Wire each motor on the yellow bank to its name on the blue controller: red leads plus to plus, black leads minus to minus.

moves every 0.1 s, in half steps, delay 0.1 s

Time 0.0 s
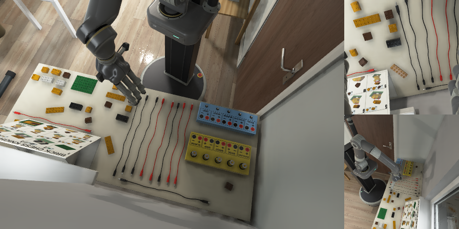C569 R452676347500600500585500447152t500408676i530590678m500590678r470590678e487562427

hold
Ri500503499r500503499
Ri500513494r500513494
Ri500520490r500520490
Ri500528483r500528483
Ri500522485r500522485
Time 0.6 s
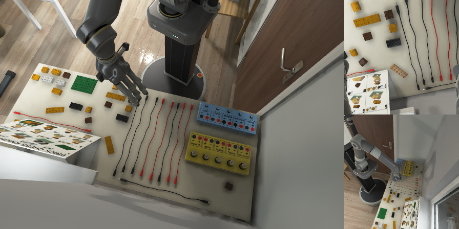C569 R452676347500600500585500447152t500408676i530605671m500590678r470605671e487562427

Ri500512491r500512491
Ri500506494r500506494
hold
Rt500501500m500499500
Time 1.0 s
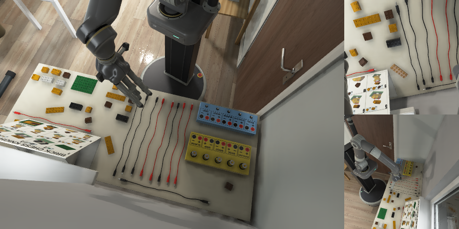C569 R451676347500600500585500447152t500407676i530621660m500590678r470621660e487562427

R500498500t500509500m500491500
R500494500t500512500m500488500
R500492500t500511500m500489500
Rt500509499m500490499
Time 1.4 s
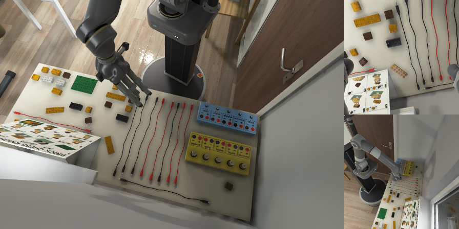C569 R451675347500600500585500447140t500417677i530619662m500580679r470619662e487562428

Rt500507499m500489499
Rt500507499m500489499
Rt500507500m500488500
Rt500507500m500487500
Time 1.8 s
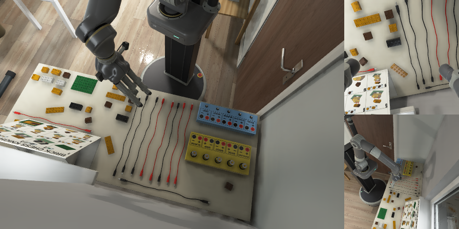C569 R451675347500600500585500447118t500426676i530619662m500567678r470619662e487562428

Rt500508500m500487500
R500490500t500509500m500488500e500490500
R500474500t500509500m500488497e500474500
R500460500t500509500m500488492e500462500
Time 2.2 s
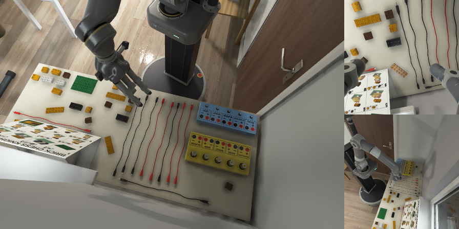C569 R451673347500600500585500447094t500434676i530619662m500552678r470619662e487561428

R500452500t500509500m500487487e502458503
R500452500t500510500m500487486e502458503
R501458502t500510500m500489490e500460500
R500460500t500510498m500490495e500460500
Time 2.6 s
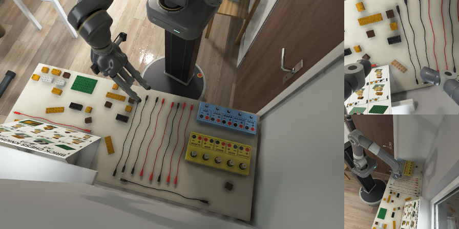C569 R452663347500600500585500447067t500444676i530619662m500534663r470619662e488552428

R500468500t500512491m500491498e498462497
R500482500t500512487m500494499e497472495
Rt500512484m500495500
Rt500511489m500496500
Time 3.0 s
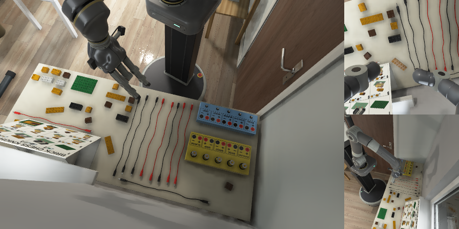C569 R452658347500600500585500447043t500459667i530619662m500525660r470619662e487544428

Rt500509494
Rt500507498m500498500
Rt500506500
Rt500506501
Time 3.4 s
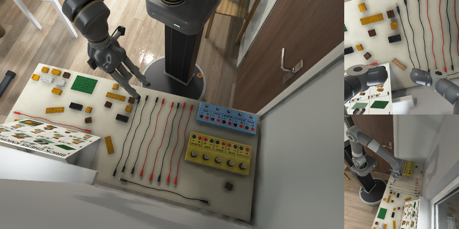C569 R452658347500600500585500447029t500470657i530619662m500521660r470619662e487544428

Rt500503500m500498499 B500500499
Rt500504499i500503497m500493497r500503497 B500500495
Rt500504500i500506495m500499500r500506495 B500500489
Rt500503499i500504496m500496499r500504496 B500500482
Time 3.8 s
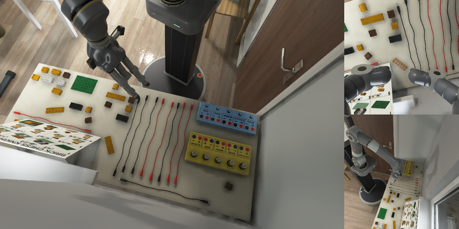C569 R450658348500600500584500446020t500474657i530618662m500518659r470618662e487544428

R498500501t500502501i500505496m500504502r500505496 B500500475
Rt500501500i500504496m500503501r500504496 B500500469
R498500501 B500500463
R498500501 B500500457
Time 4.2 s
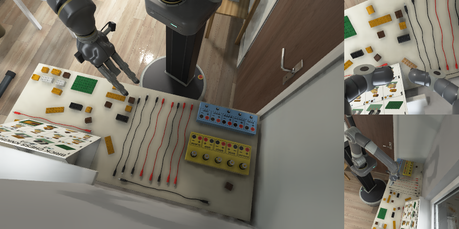C569 R441658353500600500580500440020t500477658i530621660m500520660r470621660e484544430

Ri500505496r500505496 B500500452
R498500501 B500500447
B500500441
Ri500501499r500501499 B500500437
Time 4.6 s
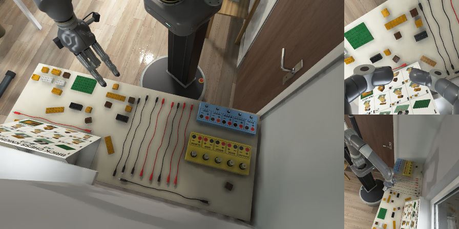C569 R423658366500600500570500428021t500477658i530625657m500521660r470625657e479544434

B500500433
B500500429
B500500425
B500500423
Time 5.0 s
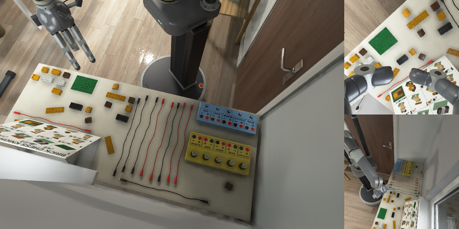C569 R404658387500600500553500415021t500477658i530625656m500521660r470625656e472544442

R499498503 B500500421
B500500419
B500500417
B500500417
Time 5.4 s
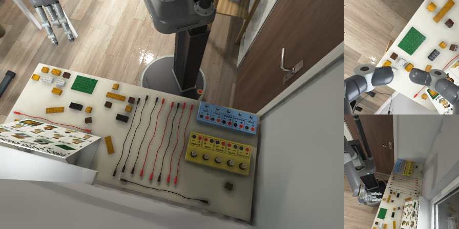C569 R387658416500600500531500405021t500477658i530625657m500521660r470625657e467544452

R500500500 B500500416
B500500416
B500500418
B500500419
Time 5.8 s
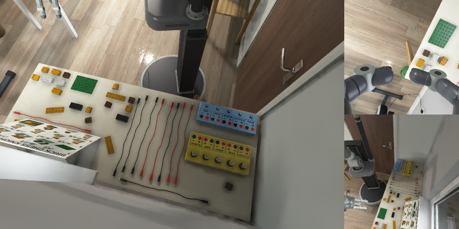C569 R377658450500600500505500400021t500477658i530625657m500521660r470625657e464544465

B500500421
B500500423
B500500425
B500500429
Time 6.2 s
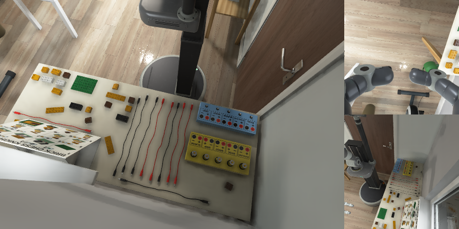C569 R376658483500600500481500402021t500477658i530625657m500521660r470625657e464544476

B500500433
B500500437
B500500442
R499500498 B500500447
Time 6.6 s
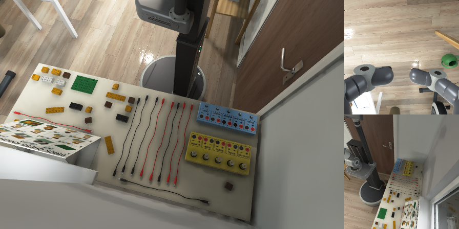C569 R382658510500600500462500408021t500477658i530625657m500521660r470625657e467544486

B500500452
B500500457
B500500463
R502500499 B500500470
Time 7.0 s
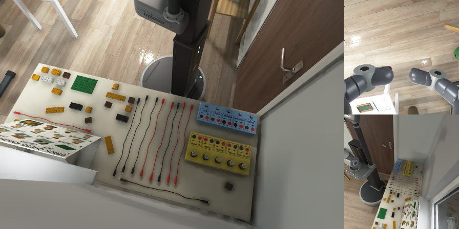C569 R389658528500600500449500414021t500477658i530625657m500521660r470625657e470544493

B500500476
R499500498 B500500482
R499500498 B500500489
R499500498 B499500495
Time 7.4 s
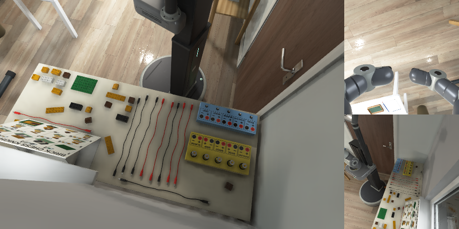C569 R393658536500600500443500418021t500477658i530625657m500521660r470625657e472544496

B493500499
B482500500
B468500500
B456500500
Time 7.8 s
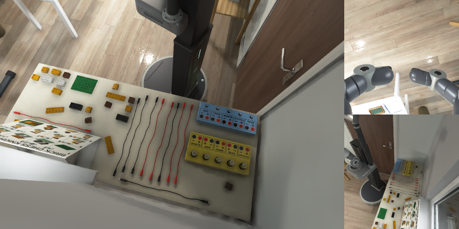C569 R397658533500600500443500418021t500477658i530625657m500521660r470625657e475544494

B447500501
B442500500
B441500500
B443500500
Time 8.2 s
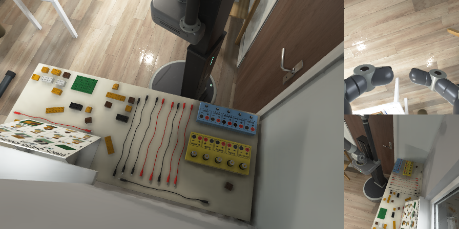C569 R417658520500600500443500418021t500477658i530625657m500521660r470625657e493544481

B449500500
B459500500
B471500500
B485500500
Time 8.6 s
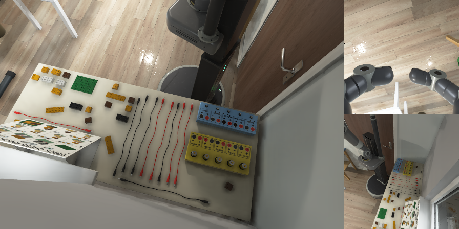C569 R434657507500600500443500418021t500477658i530625657m500521660r470625657e511544469

B496500502
B500500509
B500500519
B500500528
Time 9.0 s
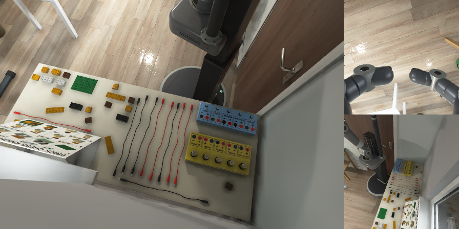C569 R434658505500600500444500417021t500477658i530625657m500521660r470625657e514544466

R501498497 B500500536
B501500545
R499500498 B501500552
B500500559
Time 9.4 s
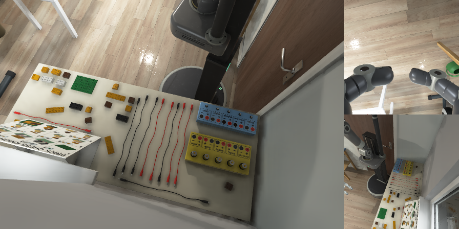C569 R427658489500600500455500411021t500477658i530625657m500521660r470625657e512544462

B500500565
B500500570
R499500498 B500500574
B500500577
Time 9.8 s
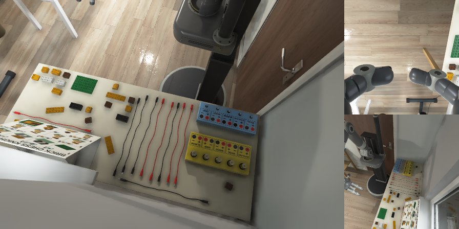C569 R420658462500600500474500404021t500477658i530625657m500521660r470625657e508544453

B500500579
B500500580
B500500580
B500500579
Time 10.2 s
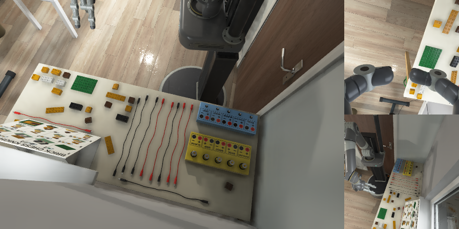C569 R418658429500600500498500400021t500477658i530625657m500521660r470625657e506544441

B500500577
B500500573
B500500568
B500500564
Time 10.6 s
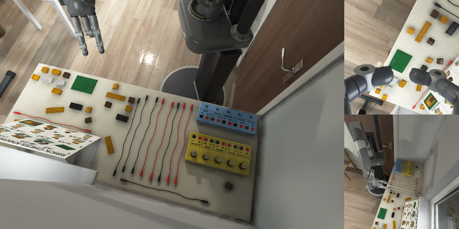C569 R425658398500600500521500402021t500477658i530625657m500521660r470625657e507544430

R501500502 B500500558
B500500550
R499500503 B500500542
B500500535
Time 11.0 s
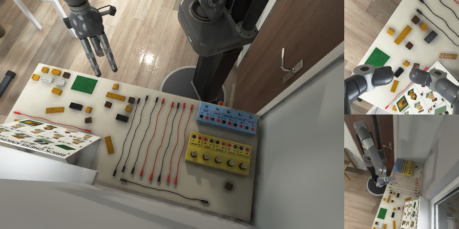C569 R434658377500600500537500407021t500477658i530625657m500521660r470625657e510544421

B500500526
R498500501 B500500517
hold
hold
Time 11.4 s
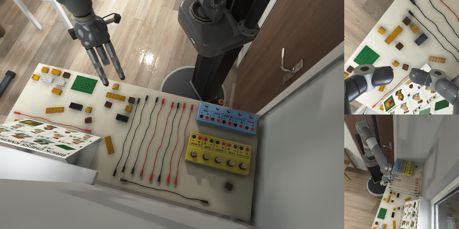C569 R438658368500600500544500410021t500477658i530625657m500521660r470625657e511544418

hold
hold
hold
hold
R501504494
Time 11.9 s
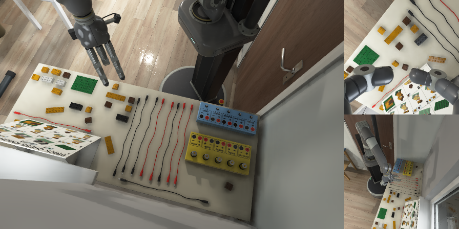C569 R438658369500600500543500410021t500477658i530625657m500521660r470625657e511544418

R502512489497500499500
R505518482
R508522476497500499500
R512528468494502499500
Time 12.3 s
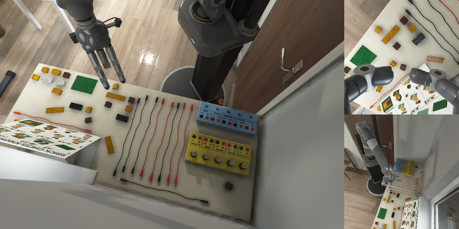C569 R439661366500600499543499410021t500477658i530625657m500521660r470625657e510545417

R513536462492502498500
R514540457492502498500
R520544451491502497500
R525550447488502496500
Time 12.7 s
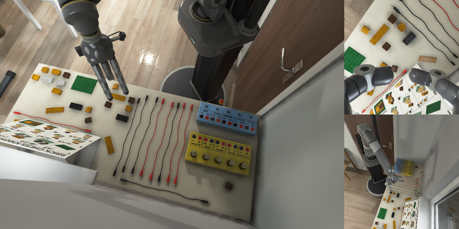C569 R442669357502600494542493409021t500477658i530625657m500521660r470625657e506547414

R530554444486504497500e471516488
R534556439486506497500e468518488
R539558436485508496500
R546562431484510494500
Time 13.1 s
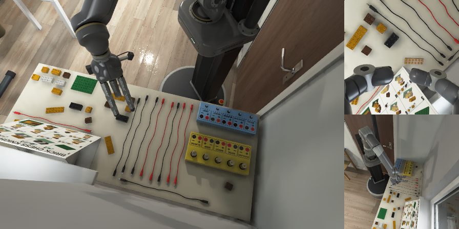C569 R448681343505599484538484409021t500477658i530625657m500521660r470625657e500550410

R551564432483512492500
R557562434484512491500
R563562432483514489500e461532478
R569562430483518489500e458536480
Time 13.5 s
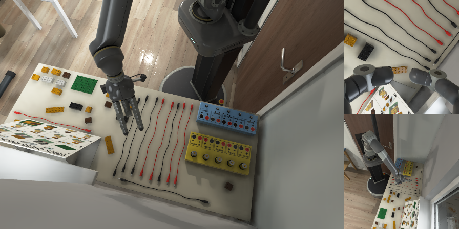C569 R460695328509596473528472408021t500477658i530625657m500521660r470625657e493556404

R572560435482520488500e460538479
R574556439482522488500e460540476
R579554442484524487500
R583552447486526486500
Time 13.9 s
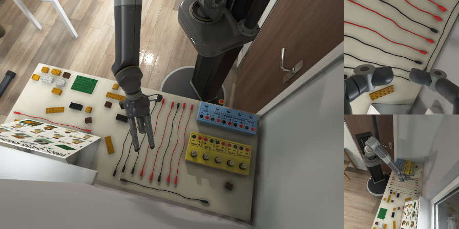C569 R476708313512591461510460409021t500477658i530625657m500521660r470625657e485565398

R584548454487528484500
R592540454489528483500
R606528454488528482500
R622514455488526479500
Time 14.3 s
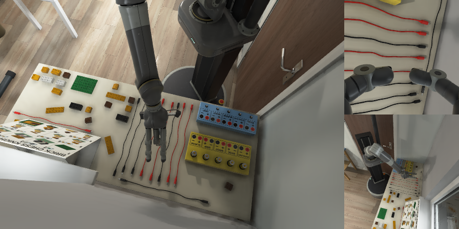C569 R495718302514586451486453413021t500477658i530625657m500521660r470625657e477575391

R630502461490526478500
R629494467493528478500
R615492474494530480500e481554472
R592494482496532479500e476562478
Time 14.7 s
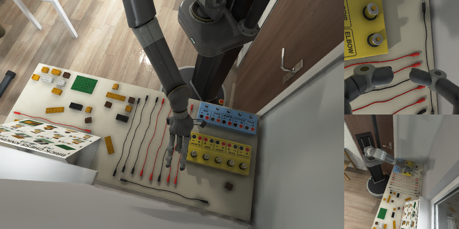C569 R523718293516580443460452422021t500477658i530625657m500521660r470625657e474585384

R568498491500536478500e477560479
R557498496501538480500e481560479
R553500501503536483500e486560478
R549498508506534484500e489556481
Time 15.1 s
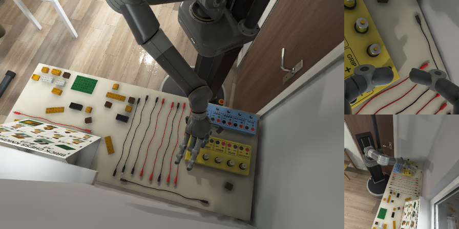C569 R538718291511579439433461437021t500477658i530625657m500521660r470625657e470598378

R545496513506534484500e492554481
R540496517507534486500e494556480
R538496521508530487500e495556482
R534496523509528489500e496552483
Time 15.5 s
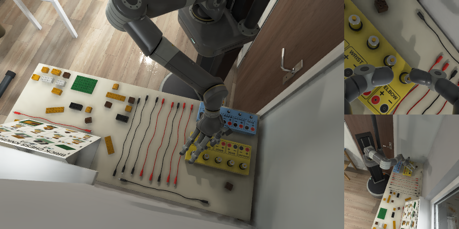C569 R547717294505581442415473455021t500477658i530625657m500521660r470625657e468610374

R530494523511528491500e499548484
R528492524509526492500e502546484
R527490526509522492500e506544487
R523490528508520494500e506542487
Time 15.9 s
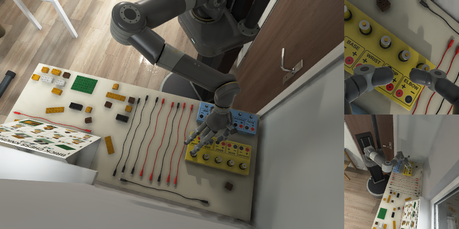C569 R554715299500585447406483472021t500477658i530625657m500521660r470625657e468621371

R519490526508518494500e507542488
R518490524508516494500e503540491
R514490522507516496500e508536490
R512490521505514497500e505530489
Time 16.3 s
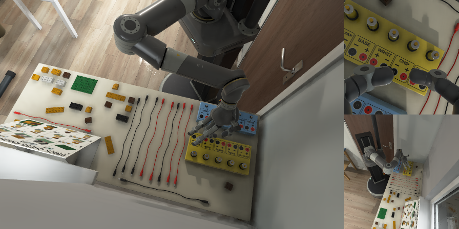C569 R558713305497588452402489485021t500477658i530625657m500521660r470625657e468630369

R512492521506512498500e506528491
R509490518506510498500e504520492
R507492514505508497500e505522497
R506492513503506498500e503520498
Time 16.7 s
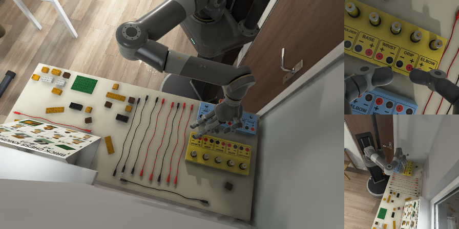C569 R560711309495590456401492493021t500477658i530625657m500521660r470625657e469636367

R505492511504506499500e502516496
R504496509e507516496
R502494503502504499500e503508498
R502498503e502506499
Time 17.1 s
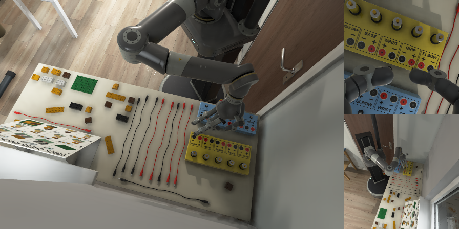C569 R561709311495591459400493496021t500477658i530625657m500521660r470625657e470641367

Re502504499
R500498500
hold
hold
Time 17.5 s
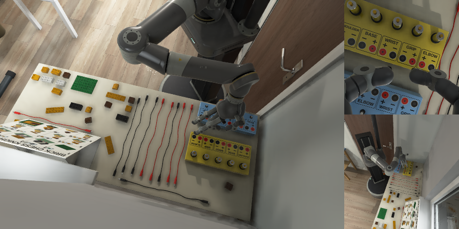C569 R561709312495591459400493498021t500477658i530625657m500521660r470625657e470641367

R478508478498504501500e494514509
R456514455495508503500e483520518
R435520435494510502500e477526527
R423522424492510503500e479536530
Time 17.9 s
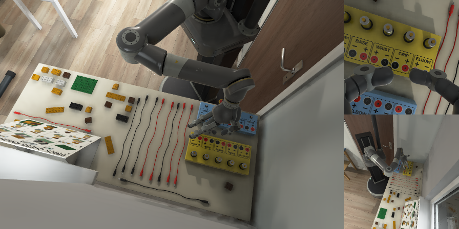C569 R555711305492590457400492501021t500477658i530625657m500521660r470625657e468643369

R416524417491512504500e483536528
R413526412491514504500e488532522
R411526410489514505500e494532516
R411526410489512505500e498530511
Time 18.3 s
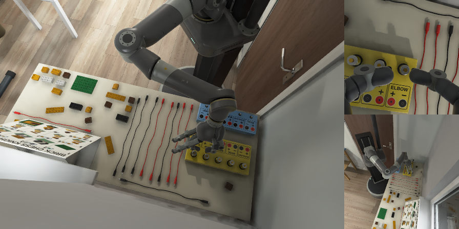C569 R536717286485588454401490511021t500477658i530625657m500521660r470625657e465651374

R413530412490512507500e503530505
R416536414490512507500e509530499
R430558427491512504500e513538498
R445580446492508503500e518548498
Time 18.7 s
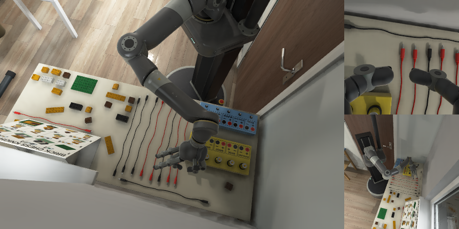C569 R516725267477584451403486521021t500477658i530625657m500521660r470625657e466657375

R467588469494504502500e517548501
R488582486496502501500e516544502
R499570498e514538503
R501552502e511530502
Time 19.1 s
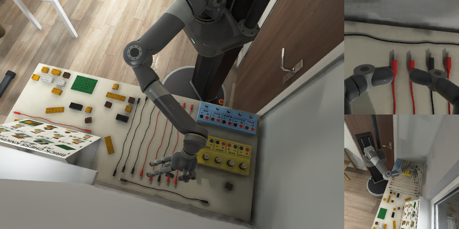C569 R510743261475583450404486525021t500477658i530625657m500521660r470625657e470666374

R501528502
hold
hold
hold
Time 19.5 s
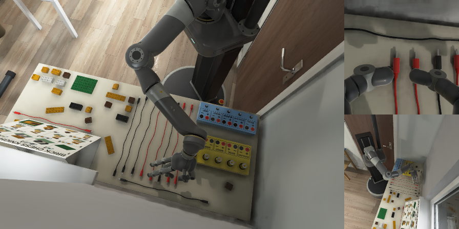C569 R510749261475582449404486525021t500477658i530625657m500521660r470625657e471670375

hold
R502516499
R502532499500498500500
R500534500
R500524500
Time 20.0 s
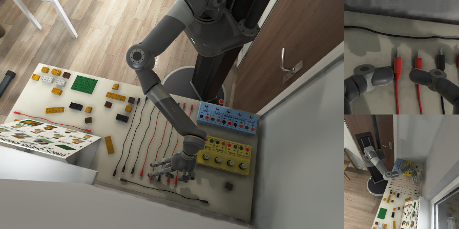C569 R510752261475582449404486524021t500477658i530625657m500521660r470625657e472671375

R500520500e507516503
R500520500
R500512500
hold
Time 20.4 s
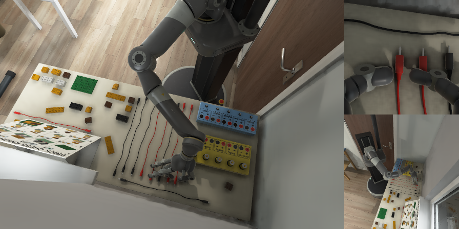C569 R510757261475582449404486524020t500477657i530625657m500521660r470625657e473674375

Rt500499501
Rt500503501m500496500
Rt500504501m500495500
Rm500495500
Rt500503501m500495500
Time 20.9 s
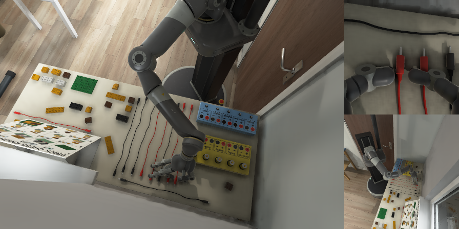C569 R511757261476582449404487524016t500479657i530625657m500518660r470625657e473674375

Rt500503501m500495500
Rm500495500
Rt500503501m500495500
Rt500503501m500495500
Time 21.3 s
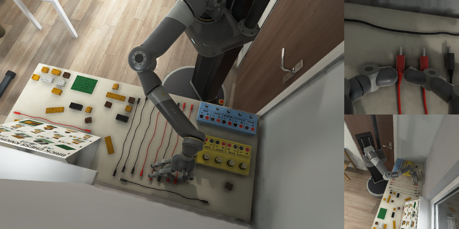C569 R511757261476582449404486524006t500483657i530625657m500512660r470625657e473674375

Rt500499500m500498499
Rt500502498i500496503m500494496r500496503
Rt500505496i500493506m500490493r500493506
Rt500506496i500493506m500489493r500493506
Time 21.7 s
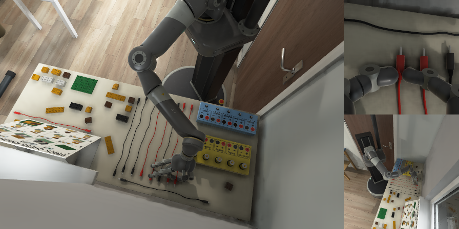C569 R510757261476582449404486524005t500483657i530624657m500511660r470624657e473674375

Rt500507497i500492506m500488493r500492506
R500498500i500492506r500492506
R500490500i500492506r500492506
R502480499t500508496i500492505r500492506
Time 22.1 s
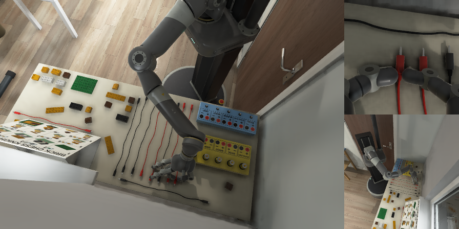C569 R510757261475582449404486524004t500483658i530615665m500510660r470617663e473674375

R500470500t500507497i500492505m500490495r500492505
R498462501t500505498i500492505m500493497r500492505
R500456500t500504498i500492505m500494497r500492505e491484501
R500458500r500492505e493486500
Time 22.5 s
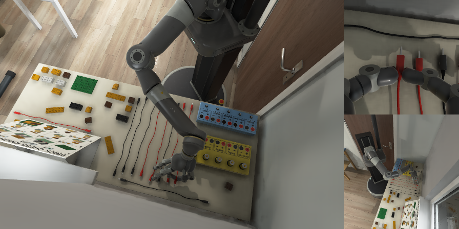C569 R510751261475582449404486524004t500483658i530605671m500510660r470607670e472670375

R498466501i500497501r500494503e493486500
R500480500r500497501
hold
Ri500498501r500498501
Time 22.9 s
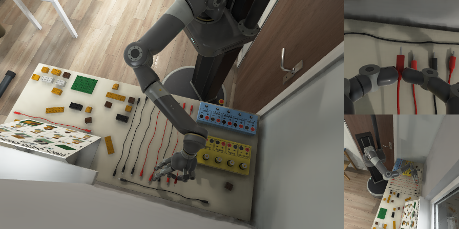C569 R510744261475582449404486524004t500483658i530599674m500510661r470599674e470668375

hold
Rt500505498i500499500m500493496r500499500
Rt500507496m500489494r500501499e497478492
Rt500508496i500499500m500487493r500499500e496456483
Rt500509495m500486492e497448481
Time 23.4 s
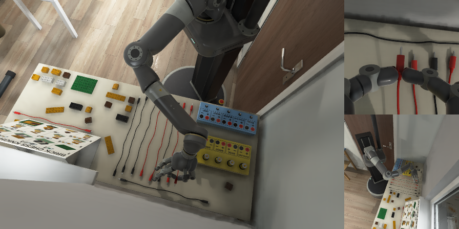C569 R511744261475582449404486524004t500483658i530598675m500510661r470598675e470666374

Rt500508495i500498501m500487492r500497501e498448482
Ri500498501e503448479
Ri500498501r500498501e504450481
Ri500498501e505450482
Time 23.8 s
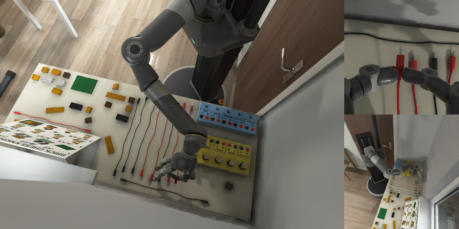C569 R510744261475582448404486524004t500483658i530597675m500510661r470596675e470655370

Re510448479
Rt500509495m500486492e511450481
R501488509500502500500e507456488
R505466530498508501500t500508495m500487492
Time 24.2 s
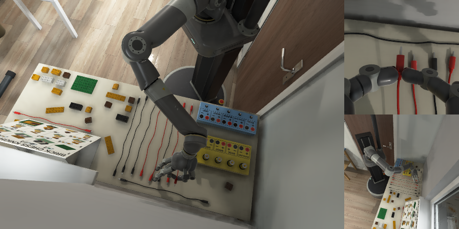C569 R510744261475582448404486524004t500483658i530595676m500510661r470595676e471644365

R512440550498514501500t500509495
R514420565498520501500t500511494m500484490
R517408575497524499500t500512493m500481488e492430513
R518402582497526499500t500514492m500479486e496422515
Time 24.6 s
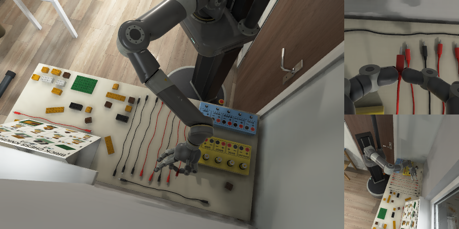C569 R513732271470581449407486534004t500483658i530595676m500510661r470595676e470632367

R516400583497526502500t500515490m500477483e508408512
R519400583498526504500t500517489m500475482e518400509
R521398582499528503500e525396509
R518398582499528503500e533388514
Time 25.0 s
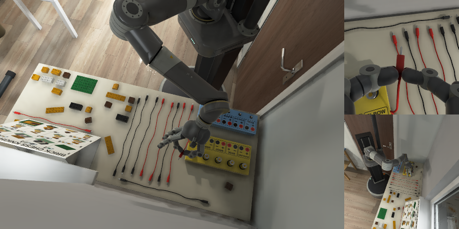C569 R517710289461579453415488551004t500483659i530595676m500510661r470595676e470613371

R518400582499526503500e543382522
R519398583498526504500e552380531
R519398583498528504500e557380539
R518398582499528503500e562384550
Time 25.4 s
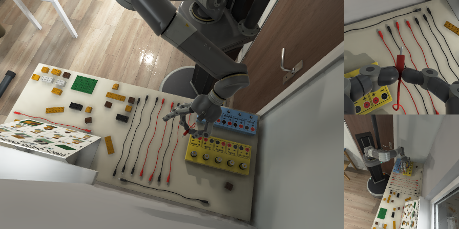C569 R521688307451577459426489567004t500483659i530595676m500510661r470595676e478588377

R518398582499528503500e565388562
R519400583499528503500e569396574
R519400583501528504500e568406584
R518398582501528504500e565418591
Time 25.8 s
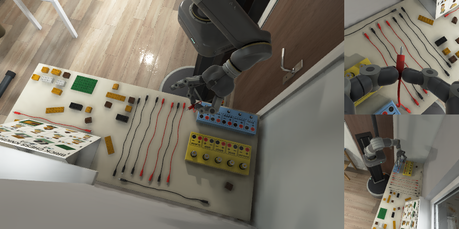C569 R525666326443576468442490580004t500483659i530595676m500510661r470595676e491564391

R523408567499516503500e541446576
R534424537499496503500e510478544
R542448501501478504500e489502509
R544476466501462502500e470526477
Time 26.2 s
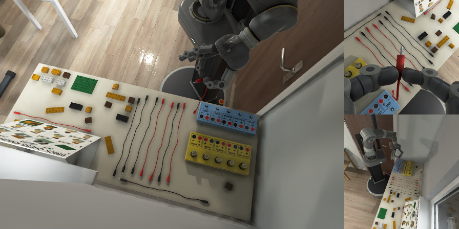C569 R530646340439574472449491586004t500483659i530595676m500510661r470595676e498552407

R546508450503458498500e461540449
R544542451507470493500e477544429
R545576463511490488500e501540418
R543604481516516480500e523534412
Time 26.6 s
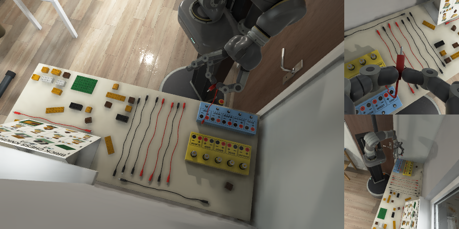C569 R540647331449576460429489570004t500483659i530595676m500510661r470595676e492559397

R541618492518534476500e530540408
R542620491518536473500e519558406
R554616483519532471500e506578407
R565606471518526469500e501590411
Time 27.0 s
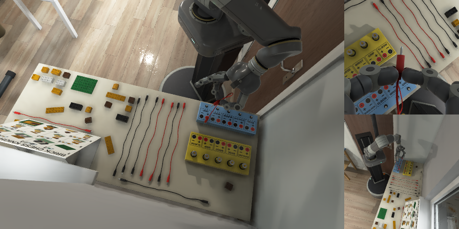C569 R550672328456587479442490581004t500483659i530595676m500510661r470595676e498568377

R579592460515520468500e501596418
R589578450513512470500e508598425
R595568444513506470500e513598433
R597562440512502468500e518600440
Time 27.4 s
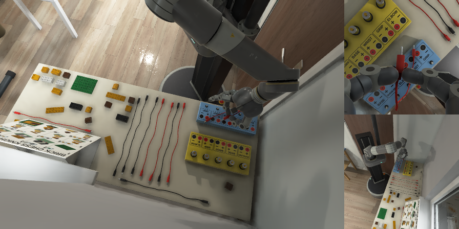C569 R566693319474596497454490588004t500483659i530595676m500510661r470595676e501589358

R598560437511502469500e522600447
R598560437511502469500e530604451
R593564441514504464500e522612461
R580570447519504456500e502632474
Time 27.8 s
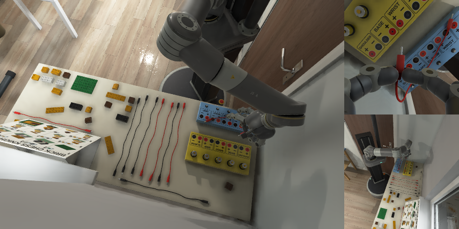C569 R588707306495600508454491588004t500483659i530595676m500510661r470595676e508610345

R561572455522504450500
R532570469523506444500
R511562483525506443500
R497552492522506450500
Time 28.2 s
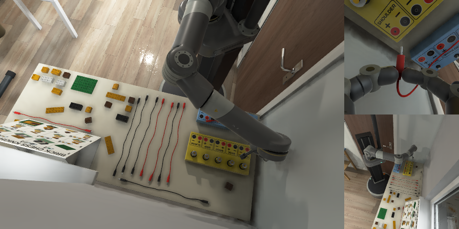C569 R603723297529592525454491588004t500483659i530595676m500510661r470595676e507639342

R495544496518506459500
R496540498513504470500t500515490i500499501m500479486r500498501e491580523
R496536498508502480500t500511492i500496502m500484490r500496502e501564519
R497534499502502489500t500508494m500488493e504542509
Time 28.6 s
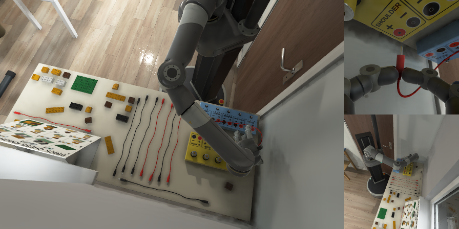C569 R603733296556575536454492589004t500483659i530595676m500510661r470595676e503660347

R500528500i500498500r500499501
R500516500500500500500i500501499r500501500
R500504500500500500500
R500498500i500503499r500502499
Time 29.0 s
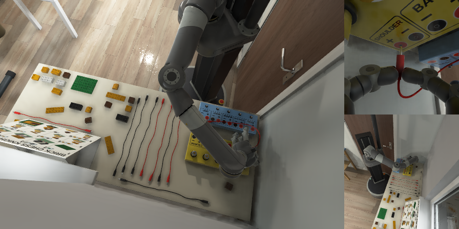C569 R603739296560571536454493589004t500483659i530591677m500510661r470592677e504667349

hold
hold
R501502502502500499500
R504504502504500495500
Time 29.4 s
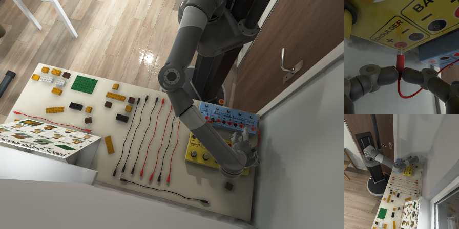C569 R603738296560571536455493589004t500483659i530594676m500510661r470594677e504666349

R504504502
R501506502e502496499
R501506502e501492497
R500504500
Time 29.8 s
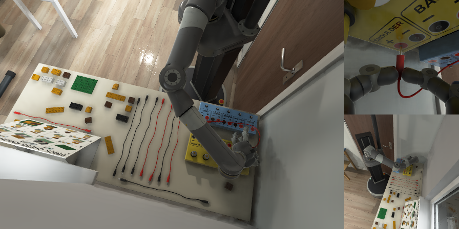C569 R603739297562569537455493589004t500483659i530595676m500510661r470594677e505667349

hold
hold
hold
R494502499498500501500
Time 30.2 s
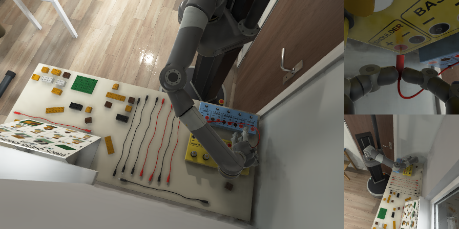C569 R603740297562569537455493589004t500483659i530595676m500510661r470594677e505667348

R490502499497500502500
R490502499494500506500t500509494m500487493
R493502500493500512500t500511493m500485491
R497500502489498519500t500510493i500499500r500499500
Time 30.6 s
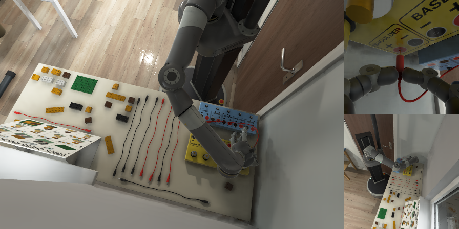C569 R602740296560571536455494589004t500483658i530595676m500510661r470594677e503666349

R501502502482498527500t500509494m500487492
R504502502479498530500m500488493
R502500503479498530500m500487492r500501500
R504500502479498530500t500508495m500487493e519448482
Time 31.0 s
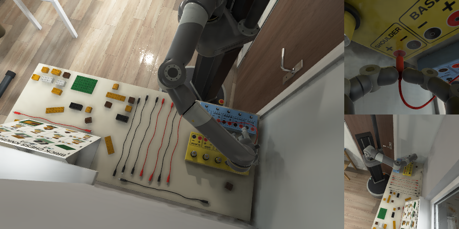C569 R601741296546585527455496589004t500483658i530593676m500511661r470593677e503656346

R504500502482498531500m500488493
R505500504483500533500t500509495i500501500m500487492
R504502502482500534500
R504502502482498531500
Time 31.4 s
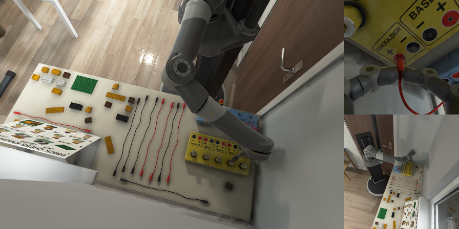C569 R601741296524596515455497589004t500483658i530594676m500511661r470594677e509644341

R504502502484498530500t500510494m500484490
R503508501489500519500t500512492m500481488
R501516502t500510494m500484490
R497520502t500513493m500480488
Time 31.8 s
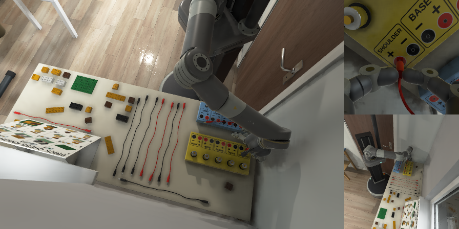C569 R602741296504600504455498589004t500483658i530595676m500511661r470594677e520634338

R498524501t500514492m500478486
Rt500516491m500476484
Rt500517490m500473482
hold
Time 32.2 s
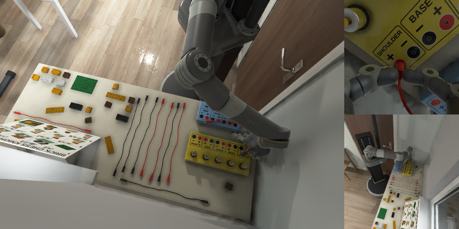C569 R602743296503600503455499589004t500483658i530595676m500511660r470594677e520634338

hold
hold
R499506503t500509495m500485492e497510499
R499500503t500501500m500499500e496508501
R501498502t500498500m500501500
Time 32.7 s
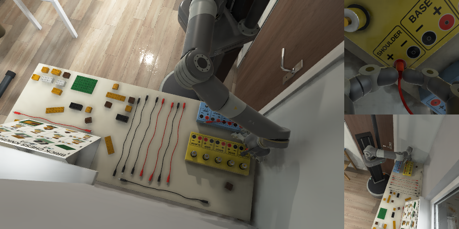C569 R602743296503600503455499589004t500483658i530595676m500511660r470594677e520635338

R501496502t500497500m500503500
R501494502t500495500m500505500
R498488501499500498500i500502499m500506500r500502499
R496482501492500491500t500499500i500515492m500505500r500516491
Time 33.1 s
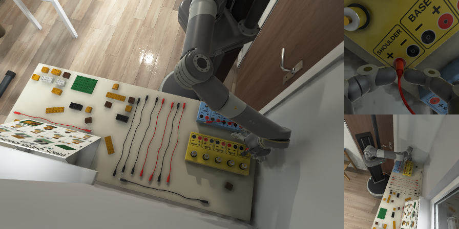C569 R602742297503600503455498589011t500480658i530595676m500514660r470594677e520635338

R493472497482500483500t500499500i500517491m500504500r500523487
R492452491475498476500t500498500i500517490m500505500r500523485
R495432482473498474500i500515489r500514489e421478529
R506412465484498484500i500513490r500505496e459472518
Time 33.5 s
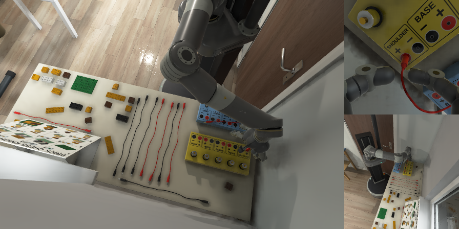C569 R601733295517598489455518587018t500478658i530612667m500519660r470617663e508630341

R516396448t500499500i500510492r500503497e502458503
R521388441500502500500e522452497
R512394453501506504500r500506495
R482434505502520518500
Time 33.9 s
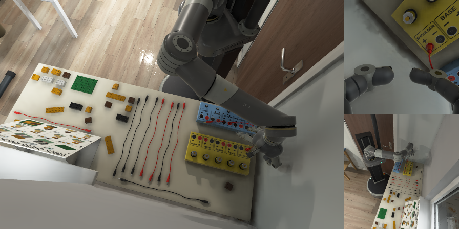C569 R604711284521597484456524587021t500477658i530624658m500521660r470619661e505622343

R453480560504536531500
R438514591505544537500e540412514
R434532599508542541500e550432510
R431542599512540540500e554452505
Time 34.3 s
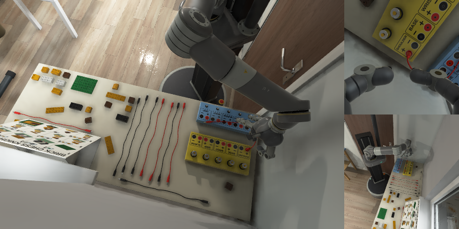C569 R593707297495599485477513596021t500477658i530624657m500521660r470625657e513603346

R432542600515540538500e556466501
R430540601518538538500e555480497
R429540600520536537500e553494493
R433540595522536533500e544506490
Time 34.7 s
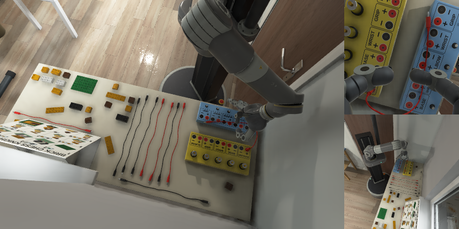C569 R578716319466594502504500600021t500477658i530624657m500521660r470625657e523595346

R439540589523532531500e533518488
R448542573521526524500e523530485
R460546555517520518500e515538483
R476548533509512511500e512540482
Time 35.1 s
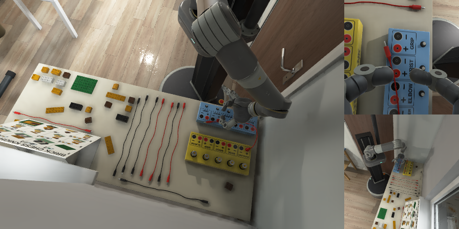C569 R566724337452584524527488596021t500477658i530624657m500521660r470625657e530598344

R488546515e509540484
R496528505501500502500
hold
R501500502
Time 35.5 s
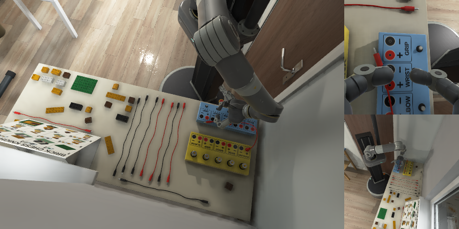C569 R563732340450582528530486594021t500477658i530624657m500521660r470625657e532605341

hold
R500502500500498500500
R494508494500488500500
R491516489500478500500
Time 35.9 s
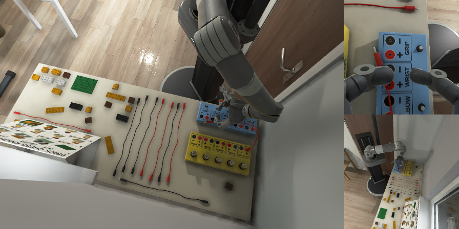C569 R563732340449582527529486595021t500477658i530624657m500521660r470625657e532605341

R487520487500472500500
R487522487500470500500
R487522487500472500500e497518495
R488520489500472500500e492518496
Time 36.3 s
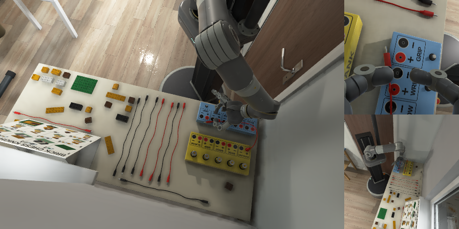C569 R560737337445582516508486599021t500477658i530624657m500521660r470625657e533608340

R488520489499474498500
R491518489499476498500
R494520494500484500500
R496524498500492500500
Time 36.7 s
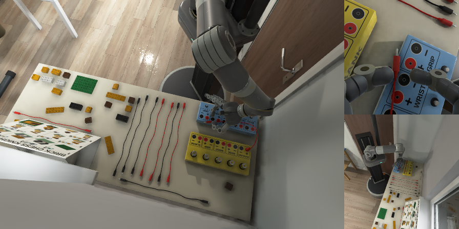C569 R558741334443582506489486598021t500477658i530624657m500521660r470625657e531611339

R499526498
R500524500
R500514500
R500504500
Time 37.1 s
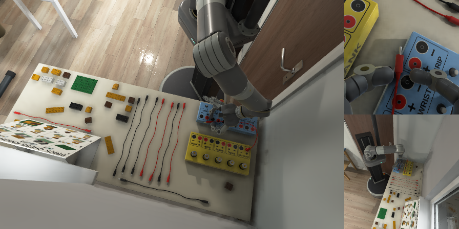C569 R558747334443582505488485598021t500477658i530624657m500521660r470625657e532615338

hold
Rt500504500m500495500
Rt500505500
Rm500495500
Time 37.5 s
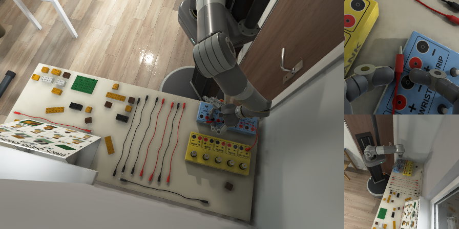C569 R558747334443582505488486598018t500478658i530624657m500519660r470625657e532616338

Rt500504500m500494500
Rt500503500m500495500
Rt500503500m500494500
Rt500504500m500494500
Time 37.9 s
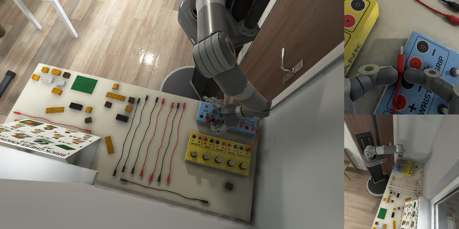C569 R558747334443582505488486598007t500483658i530624657m500513660r470625657e532616338

Rt500504500m500494500
Rt500501499m500497498
Rt500503497i500496503m500493495r500497502
Rt500506495i500493506m500489492r500493506
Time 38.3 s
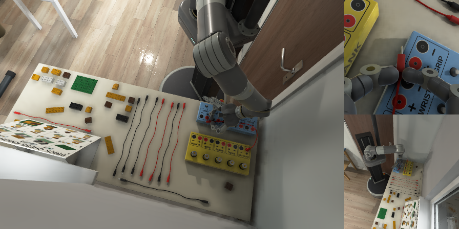C569 R558747334443582505488486598004t500484659i530624657m500511661r470625657e532616338

Rt500507495i500492506m500488493r500493506
Rt500508495i500492506m500487493r500492506
R500494500i500492506r500492506e493502500
R500486500i500492505r500492506
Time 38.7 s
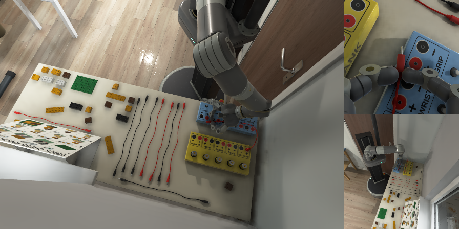C569 R558747334443582505488486598004t500483659i530615664m500510661r470616664e532616338

R498478501i500492505r500492505
R500470500i500492505r500492505
R500462500i500492505r500492505
R500458500i500492504r500492505
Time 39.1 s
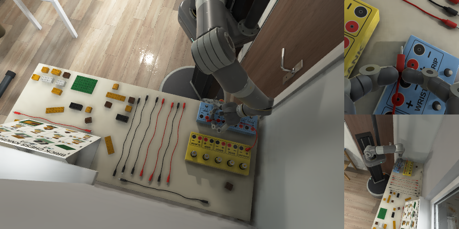C569 R558741334443582505487486598004t500483659i530605671m500510661r470606671e531612339

R500460500i500491504e492470510
R500466500e491476508
R500480500
hold
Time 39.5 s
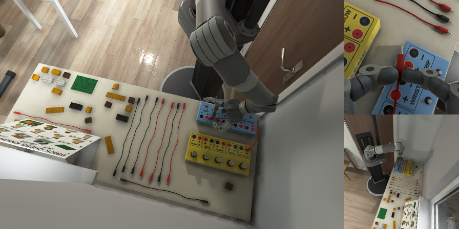C569 R558733334443582504487486598004t500483659i530596675m500510661r470599675e529605341

hold
hold
hold
R511470498499508498500t500510494m500485491r500501499
R526438495498518494500t500515491i500502500m500478485r500502498
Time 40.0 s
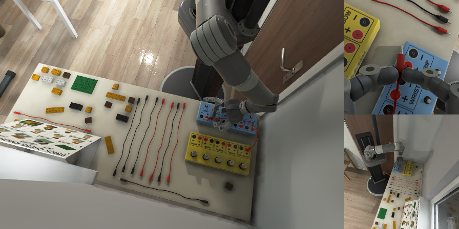C569 R558733334443582505488486598004t500483659i530596675m500510661r470599675e530605341

R547422491497530481500t500517489i500501500m500475482r500501499e470444527
R562424488494536466500t500518488i500500501m500474481r500498501e443452530
R569448485494536451500i500498501r500495502
R577478485492532441500r500496502
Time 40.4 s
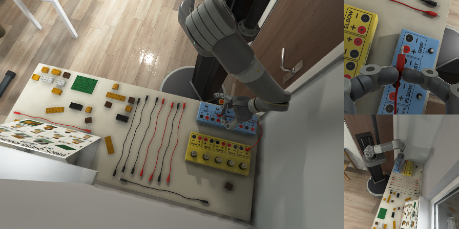C569 R568718332457590512506489599004t500484659i530597675m500510661r470600674e524594347

R579494486488530438500r500497501
R578498487484528436500e391538524
R574504489481526436500
R568510491480524437500
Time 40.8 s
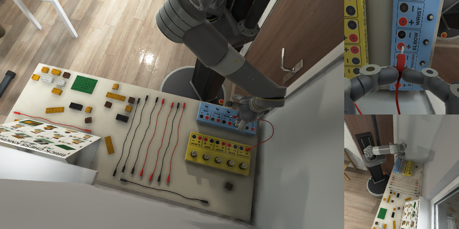C569 R586716329502600508524492597004t500483659i530595676m500510661r470595676e504596352

R549522494481518443500
R529532497483512449500
R514540500483508453500e419584530
R505548504484506458500e421610536
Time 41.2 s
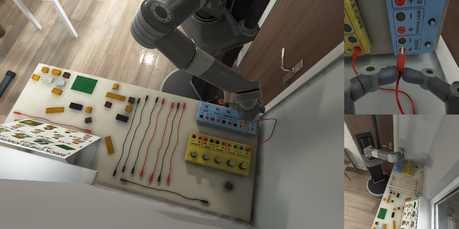C569 R597720326541591491535493593003t500483659i530595676m500510661r470595676e486609357

R501554504486504461500e423626544
R498550504489502469500e436616545
R498542504490500478500
R499538503494500487500
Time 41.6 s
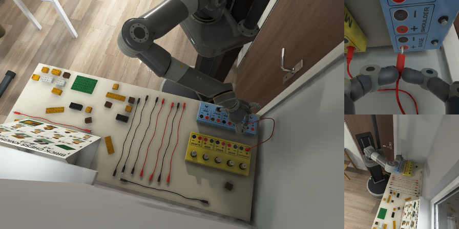C569 R598731327563575482536492593003t500483659i530595676m500510661r470595676e472632365

R499534503
R500518500
R500506500
Rt500519487i500499500m500474483r500499500
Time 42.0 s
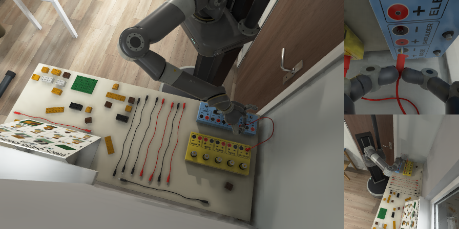C569 R598737327567571480535493593003t500483659i530595676m500510661r470595676e469642368

hold
R500500500
R502504499499500498500
R502508499
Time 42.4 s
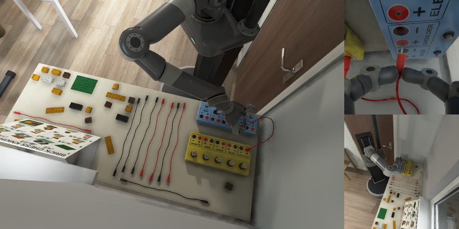C569 R598737327567571480536493593003t500483660i530594676m500510661r470594676e469643369

R502508499
R502506499
R501506502
R499504503
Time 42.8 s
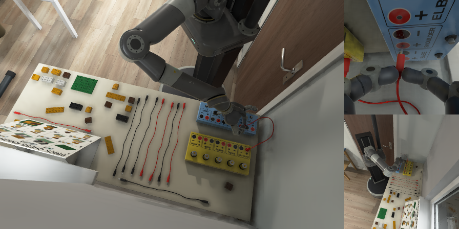C569 R599739326568570479535493593003t500484660i530594676m500510661r470594676e469645369

R498502501
R500502500
hold
hold
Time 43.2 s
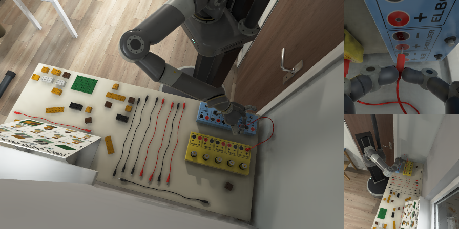C569 R599740327568570479535493593003t500484660i530594676m500510661r470594676e469646369

R496502505499500503500
R494502509499500506500
R495500511499500510500
R497502509502500513500
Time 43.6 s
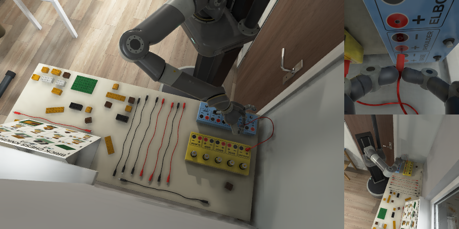C569 R598740328567572479536494593003t500484660i530594676m500510661r470594676e468646370

R499504506506498523500
R501504502508498531500
R504504499510500534500
R504502499510500534500
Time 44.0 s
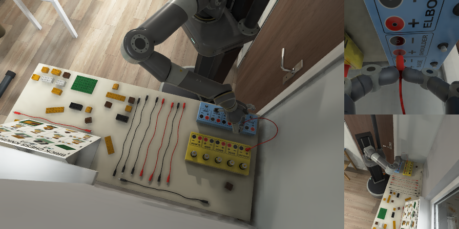C569 R597740329555582482536497593003t500484659i530594676m500511662r470594676e475638362

R503500498512498533500
R503502498513498534500e594434450
R504504499512500536500
R504504499510500534500m500473480
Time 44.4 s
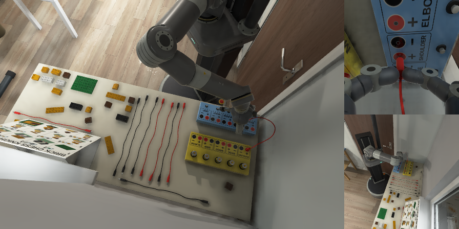C569 R598741329533594490536497593003t500484659i530594676m500511662r470594676e493622349

R503504498512500533500
R503506498511500531500
R503512501507500522500
R500518500
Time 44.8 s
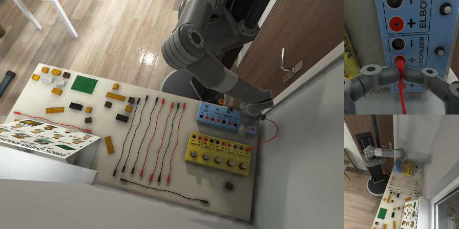C569 R598741328509600498536498593003t500484659i530594676m500511662r470594676e513614343

R498524501t500518489m500471479
R497528502
R498524501
hold
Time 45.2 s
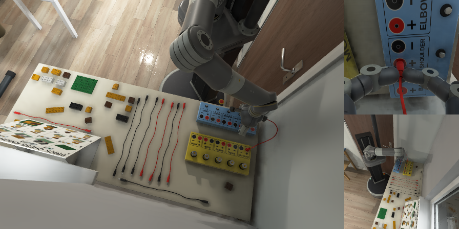C569 R598743328505600499536499593004t500484659i530594676m500511661r470594676e516614341

hold
R499508503t500510495m500484492
R499500503t500500499m500499500
R499498503t500499500m500501500
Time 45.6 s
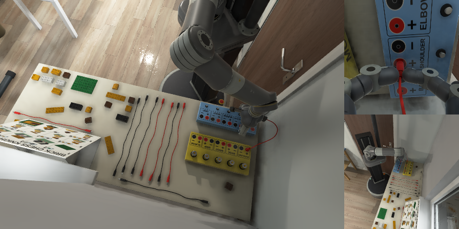C569 R598742328505600499536499593004t500484659i530594676m500511661r470594676e517614341

R498496501t500497500m500503500
R498492501t500496500m500505500e489500502
R500486500t500494499i500509496m500508499r500509496
R497470502t500498499i500516491m500505499r500516491
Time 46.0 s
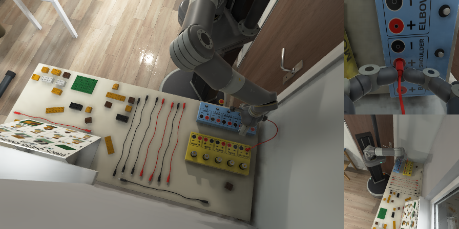C569 R598741329505600499536499593008t500482659i530594676m500513661r470594676e516614342

R492446503i500517491r500521488
R489420505t500498500i500516490m500504500r500519487e475444524
R484402506t500498500i500513491r500515490e467434534
R469394511502506499500i500512491r500509493e457422548
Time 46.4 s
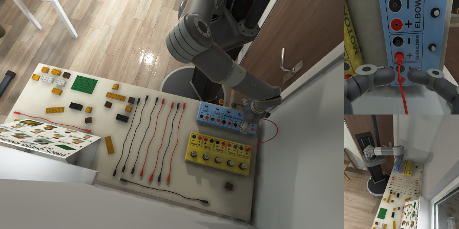C569 R597730329506600499536499593016t500479658i530612667m500518661r470614665e512605345

R447400518503516501500r500505496e446418560
R415438528504530499500i500505496m500500499e432434567
R387484536504542499500r500504496e421452572
R375510540506546498500e418466576
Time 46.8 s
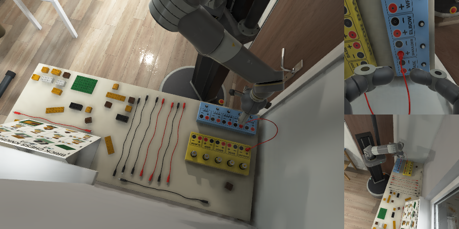C569 R585710333506600499547498588020t500477658i530624658m500521661r470621660e501588358

R373516541506548498500e422472578
R375518540507548500500r500505496e431478577
R378520540509546503500e442482575
R377520539514546507500r500503497e450488569
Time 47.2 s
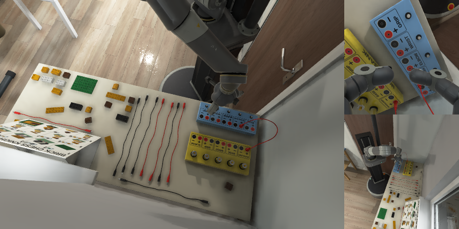C569 R557713342508600501576494565020t500477658i530625657m500521660r470622659e484582376

R377518539519546507500
R377518539524546508500
R374520538529546507500e462510544
R375520535535544506500e458524535
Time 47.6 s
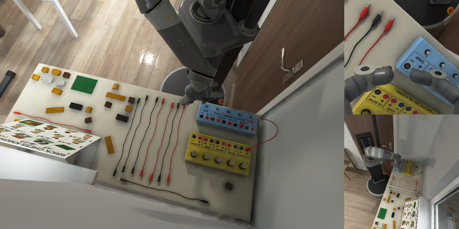C569 R530717352506599512594491534020t500477658i530625657m500521660r470625657e474580391

R375522535540544502500e462534523
R375524535542542498500e464544514
R378530533541540497500e463556505
R395554529536534496500e463574491
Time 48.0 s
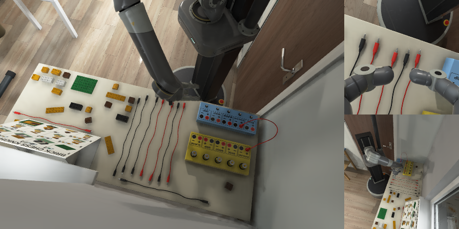C569 R503722361513592536599487497020t500477658i530625657m500521660r470625657e464587398

R416578522528526496500e465590480
R451588513518516498500e473588474
R479586504507506500500e484576472
R494572502e492558477
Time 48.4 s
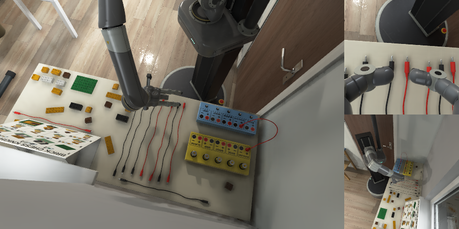C569 R485736367527582550595485473020t500477658i530625657m500521660r470625656e456605396

R500554500e496542483
R502530499
hold
hold
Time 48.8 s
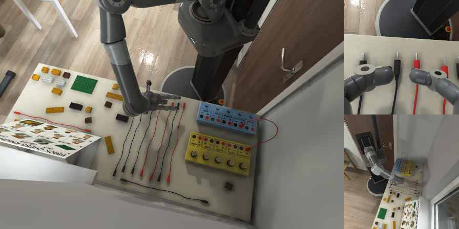C569 R484749367527582551595486473020t500477658i530625657m500521660r470625656e455615393

R500498500500500500500
R500500500
hold
R502502499
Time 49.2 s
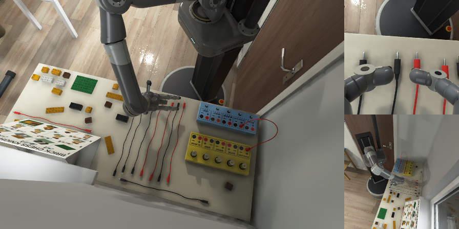C569 R484749367527582551595486473020t500477658i530625657m500521660r470625656e455615393

R503514498500508500500
R503528498500516500500
R503530498500516500500
R503526498498510501500
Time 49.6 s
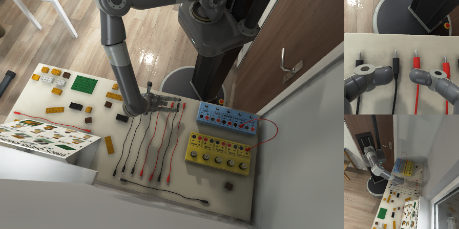C569 R485752366530582549593486467020t500477658i530625657m500521660r470625656e454617393

R502524499498506501500
R500520500t500504500m500496500
R497512502500500500500t500502499m500498499r500499501
R494504502t500503499i500497502m500495498r500495505
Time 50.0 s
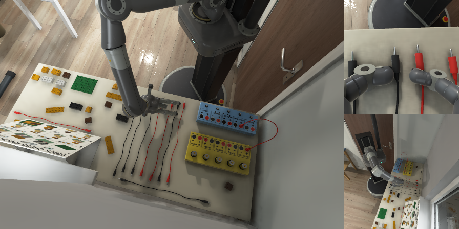C569 R485757366532582547591486462019t500478657i530625657m500520660r470625656e454621392

Rt500504498i500493506m500492496r500493506
Rt500505498i500492506m500491496r500493506
Rt500505499i500492506m500492497r500492506
Rt500505499i500492506m500494498r500492506
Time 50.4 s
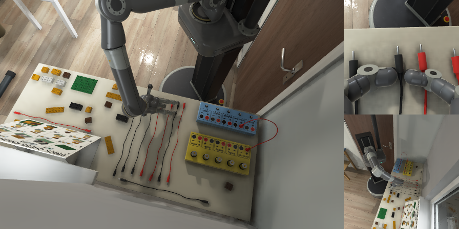C569 R484757366532582547592486462007t500482656i530619662m500512656r470619662e454622392

Rt500503500i500492505m500498501r500492506
Rt500502500i500492505m500501502r500492505
R498500501i500495503r500495503
R499494503t500503500i500500501m500499501r500497502
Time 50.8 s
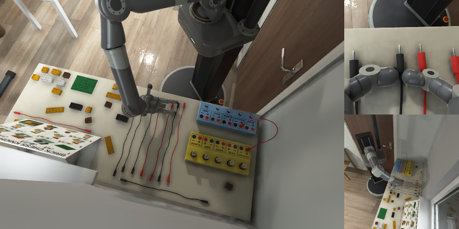C569 R484757366532582547592486462004t500484657i530609669m500511657r470614666e454622393

R499486503i500503498r500497502
R500476500t500502500m500498500r500498501
R500466500t500503499m500497499r500498501e501474509
R500458500t500502501i500516488m500500502r500514489e500470514
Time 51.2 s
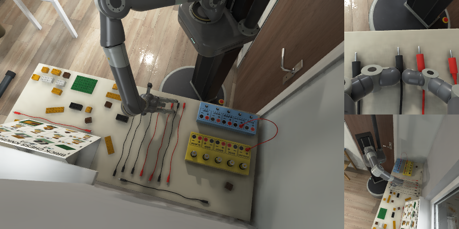C569 R484754366532582547592486462000t500486657i530609669m500510658r470610668e454619393

R500458500t500503501m500498502r500515489
R500464500t500503501m500498502
R502480499t500501500i500503497m500499500r500504497
Rt500503499i500496503m500496498r500496503
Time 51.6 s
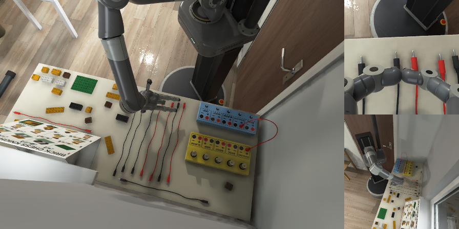C569 R484745366532582547592486462000t500488658i530624658m500509660r470624658e454612396

Rt500502499i500494505m500497499r500494505
Ri500493506m500497499r500495505
R503510501500490500500t500499499i500497503m500500499r500499501
R504524502500480500500t500494500i500502498m500506500r500502498
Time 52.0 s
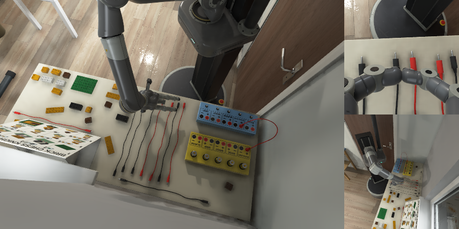C569 R484745366532582547592486462000t500489658i530619662m500509660r470620661e454611396

R504522502500482500500t500489500i500506495m500511500r500505496
Rt500489500m500511500r500505496
Rm500507500
Rt500496500i500504497r500504496
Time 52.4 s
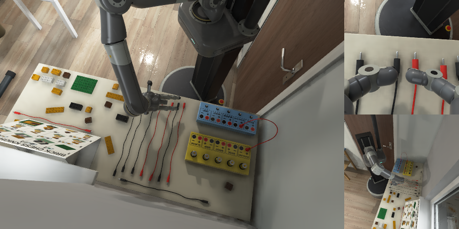C569 R485748367527582550595486472014t500481658i530621660m500517660r470621661e455614392

R502502499
R502514499500506500500
R500528500500514500500
R498532501500514500500
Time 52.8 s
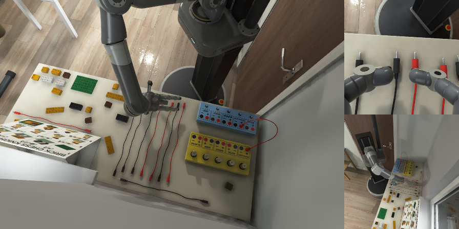C569 R485750367527582550595486471020t500477658i530624658m500520660r470624657e455615392

R498528501500508500500
R502522499500504500500
R502518499
R500512500
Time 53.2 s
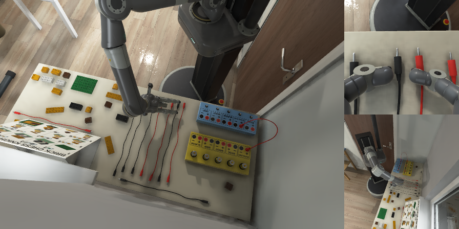C569 R485756367531582548592486464020t500477658i530624658m500520660r470624657e454620392

hold
R500504500
Rt500503501m500498500
Rt500505501m500495500
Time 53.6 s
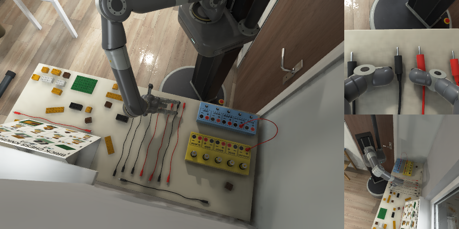C569 R485757367531582548592487464020t500478657i530624658m500520660r470624657e454621392

Rt500505501
Rm500495500
Rt500503501m500495500
hold
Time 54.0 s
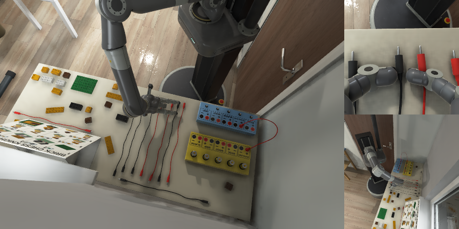C569 R485757367531582548592487464010t500482657i530624658m500516660r470624657e454621392

Rt500503501m500495500
Rt500503501m500495501
Rt500499500m500499499
Rt500501498i500499501m500494496r500496504
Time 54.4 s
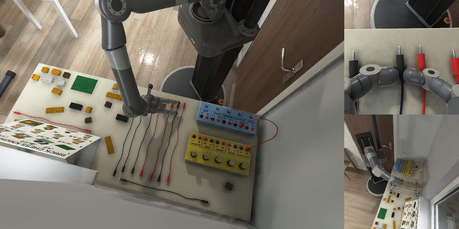C569 R485757366531582548592487464005t500484658i530624658m500512661r470624657e454621392

Rt500504497i500495505m500490493r500493506
Rt500506497i500491508m500489494r500493506
Rt500507497i500491507r500492506
R501498502i500492506m500489494r500492506
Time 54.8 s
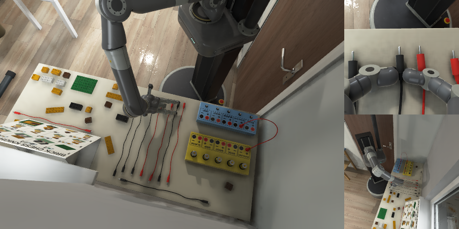C569 R485757366531582548592486464005t500483657i530619662m500511660r470620661e454621392

R501492502i500492506e497498507
R501482502i500492505m500488494r500492506e498488508
R500472500i500494504r500492505e502476506
R500464500t500506497m500491495r500492505e503468508
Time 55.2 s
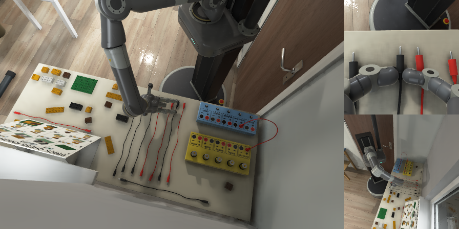C569 R485755367531582548592486464004t500483658i530609669m500511660r470613666e454620393

R500458500t500504498i500496502m500495497r500492505e502466511
R500458500i500497501r500492505
R500464500r500493504
R500478500i500497501
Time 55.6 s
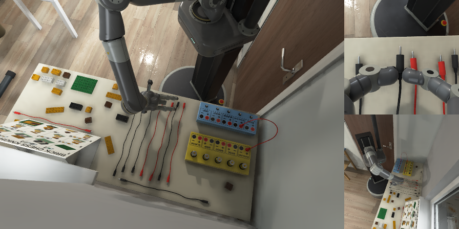C569 R485747367531582548592486464004t500483658i530603673m500511660r470604672e454613395

Ri500496502
Ri500495502r500498501
hold
R502498499i500499501m500494497r500499500
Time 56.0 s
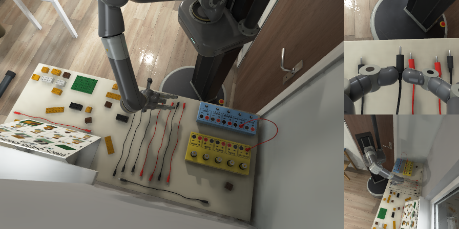C569 R485744367531582548592486464004t500483658i530599674m500511660r470599674e455610395

R497480485502490503500t500506497i500501500m500490495r500500499
R491454465503478505500t500508496i500499500m500488493r500499500
R488430443506466508500t500510495i500498501m500486492r500499501e540460452
R485414431505458511500t500511493i500498501m500483489r500498501e552452444
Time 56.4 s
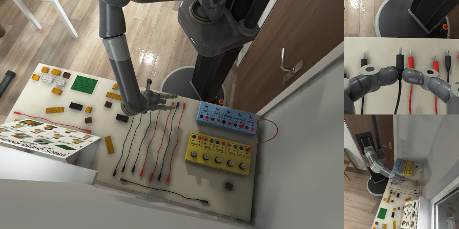C569 R484739363526582551595488471004t500483658i530598675m500511660r470598674e458607391

R483404425506452513500t500513492i500498501m500481488e561448440
R482400423506450513500t500514491m500479486r500498501e564450445
R483400420504450514500t500516490m500476484e563452454
R482398418502450513500t500517489m500475483r500499501e559454463
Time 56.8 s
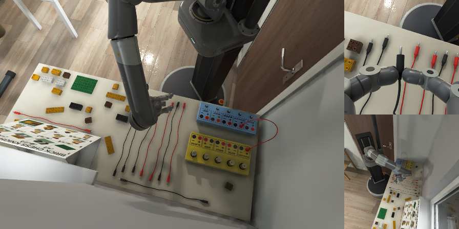C569 R480719347499581558600497505004t500483659i530596676m500511660r470596676e470596380

R481398421503448512500e554458473
R481400421502448511500m500476483r500499500e547464481
R480402420503448508500e538468489
R477402419503446505500e530472495
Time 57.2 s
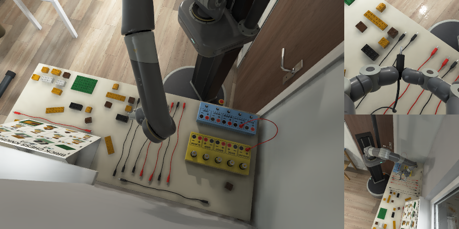C569 R475696330471580553590505542004t500483659i530595676m500510660r470595676e481587374

R477402419504446502500e522478497
R476404417506446501500e515486497
R475406416509444499500e511494495
R475406416512444499500e507500496
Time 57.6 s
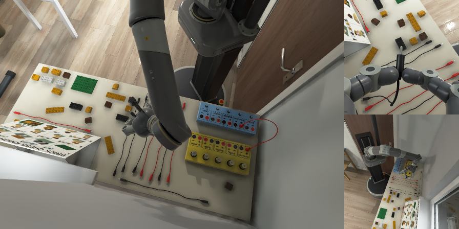C569 R469674311451578539566504575004t500483659i530595676m500510660r470595676e486582373

R475406416512444499500e503506493
R475408416513444501500e498510494
R481412424511444502500e495508496
R494416437509444503500e492502506
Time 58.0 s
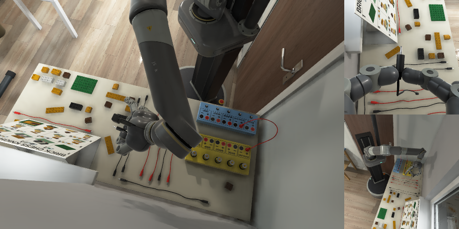C569 R464654292439576523529494595004t500484659i530595676m500510660r470595676e487583371

R524442482508454504500e489482527
R559470531502468503500e489458548
R576490557498478501500e493450555
R578498563500484500500e503452551
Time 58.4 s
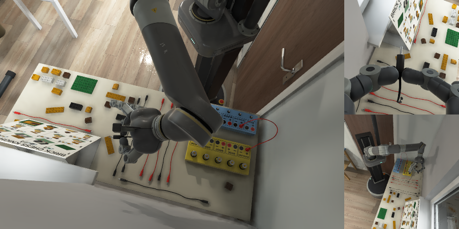C569 R469641287433574506496489599004t500483659i530595676m500510660r470595676e485579377

R575504563500486500500e508456545
R575504563500486500500e510460541
R578502566502488499500e514462539
R578502566501488497500e519464536
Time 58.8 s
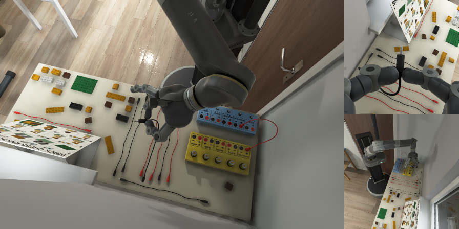C569 R486641300432573496483490598004t500483659i530595676m500510660r470595676e486569388

R578504563501488497500e520466534
R578502563502488499500e523468531
R578502563502488499500e523468528
R576502564503488498500e525470527
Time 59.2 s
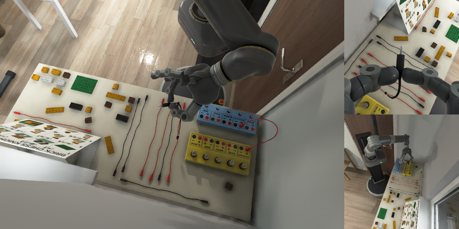C569 R504641314433573488473491596004t500483659i530595676m500510660r470595676e491561395

R578502563502486496500e527472526
R578502563501486497500e528474524
R574504561502488499500e529478519
R569504557502490499500e528482513
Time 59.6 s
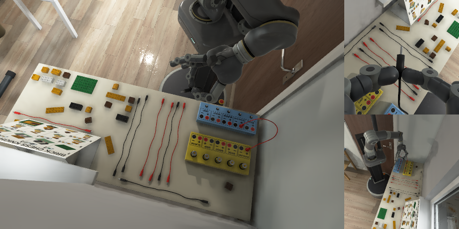C569 R521642328435573481462491592004t500484659i530595676m500510660r470595676e497555401

R558508543501492497500e522486507
R542512530502496496500e516492499
R524510515502498496500t500517488i500499500m500477485e507498496
R509504506t500515489m500480487r500499501
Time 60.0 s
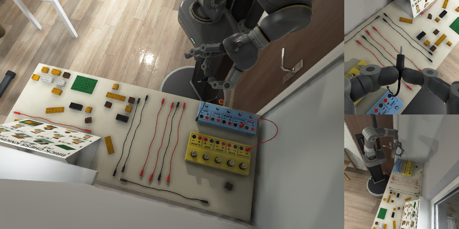C569 R534643337437574476456491589004t500483659i530595676m500510660r470595676e502552403

R501500502t500514490i500499501m500482489
Rt500510493i500497501m500487493r500497501
Rt500509494i500498501m500490495r500498501
Ri500499500r500499500
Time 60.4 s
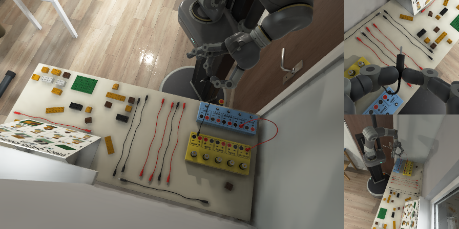C569 R535644338438575477455491589004t500483659i530594677m500510660r470593677e502552403

R503502501502500499500i500502499m500489494r500501499
R511510505502500496500
R519526507503502493500
R524544503505504489500e502512467
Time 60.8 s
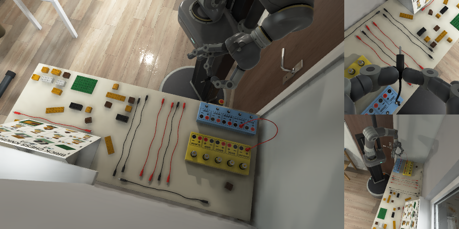C569 R536645338439576477455490589004t500484659i530593677m500511661r470593677e502552402

R526564495506506484500t500509494i500501500m500488493r500502500e492526448
R527584487509510477500t500511492m500485491e483540432
R533596481511510473500t500513491m500483489e475558418
R544600473511506473500t500514490m500480487e470574412
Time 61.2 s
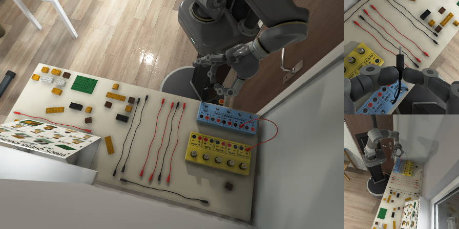C569 R542659338446583484459491591004t500484659i530595676m500511661r470595676e502557391

R555598463512502471500t500515489m500478485e472586411
R567590453511498469500t500517488m500476483e473596412
R576582445511492469500e480604415
R583576437512488468500e490608420
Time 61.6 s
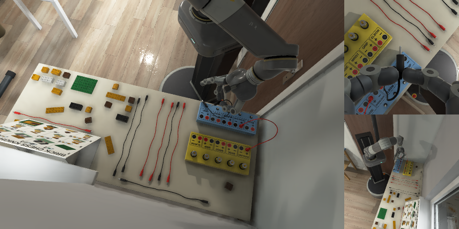C569 R554680330464593494460490591004t500484658i530595676m500511661r470595676e497575371

R587572435512488468500e497610427
R587570435512488471500e506614433
R587570435512486471500e515616440
R586572434513486470500e522618447
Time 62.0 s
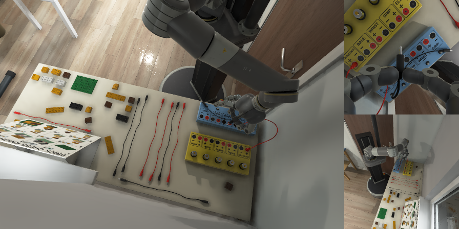C569 R573697316485599502451490586004t500484659i530595676m500511661r470595676e498598354

R581574437517488467500e526614456
R568578443522492461500
R553578453528496455500
R529572468530500451500
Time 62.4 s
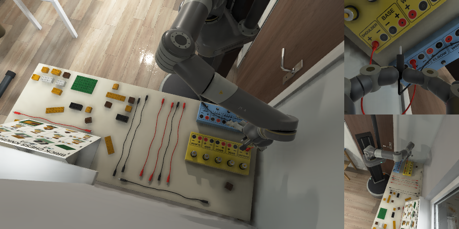C569 R591714303508598517441490580004t500484659i530595676m500511661r470595676e505624344

R509564482533502452500
R498552489531504456500e489614517
R494546494524504465500t500515489i500499500m500478485r500499500
R496540498518504473500t500513491m500481488r500498500
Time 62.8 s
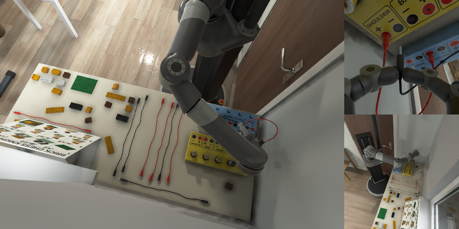C569 R595728299539583540438491578004t500484659i530595676m500511661r470595676e505650344

R497536499514504481500t500510493i500496501m500486492r500496501
R498534501505502489500t500508494i500498501m500489494r500498501
R500530500i500500501r500501500e506532506
R500514500500500500500t500509494i500502500m500488493e506524506
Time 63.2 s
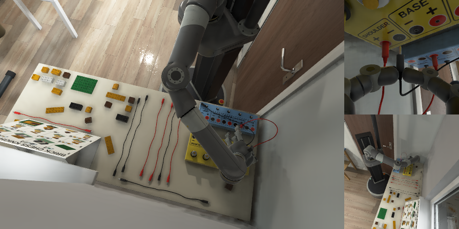C569 R595736299552572547439493579004t500484658i530592677m500511661r470592677e507662346

Rt500508494e502512503
Ri500501499
Rr500501499
R500502500
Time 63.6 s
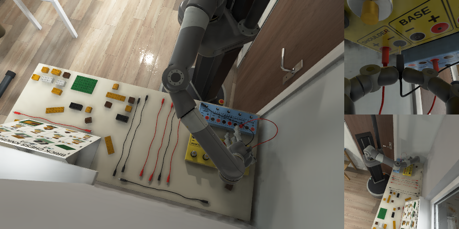C569 R595738299552571547438493578004t500484658i530593677m500511661r470593677e507665347

R501504502501500497500
R502506503502500496500
R501506502
R501506502502500499500
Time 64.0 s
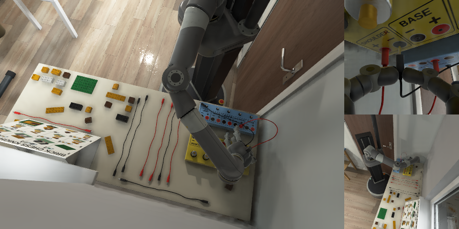C569 R595739299553570548438493578004t500484658i530594676m500511661r470594676e508666347

R500506500
R500504500
R500502500
hold
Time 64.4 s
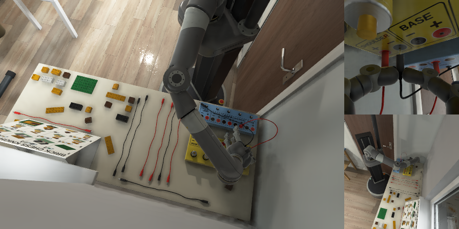C569 R595740299553570548438493578004t500484658i530594676m500511661r470594676e508667347

hold
R496502498497500499500t500511493i500501500m500484490
R492502496494500502500t500512492m500482488
R492502496492500506500t500514491m500479486
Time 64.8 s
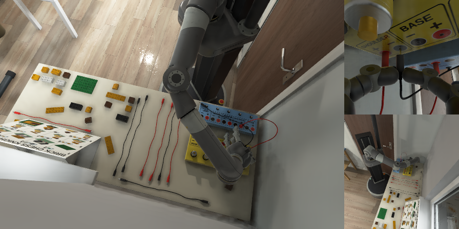C569 R595740299553570547438494578004t500484658i530595676m500511661r470594676e508667347

R493502497489500509500t500513492i500499500m500480487
R497502499485500517500m500479486
R500502500479498523500t500515490m500477484
R502502503476498525500t500516489m500475482
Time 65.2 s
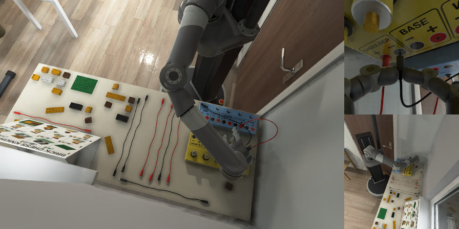C569 R594740298545580540439495579004t500484658i530594676m500511661r470594676e505664347

R502502503476498525500t500515490m500477484
R502500503476500525500t500514491m500479486r500499501
R504500502476500525500t500510494i500497501m500484490r500497502
R504500502477498527500t500508495m500488492e514458488
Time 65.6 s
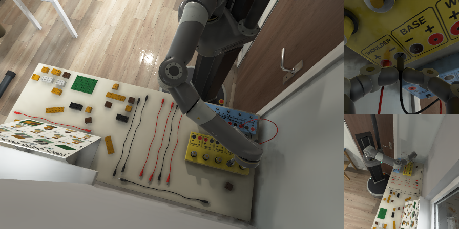C569 R594741298528593525439497579004t500484658i530594676m500511661r470594676e503654345

R504502502477498527500i500499501m500488493r500499500
R502502503477500527500t500509495i500501500m500487492r500501499
R503504505479500526500i500502499r500502499
R502510503487500516500t500508495
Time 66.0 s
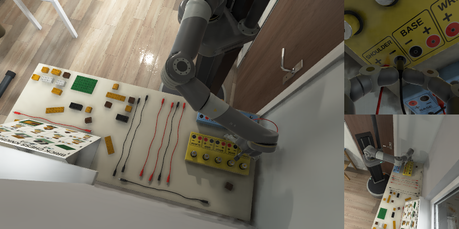C569 R594741298508599508439498579004t500484658i530593677m500511661r470592677e508644342

R501516502t500509494m500485491
R497520499t500511494i500501500m500483490r500501500
R500524500t500513493m500481489
R501518502t500514492m500479487
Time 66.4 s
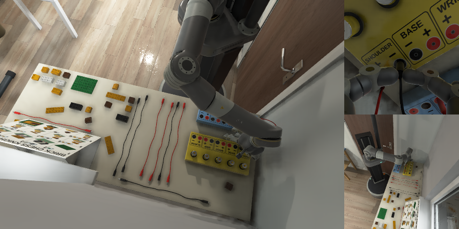C569 R594743298503600504439499579005t500484657i530594676m500511659r470594676e511641341

Rt500515491m500476485
Rt500516491m500475484
hold
Rt500512493m500480488
R498508501t500504498m500493497
R498500501t500499500m500501500
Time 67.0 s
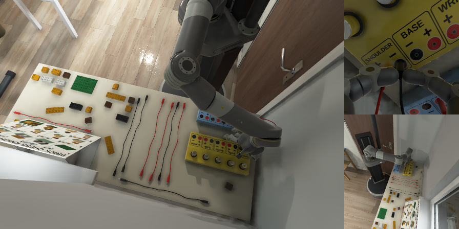C569 R594743298503600504439499579005t500484657i530594676m500512659r470595677e511641341

R500498500t500498500m500502500
Rt500496500m500504500
R501494502t500496500m500504500
R500488500499500498500t500498500i500513494m500504500r500512493e494502502
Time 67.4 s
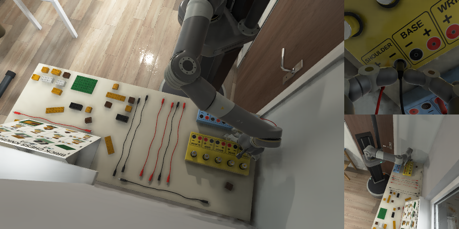C569 R594743298503600504439498579008t500482657i530594676m500513659r470595677e511641341

R497482499493500490500i500517491r500519490
R493474500487500480500t500498500i500517490m500505500r500520488
R491458494480498473500t500497501i500514490m500505501r500517488
R497440485477498469500i500514490r500511491e414504540
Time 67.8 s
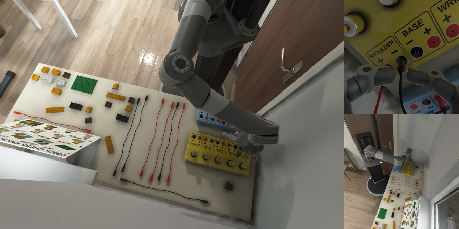C569 R594739298510599499439507579014t500480657i530609669m500517659r470613667e504641343

R509418467487498480500i500511491r500512490e462488518
R521400452496500493500t500499500i500507494r500509492e510460493
R529392447r500504496
R524400457501504502500r500501499e539438483
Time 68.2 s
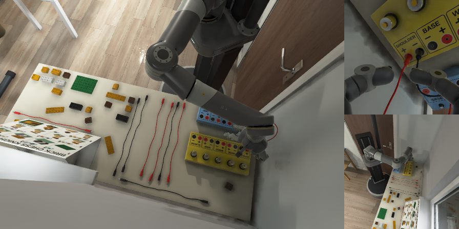C569 R596721291524596488440524576020t500477658i530623659m500521660r470624658e495637347

R499422496499522510500i500501499e527422494
R473452539497540521500e516402506
R453488574500550529500e515400512
R441520592504556531500e525410512
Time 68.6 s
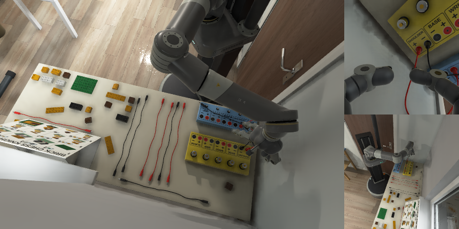C569 R596704289514598485452520585021t500477658i530624657m500521660r470625657e500619346

R436532595507556532500e535418510
R435534598509554532500e543430507
R435532598513554530500e548444504
R435532598517554529500e547458502
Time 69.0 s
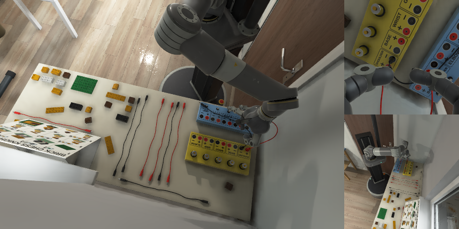C569 R582710310486598488487510599021t500477658i530625657m500521660r470625657e507601349

R433532595519554528500e538474499
R433534595522552526500e527490497
R432534596525550524500e514500496
R433534595526550521500e499512496
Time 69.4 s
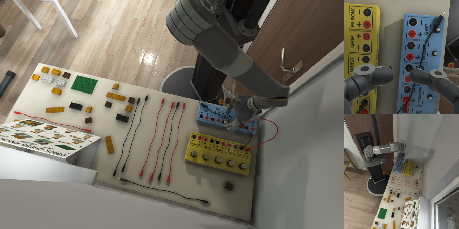C569 R568717332467594510527499596021t500477658i530625657m500521660r470625657e514594349

R439538589525548517500e487520494
R444546578524542515500e479536490
R460558555518528509500
R476566533512516504500
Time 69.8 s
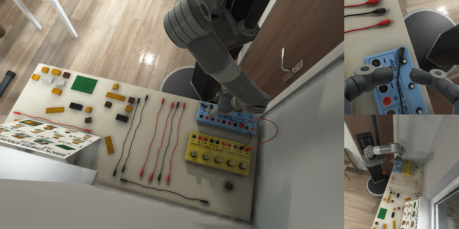C569 R554725352464585538559489580021t500477658i530625657m500521660r470625657e511598348

R490560514
R498548504e500542486
R499526503
R498508501
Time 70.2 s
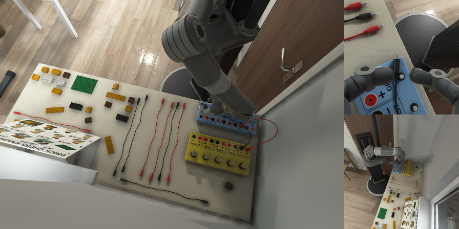C569 R551737356465582546565486575021t500477658i530625657m500521660r470625657e511609345

R500500500
hold
R500500500
R495506503493496493500
R489514509487490484500
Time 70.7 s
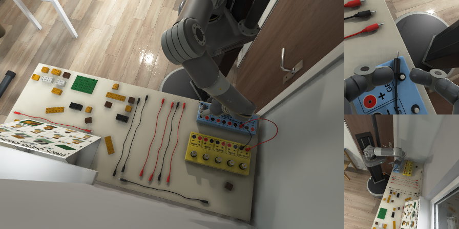C569 R551739356465582545565486575021t500477658i530625657m500521660r470625657e510610344

R486516512485488481500
R486518512485488481500
R489518509489490483500e449508522
R493516507491492487500e454514518
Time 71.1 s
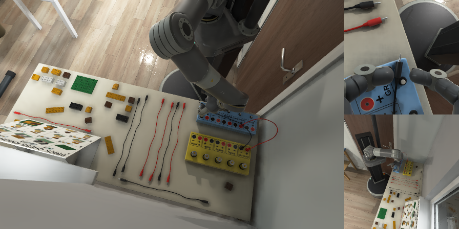C569 R549742358473590534557487581021t500477658i530625657m500521660r470625657e501609348

R496520505494496492500e472516509
R499522503e490516499
R500514500e501510497
R500504500
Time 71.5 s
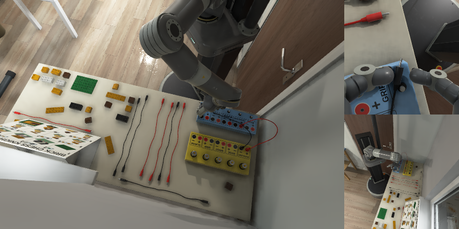C569 R548747359477593529553486584021t500477658i530625657m500521660r470625657e495612350

hold
Rt500503501m500496500
Rt500504501m500495500
Rm500495500
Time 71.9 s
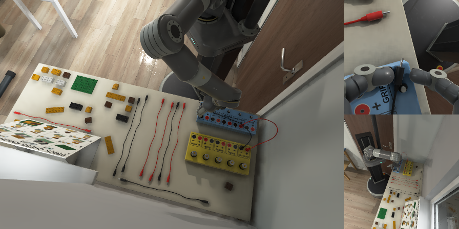C569 R548747359477593529553487584020t500478657i530625657m500521660r470625657e495613350

Rt500504500m500495500
Rt500504500m500495500
Rm500495500
Rt500504500m500495500
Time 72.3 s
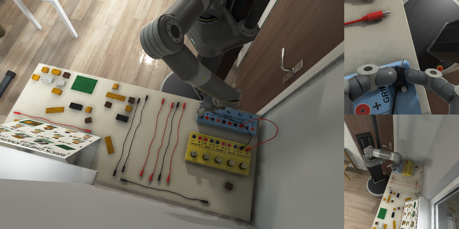C569 R548747359477593529553487584009t500482658i530625657m500514660r470625657e495613350

Rt500504500m500498500
Rt500500499i500499501m500497498r500499501
Rt500501498i500494505m500495496r500495505
Ri500493506r500493506
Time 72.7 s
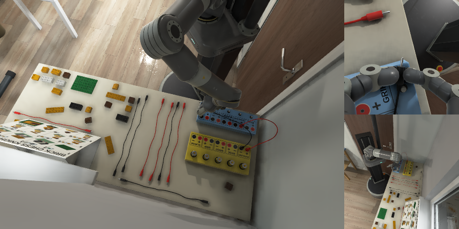C569 R548747359477593529553487584005t500484658i530624657m500512661r470625657e495613350

R500494500t500502499i500492506m500495498r500491507
R500488500t500502500i500492506m500497499r500495504
R500478500i500493505
R500470500r500504497
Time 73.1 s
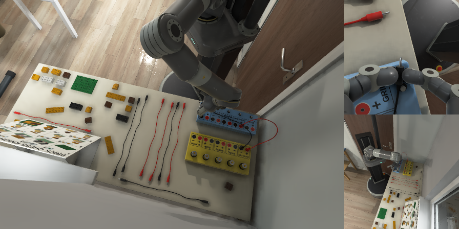C569 R548746359477593529553487584005t500483658i530616664m500511660r470613667e495612351

R500462500i500496503
R498458501e491468516
R501460502
R500468500
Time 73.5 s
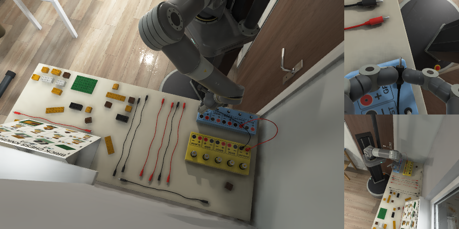C569 R548738359477593529553487584005t500483658i530610668m500511660r470614666e495605353

R500480500
hold
hold
hold
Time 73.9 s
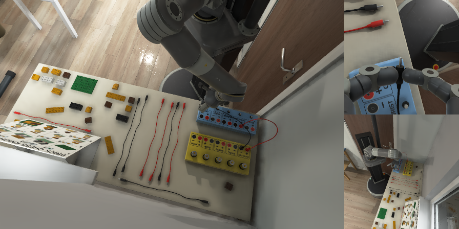C569 R548734359477593529553487584005t500483658i530610668m500511660r470615666e494601355

hold
R501504476500496500500
R500510452499492498500
R497520445502492499500e499528488
R493528450500494500500e498536487
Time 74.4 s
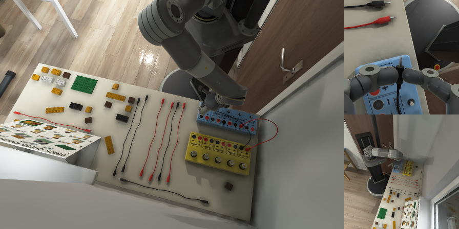C569 R548735354477593528550486585005t500483658i530610668m500511660r470615666e495602354

R493532464500496500500
R494532477498496501500
R497528488t500503498
R497522495
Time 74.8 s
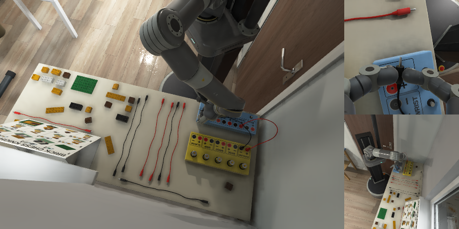C569 R546741345476593528547486587005t500483658i530610668m500511660r470615666e496610351

R497522499499500498500
R500520500t500502499m500498499r500501499
R502512499t500501500m500499500
Rt500499500m500501500r500501500
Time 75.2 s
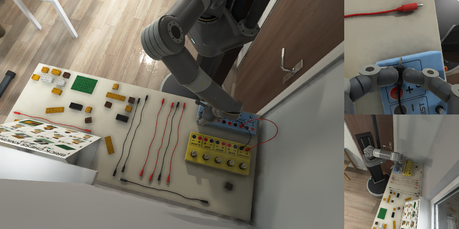C569 R546746344476593528547486587005t500483658i530610668m500511660r470614666e496613350

Rt500497500m500502500
Rt500496500m500504500
Rt500492500i500504497m500509500r500504497
Rt500495500i500509493r500507495
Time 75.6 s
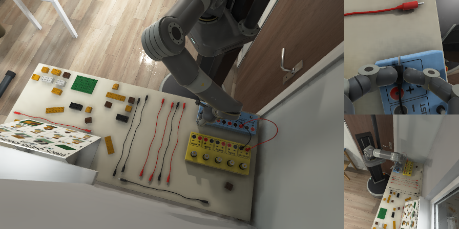C569 R546747344476593528547486587008t500481658i530610668m500513660r470614666e496614350

Rt500497500i500511492r500507494
Ri500510493r500506495
Ri500507495
R500496500e498502501
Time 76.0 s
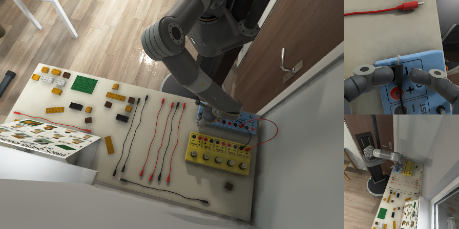C569 R546747344476593528547486587021t500477658i530621660m500520660r470619662e496614350

R503478498503498505500i500501499r500503497e512490497
R508460497505498511500i500501499e532476491
R514462493511498519500r500502498
R516474492514496524500r500504496
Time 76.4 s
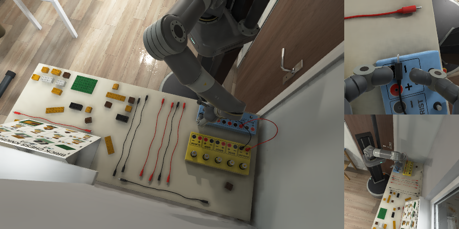C569 R547742344472592529546486588021t500476658i530623659m500521660r470622659e499611349

R516484492513496523500
R513486494508496519500
R508492497505498511500i500502498
hold
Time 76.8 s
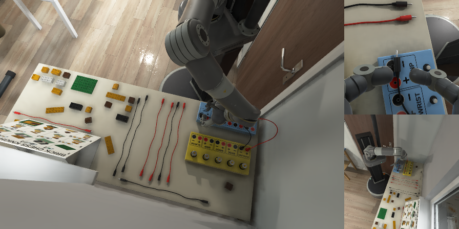C569 R550738342458583536546486588021t500476658i530623658m500521660r470622660e514610343

hold
hold
R499518503500492500500i500503497
R499538506498486501500e506530491
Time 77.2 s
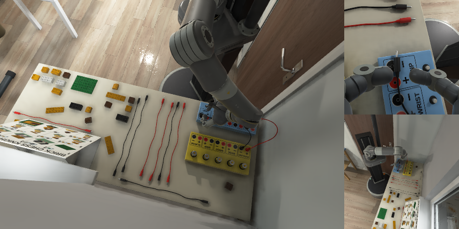C569 R550737342456582537546486588021t500476658i530623659m500521660r470622660e516610343

R499538506498488501500
R498528504500492500500
R498524501
R497522499
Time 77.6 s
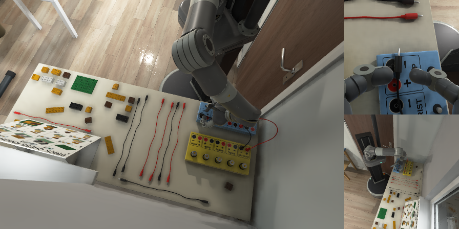C569 R549745343453582533539486591021t500476658i530622659m500521660r470622660e518616341

R500512500
Rt500503501i500502498m500495500r500503497
Rt500504501
Rm500495500
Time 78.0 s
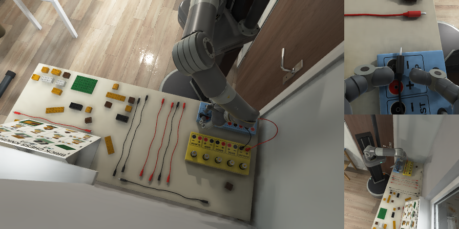C569 R549747343452582532539487591019t500478657i530622659m500520660r470622660e518618340

Rm500495500
Rt500503501m500495500
Rt500503501m500495500
Rt500504501m500495500
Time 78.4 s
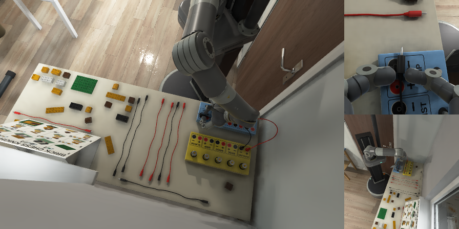C569 R549747342452582532539487591010t500480657i530621660m500513660r470621660e518617340

Rt500505500m500495500
Rt500505500m500499500
Rt500500499m500499499
Rt500503498i500502498m500494496r500502498
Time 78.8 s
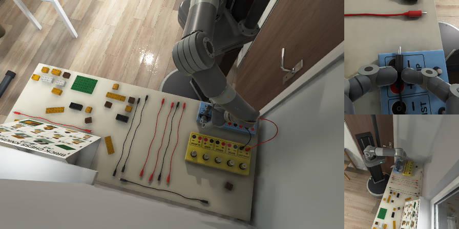C569 R549747342452582532539487591005t500482658i530621660m500510661r470621660e518617340

Rt500505497i500498501m500490494r500498501
Rt500507497i500494505m500488493r500494504
R501498504i500493506r500493505
R501492504i500494504r500495503
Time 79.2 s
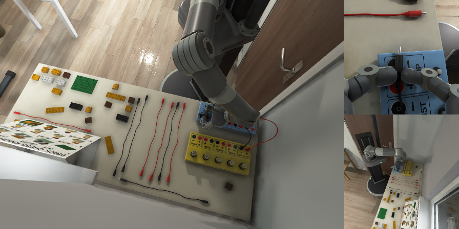C569 R549747342453582532538487591004t500482657i530616664m500509660r470615665e518617340

R501480502i500495504m500490495r500498501
R500470500t500505498i500495503m500494497r500501499
R500462500t500504498i500494504m500495497e491472508
R500458500i500496502e489470509
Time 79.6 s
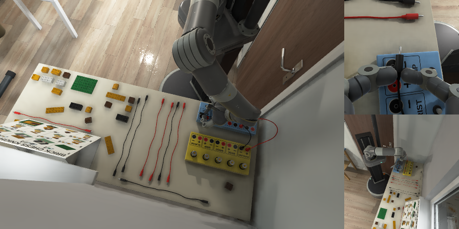C569 R549743343453582532538486591004t500482658i530610669m500509660r470604673e518614341

R498460501i500497502r500506496e497468509
R501466502i500498501e498472508
R500480500i500497501e501486504
Re498498501
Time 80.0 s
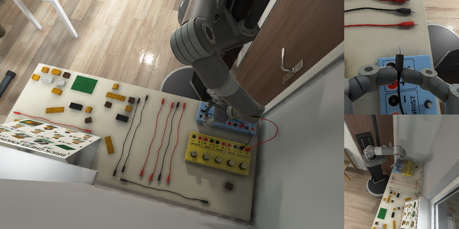C569 R549735343453582532538486591004t500482658i530605672m500509660r470604673e516607343

hold
Ri500496502
R503496501500496500500t500505497m500493496r500505497
R512472499497484499500t500507496i500497501m500490494
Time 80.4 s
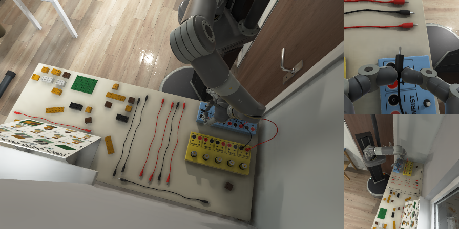C569 R549734343453582532538486591004t500482658i530602673m500509660r470605672e516607343

R522444497495468496500t500508495i500497501m500488493r500504497
R537426495495454489500t500509495i500497501m500487493r500501499e500444522
R548426492495448482500t500510495m500486492e482450527
R554446488496450469500t500511494i500498501m500483490e451472528
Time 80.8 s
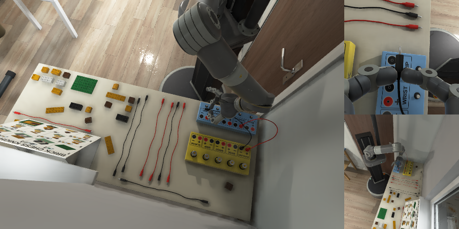C569 R554723342451585519516488598004t500482658i530597675m500509660r470606671e517598346

R562470485500456457500t500513493m500481488e420506524
R564488481507460450500t500514492m500479486e404542518
R565496478511462447500t500516490m500476483e400572516
R567500477515464447500t500517489m500474482e408594513
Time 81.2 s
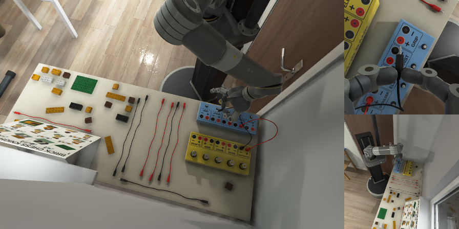C569 R568715338474596505478489597004t500482659i530595676m500509661r470604673e503598352

R568502476518464447500i500499501e420612510
R565506476523466448500e443626504
R562512478529468450500e459636503
R547532481532478450500
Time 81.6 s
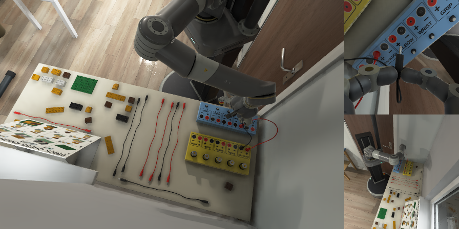C569 R583715333509598516448491585004t500482659i530595676m500509661r470603673e487621353

R529552486533488452500
R510562493532496457500e483636525
R501562497529502464500t500516489m500476483r500504497e488624532
R497554499521504474500t500513492i500497501m500481488r500503498
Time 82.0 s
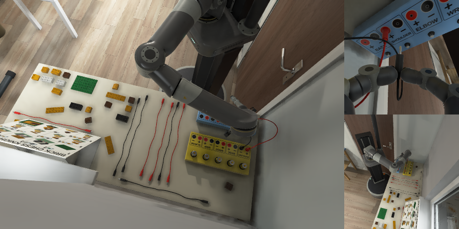C569 R591725331538583541435492576004t500482659i530594677m500509661r470603673e484650356

R499546498512502482500t500509494i500496501m500487492r500502499
R500540500506502491500i500498501r500504498
R500534500i500501500m500486491r500505497
R498520501i500502499m500487492
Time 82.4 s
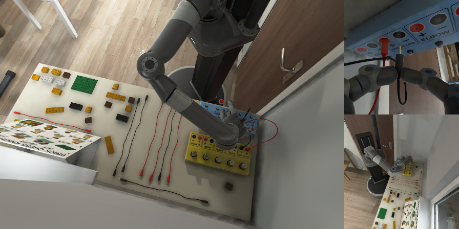C569 R591735330550571549436493576004t500482659i530591678m500509661r470604673e484665360

R498506501500500500500i500502499
R500500500t500510495m500486492
hold
hold
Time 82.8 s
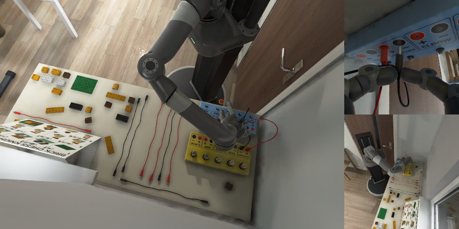C569 R591738330551571549436493576004t500482659i530594677m500509661r470607671e484666361

R503504501498500501500
R503508501498500504500
R503508501
R502506499
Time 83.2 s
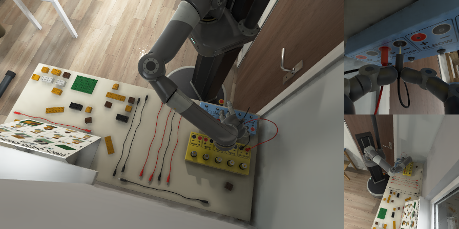C569 R591739330550572548436493576003t500482659i530594677m500509661r470607671e485666360

R500506500
hold
R500502500
Rm500485491
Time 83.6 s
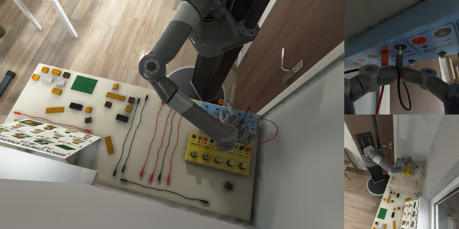C569 R592740330549572548436493576004t500482659i530594677m500509661r470607671e485667360

Rt500511494m500484490
Rt500512492m500481488r500501499
Rt500515491m500478485
R494502499497500499500t500516490m500476483
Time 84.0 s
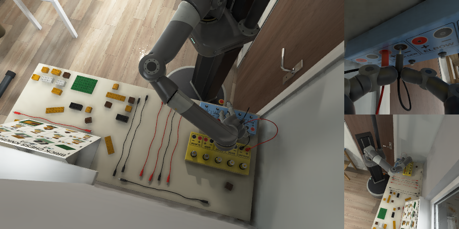C569 R592740330549572548436493576004t500482659i530594677m500509661r470606671e485667360

R492502498494500499500t500518489m500474481
R489502498492500503500t500519488m500473480e490500507
R492502498489500509500e492492503
R496502501484498516500
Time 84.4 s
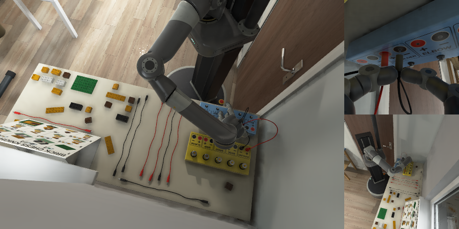C569 R590740330549575545436496577003t500482660i530594677m500509661r470603673e483667361

R499504503478498522500
R499504503476498525500
R501502502476500525500
R502500503478500524500t500516490i500499500m500476484r500504498e515450476
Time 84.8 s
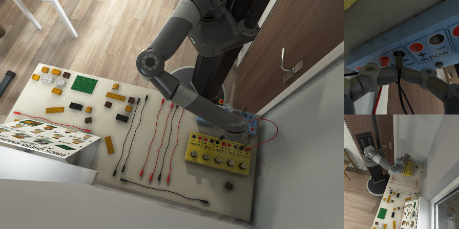C569 R590741330535588532435497576003t500482660i530594677m500509661r470603673e483659358

R503500505479498526500
R502502503479498526500t500513492i500498501m500481488r500503498
R502502503476500525500t500511494m500484491e538450470
R502504503476500525500t500512493i500501500m500482489
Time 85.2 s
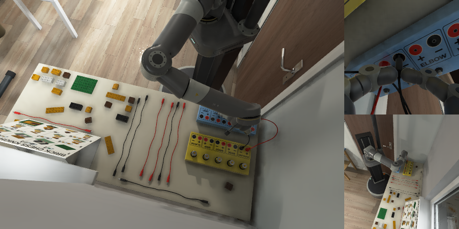C569 R590741330517597517436498576003t500482660i530593677m500509661r470606671e489647352

R502504503479500523500t500514492m500480487r500499500
R504510502488500515500t500515491m500477485
R501518502t500517490i500501499m500475483r500498501e513510494
R497522499t500518489m500473481r500496502e504522499
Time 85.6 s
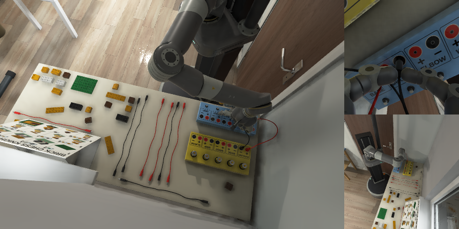C569 R590741330503600504436499577003t500482659i530593677m500509661r470605672e497638346

R498526501t500519488m500472480r500495503
hold
R499518503r500497502
hold
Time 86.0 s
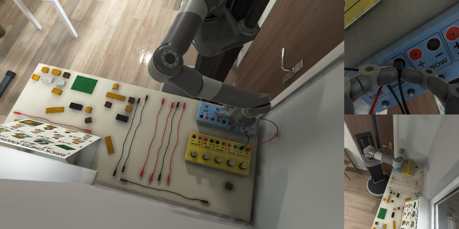C569 R590743330503600504436499577004t500483659i530594676m500510661r470600674e497639346

hold
R499508503t500517489i500503499m500474482r500502498
R499500503t500509494i500513493m500487491r500511493
R501498502t500501498i500525485m500503497r500517489
R501496502t500497499m500509499r500516489
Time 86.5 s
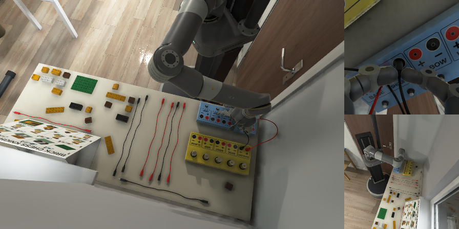C569 R590742330503600505436498577004t500483659i530601673m500509661r470605671e497639346

R501492502t500497499i500515490m500510499r500514489
R498486501i500509493m500507501r500511491
R496470498i500506495e492480503
R494448494t500497500m500503500
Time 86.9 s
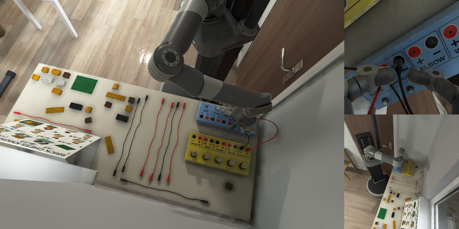C569 R590740330503600505436498577015t500480658i530622660m500518660r470623659e497637346

R493426493t500497500e490450507
R489408491500498500500i500501499e486440512
R479396483499496503500e482430517
R465398473499494506500e483426521
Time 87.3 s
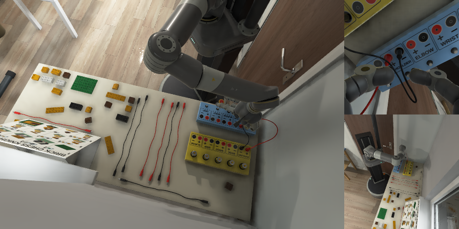C569 R588722328503600504435499576020t500478658i530624657m500521660r470625657e494627348

R440434453495488511500e477450523
R415476434491482516500e471480522
R404504424488480518500e473498518
R401516424486478519500e471510517
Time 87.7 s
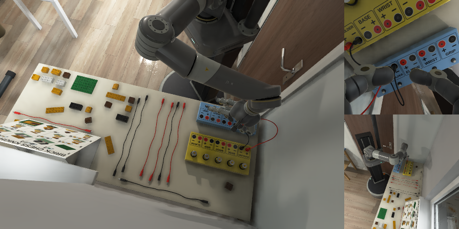C569 R573711317494600499428497569020t500477658i530624657m500521660r470625657e489616353

R404520427486478519500e468522517
R403520426485478517500e467522519
R403522426482478517500e463524524
R403520426481478515500e460534527
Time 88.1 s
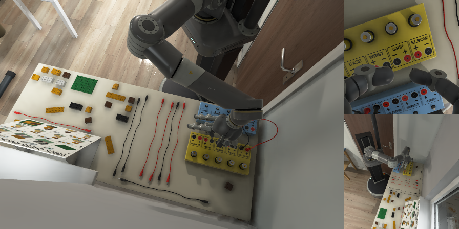C569 R551715300483598487418493556020t500477658i530624657m500521660r470625657e482620357

R403520426481476515500e456538532
R401520427481476515500e457540533
R402522428480476513500e454546540
R401522427479478512500e457548540
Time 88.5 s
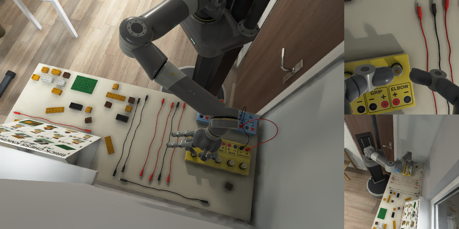C569 R529719284476593471410490541020t500477658i530624657m500521660r470625657e473628364

R402526428479478512500
R407534429478476510500
R422560444481480508500e474574537
R441578458484486506500e484582530
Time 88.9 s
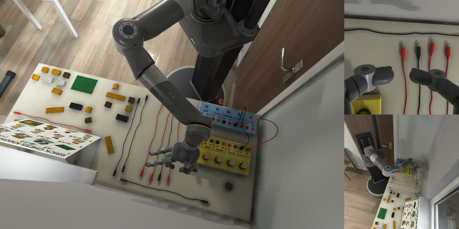C569 R508726268475586455405487527020t500477658i530624657m500521660r470625657e465638372

R466586474489492502500e498572516
R486582490494496502500e506556506
R499568498e508544502
R501552502
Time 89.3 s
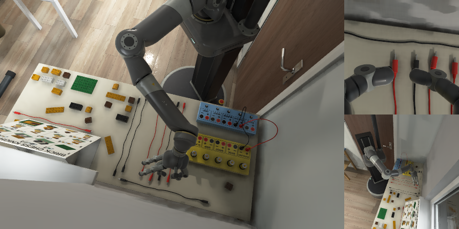C569 R501743263476583449404485522020t500477658i530624657m500521660r470625657e465652375

R501528502497500499500
hold
hold
hold
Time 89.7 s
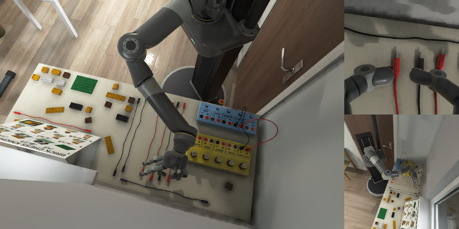C569 R501748263476582448404486522020t500477658i530624657m500521660r470625657e466656375

R502518499
R502534499
R502534499500498500500
R500526500e503520505
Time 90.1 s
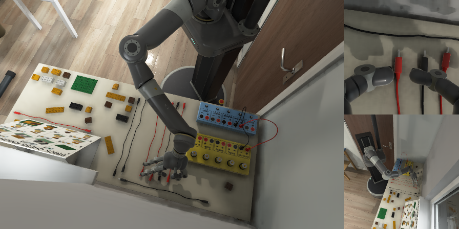C569 R501753263476582448404486522020t500477658i530624657m500521660r470625657e467658375

R501522502
R500518500
R500510500
hold
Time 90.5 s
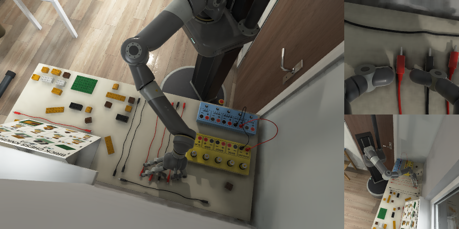C569 R502757263477582448403486521020t500478657i530624657m500521660r470625657e468662375

Rt500499501
Rt500504501m500496500
Rt500505501m500495500
Rt500504501m500495500
Rt500503501m500495500
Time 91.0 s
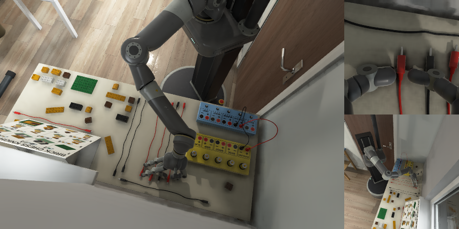C569 R502757263477582448403486522013t500481657i530624657m500517660r470625657e468662375

Rt500502501m500495500
Rt500503501m500495500
Rt500503500m500495500
Rt500504500m500495500
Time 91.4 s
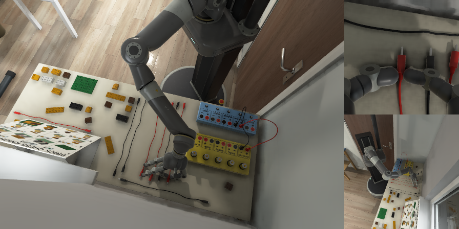C569 R502757263477582448403486521005t500484658i530624657m500512660r470625657e468662375

Rt500500499m500497498r500499501
Rt500503498i500495504m500493496r500495504
Rt500505496i500493506m500489493r500493506
Rt500506497i500492506m500489493r500493506
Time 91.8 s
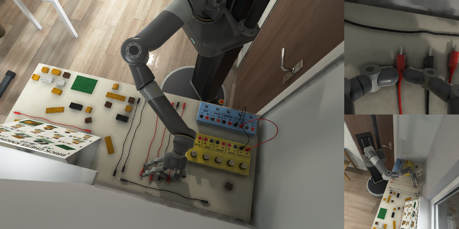C569 R502757263477582448403486522004t500484657i530622659m500511660r470622659e468662375

Rt500507497i500492506m500488493r500492506
R498498501i500492506r500492506
R498492501i500492505r500492506
R500480500i500492505m500490494r500492505
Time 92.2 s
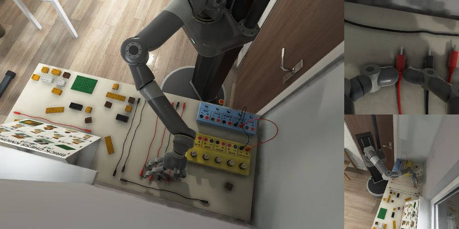C569 R501757263477582448403486522004t500484658i530613666m500511660r470614666e467662375

R500470500t500505497i500492505m500492495r500492505
R499460498t500503498i500492504m500495497r500492505e492480503
R500458500i500493504r500492504e492480503
R500460500i500494504r500495503e491478504
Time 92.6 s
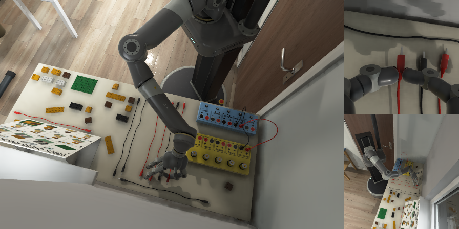C569 R501750263477582448403486522004t500484658i530603672m500511660r470604672e466658375

R500466500
R499480498i500497502r500497501
R500494500r500498500
hold
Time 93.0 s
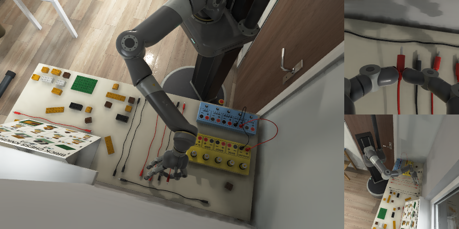C569 R502744263477582448403486522004t500484658i530598675m500511660r470599675e465654375

Rr500499500
R501496504500502500500t500504497i500501499m500493496r500501500
R504476524500508500500t500507496m500490494
R508452548498518501500t500508495i500499500m500488493r500499501
R513428570497526499500t500509495i500498501m500487492r500497501e481464518
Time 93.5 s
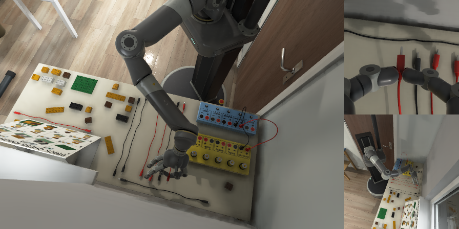C569 R502742265475582449404486524004t500484658i530598675m500511660r470599674e464652376

R516416583497532499500t500510494m500484490e481456518
R516408590498534501500t500512493i500498501m500482489r500498501e487440509
R516406593499536503500t500513492m500479487r500499501
R517404594499538503500t500515491m500477485
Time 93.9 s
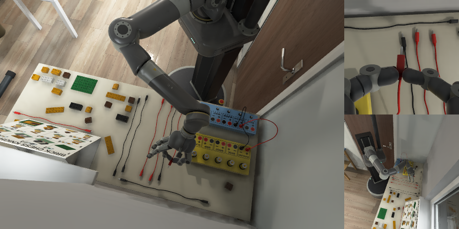C569 R505724282465581453412488545004t500484658i530596675m500511660r470596675e460642380

R517402594499538503500t500516489m500475482e516390487
R517402594501538502500i500499501r500499500e523378492
R517404594501538502500e536360496
R519404593499538503500e547352502
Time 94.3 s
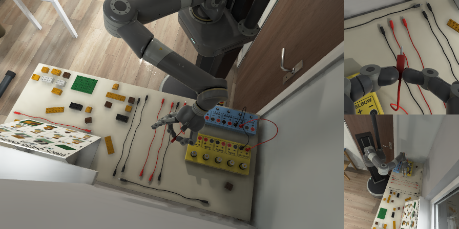C569 R508703303453579462427489568004t500484658i530595676m500511660r470595676e461619380

R519402593499538503500e555354514
R517402594502538503500e562352528
R515402595502538503500e569358546
R515404595502538503500e571368561
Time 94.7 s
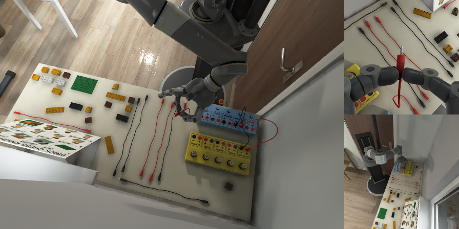C569 R512682324443578474448490585004t500484658i530595677m500511660r470595676e471588384

R519404593501536502500e571382571
R528406575501524502500e563406569
R542412552502506503500e551434559
R556428516501480504500e530468531
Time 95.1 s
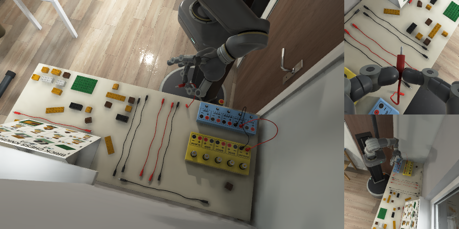C569 R517660344438577487469491595004t500484659i530595677m500511660r470595676e485563399

R565442483501458504500e504496499
R569450466501448504500e489514481
R569452464499448503500e480526473
R571454465498448501500e476534468
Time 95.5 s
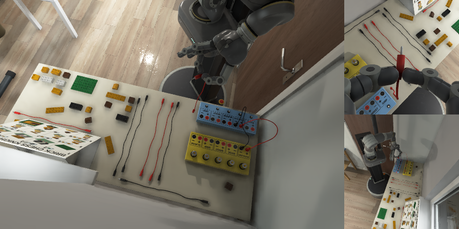C569 R530647342441575470445490583004t500484659i530595677m500511660r470595676e487561402

R572462464497452499500e485532459
R575492469502482496500e536500450
R577526478507516493500e589468446
R570550487506536491500e611460450
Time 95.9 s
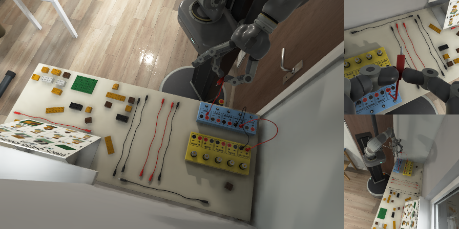C569 R546640334453576455424490564004t500484659i530595677m500511660r470595676e488565393

R554558495505548489500e605470456
R542560498506552487500e591488456
R542562498507552486500e573506451
R545568496506552484500t500517488m500476483e555524442
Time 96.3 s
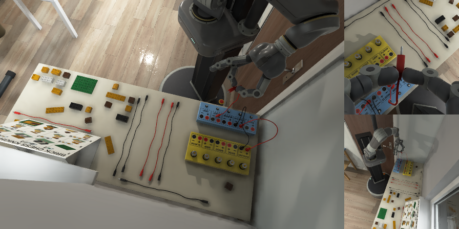C569 R559652332446581476449491586004t500484659i530595677m500511660r470595676e512558382

R548576492504552481500e535540433
R544588480507538474500e500560431
R541600463507516467500e461582430
R530602451508494461500e437588441
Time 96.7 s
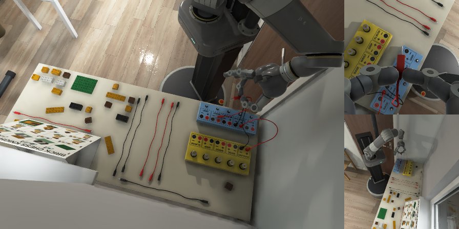C569 R570669330453588499482491598004t500484659i530595677m500511660r470595676e520567367

R521594445507478460500e423596453
R517588443507470460500e415612458
R515586442511468462500e420626462
R515584440512468463500e430634467
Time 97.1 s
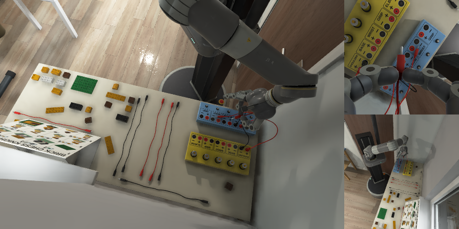C569 R576691319478598503469490595004t500484658i530595677m500511660r470595676e507588355

R513584443513470462500e438640476
R510582450518474459500e448640487
R508580454522480457500e461640495
R503578465527486453500e468644502
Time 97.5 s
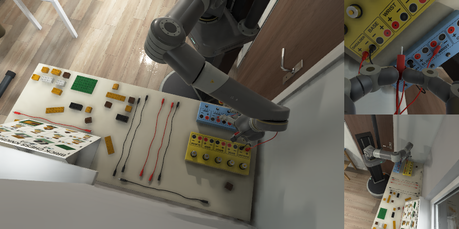C569 R580710307504599514447490584004t500484658i530595677m500511660r470595676e496618349

R499574477532494447500e474648512
R494564484532500450500e487628516
R493554493527502458500e500602514
R498544497522502468500t500515490i500499500m500479487r500499501e509578511
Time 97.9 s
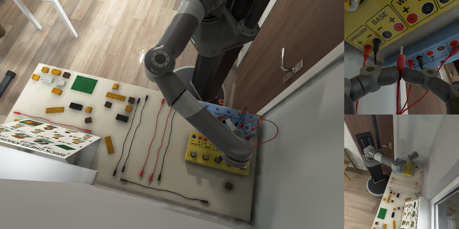C569 R581726302536585537439492579004t500484658i530595677m500511660r470595676e492648350

R497538499518504476500t500511492i500497501m500484491r500496502
R497536499512502485500t500508494m500489494
R499534498i500499500r500498500
R500522500i500501500r500501499
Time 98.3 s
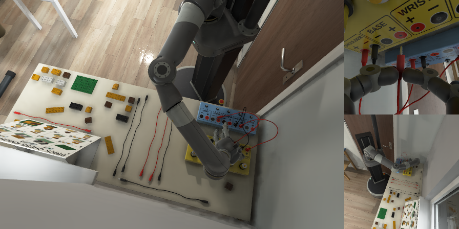C569 R580735302552571548438493578004t500484658i530592677m500511661r470592677e495662351

hold
hold
hold
hold
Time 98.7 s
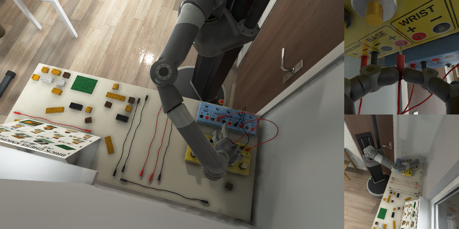C569 R580738302552571548438493578004t500484658i530594677m500511661r470593677e496663351

R500500500
Ri500501499r500502500
hold
hold
R501502502
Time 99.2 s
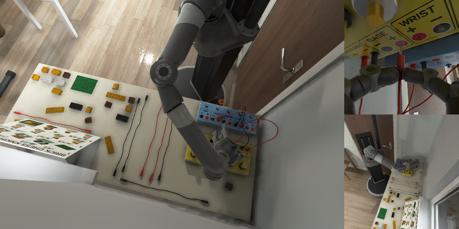C569 R580738302552571548438493578004t500484658i530594677m500511661r470595676e496663351

R502506503499500498500
R503508505
R502506503
R500506500
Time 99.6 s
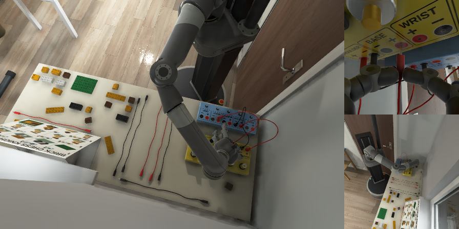C569 R581739302553571547438494578004t500484658i530594676m500511661r470595677e496664352

R499506498
hold
Rm500488493
Rt500510493m500485491
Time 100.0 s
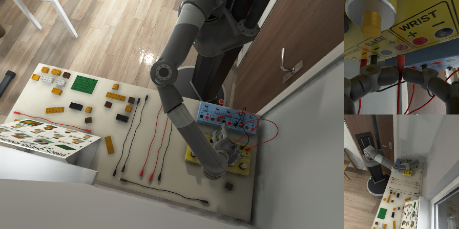C569 R581740302553571547438493578004t500484658i530595676m500511661r470595677e496664352

Rt500512492m500483489
Rt500514491m500480487
R497502499t500516489m500477484
R493502497497500499500m500475483
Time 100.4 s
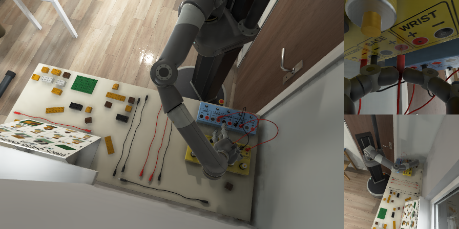C569 R581740302553571547438493578004t500484658i530594676m500511661r470595677e496664352

R491502497493500504500
R491502497492500510500
R497502499488500515500m500476483
R501502502480498520500m500477484r500499500
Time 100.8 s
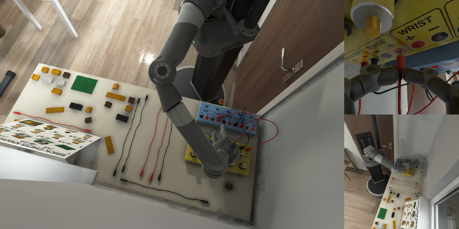C569 R579740301549575544439494579004t500484658i530595676m500511661r470595677e495663352

R502502503475498524500m500475483e481472503
R502500503475498524500
R501498502475500524500t500515490i500499500m500478485
R504500502476500525500t500511492i500496501m500483489r500497501
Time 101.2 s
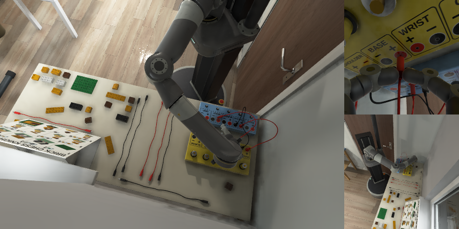C569 R579741301534589530438497579004t500484658i530594676m500511661r470594677e491656352

R504500502477500527500t500508495i500496502m500488493
R504500502477498527500i500499501r500499500
R502502503477498527500i500502500r500501500e521458484
R503502505479500526500t500510495i500502499m500484491r500502499
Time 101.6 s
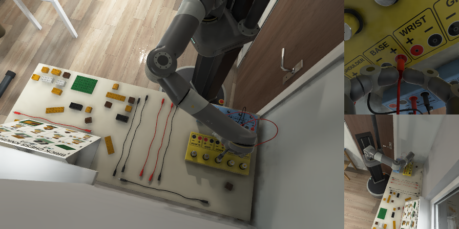C569 R579741302514598513438498579004t500484658i530592678m500511661r470591677e493645349

R502508503483500518500r500502499
R501516502t500509496m500486492
R500520500t500511494i500501499m500483490
R500524500t500512493m500481489r500501500
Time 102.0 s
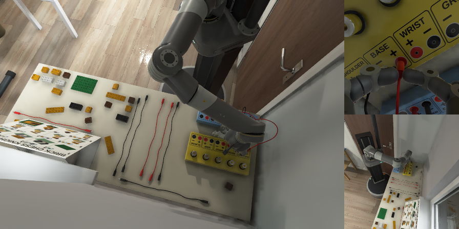C569 R579742302504600504438499579004t500484658i530593677m500511660r470593676e497639346

R501520502t500514492m500478487
Rt500515491i500501500m500476485
R500516500503500501500t500517490m500474483
Rm500473483
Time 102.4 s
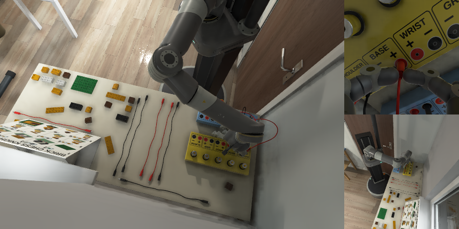C569 R580743302504600504438500579004t500484658i530594676m500512660r470595676e497640346

hold
hold
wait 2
R499506503i500501500m500474483r500501500
R499500503t500511493i500509496m500482489r500509495
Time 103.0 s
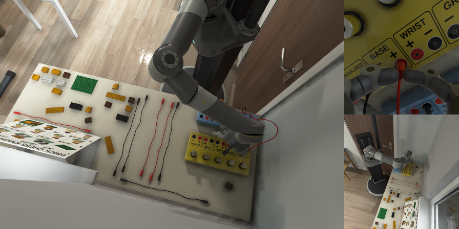C569 R579743302503600504438499579004t500484658i530595676m500511660r470595676e497640346

R501498502t500502497i500519489m500496496r500517491
R501496502t500496500i500520488m500506500r500521487
R500492500i500518488m500507500r500519487
R500486500t500495500i500514489m500508500r500515489
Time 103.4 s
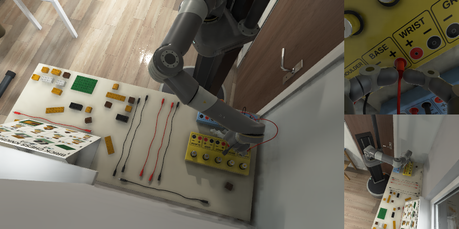C569 R580742302503600505438498579007t500483657i530613666m500513659r470613666e497639346

R496470498t500498500m500504500e494486499
R494448494t500497500m500503500r500505496e491474504
R491424494t500497500i500505496m500502500
R489408495499502503500e487440509
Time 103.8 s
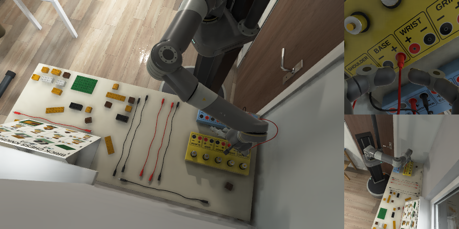C569 R579733301503600504438499579017t500479658i530621661m500519660r470625657e496636347

R488396508497506507500i500504496
R488400529494512513500i500501499
R488448565490526528500e535396506
R492502599487536542500e578406491
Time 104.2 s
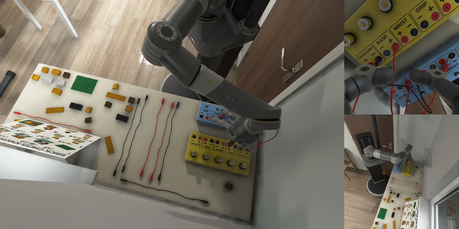C569 R576713305496600500445498583020t500477657i530625657m500520660r470625657e495618349

R495532609489538548500e615422479
R494542607492538549500e640446472
R494548603496536548500e644478471
R494552593500532543500e641506474
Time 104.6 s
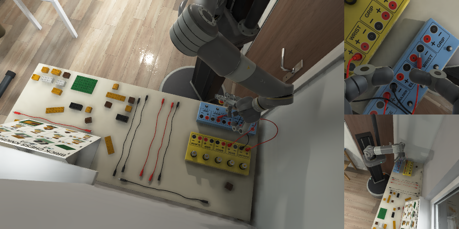C569 R574720328462592498473491596020t500477658i530625657m500520660r470625657e516601346

R495562568500524533500e609534476
R496570541502514521500e569554478
R496566519502506511500e538556482
R500552507
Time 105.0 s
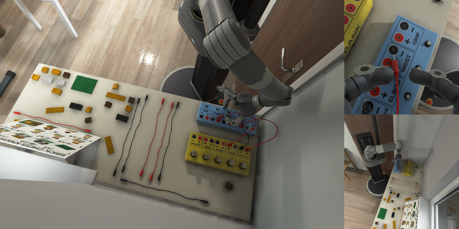C569 R572733341444582506491486599020t500477658i530625657m500520660r470625657e539607340

R502530503
hold
hold
R498504501501492490500
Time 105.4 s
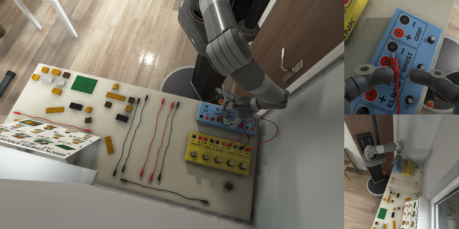C569 R573739342443582506491486599020t500477658i530625657m500520660r470625657e542613339

R499510498502486482500
R497512499504484478500
R497512499504484478500
R497512499505488482500e442516503
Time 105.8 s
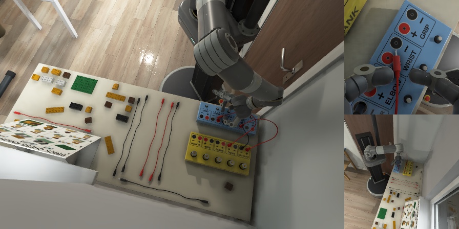C569 R573741341453588503479486597020t500477658i530625657m500520660r470625657e533613339

R499514498503490486500e453520502
R500520500502494492500e471520500
R501522502
R500514500
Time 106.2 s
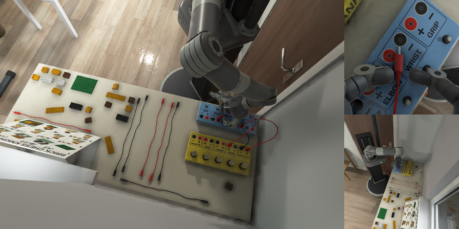C569 R573745341461592502472486595020t500477658i530625657m500520660r470625657e524617339

hold
hold
Rt500504500m500496500
Rt500505500
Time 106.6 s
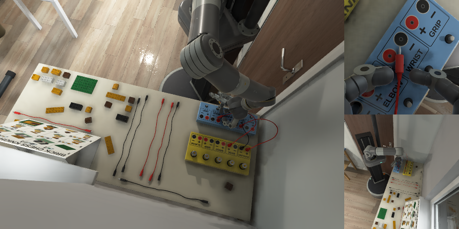C569 R573746341461592502472486595020t500477658i530625657m500520660r470625657e524619339

Rm500496500
Rt500504500m500495500
Rt500503500
Rt500503500m500495500
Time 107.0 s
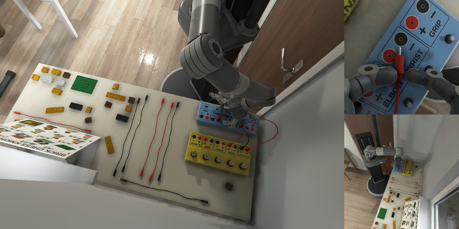C569 R573746341461592502472486595010t500482658i530625657m500515660r470625657e524619339

Rt500504500m500495500
Rt500504500m500495500
Rt500500499m500499499
Rt500502497i500496503m500494496r500497502
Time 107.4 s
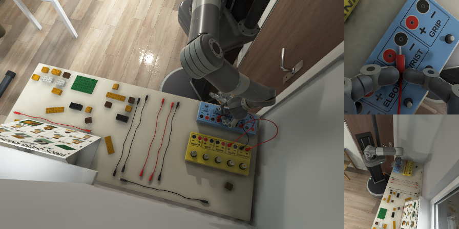C569 R573746341461592502472486595004t500484659i530625657m500512661r470625657e524619339

Rt500505496i500493506m500490494r500493506
Rt500506496i500493506m500489494r500492506
Rt500508496i500492506m500489494r500492506
R500494500i500492506r500492506
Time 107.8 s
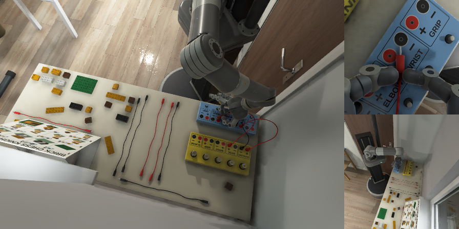C569 R573746341461592502472486595004t500483658i530618662m500511660r470618663e524619339

R500488500i500492506m500489494r500492505
R500478500i500492505r500492505
R500470500i500492505r500492505
R498462501i500492505r500492505e488472508
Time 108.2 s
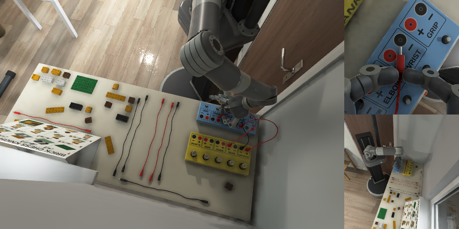C569 R573742341461592502472486595004t500484658i530608669m500511660r470608669e524616339

R498458501i500492505r500492505
R500460500500500500500i500493504r500491504
R501466502
R499480503i500498500r500495502
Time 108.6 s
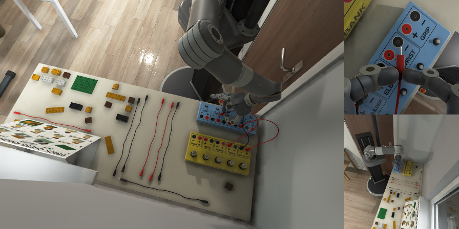C569 R573734341461592502472486595004t500484658i530600675m500511660r470598675e522609341

R499494498
Ri500498501
Ri500497501
R503494501
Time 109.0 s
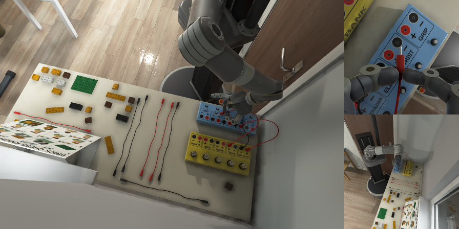C569 R572732341461592502472486595004t500484658i530598675m500511660r470595676e522607342

R512470497499504498500e497482507
R527442490498508494500e492466513
R551428478502516482500e476464518
R574430470504520466500e459480518
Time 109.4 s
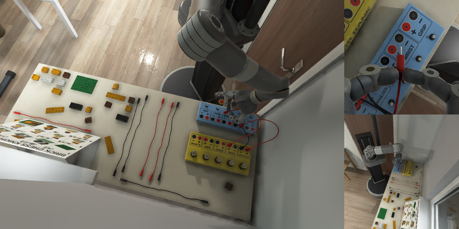C569 R577723339465594503476488596004t500484658i530595676m500511660r470595676e521603344

R590456462506522451500e435522510
R599482458507522438500e416568503
R601498457506522433500e410598502
R597506457504520430500e412612508
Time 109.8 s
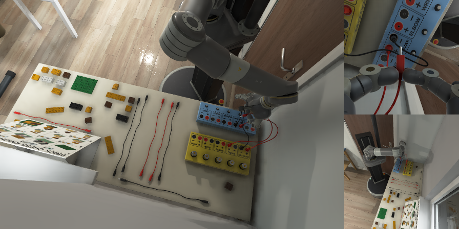C569 R598715331504599510488491599004t500484658i530595676m500511660r470595676e509607346

R579524467502518431500e422606516
R552544477502514434500e424596526
R526560488500508442500e424606534
R507568496500506452500e429614542
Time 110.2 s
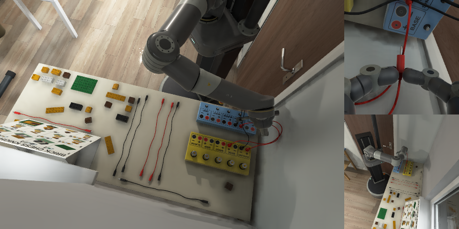C569 R614722324550586509496492600004t500484658i530595676m500511660r470595676e493628349

R500562500500504464500e446604541
R498552501501502476500e464590536
R499546503500502486500
R498536501
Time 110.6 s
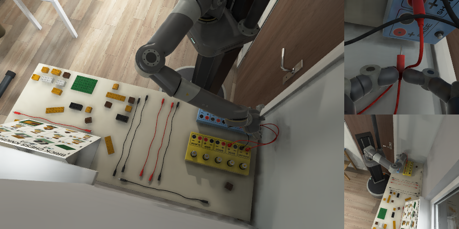C569 R614734324568573508496492600004t500484658i530595676m500511660r470595676e483649356

R499520503499500498500
hold
hold
R500500500
hold
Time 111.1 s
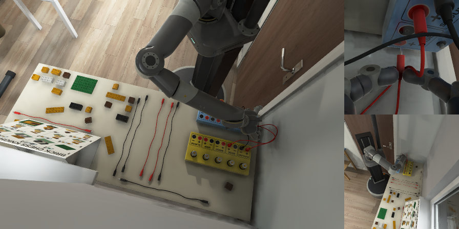C569 R614738324569572508496493600004t500484658i530595676m500511660r470595676e482655358

R501506497
R499510496501500497500
R501510497
R502506499
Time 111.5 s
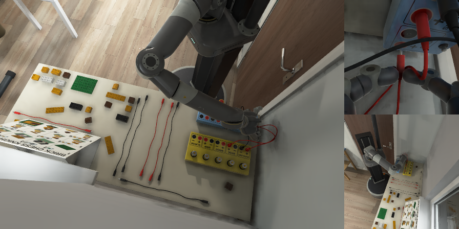C569 R615739323570571508496493600004t500484658i530595676m500511660r470595676e482656358

R500504500
R500506500
hold
hold
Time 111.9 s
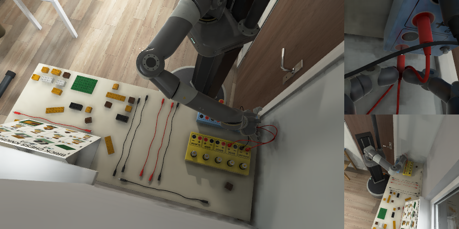C569 R615740323570571508496493600004t500484658i530595676m500511660r470595676e483658358

R494502502
R491502504499500503500
R491504504498500508500
R492504503499498513500
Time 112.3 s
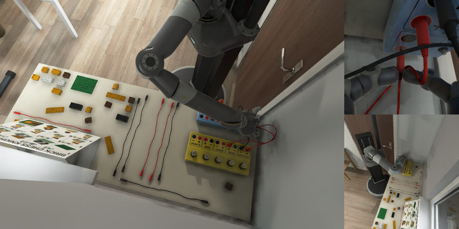C569 R613740324569572508496493600004t500484658i530595676m500511660r470595676e482657359

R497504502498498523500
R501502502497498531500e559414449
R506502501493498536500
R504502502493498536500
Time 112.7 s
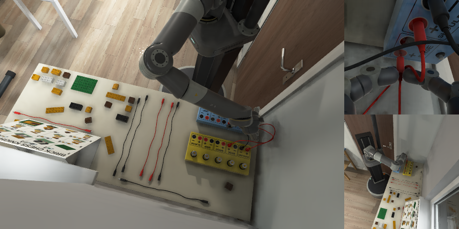C569 R613741324555583507496494600004t500484658i530595676m500511660r470595676e489643351

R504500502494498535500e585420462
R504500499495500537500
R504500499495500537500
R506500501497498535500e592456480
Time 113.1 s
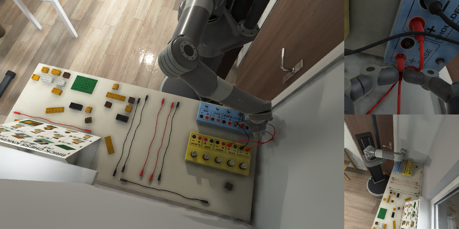C569 R613741324530595503497498600004t500484658i530595676m500511660r470595676e508625342

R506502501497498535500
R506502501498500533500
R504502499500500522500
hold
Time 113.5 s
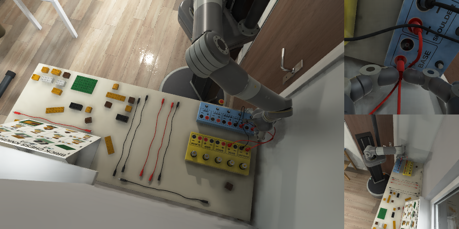C569 R614741324507600502496498600004t500484658i530595676m500511660r470595676e528616339

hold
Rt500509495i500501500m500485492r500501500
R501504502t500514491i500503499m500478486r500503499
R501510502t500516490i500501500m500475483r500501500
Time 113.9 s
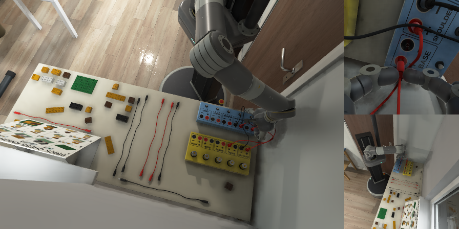C569 R613741324505600502496498600004t500484658i530596676m500511660r470596676e531616338

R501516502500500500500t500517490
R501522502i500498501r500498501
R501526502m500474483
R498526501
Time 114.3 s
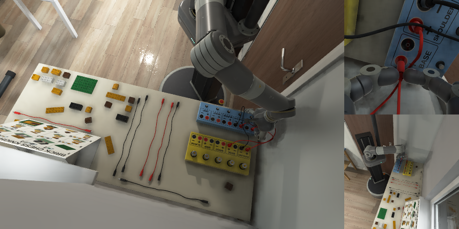C569 R614742324505600501496499600005t500484657i530596676m500512660r470596676e531616338

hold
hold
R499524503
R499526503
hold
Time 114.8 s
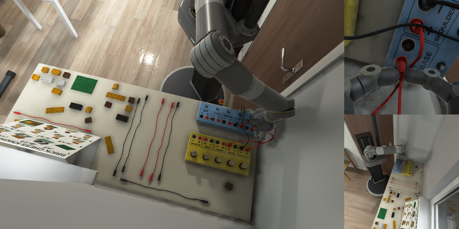C569 R614742324505600501496499600005t500485657i530595676m500513660r470595676e531616338

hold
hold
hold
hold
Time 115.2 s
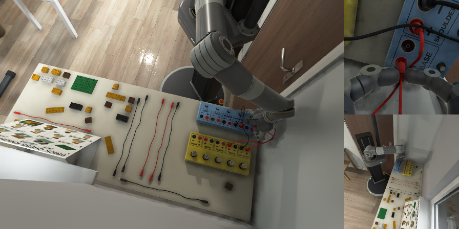C569 R614743324505600501496499600005t500485657i530595676m500513660r470595676e531616338

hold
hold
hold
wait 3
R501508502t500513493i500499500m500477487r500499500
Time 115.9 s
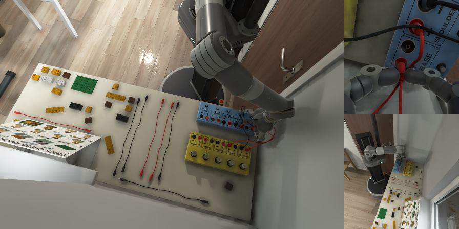C569 R613743324505600502496499600004t500485657i530595676m500513659r470595676e531617338

R500498500t500512494m500479488
R500496500t500508496i500507496m500485492r500507496
R501496502t500500499i500520489m500497497r500517491
R501492502t500494501i500520488m500506500r500527483
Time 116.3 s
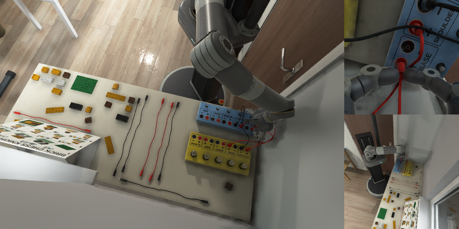C569 R613742324505600502496498600004t500485658i530598675m500512660r470598675e531616338

R498488501t500493501i500521486m500508500r500520487
Rt500494500i500513490m500509501r500514489
R498498501t500497500i500509493m500504501r500507494
Rt500507500i500505496m500495500
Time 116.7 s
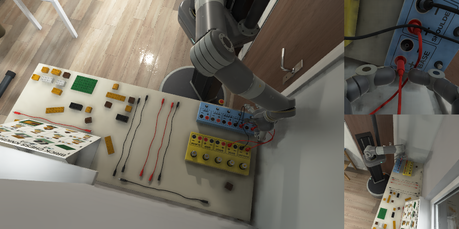C569 R613741324505600502496498600018t500479658i530621660m500519660r470622659e531614339

Rt500507500m500495500
R498500501m500495500
Rt500504500m500495500
Rt500503500m500495500
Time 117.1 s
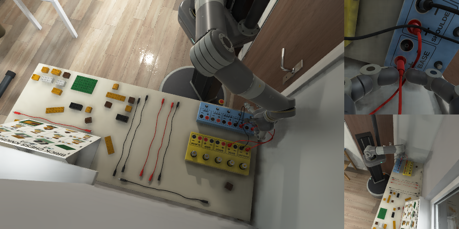C569 R613740324505600502496498600007t500485658i530625656m500515660r470624657e531614339

Rt500503500m500495500
Rt500499499m500499499
Rt500503498i500498502m500494497r500498502
Ri500496504r500494505
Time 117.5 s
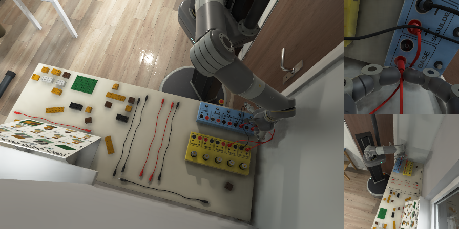C569 R613740324505600502496498600003t500486658i530625657m500512660r470624657e531614339

Rt500504498i500494505m500494497r500493506
Ri500492507m500494497r500492506
Ri500492506m500495497r500492506
Ri500492506r500492506
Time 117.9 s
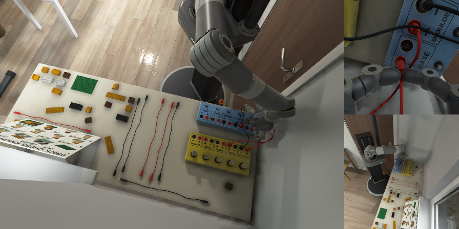C569 R613741324505600502496498600001t500486658i530618663m500510660r470617663e531614339

Ri500493505m500494497r500492505
R500504500t500506497i500493505m500491495r500492505
R500508500i500494504m500490495r500492505
R500512500t500506497m500489494r500492505
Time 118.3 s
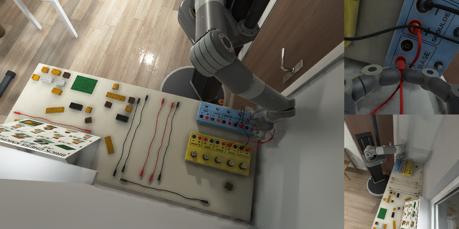C569 R613741324505600502496498600001t500486657i530609669m500511660r470607670e531614339

R500514500t500507497m500488494e498516497
R498516501t500507496m500488493r500497501
R498520501500500500500m500487493r500501499
R500518500t500508496i500500499m500486492r500503498
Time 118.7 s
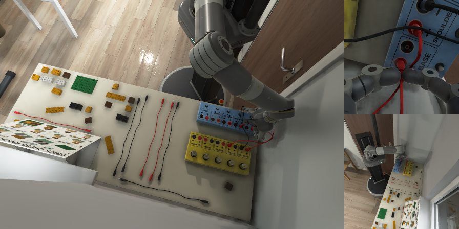C569 R613742324505600502496498600001t500487657i530607671m500511659r470600674e530616338

R500518500i500501499r500504498
R500518500t500509496i500500499m500484492
Ri500499501
R499518503t500510496i500498501m500483492
hold
R499516503m500482491
R499508503t500506497i500505497m500488494r500505497
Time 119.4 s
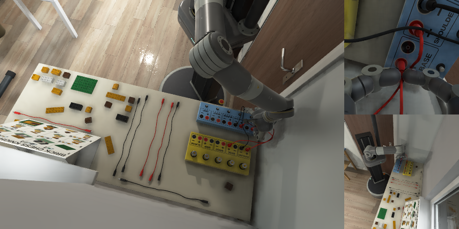C569 R613742324505600502496499600001t500487656i530604671m500511659r470604672e530616338

R499500503t500499500i500514491m500498499r500514491
R498498501t500494501i500516489m500506501r500516489
R500496500t500493501i500515488m500507501r500515488
R500492500t500493502m500508502
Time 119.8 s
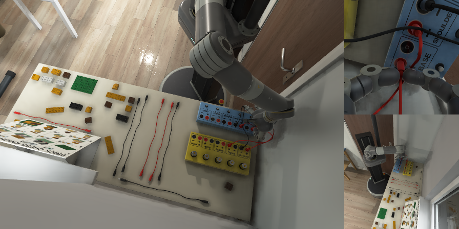C569 R613742324505600502496498600006t500484657i530618663m500513659r470618663e530616338

R500488500t500497501i500505496m500504501
R496470501m500501500
R493450500t500497500m500503500
R490426499e477454515
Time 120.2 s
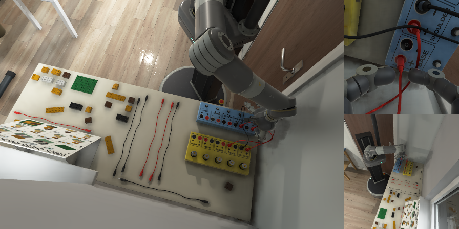C569 R612737324505600502496498600016t500480658i530625656m500518660r470624657e530613339

R486410500e471446522
R477398494501496502500m500501500e466436528
R462396487501492504500e461438531
R434430469502482511500e456464524
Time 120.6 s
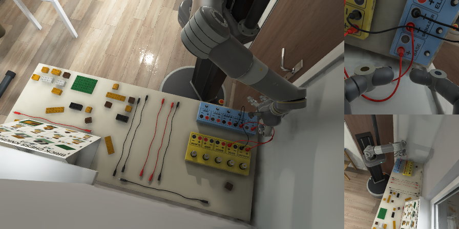C569 R608717323504600501494499600021t500477658i530625657m500521660r470624657e523601344

R407472454503472515500e455492515
R395498443502468518500e458508509
R392510442501466519500e461514507
R391516445498464518500e463516505
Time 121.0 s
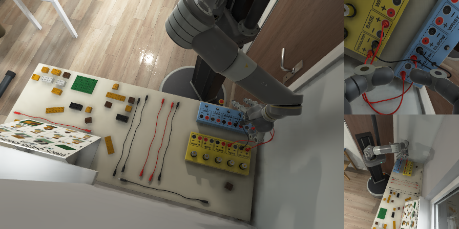C569 R588711313493600502474496596021t500477658i530625657m500521660r470624657e513596348

R391518445496466519500e461516507
R390516443493466519500e461514509
R390516443493466519500e456516513
R390516446492466517500e457516514
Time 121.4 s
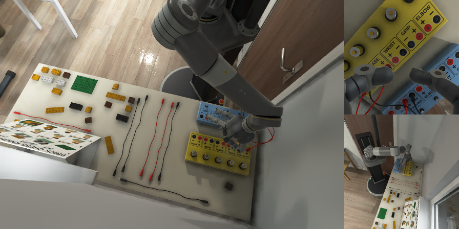C569 R563714301481598496450494586021t500477658i530625657m500521660r470624657e504600350

R390516446492466517500e452516518
R392516447489464517500e448520520
R392518447488464515500e444522525
R390516446488466515500e441524530
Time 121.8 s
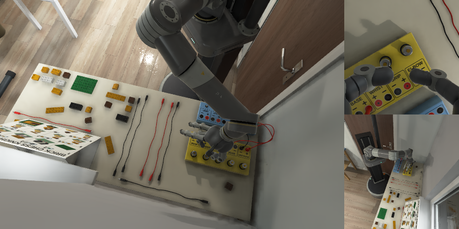C569 R539717289472594484429491570021t500477658i530625657m500521660r470624657e493604354

R388516447486466514500e437528535
R390516446484464513500e431530544
R390518446484464513500e432538545
R391522448483464511500e434542549
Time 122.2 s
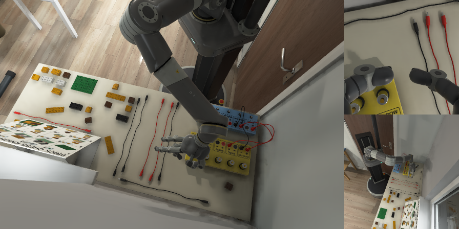C569 R515721277469589467414488550021t500477658i530625657m500521660r470624657e480610362

R395532450484466508500e438548548
R413556459486472507500e451562538
R434576469489480505500e468572521
R465584483492488503500e482574509
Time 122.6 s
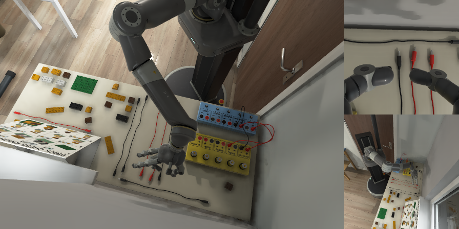C569 R494730267472584453406486530021t500477658i530625657m500521660r470624657e467621371

R486580493
R497568499497498499500
R502550499
R501528502
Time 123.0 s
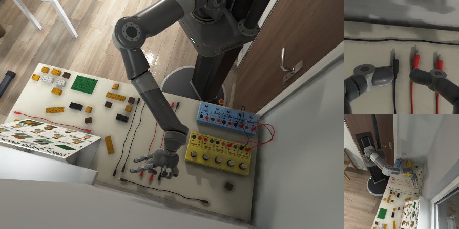C569 R490746265474582450405486527021t500477658i530625657m500521660r470624657e466634371

hold
hold
hold
R502518499
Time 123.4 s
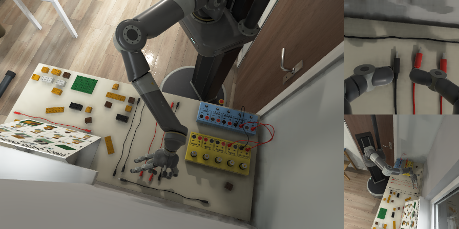C569 R490748265474582450405486527021t500477658i530625657m500521660r470624657e466637371

R500534500499498498500e502532499
R500534500e499530503
R498526501498498501500e499522503
R500520500
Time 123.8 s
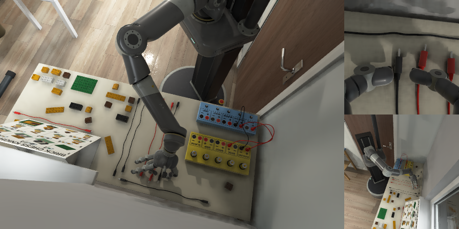C569 R490754265475582449404486526021t500477658i530625657m500521660r470624657e467641371

R500518500
R500512500
hold
hold
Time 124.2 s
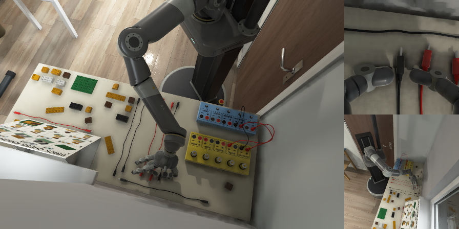C569 R491757265474582448404486525020t500477657i530625657m500521660r470624657e467644370

Rt500504501m500496500
Rm500495500
Rt500504501m500495500
Rt500503501m500495500
Rt500503501m500495500
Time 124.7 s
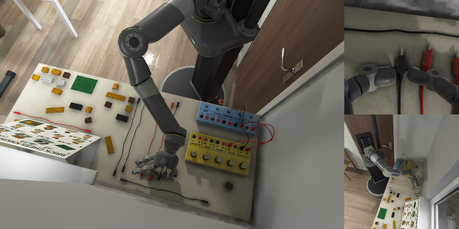C569 R491757265475582448404486525013t500481657i530625657m500517660r470624657e467644370

Rm500495500
Rt500503501m500495500
Rt500503501m500495500
Rt500500499m500498499
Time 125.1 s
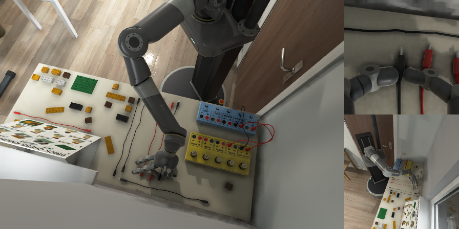C569 R491757265475582448404486525005t500484658i530625657m500512661r470624657e467644370

Rt500502498i500497502m500494496r500497503
Rt500505496i500493506m500490493r500494505
Rt500506497i500492506m500489493r500493506
Rt500507497i500492506m500488494r500492506
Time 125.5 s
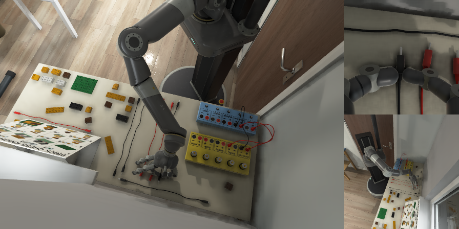C569 R491757265475582448404486525005t500483657i530622660m500511660r470622659e467644370

R498498501i500492506r500492506
R498490501i500492505r500492506
R498480501i500492505m500490494r500492505
R498470501t500504498i500492505m500494496r500492505
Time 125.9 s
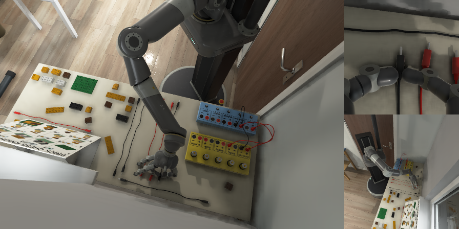C569 R490756265474582449404486525004t500483658i530612667m500510661r470613666e467643370

R500462500i500492505m500495497r500492505
R500456500i500492505r500492505e493470507
R500458500i500493504r500492504e493474507
R500466500r500494503e498476504
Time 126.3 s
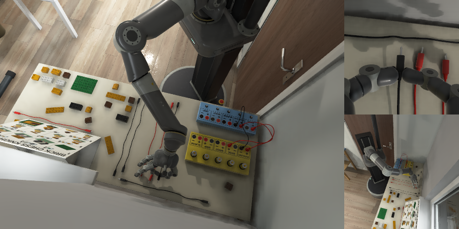C569 R490748265474582448404486525004t500483658i530602673m500511661r470603672e466637371

R500482500e500486500
R500494500e500496500
hold
hold
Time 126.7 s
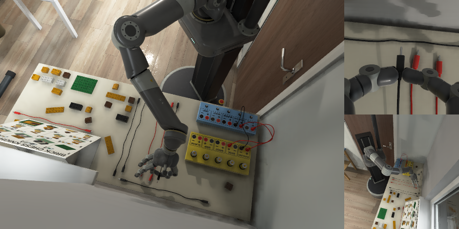C569 R490744265474582449404486525004t500483658i530598675m500511661r470598675e465634372

R506476523496510501500i500500499m500494496r500501500
R509450547489518502500t500507496i500501499m500490494
R511428567484526506500t500509495i500499500m500487492r500499500e478466532
R513416578481532508500t500510494m500484490r500498501
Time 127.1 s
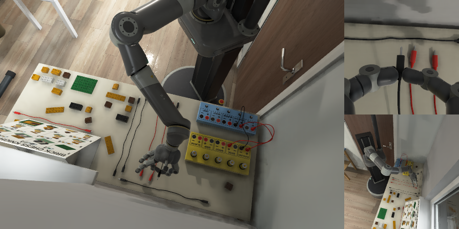C569 R491738270470580447406486532004t500483658i530598675m500511661r470599675e463630374

R516410585479536509500t500512493i500498501m500482488r500498501
R517406587481538511500t500513492i500498501m500480486r500498501e508442502
R517402587486540512500t500515490i500498501m500477484e521436488
R517404587491540511500t500516489m500475482e536422478
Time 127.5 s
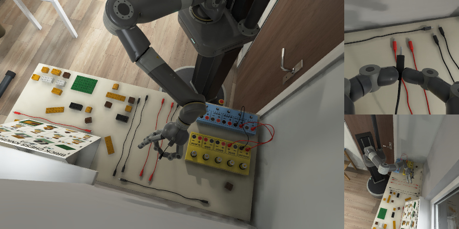C569 R494719288452569446418488557004t500483658i530596675m500511660r470596676e462620379

R518402584494540509500e551402478
R516402585496542505500r500499500e560386486
R515400588501544502500e565378500
R514400587505544497500e567374521
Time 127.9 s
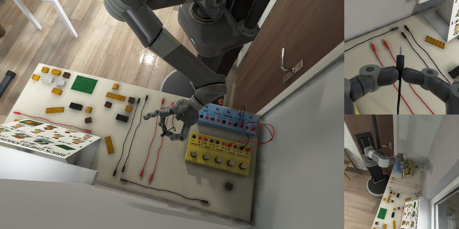C569 R498697308435564458439489578004t500483658i530595676m500510660r470595676e470599377

R515400584506544491500e560378544
R514398587507544488500e552388564
R513398588507544486500e547396582
R514402582507542486500e545410590
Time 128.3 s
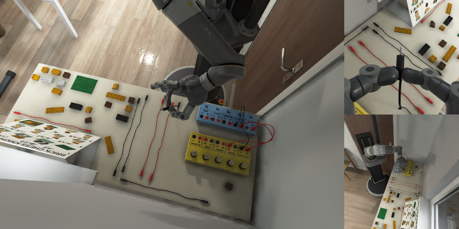C569 R501675327430569481465490593004t500483658i530595676m500510660r470594676e481574387

R530408567506530487500e545426583
R548416547503512491500e541444566
R565428522502490496500e537462538
R577438500501474502500e533476514
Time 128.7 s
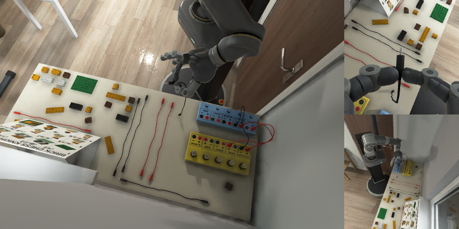C569 R508655342435576496483491598004t500483658i530595676m500510660r470594676e490557406

R583444491501468504500e529484500
R585448487499466503500e524488493
R588458485500468500500e527490487
R587470483500474500500e538488477
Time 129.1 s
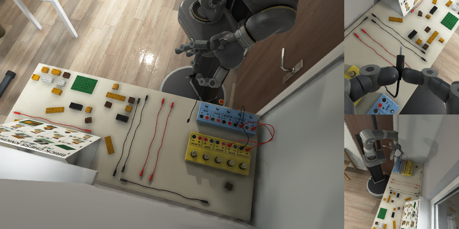C569 R526643340437575481461490592004t500483658i530595676m500510660r470594676e496553407

R578498480502490496500e560482475
R567524477503504493500t500515490i500499501m500478485e569482466
R559534477502510492500t500516489m500477484e561494455
R552540477503514491500i500499500m500476483e548506446
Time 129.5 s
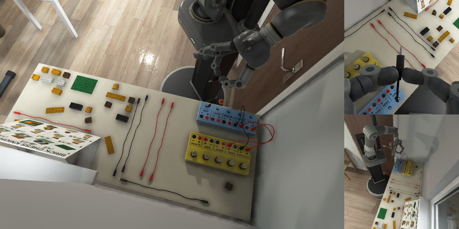C569 R543642336440576476453490588004t500483658i530595676m500510660r470594676e508550401

R548544478504516488500t500517488e530522432
R549548477502516489500e510542414
R559556473504520488500e511556401
R568566469504522485500e525560404
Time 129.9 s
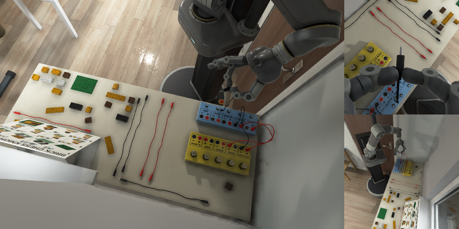C569 R554651331443581485463491592004t500483658i530594676m500511660r470594676e516554386

R569574466502520482500e524560417
R563578465503516479500e508564425
R554588459506508470500e481578428
R549600451508500461500e455594432
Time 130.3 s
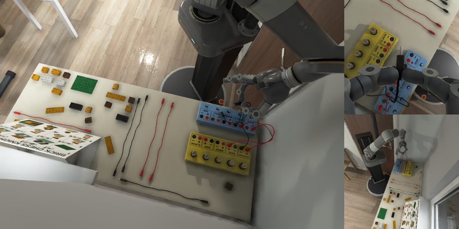C569 R569667324451587497477491597004t500483658i530594676m500511660r470594676e521568366

R541604449508494458500e436608439
R536602450507492457500e428618449
R533598452509490456500e427626459
R529596450509490456500e434630469
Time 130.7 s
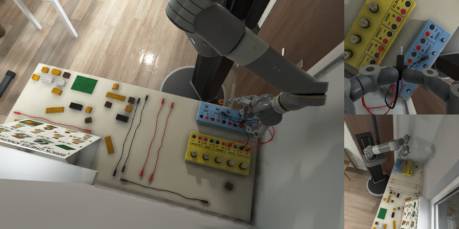C569 R580690313478597503473490596004t500483658i530594676m500511660r470594676e511591352

R527594453511492455500e435638481
R521590462513494451500e433646494
R514584467515496450500e440644507
R505576475517498446500
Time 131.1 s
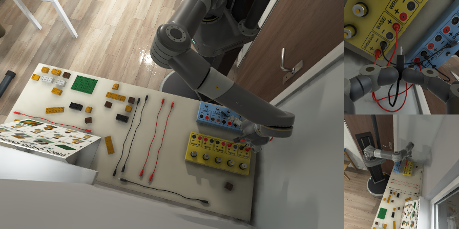C569 R587711304509599513464491593004t500483658i530594676m500511660r470594676e499621346

R501568483520502443500
R495556489520504446500e457636540
R492548496517504453500
R494542499512504463500t500518489m500474482
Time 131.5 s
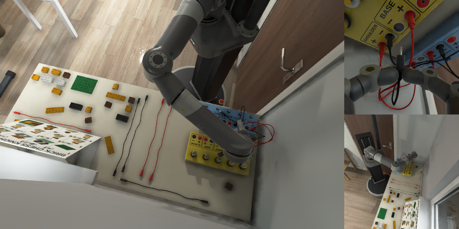C569 R588726300546584528461492592004t500483658i530594676m500511660r470594676e490651352

R496538498508504473500t500515491i500499501m500477485r500499501
R496534498506502484500t500512493i500496502m500482489r500496502
R499532498t500509495m500486492
R500522500i500499500r500499500
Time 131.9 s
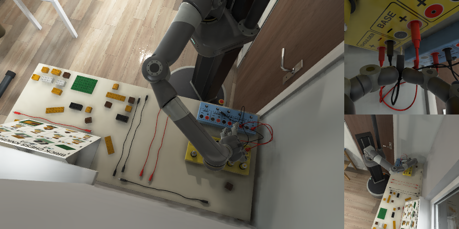C569 R588735300563570533461493592004t500483659i530593677m500510661r470593677e489666357

Ri500502499r500501499
hold
hold
Ri500502500r500502500
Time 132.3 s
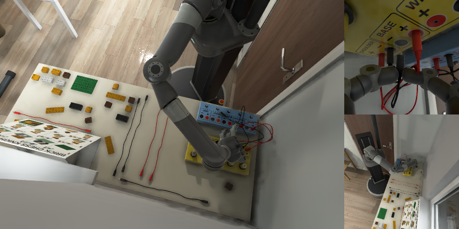C569 R588738300564570533461493592004t500483659i530593677m500510661r470592677e490668357

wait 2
R500504500
R503508501
R503510501
R501508502
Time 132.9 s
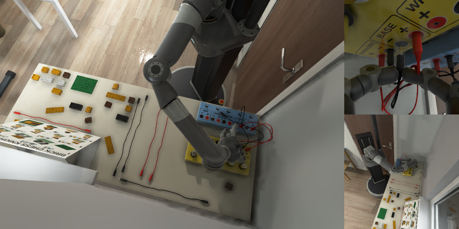C569 R588739300563570532461493592004t500483659i530595677m500510661r470594677e490668357

R500506500
R500504500
R500504500
Rt500511493i500500499m500484490
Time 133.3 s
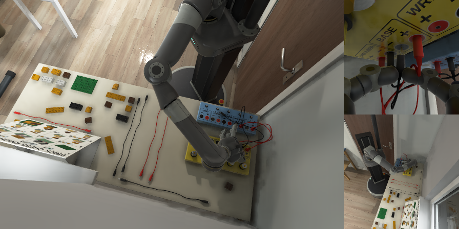C569 R589740300563570532461493592004t500483659i530595677m500510661r470594677e490669357

Rt500510494m500485491
Rt500512493m500482489
Rt500513492m500480488
Rt500515491m500478486
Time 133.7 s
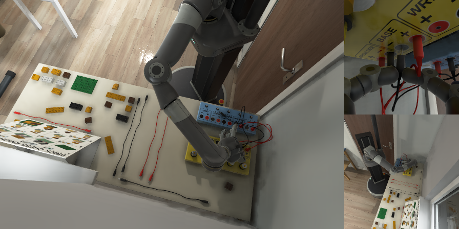C569 R589740300564570532461493592004t500483659i530594676m500510661r470594677e490669357

Rt500516490m500476484
Rt500518488m500474481
Rm500473481
R496502501
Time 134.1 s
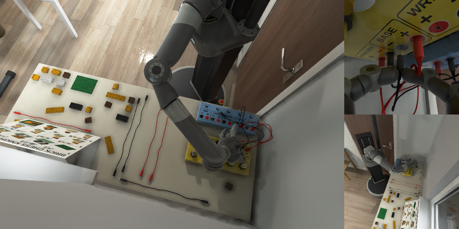C569 R589740300564570532461493592004t500484659i530595676m500510661r470594677e490669357

R491502501497500499500
R488502501497500502500
R488502501497500507500e495498503
R491504501493498514500
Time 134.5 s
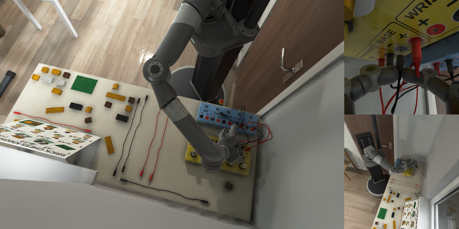C569 R587740300563571531461494592003t500483659i530595676m500510661r470594677e489669358

R497504502487498523500
R499502503484498530500
R499502503482498531500
R501502502481498532500
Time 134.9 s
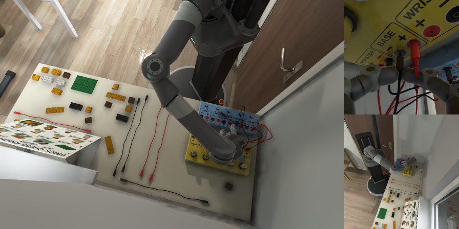C569 R587741300549584524461496592003t500484659i530595676m500510661r470594677e489662356

R502500503483498533500t500518489i500499501m500474482e520440472
R504500502486498533500
R504502502486498533500t500519488m500473481e538444470
R502502503484500534500
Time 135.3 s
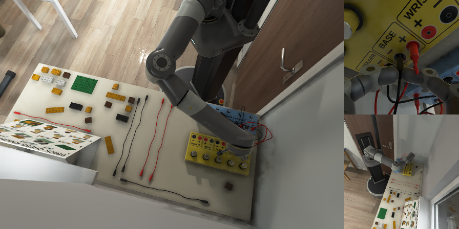C569 R587741300526596514461498592003t500484659i530594677m500510661r470594677e493649350

R502504503484500534500
R504506502487498528500e548468478
R501512502
R498520501
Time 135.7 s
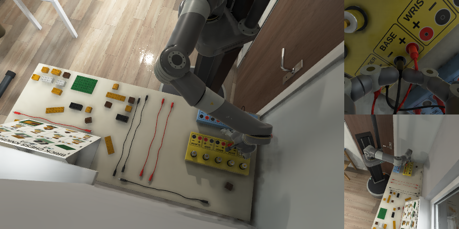C569 R587741300505600504461498592003t500484659i530594677m500511661r470594677e502638344

R498524501
R501522502
hold
hold
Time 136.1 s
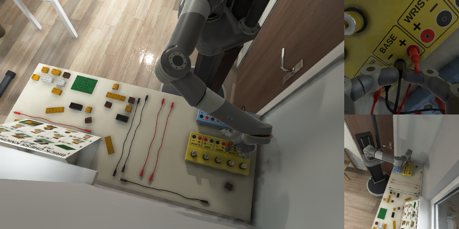C569 R587743300505600503461499592004t500484659i530594677m500511661r470594677e503639343

hold
R499508503i500501499
R499500503t500515490i500505497m500476484r500505497
R501498502t500507495i500517491m500490492r500516491
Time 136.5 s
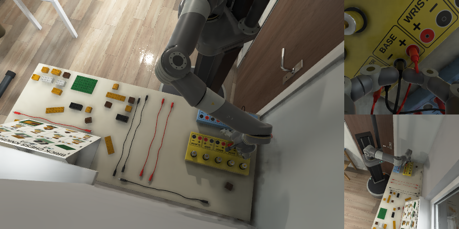C569 R587742300504600503461499592004t500484659i530594676m500511661r470594677e503639343

R501496502t500498499i500522487m500504498r500517491
R501492502t500496499m500507499r500524484
R498486501499500498500t500495499i500515489m500508499r500516489
R496480501490500492500t500497500i500510492r500512490
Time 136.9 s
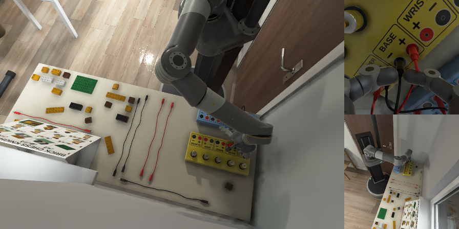C569 R587741300505600504461498592009t500482658i530615664m500514660r470616664e503638343

R492472498479500483500t500497500i500508494m500504500e439500528
R492450491473500477500t500497500m500503501r500503497e423496539
R494428480473500477500m500503501r500504496e428490540
R503408462483500485500m500502500
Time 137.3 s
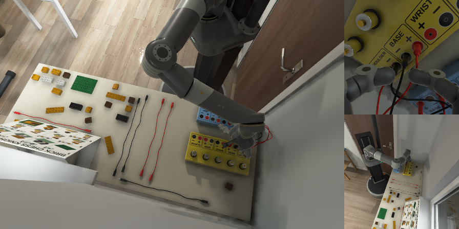C569 R586733298517598488462518591018t500478658i530625657m500520660r470621660e492636349

R512392446494500494500m500501500e506446498
R515386442500502500500r500505496e524438489
R512392453500510500500e523438492
R501430502497530502500r500503497e514426503
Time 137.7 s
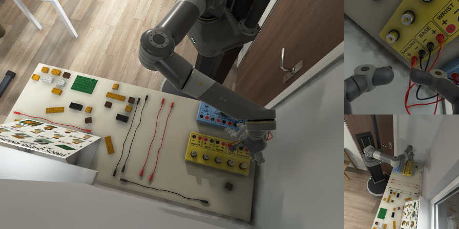C569 R588709287521596482464524590021t500477658i530625657m500521660r470624658e490626351

R490478554496548505500e504422514
R487504581497558507500e512422514
R484516588499558510500e526428507
R484524588504558514500e551430497
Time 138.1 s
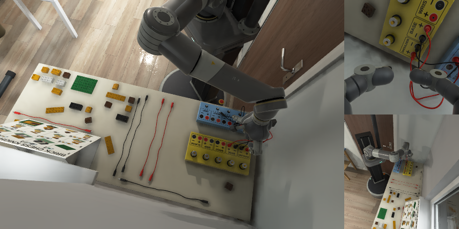C569 R586704299509596474498526597021t500477658i530625657m500521660r470625656e492609353

R482530589512564518500e576434488
R484534588523564523500e592450480
R487538581534560526500e593478474
R487540571541556526500e581506470
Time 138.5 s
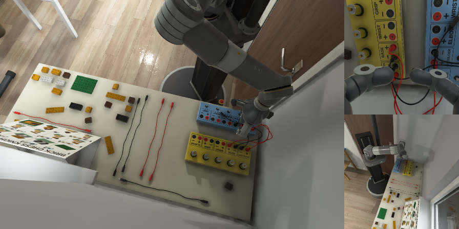C569 R582711318485598487539518590021t500477658i530625657m500521660r470625656e506596351

R487540567547552524500e563530468
R487542567551548519500e544548468
R487546564552544513500e524560472
R488552554547538510500e512570475
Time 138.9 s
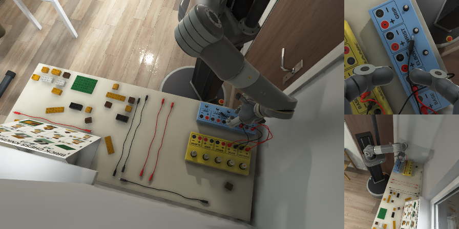C569 R578720334473592528570498571021t500477658i530625657m500521660r470625656e519600344

R491566540534526504500e504578478
R495574525520514501500e502576482
R499566513510506501500
R501550504
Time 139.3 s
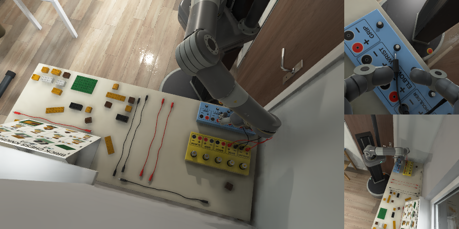C569 R577734342478582552581486557021t500477658i530625657m500521660r470625656e520616340

R500524500
R500506500
hold
hold
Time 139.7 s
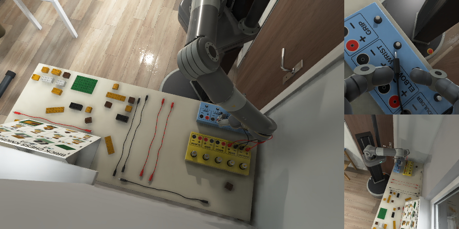C569 R577739342478582553581486556021t500477658i530625657m500521660r470625656e522621339

R499510498492502496500
R496520498486504490500
R494522499486504490500
R497522499491504494500
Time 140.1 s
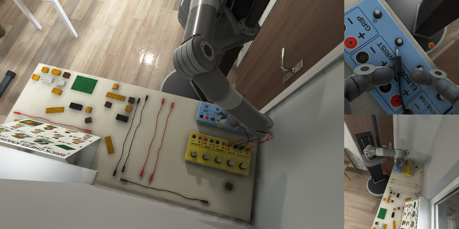C569 R576742342482586548582486556021t500477658i530625657m500521660r470625656e519621339

R500522500495502496500e485520503
R500520500t500504500m500496500e491520501
R501512502t500502499m500498499r500499501
R505502504t500504498i500497502m500494497r500495505
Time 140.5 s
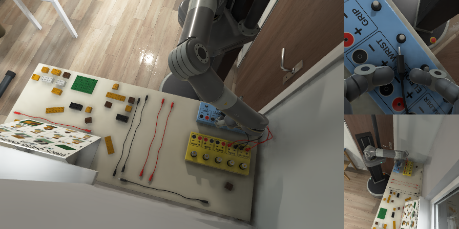C569 R576746342485588545582486555018t500478658i530625657m500520660r470625656e515624340

Rt500500499i500499500m500499500r500499501
R501500502t500502499i500499501m500496499r500497502
Rt500501501i500503498m500500502r500502498
Rt500503501m500496501
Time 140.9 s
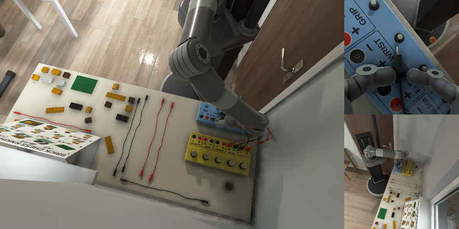C569 R577746342485588545582486555013t500480657i530624658m500516659r470622659e516624340

Rt500504501m500496501
Rt500504500m500495500
Rt500504500m500495500
Rt500501500m500495500
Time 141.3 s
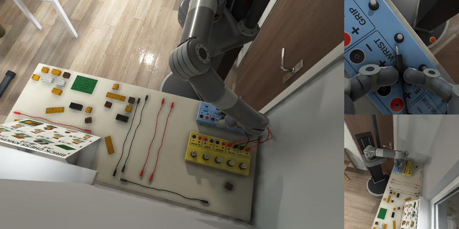C569 R577746342485588545582486555006t500484658i530624658m500513660r470624657e516624340

Rt500502499i500500499m500496498r500499501
Rt500505497i500496503m500491495r500493506
Rt500508495i500493506m500487492
R500496500i500493506r500492506
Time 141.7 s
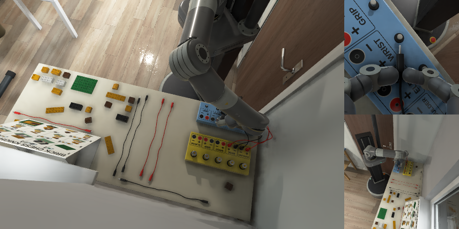C569 R577746342485588545582486555004t500484658i530618663m500511661r470621660e516624340

R500492500i500494504r500492506
R500484500i500494504r500492506
R498474501i500495503r500492505
R498464501i500493504r500492505
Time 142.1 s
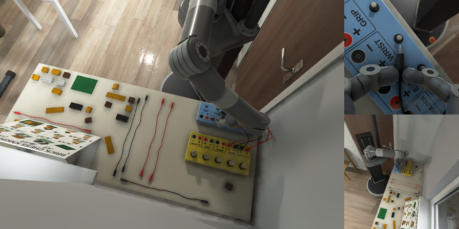C569 R577744342485588545582486555004t500484658i530610668m500511661r470612667e516622340

R500460500i500493504r500492505
R500458500i500493504r500492505e493474507
R500462500i500494503r500492504
R500474500i500495503
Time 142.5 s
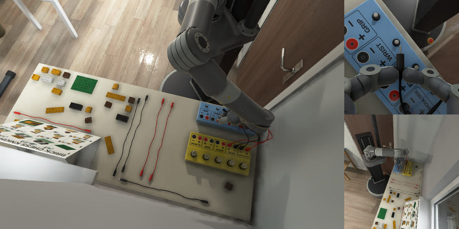C569 R577735342485588545582486555004t500484658i530603673m500511661r470602673e514616342

R501488502
Ri500496502r500496502
Ri500498500
R500500500
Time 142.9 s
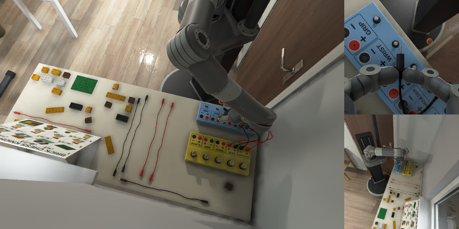C569 R577733342485588545582486555004t500484658i530597676m500511661r470596676e514613342

R505484497500498500500t500513493m500481488r500502499
R513458494497492499500t500517489m500475482r500502499
R526434488488486496500i500499501m500474482r500501499e506450513
R540422481478484488500t500518488i500498501r500499500e493440522
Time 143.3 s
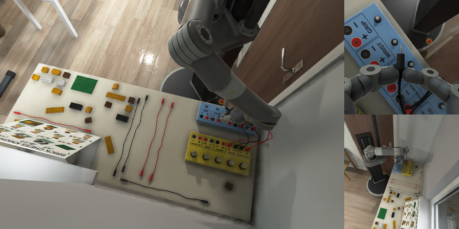C569 R579727341484589542580487559004t500484659i530597675m500511661r470596676e515610343

R550434474468484478500e476448525
R557466470459488467500e459468525
R558488468455490461500e446488524
R558498468455492458500e442504522
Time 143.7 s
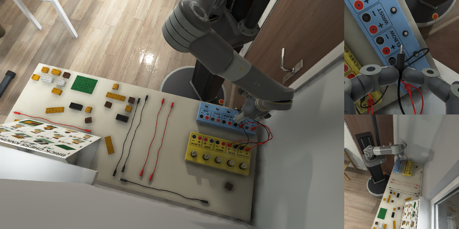C569 R591716334498599516571491570004t500484659i530595676m500511661r470595676e511600348

R553502472461494459500e447508518
R544506476467494462500e455510515
R536512481468494463500e454526511
R526522488471496467500e438562508
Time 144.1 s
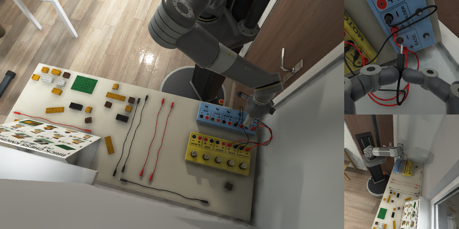C569 R602716327525596488564493576003t500484659i530595676m500511661r470595676e502600351

R516530494475498469500e422600509
R508538494476500468500
R505544497477500469500
R501550502478502471500
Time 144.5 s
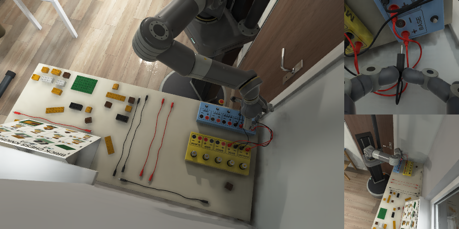C569 R606723325546584472561493579003t500484659i530595676m500511661r470595676e488618353

R498550504481504474500e432646553
R496546505487502480500e449638560
R498542504491502487500e462622559
R501538502e479600548
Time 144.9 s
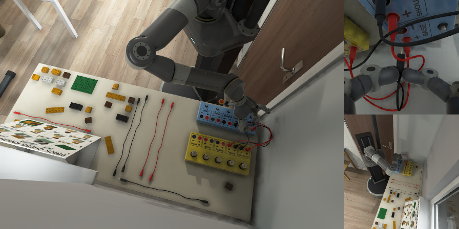C569 R606733325558572462561493579003t500484659i530595676m500511661r470595676e474648363

R501528502496500498500e491566533
Re495532518
R498504501
hold
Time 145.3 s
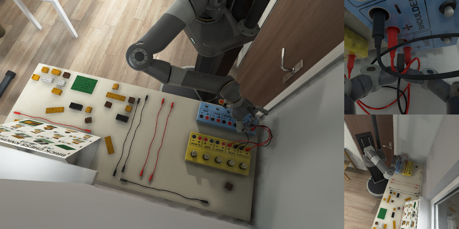C569 R606737325559570460561494579003t500484659i530595676m500511661r470595676e472663371

hold
hold
R502504499501500497500
R502508496498500497500e494532521
R499508496498500497500e494540528
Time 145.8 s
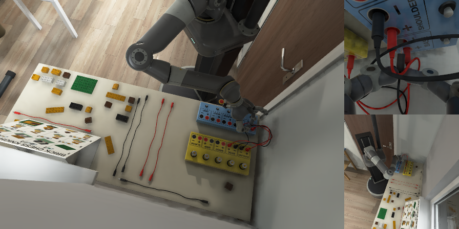C569 R606738325560569460561493579003t500484659i530595676m500511661r470595676e471664371

R499506498e499530520
R500506500e499516510
R500506500e501508504
Re500500500
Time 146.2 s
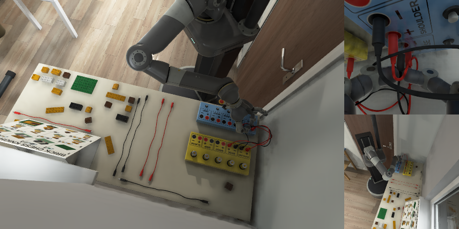C569 R606739325561568459561493579003t500484659i530595676m500511661r470595676e471670376

hold
hold
R497502507499500503500
R495502511499500506500
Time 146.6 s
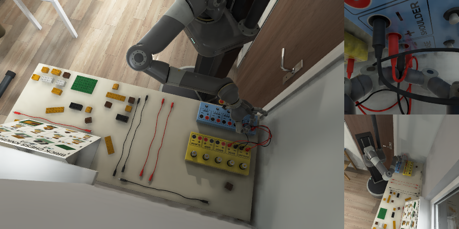C569 R606740325561568459561493579003t500484659i530595676m500511661r470595676e471670376

R496502512503500508500
R498502508508500512500
R501504504513500520500i500499500m500473481
R503504501518498527500
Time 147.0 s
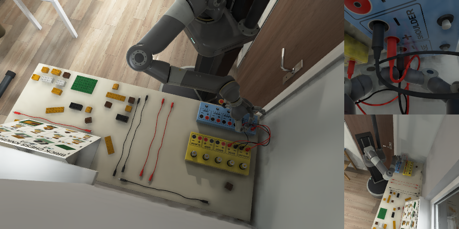C569 R605740326556572460561495579003t500484659i530595676m500511661r470595676e472667373

R504504499520498530500
R504502499521498532500
R503500498521498532500
R503502498523500531500
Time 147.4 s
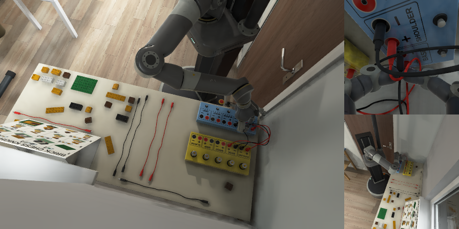C569 R605741327540587472561497579003t500484659i530594676m500511661r470595676e484650356

R503502498523500531500
R503502498524498532500e588448456
R505504497524500532500
R503506498522500529500
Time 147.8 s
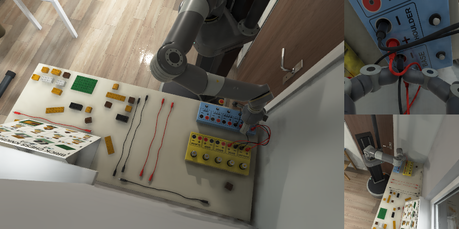C569 R606741327519598488561498579003t500484659i530594676m500511661r470595676e502635344

R503510501514500517500
R500516500
R497522502501500502500
R497526502
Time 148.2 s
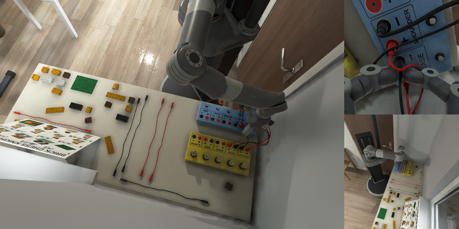C569 R606741326506600498562498579004t500484659i530594676m500511661r470595676e513631340

hold
R499516503
hold
hold
R499508503t500517490i500503499m500475484r500502499
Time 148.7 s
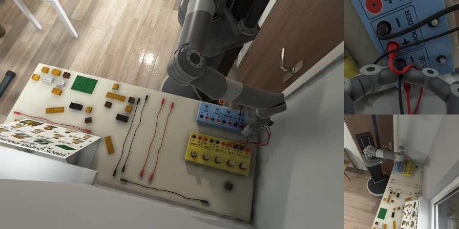C569 R606743326505600498562498579004t500484659i530594676m500511661r470595676e514631340

R499498503t500509494i500513494m500487491r500513493e494504502
R499496503t500499498i500522488m500501497r500521488
R498496501t500496499i500521487m500507499r500523486
R498492501t500495499i500516489m500508499r500518487
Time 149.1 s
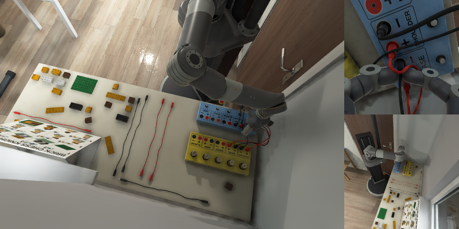C569 R606742326505600499562498579005t500483658i530610668m500511660r470610668e514632340

R498486501t500496500i500512491m500507501r500511491
R497470502t500498500m500503500r500504496
R495448503t500497500m500503500r500505495e487464506
R492422506e479448512
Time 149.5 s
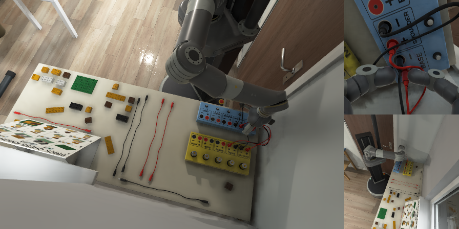C569 R605737327505600498562498579016t500480658i530623658m500519660r470621660e513629340

R487404506e479434516
R475394502502494503500i500502498e478426522
R457394490504486509500e476426525
R430428470506472520500e484450520
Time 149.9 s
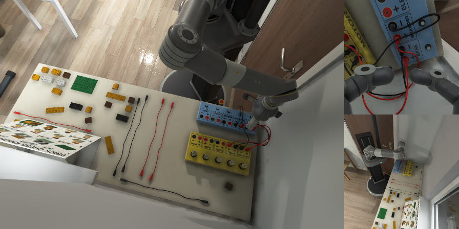C569 R601716327504600499559499581020t500478657i530623658m500521660r470621660e508615344

R406468449507460529500e491478511
R394496438508456533500e498492504
R389504437504454536500e497496502
R388508440500454536500e492500503
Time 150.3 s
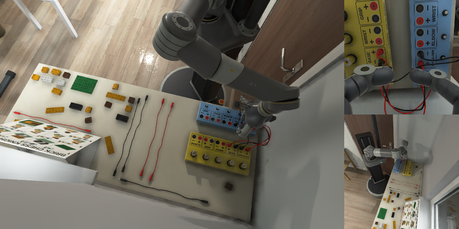C569 R580709317483599501532504595020t500477658i530623659m500521660r470621660e504608347

R388510440498456533500e486504504
R390512439496456529500e471512510
R388512440494454528500e459520515
R386514441497454524500e445526522
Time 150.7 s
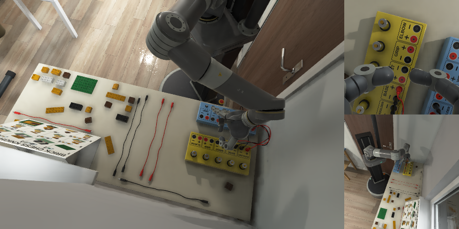C569 R555711304463593491497509600020t500477658i530623659m500521660r470621660e499610349

R386516441497454521500e437534528
R386518441498454518500e426544537
R386520441498454516500e420552546
R385520439502454513500e417556555
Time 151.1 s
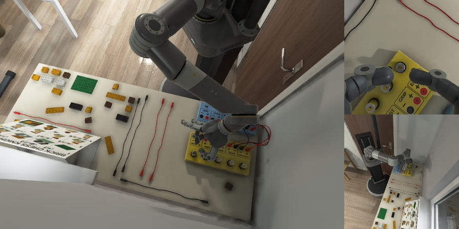C569 R530714291456587476462506592020t500477658i530623659m500521660r470621660e485617356

R386522441503452512500e425560557
R385524442506452513500e432556560
R385526442506452513500e442552558
R386530441506452513500e450550555
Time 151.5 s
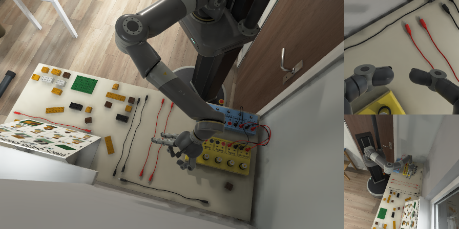C569 R505719278459584465432497573020t500477658i530623659m500521660r470621660e469629367

R390538443505454511500
R409560453502462511500e474552537
R429580465501470509500e487562523
R459588482499482506500e498562511
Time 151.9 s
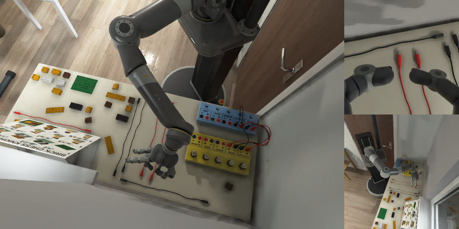C569 R484730267464583458413487548020t500477658i530623659m500521660r470621660e462639376

R480584492497492502500e503554505
R494570499e507544500
R500554500e507534500
R501530502
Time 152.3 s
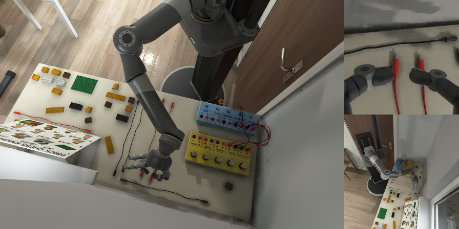C569 R480746265465582455411486543020t500477658i530623659m500521660r470621660e463650377

hold
hold
R498518501500498500500
R497534499
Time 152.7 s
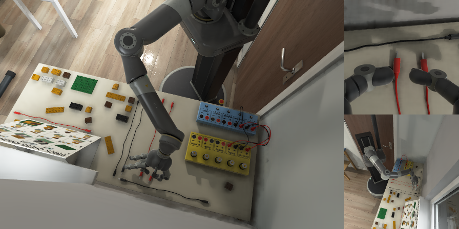C569 R480749265465582455411486543020t500477658i530623659m500521660r470621660e463653377

R499534498
R500524500
R501522502
R501520502e502516503
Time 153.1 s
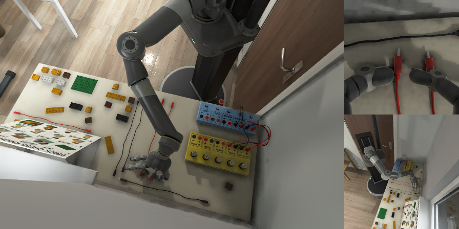C569 R480756265466582455411486542020t500477658i530623659m500521660r470621660e465656377

R500510500e501514504
hold
hold
Rt500503501i500502498m500496500r500503497
Rt500504501
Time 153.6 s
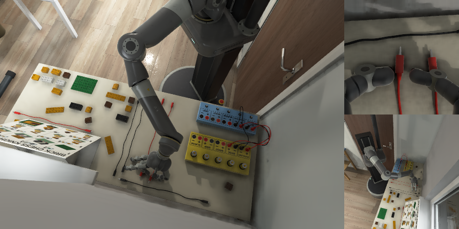C569 R480757265466582454410487542020t500478657i530623659m500521660r470621660e465658377

Rt500504501m500496500
R498504501t500503501m500495500r500504496
Rt500503501
Rt500503501m500495501
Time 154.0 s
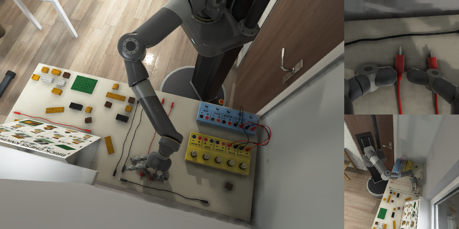C569 R480757265466582454410487542011t500482657i530622660m500516660r470620661e465658377

Rm500495500
Rt500503500m500495500
Rt500499500m500499499
Rt500502499i500501499m500495497r500503497
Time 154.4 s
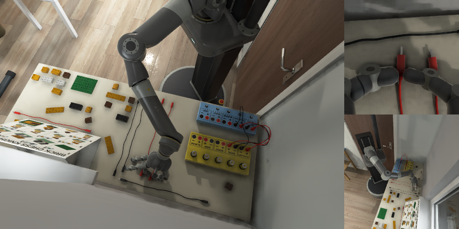C569 R480757265466582454410487542005t500484658i530622660m500512661r470620661e465658377

Rt500504497i500497502m500491494r500499500
Rt500506497i500493505m500489494r500496504
Ri500492506r500494504
R498498501t500507497i500495504m500488494r500494504
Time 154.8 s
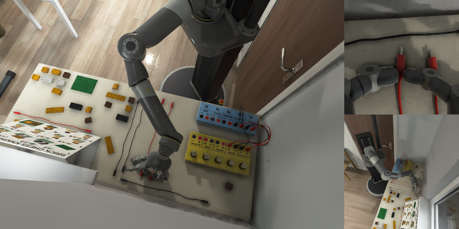C569 R480757265466582454410486542005t500484657i530615665m500511660r470616664e465658377

R500492500i500498501r500492506
R500480500t500507496m500489494r500492505
R500470500i500500499m500491494r500492505
R500462500t500504498i500502499m500494497r500496502
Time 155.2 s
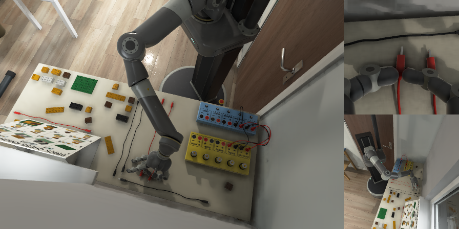C569 R480755265466582455411486542004t500483658i530606672m500511660r470609669e464657377

R500458500i500504497m500495498r500495503
R499458498i500505496e492478506
R500466500500500500500m500495497r500496502e493484504
R500480500i500506496e497490502
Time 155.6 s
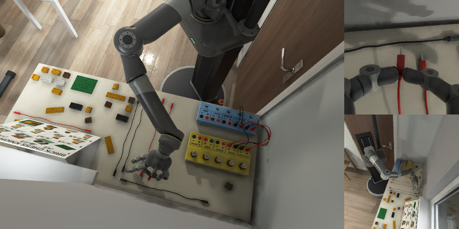C569 R480746265466582454410486542004t500484658i530604673m500511661r470603673e463651378

hold
Rr500498500
hold
R503496501500502500500t500504497m500494496
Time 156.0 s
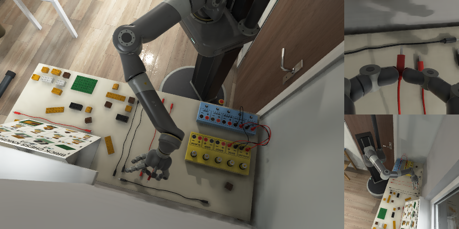C569 R480744265466582454410486542004t500484658i530605672m500511661r470600674e462650378

R518474505502512499500t500507496m500490494
R536448507502526499500t500508495m500489493r500499501
R556426508503538498500i500503498m500487493r500498501e533458452
R570412511504546495500t500510494m500485491r500497502e543450442
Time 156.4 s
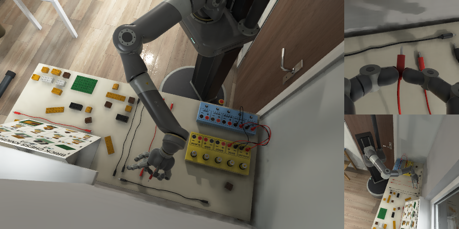C569 R484738266462583458415487551004t500484658i530606672m500511660r470599674e464646375

R579408517507548493500t500512493i500502498m500482489
R589412522513548487500t500513492m500480487r500498501
R599426530519544478500t500515490m500478485e556436451
R606444540524538467500t500516489m500475483e547456462
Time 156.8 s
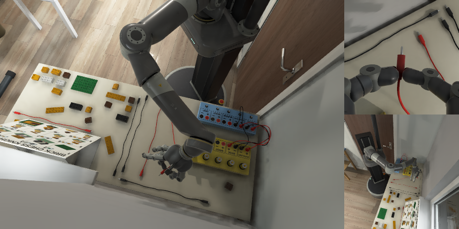C569 R500720270457587476436489576004t500484658i530604673m500511660r470596676e474633363

R608468546529530457500e527480480
R610486550532522450500t500517489m500474483e514506488
R609502552531516446500e502526496
R609506555529512442500e492544503
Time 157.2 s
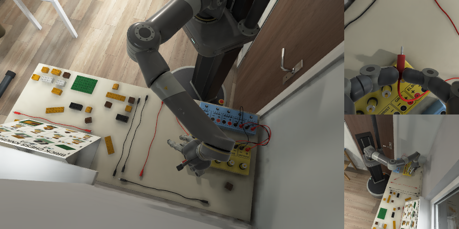C569 R525712280482598501452490587004t500484658i530602674m500511661r470595676e480628358

R608510558529512442500e488560508
R607510556528512441500e488568511
R609512555528512441500e486584519
R606514555528512441500e492594520
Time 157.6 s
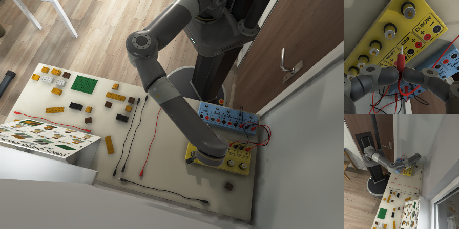C569 R550714292525595521457492590004t500484659i530602674m500511661r470595676e478639359

R593530549522510447500e498604523
R574550540517508457500e505604526
R544564523511504473500e512584518
R516570509e513560513
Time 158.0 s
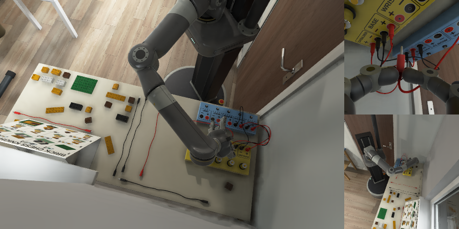C569 R571720302559574532460492591004t500484659i530602674m500511661r470595676e477660364

R502560503t500516489i500506497m500476484r500499500
R501546502t500513491i500504497m500481488r500497501
R500538500t500512492i500504497m500483489r500498501
R500534500t500509494i500499500m500487493r500498501
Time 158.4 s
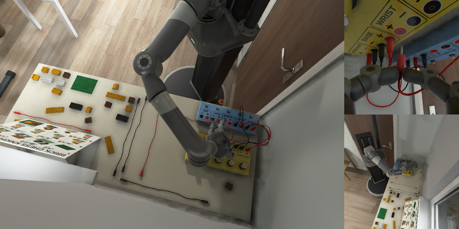C569 R573733304563571533460492591004t500484659i530605672m500511661r470594676e480670365

R498518501i500495502m500488493r500500501
R498504501i500495503r500501500
Ri500495503
R500500500i500495502r500501499
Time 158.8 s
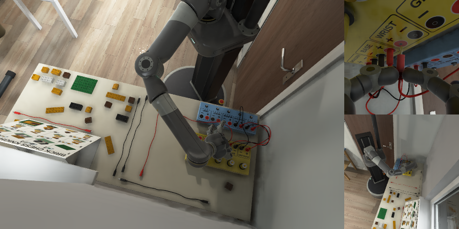C569 R573738304563571533460493592004t500484658i530602673m500511661r470593677e481672365

Ri500498501
R503504501i500499500
R506506501499500498500i500498501
R504506502
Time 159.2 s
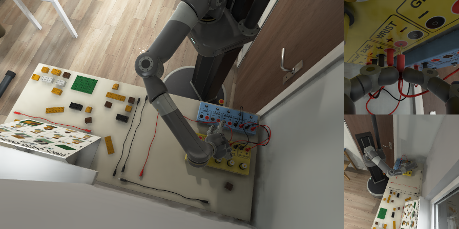C569 R573738304562571533460493592004t500484658i530598675m500511661r470594676e481672365

R501506502e498498501
R500506500e499494498
R500504500
R500502500
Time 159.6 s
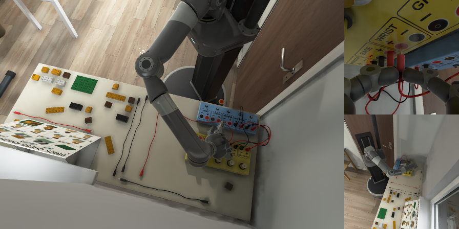C569 R573740304563571532460493592004t500484658i530596676m500511661r470594676e481672365

hold
hold
hold
hold
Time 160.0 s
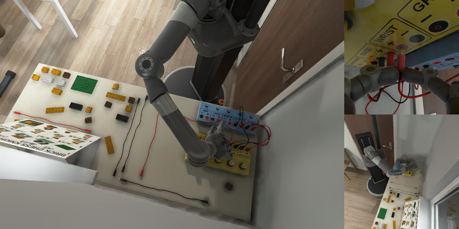C569 R574740304563571532460493592004t500484658i530596676m500511661r470594676e481672365

R494502499498500501500
R490502499496500501500
R488502501494500506500t500510494i500499500m500486492
R493502500493500512500t500512493m500484490
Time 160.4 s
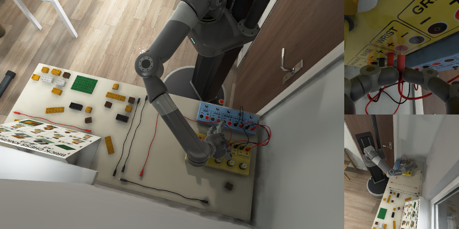C569 R572740304563571531460495592004t500484658i530596676m500511661r470594676e481672366

R498502501489500519500t500511493i500498500
R501502502486498526500t500510495m500485491
R502502503484498530500t500511494m500482489e497458485
R504502502482500531500t500513493i500501500m500480487
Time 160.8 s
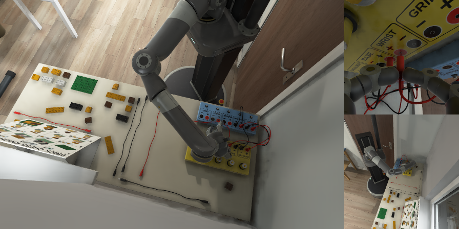C569 R571740303552582526461496592004t500484658i530593677m500511661r470594676e479665364

R504502502483500533500t500510494i500499501m500485490r500499501
R504500502485498532500t500509495i500500501m500486492e518448469
R504502502485498532500
R504502502486500533500t500510494i500501499m500485491r500500499e529452468
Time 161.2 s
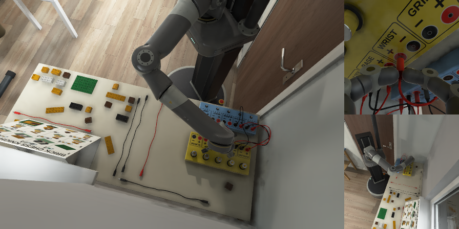C569 R572741304530594515461498592004t500484659i530593677m500511661r470594677e480655359

R505502504486500533500t500512493m500482489r500501499
R505504504487498530500t500513492m500480487
R503510501491498518500t500515491m500477485
R500516500t500516490m500475483
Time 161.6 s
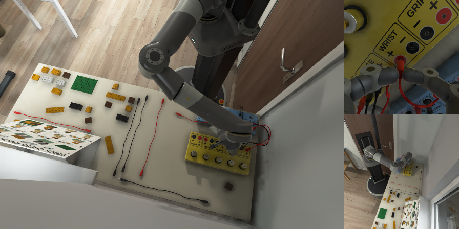C569 R572741304507600505461498592004t500484659i530594676m500511661r470594676e488644352

R498522501t500518489m500473481
R498526501
R500518500
hold
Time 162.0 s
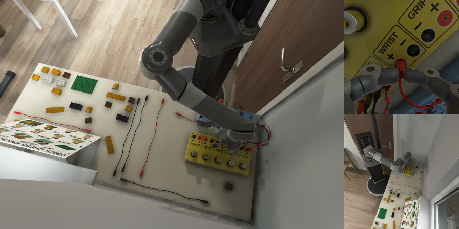C569 R572743304504600503460499592004t500484658i530594676m500511661r470594676e489644351

hold
R501508502t500516490i500503499m500475484r500503499
R501500502t500508494i500513493m500487491r500514493
R501498502t500499498i500525485m500501497r500519489e498504501
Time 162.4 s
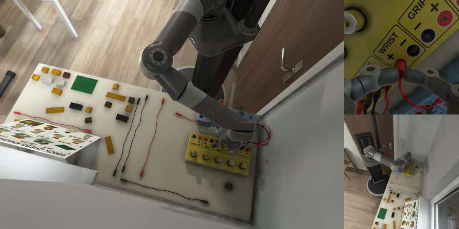C569 R572743304504600503460499592004t500484659i530596676m500511661r470596676e489643351

R500496500t500496499i500521487m500507499r500521487
R500492500t500495500i500515490m500508500r500518487
R500488500499500498500i500510492r500512491
R497482502490500492500t500498501m500502501r500507494
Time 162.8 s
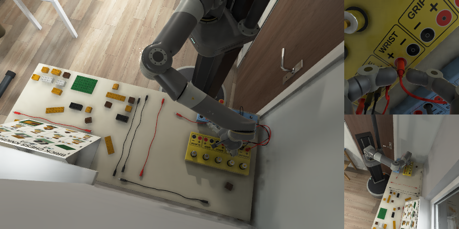C569 R572742304504600503460499592013t500481658i530620661m500517660r470619661e489643351

R493472500480500484500t500497500m500503500r500504496
R491454494474500479500e430514554
R494436484473500477500r500501499e431514558
R503414465483498485500e464482529
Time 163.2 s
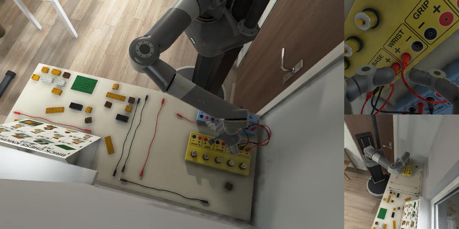C569 R571733302516598488461518591019t500478658i530625657m500520660r470625657e479644359

R508396447494500494500e503450493
R514390438
R507398450501504504500e531430475
R477430498503518515500
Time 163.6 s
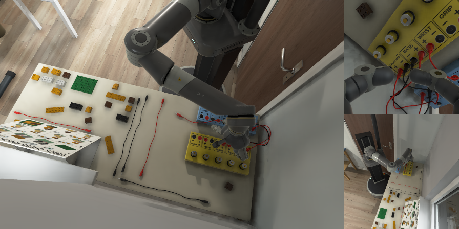C569 R573711291520596483463524590020t500477658i530625657m500521660r470625657e477635360

R447472547504532528500
R429508578506538534500e514402510
R424530589509538535500e517422508
R421540591513538534500e526434502
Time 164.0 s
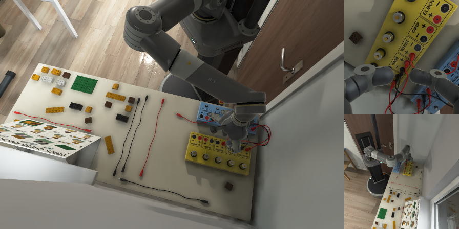C569 R561707302496599484481515597020t500477658i530625657m500521660r470625657e480615360

R422540593516536535500e534442497
R423538594518536534500e536454493
R422538593520534534500e536466488
R421540591524534532500e533480485
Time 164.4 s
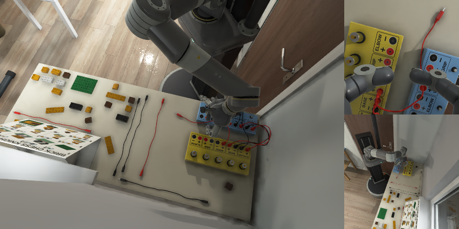C569 R544715322470595500506502600020t500477658i530625657m500521660r470625657e485602360

R424544589524532529500e528496484
R431552580522528526500e520516480
R440564569520524523500e512538475
R459574547514516514500e508556473
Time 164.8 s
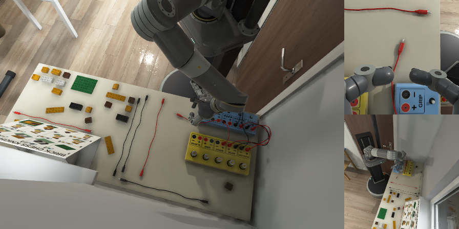C569 R528725341454586523529490595020t500477658i530625657m500521660r470625657e490601358

R479578526509508506500e505564475
R492568510e506556479
R498552504501500502500e504544485
R501526502
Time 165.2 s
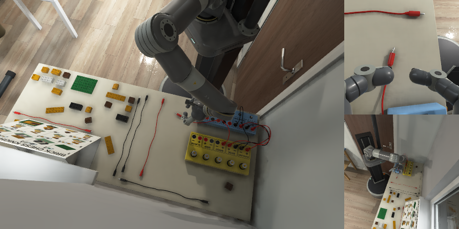C569 R524740346452582531535486593020t500477658i530625657m500521660r470625657e491613352

R501508502
hold
hold
R491520497500508500500
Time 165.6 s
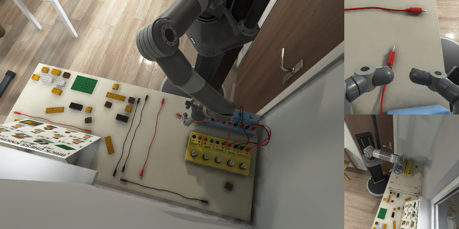C569 R524742346451582530535486593020t500477658i530625657m500521660r470625657e492616351

R482540495500516500500
R479546494499518498500e485536503
R482542498499516498500e482538505
R487534499500510500500e488530503
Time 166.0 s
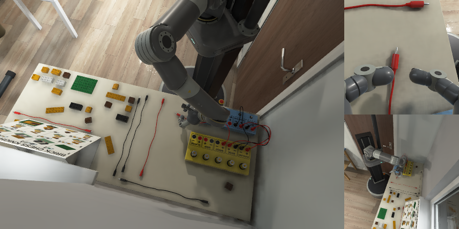C569 R520751345455582536545486588020t500477658i530625657m500521660r470625657e490622351

R492528498498506501500e496522501
R496522498e497518499
R498518501
R499512503499500498500
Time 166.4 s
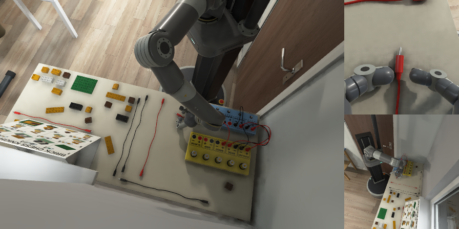C569 R519756345456582537548486586020t500477658i530625657m500521660r470625657e489628351

hold
Rt500505501m500495500
hold
hold
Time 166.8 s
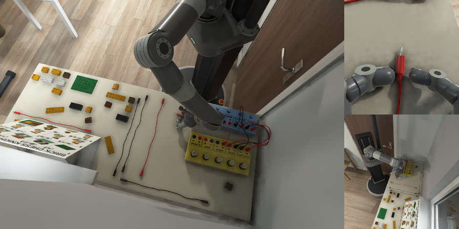C569 R519757345457582537548487587016t500480657i530625657m500519660r470625657e488628351

Rt500503501m500495500
R501502502t500502501m500495500
Rt500502501m500495500
Rt500503500m500495500
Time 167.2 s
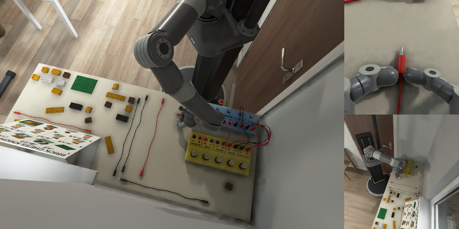C569 R519757345457582537548487587006t500484657i530625657m500513660r470625657e488628351

Rt500503500m500495500
Rt500501499i500498501m500496498r500498502
Rt500503498i500493506m500492495r500494505
Rt500506496i500493506m500489492r500493506
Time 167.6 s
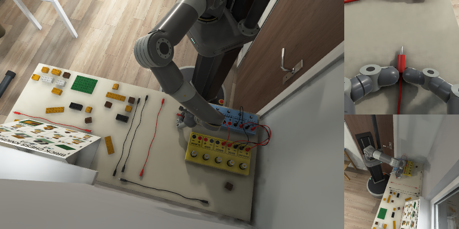C569 R519757345457582537548487587004t500484658i530623658m500512661r470624657e488628351

Ri500492506m500489493r500492506
R501500502t500507497i500492506m500488493r500492506
R501494502i500492506r500492506
R501484502i500492505r500492505
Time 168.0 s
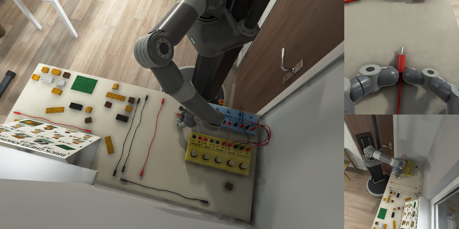C569 R519757345457582537548487587004t500484658i530614665m500511660r470615664e488628351

R500474500t500505497i500492505m500492495r500492505
R500466500t500504498i500492505m500495497r500492505
R498460501i500492505r500492505e497468507
R498458501i500492504r500492504e494470509
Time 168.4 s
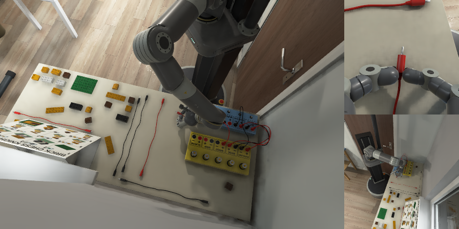C569 R519751345457583537548487587004t500484658i530605671m500511660r470605671e488624352

R501462502r500493504e494474509
R500472500
R500488500
hold
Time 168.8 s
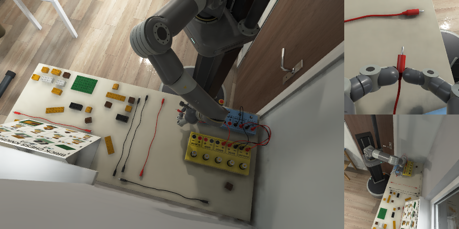C569 R519744345457583537548487587004t500484658i530598675m500511660r470598675e487618354

hold
hold
R507472500t500504497i500501500m500493496r500501499
R517440496498500497500t500507496m500490494r500502499
R526414495494502494500t500509495i500499500m500487492r500500499e497432524
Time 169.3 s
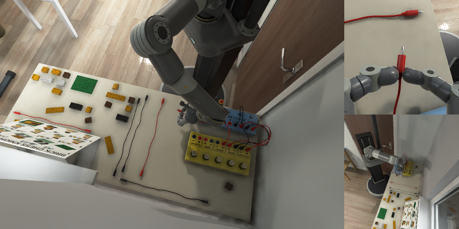C569 R519741345457582537548486586004t500484658i530598675m500511660r470597675e488615354

R533404495493502493500t500510494i500498501m500484491r500499500e497424531
R554408491487502480500t500512493i500498501m500482489r500497501e483430543
R578422487481504467500t500513492i500498501m500479487e462450554
R590452484473506456500t500515490m500477484e441486559
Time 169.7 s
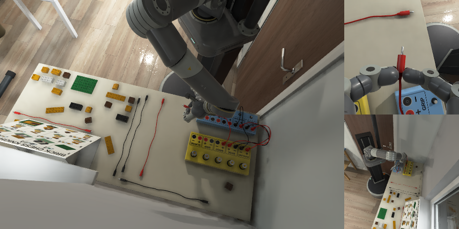C569 R528722343465588531548489587004t500484658i530597675m500511660r470597675e486599361

R596480482470508448500t500516489m500475482e425524557
R599496480468506444500r500499501e417556553
R598502481467506443500e416578554
R591510485466506441500i500499500e416602561
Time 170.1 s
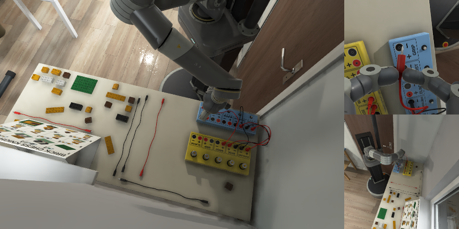C569 R549716338499599510548492587004t500484658i530595676m500511660r470595676e472602373

R578520487466504441500e417628570
R554536491468504444500e423628583
R528550496473504448500e435616594
R511556502475504454500
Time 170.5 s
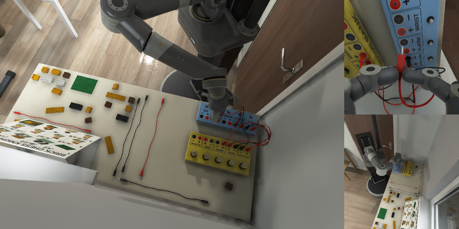C569 R566720335538591486549493587004t500484659i530594676m500511660r470595676e456625386

R502554503477504462500e460606599
R499546503484502472500e482576570
R498542501491502482500e491564552
R500538500495502489500e498552533
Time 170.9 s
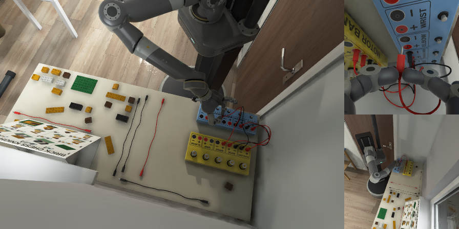C569 R568731334561574472548493587004t500484659i530594676m500511660r470595676e449646404

R499532503t500514490i500499501m500480487r500498501e501534516
R500520500t500511492i500496502m500485491r500496502
Rt500508494i500497502m500489494r500496501
Ri500499500r500499500
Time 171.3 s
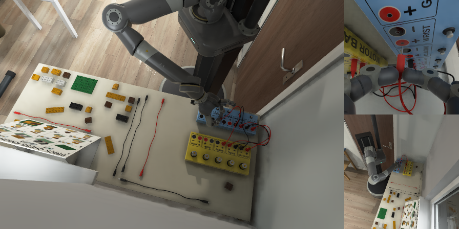C569 R568738335564571470549493587004t500484659i530593677m500511660r470593677e449654409

Ri500501499r500501499
hold
Ri500502499r500502499
R501504502
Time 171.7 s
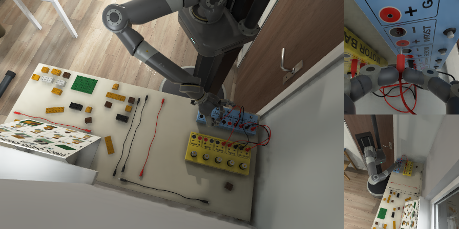C569 R568738334564571470549493587004t500484658i530592677m500511661r470592677e449654409

R504506502499500503500
R506506501
R503506501
R500506500
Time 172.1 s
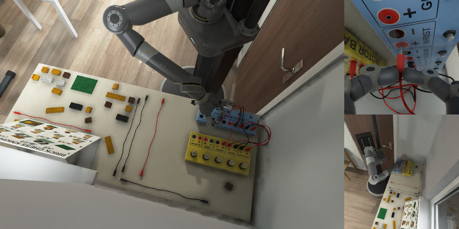C569 R569739335563571470549494587004t500484658i530593676m500511661r470593677e449655408

R498504501
R498504501
hold
hold
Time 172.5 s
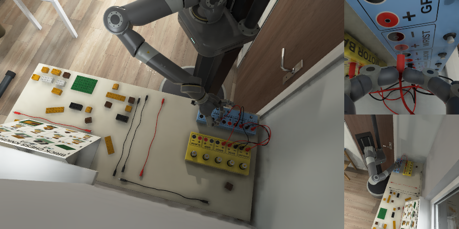C569 R569740335563571470549494587004t500484658i530593676m500511661r470593677e449656408

Rt500509494i500501500m500487492r500501500
Rt500511493m500485490
Rt500512492m500482489
R500500500t500514491m500479486
R498500504501498504500t500516489m500476484
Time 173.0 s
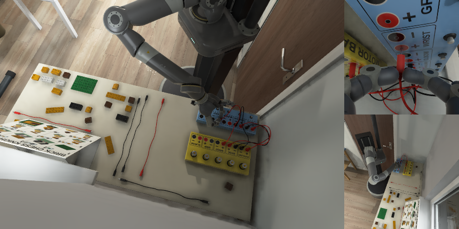C569 R569740335563571470549494587004t500484658i530595676m500511661r470594676e449656408

R496500508502498511500m500477485
R496502508503500512500t500512492i500497501m500482489r500497501
R497502507504500514500t500509494i500496502m500487492r500496501
R499502503509498521500i500498501r500498501
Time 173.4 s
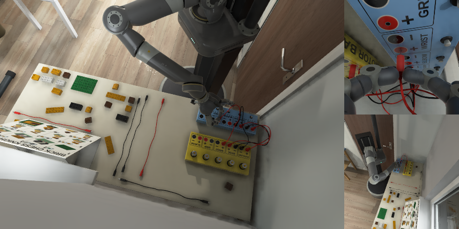C569 R568740336559575471549495587004t500484658i530594676m500511661r470594677e449654407

R502502499513498527500t500508495m500488493r500501500
R503502498514500529500t500509494i500502499m500486491e532456411
R503504498513500530500t500511493m500483489r500502499
R503504498514498532500t500513492i500502499m500481487
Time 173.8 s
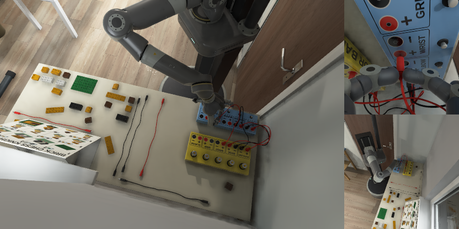C569 R568740336545587479549497587004t500484658i530592677m500511661r470593677e453646392

R505504497515498531500t500514491m500478485e560444402
R505502497515500531500t500515490m500476484
R504502499515500531500t500516489m500475482
R504502499515500531500t500517490m500474482e581454420
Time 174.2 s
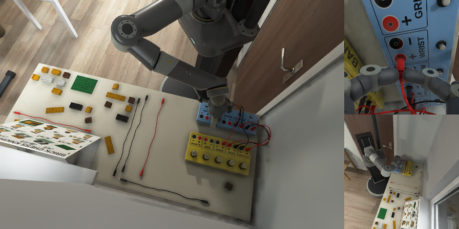C569 R568741336524596489548498587004t500484658i530594677m500511661r470594676e465634372

R503504498516500528500
R503510498509500518500
R500516500
R497520502
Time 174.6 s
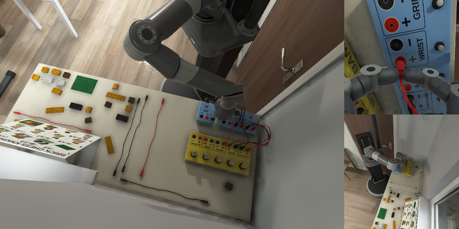C569 R568741336506600498549499587004t500484658i530594677m500511661r470594676e479626358

R498524501
hold
hold
R499506503i500501500r500501500
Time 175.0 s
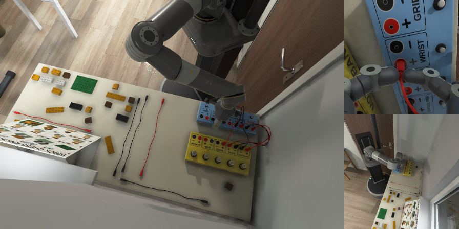C569 R568743336505600498549499587004t500484658i530594677m500512660r470594676e480627357

R499500503t500512493i500509496m500480488r500508496
R500498500t500503497i500520489m500495495r500519489
R500496500t500497499i500521487m500505499r500522486
R500492500t500496500i500518488m500507500r500519487
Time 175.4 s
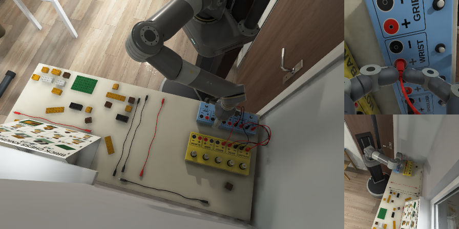C569 R568743336505600499549499587004t500484659i530602673m500511661r470602673e481626357

R498484501t500495500i500514489m500508501r500512491e496494505
R497470502t500497500m500504500r500508494e489480509
R493450504t500497500m500503500r500505496e488464515
R492426506t500497500m500503500r500503497e488442522
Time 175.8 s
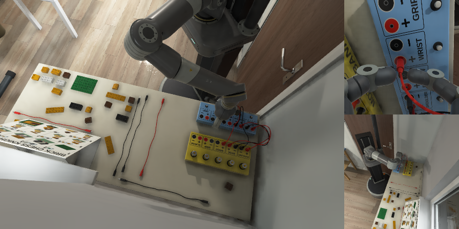C569 R568739336505600499549499587015t500480658i530622659m500518660r470621659e479624359

R487408506503498501500r500502499e487428530
R477396501502494503500e485422539
R463396491506488508500e491422540
R434432469511472517500e498450526
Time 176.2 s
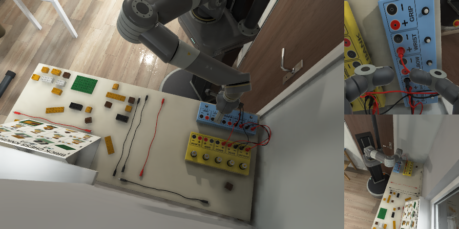C569 R564719337504600499547499588020t500478658i530624657m500521660r470625656e476609366

R408472448515458526500e505480504
R395500440514450532500e512498489
R394512438510448534500e517504482
R394516441506448534500e513508484
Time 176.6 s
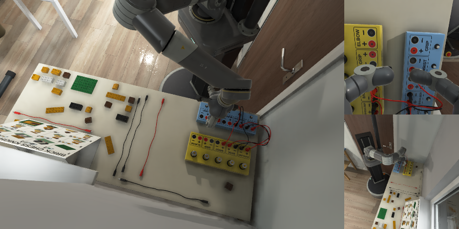C569 R546710328487599506520497598021t500477658i530624657m500521660r470625657e476602369

R392516439502448535500e503514491
R391518440498448533500e488522501
R392518442496446529500e473530513
R390516443495446525500e458540528
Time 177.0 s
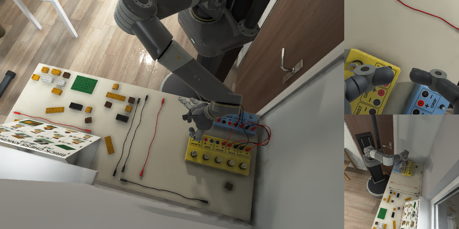C569 R522714315463593499482494598021t500477658i530624657m500521660r470625657e475606368

R390516443494448521500e445548544
R387516443492448517500e434554563
R387518443493448514500e429556578
R389516444495448511500e434560585
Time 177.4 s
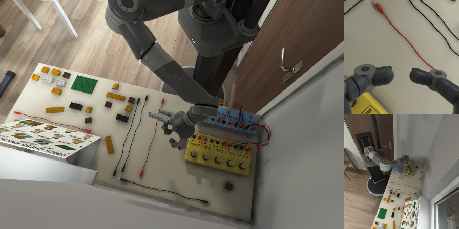C569 R498717302453586479446491584021t500477658i530624657m500521660r470625657e464616377

R391514445496450508500e442554586
R395514447496452505500e453548581
R396514449497452502500e463540575
R400516451497454502500e471538565
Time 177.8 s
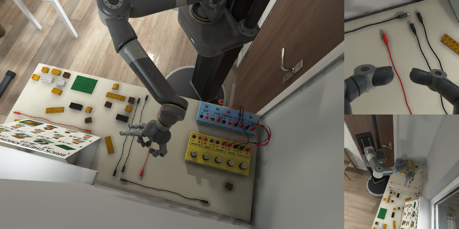C569 R474720290460583462420488558021t500477658i530624657m500521660r470625657e452627394

R404520453497456502500e481538547
R410532454498460501500e491514523
R421558461498464501500e498520501
R438576469497472502500
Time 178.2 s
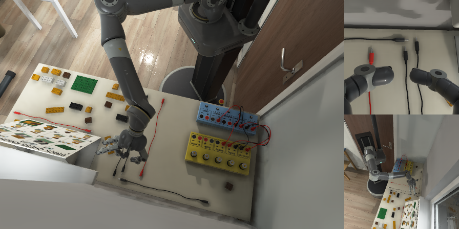C569 R454725279473583451405487529021t500477658i530624657m500521660r470625657e449632402

R465586483497484502500
R484580494
R497566499498498501500e505552497
R498550501
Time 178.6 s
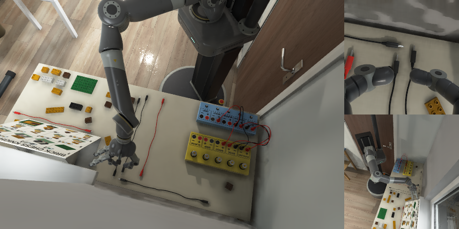C569 R445742275479582447402486516021t500477658i530624657m500521660r470625657e450641400

R498526501
hold
hold
R501500502
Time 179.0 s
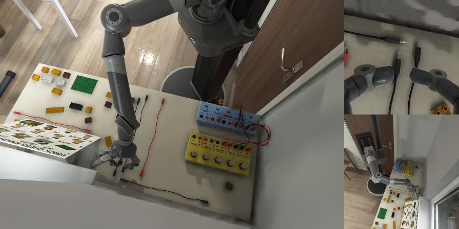C569 R445748275479582447402486516021t500477658i530624657m500521660r470625657e450647399

R500506500
R500520500500498500500
R501532502500494500500
R501532502
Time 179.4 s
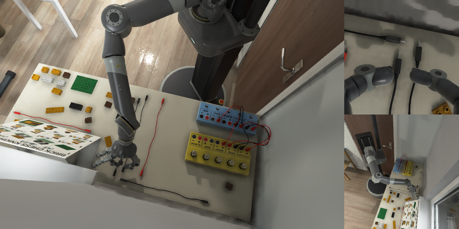C569 R445750275480582447402486515021t500477658i530624657m500521660r470625657e451648399

R498526501
R500522500e504522502
R501518502
R500510500
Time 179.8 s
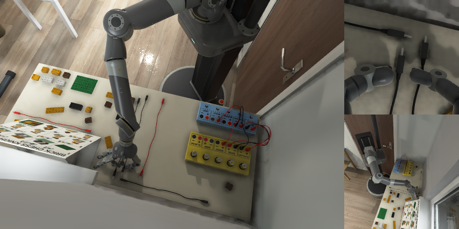C569 R445756275481582446402486513021t500477658i530624657m500521660r470625657e452652398

R498506501500500500500
Rt500499501
Rt500505501m500495500
hold
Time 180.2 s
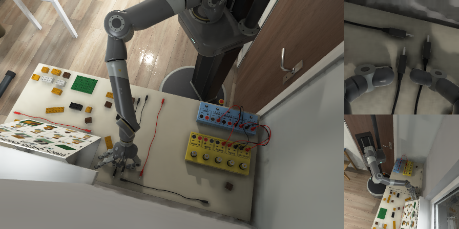C569 R445757275481582446402486513020t500478657i530624657m500521660r470625657e452653399

Rt500504501m500495500
Rt500503501m500495500
Rt500502501m500495500
Rt500502501m500495500
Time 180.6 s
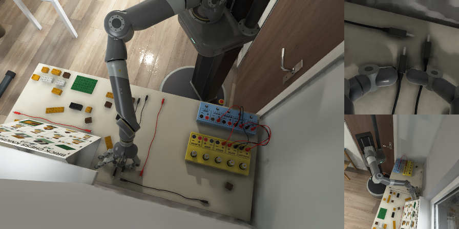C569 R445757275481582446402486513010t500482657i530624657m500516660r470625657e452653399

Rt500503501m500495500
Rt500503501m500495500
Rt500500499m500497498r500499501
Rt500503498i500494505m500492495r500496504
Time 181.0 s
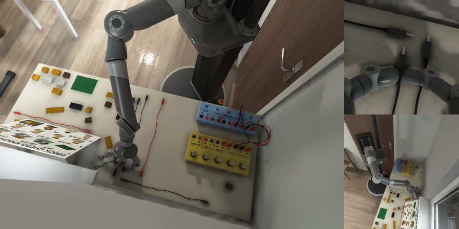C569 R445757275481582446402486513005t500484658i530624657m500512661r470625657e452653399

Rt500505496i500493506m500489492r500493506
Ri500492506m500489493r500491507
R498502501t500507497i500492506m500488493r500490508
R498496501i500492506r500493505
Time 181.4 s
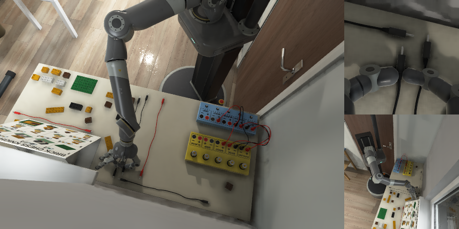C569 R445757275481582446402486513005t500484657i530618662m500511660r470617664e452653399

R500488500i500492505r500495504
R500478500t500508496i500492505
R500468500t500506497i500492505m500491495r500496503
R500460500t500504498i500492505m500494497
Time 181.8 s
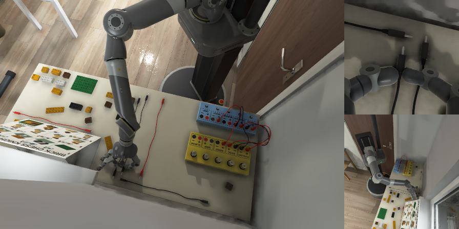C569 R445755275481582446402486513004t500483658i530608669m500511660r470610669e451650399

R500458500i500492505r500499500e493474507
R498460501i500493504m500495497r500501499e494478509
R500470500
R499482498i500498501
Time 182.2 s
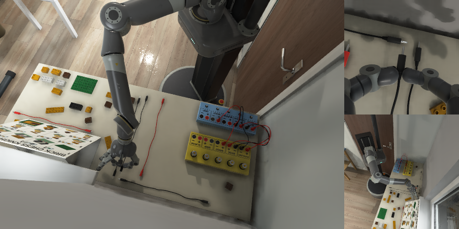C569 R445746275481582446402486513004t500483658i530599674m500511660r470605672e450645400

hold
hold
hold
R524480508502508499500t500504497i500501499m500493497r500506496
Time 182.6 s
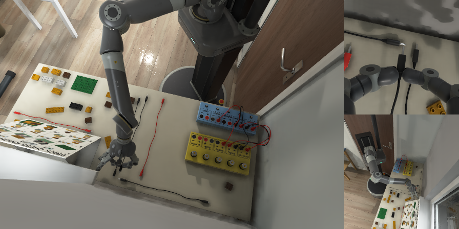C569 R445744275481582446402486513004t500484658i530597675m500511660r470604673e450643400

R550460515503516498500t500507495m500490494
R571442520504524499500t500509494i500500499m500487492r500505497e502456489
R583432524506528498500t500510494i500499501m500484490r500503498
R591424526507532496500t500512493i500498501m500481488r500501499e516436466
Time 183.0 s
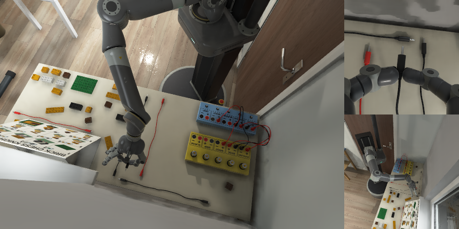C569 R456734279475583451404487526004t500484658i530598675m500511661r470608670e450637400

R594422526508534494500t500513492i500498501m500479487e523428458
R597422527508534494500t500515490i500498501m500477484r500499501e532424450
R597422527510532493500t500516489m500475482r500496502e539418447
R603430528512532489500i500499500r500496502e543422450
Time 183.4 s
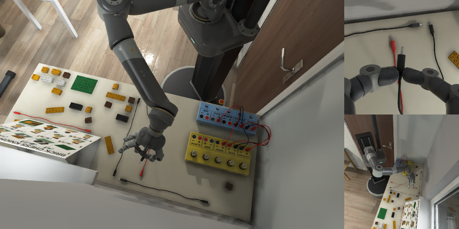C569 R477717284468587462413489549004t500484658i530596676m500511661r470608670e454622392

R608438529517530482500t500517489m500474482r500498501e546432453
R610452528522526471500i500499500r500496502e538454463
R614466527525522462500e526478471
R616484526528516452500e514510474
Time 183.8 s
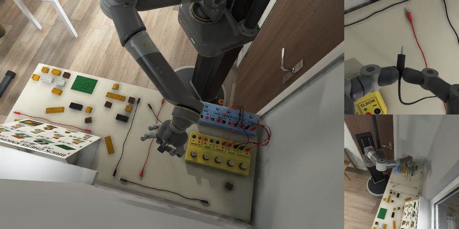C569 R501706291477595478424496565004t500484659i530594676m500511661r470603673e462608383

R618496525531510446500r500497502e503534479
R616508526536506445500e506552470
R618514525539504450500e516564456
R618522522544504454500t500518488r500500499
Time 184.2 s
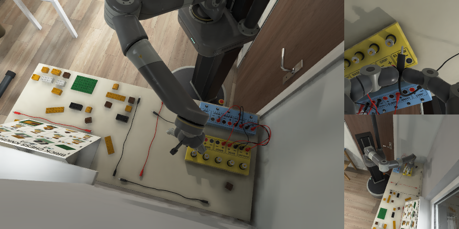C569 R527706297514599502430508571004t500484659i530594676m500511661r470600675e464613377

R618528522547506459500
R616534523551508464500e558576428
R612542524551508468500r500496501
R594556519544506473500e558604450
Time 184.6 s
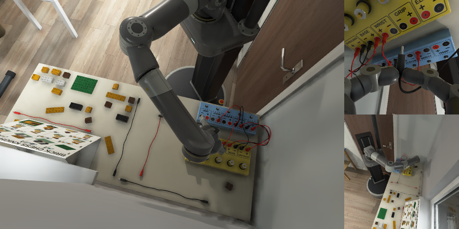C569 R553712302542584534436501577004t500484659i530594676m500511661r470599674e473628363

R569568514533506481500e544622473
R537574509517504489500e527616497
R512570504506502494500t500515490i500499501m500478487r500498502e518586505
R501558502m500479487r500498501e512552504
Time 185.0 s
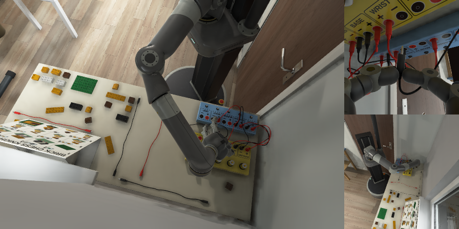C569 R566726305553570548438493578004t500484659i530594676m500511661r470595676e484652356

R500546500t500514490e508528502
R500536500t500514490m500478486e507520500
R498530501t500511492i500498501m500483489r500499501e506518501
R498518501t500509494m500487492
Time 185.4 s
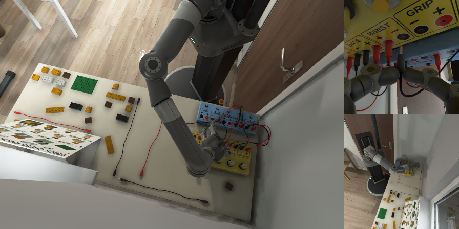C569 R566736305554569548438493578004t500484658i530594677m500511662r470593677e486660356

Ri500499500
Ri500501499r500501500
Rm500486492r500501499
R500500500
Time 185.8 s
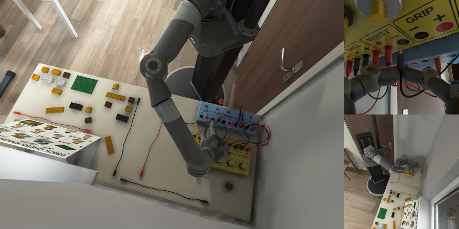C569 R566738305554569548438493578004t500484658i530592677m500511662r470593677e487662357

R499504503499500503500
R497508507
R499508506
R499506503
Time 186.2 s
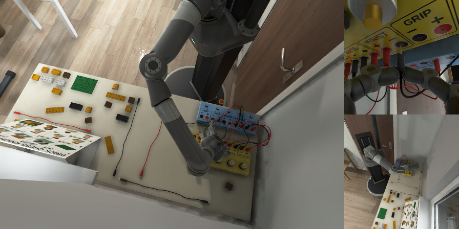C569 R566739306553570548438493578004t500485658i530593677m500511662r470593677e486662357

R500504500
R500504500
hold
hold
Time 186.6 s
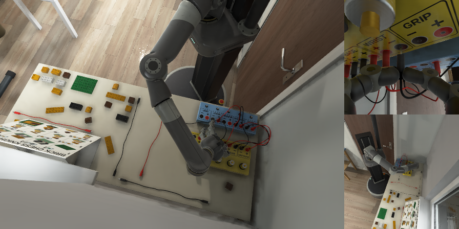C569 R566740306553570548438493578004t500485658i530593677m500511662r470594677e486662357

R496502498497500499500t500511493i500501500m500482488r500501500
R492502496496500501500t500512492m500480486
R491502497493500504500t500514491m500477484
R492502496489500509500t500515490m500475482
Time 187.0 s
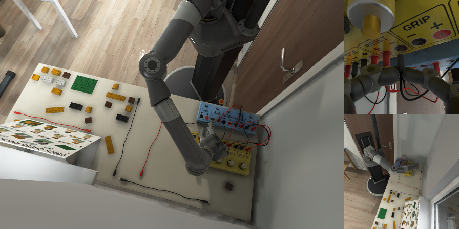C569 R565740305552571546438494579004t500485658i530595676m500511662r470595676e486662358

R497502499484498516500t500516489m500473480
R501502502478498522500
R502502503474498527500t500514491i500498500m500477484r500498500e482468505
R501502502474500527500t500511493i500498501m500481487
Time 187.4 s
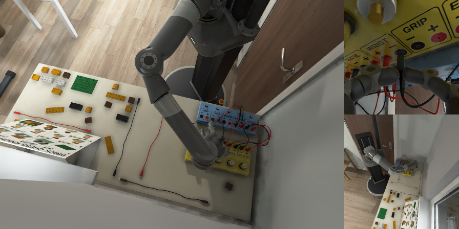C569 R564740305541583537438496578004t500485658i530594676m500511662r470595676e483657358

R504500502476500525500t500508495i500498501m500486491r500498501
R504500502477498527500
R504500502477498527500i500501500r500501500
R502502503477500527500t500509495m500485491e510458486
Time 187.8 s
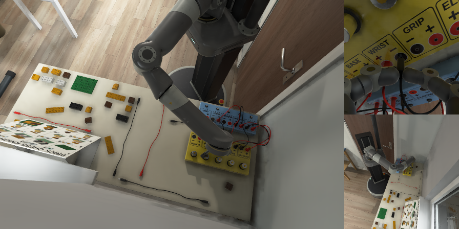C569 R564741305522595521438497578004t500484658i530592677m500511661r470593677e481649358

R503502505477500527500t500508495m500486492
R503504505479500526500t500510494i500501499m500483490r500501499
R502510503487500516500t500511493m500481488
R501516502t500513492m500479486
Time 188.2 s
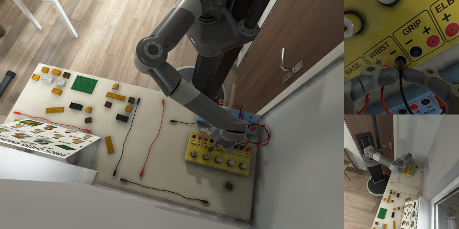C569 R565741306503600505438498579004t500484658i530594677m500511661r470593677e485639354

R498522501t500515491m500476484r500501500
R500524500t500516490m500475483e501524502
R500520500t500517489m500473482e500520500
Rm500473482e503510498
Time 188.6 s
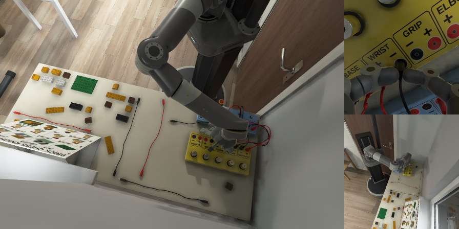C569 R564743305503600504438498579004t500484658i530594676m500512660r470595676e485639353

hold
hold
R499506503t500516490m500473483
R501500502t500512493i500508496m500480488r500508496
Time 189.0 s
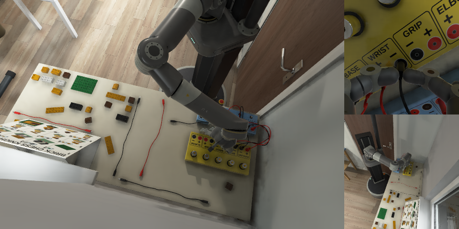C569 R564743305503600504438499579004t500484658i530594676m500512660r470595676e485639353

R501498502t500503497i500517491m500495495r500517491
R501496502t500497499i500525485m500505499r500527483
R500492500t500496500i500517489m500507500r500522484
R500486500499498498500t500495500i500515489m500508501r500513490
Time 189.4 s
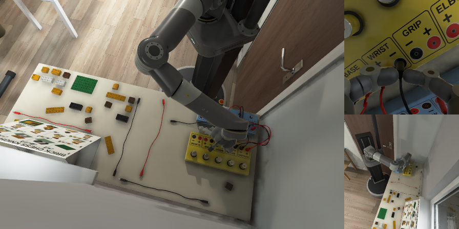C569 R565742306503600504439498579006t500483657i530614665m500513659r470616665e485639353

R496482501493498490500t500497501m500504501r500506495e468508524
R493474497485500481500t500497500m500503500
R493454490480500473500t500497500m500503500
R499432481478498471500e433512561
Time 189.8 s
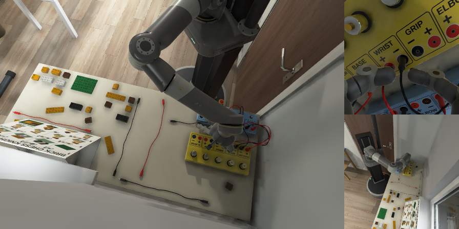C569 R564737305512599497438510578016t500479658i530624657m500519660r470625657e479639358

R513410465487500480500e470486527
R524394450
R530386444e532436469
R521392455499506503500e532430476
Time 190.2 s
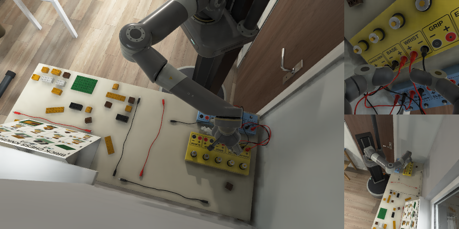C569 R567716296524596488440524576020t500477658i530625657m500521660r470625657e473634364

R477436501498524516500e516412499
R434482546498542530500e502400521
R411510569499550534500e502402525
R408530578502548535500e512416518
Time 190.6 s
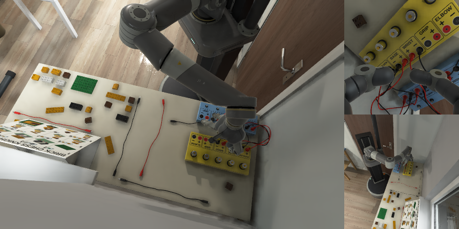C569 R559705299506599484456517588021t500477658i530625657m500521660r470625657e476616363

R405538577505546537500e524428508
R405538577510546537500e533438500
R405536577513546534500e537450495
R405536577516544535500e537466487
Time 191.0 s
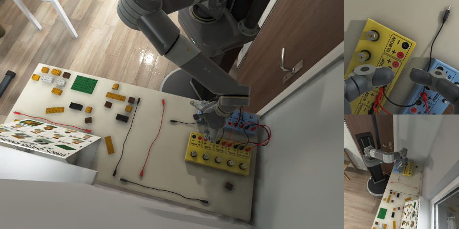C569 R538713316476597492486505599021t500477658i530625657m500521660r470625657e480600366

R404538576518542534500e533478485
R404540573521542532500e526498481
R413550568520538527500e518518476
R424562560520532523500e512538471
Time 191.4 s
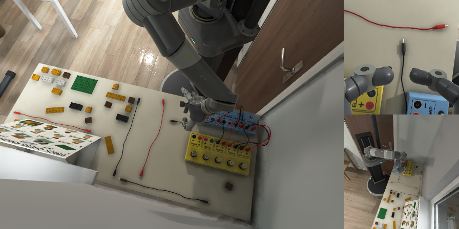C569 R517721333456588515518493598021t500477658i530625657m500521660r470625657e485595364

R449572539516522516500e505558468
R473578520508512509500e503564469
R489570509e503556476
R498552504e502544484
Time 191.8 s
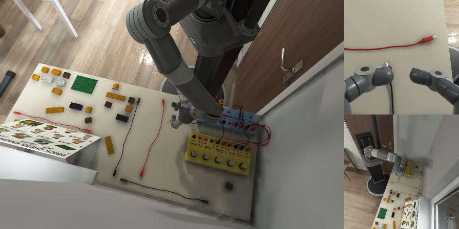C569 R508737341451582530533486593021t500477658i530625657m500521660r470625657e486606358

R501528502
hold
hold
hold
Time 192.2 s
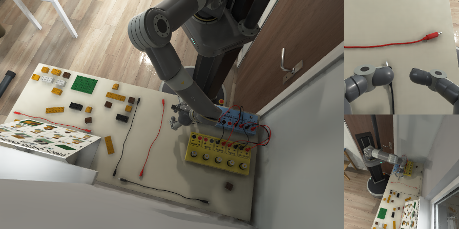C569 R508742341451582529533487593021t500477658i530625657m500521660r470625657e486612356

R502510496500488500500
R507518493500478500500
R509522492500474500500
R509522492500472500500e500524493
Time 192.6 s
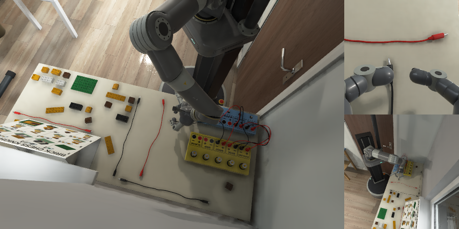C569 R509745340448582524523486596021t500477658i530625657m500521660r470625657e487613355

R508518494500476500500e497522495
R507514496499482498500e502512496
R505508497499490498500
R502502499
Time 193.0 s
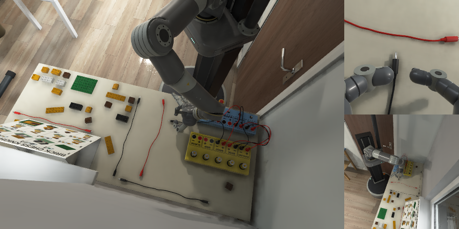C569 R510749338445582515507486599021t500477658i530625657m500521660r470625657e488618353

hold
R500500500500500500500
R500502500
R499516498500502500500
R498532497500504500500
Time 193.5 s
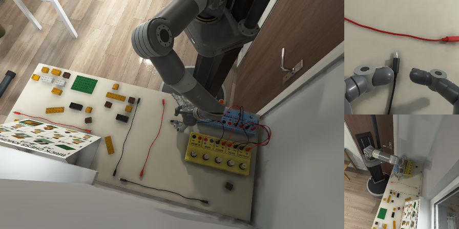C569 R510749338445582515506486599021t500477658i530625657m500521660r470625657e488618353

R499532498500504500500
R500526500500504500500e498526497
R500520500
R498518501
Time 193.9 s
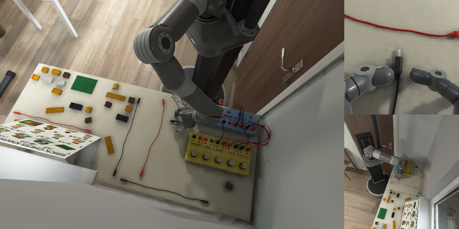C569 R510755337445582517509486599021t500477658i530625657m500521660r470625657e489623352

R500512500
hold
R501504502
Rt500505501m500495500
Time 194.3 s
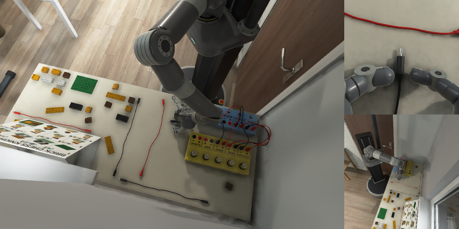C569 R510757337445582516510487599020t500478656i530625657m500521660r470625657e489625351

hold
Rm500495500
Rt500503501m500495500
Rt500502501m500495500
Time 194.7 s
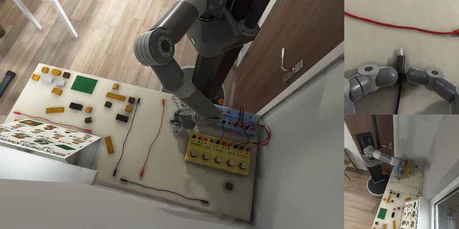C569 R510757337445582516510487599010t500483657i530625657m500516660r470625657e489625351

Rt500502501m500495500
Rt500503501m500495500
Rt500498501m500499500
Rt500501499i500498502m500495497r500499501
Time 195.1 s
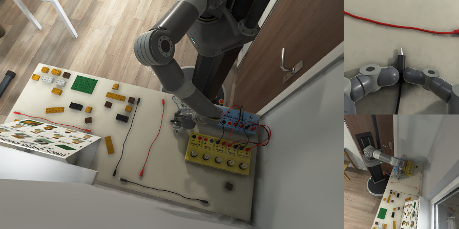C569 R510757337445582516510487599005t500484658i530625657m500512661r470625657e489625351

Rt500503497i500493506m500491494r500495504
Rt500506497m500489494r500491508
Ri500493506
R499500503i500492506m500489494r500492506
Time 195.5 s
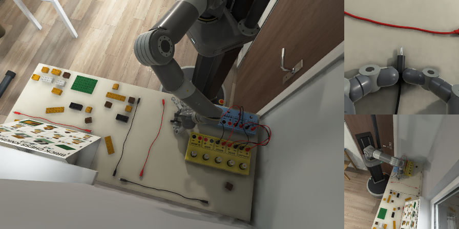C569 R510757337445582516510487599005t500484657i530619662m500512660r470619662e489625351

R499494503t500507497i500492506r500492506
R499484503i500492506r500492506
R500474500i500492505r500492505
R500466500t500505497m500493496r500495503e497474507
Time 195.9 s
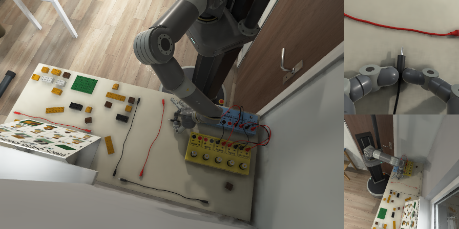C569 R510755337445582517509486599004t500484658i530610669m500511660r470611669e489624352

R500460500t500503498i500498501m500495498e492472510
R500458500i500497501r500496502
R500462500i500497502
R500474500i500496502
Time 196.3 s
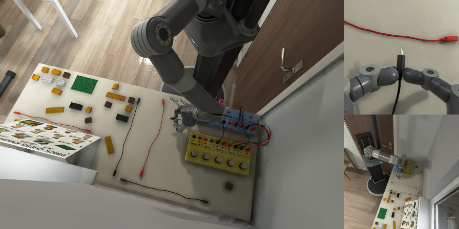C569 R510746337446582517509486599005t500484658i530604672m500511660r470605672e488617354

R500488500i500496502r500497502
Ri500499500r500497501
Ri500498501
hold
R504484502500494500500t500505497m500492496r500499500
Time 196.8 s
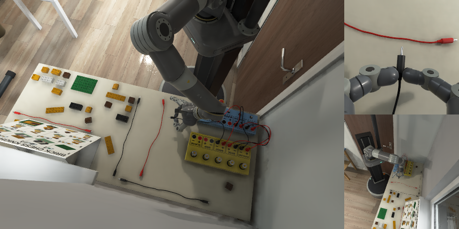C569 R510744337445582517509486599005t500484658i530601674m500511660r470600674e488614354

R513456501499486498500t500507496i500498500m500489494r500498501e499462513
R523424502498476494500i500498501r500497501e490440528
R532400505499468491500t500509495i500497501m500487492r500497502e487420542
R547400505499464481500t500511494m500484491e475420557
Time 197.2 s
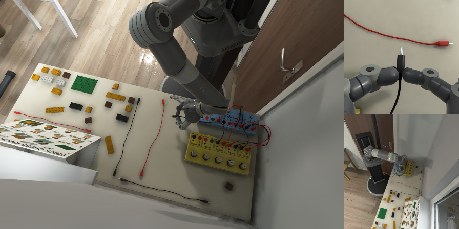C569 R513735337446583510499487599004t500484658i530598675m500511660r470598674e487606358

R568416505504464466500t500512493i500497501m500482489r500498501e452448568
R583444505509466456500t500514492m500479487e435492565
R590474502516470448500t500515491m500477485e427540549
R595492499521474445500t500516489m500475482e428574533
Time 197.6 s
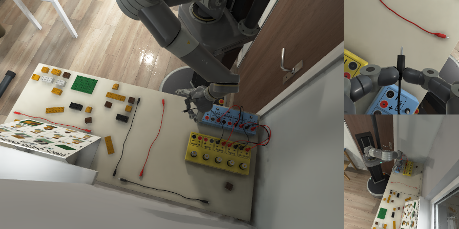C569 R527717338465594499469489595004t500484658i530595676m500511661r470595676e478595371

R596498496525474443500e441592520
R594504497527476443500t500516489e456606505
R590510498531478446500r500499500e471616493
R574524496534482446500e482626491
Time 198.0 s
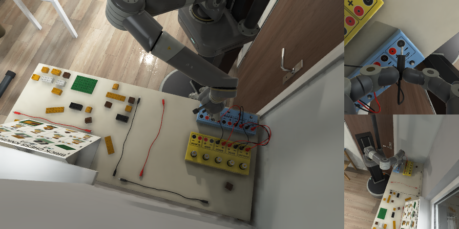C569 R549716338503599513447490584004t500484658i530595676m500511661r470595676e466612375

R550544496536488450500e488634493
R526558495534496453500e493632504
R508564497529502461500t500515490i500499500m500476484e496620515
R500558500523502470500t500512492i500497501m500481488r500498501
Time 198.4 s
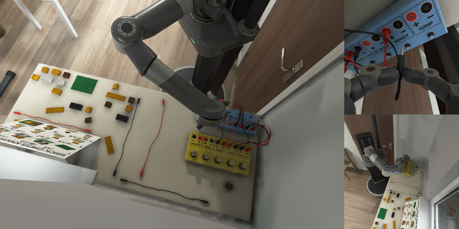C569 R561724338536585539436492576004t500484658i530595676m500511661r470594676e464640373

R498550501516502480500t500509494i500496502m500487492r500496502
R499542498509502489500i500499501r500498501
R498536501504502495500t500508495m500487493
R500526500i500502499m500488493r500502499
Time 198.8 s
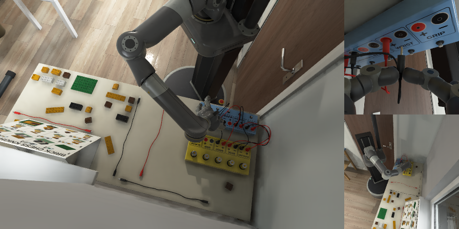C569 R561735338550571549436493576004t500484658i530592677m500511661r470591677e466656375

hold
Rr500502499
Rm500486492
hold
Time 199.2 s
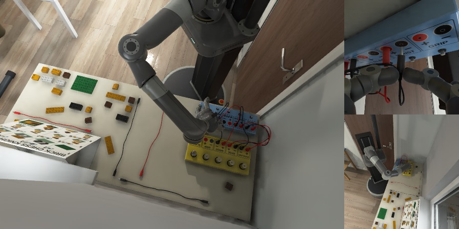C569 R561738338551571549436493576004t500484658i530593677m500511661r470593677e466658375

R500502500
R501504502
R504506502
R501506502
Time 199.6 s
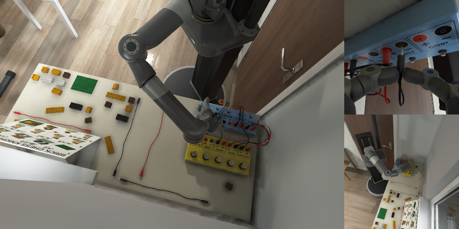C569 R562739338551571549436493576004t500484658i530594677m500511661r470593676e466658375

R500506500
R500506500
hold
hold
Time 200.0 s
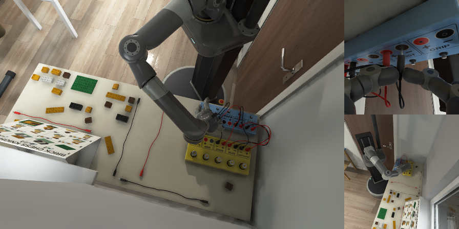C569 R562740338551571549436493576004t500484658i530594677m500511661r470593676e466659375

hold
R494502499498500501500e499506503
R490502499497500502500
R490500499494498506500t500509495i500501500m500485491r500501500
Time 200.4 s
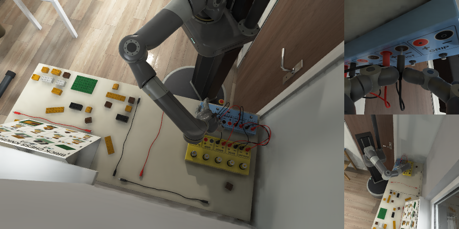C569 R561740338550571549436493576004t500484658i530594677m500511661r470593676e466659375

R492502498489498509500t500511494m500482489
R497502499484500516500t500508496i500499500m500486492
R499502503478500522500t500509495i500499500m500485491
R502502503475498524500t500511494m500482489e497460492
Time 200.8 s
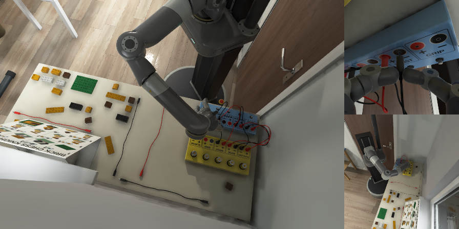C569 R560740337543580542436495577004t500484658i530593677m500511661r470595676e465656376

R502502503475498524500t500512493i500501500m500480487
R502500503475498524500m500481488r500499500e502464489
R502500503476500525500t500509495i500499501m500486492r500498501
R504500502476500525500
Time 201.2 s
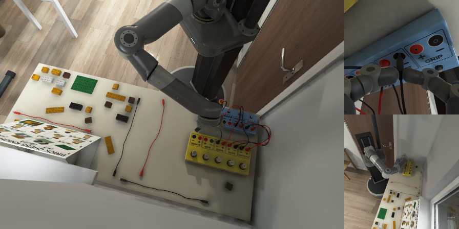C569 R560741337526593526435497576004t500484658i530594676m500511661r470594676e465647374

R504502502476498525500i500499500r500500501
R502502503476498525500i500501499r500501500e530458466
R502502503478500524500m500485491
R502508503486500514500t500511494m500482490
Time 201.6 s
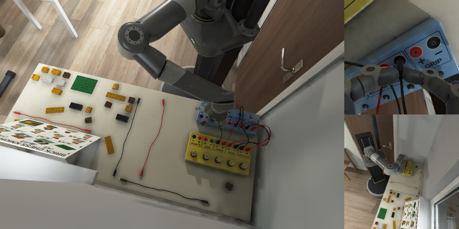C569 R560741338507599509435498576004t500484658i530593677m500511661r470594677e469637367

R501516502496500505500t500513493m500480488
R497520499t500514492m500478486
R500524500t500516491m500475484
Rt500517489m500473481
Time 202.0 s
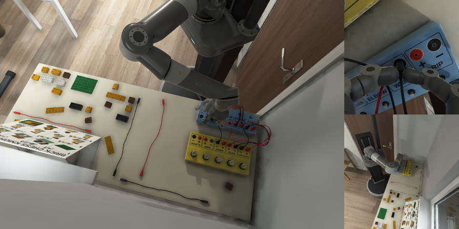C569 R560743337503600504436498577004t500484658i530594676m500511660r470594677e473634364

R499516503m500473482
hold
hold
R499506503t500515491i500503499m500476485r500503498
R499500503t500508495i500513493m500487492r500515492e497504502
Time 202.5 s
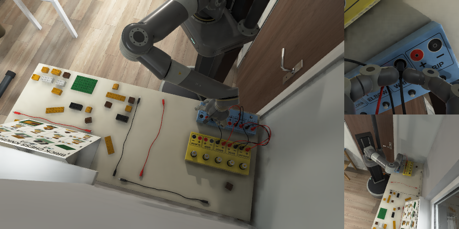C569 R560743337503600504436499577004t500484658i530594676m500511660r470594677e473634364

R499498503t500499499i500525485m500501498r500522487
R501496502t500496500m500507500r500522486
R501492502t500496500i500515489m500508500r500516489
R499486498t500496500i500510492r500511491
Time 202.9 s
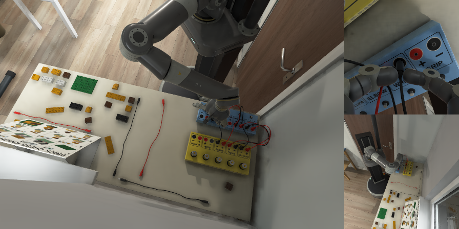C569 R560742338503600505436498577009t500482658i530617663m500514660r470616664e473634364

R495470496t500498500i500506495m500502500
R494448494t500497500m500503500e492464510
R494422494t500497500e493448514
R489404491e490430521
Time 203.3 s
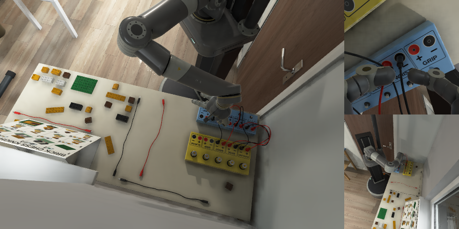C569 R559733337503600505436498577017t500479658i530624657m500519660r470624657e472629365

R475394483499498503500e488420529
R458398473499496506500e486424536
R430438456495492511500e481454537
R404484442491488516500e477484534
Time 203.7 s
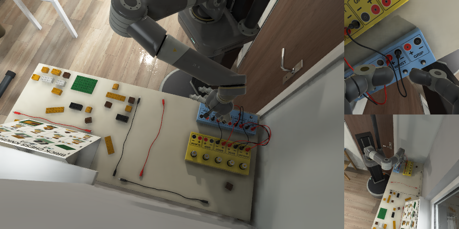C569 R552712332500600502434498575020t500477658i530624657m500521660r470625657e469613372

R391512438489486517500e475504531
R391522438489486517500e474516527
R391524438488488518500e475528524
R389526437486488519500e474530527
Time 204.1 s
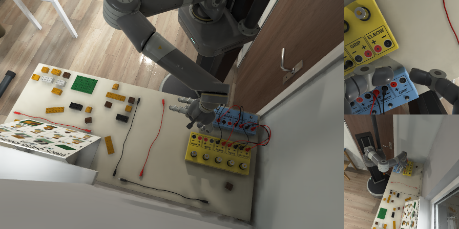C569 R528714319488599495427495568020t500477658i530624657m500521660r470625657e463613379

R389524437485486517500e476530528
R390524439485486517500e474536529
R390524439485486517500e473538532
R389526437484486516500e474544534
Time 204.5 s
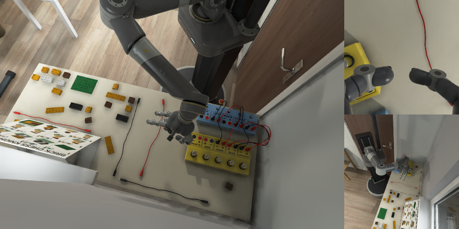C569 R504719305477596483421491561020t500477658i530624657m500521660r470625657e458620385

R390526439484486516500e478546532
R390526439482486517500e477550534
R390526439481484515500e482550531
R390530439483484514500e484550530
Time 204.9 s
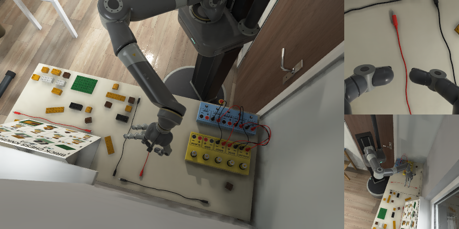C569 R479724291469590470416488553020t500477658i530624657m500521660r470625657e453630391

R389536442484488513500
R390542446485490510500e493556522
R397554453488492508500e499562513
R404560460490494507500e503556505
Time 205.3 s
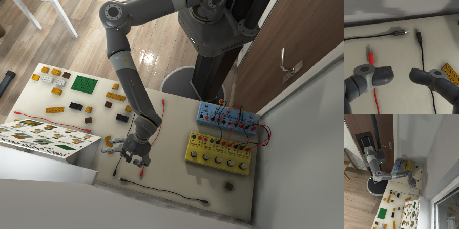C569 R455733279465585460412486546020t500477658i530624657m500521660r470625657e451640396

R419560468e508550497
R431554476e510542493
R447544482
R462536487
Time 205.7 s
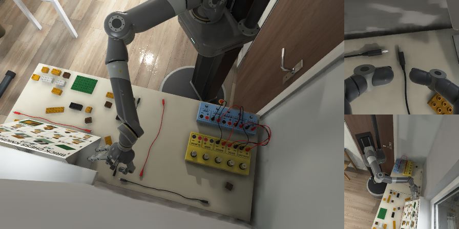C569 R438745272465583457412486545020t500477658i530624657m500521660r470625657e453651394

R480520492
hold
hold
hold
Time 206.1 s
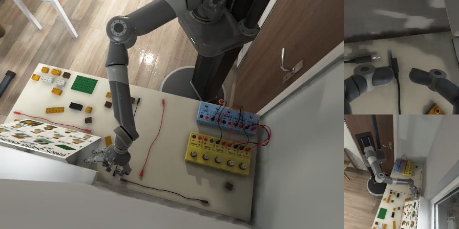C569 R434748271464582456412486545020t500477658i530624657m500521660r470625657e455654392

R500518500498498501500
R500534500497496499500
R500534500
R500526500e504518499
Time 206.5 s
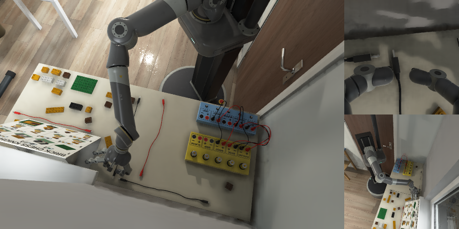C569 R434753271465582455411486543020t500477658i530624657m500521660r470625657e455656392

R501522502e504520499
R500518500e504516499
R500510500
hold
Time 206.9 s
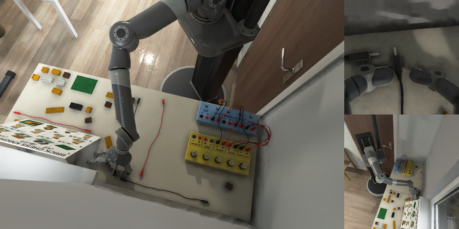C569 R434757270465582454411486543020t500477657i530624657m500521660r470625657e456659392

Rt500505501m500496500
Rm500495500
Rt500505501m500495500
Rt500504501m500495500
Rm500495500
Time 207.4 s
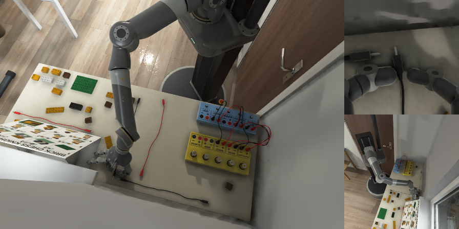C569 R434757270465582454411487543012t500482657i530624657m500517660r470625657e456659392

Rt500503500m500495500
Rt500503500m500495500
Rt500499500m500499499
Rt500501499i500498502m500495497r500498502
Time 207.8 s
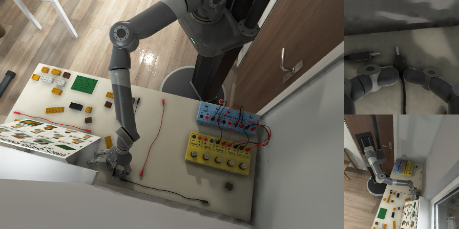C569 R434757270465582454411487543005t500484658i530624657m500512661r470625657e456659392

Rt500504497i500493506m500491494r500493506
Rt500506496i500493506m500489493r500493506
R501498502i500492506r500492506
R501492502t500507497i500492506m500488494r500492506
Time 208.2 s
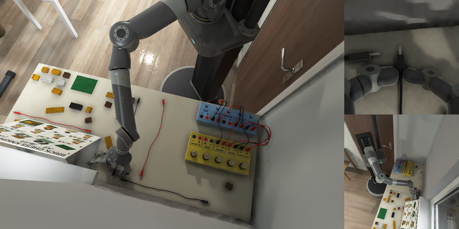C569 R434757270465582454411486543005t500484657i530619661m500512660r470620661e456660392

R500480500t500506497i500492506m500490495r500492506
R500470500t500504498i500492505m500494497r500492505
R498462501t500504498i500492505m500496498r500492505
R498456501i500492505r500492505
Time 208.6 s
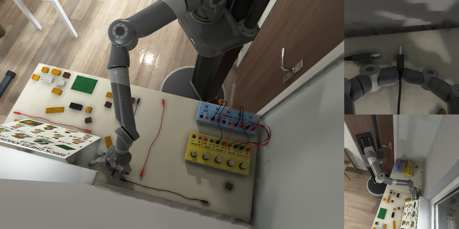C569 R434753271465582454411486543004t500483658i530610668m500511660r470611668e455657393

R500458500i500492505r500492505e493480507
R499466498i500493504r500493504
R500482500
hold
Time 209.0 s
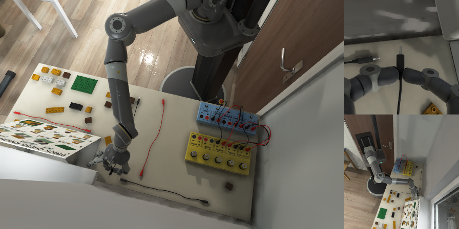C569 R434745271465582454411486543004t500484658i530601674m500511660r470601674e453652394

hold
hold
R521476506500502500500t500505497i500500499m500492496
R545450513500504500500t500507496i500499500m500489494r500499500
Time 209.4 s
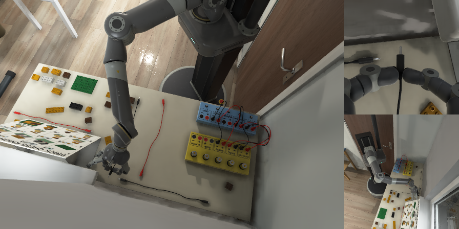C569 R435744271465582454411486544004t500484658i530599675m500511660r470599675e453651394

R564428520500506500500t500508495i500498501m500487493r500498501e489456509
R576420524502508499500t500510494i500498501m500485491r500497501e491448508
R588416523501510497500t500512493i500497501m500482489e496440501
R598418524499510498500t500513491m500480487r500498501e500442493
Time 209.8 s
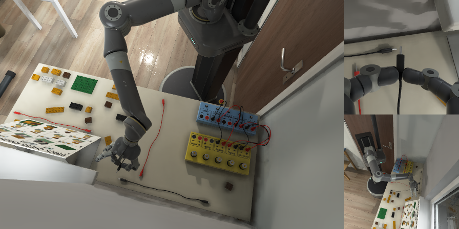C569 R449728275463582456413487548004t500484658i530597675m500511660r470597675e451642397

R609434523498506501500t500515490m500478485e507452486
R620454521495502503500t500516489m500476484r500499500e513462472
R626482517492500503500e519482461
R629498513489498505500t500518488m500475483r500499500e522498454
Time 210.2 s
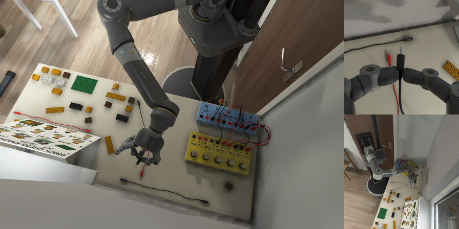C569 R474715280461579454415488552004t500484658i530595676m500511660r470595676e452632394

R631516514491496504500e532514440
R631520509492496503500e538520434
R628524509497496499500e544524430
R629524510505496497500t500516489i500499501m500477485e553516424
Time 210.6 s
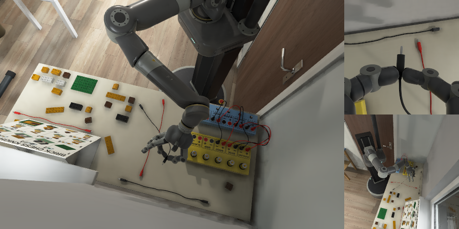C569 R503718282460575447414490550004t500484659i530595676m500511660r470594676e458634382

R627522507512496492500t500514491i500498501m500481488r500499501e562508423
R627522507518498488500t500511493i500496502m500485492r500497502e567510427
R627522507524498486500i500498501r500498501e569510430
R625520511528500484500t500512492i500501500m500483490r500499500e573508437
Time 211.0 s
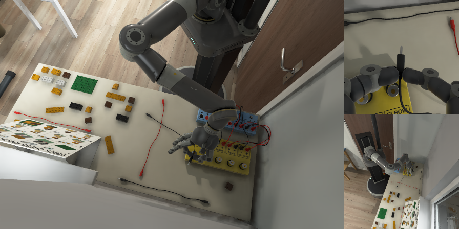C569 R531723283466583455413491548004t500484659i530593677m500511660r470593677e471637365

R619508527530510480500t500514491m500480488r500501499
R603492550532524479500t500515490m500478486r500502499e561480455
R568474577531540477500t500517489m500476484
R531458594528552477500t500517488m500474482e498450504
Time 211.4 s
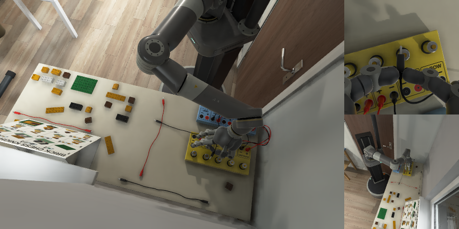C569 R556725292476594478418492556004t500484659i530594677m500511661r470593677e487635352

R508468584532548469500e464478526
R497492560540536459500e442528539
R491516525544522451500e443572540
R491534504545510448500e461598535
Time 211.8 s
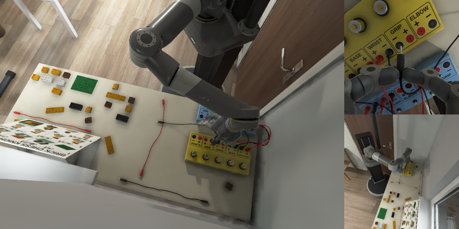C569 R559720308498600508437493578004t500484659i530594677m500511661r470594676e481632357

R491542497542506448500e478602529
R491540494539506450500t500516489m500476484e496590519
R493538497534504458500e508578512
R496532498529504464500t500513491i500498500m500480488r500499501e517562503
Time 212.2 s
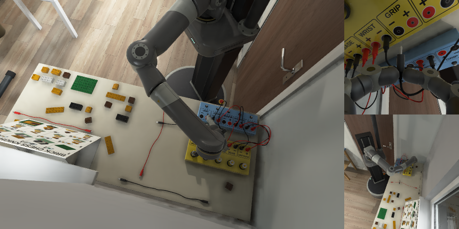C569 R558728308536586536438493578004t500484659i530594677m500511661r470594676e476652362

R497530499522504471500t500510493i500496501m500485491r500496502e517548501
R497530499516502480500t500509494i500498501m500487493r500498501e517538501
R497530499508500490500i500501500e516530499
R498530501503500498500r500502499
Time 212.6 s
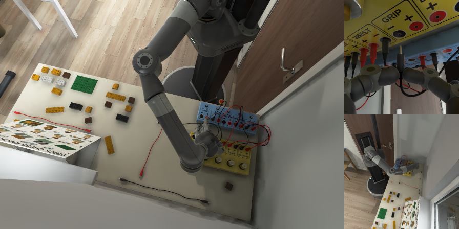C569 R558734308552571547438493578004t500484659i530592677m500511661r470592678e480664363

R500518500
R500506500
Ri500501499
hold
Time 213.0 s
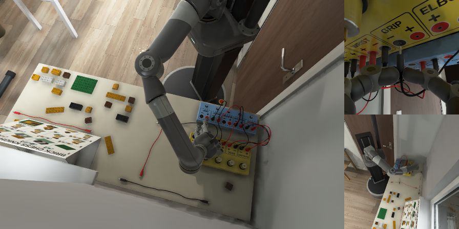C569 R558738308552571548438492578004t500484658i530593677m500512661r470593677e482666362

hold
R500502500
R503506501499500498500
R503508501
R500506500
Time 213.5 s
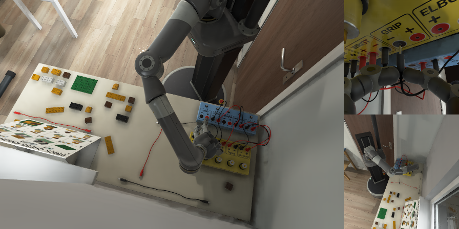C569 R558738308552571548438493578004t500484658i530594676m500512661r470593677e482667363

R500504500
R500504500
hold
R498502501
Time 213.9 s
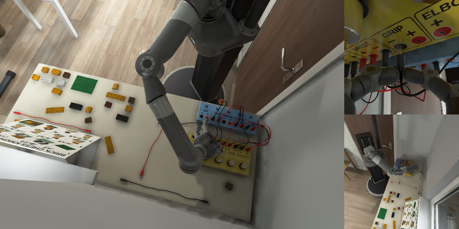C569 R558740308552571548438493578004t500484658i530594676m500512661r470593677e482667363

hold
hold
hold
R498500497497500502500
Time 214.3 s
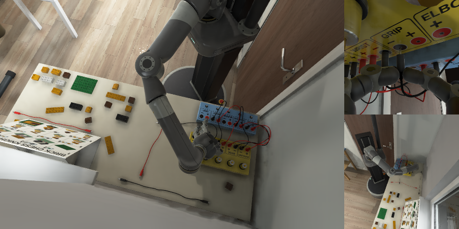C569 R558740308552571548438493578004t500485658i530594676m500512661r470593677e482668363

R494500494492500503500
R492502496492500506500
R495502496489500509500
R499502498484500516500
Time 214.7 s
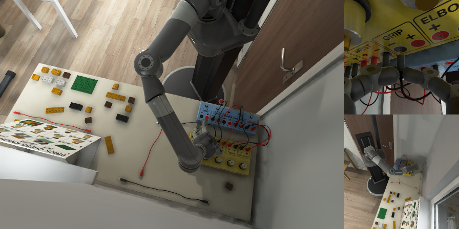C569 R557740307551574545438495578004t500485658i530594676m500512661r470593677e481667364

R501502502479498523500t500508495i500501500e481484511
R502502503476498525500t500510494m500484490r500501499
R504502502476500525500t500511493m500481488
R503500501478500524500i500499500m500482489
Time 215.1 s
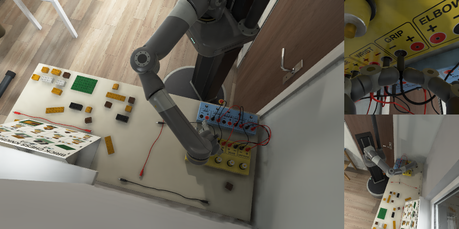C569 R556740307538586533438497578004t500485658i530595676m500512661r470594677e477663365

R504500502478498524500t500508495i500498501m500486492r500499501
R504500502478498524500i500499500r500500501e498476494
R502502503479500526500t500509495m500485491
R503502505479500526500t500508495i500501500m500486492
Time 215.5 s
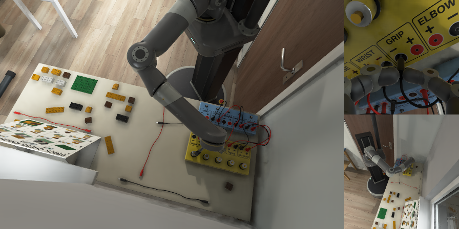C569 R557741307520596518438498578004t500485658i530593677m500512661r470594677e475657364

R503504505479500523500t500510494m500484490
R504510502487500516500t500512494m500481488r500500499
R500516500t500513492m500478486e507508496
R497522499t500515491m500476484
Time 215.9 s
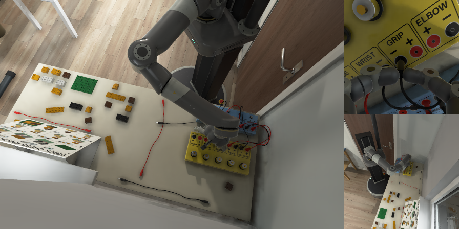C569 R557741307503600504438499579004t500485658i530595676m500512661r470594677e477650361

R498524501t500516490m500474483
Rt500517489m500473482
hold
hold
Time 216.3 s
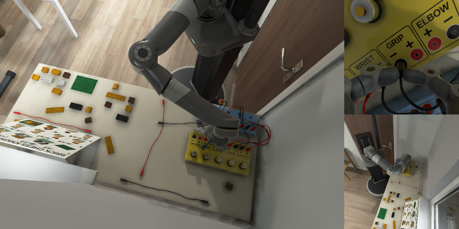C569 R557743307503600504438499579004t500484658i530595677m500512660r470594676e477652361

R500506500t500515490i500503498m500476484r500503499
R500500500t500508495i500514492m500487492r500515493
R500498500t500499499i500524485m500501498r500519490
R500496500t500496500i500521487m500506500r500521487
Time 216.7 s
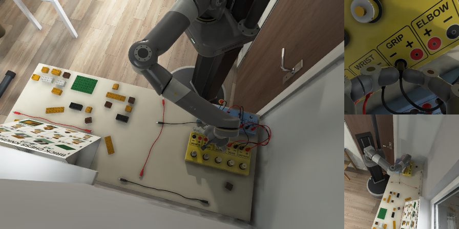C569 R557743307503600504438498579004t500484658i530602672m500511661r470603672e477651361

R500492500t500495500i500514490m500507500r500516489
R500488500499500498500t500496500i500509493r500512490
R496482501492500488500i500507495
R493472500486500478500t500497500m500503500r500504496e450528555
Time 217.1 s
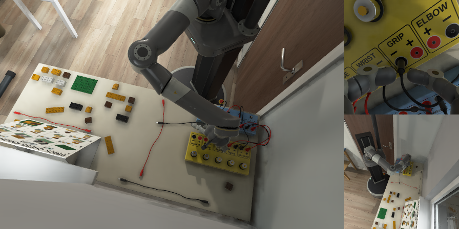C569 R557741307504600503438500578014t500480658i530622659m500518660r470621660e477650361

R494452492481498472500t500497500r500503497e443536569
R499434481478498471500r500503497e451526564
R510414465485500481500e480488520
R523396451r500503497e511450473
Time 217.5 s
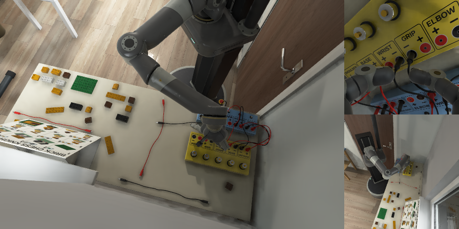C569 R557729304523597489440523576019t500478658i530625657m500520660r470619662e466656374

R530388444r500503497e531424448
R522396454501504504500r500506495e531416453
R478436496499520520500e509412482
R434482539497534535500r500508493e492402510
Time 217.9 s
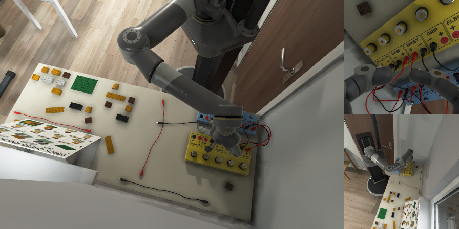C569 R561706294520597488442522578020t500477658i530625657m500520660r470620661e470641366

R412518563496540541500r500503497e491404518
R409540573500540543500e502416511
R406546572504536543500e518426498
R406548572507534543500e530436487
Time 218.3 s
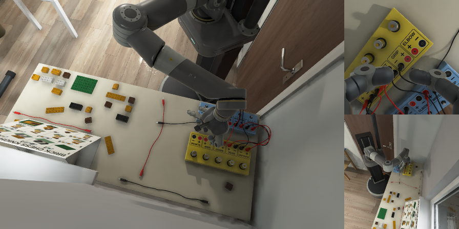C569 R542710307486598485462509592020t500477658i530625657m500520660r470624657e469621369

R406546572510534544500e541444478
R408548571513534544500e547460469
R415558564514530539500e543488464
R427570553514524532500e535516462
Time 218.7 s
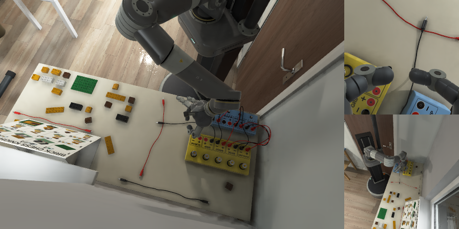C569 R521721323455589499486494599020t500477658i530625657m500520660r470624657e476610365

R451578538512514521500e523544466
R476580521506506513500e514556471
R491570511e510556479
R498552504501502502500
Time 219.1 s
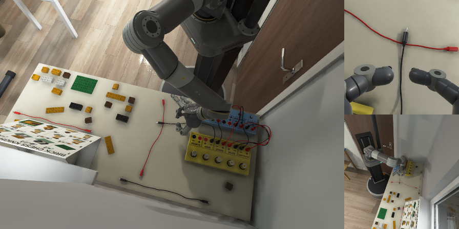C569 R512737330444582510497486599020t500477658i530625657m500520660r470624657e481617359

R501528502
hold
hold
R498500501
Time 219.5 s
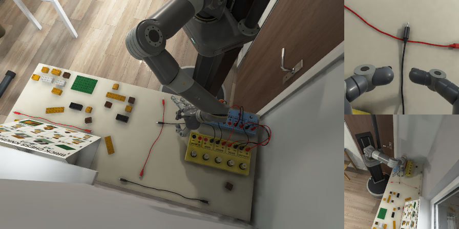C569 R512742330444582510498486599020t500477658i530625657m500520660r470624657e482623356

hold
hold
R473508506500504500500
R447516511500508500500
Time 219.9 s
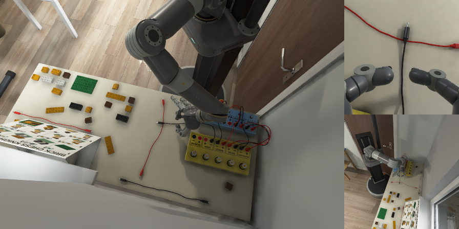C569 R511742330444582510498486599020t500477658i530625657m500520660r470624657e482623357

R435522514499508498500e457514536
R435522514500508500500e455518537
R444518513500508500500e467514529
R458512509500506500500e475506524
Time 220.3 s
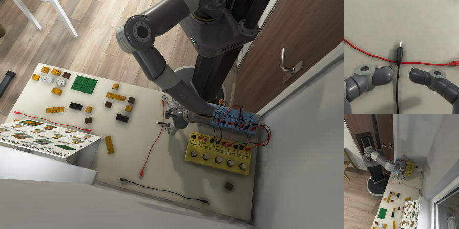C569 R497747334445582514505486599020t500477658i530625657m500520660r470624657e474625364

R477508506500504500500
hold
hold
hold
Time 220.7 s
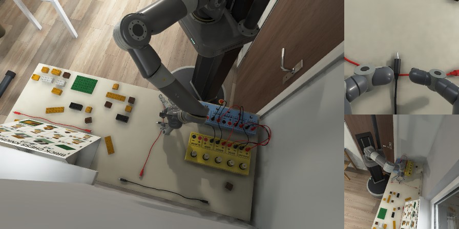C569 R493748335445582516507486599020t500477658i530625657m500520660r470624657e470626367

R500516500500502500500
R500532500498506501500
R502534499
R503526501500502500500e499524498
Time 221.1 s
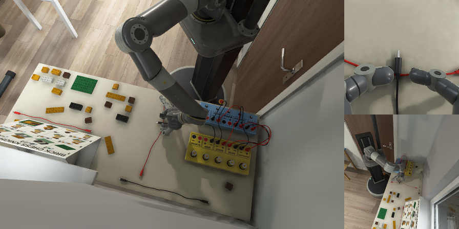C569 R493753334445582517510486599020t500477658i530625657m500520660r470624657e471629365

R501520502
R498518501
R500512500
hold
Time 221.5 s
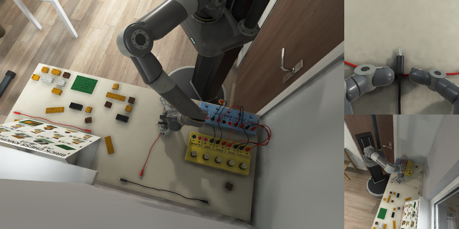C569 R493757334445582517510486599019t500478657i530625657m500520660r470624657e472633365

Rt500503501m500495500
hold
Rm500495500
Rt500498501m500495500
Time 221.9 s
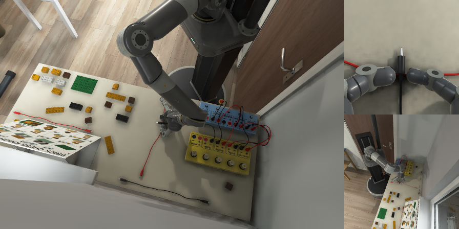C569 R493757334445582517510487599013t500480657i530625657m500517660r470624657e472633365

Rm500495500
Rm500495500
Rm500494499
Rm500495500
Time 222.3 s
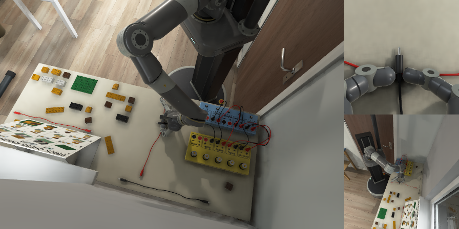C569 R493757334445582517510487599009t500479656i530625657m500511660r470624657e472633365

Rm500495500
Rm500495500
Rt500501501m500498499
Rt500505500i500497503m500494496r500496503
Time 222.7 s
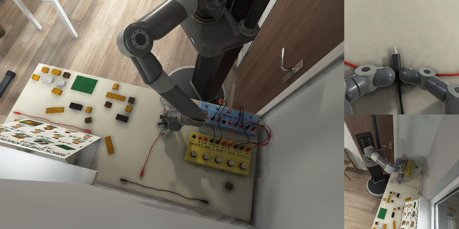C569 R493757334445582517510487599005t500479656i530625657m500507661r470624657e472633365

R501502502i500493506m500493495r500493506
R502496503t500505499i500493506m500492495r500492506
R502488503t500506498i500493506m500490494r500492506
R501476502t500507498i500493506m500490494r500492506
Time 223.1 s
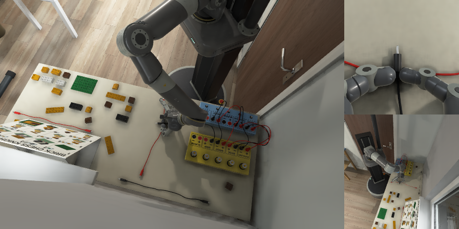C569 R493756335445582517510486599004t500480658i530619662m500507661r470617663e472633365

R500464500t500507497i500493505m500489493r500492505e496472505
R500458500t500508497m500488493r500492505e494470509
R499458498t500508496i500496503r500492505e497470507
R500464500t500509496i500494504m500487492r500492504
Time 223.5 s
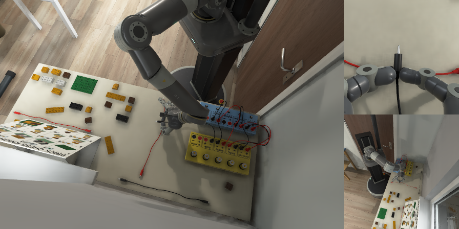C569 R493749335445582517510486599004t500480659i530611668m500507661r470608669e471627366

R500472500r500492504
Ri500498502r500492504
Ri500498501
Rr500495503
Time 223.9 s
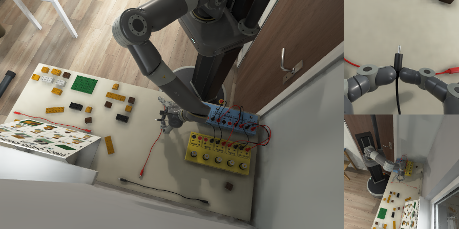C569 R493744335445582517510486599004t500480659i530607671m500507661r470598674e471622367

Ri500501499
hold
R503482501500496500500t500512492i500508495m500482488r500502499
R512454504499488498500i500508495r500504498e492462517
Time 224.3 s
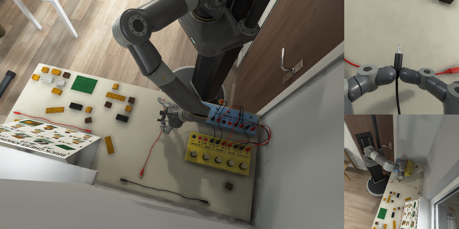C569 R493744335445582517510486599004t500480659i530603674m500507661r470595676e471622367

R523424506497478495500t500514492i500508495m500480487r500506497e487444530
R532402508497470492500m500479487e484426542
R547400510501466483500t500515491m500478486e475428557
R569416514505464468500e459458573
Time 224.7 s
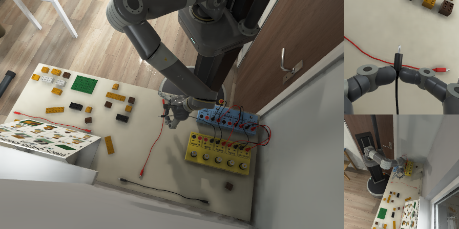C569 R500726336448585505490488599003t500480659i530610669m500507661r470600674e469610373

R584442518509466456500t500516490m500478484e447498576
R592472516513472448500m500477483r500499501e444540564
R597492512517474443500e452574547
R599500511522476442500t500517489i500499500m500476482r500498501e463588527
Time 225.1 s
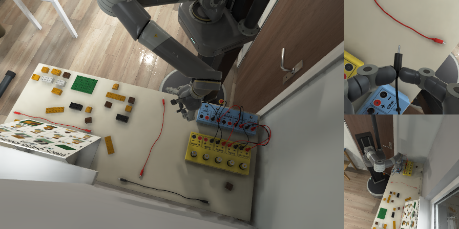C569 R519715339479598502463490592003t500480659i530611669m500506661r470601674e459609388

R597504512527476443500e477594508
R593510510530476444500t500518488i500499500m500475481r500497501e492602491
R578524506531482446500e497610488
R552542502533490449500t500519488i500504497m500474480r500497501e503614493
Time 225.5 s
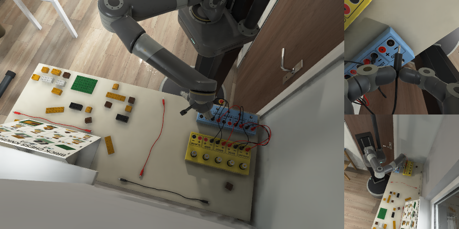C569 R540716341517596521443492582003t500480659i530604673m500506661r470598675e454628390

R527556501534496453500e506612501
R510560501529500461500e508604509
R500556500523502470500e510580508
R497548499516502477500e511558505
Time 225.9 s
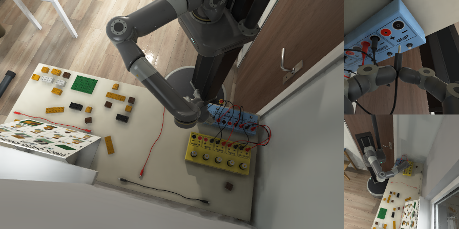C569 R546728342545579543439493579003t500480660i530603674m500507661r470595676e456651389

R500542500508502487500e509544503
R500536500504502495500e508532502
R500526500
R500512500
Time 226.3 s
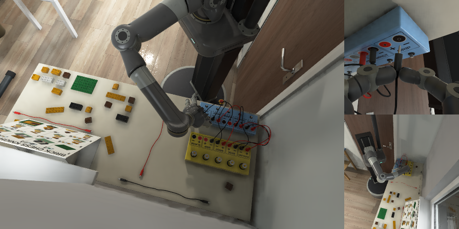C569 R546736342552571547439493579003t500480660i530603674m500507661r470595676e458661390

hold
hold
R501502502500500500500
R503508501
R503508501502500499500
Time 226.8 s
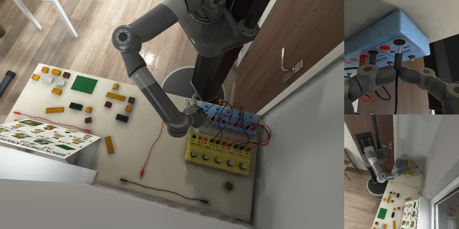C569 R546737342552571547439493579003t500480660i530603674m500507661r470595676e458662390

R500506500
R500506500
R500506500
hold
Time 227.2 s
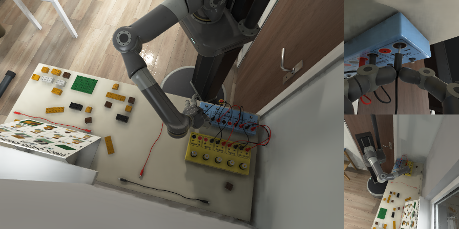C569 R546739342552571547439493579003t500480660i530603674m500507661r470595676e459663389

hold
hold
hold
hold
R494500502496500501500
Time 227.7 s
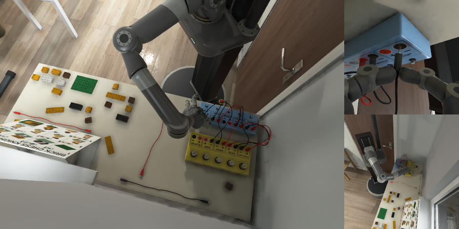C569 R546739342552571547439493579003t500480660i530603674m500507661r470595676e459664389

R488500501492500503500
R487502499489500505500
R490502499488498508500
R494502502485498517500e493488507
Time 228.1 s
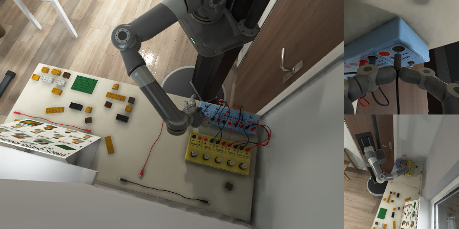C569 R544740342551575543439496579003t500480660i530603674m500506661r470595676e457663392

R499504503481500525500
R502504503479500526500
R502504503479498526500
R502502503477498527500e496472493
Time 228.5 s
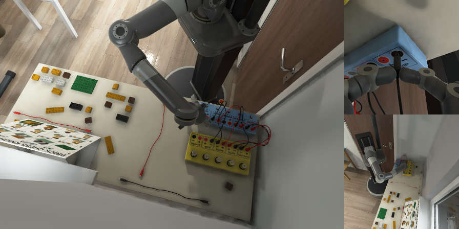C569 R544740342536588532439497579003t500480660i530603674m500507661r470595676e456659393

R502502503477500527500
R502502503479500526500
R502504503479500526500t500520488i500505497m500472479r500499501
R502506503479500526500e512474471
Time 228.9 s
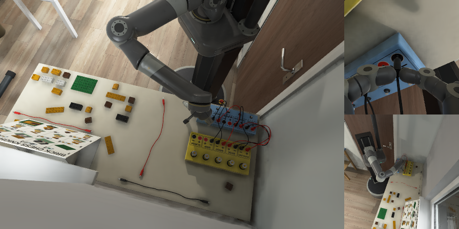C569 R544741342517597516439498579003t500480659i530603674m500507661r470595676e456651389

R503506505479498523500
R502512503487498516500
R500518500
R498522501
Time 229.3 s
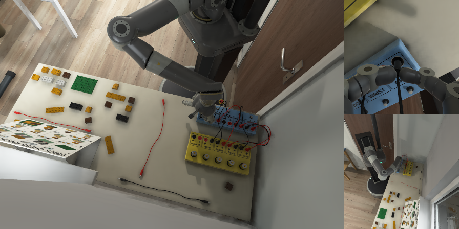C569 R544741342503600504438499579003t500480659i530607671m500507661r470594676e458646384

R498524501
hold
R498518501
hold
hold
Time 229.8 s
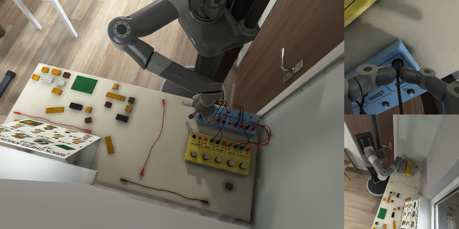C569 R545742342503600503438499579004t500480659i530607671m500507661r470594676e458647383

R498508501t500518490i500502498m500474482r500503498e499512503
R498500501t500511494i500509494m500488490r500515492e500502500
R498498501t500503498i500510493m500505497r500517490e501494497
R498496501t500500499i500519485m500511499r500522486e498498501
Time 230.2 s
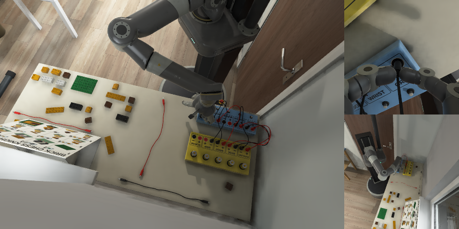C569 R544742342503600504438499579003t500481659i530608670m500507662r470602672e458647384

R498492501t500499499i500513489m500512499r500519487e500496500
R499486503t500499499i500509492m500509501
R499468498m500503500
R495446496t500497499m500503500e493462504
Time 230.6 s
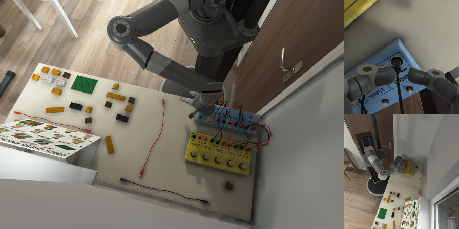C569 R544740342503600504438498579015t500480658i530624658m500519660r470623658e458646383

R491422494t500497500r500501499e491444508
R486402490
R476394478499498503500e498416511
R460402462497494507500e498428516
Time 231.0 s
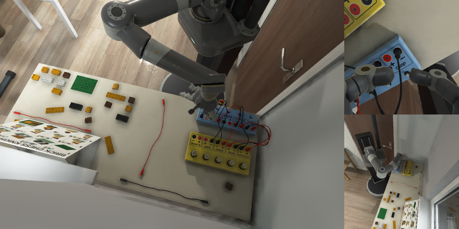C569 R541721340502600503438499578020t500478658i530625657m500521660r470624657e456632385

R437442438494486513500e498456511
R418486420491480518500e499492503
R410512411489480519500e495518503
R406520409486480519500e493530504
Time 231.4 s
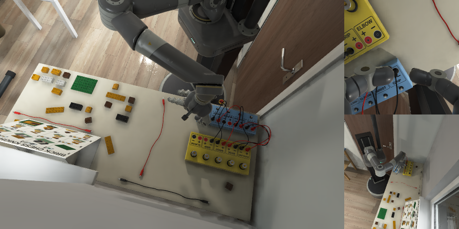C569 R527711326492600497430496571020t500478658i530625657m500521660r470625657e456623387

R407522411483478521500e493542504
R407522411483478521500e491546508
R407524411482478519500e491552511
R407524411479478519500
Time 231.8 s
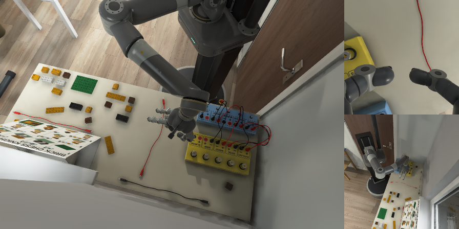C569 R506715306479597485420492559020t500478658i530625657m500521660r470625657e455631388

R405524412479476519500e492562520
R405522412478476517500e492568524
R406526413477478515500e493564526
R409534417477478515500e498564523
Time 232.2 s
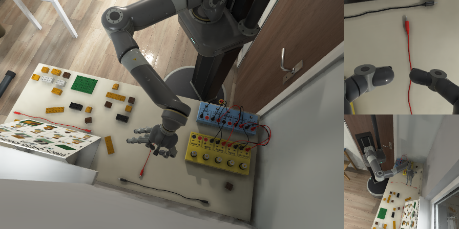C569 R485720286472590467411489545020t500477658i530625657m500521660r470625657e453643392

R419558429480480513500e503570519
R437580446484484508500e508572516
R463590467487490506500e511566512
R484586487e513558506
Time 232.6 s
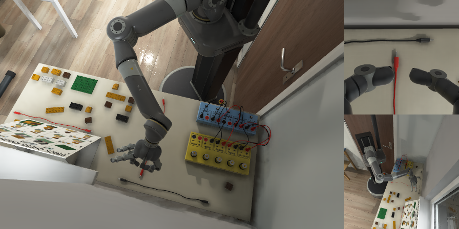C569 R469734272471584454407486534020t500477658i530625657m500521660r470625657e454657394

R496574498e512544504
R498556501e511534502
R501532502
R501512502
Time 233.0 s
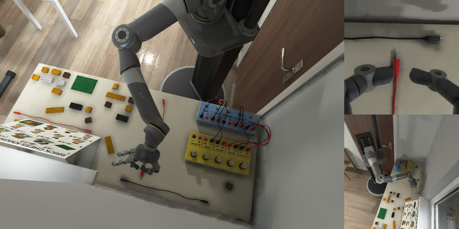C569 R468747271470582452407486534020t500477658i530625657m500521660r470625657e457666395

R500502500
hold
R500504500
R500518500
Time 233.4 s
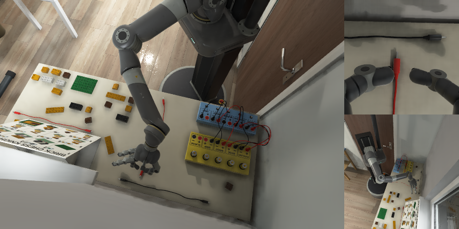C569 R468748271470582451407486534020t500477658i530625657m500521660r470625657e457667395

R500532500
R500532500
R498526501e507518503
R499522503
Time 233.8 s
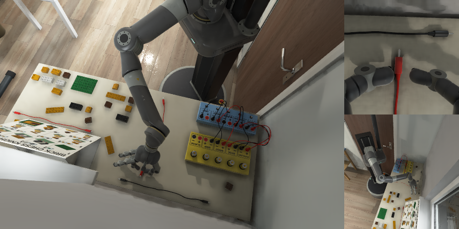C569 R468754271470582451407486534020t500477658i530625657m500521660r470625657e458669394

R500520500
R500510500
hold
R500504500t500499501
Rt500504501m500496500
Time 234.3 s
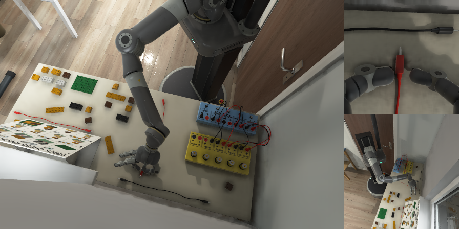C569 R468757271470582451407486534020t500478657i530625657m500521660r470625657e459671394

Rt500505501m500495500
R498504501t500504501m500495500
Rt500503501m500495500
Rt500502501m500495500
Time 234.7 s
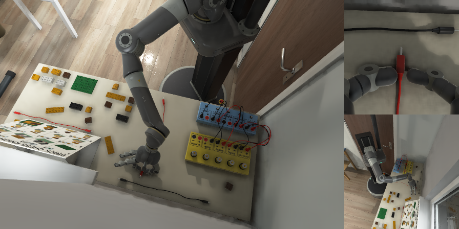C569 R468757271470582451407486534011t500482657i530625657m500516660r470625657e459671394

Rt500503501m500495500
Rt500503500m500495500
Rt500504500m500495500
Rt500500499i500499501m500497498
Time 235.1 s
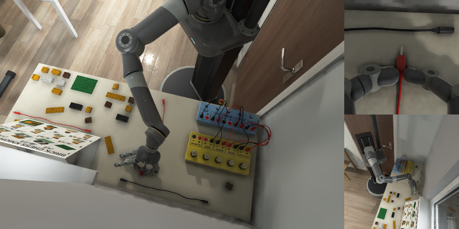C569 R469757271470582451407486534005t500484658i530625657m500512661r470625657e459671394

Rt500503498i500494505m500493496r500495505
Rt500505496i500493506m500489493r500493506
Rt500506496i500493506m500489493r500493506
Rt500507496i500492506m500488493r500492506
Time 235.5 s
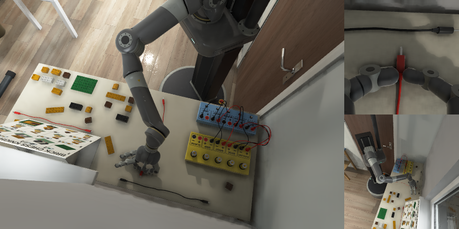C569 R468757271470582451407486534004t500484657i530620661m500511660r470620661e459671394

R498498501t500507497i500492506r500492506
R498490501i500492506r500492506
R500478500i500492505r500492505
R500468500t500505497i500492505m500492495r500492505
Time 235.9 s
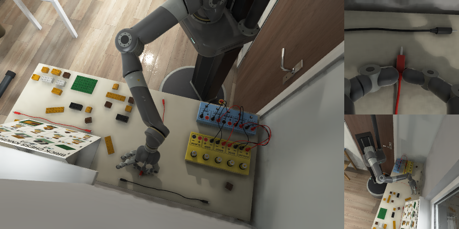C569 R468756271470582451407486534004t500484658i530611668m500511660r470611668e459671394

R500462500t500504498i500492505m500495497r500492505e492486506
R500460500500498500500i500493504r500492504e492486506
R500460500r500495503e491480504
R500464500i500498501e493480500
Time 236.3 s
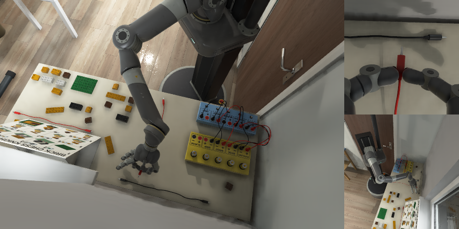C569 R468747271470582451407486533004t500484658i530601674m500511660r470601673e457667395

R502480499i500499500r500497501
Ri500499500r500499500
hold
Ri500498501r500499500
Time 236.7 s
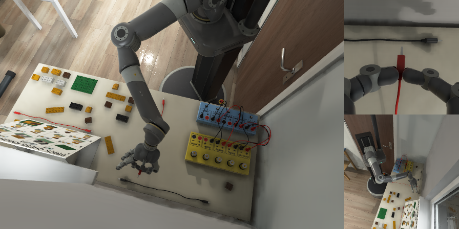C569 R468744271470582451407486533004t500484658i530599674m500511660r470599674e456665395

hold
R504496502500502500500i500499500m500493496r500499500
R519476507500506500500t500507496i500501499m500490494r500501500
R539452512502510499500t500508495i500499500m500488493r500500501
R558432519503514498500t500509495m500487492r500498501e501472480
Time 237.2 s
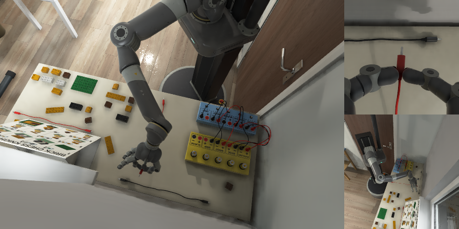C569 R471740272469582452408486536004t500484658i530598674m500511660r470599674e456664395

R573422523505518497500t500510494i500498501m500484491e504464471
R585420530508522494500t500512493i500498501m500482489e509448456
R595426535513524491500t500513492i500498501m500479487r500499500e517440443
R604440541520524487500t500515490m500477484e524436438
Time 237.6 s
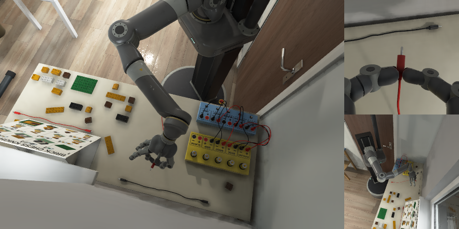C569 R488724278466585460413488548004t500484658i530596675m500511660r470596676e457655389

R609456548525524483500t500516489m500475483e532438436
R612474553527524480500e537442437
R611488556529524476500r500499501e537450444
R610496557533524473500e537464451
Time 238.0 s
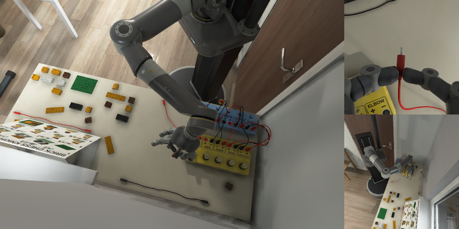C569 R512716289473594480422491561004t500484658i530595676m500511660r470595676e462643376

R611498558533524471500e536478457
R611500558532524469500e532490465
R607506556532524465500e524506475
R591518547536522457500e512536489
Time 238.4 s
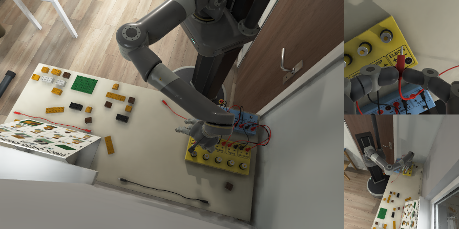C569 R537716302493600505432492573004t500484659i530595676m500511660r470594677e470637367

R571534539542518451500e507574500
R540544521542512451500e506588508
R516552509538508453500e511592509
R503550501533506456500i500498501m500477485
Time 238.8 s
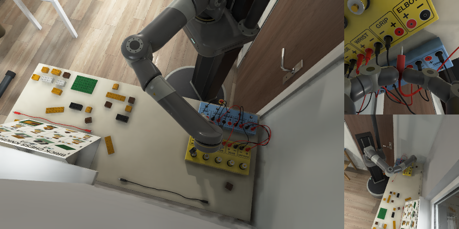C569 R550723309528591531438492578004t500484659i530595676m500511660r470594677e472650366

R499544498526504463500t500512492i500496502m500482489r500497501
R497540499521504474500t500509494i500495502m500488493r500496501
R497536499515502483500t500508494i500498501r500498501
R500534500508500490500i500501500r500501500
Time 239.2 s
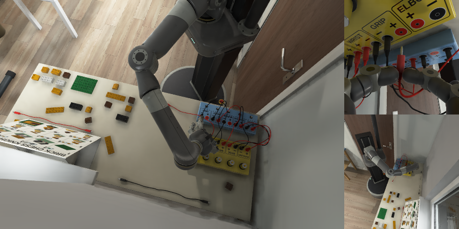C569 R550733309550573546439492579004t500484658i530592677m500511660r470591678e476663366

R500532500502500496500i500502499
R500518500
R500506500t500508495i500501499r500501499
hold
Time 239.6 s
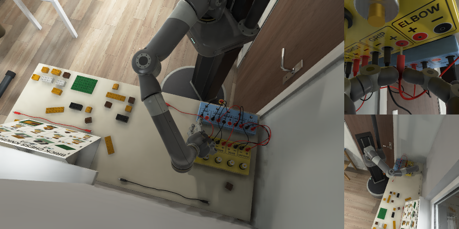C569 R550738309552570548438493578004t500484658i530593677m500511660r470593677e479668366

hold
R499504503
R502506506502500499500
R502508506e502514506
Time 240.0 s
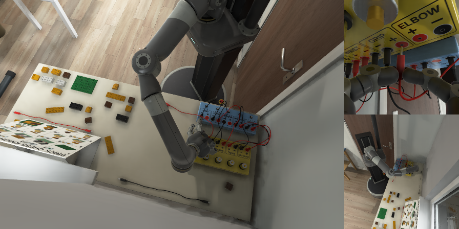C569 R550739309552571548438493578004t500484658i530594676m500511660r470594676e479668366

R501506502
R500506500
R499504498
hold
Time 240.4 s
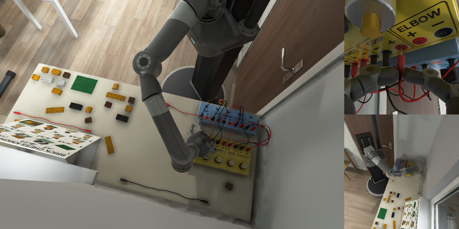C569 R551740310553570548438493578004t500484658i530594676m500511660r470594676e479670366

R500502500
hold
Rt500509494i500501500r500501500
Rt500512492m500484490
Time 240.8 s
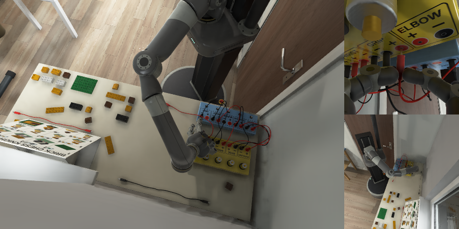C569 R551740310553570548438493578004t500484658i530594676m500511660r470594676e479670366

R494500499498500501500t500513491m500481488
R492500498495500503500t500515490m500479486
R490502499492500506500t500516489m500477484
R492502498489500509500t500513492i500498501m500481488r500498501
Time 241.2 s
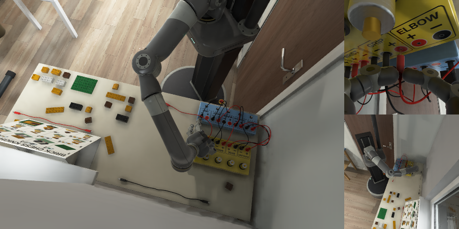C569 R550740309552572546439494579004t500484658i530595676m500511661r470595676e479670367

R496502501485498517500r500499500
R499502503479498523500t500514491i500499500m500479486
R502502503476498525500t500516490m500476484e480486513
R502502503475498524500t500516489m500475483
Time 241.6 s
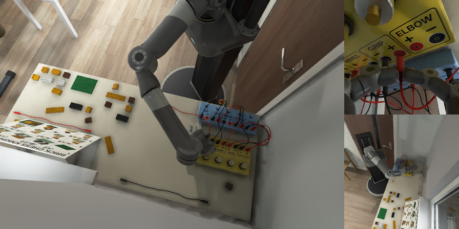C569 R549741309540584537438495579004t500484658i530593677m500511661r470593677e475666369

R504500502475500524500t500514491m500480487r500499500
R504500502476500525500t500510494i500497502m500485491r500496502
R502500503477500527500t500508495i500497501m500488493r500498501e495478496
R502502503477500527500i500499501r500500501
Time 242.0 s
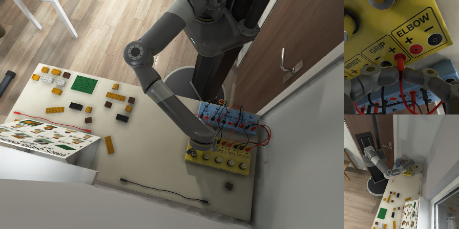C569 R549741309522595520438498579004t500484658i530593677m500511661r470592677e471662371

R503502505477498527500t500509494i500502499m500487492r500502499
R505504504481498525500t500510494m500485491r500502499e506474484
R503510501488500515500t500512493i500502499m500482489r500502499
R500516500t500510494m500484491r500501500
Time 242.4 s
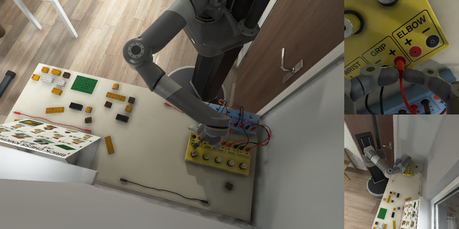C569 R549741309504600505438498579004t500484658i530593677m500511660r470593677e472657368

R498520501t500512492m500482489r500501500
R498524501500500500500t500513491m500480487
R501518502t500515490m500477485
Rt500516490m500474483
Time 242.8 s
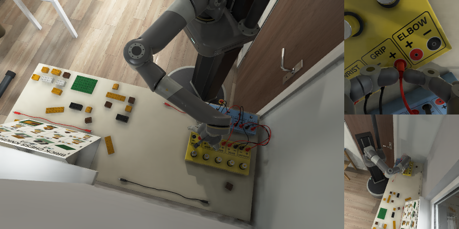C569 R549743309503600504439499579005t500484657i530594677m500512659r470594677e472657368

Rt500516491
hold
R499514503t500512493m500480488
R499508503t500504498m500493497e501510502
R499500503t500499500m500501500e502502499
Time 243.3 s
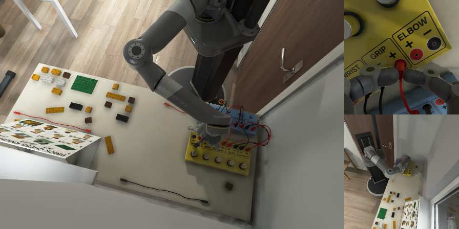C569 R549743309503600504439499579004t500484657i530594677m500512659r470594677e472657368

R498498501t500498500m500502500e502500499
R500498500t500496500m500504500
R500492500m500504500
R500488500499500498500t500498500i500510495m500504500r500510495
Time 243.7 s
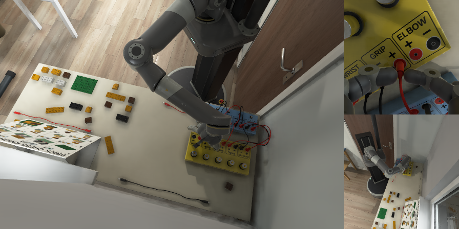C569 R549743309503600504439498579009t500481657i530594677m500514659r470594677e472657368

R497482499493500490500i500520489r500517491
R493472497486500478500t500497500i500520489m500505500r500523486e459530558
R494450492480498473500i500519487r500519487e453540574
R499430481478498471500i500513490r500512491
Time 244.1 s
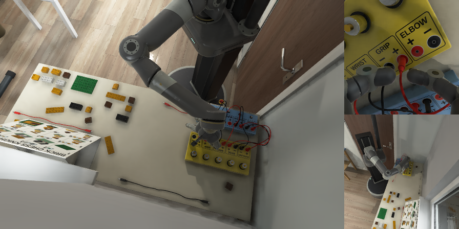C569 R548737309513599497439511578016t500479657i530613666m500518659r470614666e467659374

R513410462488498482500m500502501r500507494e486484512
R523392448496500493500i500505496r500504496e511438459
R529384447498504501500e522418442
R521392460499510506500i500501499r500504496e522408450
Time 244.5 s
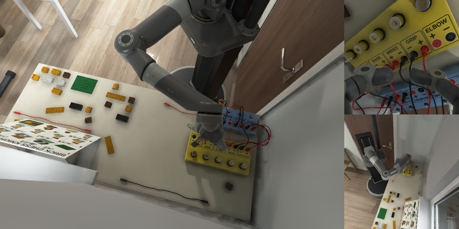C569 R552716299524597488440524577020t500477657i530624657m500521660r470621660e464656378

R485436510499532517500e497406488
R448486563499554527500r500505496
R429518593500562533500r500505496e478398529
R425530600506562534500e495400518
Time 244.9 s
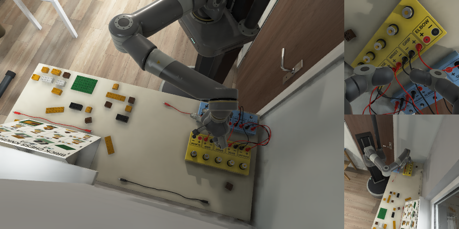C569 R546705305505599483462517591020t500477657i530624657m500521660r470623659e464634374

R424536596510562534500r500501499e514404503
R422538595515560533500r500501499e524412493
R423536597519560533500e532424486
R422536595523560531500e533440485
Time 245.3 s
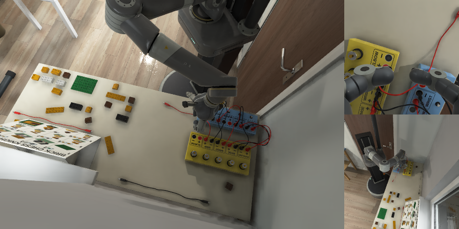C569 R529713327475597496505505600020t500477657i530624657m500521660r470623658e465614376

R421538594528558527500e526458488
R421538594528556524500e516478492
R426548588528550520500e504504492
R437560575527544516500e496530491
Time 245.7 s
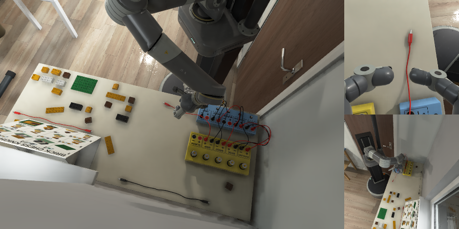C569 R512721348463589527547493588020t500477657i530624657m500521660r470623658e469605375

R457574550519530511500e491550487
R476580525511516505500e495562482
R491570511e499558481
R498552504e498546489
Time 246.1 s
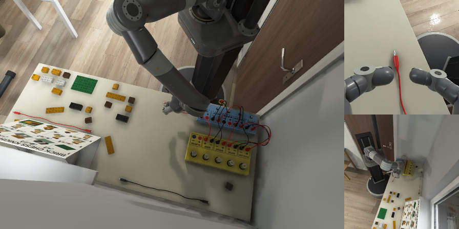C569 R504737358464582545564486576020t500477658i530624657m500521660r470623658e468615373

R501528502500500500500
R501510502
R500500500
hold
R498502501500498500500
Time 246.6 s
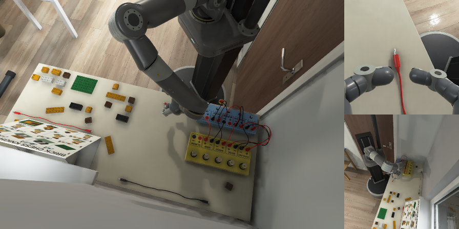C569 R504742359464582545564486576020t500477658i530624657m500521660r470623658e468621371

R499518506500490500500
R497536509499480498500
R495544511499476498500e494538499
R494542513500476500500e496538498
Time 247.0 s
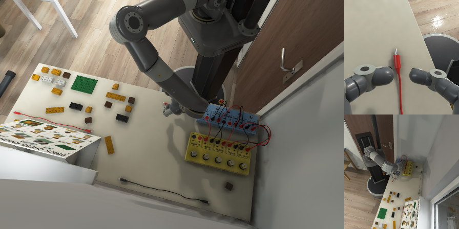C569 R503746360461582542558486580020t500477658i530624657m500521660r470623658e468624370

R495536511500482500500e497534499
R499528506498488501500
R499524503
R500520500
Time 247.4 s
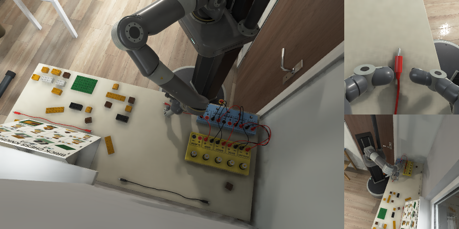C569 R502754361456582536546486588020t500477658i530624657m500521660r470623658e467631370

R500512500
hold
Rt500499501
R501502502t500503501m500495500
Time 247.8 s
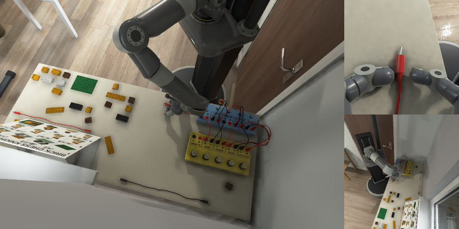C569 R502757361455582536546487588020t500478657i530624657m500521660r470623658e468633369

Rt500504501
R501502502502500499500m500495500
Rt500503501m500495500
Rt500503501m500495500
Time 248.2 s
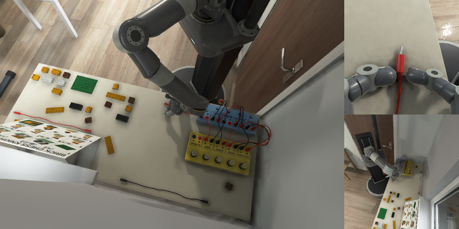C569 R502757361455582536546487588012t500481657i530624657m500516660r470623658e468633369

Rt500503501m500495500
Rt500503501m500495500
Rt500504500m500495499
Rt500500499m500497498r500501499
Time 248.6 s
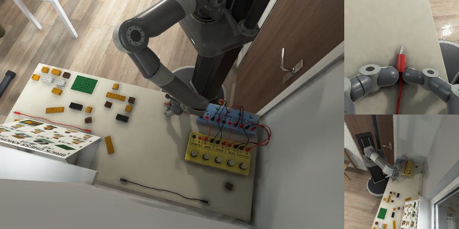C569 R502757361455582536546487588005t500484658i530624657m500511661r470623658e468633369

Rt500502498i500496504m500493496r500499501
Rt500505496i500493506m500489493r500495504
Rt500506497i500493506m500488493r500491507
Rt500507497i500492506r500491507
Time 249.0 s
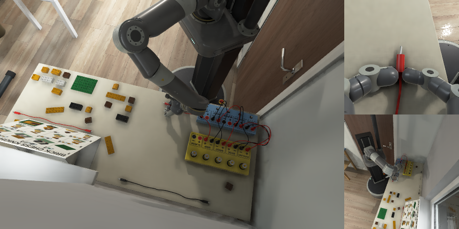C569 R502757361455582536546487588004t500483657i530620661m500511660r470620661e468633369

R499496503i500492506r500492506
R498490501i500492506r500492505
R500478500t500506497i500492505m500490494r500492505e494484506
R500470500t500504498i500492505m500493496r500492505e492480510
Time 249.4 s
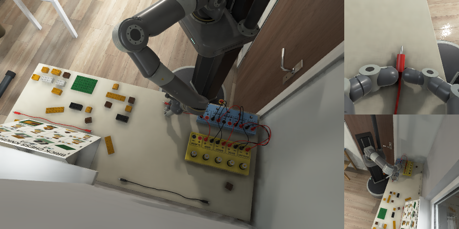C569 R502756362455582536546486588004t500483658i530611668m500511660r470609669e468632369

R500462500i500493504m500494497r500492504
R500458500i500493504
R500458500r500496502
R499468503i500496502r500495502e496476508
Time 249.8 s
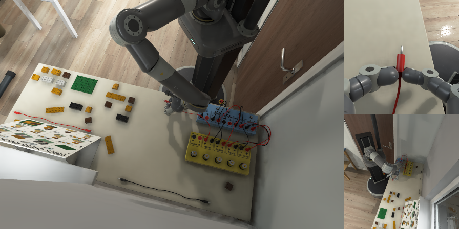C569 R502747361456582536546487588004t500483658i530602673m500511660r470600674e467625371

R500482500i500497501r500497501e494490506
Re498498501
Ri500498501
hold
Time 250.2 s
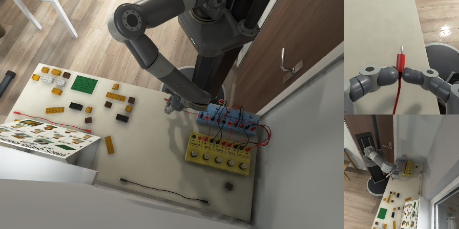C569 R502744362456582536546486588004t500483658i530598675m500511660r470597675e467622372

R500494500500498500500i500501500m500493496r500502499
R508470497499492498500t500507496i500501499m500489494
R518440495496484498500t500508496i500499500m500488493r500501500
R531412492495474496500i500498501m500487493r500498501e508428512
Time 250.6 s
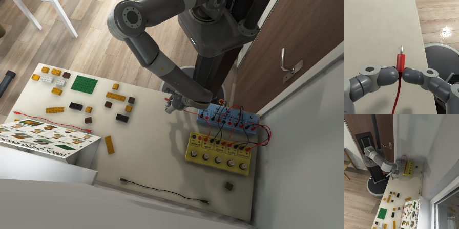C569 R503739361455583533542487590004t500483658i530598675m500511660r470598674e467620372

R540398488494468492500t500509495i500497501e502426525
R558406478492466477500t500510494m500485491e487442545
R578426470492466462500t500512493m500482489r500498501e464482558
R589458465494470451500t500513492m500480487e447536557
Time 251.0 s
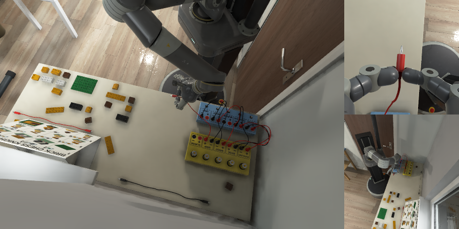C569 R514719357460590517517489598004t500483658i530595676m500511661r470596675e467605378

R594486461496472443500t500515491m500477485e438580555
R597498457498474439500t500516490m500475483e443610548
R595500456500476438500t500517489m500474482e458630535
R593506455504478437500e472640526
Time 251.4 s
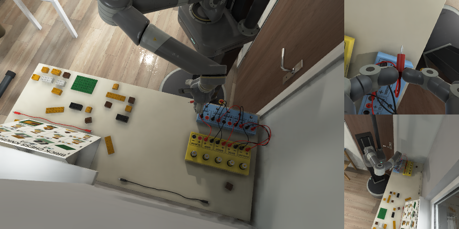C569 R536715348497599510491490599004t500484659i530595676m500510661r470595676e456618388

R585516458508478437500e489644519
R561534469511484437500e491626533
R537550480511494440500
R515558490511500447500
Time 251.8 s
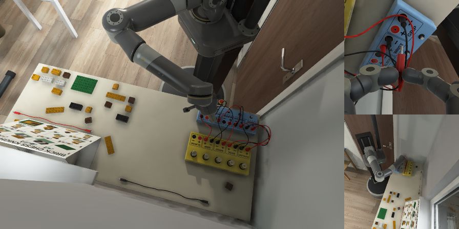C569 R552720340539590519473492596004t500484659i530595676m500510661r470595676e453646393

R502560496512502456500
R499554498509504467500t500516489i500499501m500476483r500499500e514590543
R500546500504504478500e515568533
R498540501502502489500t500517490m500475483e511540517
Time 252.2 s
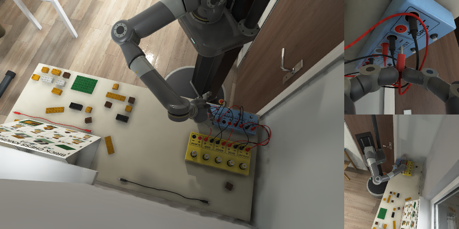C569 R554732339564573524472493596004t500484659i530595676m500510661r470594676e455669403

R498534501t500513492i500497501m500479487r500498501e504512502
R500520500t500510494i500496502m500485491r500496502e501498497
R499506498t500509494i500498501m500485491r500498501
Ri500501500r500501500
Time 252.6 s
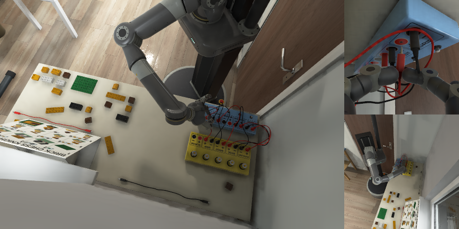C569 R554737339566571524472493596004t500484659i530592678m500510661r470591677e456674405

Ri500502499
hold
hold
R500504500501500497500
R502508499
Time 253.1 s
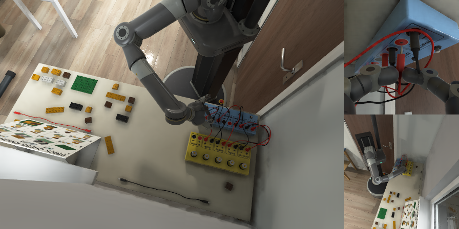C569 R554737339566571524472493596004t500484659i530593677m500511661r470593677e456673405

R503510501i500501499r500501499
R503508501
R500506500
R500504500
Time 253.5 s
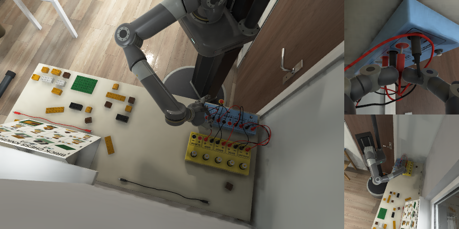C569 R554739339567570524472493596004t500484659i530594676m500511661r470594676e457675405

hold
R500502500
hold
Rt500511493m500483489
Rt500513492m500480487
Rt500515491m500477485
R494500502497500502500t500517489m500474482
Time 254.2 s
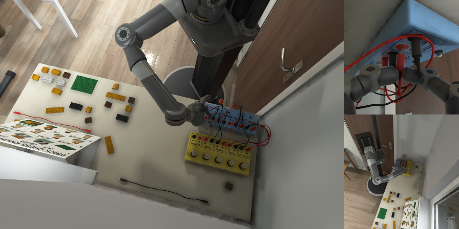C569 R554740339567570524472493596004t500484659i530594676m500511661r470594676e457675405

R489500502494500506500t500518488m500472480
R491502504494498509500
R492502503493498512500t500517489m500474482
R497502502492500520500t500518489m500473481e494476487
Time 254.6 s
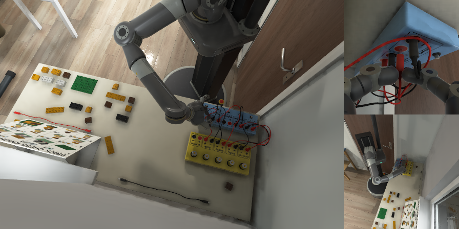C569 R553740339564573522472495596003t500484659i530594676m500510662r470594676e456673406

R499504503490500528500t500518488m500472480
R503504501489498534500
R503502501489498534500e501450454
R504500502489498534500t500517489m500474481r500500501
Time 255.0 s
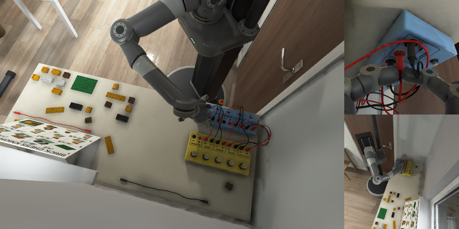C569 R552741340548586517472497596003t500484659i530594676m500510662r470594676e454665401

R504502502489500534500t500515491i500499501m500478485r500499501e511454447
R503502501488500532500t500516490m500475483
R503504501489498531500t500518489m500473481
R504504502491498533500t500518488i500501500m500472480r500501500
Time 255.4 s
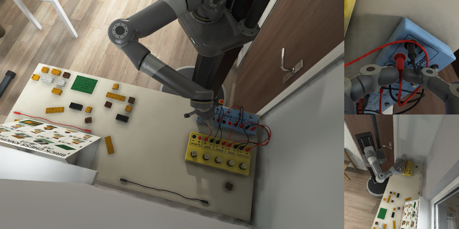C569 R552741340525596509472498596003t500484659i530594677m500510662r470594677e456655390

R504504502491500533500i500501500e536454431
R503512501494500521500
R501518502
R498522501
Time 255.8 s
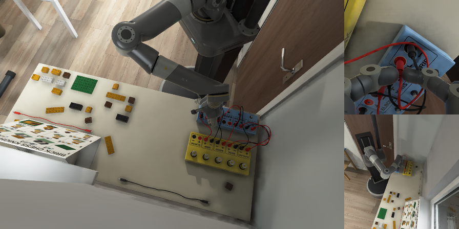C569 R553741340505600503472498596003t500484659i530595677m500510662r470595677e463645376

R498522501
R498518501
hold
hold
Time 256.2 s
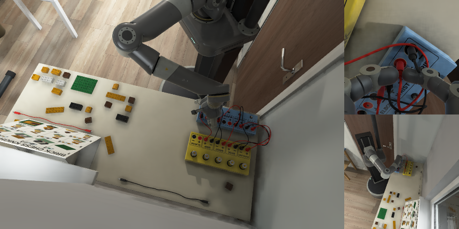C569 R553743340504600503472499596004t500484659i530595677m500511661r470595677e463646376

R498514501t500517490i500503498m500474483r500503498
R498512501t500509494i500514492m500487491r500514492
Rt500500498i500522487m500501497r500522487
R498510501t500496499i500517490m500507499r500517490
R498502501i500516489m500508500r500516489
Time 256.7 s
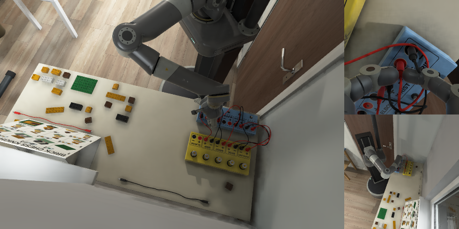C569 R553743340504600503472499596004t500484658i530607670m500511660r470607670e463646376

R498490501t500495501i500511491m500508502r500511491
R497470499t500498501m500503501e493482504
R494448499t500496500m500503500e489470509
R489424498e489444509
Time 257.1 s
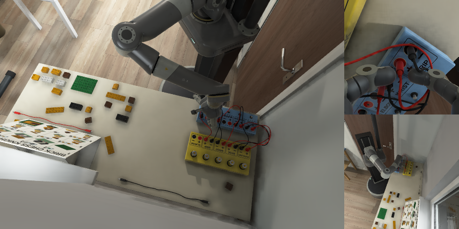C569 R552740340504600503472498596016t500480658i530623659m500519660r470623658e463644376

R485406496500502500500
R473396496499506503500e487414523
R454396492499512506500e484412537
R421434490501528512500e481424547
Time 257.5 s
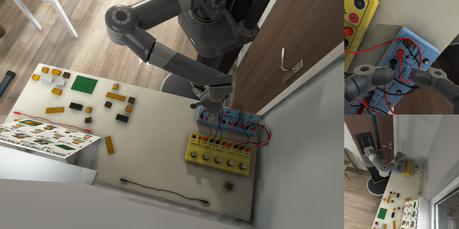C569 R548721339503600502474499597021t500477658i530624657m500521660r470625657e460628380

R392474485502540518500e481436551
R376500484502546521500e488450544
R374510483503548522500e493458533
R376512484504550524500e498460523
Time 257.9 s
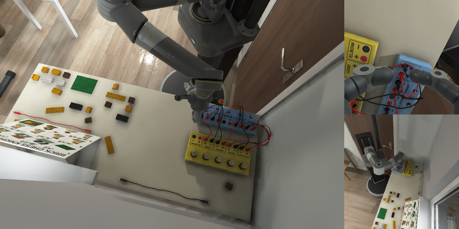C569 R527712336493600503501497600021t500477658i530624657m500521660r470625657e456614391

R376514484506548523500e501468516
R375514482507548517500e500480514
R375512482506548513500e497490514
R374512483506548508500e492500517
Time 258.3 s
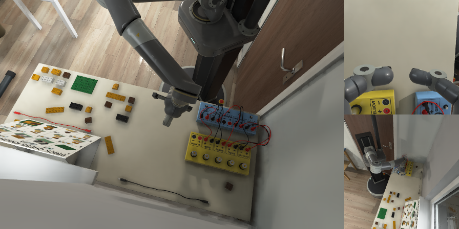C569 R499715333481597512538496592021t500477658i530624657m500521660r470625657e455608396

R374514483503548505500e489508519
R372514484500548500500e485516524
R372512484496548498500e481526529
R371512487491548494500e480528535
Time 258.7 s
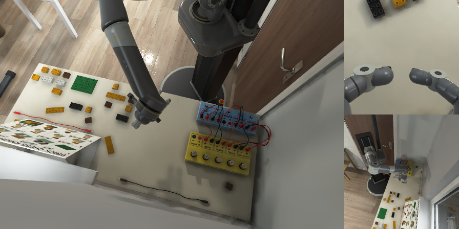C569 R471718330485596522570495571021t500477658i530624657m500521660r470625657e453610400

R371514487487548492500e479534538
R371514487482550491500e478540543
R372514489477550491500e479544548
R372512489473550492500e481546547
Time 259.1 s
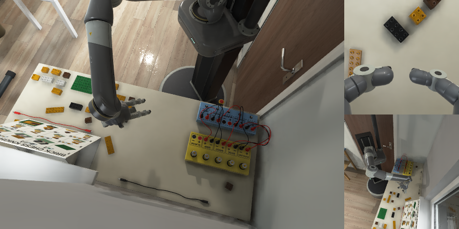C569 R442721327499599517591494541021t500477658i530624657m500521660r470625657e449618408

R374512488470550494500e484546549
R374516488467550498500e487544542
R377520488467548500500e491546540
R392536490471544503500e493554529
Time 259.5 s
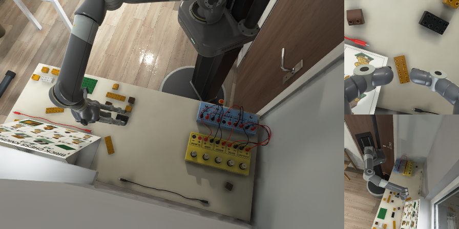C569 R414724325507600495600493504021t500477658i530624657m500521660r470625657e446628416

R412558491476536504500
R446572490483522504500
R475578495491510504500
R495568496
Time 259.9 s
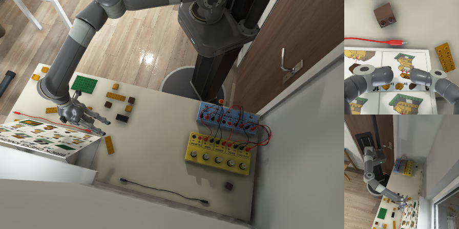C569 R395735323503597477597492478021t500477658i530624657m500521660r470625657e445641418

R502550496
R504528495
hold
hold
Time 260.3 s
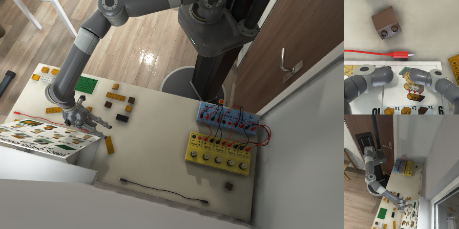C569 R394747323502597476597492477021t500477658i530624657m500521660r470625657e446647416

hold
R502520499498502501500t500497500m500504500
R503540498t500493500m500507500
R503540498498502501500
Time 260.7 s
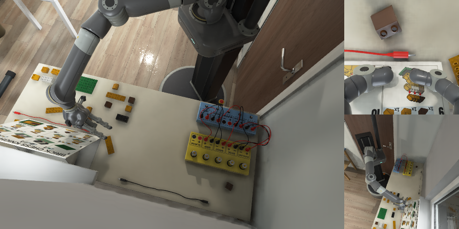C569 R394748322501597475597493477022t500476657i530624657m500522660r470625657e446648416

R502526499
R503518501
R500516500
hold
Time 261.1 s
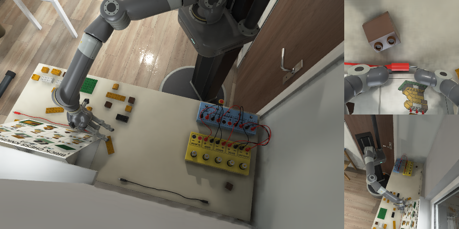C569 R394755322500597474597493476034t500470657i530624657m500528660r470625657e447652415

R500504500
Rt500505501m500496500
Rm500495500
Rt500505501
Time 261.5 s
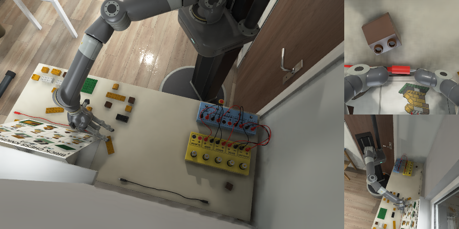C569 R394756322500597474597494476033t500471657i530624657m500527660r470625657e447653415

Rm500495500
Rt500502501m500495500
Rt500502501m500495500
Rt500502500m500495500
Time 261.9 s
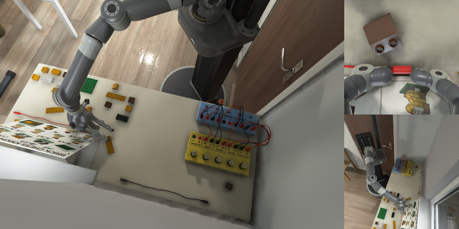C569 R394756322500597474597494476022t500475657i530624657m500521660r470625657e447653415

Rt500503501m500501500
R502504499t500503501
Rt500503501
Rt500499500i500498501m500496498r500499501
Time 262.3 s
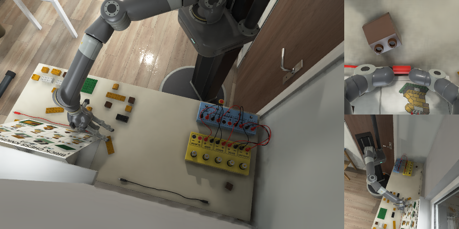C569 R394756322500597474597494476019t500478657i530624657m500520660r470625657e447653415

Ri500494505m500495498r500496503
Ri500493506r500495505
R502498499i500494505m500496499r500495505
R502490499i500493506r500493506
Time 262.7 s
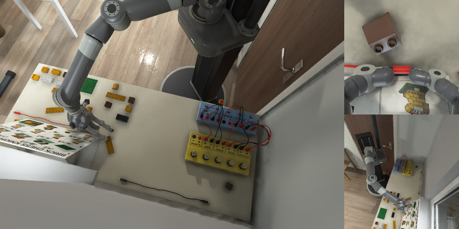C569 R394756322500597474597494476019t500478657i530620661m500520660r470621660e447653415

R500478500t500501500i500494504r500495504
R500468500r500498501
R500478500t500502499i500499501r500501499
Ri500499501
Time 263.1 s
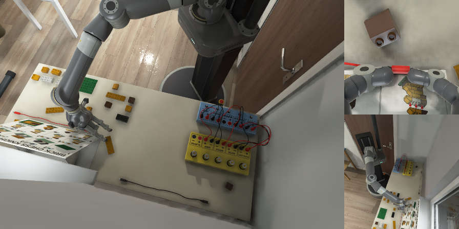C569 R394752322500597474597494476019t500477658i530612667m500518660r470614666e446650416

R500500500
Ri500501499
Ri500501499
hold
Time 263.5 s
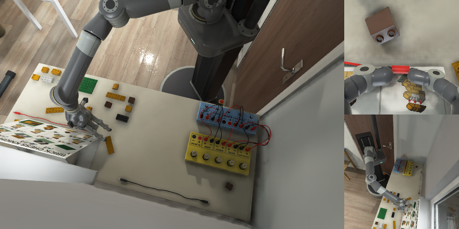C569 R394751322500597474597493476019t500477657i530612667m500518660r470613667e446649416

R516496502i500498501e497498514
R546488501e493482529
R572480500e490464535
R589478501500498500500e491456537
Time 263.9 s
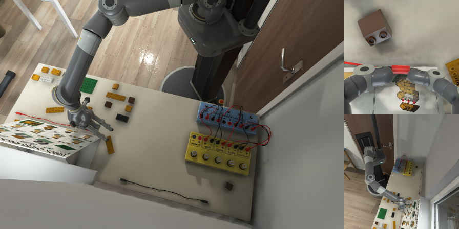C569 R399750322500597474597493476019t500477657i530611667m500518660r470613667e445647419

R598482500e494456530
R598486500502498499500e497458517
R600490496e498464508
R599498494e501470497
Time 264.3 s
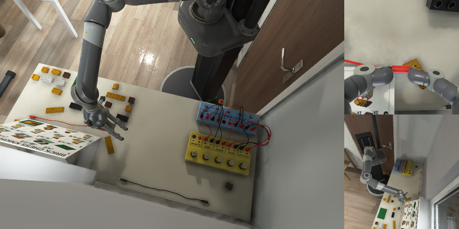C569 R419746322500597474597494477019t500477657i530611668m500518660r470613667e444637425

R600502491501498497500e502474492
R600506491e502480482
R600506491e503484479
R600508491e504486471
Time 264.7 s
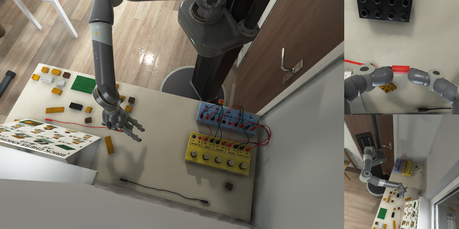C569 R441746320500597475597494477019t500477657i530611668m500518660r470613667e444631424

R598508492500496500500e505490468
R597506491e507492464
R587510493e507496467
R572510493e506504470
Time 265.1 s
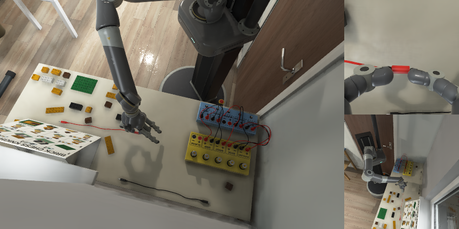C569 R463748317500597475598494479019t500477657i530611668m500518660r470613667e445628417

R556510494
R542516498
R532518498
R528520498
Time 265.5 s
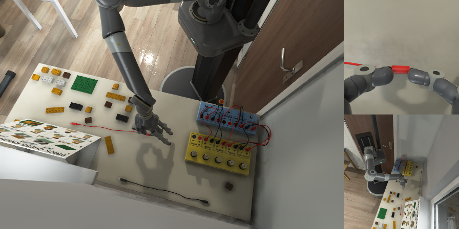C569 R476751316501597475598494479019t500477657i530611668m500518660r470613667e447629411

R525520498
R525522498
R519518499t500501500m500499500r500502499e498522494
Rt500499500m500499500r500501500e500512500
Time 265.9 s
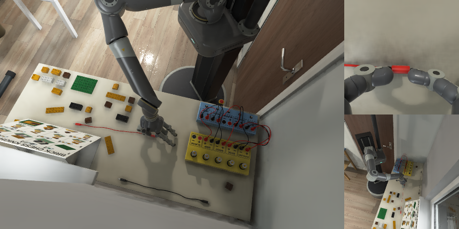C569 R482755316501597475598494479019t500477657i530611668m500518660r470613667e447632407

R503502501t500498501m500501500
Rt500496501m500503500
Rt500495501m500505500
Rt500493502i500504497m500507500r500503497
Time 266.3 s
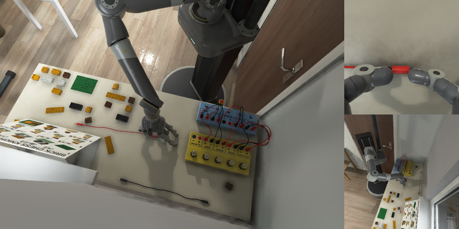C569 R483756315501597475598494479020t500476657i530611668m500519660r470613667e447634407

Rt500493502i500509494r500507494
Rt500493502i500510492r500510492
Ri500509493m500502500
Ri500504496m500502500r500509493
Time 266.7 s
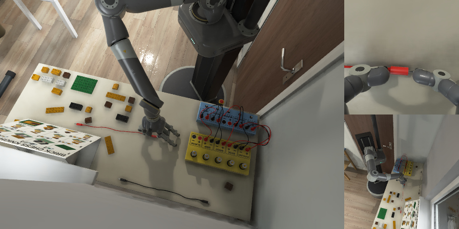C569 R483756315501597475598494479032t500471657i530620662m500526660r470615665e447634407

R498492501t500497501i500505496r500505495
R500474500i500505496r500503497
R500454500t500502500r500504496
R500438500t500504500i500503497r500503497e499456513
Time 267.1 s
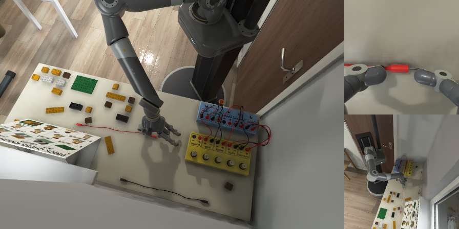C569 R483754315501597475598494479037t500467658i530622660m500527660r470620661e447632407

R500448500t500504499m500499500
Rr500503497
R500498500r500503497
Rr500503497
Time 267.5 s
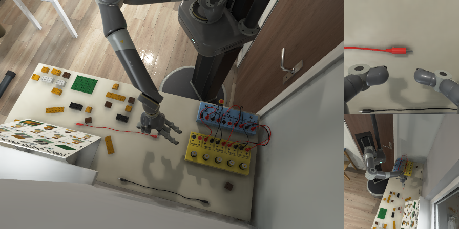C569 R483744316501597475598494479033t500470658i530625657m500527660r470619662e447624409

hold
R500498500502488499500t500504500m500495500r500506494
R497496499503468498500
R496494498506450498500t500504500m500495500e495524511
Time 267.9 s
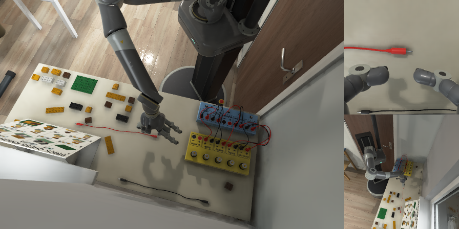C569 R483744315502597475598493483031t500471658i530625657m500526660r470618663e447624409

R496492498507438500500t500504500e493538514
R496492498507430500500t500499500r500506495e499532498
R496492498508424502500t500500499i500495504m500497499r500503497e503524483
R499490496509420503500t500499500i500500501m500499500r500505495e504524478
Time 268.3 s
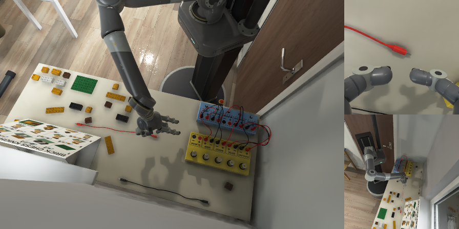C569 R483742315512598483596493527023t500475658i530625657m500521660r470620662e447630410

R498492497509416503500t500502499i500496503m500497499r500500499
R499494496509414506500t500502500i500502498m500501500r500503497e510516457
R499494496508412509500i500502498
R501494497508410512500e515508454
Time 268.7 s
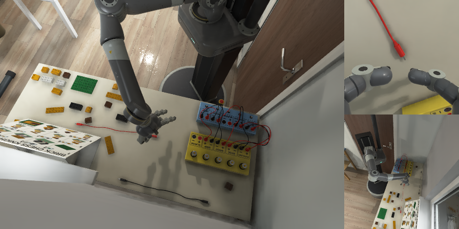C569 R482740315515599499561492579020t500475657i530622659m500519659r470622658e448635404

R501496497504410514500
R502498499503410515500
R500498500501412516500
R500500500498412516500
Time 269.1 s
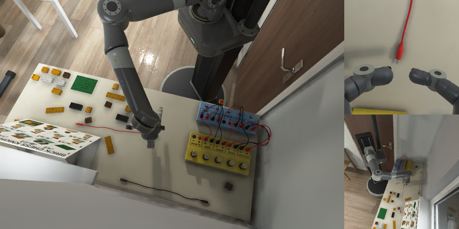C569 R482740315502600509497491600021t500476657i530624657m500521660r470624657e451635396

R501502502496412515500
R501504502493412514500
R499506503488412515500e481558551
R499506506486412512500
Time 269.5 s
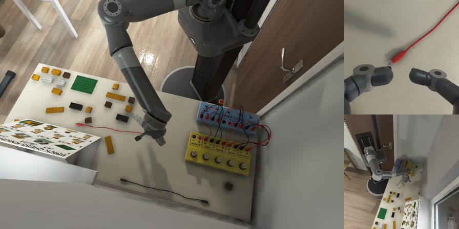C569 R482740315486599502435489575021t500476657i530624657m500521660r470624657e451635396

R497508507484412508500e479558581
R497506502481416508500e483524579
R498512504481424503500
R496512505484432501500
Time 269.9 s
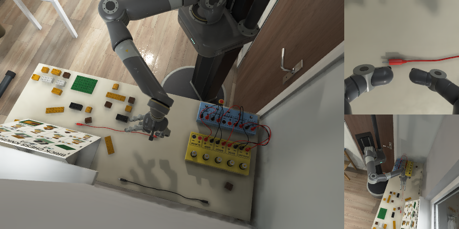C569 R481741315484597480403488520021t500476657i530624657m500521660r470624657e447646412

R496510505484436498500
R497510502485442496500
R497510502484448494500e500528562
R494510502486450493500e503530555
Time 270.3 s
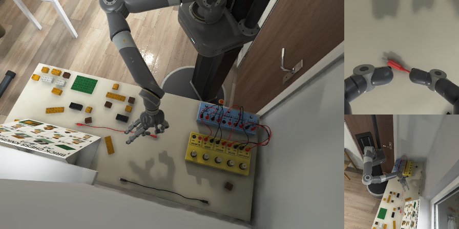C569 R481744315498593464405487471021t500476657i530624657m500521660r470624657e445650427

R494510502488452493500e504528543
R496508501490454492500e504522528
R494508499489454491500e509538525
R494508499489452491500e517564522
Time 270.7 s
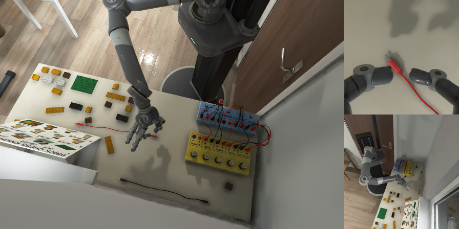C569 R480746315517590459422487439021t500476657i530624657m500521660r470624657e446656436

R493512500491450489500e519564507
R494512499492448488500e514548486
R496510498493454490500e509530475
R499506498494464492500e507520471
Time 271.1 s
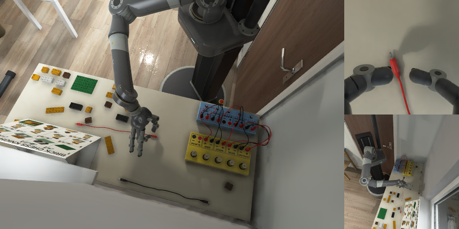C569 R480748315539585463449486415021t500476657i530624657m500521660r470624657e449667437

R499502498499480496500
hold
R498500501500500500500
hold
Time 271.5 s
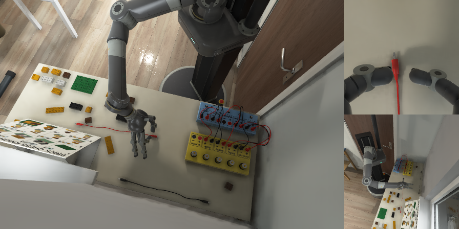C569 R480748315548582469464487408021t500476657i530624657m500521660r470624657e450670432

hold
R500518500e499500496
R500534500e501504494
R498534501500502500500e502506496
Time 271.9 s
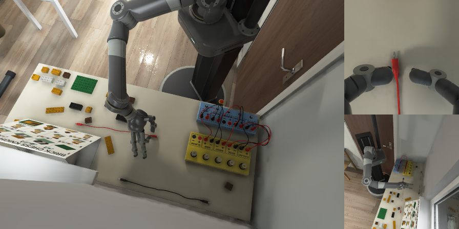C569 R480750315548582469464486408021t500476657i530624657m500521660r470624657e450670433

R499526503e501500497
R501520502
R500518500
R500512500
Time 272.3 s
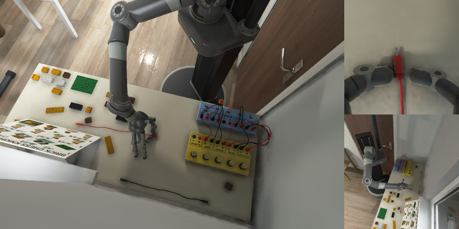C569 R479756315548582469463486408021t500476657i530624657m500521660r470624657e450671432

hold
Rt500503501m500496500
Rt500504501
Rm500495500
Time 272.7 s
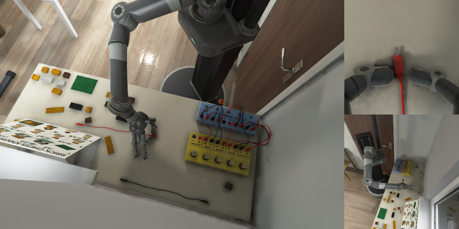C569 R479757315548582469463487408020t500477657i530624657m500520660r470624657e451671431

Rt500503501m500495500
Rt500503501m500495500
Rt500503501m500495500
Rt500503500m500495500
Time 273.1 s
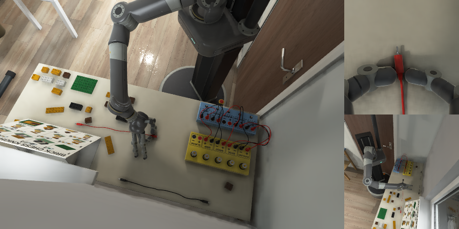C569 R479757315548582469463487408010t500481657i530624657m500514660r470624657e451671431

Rt500503500m500495500
Rt500499500m500499500
Rt500501499i500498502m500496497r500498502
Rt500504497i500496504m500492494r500495504
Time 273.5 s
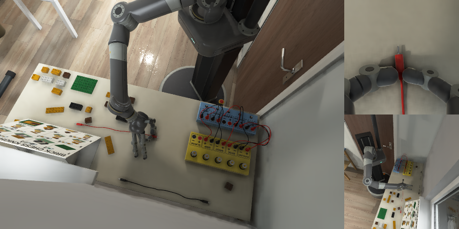C569 R479757315548582469463486408005t500483657i530624657m500511661r470624657e451671431

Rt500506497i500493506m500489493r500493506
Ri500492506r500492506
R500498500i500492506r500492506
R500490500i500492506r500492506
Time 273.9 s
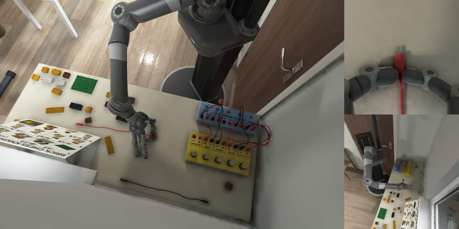C569 R479757315548582469463486408005t500483657i530618662m500511660r470618662e451671431

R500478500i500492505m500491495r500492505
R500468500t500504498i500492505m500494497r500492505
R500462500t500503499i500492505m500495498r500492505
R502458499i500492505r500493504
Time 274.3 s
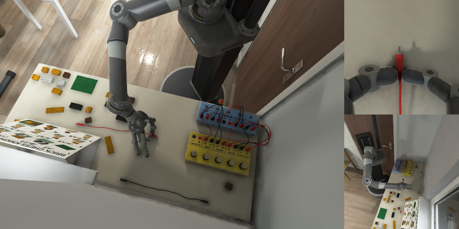C569 R479753315547582468463486408004t500483657i530608669m500510660r470608668e450669432

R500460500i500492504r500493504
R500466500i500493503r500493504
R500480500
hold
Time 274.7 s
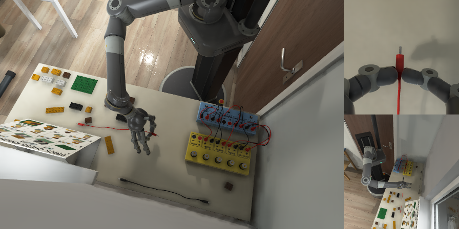C569 R479745315547582468463486408004t500482658i530599674m500510660r470600673e448663433

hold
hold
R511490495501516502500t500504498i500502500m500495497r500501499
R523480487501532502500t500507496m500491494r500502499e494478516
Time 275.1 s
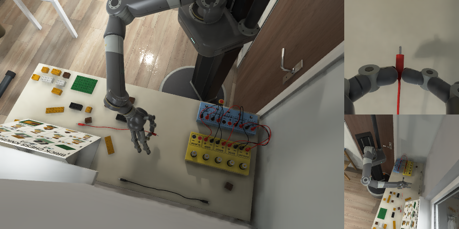C569 R480744315547582468461486409004t500482658i530597675m500510660r470597675e448663433

R529474483502542503500t500509495i500500501m500488493r500500499e492468513
R534472480502548503500t500510494i500497501m500485491r500498501e487444499
R536472481502548503500t500512493m500483489e486428486
R534474482503544501500t500513492m500481487r500498501
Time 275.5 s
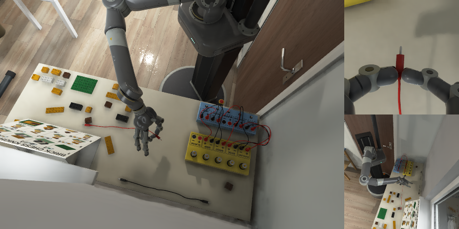C569 R486738311532584456434487426004t500483658i530597675m500510660r470597675e446654434

R531474485503540501500t500515491i500499501m500479486r500498501e496464476
R531476485503540501500t500516489m500476483e501500483
R532476483503542501500t500518489i500499501m500475483e502518482
R531476482503542501500e504512466
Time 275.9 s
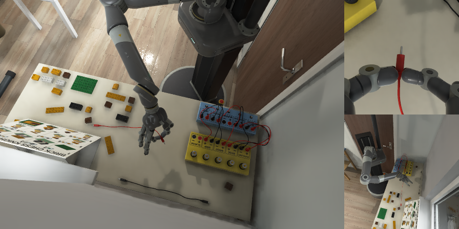C569 R492733307517585451414488450004t500483658i530596676m500510660r470595676e444646430

R532474479503544501500i500499500e504498452
R533472478503546501500e507494438
R535470477503548501500e512512432
R538470477506552501500e521540423
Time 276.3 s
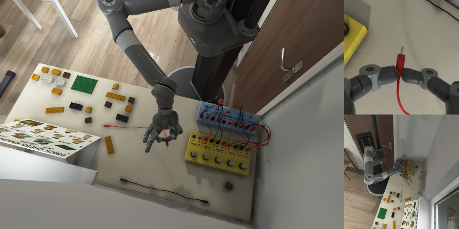C569 R499727302500586450402489481004t500483659i530594676m500510660r470595676e445647420

R543470478507558500500e535552405
R550472481511560498500e545542391
R555476490517558496500e547500382
R559478499520558494500e550446376
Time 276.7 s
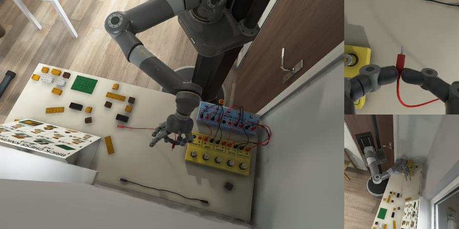C569 R509720298482590459403491523003t500483659i530595676m500510660r470595676e452656401

R566482509527558490500t500518487m500476485e551422385
R572484517532558483500e551424404
R574488528533556478500e548438425
R575494537533554471500e534460453
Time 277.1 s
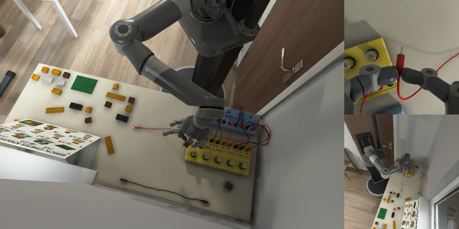C569 R523717301479597486421492561003t500483659i530595676m500510660r470595676e462643377

R573500538532552465500e518488476
R564506535531548460500e506512494
R550520529533540452500e491550516
R535528520532530447500e483578533
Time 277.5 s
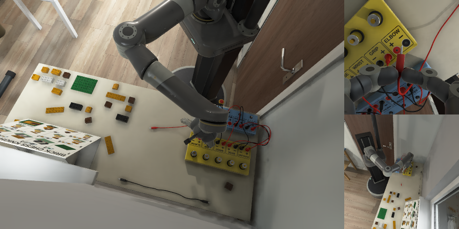C569 R539717309506599512447493585003t500483659i530595676m500510661r470595676e466640371

R518544512531520446500e490600535
R505550504527512446500e499600532
R500548500522506454500e507582524
R497542499518504462500t500515489i500498501m500481488r500498501e513566516
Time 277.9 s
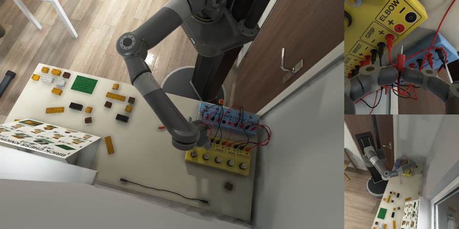C569 R543727311545585529456493590003t500483659i530595676m500510661r470595676e465658377

R497538499514502471500t500512491i500495502m500486492r500495502e517554508
R498536501510502479500t500510492i500497501m500489494r500497501
R498534501i500499500r500499500
R500528500501500497500t500510493i500502499r500502499
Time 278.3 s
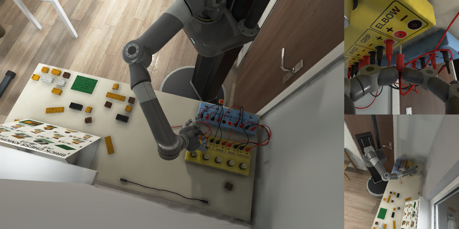C569 R543735311561571535456493590004t500484658i530591678m500511662r470591677e468671379

R500516500500500500500
Rt500508496i500502499m500487492
hold
hold
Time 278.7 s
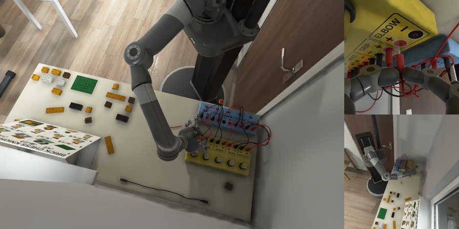C569 R543738311561571536456493590004t500484657i530593677m500511662r470593677e469673379

hold
hold
R499502503501500497500
R499506506502500496500i500501500m500486491r500501500
R501508504
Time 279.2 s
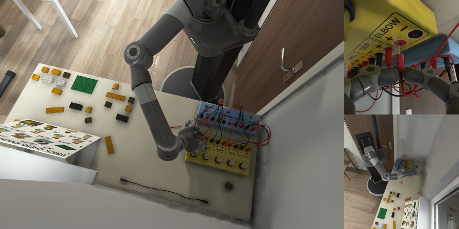C569 R543738312562570535456493590004t500484657i530594676m500511662r470593677e469673379

R501506502502500499500
R500506500
R498506501e499496498
Re497494499
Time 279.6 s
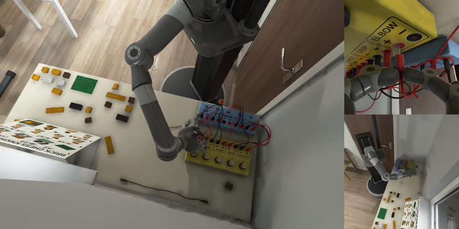C569 R543739312563569536456493589004t500484658i530595676m500511662r470594676e470674379

Rm500484490
Ri500499500m500485490
hold
Rt500509495m500483488
Rt500511493i500501500m500479485r500501500
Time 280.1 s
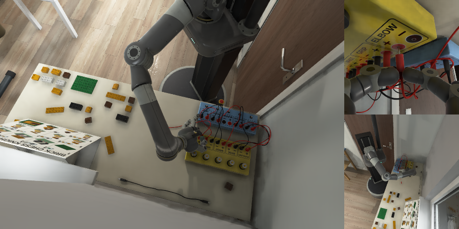C569 R543740312563569536456493590004t500484657i530594676m500511662r470594676e469673379

R498500497497500499500t500513492m500477483
R493502493494500502500t500514492m500475481
R493502493494500506500t500516490m500473479
R496502493493500512500r500499500
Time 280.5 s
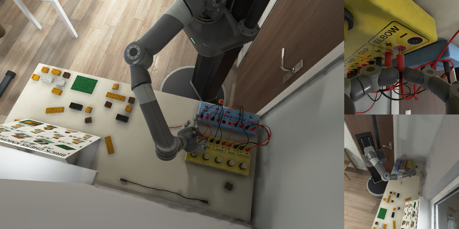C569 R542740311562571535456495590004t500484658i530595676m500511662r470595676e469673380

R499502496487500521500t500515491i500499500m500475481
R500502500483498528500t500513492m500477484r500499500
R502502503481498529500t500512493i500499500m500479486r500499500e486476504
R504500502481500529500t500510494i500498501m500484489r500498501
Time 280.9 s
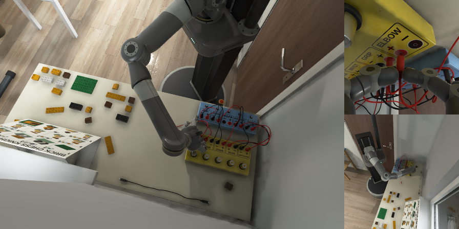C569 R541740311548583528456496590004t500484658i530594676m500511661r470594677e467669380

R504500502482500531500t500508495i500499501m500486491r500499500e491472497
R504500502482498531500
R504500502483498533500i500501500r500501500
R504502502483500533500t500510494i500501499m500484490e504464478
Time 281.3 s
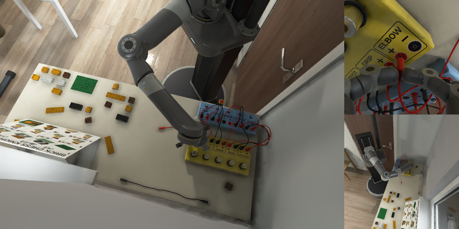C569 R541741311527595516456498590004t500483659i530593677m500510661r470592677e465663379

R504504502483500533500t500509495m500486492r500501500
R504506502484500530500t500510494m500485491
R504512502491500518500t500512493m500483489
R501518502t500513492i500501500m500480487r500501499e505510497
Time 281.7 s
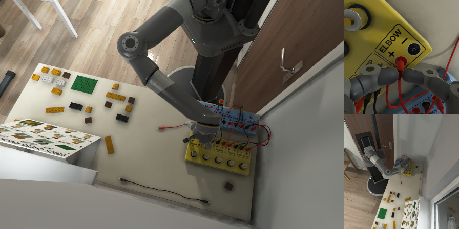C569 R542741311505600504456498590004t500483658i530594676m500511661r470594677e466654373

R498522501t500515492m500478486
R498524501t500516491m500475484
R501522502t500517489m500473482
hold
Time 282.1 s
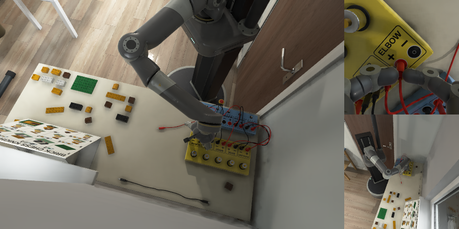C569 R542743311504600504456498590004t500484658i530595676m500511660r470595676e467655373

Rt500517490
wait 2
R501506502t500512493i500508496m500480488r500508497
R501498502t500503497i500519490m500494495r500520489
R503498501t500497499i500522486m500505499r500523487
R503496501t500496500i500520486m500507500r500518488
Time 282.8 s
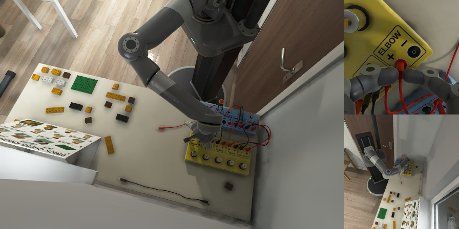C569 R542743311503600504457498590004t500484658i530603673m500511660r470603673e467654373

R500492500t500495500i500512490m500508500r500513489
R497488499499498498500t500497501i500510491m500504501
R496482501490498492500t500499500i500508493e477516534
R494472499482500483500t500497500i500505496m500503500
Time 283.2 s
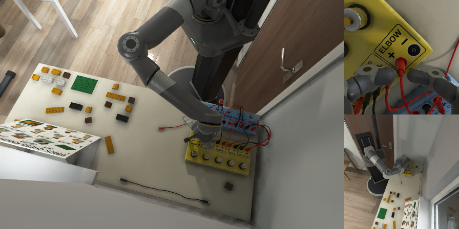C569 R542741311504600504456498590015t500480658i530620661m500518660r470622659e467653373

R493454493475500476500i500505496r500501500
R494432480472498476500i500501499e460526574
R505410463483500485500e482490524
R513396448i500500499e507448467
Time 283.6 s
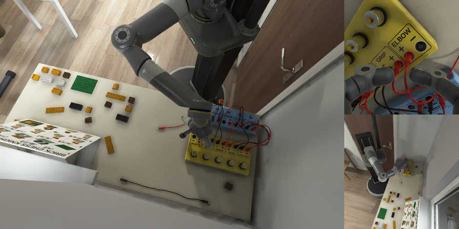C569 R541731308519597486457521588020t500478657i530625657m500521660r470625656e458659388

R517388438500500500500e517420446
R508396447501502504500i500503497e519410449
R466438489502512521500e506406477
R426490533504522538500e495410503
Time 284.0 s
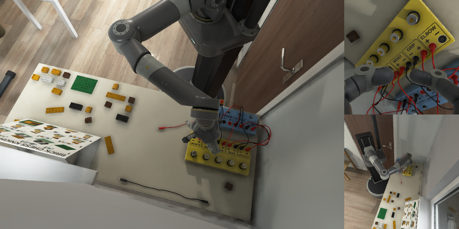C569 R543708297519597484458523588021t500477657i530621661m500521660r470624657e461643379

R406522558504524545500e495424511
R404540566505524547500i500504496e498432508
R403548567507522546500e509436499
R404552569511520546500e517446489
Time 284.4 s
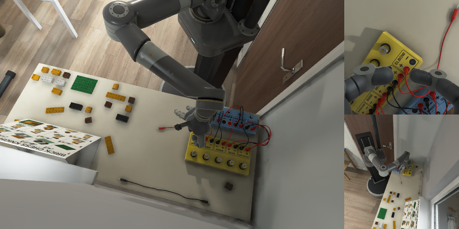C569 R524710307486598486469509594021t500477658i530622659m500521660r470624657e460626380

R403554567513518544500e521458481
R408562564513516544500e524474472
R423578554513514537500e527510461
R444592539510510527500e521540462
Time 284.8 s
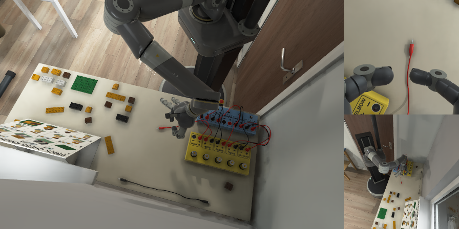C569 R503722322455589497481493598021t500477658i530622660m500521660r470624657e463618377

R466596525507504517500e517558467
R484588513e512564478
R497570507e505558489
R501554504500500500500
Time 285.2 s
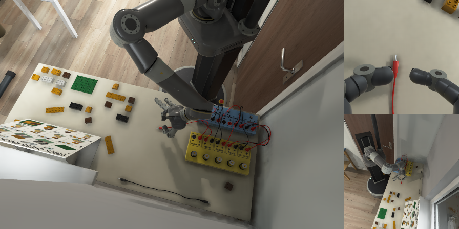C569 R494741327443582504487486598021t500477658i530622660m500521660r470624657e466629371

R499530503
hold
hold
hold
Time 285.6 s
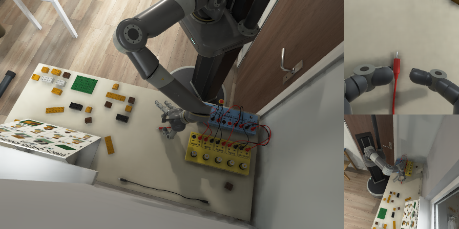C569 R494748328443582504487486598021t500477658i530622660m500521660r470624657e467635370

R500518500
R500534500e499530496
R500534500e503532498
R500526500e503522498
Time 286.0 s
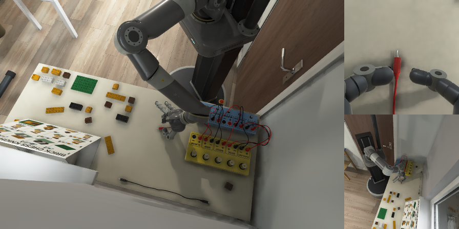C569 R494752328443582504487486598021t500477658i530622660m500521660r470624657e467638370

R500520500e503516498
R501518502500500500500e503514498
R500510500e503510498
hold
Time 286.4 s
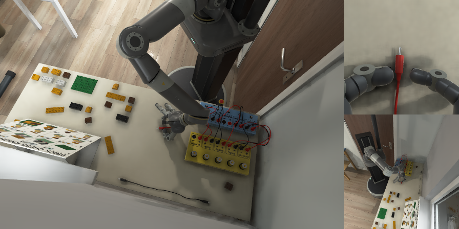C569 R494757328443582504487486598021t500477657i530622660m500521660r470624657e468642369

Rt500499501
Rt500503501i500503497m500496500
Rm500495500
Rt500504501
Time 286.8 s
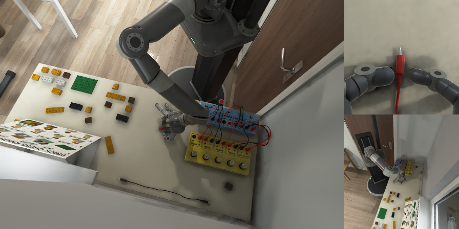C569 R494757327443582504487486598018t500479657i530621660m500519660r470624657e468642369

R499504503t500503501m500495500
Rt500503501m500495500
Rm500495500
Rt500503501m500495500
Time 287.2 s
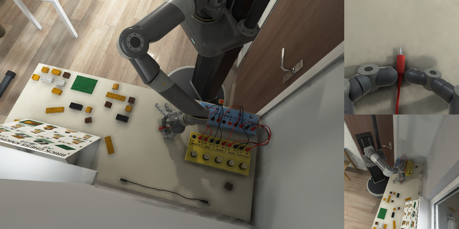C569 R494757327443582504487486598008t500482657i530621660m500514660r470624657e468642369

Rt500503500m500495500
Rt500499500m500499500
Rt500501499i500502498m500496497r500499501
Rt500504498i500499501m500492495r500495504
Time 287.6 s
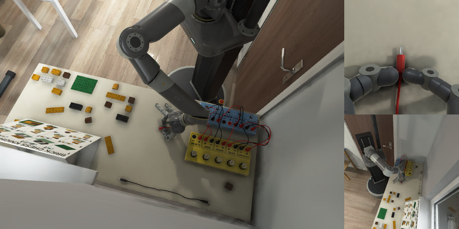C569 R494757327443582504487486598005t500483657i530621660m500511660r470624657e468642369

Rt500506497i500495504m500489493r500491507
R499502503i500493506m500489494r500492507
R499498503t500507497i500492506r500492506
R499490503i500493505r500492506
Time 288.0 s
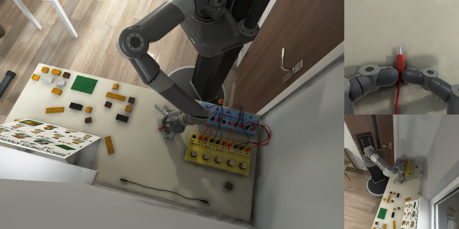C569 R494757328443582504487486598005t500483657i530616665m500511660r470616664e468642369

R500478500t500506497i500495503m500490495r500492505
R500470500t500504498i500498501m500494497r500492505
R500462500t500503498i500502499m500495497r500493504
R499458498r500493504
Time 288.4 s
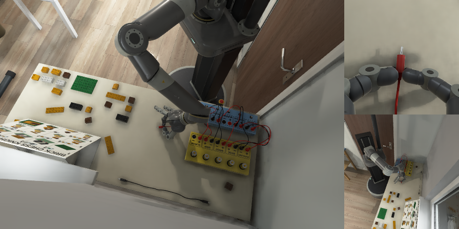C569 R494752328443582504487486598004t500483658i530604673m500511660r470607670e468638369

R500460500e490476507
R500466500i500504497r500496502e492486510
R500482500m500494497r500497501e498490504
R500494500i500502499m500495497r500497501e500496500
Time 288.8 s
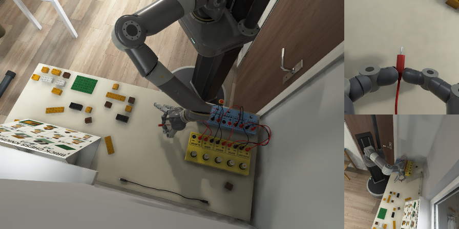C569 R494744328443582504487486598004t500483658i530607671m500511660r470601674e466632371

Rr500497501e504494495
hold
Ri500502498
hold
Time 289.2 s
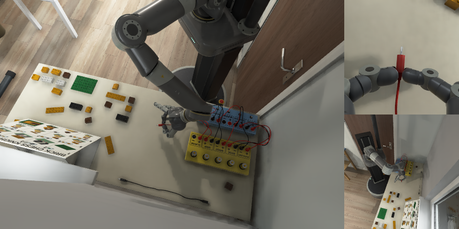C569 R494744328443582505487486598004t500483658i530608670m500511660r470597675e467631370

R501494502500502500500t500504498i500500499m500494497r500501499
R513472501499508498500t500506497i500496502m500490495r500502499
R526446499499514498500t500508496i500493504m500488494r500501500e516458487
R539422501499522498500t500508495i500492505m500487492r500499501e525440483
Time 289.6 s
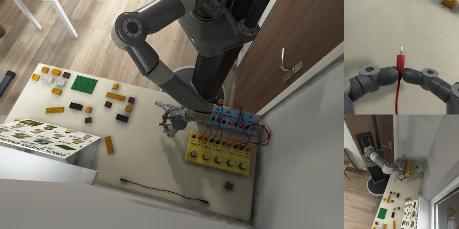C569 R496740328444582506491486599004t500483658i530606670m500511660r470598674e467628370

R549408498498528497500t500510494i500493504m500485490r500497502e531422485
R568408501498532489500t500512493i500495502m500482489e533422488
R586420503497536481500t500513492m500480487r500498501e527436494
R602446502495538470500t500515491i500497501m500478485e513466501
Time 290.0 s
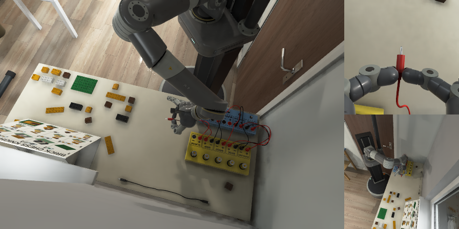C569 R509721328451586515512489599004t500483658i530598675m500511660r470596676e473613367

R612472502492538462500t500516490i500497501m500476483r500499500e496500505
R616488505488536460500t500516489e482520509
R618496508485534459500t500517489m500474482e476530514
R621500509482534459500e474538515
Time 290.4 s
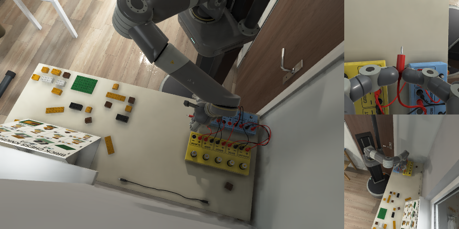C569 R534715329480596517536491593004t500483658i530595676m500511660r470595676e473610368

R620500507480534458500e472546516
R620500507476534461500e473552513
R618502508473534460500e481554511
R611506508470532462500e482560509
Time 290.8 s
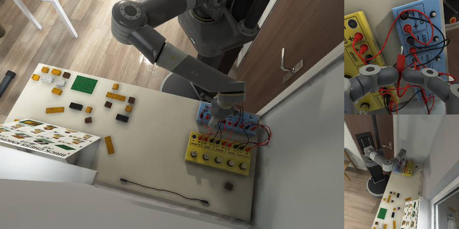C569 R561716330511599502556492582004t500483659i530595676m500510660r470595676e469619370

R602512509468528463500e484576508
R575524508468522463500e472594523
R543538507470514465500
R523544506471508467500e452642580
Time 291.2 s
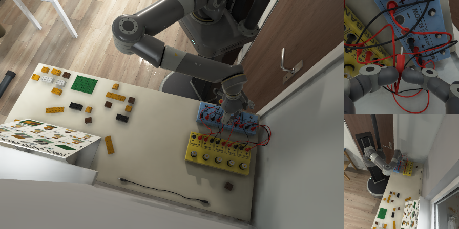C569 R581720330532592476570494572004t500483659i530595676m500510660r470595676e466633371

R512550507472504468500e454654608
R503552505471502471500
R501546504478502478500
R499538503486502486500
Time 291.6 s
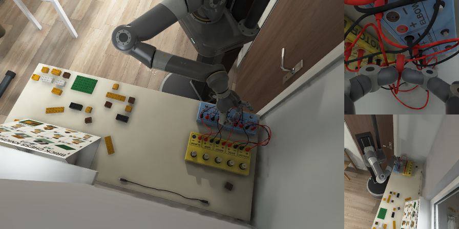C569 R583731331549576458571493571004t500483659i530595676m500510660r470595676e457663391

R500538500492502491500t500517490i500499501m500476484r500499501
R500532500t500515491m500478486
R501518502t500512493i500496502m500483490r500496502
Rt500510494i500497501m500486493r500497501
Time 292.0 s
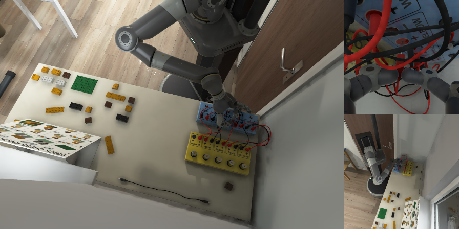C569 R583737331553571454571493570003t500483660i530594677m500509660r470594677e457674402

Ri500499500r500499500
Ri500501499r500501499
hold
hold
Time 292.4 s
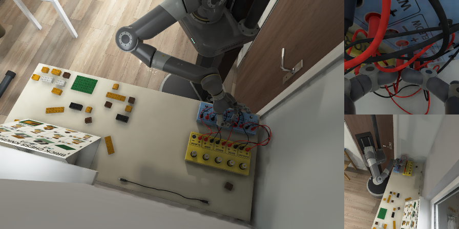C569 R583738331553571454571493570003t500483660i530592677m500509661r470592677e457675403

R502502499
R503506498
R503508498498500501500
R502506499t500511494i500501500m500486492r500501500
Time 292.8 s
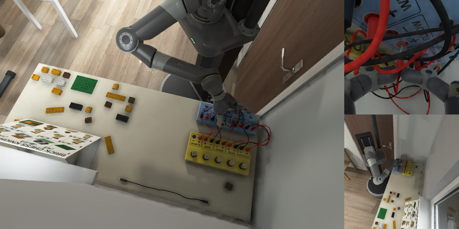C569 R584739330553571454571493570003t500483660i530593676m500509661r470593677e458675402

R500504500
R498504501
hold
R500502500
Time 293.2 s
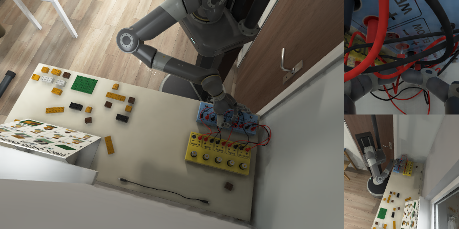C569 R584739330552571453571494570003t500483660i530594676m500509661r470594677e458676403

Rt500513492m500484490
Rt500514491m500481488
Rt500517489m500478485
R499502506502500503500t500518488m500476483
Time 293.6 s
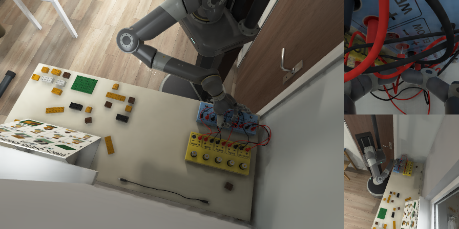C569 R584739330552571453571494570003t500483660i530594676m500509661r470594677e458676403

R498502511503500508500t500520486m500473481
R499502513505498511500
R499504510509498513500
R501504504515500519500t500517489m500479486
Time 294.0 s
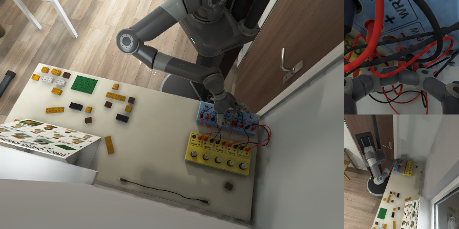C569 R583740332548576456571496571000t500487658i530594676m500504657r470594677e458675400

R502502499520500523500m500479486
R503502498522498526500
R503500498524498525500
R503500498524500525500e548444410
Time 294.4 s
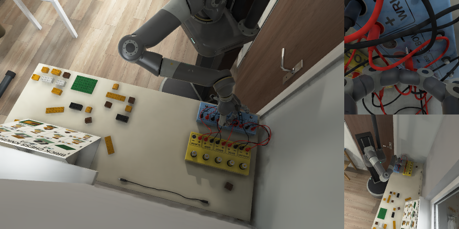C569 R583741333535588468570498571000t500487658i530594676m500504658r470594677e464666382

R502500499516500516500
hold
R500498500501500502500
hold
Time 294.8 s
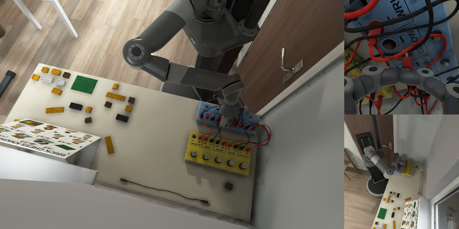C569 R583741333527594477571497571000t500487658i530594676m500504658r470594677e470658370

hold
hold
hold
Rt500514491i500504498m500482488r500504498
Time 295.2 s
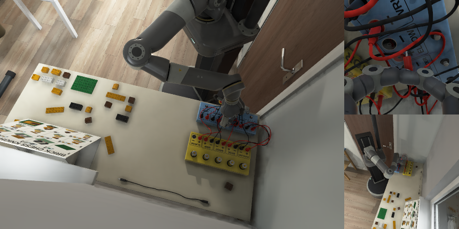C569 R583741333526594477571498571000t500487658i530594676m500504658r470594677e471658370

Rt500504496i500515492m500497496r500516491
Rt500493500i500520489m500512501r500522487
Rt500489501i500522486m500517502r500526483
Ri500518487
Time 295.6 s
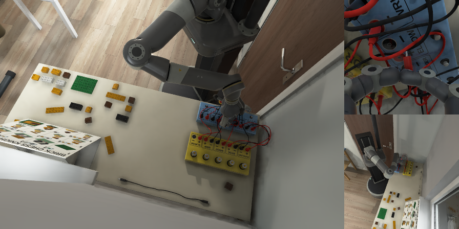C569 R583741333526594477571498571001t500485657i530610668m500509657r470611667e471658370

Rt500494500
Ri500506495m500503501
hold
hold
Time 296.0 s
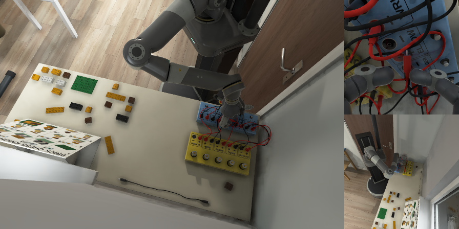C569 R583741333526594477571498571020t500477658i530624658m500521660r470623658e471658370

hold
R502500503
R507500507
R508500509
R508498509
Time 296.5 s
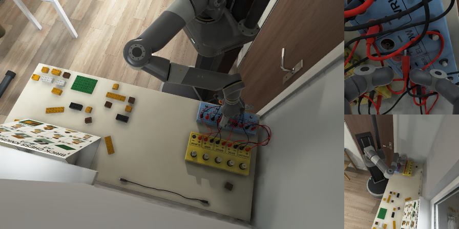C569 R584741333526594477571498571021t500477658i530624657m500521660r470623658e471658369

R506498506
hold
R501500502
hold
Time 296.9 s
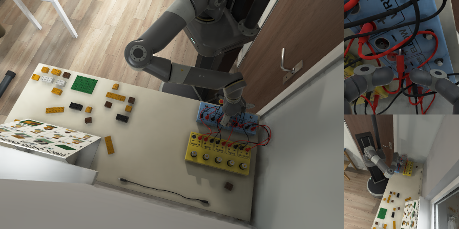C569 R585741335526594477571498571021t500477658i530624657m500521660r470623658e472658368

hold
R500500500
R502502499506496506500
R504504495513494513500
R507506493519492518500e550464445
R508508494520490520500
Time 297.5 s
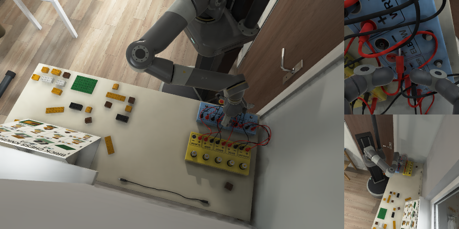C569 R586741334523596482569497572021t500477658i530624657m500521660r470623658e475654364

R508506494518488519500
R506504494517490518500
R505504497513494513500
R503502498508496509500
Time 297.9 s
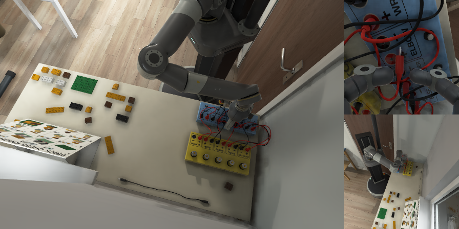C569 R587743333509600497564496577021t500477658i530624657m500521660r470623658e487647353

hold
hold
hold
Rt500506500m500495500
hold
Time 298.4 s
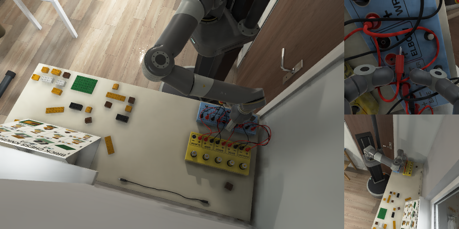C569 R587743333506600501562496578021t500477658i530624657m500521660r470623658e491645350

Rm500495500
Rt500504500m500495500
Rt500503500m500495500
Rt500503500m500495500
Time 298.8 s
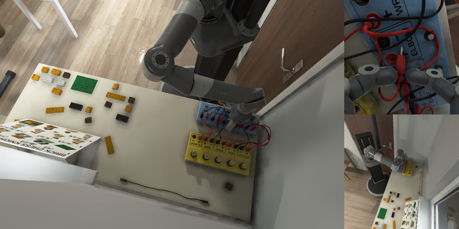C569 R587743333506600501562496578010t500483658i530624657m500516660r470623658e490645350

Rt500498500m500495500
Rt500499500m500499500
Rt500503498i500499501m500495497r500500499
Ri500496503m500495497r500498502
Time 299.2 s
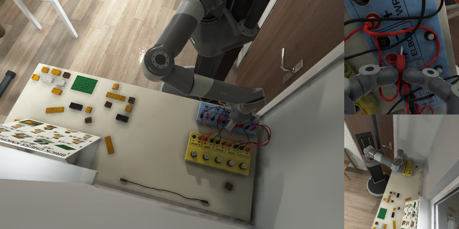C569 R587743333506600501562496578005t500483658i530624657m500511661r470623658e490645350

R500498500i500495504r500497503
R502494499t500504498i500495504m500495497r500498502e500500500
R505486497t500505498i500492506m500494497r500497502e503496498
R509478492i500492506m500493496r500496503e508490494
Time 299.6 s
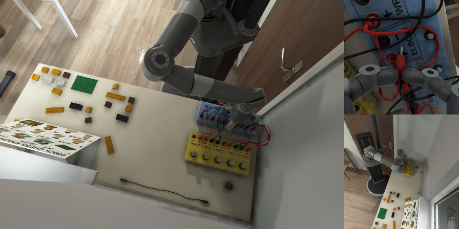C569 R587742333506600501562496578005t500483658i530620661m500511660r470620662e491645350

R514470488t500506497i500492506m500492496r500496503e513482491
R519462485i500492505m500491495r500499501e518472488
R521460484t500507497i500492505m500490495r500499500e518472488
R521464484t500507496i500493504m500489494e515478490
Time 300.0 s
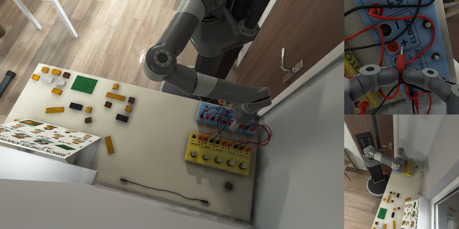C569 R590736331506600501562496578004t500484658i530611668m500511660r470612668e493641349

R514474488t500508496i500492504r500499501e512486489
Ri500493504m500488493r500493505
R501498497i500493504r500492505
Ri500494503r500496503
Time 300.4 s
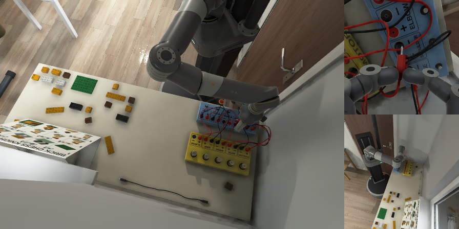C569 R593731328506600501562496578004t500484658i530601673m500511660r470611668e495638347

R500500500r500499501
Rr500499501
Rr500501499
R500496500t500510495m500486492r500503498
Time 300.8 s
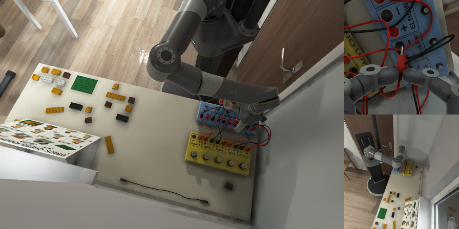C569 R593731328506600501562496578004t500484658i530595676m500511660r470606672e496638347

R498474489499502498500t500512493i500503499m500482489r500505497
R494444477497504495500i500505498r500506496
R490416463496504493500t500512493i500505497m500481488r500505496e474460515
R488400457493504490500t500513492m500480487e470458520
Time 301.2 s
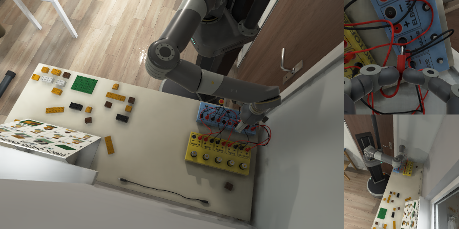C569 R593725325507600499563496577004t500484659i530598675m500511661r470608670e494633348

R485400462489506483500i500502499m500479487r500500499e444470535
R477414477481508474500t500514491m500479486r500496502e424496553
R471470507475510469500m500478486r500493504e402548572
R472526538472508466500t500515491i500498501m500477485r500492505
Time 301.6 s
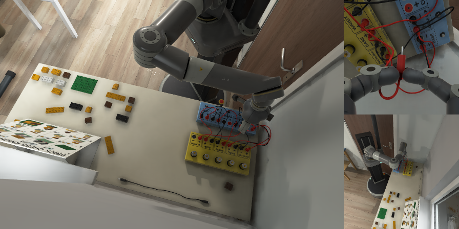C569 R589704318520598489566495575004t500484659i530602673m500511661r470609669e482628356

R477552552470506465500e399636612
R483562550471506467500t500516490i500497501m500476484r500495503e423656626
R488570544476504471500e445656635
R492574534479504476500t500517489i500498501m500475483r500497501e468644639
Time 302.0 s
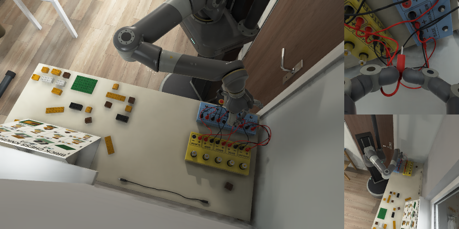C569 R584712326541585468569494572004t500484659i530599674m500511661r470601674e462654379

R497576521482502481500e485600611
R499572510487502487500t500517488i500498501m500474482r500497501e490548569
R501562504493500493500e495524539
R499550503497500495500i500497501r500497501e497506517
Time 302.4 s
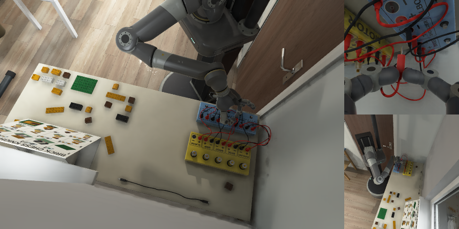C569 R584728330552573456570494572003t500484659i530598675m500511661r470598675e458676402

R499540503e497494499
R498532501e499498498
R498518501500500500500e500502500
hold
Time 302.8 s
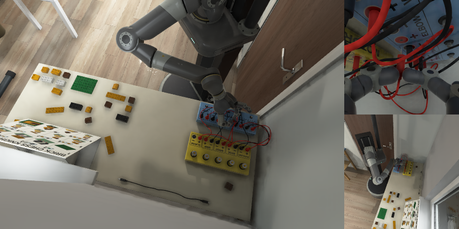C569 R584737331554571455569493572004t500484659i530595676m500511661r470595676e458676404

hold
hold
R503504498501500502500
R504506495505500504500
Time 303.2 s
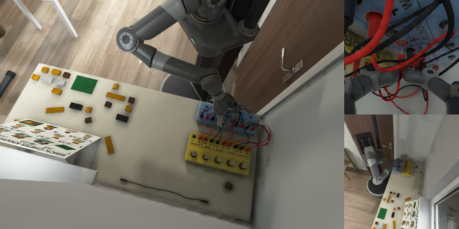C569 R584738331553572455569493572004t500484659i530595676m500511661r470595676e458677404

R504506495
R502506499
R499506503
R498504501
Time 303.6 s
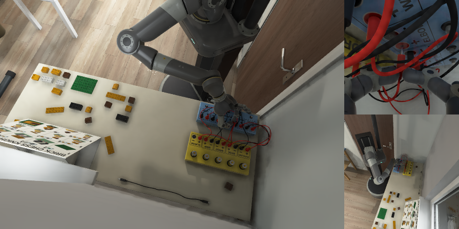C569 R584740330552573456570493571004t500484659i530595676m500511661r470595676e459676401

hold
hold
R499500506501500504500
R498502508500498507500
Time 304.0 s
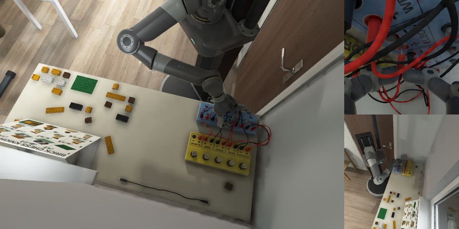C569 R584740330552573456570493571004t500484659i530595676m500511661r470595676e459676401

R499502510504498509500
R499502510509500511500
R501504504516500516500
R501506502520498523500
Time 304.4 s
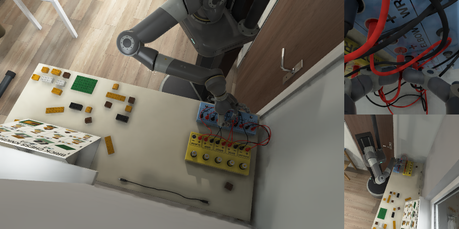C569 R583740332546579460570495572004t500484659i530595676m500511661r470595676e459674396

R503504501520498527500
R503502498520498527500e545446405
R505502497521500524500
R505502497521500524500
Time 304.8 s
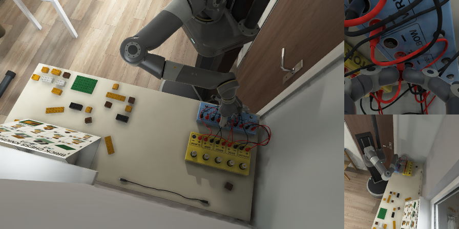C569 R583741332531592474569497572004t500484659i530595676m500511661r470595676e466663377

R503502498522500526500
R503502498524500525500
R504502495523498523500e569456437
R504504495520498523500
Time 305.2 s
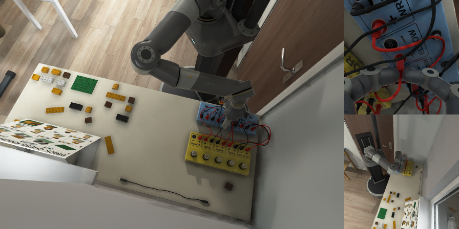C569 R584741332513599490570498572004t500485659i530595676m500511661r470595676e479650359

R503508498513500516500
R503516501
R498522501
R498526501
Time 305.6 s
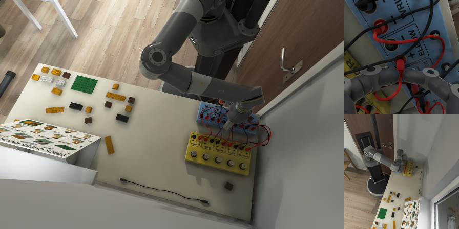C569 R584741332504600497569499572004t500484658i530595676m500511661r470595676e488644352

hold
hold
R500512500t500517491m500474485e495514503
R500502500t500516492m500476486e495508503
R500498500t500511494i500508497m500483490r500508497
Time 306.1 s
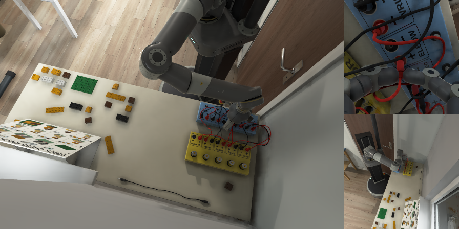C569 R584742332504600497569499572004t500484658i530595676m500511660r470595676e488645352

Rt500502497i500516491m500497496r500520489
R500496500t500495499i500522487m500507499r500523487
R498492501t500503499i500523484m500497499r500522484
R497492502t500506498i500512492m500492498r500509493
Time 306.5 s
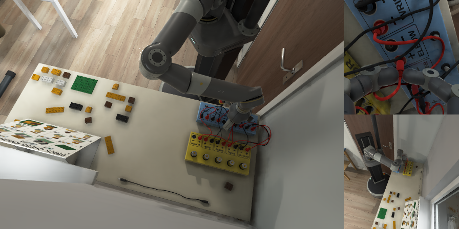C569 R584741332504600498569499572005t500483658i530609669m500512659r470611668e488644352

Rt500510497i500497502m500486495r500496503
Rt500508496m500488494
Ri500492506r500492506
Ri500492505r500492505
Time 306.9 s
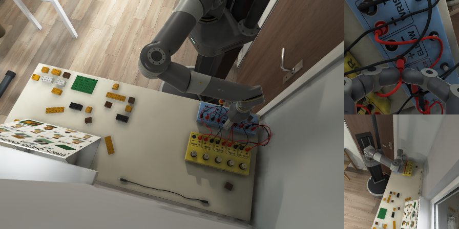C569 R584740332504600498569499572000t500486658i530616664m500510660r470616664e487643352

Ri500492505r500492505
Ri500492505r500492505
Ri500492505r500492505
Rt500509495i500492505m500486492r500492505
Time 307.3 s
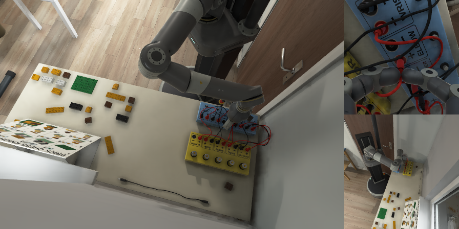C569 R584740332504600498569499572000t500486658i530607670m500510660r470607670e487643352

R500504500t500514492m500479486r500494503
R500508500t500516490i500496502m500476483r500495502
R500512500i500497501
R500516500m500475483r500497501
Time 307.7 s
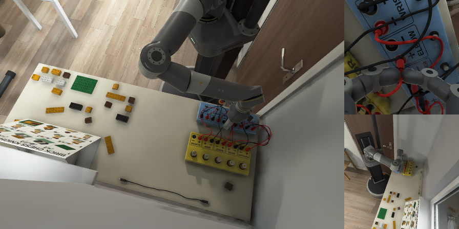C569 R584740332504600497569499572000t500486658i530599675m500510660r470599675e488644352

R500518500i500497501r500497501
R500520500
R498518501
R498522501e498522504
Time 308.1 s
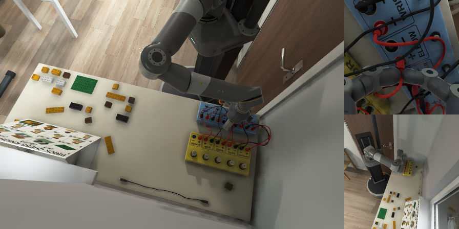C569 R584742332505600497569499572000t500486657i530596676m500510659r470595676e488644352

hold
hold
R501510502m500475484
R501498502t500511494i500507497m500482489r500508497
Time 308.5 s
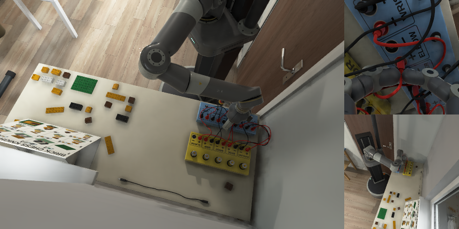C569 R584742332505600497569499572001t500486657i530596676m500510659r470595676e487646352

R500496500t500501498i500517491m500496497r500516491
R500496500t500495500i500526483m500507500r500522487
R500492500t500493501i500521485m500509501r500519487
R498486501t500493501i500514489m500509501r500513490
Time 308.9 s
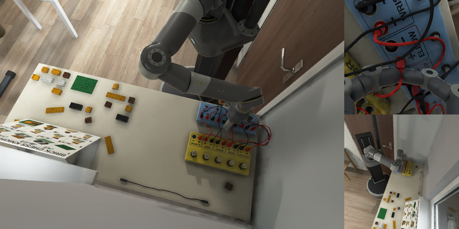C569 R584741332504600498569499572002t500485657i530611668m500510659r470609668e488644352

R496468505t500496501m500504501r500509493e492478503
R494446506t500497500m500503500e489466505
R493418507t500497500m500503500
R491400504e485424510
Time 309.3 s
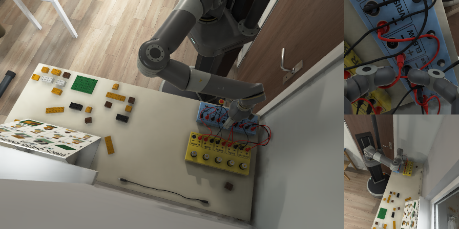C569 R583734332505600497569499572016t500479658i530625657m500518660r470625657e486639353

R481394486500508500500e479428519
R473402460501516497500e479434523
R467446421501526497500e481464518
R460492390498534497500e494502506
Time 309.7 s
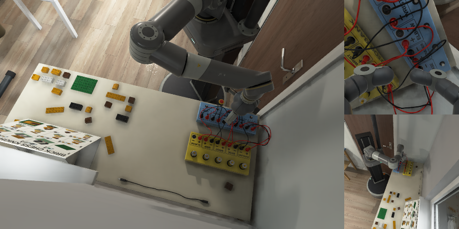C569 R579712329506600496574498568021t500477658i530625657m500521660r470625657e482624357

R458516375496538498500e499520498
R456520373495538496500e503526493
R459520376493538497500e511524488
R459522376493538497500e517520486
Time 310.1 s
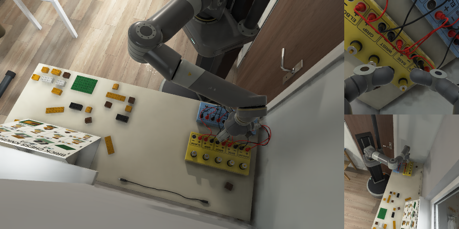C569 R570713304507600493589497546021t500477658i530625657m500521660r470625657e481626357

R459522373492538498500e524522482
R458518372492538498500e531526477
R458520375492538498500e538522475
R459522376490538499500e544524473
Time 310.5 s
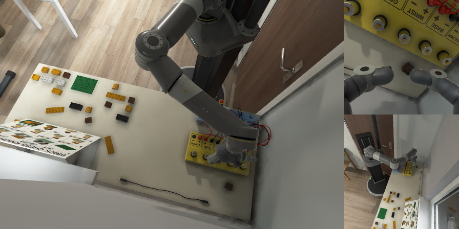C569 R561717276505599488598497518021t500477658i530625657m500521660r470625657e487631352

R460520378491538501500e556526468
R461522384491536501500
R466536398491530501500
R473550412491526501500
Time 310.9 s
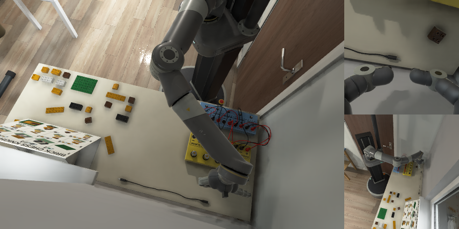C569 R551722250501599483599497490021t500477658i530625657m500521660r470625657e500637345

R478562435492520503500
R489576462494512502500
R493576483
R497566495e517542501
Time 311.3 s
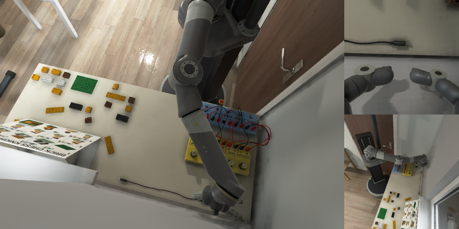C569 R547735235499598481597497475021t500477658i530625657m500521660r470625657e515646340

R499542498e508530502
R503518501
R500504500
R498500501
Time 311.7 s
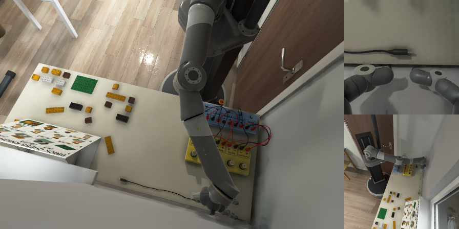C569 R546745235498598480597497475021t500477658i530625657m500521660r470625657e518652340

hold
R500510500t500493500m500507500
R500528500
R501538502500498500500
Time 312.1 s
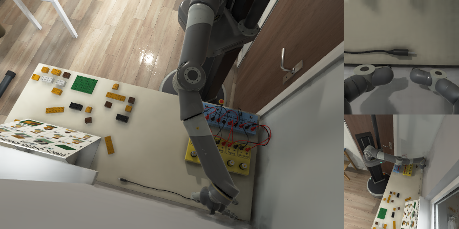C569 R546746235498598479597497475023t500476658i530625657m500522660r470625657e518653340

R501534502m500502500
R498526501
R500518500
R500516500
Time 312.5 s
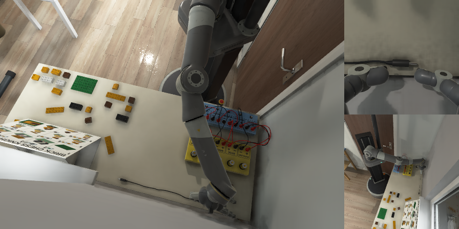C569 R546753235498598479597497476034t500470658i530625657m500528660r470625657e522657340

R500516500
R498510501
hold
R500500500
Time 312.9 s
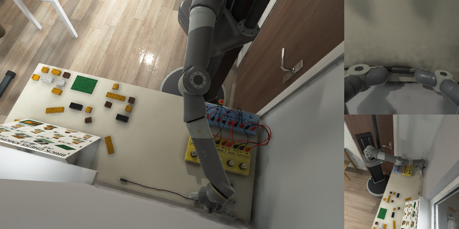C569 R546756235498598479597497476034t500470658i530625657m500528660r470625657e523659340

hold
Rt500506500m500495500
hold
Rm500495500
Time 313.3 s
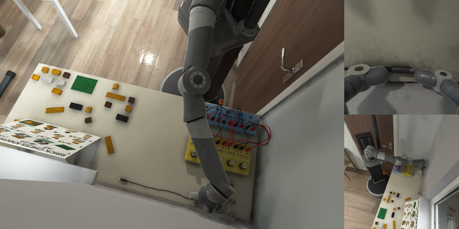C569 R546756235498598479597497476033t500471658i530625657m500527660r470625657e523659340

Rt500503500m500495500
Rt500502500m500495500
Rt500497500m500495500
Rm500495500
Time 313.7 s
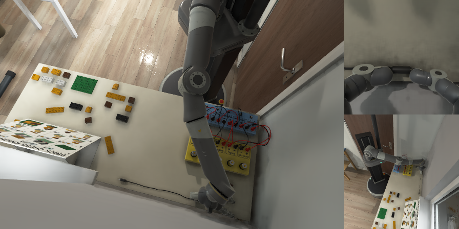C569 R546756235498598479597497476021t500476657i530625657m500520660r470625657e523659340

Rt500499501m500499500
Rt500502500i500497502m500498499r500498502
Ri500495505r500496504
R498498501t500503499i500493506m500497498r500494505
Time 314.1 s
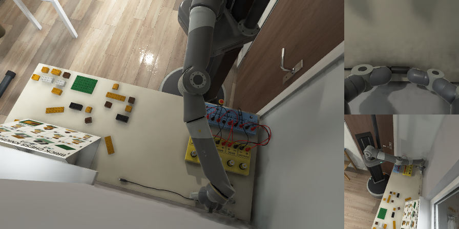C569 R546756235498598479597497476020t500475658i530624657m500518660r470625657e523659340

R500494500i500492506r500495504
R500482500r500496503
R500470500i500495504m500497499r500495504
R498472501i500496503r500495504
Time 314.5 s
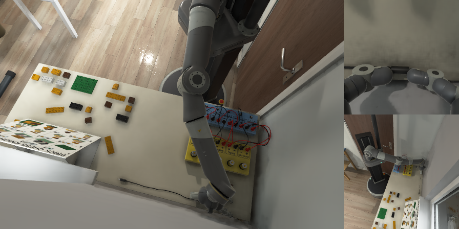C569 R546754235498598479597497476018t500476658i530615665m500517660r470618663e522658340

hold
hold
hold
R488486511500486500500
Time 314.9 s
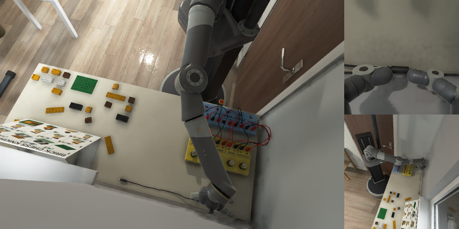C569 R546751235498598479597497476018t500476658i530611667m500517660r470613666e520656340

R476472521500470500500
R464464529500462500500
R464462533500456500500e418488525
R462460533502454499500
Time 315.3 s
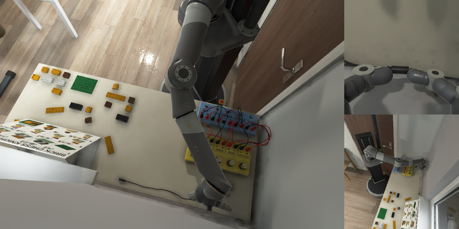C569 R542746239501598479600497494018t500476658i530611668m500517660r470613666e508652343

R460460534502454499500
R462460533502454499500
R463462534502454499500
R461466535502454499500
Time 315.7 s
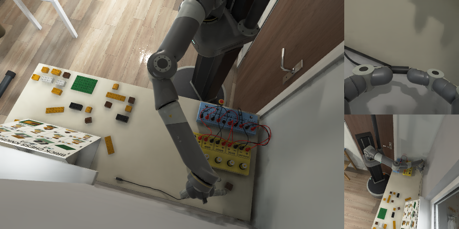C569 R534737246509598480596497529018t500476658i530611668m500517660r470613667e493649350

R458470538502454499500e453502531
R456478542502454499500e456510532
R455490544503454501500e460512534
R452500551503454501500
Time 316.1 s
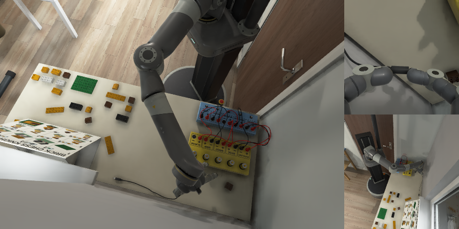C569 R525731254515598485580497560018t500476658i530611668m500517660r470613667e482649357

R452508554502454499500
R450512555502454499500
R448514556502454499500e464522543
R448514556502456499500e467524541
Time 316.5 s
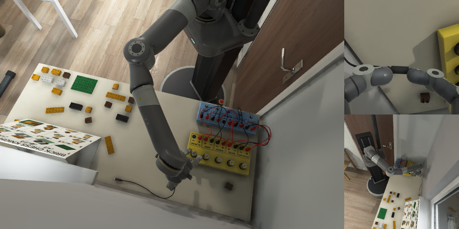C569 R515732266519598491554497584018t500476658i530611668m500517660r470613667e473652366

R449514558503456501500e472520538
R449516560501454502500e472518540
R452520565500454500500e469518547
R453526574502458499500e469524552
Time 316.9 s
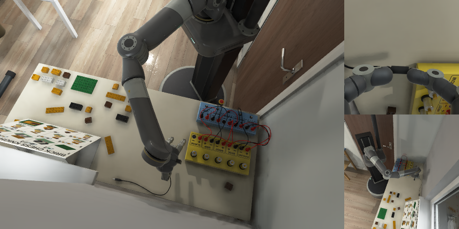C569 R504735279521598498522497598018t500476658i530611668m500517660r470613667e465657376

R456530582503462501500e469526559
R463534585503466501500e472528562
R469534583503470501500e474526565
R473534575502476499500e478520558
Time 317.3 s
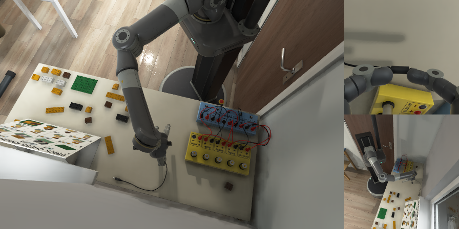C569 R494742297520598505491497600018t500476658i530611668m500517660r470613667e458663389

R480532564502480499500e485520550
R483526547503488501500e491518537
R489524534503494501500
R492524527502496499500
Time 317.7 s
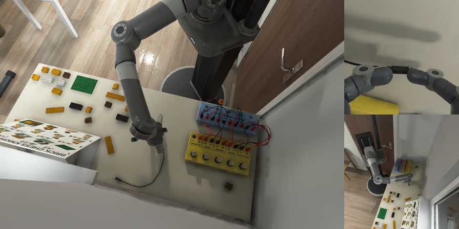C569 R490748311519598508476497597018t500476658i530611668m500517660r470613667e455668401

R492524524
R493524522501498502500
R493522519m500498499
R498514511500500500500t500501500m500499500
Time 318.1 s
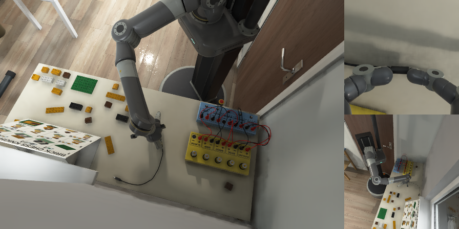C569 R488754317519598509474496597018t500476658i530611668m500517660r470613667e454671406

Rt500499500m500501500
Rt500497500m500502500
Rt500496500m500504500
Rt500494500i500505496m500509500r500504497
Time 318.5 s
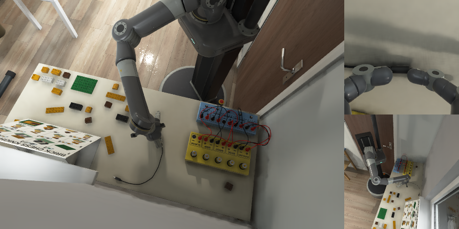C569 R488756318519598509474496597020t500475658i530611668m500518660r470613667e454672407

R498500501t500497500i500509493r500508494
Ri500511492r500509493e502506503
Ri500508493r500507494
Ri500505496r500504496
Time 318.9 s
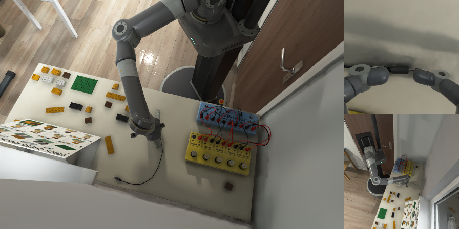C569 R487756318519598509474496597032t500471658i530619662m500526660r470620661e454672408

R500496500r500503497
R500480500i500505496r500504496
R500460500i500503497r500503497
R500444500r500503497e488468501
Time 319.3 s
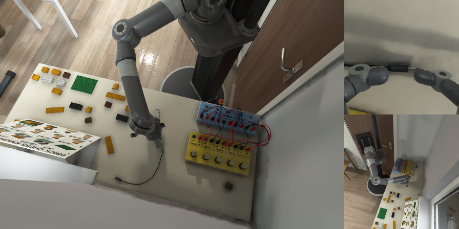C569 R487754318519598509474496597033t500471658i530623659m500527660r470621661e454671408

R500442500e488468501
R500462500r500503497e493480500
Re498492497
Rr500503497
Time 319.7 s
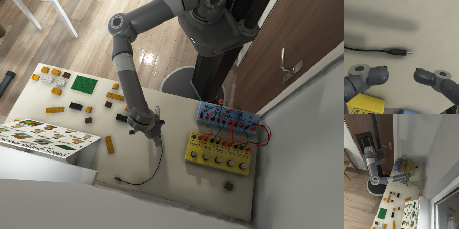C569 R487743318519598508474497597033t500471658i530624657m500527660r470619662e452665408

Rr500503497
R500494500t500504500m500496500r500507494
R500470500t500505500m500495500
R500440500500502500500m500495500r500507494e488460501
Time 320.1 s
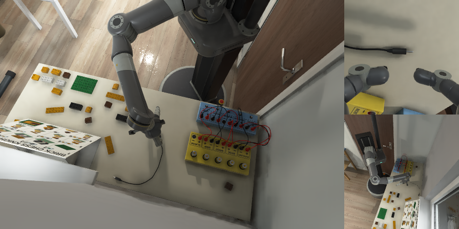C569 R487743318519598509474496597032t500471658i530625657m500526660r470618663e452664408

R500412500499508503500t500503500e484436498
R502402499499516510500t500499500m500498499e483418499
R504428499501532519500t500500499i500495504m500497499r500497502e488420493
R506466498502548525500t500499500i500500501m500499500r500500499e498432479
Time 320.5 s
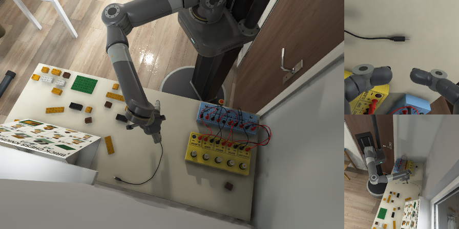C569 R487726318516599507481496598023t500475658i530625657m500522660r470625657e448651408

R507492496504556528500t500501499i500497503m500497499r500499501e505436468
R506502494507556529500t500502501i500503498m500501501r500503498e513436451
R506506494510554527500t500502500i500500501m500498499r500499501e522434440
R504504495514554524500i500502498m500501501r500500499e533434427
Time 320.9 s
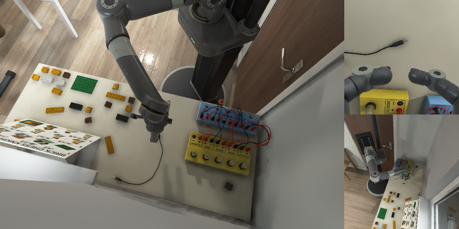C569 R488722317498600507522493597021t500475657i530623659m500519659r470625657e449636401

R504504495517554525500t500501500r500501499
R504504492518554524500r500503497e550452419
R504504492522554522500i500503497m500501500r500503497e553468421
R503506493524554518500r500505496e557476424
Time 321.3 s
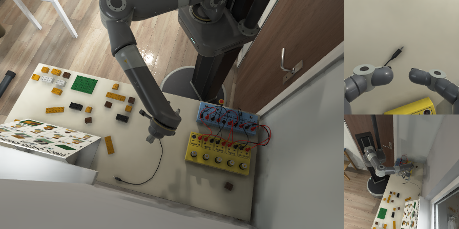C569 R489723316486596523561491579020t500477658i530622659m500520660r470621660e458623384

R500508493525554517500r500503497
R500516493526552514500e557510431
R500546493524546508500r500505496e548542442
R499576496521538506500r500505496e541572449
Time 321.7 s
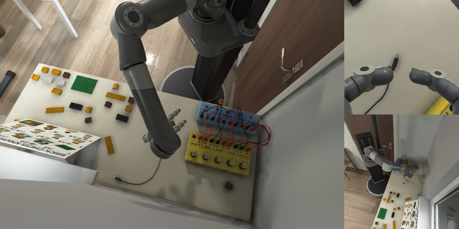C569 R489725315489588546589488545021t500477658i530622659m500521660r470620661e470621368

R499584498512524504500
R501580502
R501566502500500500500
R500550500
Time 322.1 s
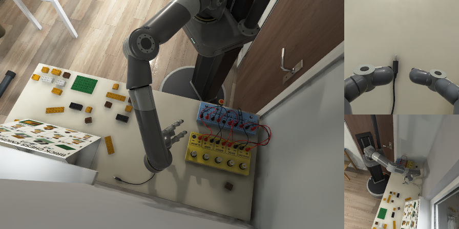C569 R490742315497582557596486525021t500477658i530622659m500521660r470625657e477636360

R500528500
hold
hold
hold
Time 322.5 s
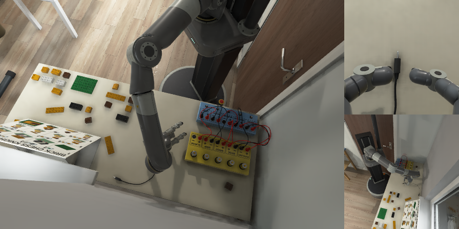C569 R489749315497582557596486525021t500477658i530622659m500521660r470625657e479641358

R500516500e498518504
R500532500500498500500
R500534500
R503526501498498501500
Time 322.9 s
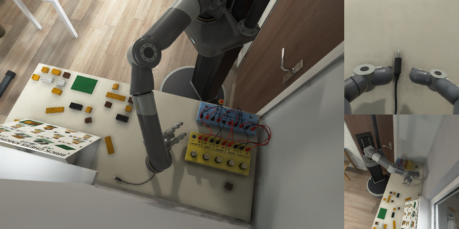C569 R489752315497582557596486526021t500477658i530622659m500521660r470625657e479644359

R501520502
R500518500
R500512500
hold
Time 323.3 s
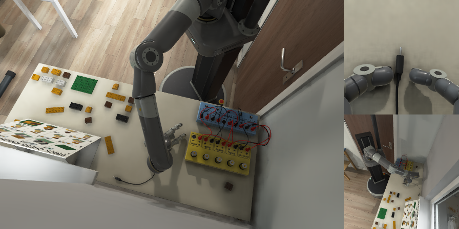C569 R489757315496582557595487527020t500477657i530622659m500521660r470625657e480647358

Rt500504501i500503497m500495500
hold
Rm500495500
Rt500503501i500503497m500495500
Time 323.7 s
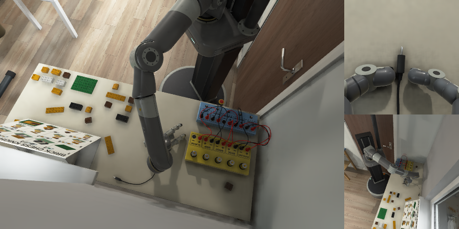C569 R489757315495582556596487527014t500480657i530622660m500518660r470625657e480647358

Rm500495500
Rt500502501m500495500
Rt500503501m500495500
Rt500503501m500495500
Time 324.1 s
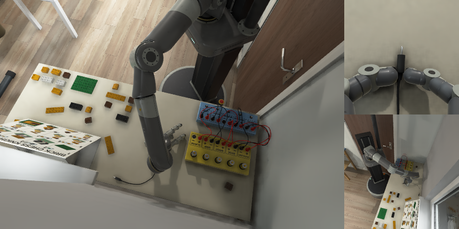C569 R489757315495582556596487527006t500483657i530621660m500512660r470625657e480647358

Rt500499500m500498499r500499501
Rt500502498i500501499m500493495r500496503
Rt500505497i500497503m500490493r500493506
Rt500506497i500493505m500489493r500493506
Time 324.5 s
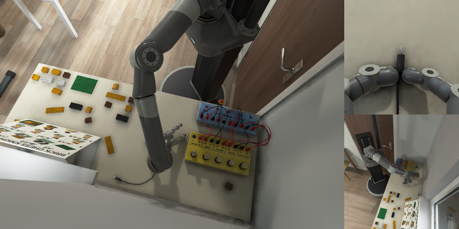C569 R490757315495582556595487527005t500483657i530620661m500511660r470624658e480647358

R500500500t500507497i500492506m500488493r500492506
R500494500i500492506r500492506
R501484502i500492505r500492506
R500474500m500490494r500492505
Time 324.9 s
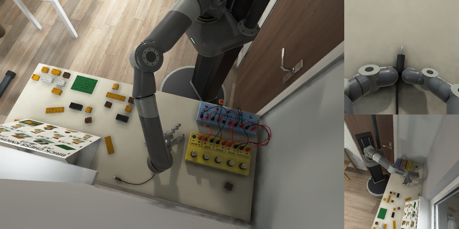C569 R490757315496582557595487527004t500483657i530612667m500510660r470615665e480647358

R500466500t500505498m500493497r500492505
R500458500t500503498i500495503m500495497r500493504
R500458500i500494503r500493504e490474507
R500462500r500494503e492478506
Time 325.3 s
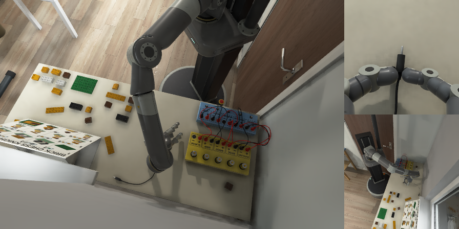C569 R490750315496582556595487527004t500483658i530605671m500510660r470606671e478641359

R499474503r500495502e493486504
R498488501i500497501e498494501
Rt500504498r500498501
hold
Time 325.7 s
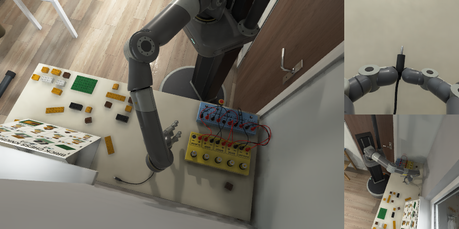C569 R489744315496582556595487527005t500483658i530599674m500510660r470599674e477637360

hold
hold
R506478501497484499500t500506497i500502499m500492496r500501499
R513454501494468499500t500508496i500501500m500489494r500500499
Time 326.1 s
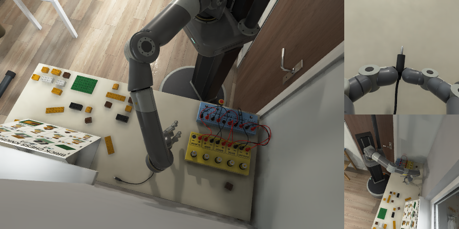C569 R490744315496582557595487527005t500483658i530597675m500510660r470598675e477637360

R520434501494454499500t500509495i500499501m500487492r500499500
R523426502493446497500t500508495i500497501m500488493r500498501e488440518
R526422502491440497500i500497501m500487492e482440527
R527422504490438492500t500510494m500484490r500498501e478446532
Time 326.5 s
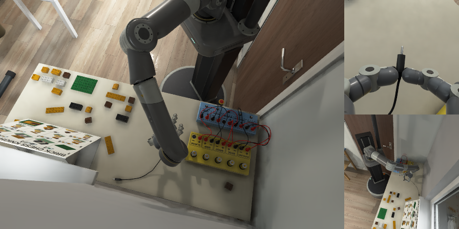C569 R493731315479585548581488557004t500483658i530597675m500511660r470597675e475625362

R533434502487444484500t500512493m500482489e463466546
R540452502483450475500t500513492i500499500m500480487e449494558
R543474503481456464500t500515491m500477485r500499501e437524571
R547488502480460456500t500516490m500475483e434558575
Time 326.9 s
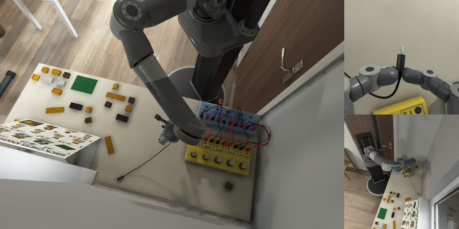C569 R500717315472592526548489587004t500483658i530595676m500511660r470596675e467618372

R550498500484464451500t500516489e441584573
R549500498487466448500t500517489m500474482e454596564
R549502498492466448500e469598554
R549502498496464447500e485600539
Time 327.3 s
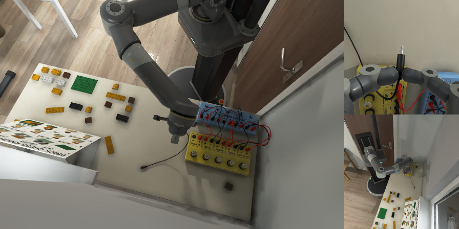C569 R512715314501600510516490598004t500483658i530594676m500510661r470595676e455633388

R550504496501464447500e498594523
R550504496503466447500e512586504
R553506496508466447500e523574485
R552508495512464449500e534562465
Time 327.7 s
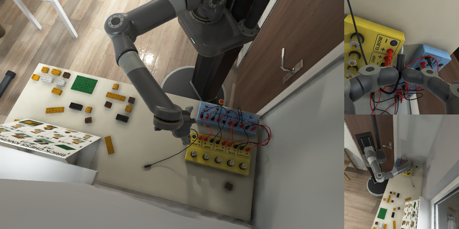C569 R524715314537592514485491598004t500483658i530594676m500510661r470595676e454653392

R546526493512468456500
R539544493512474463500
R523560499507484478500
R507568500503496493500e524546493
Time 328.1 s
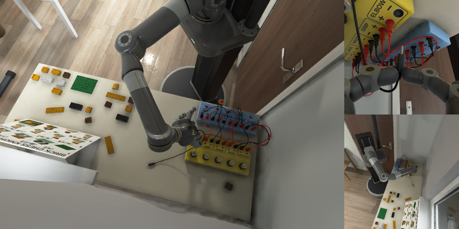C569 R534720313560573533459493591004t500483658i530594676m500510661r470595676e463666384

R501560502e517540501
R501546502e511528502
R500536500e504510499
R498532501t500515491i500499501m500478486r500498501
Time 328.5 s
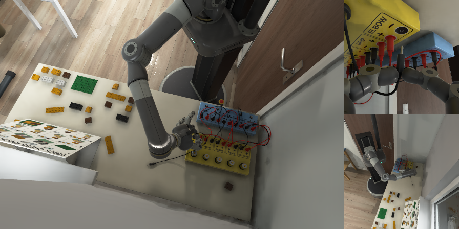C569 R536733313562570536456493590004t500483658i530594676m500510661r470595676e467674383

R498518501t500511493i500497502m500483490r500497501
R500506500500500500500t500509495m500487493
Rt500509494i500499501r500499500
Ri500501500m500487492r500501499
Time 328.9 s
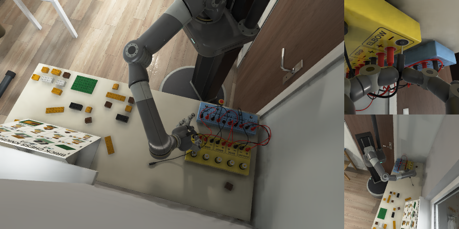C569 R535738313562570535457493590004t500484658i530592677m500511661r470592677e468675383

R498500501i500502499r500502499
R499504503501500497500
R501508502501500494500e501498497
R503508501502500496500
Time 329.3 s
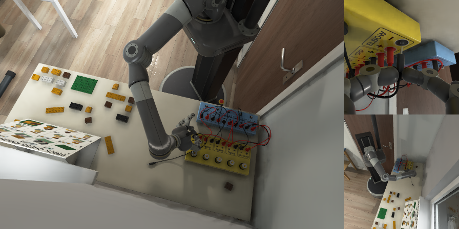C569 R535738313562570536456493590004t500484658i530594677m500511661r470593677e468675383

R501506502
R500506500
R500504500e498490497
R500502500
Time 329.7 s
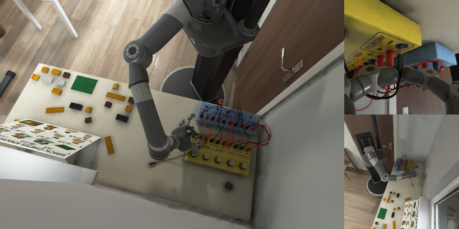C569 R536739313563568536456493590004t500484658i530594677m500511661r470594676e468675382

hold
hold
R496502501497500502500
R490500499493500504500
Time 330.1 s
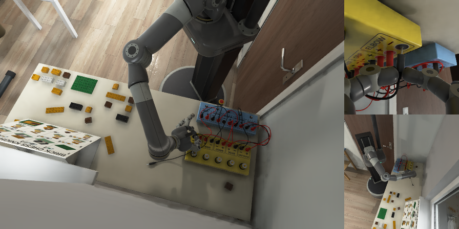C569 R536740313563568536456493590004t500484658i530594677m500511661r470594676e468673382

R488500501493500507500m500485491r500501500
R491502501493500512500m500486492
R497502502489498519500
R501502502484498527500
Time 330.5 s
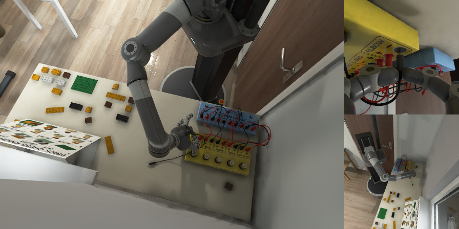C569 R533740313559574533457495590004t500484658i530594677m500511661r470595676e466672384

R504502502482498531500e486480507
R504502502481498532500
R503502501481498532500t500510494m500484490
R504500502482500531500t500508495m500486492e494474494
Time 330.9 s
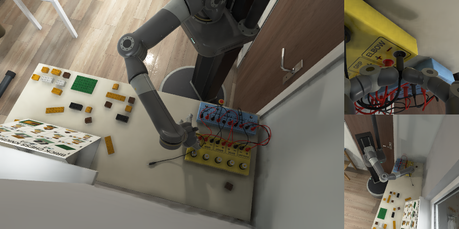C569 R533741313540589523456497590004t500484658i530594676m500511661r470595676e463667385

R504500502482500531500
R504502502482498531500
R504502502483500533500e504470478
R504504502486500529500t500509495m500484490
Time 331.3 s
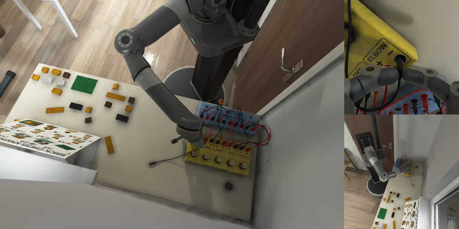C569 R534741313518598511456498590004t500484658i530594676m500511661r470595676e461660383

R504510502491500518500t500511494m500482488
R501516502t500513493m500479487
R498522501t500514492m500477485
R498524501t500516491m500475484
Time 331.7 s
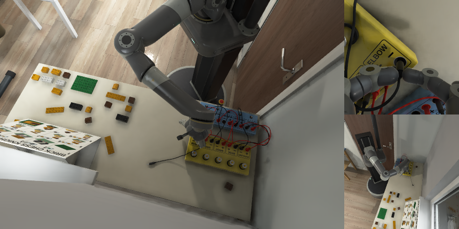C569 R534742313503600503457499590004t500483658i530594676m500511661r470595676e463657379

Rt500517489m500473481
hold
hold
R498506501t500516491i500503498m500476484r500503499
R498498501t500508495i500515492m500487492r500514492
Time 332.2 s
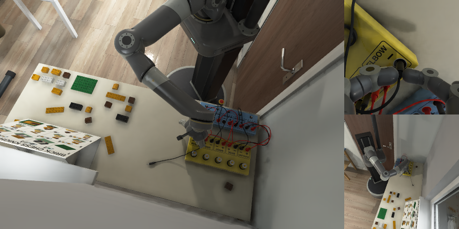C569 R534743313503600503457499590004t500483658i530594676m500511660r470595676e463657380

R500496500t500500499i500521488m500502498r500517491
R500496500t500497499i500523486m500507499r500525483e501506502
R500492500t500496499i500518487m500508499r500517488
R498486501t500496500r500511491
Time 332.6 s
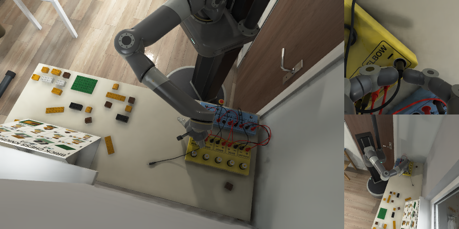C569 R534742313503600503457498590006t500483658i530614666m500512659r470613667e463657379

R496468498t500498500r500505495
R493446497t500496500i500504496m500504500e493462497
R489420495e490448499
R486400493e490432499
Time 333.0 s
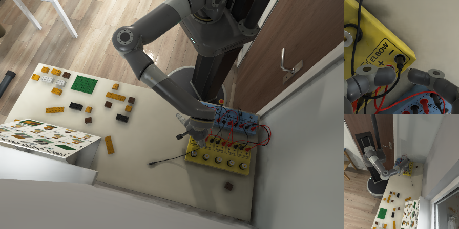C569 R533735313503600503457498590016t500480657i530622660m500519660r470623658e462652379

R470394484499500506500e493412497
R451404470497504514500
R426450451496508527500e512436482
R407500437493512536500e522472471
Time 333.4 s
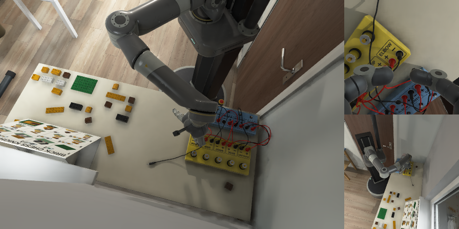C569 R526713309498600502458498591021t500477657i530622660m500521660r470624657e460634379

R399532430492512542500e527486465
R399538430491512544500e533496459
R399542430493510543500e536510457
R401550434494510542500e539524455
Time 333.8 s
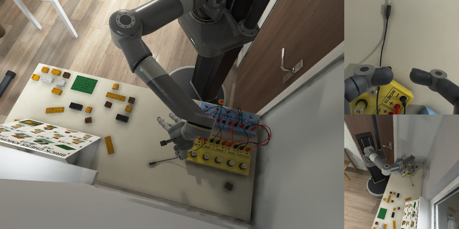C569 R504717295470595498468491594021t500477657i530622660m500521660r470624657e466630372

R416570445495508537500e539542457
R435588457496504529500
R462596475496502519500e531564475
R482588488e522564486
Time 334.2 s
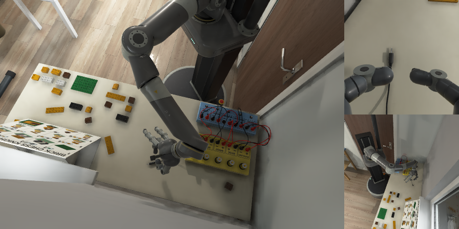C569 R485731283446584500477486596021t500477657i530622660m500521660r470624657e474638362

R494576499e511550498
R498560501497498502500e507540500
R501532502
hold
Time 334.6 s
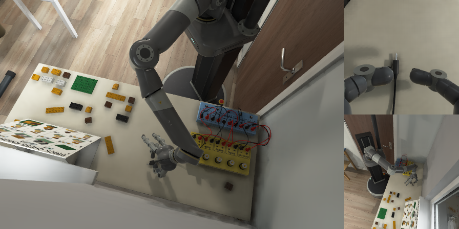C569 R482747281443582499478486596021t500477657i530622660m500521660r470624657e478649360

hold
hold
R500502500
hold
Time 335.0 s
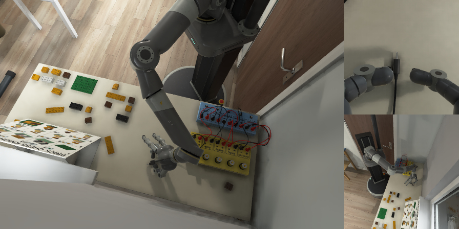C569 R483748281443582498478486596021t500477657i530622660m500521660r470624657e478650360

R500502500
hold
hold
hold
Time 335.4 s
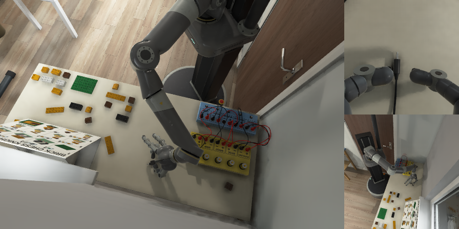C569 R483748281443582498477486596021t500477657i530622660m500521660r470624657e478650360

R501516502502498499500
R501532502
R501534502500498500500
R501524502
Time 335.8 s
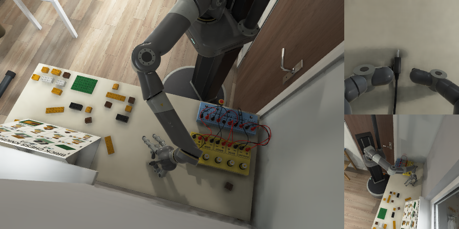C569 R483753281443582498476486596021t500477657i530622660m500521660r470624657e479652360

R501520502500498500500
R500520500
R500512500
hold
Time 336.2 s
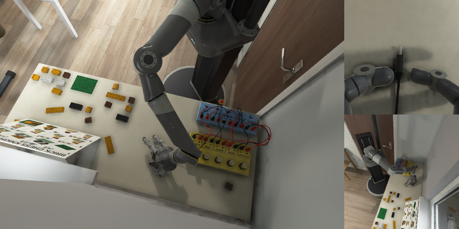C569 R483757281443582498476486596021t500477656i530622660m500521660r470624657e480655360

Rt500499502
Rt500504502i500503497m500496501
Rt500505501
Rm500495500
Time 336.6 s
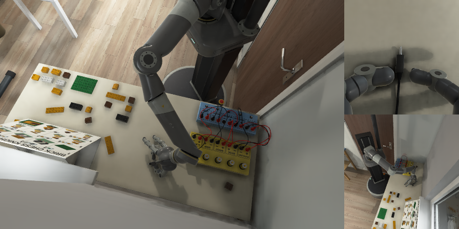C569 R483757281443582497475486596018t500479657i530621660m500520660r470624657e480655360

Rt500503501m500495500
Rt500502501m500495500
Rt500502501m500495500
Rt500503501m500495500
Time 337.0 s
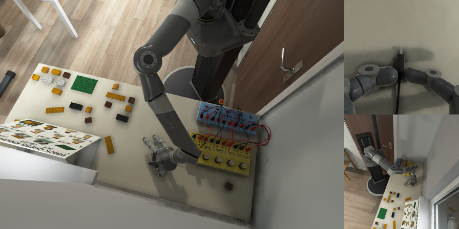C569 R483757281443582497475486596008t500483657i530621660m500514660r470624657e480655360

Rt500503501m500495500
Rt500500501m500498500
Rt500501499i500503497m500495497r500499502
Rt500504497i500499501m500491494r500496504
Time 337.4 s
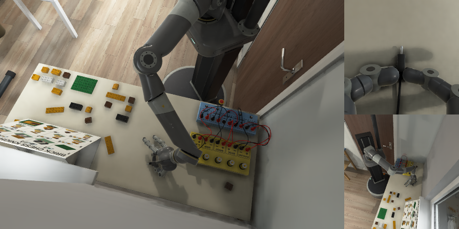C569 R483757281443582497475486596004t500484658i530621660m500512661r470625657e480655360

Rt500506496i500495504m500488492r500493506
Ri500493506r500493506
R498498501t500507497i500492506m500488493r500492506e498506504
R498490501i500493505r500492506
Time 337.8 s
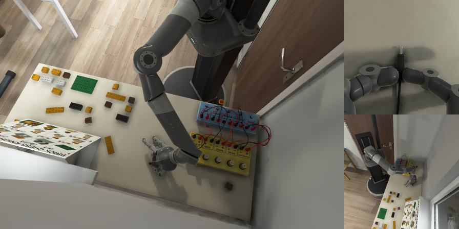C569 R483757281443582497475486596004t500484657i530616665m500511660r470618662e480655360

R498480501t500506497i500495504m500489494r500492506
R500468500t500504498i500498501m500493496r500492505
R500460500i500501499m500494497r500492505
R500458500r500492505
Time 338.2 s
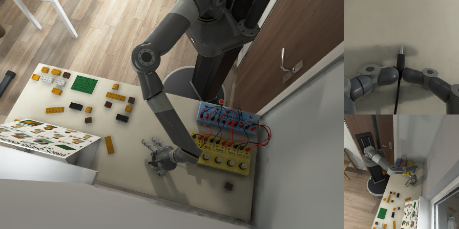C569 R483752281443582497475486596004t500484658i530607671m500511660r470608669e479653360

R500460500i500498501r500492504e492480503
R502466499i500497502r500495503
R500480500
Ri500497501r500497501
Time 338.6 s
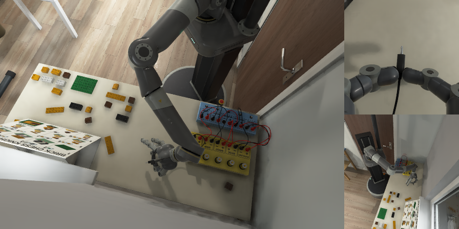C569 R483744281443582497475486596004t500484658i530606671m500511661r470600674e477648361

Ri500499500r500498500
Ri500499500r500499500
Ri500496502
hold
hold
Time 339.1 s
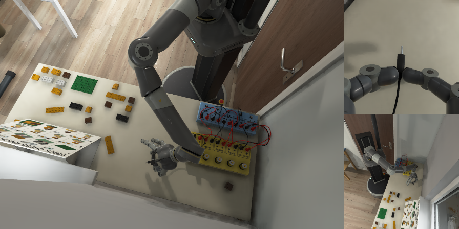C569 R483744281443582498475486596004t500484658i530603672m500511661r470598674e477647361

R500498500i500497501r500499501
hold
hold
hold
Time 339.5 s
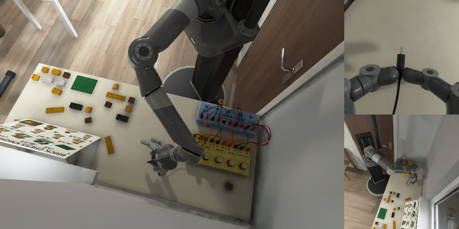C569 R483744281443582498475486596004t500484658i530598674m500511661r470598675e477647361

R511472505498502501500t500506496i500501500m500491495r500501499
R524442511498504501500t500508495i500500501m500488493r500500499
R535416513498506501500t500509495i500498501m500487492r500499500e499444496
R542402516498510501500t500510494i500497501m500484490r500498501
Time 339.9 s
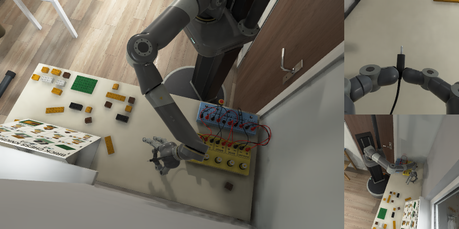C569 R486735283442582498477487596004t500484658i530599675m500511661r470598675e476642361

R545392518498510501500t500512493m500482489r500498501e512414492
R548386518498510501500t500513491i500498501m500479486r500498501e519408492
R554386520500512500500t500515490m500477484e528408491
R559392521502514499500t500516489m500475482e535412491
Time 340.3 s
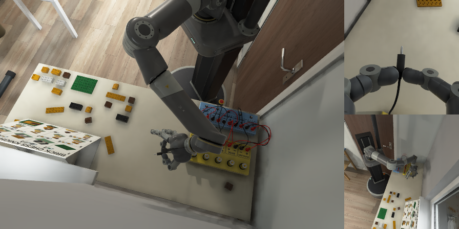C569 R497712286442581499484490598004t500484658i530596676m500511660r470596676e478625360

R571404527502520492500e539414493
R584418533502524484500e541420497
R596438540502530477500m500475483e537438497
R606458545501532473500e526458499
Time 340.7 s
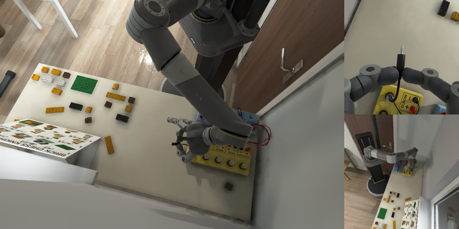C569 R513692293449586507498491600004t500484658i530595676m500511660r470595676e485606359

R610476547500534467500e512472504
R611488548498536465500e498484508
R610492550496536464500e489492512
R610496550492536462500e478500517
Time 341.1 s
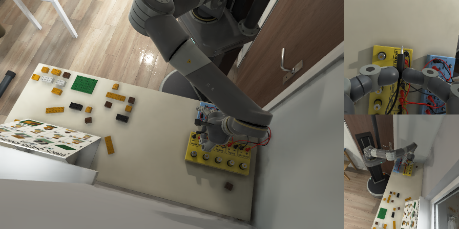C569 R538688303474595515521491597004t500484658i530595676m500511661r470595676e488599360

R612500553491536461500e466512520
R607506556487536458500e453522527
R592528559481534453500e425548543
R571550561475530447500e400584559
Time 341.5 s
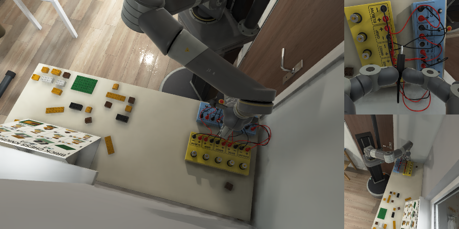C569 R562689314505600507544491589004t500484659i530595676m500511660r470595676e482600364

R544560555471522449500e393608574
R522564548472516454500e403606586
R512568543474512457500e413618594
R507566539473510460500
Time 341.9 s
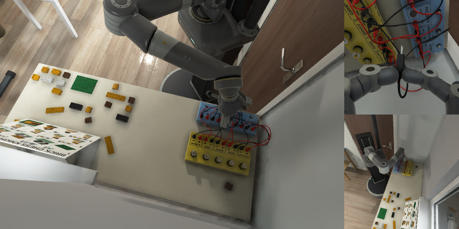C569 R572703324537592484555492583004t500484659i530595676m500511660r470595676e462619379

R503566537473508463500
R503566534476506468500e459604604
R504566531481506474500e474588594
R505564526486504483500e492594578
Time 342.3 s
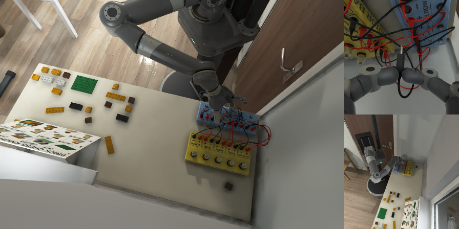C569 R573717331556575466558493581004t500484659i530595676m500510660r470595676e450645400

R505558518e504574545
R502552511e507548522
R502548503t500517488m500476484r500499501e508538512
R502540499t500515489i500499500m500479486
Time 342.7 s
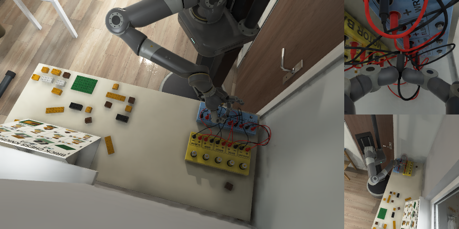C569 R574730335560570462559493581004t500484659i530595676m500510660r470595676e450661412

R505530497t500512491i500497501m500484490r500497501
R510524493t500509494i500496501m500489494r500496501
R513520491i500499500r500498500
R508514494i500501500r500501500
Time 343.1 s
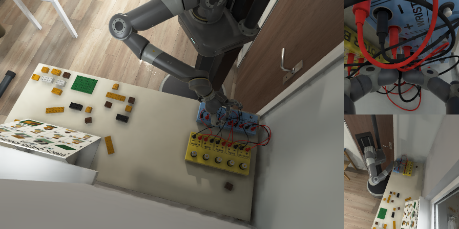C569 R575736333560571462559493581004t500484658i530591677m500511661r470592677e452667411

R503506498t500509495m500486492
hold
hold
R503502501499500498500i500501499r500501499
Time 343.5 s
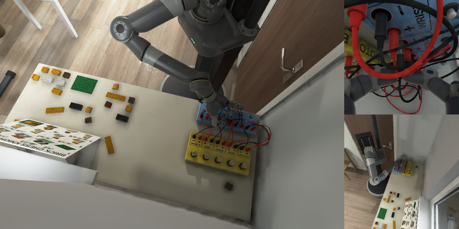C569 R576738333560571462559493581004t500484658i530593677m500511661r470593677e453669410

R504506499
R503508501
R500506500
R500504500
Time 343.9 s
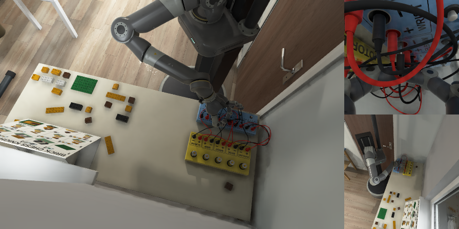C569 R577739333560570462559493581004t500484658i530594676m500511661r470594676e453670410

R500504500
hold
hold
hold
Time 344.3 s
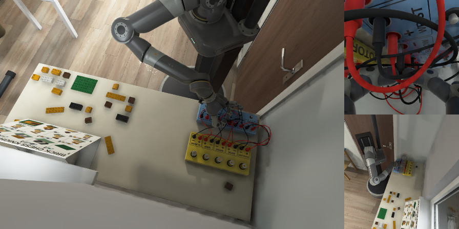C569 R577740333560570462559493581004t500484658i530594676m500511661r470594676e453671411

hold
R496500505499500503500
R493500507499500506500
R493502507503500508500
R496502505508500512500
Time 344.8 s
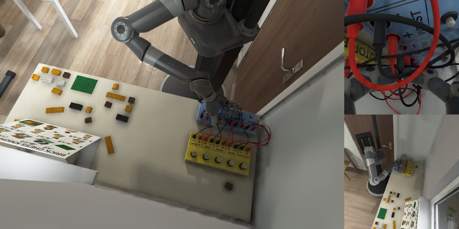C569 R576740334559572462559495581004t500484658i530594676m500511661r470594676e453671411

R499504503513498520500
R503504501518498527500e520464410
R503504498518498531500t500511494m500483490
R503504498518500531500t500512493m500481488
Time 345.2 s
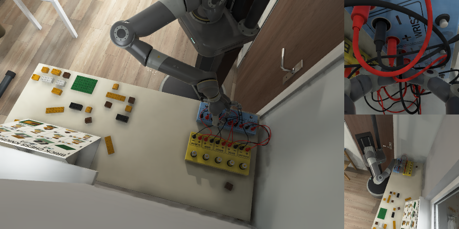C569 R575740335547583471559496581004t500484658i530594676m500511661r470594676e455665399

R503502498518500531500t500514492m500479486
R503500498520498530500t500515491m500476484
R505502497520498530500t500517490m500474482
R505502497520500530500t500517489m500473481e572440409
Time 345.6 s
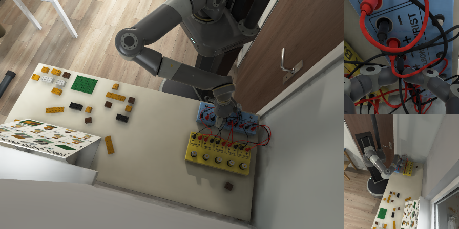C569 R575741334526595484559498581004t500484659i530594676m500511661r470594676e464651375

R503502498520500530500
R503504498519500528500t500518489
R503510498512500518500
R502516499e517506486
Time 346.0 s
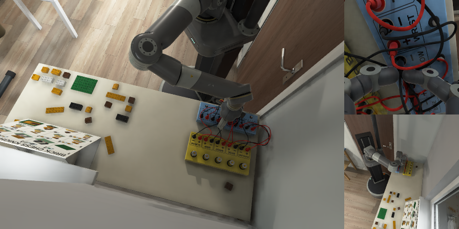C569 R576741334506600497559499581004t500484659i530594676m500511661r470594676e480638357

R497520502e498520501
R497526502
hold
hold
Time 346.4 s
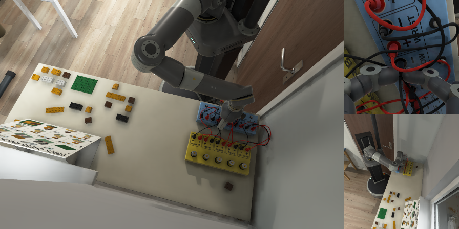C569 R576743334505600498559499581004t500484658i530594676m500511661r470594676e482639355

R500506500t500517489i500501500
R500498500t500513492i500508496m500480487r500508496
R500496500t500503497i500520489m500495495r500520489
R500496500t500497499i500522487m500506499r500524486
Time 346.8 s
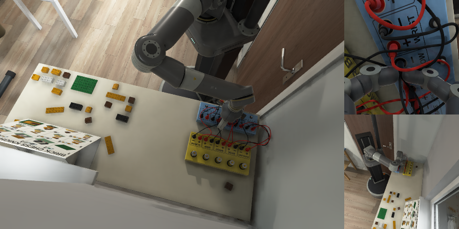C569 R576742334505600498559499581004t500484659i530598674m500511661r470598674e483638355

R500492500t500496499i500521486m500508499r500522485
R499486503497498499500t500495500i500514489m500508500r500518485
R499482506489498502500t500497500m500504500r500515486e500486500
R497476507478498507500t500497500m500503500r500513488e507474496
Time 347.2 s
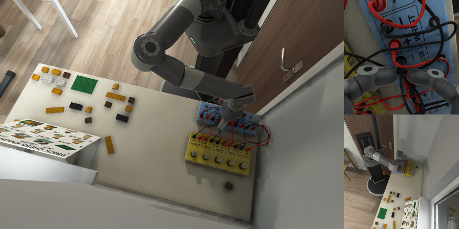C569 R576740334505600496559500581014t500480658i530623658m500518660r470621660e482637356

R494462509469498511500t500497500i500503497m500502500r500511489e518454491
R488444508466496513500m500502500e521436491
R476422492478496510500r500508492e499426510
R466404474491496504500r500509490e468422535
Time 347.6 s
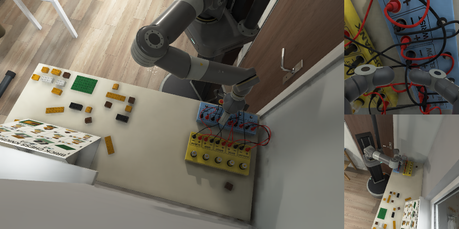C569 R573730333496597475558522578019t500478658i530622659m500520660r470625657e485627354

R458396463e457424550
R458398466502500499500r500506493e456434556
R458418484504514492500r500506493e452452561
R461444507507528486500e447472561
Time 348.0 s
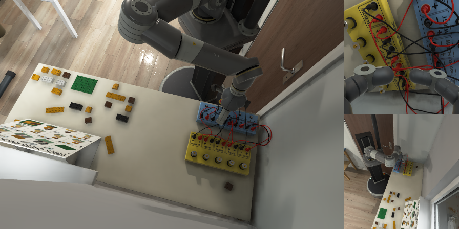C569 R564709326496596473559524577020t500477658i530622659m500521660r470623658e477611364

R469478533509536477500
R479510548507538474500r500512487
R487524549507536474500r500514486e451530549
R491522544506530477500r500515484e452538547
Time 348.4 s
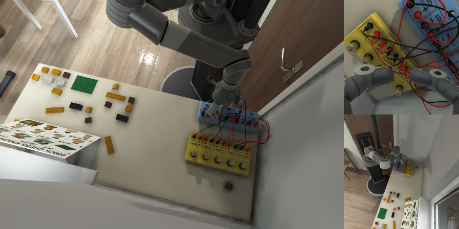C569 R558707332502597476582513556020t500477658i530622659m500521660r470621660e468607375

R492518539504524478500r500514485e456538546
R495512532502518482500r500513486e463532542
R499504520503508486500r500512486
R502500511r500512485
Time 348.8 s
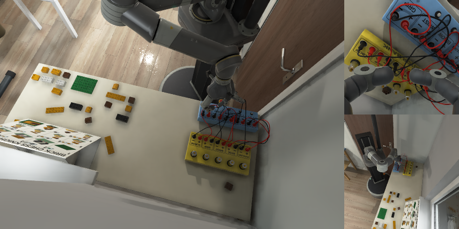C569 R556710339507597475592504540020t500477658i530622659m500521660r470624658e462611382

Rr500512485
Rr500513484
Rr500513484
R502500503r500513483
R503502501503494493500r500514482
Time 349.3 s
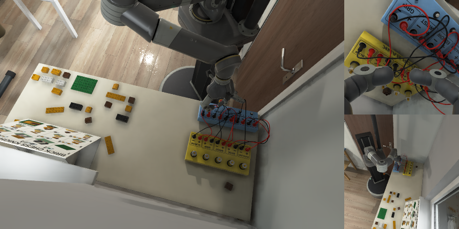C569 R556711339507597475592503539020t500477658i530622659m500521660r470624658e461612382

R503504498r500514482
R505506497502494492500r500513483
R505506497500492493500r500512484
R504504495r500511485
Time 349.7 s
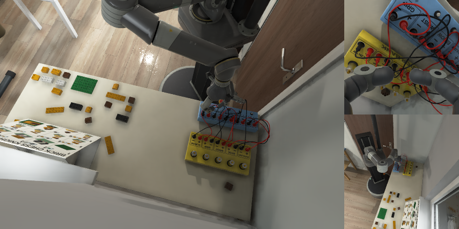C569 R557712338508597476591502541020t500477658i530622659m500521660r470628654e461613382

R506504494501494494500r500510485
R506506494501494494500r500510486
R504506495501494494500r500509487
R505506497r500510486
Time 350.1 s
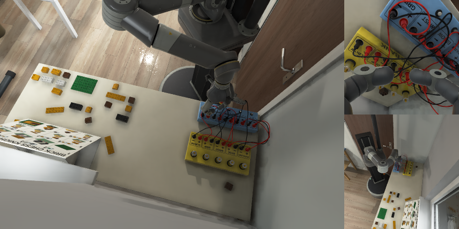C569 R557714336509597476590502543020t500477658i530622659m500521660r470630651e462615381

R503508493499496496500r500498502e493524504
R504510488501494497500r500492508e494522499
R505508482501490502500r500491509e502516489
R507506478501484504500
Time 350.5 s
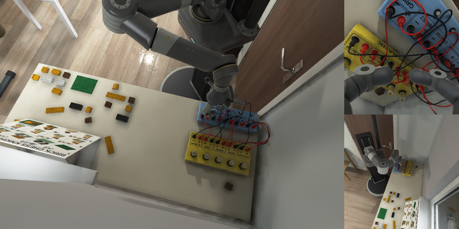C569 R558715334512597477588500547020t500477658i530622659m500521660r470626655e461619381

R513502470499476510500r500501499
R518496462496468515500r500503497
R523492456492462520500r500503497e546486450
R528488455489458524500r500503497e551488447
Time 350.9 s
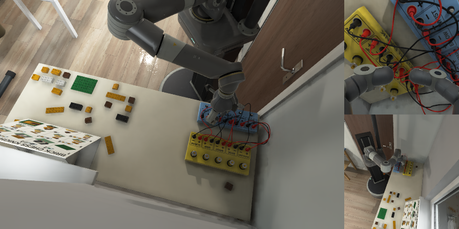C569 R561715327508597478576509564020t500477658i530623659m500521660r470621661e466618374

R533486456487456523500r500503497e557486448
R538484460482456524500r500503497e559484451
R543482467477458523500e553486457
R544480473474458522500r500503497e548488463
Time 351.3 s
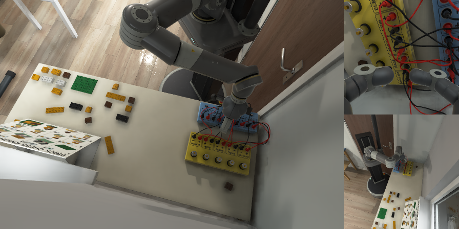C569 R569712317499595468547529583020t500477658i530623659m500521660r470618662e477615362

R544476483470460520500r500507494e545488470
R541472492468464517500r500507494e536488478
R525472505471480514500
R510474515473498513500
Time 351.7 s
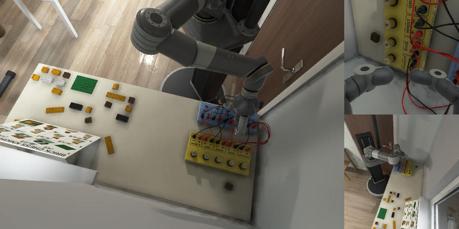C569 R578706313497585447517552584020t500477658i530623659m500521660r470623659e487612356

R504478517477504508500
R502484513483504507500
R499490506491502504500
hold
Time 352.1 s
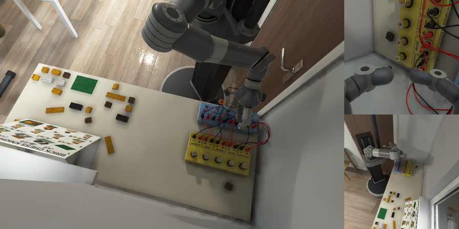C569 R578702316491575435514566574020t500477658i530623659m500521660r470625657e496605352

hold
hold
R477482498509500496500e449496529
R455464497521498491500
R436462494526494485500e389474593
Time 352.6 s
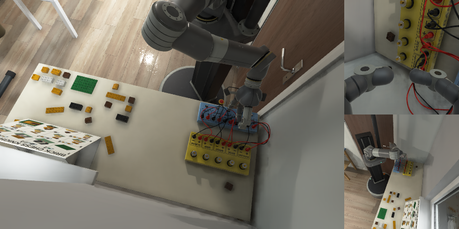C569 R577700315491577437515564576020t500477658i530623659m500521660r470625657e494604354

R432468495528492481500e394466609
R428476497527494480500e408462614
R419492501527494475500e415478619
R412504501526494471500
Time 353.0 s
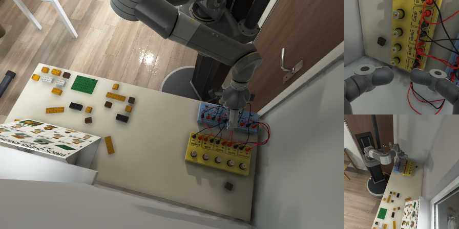C569 R563694315504589454518545587020t500477658i530623659m500521660r470625657e472597376

R406510500526494466500
R400516501527496465500e414594605
R402516505527498465500e434600589
R415514506524500467500e456588570
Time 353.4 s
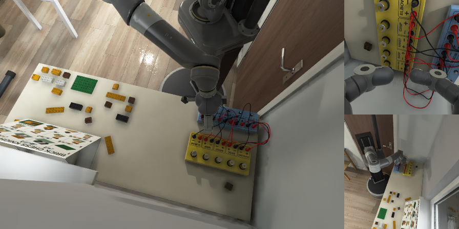C569 R543696316527592472523522595020t500477658i530623659m500521660r470625657e454608400

R430514503518502473500
R445512503516502480500e483556533
R461508502510502486500e490546521
R481504501506500494500e496526508
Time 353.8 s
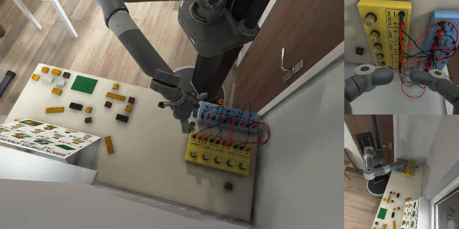C569 R527698318546588485526503597020t500477658i530623659m500521660r470625657e446624413

R498502501
hold
hold
hold
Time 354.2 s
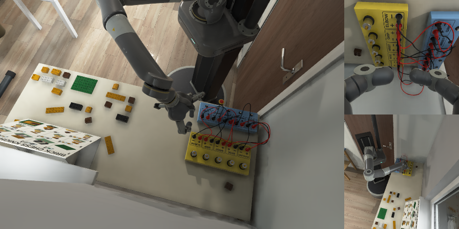C569 R525699318549586487526500597020t500477658i530623659m500521660r470625657e446628414

hold
hold
hold
hold
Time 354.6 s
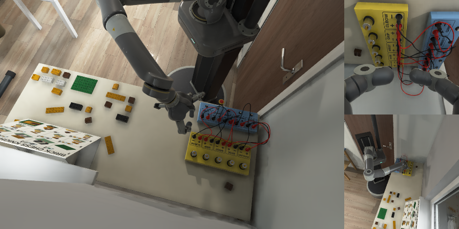C569 R525699318548587487526500597020t500477658i530623659m500521660r470625657e446627414

hold
hold
hold
hold
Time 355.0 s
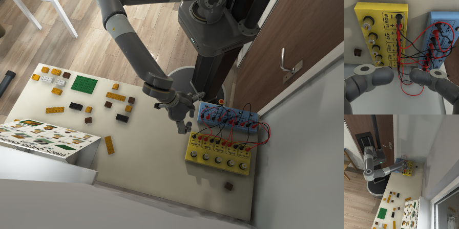C569 R525699318548587487526500597020t500477658i530623659m500521660r470625657e446627414

done
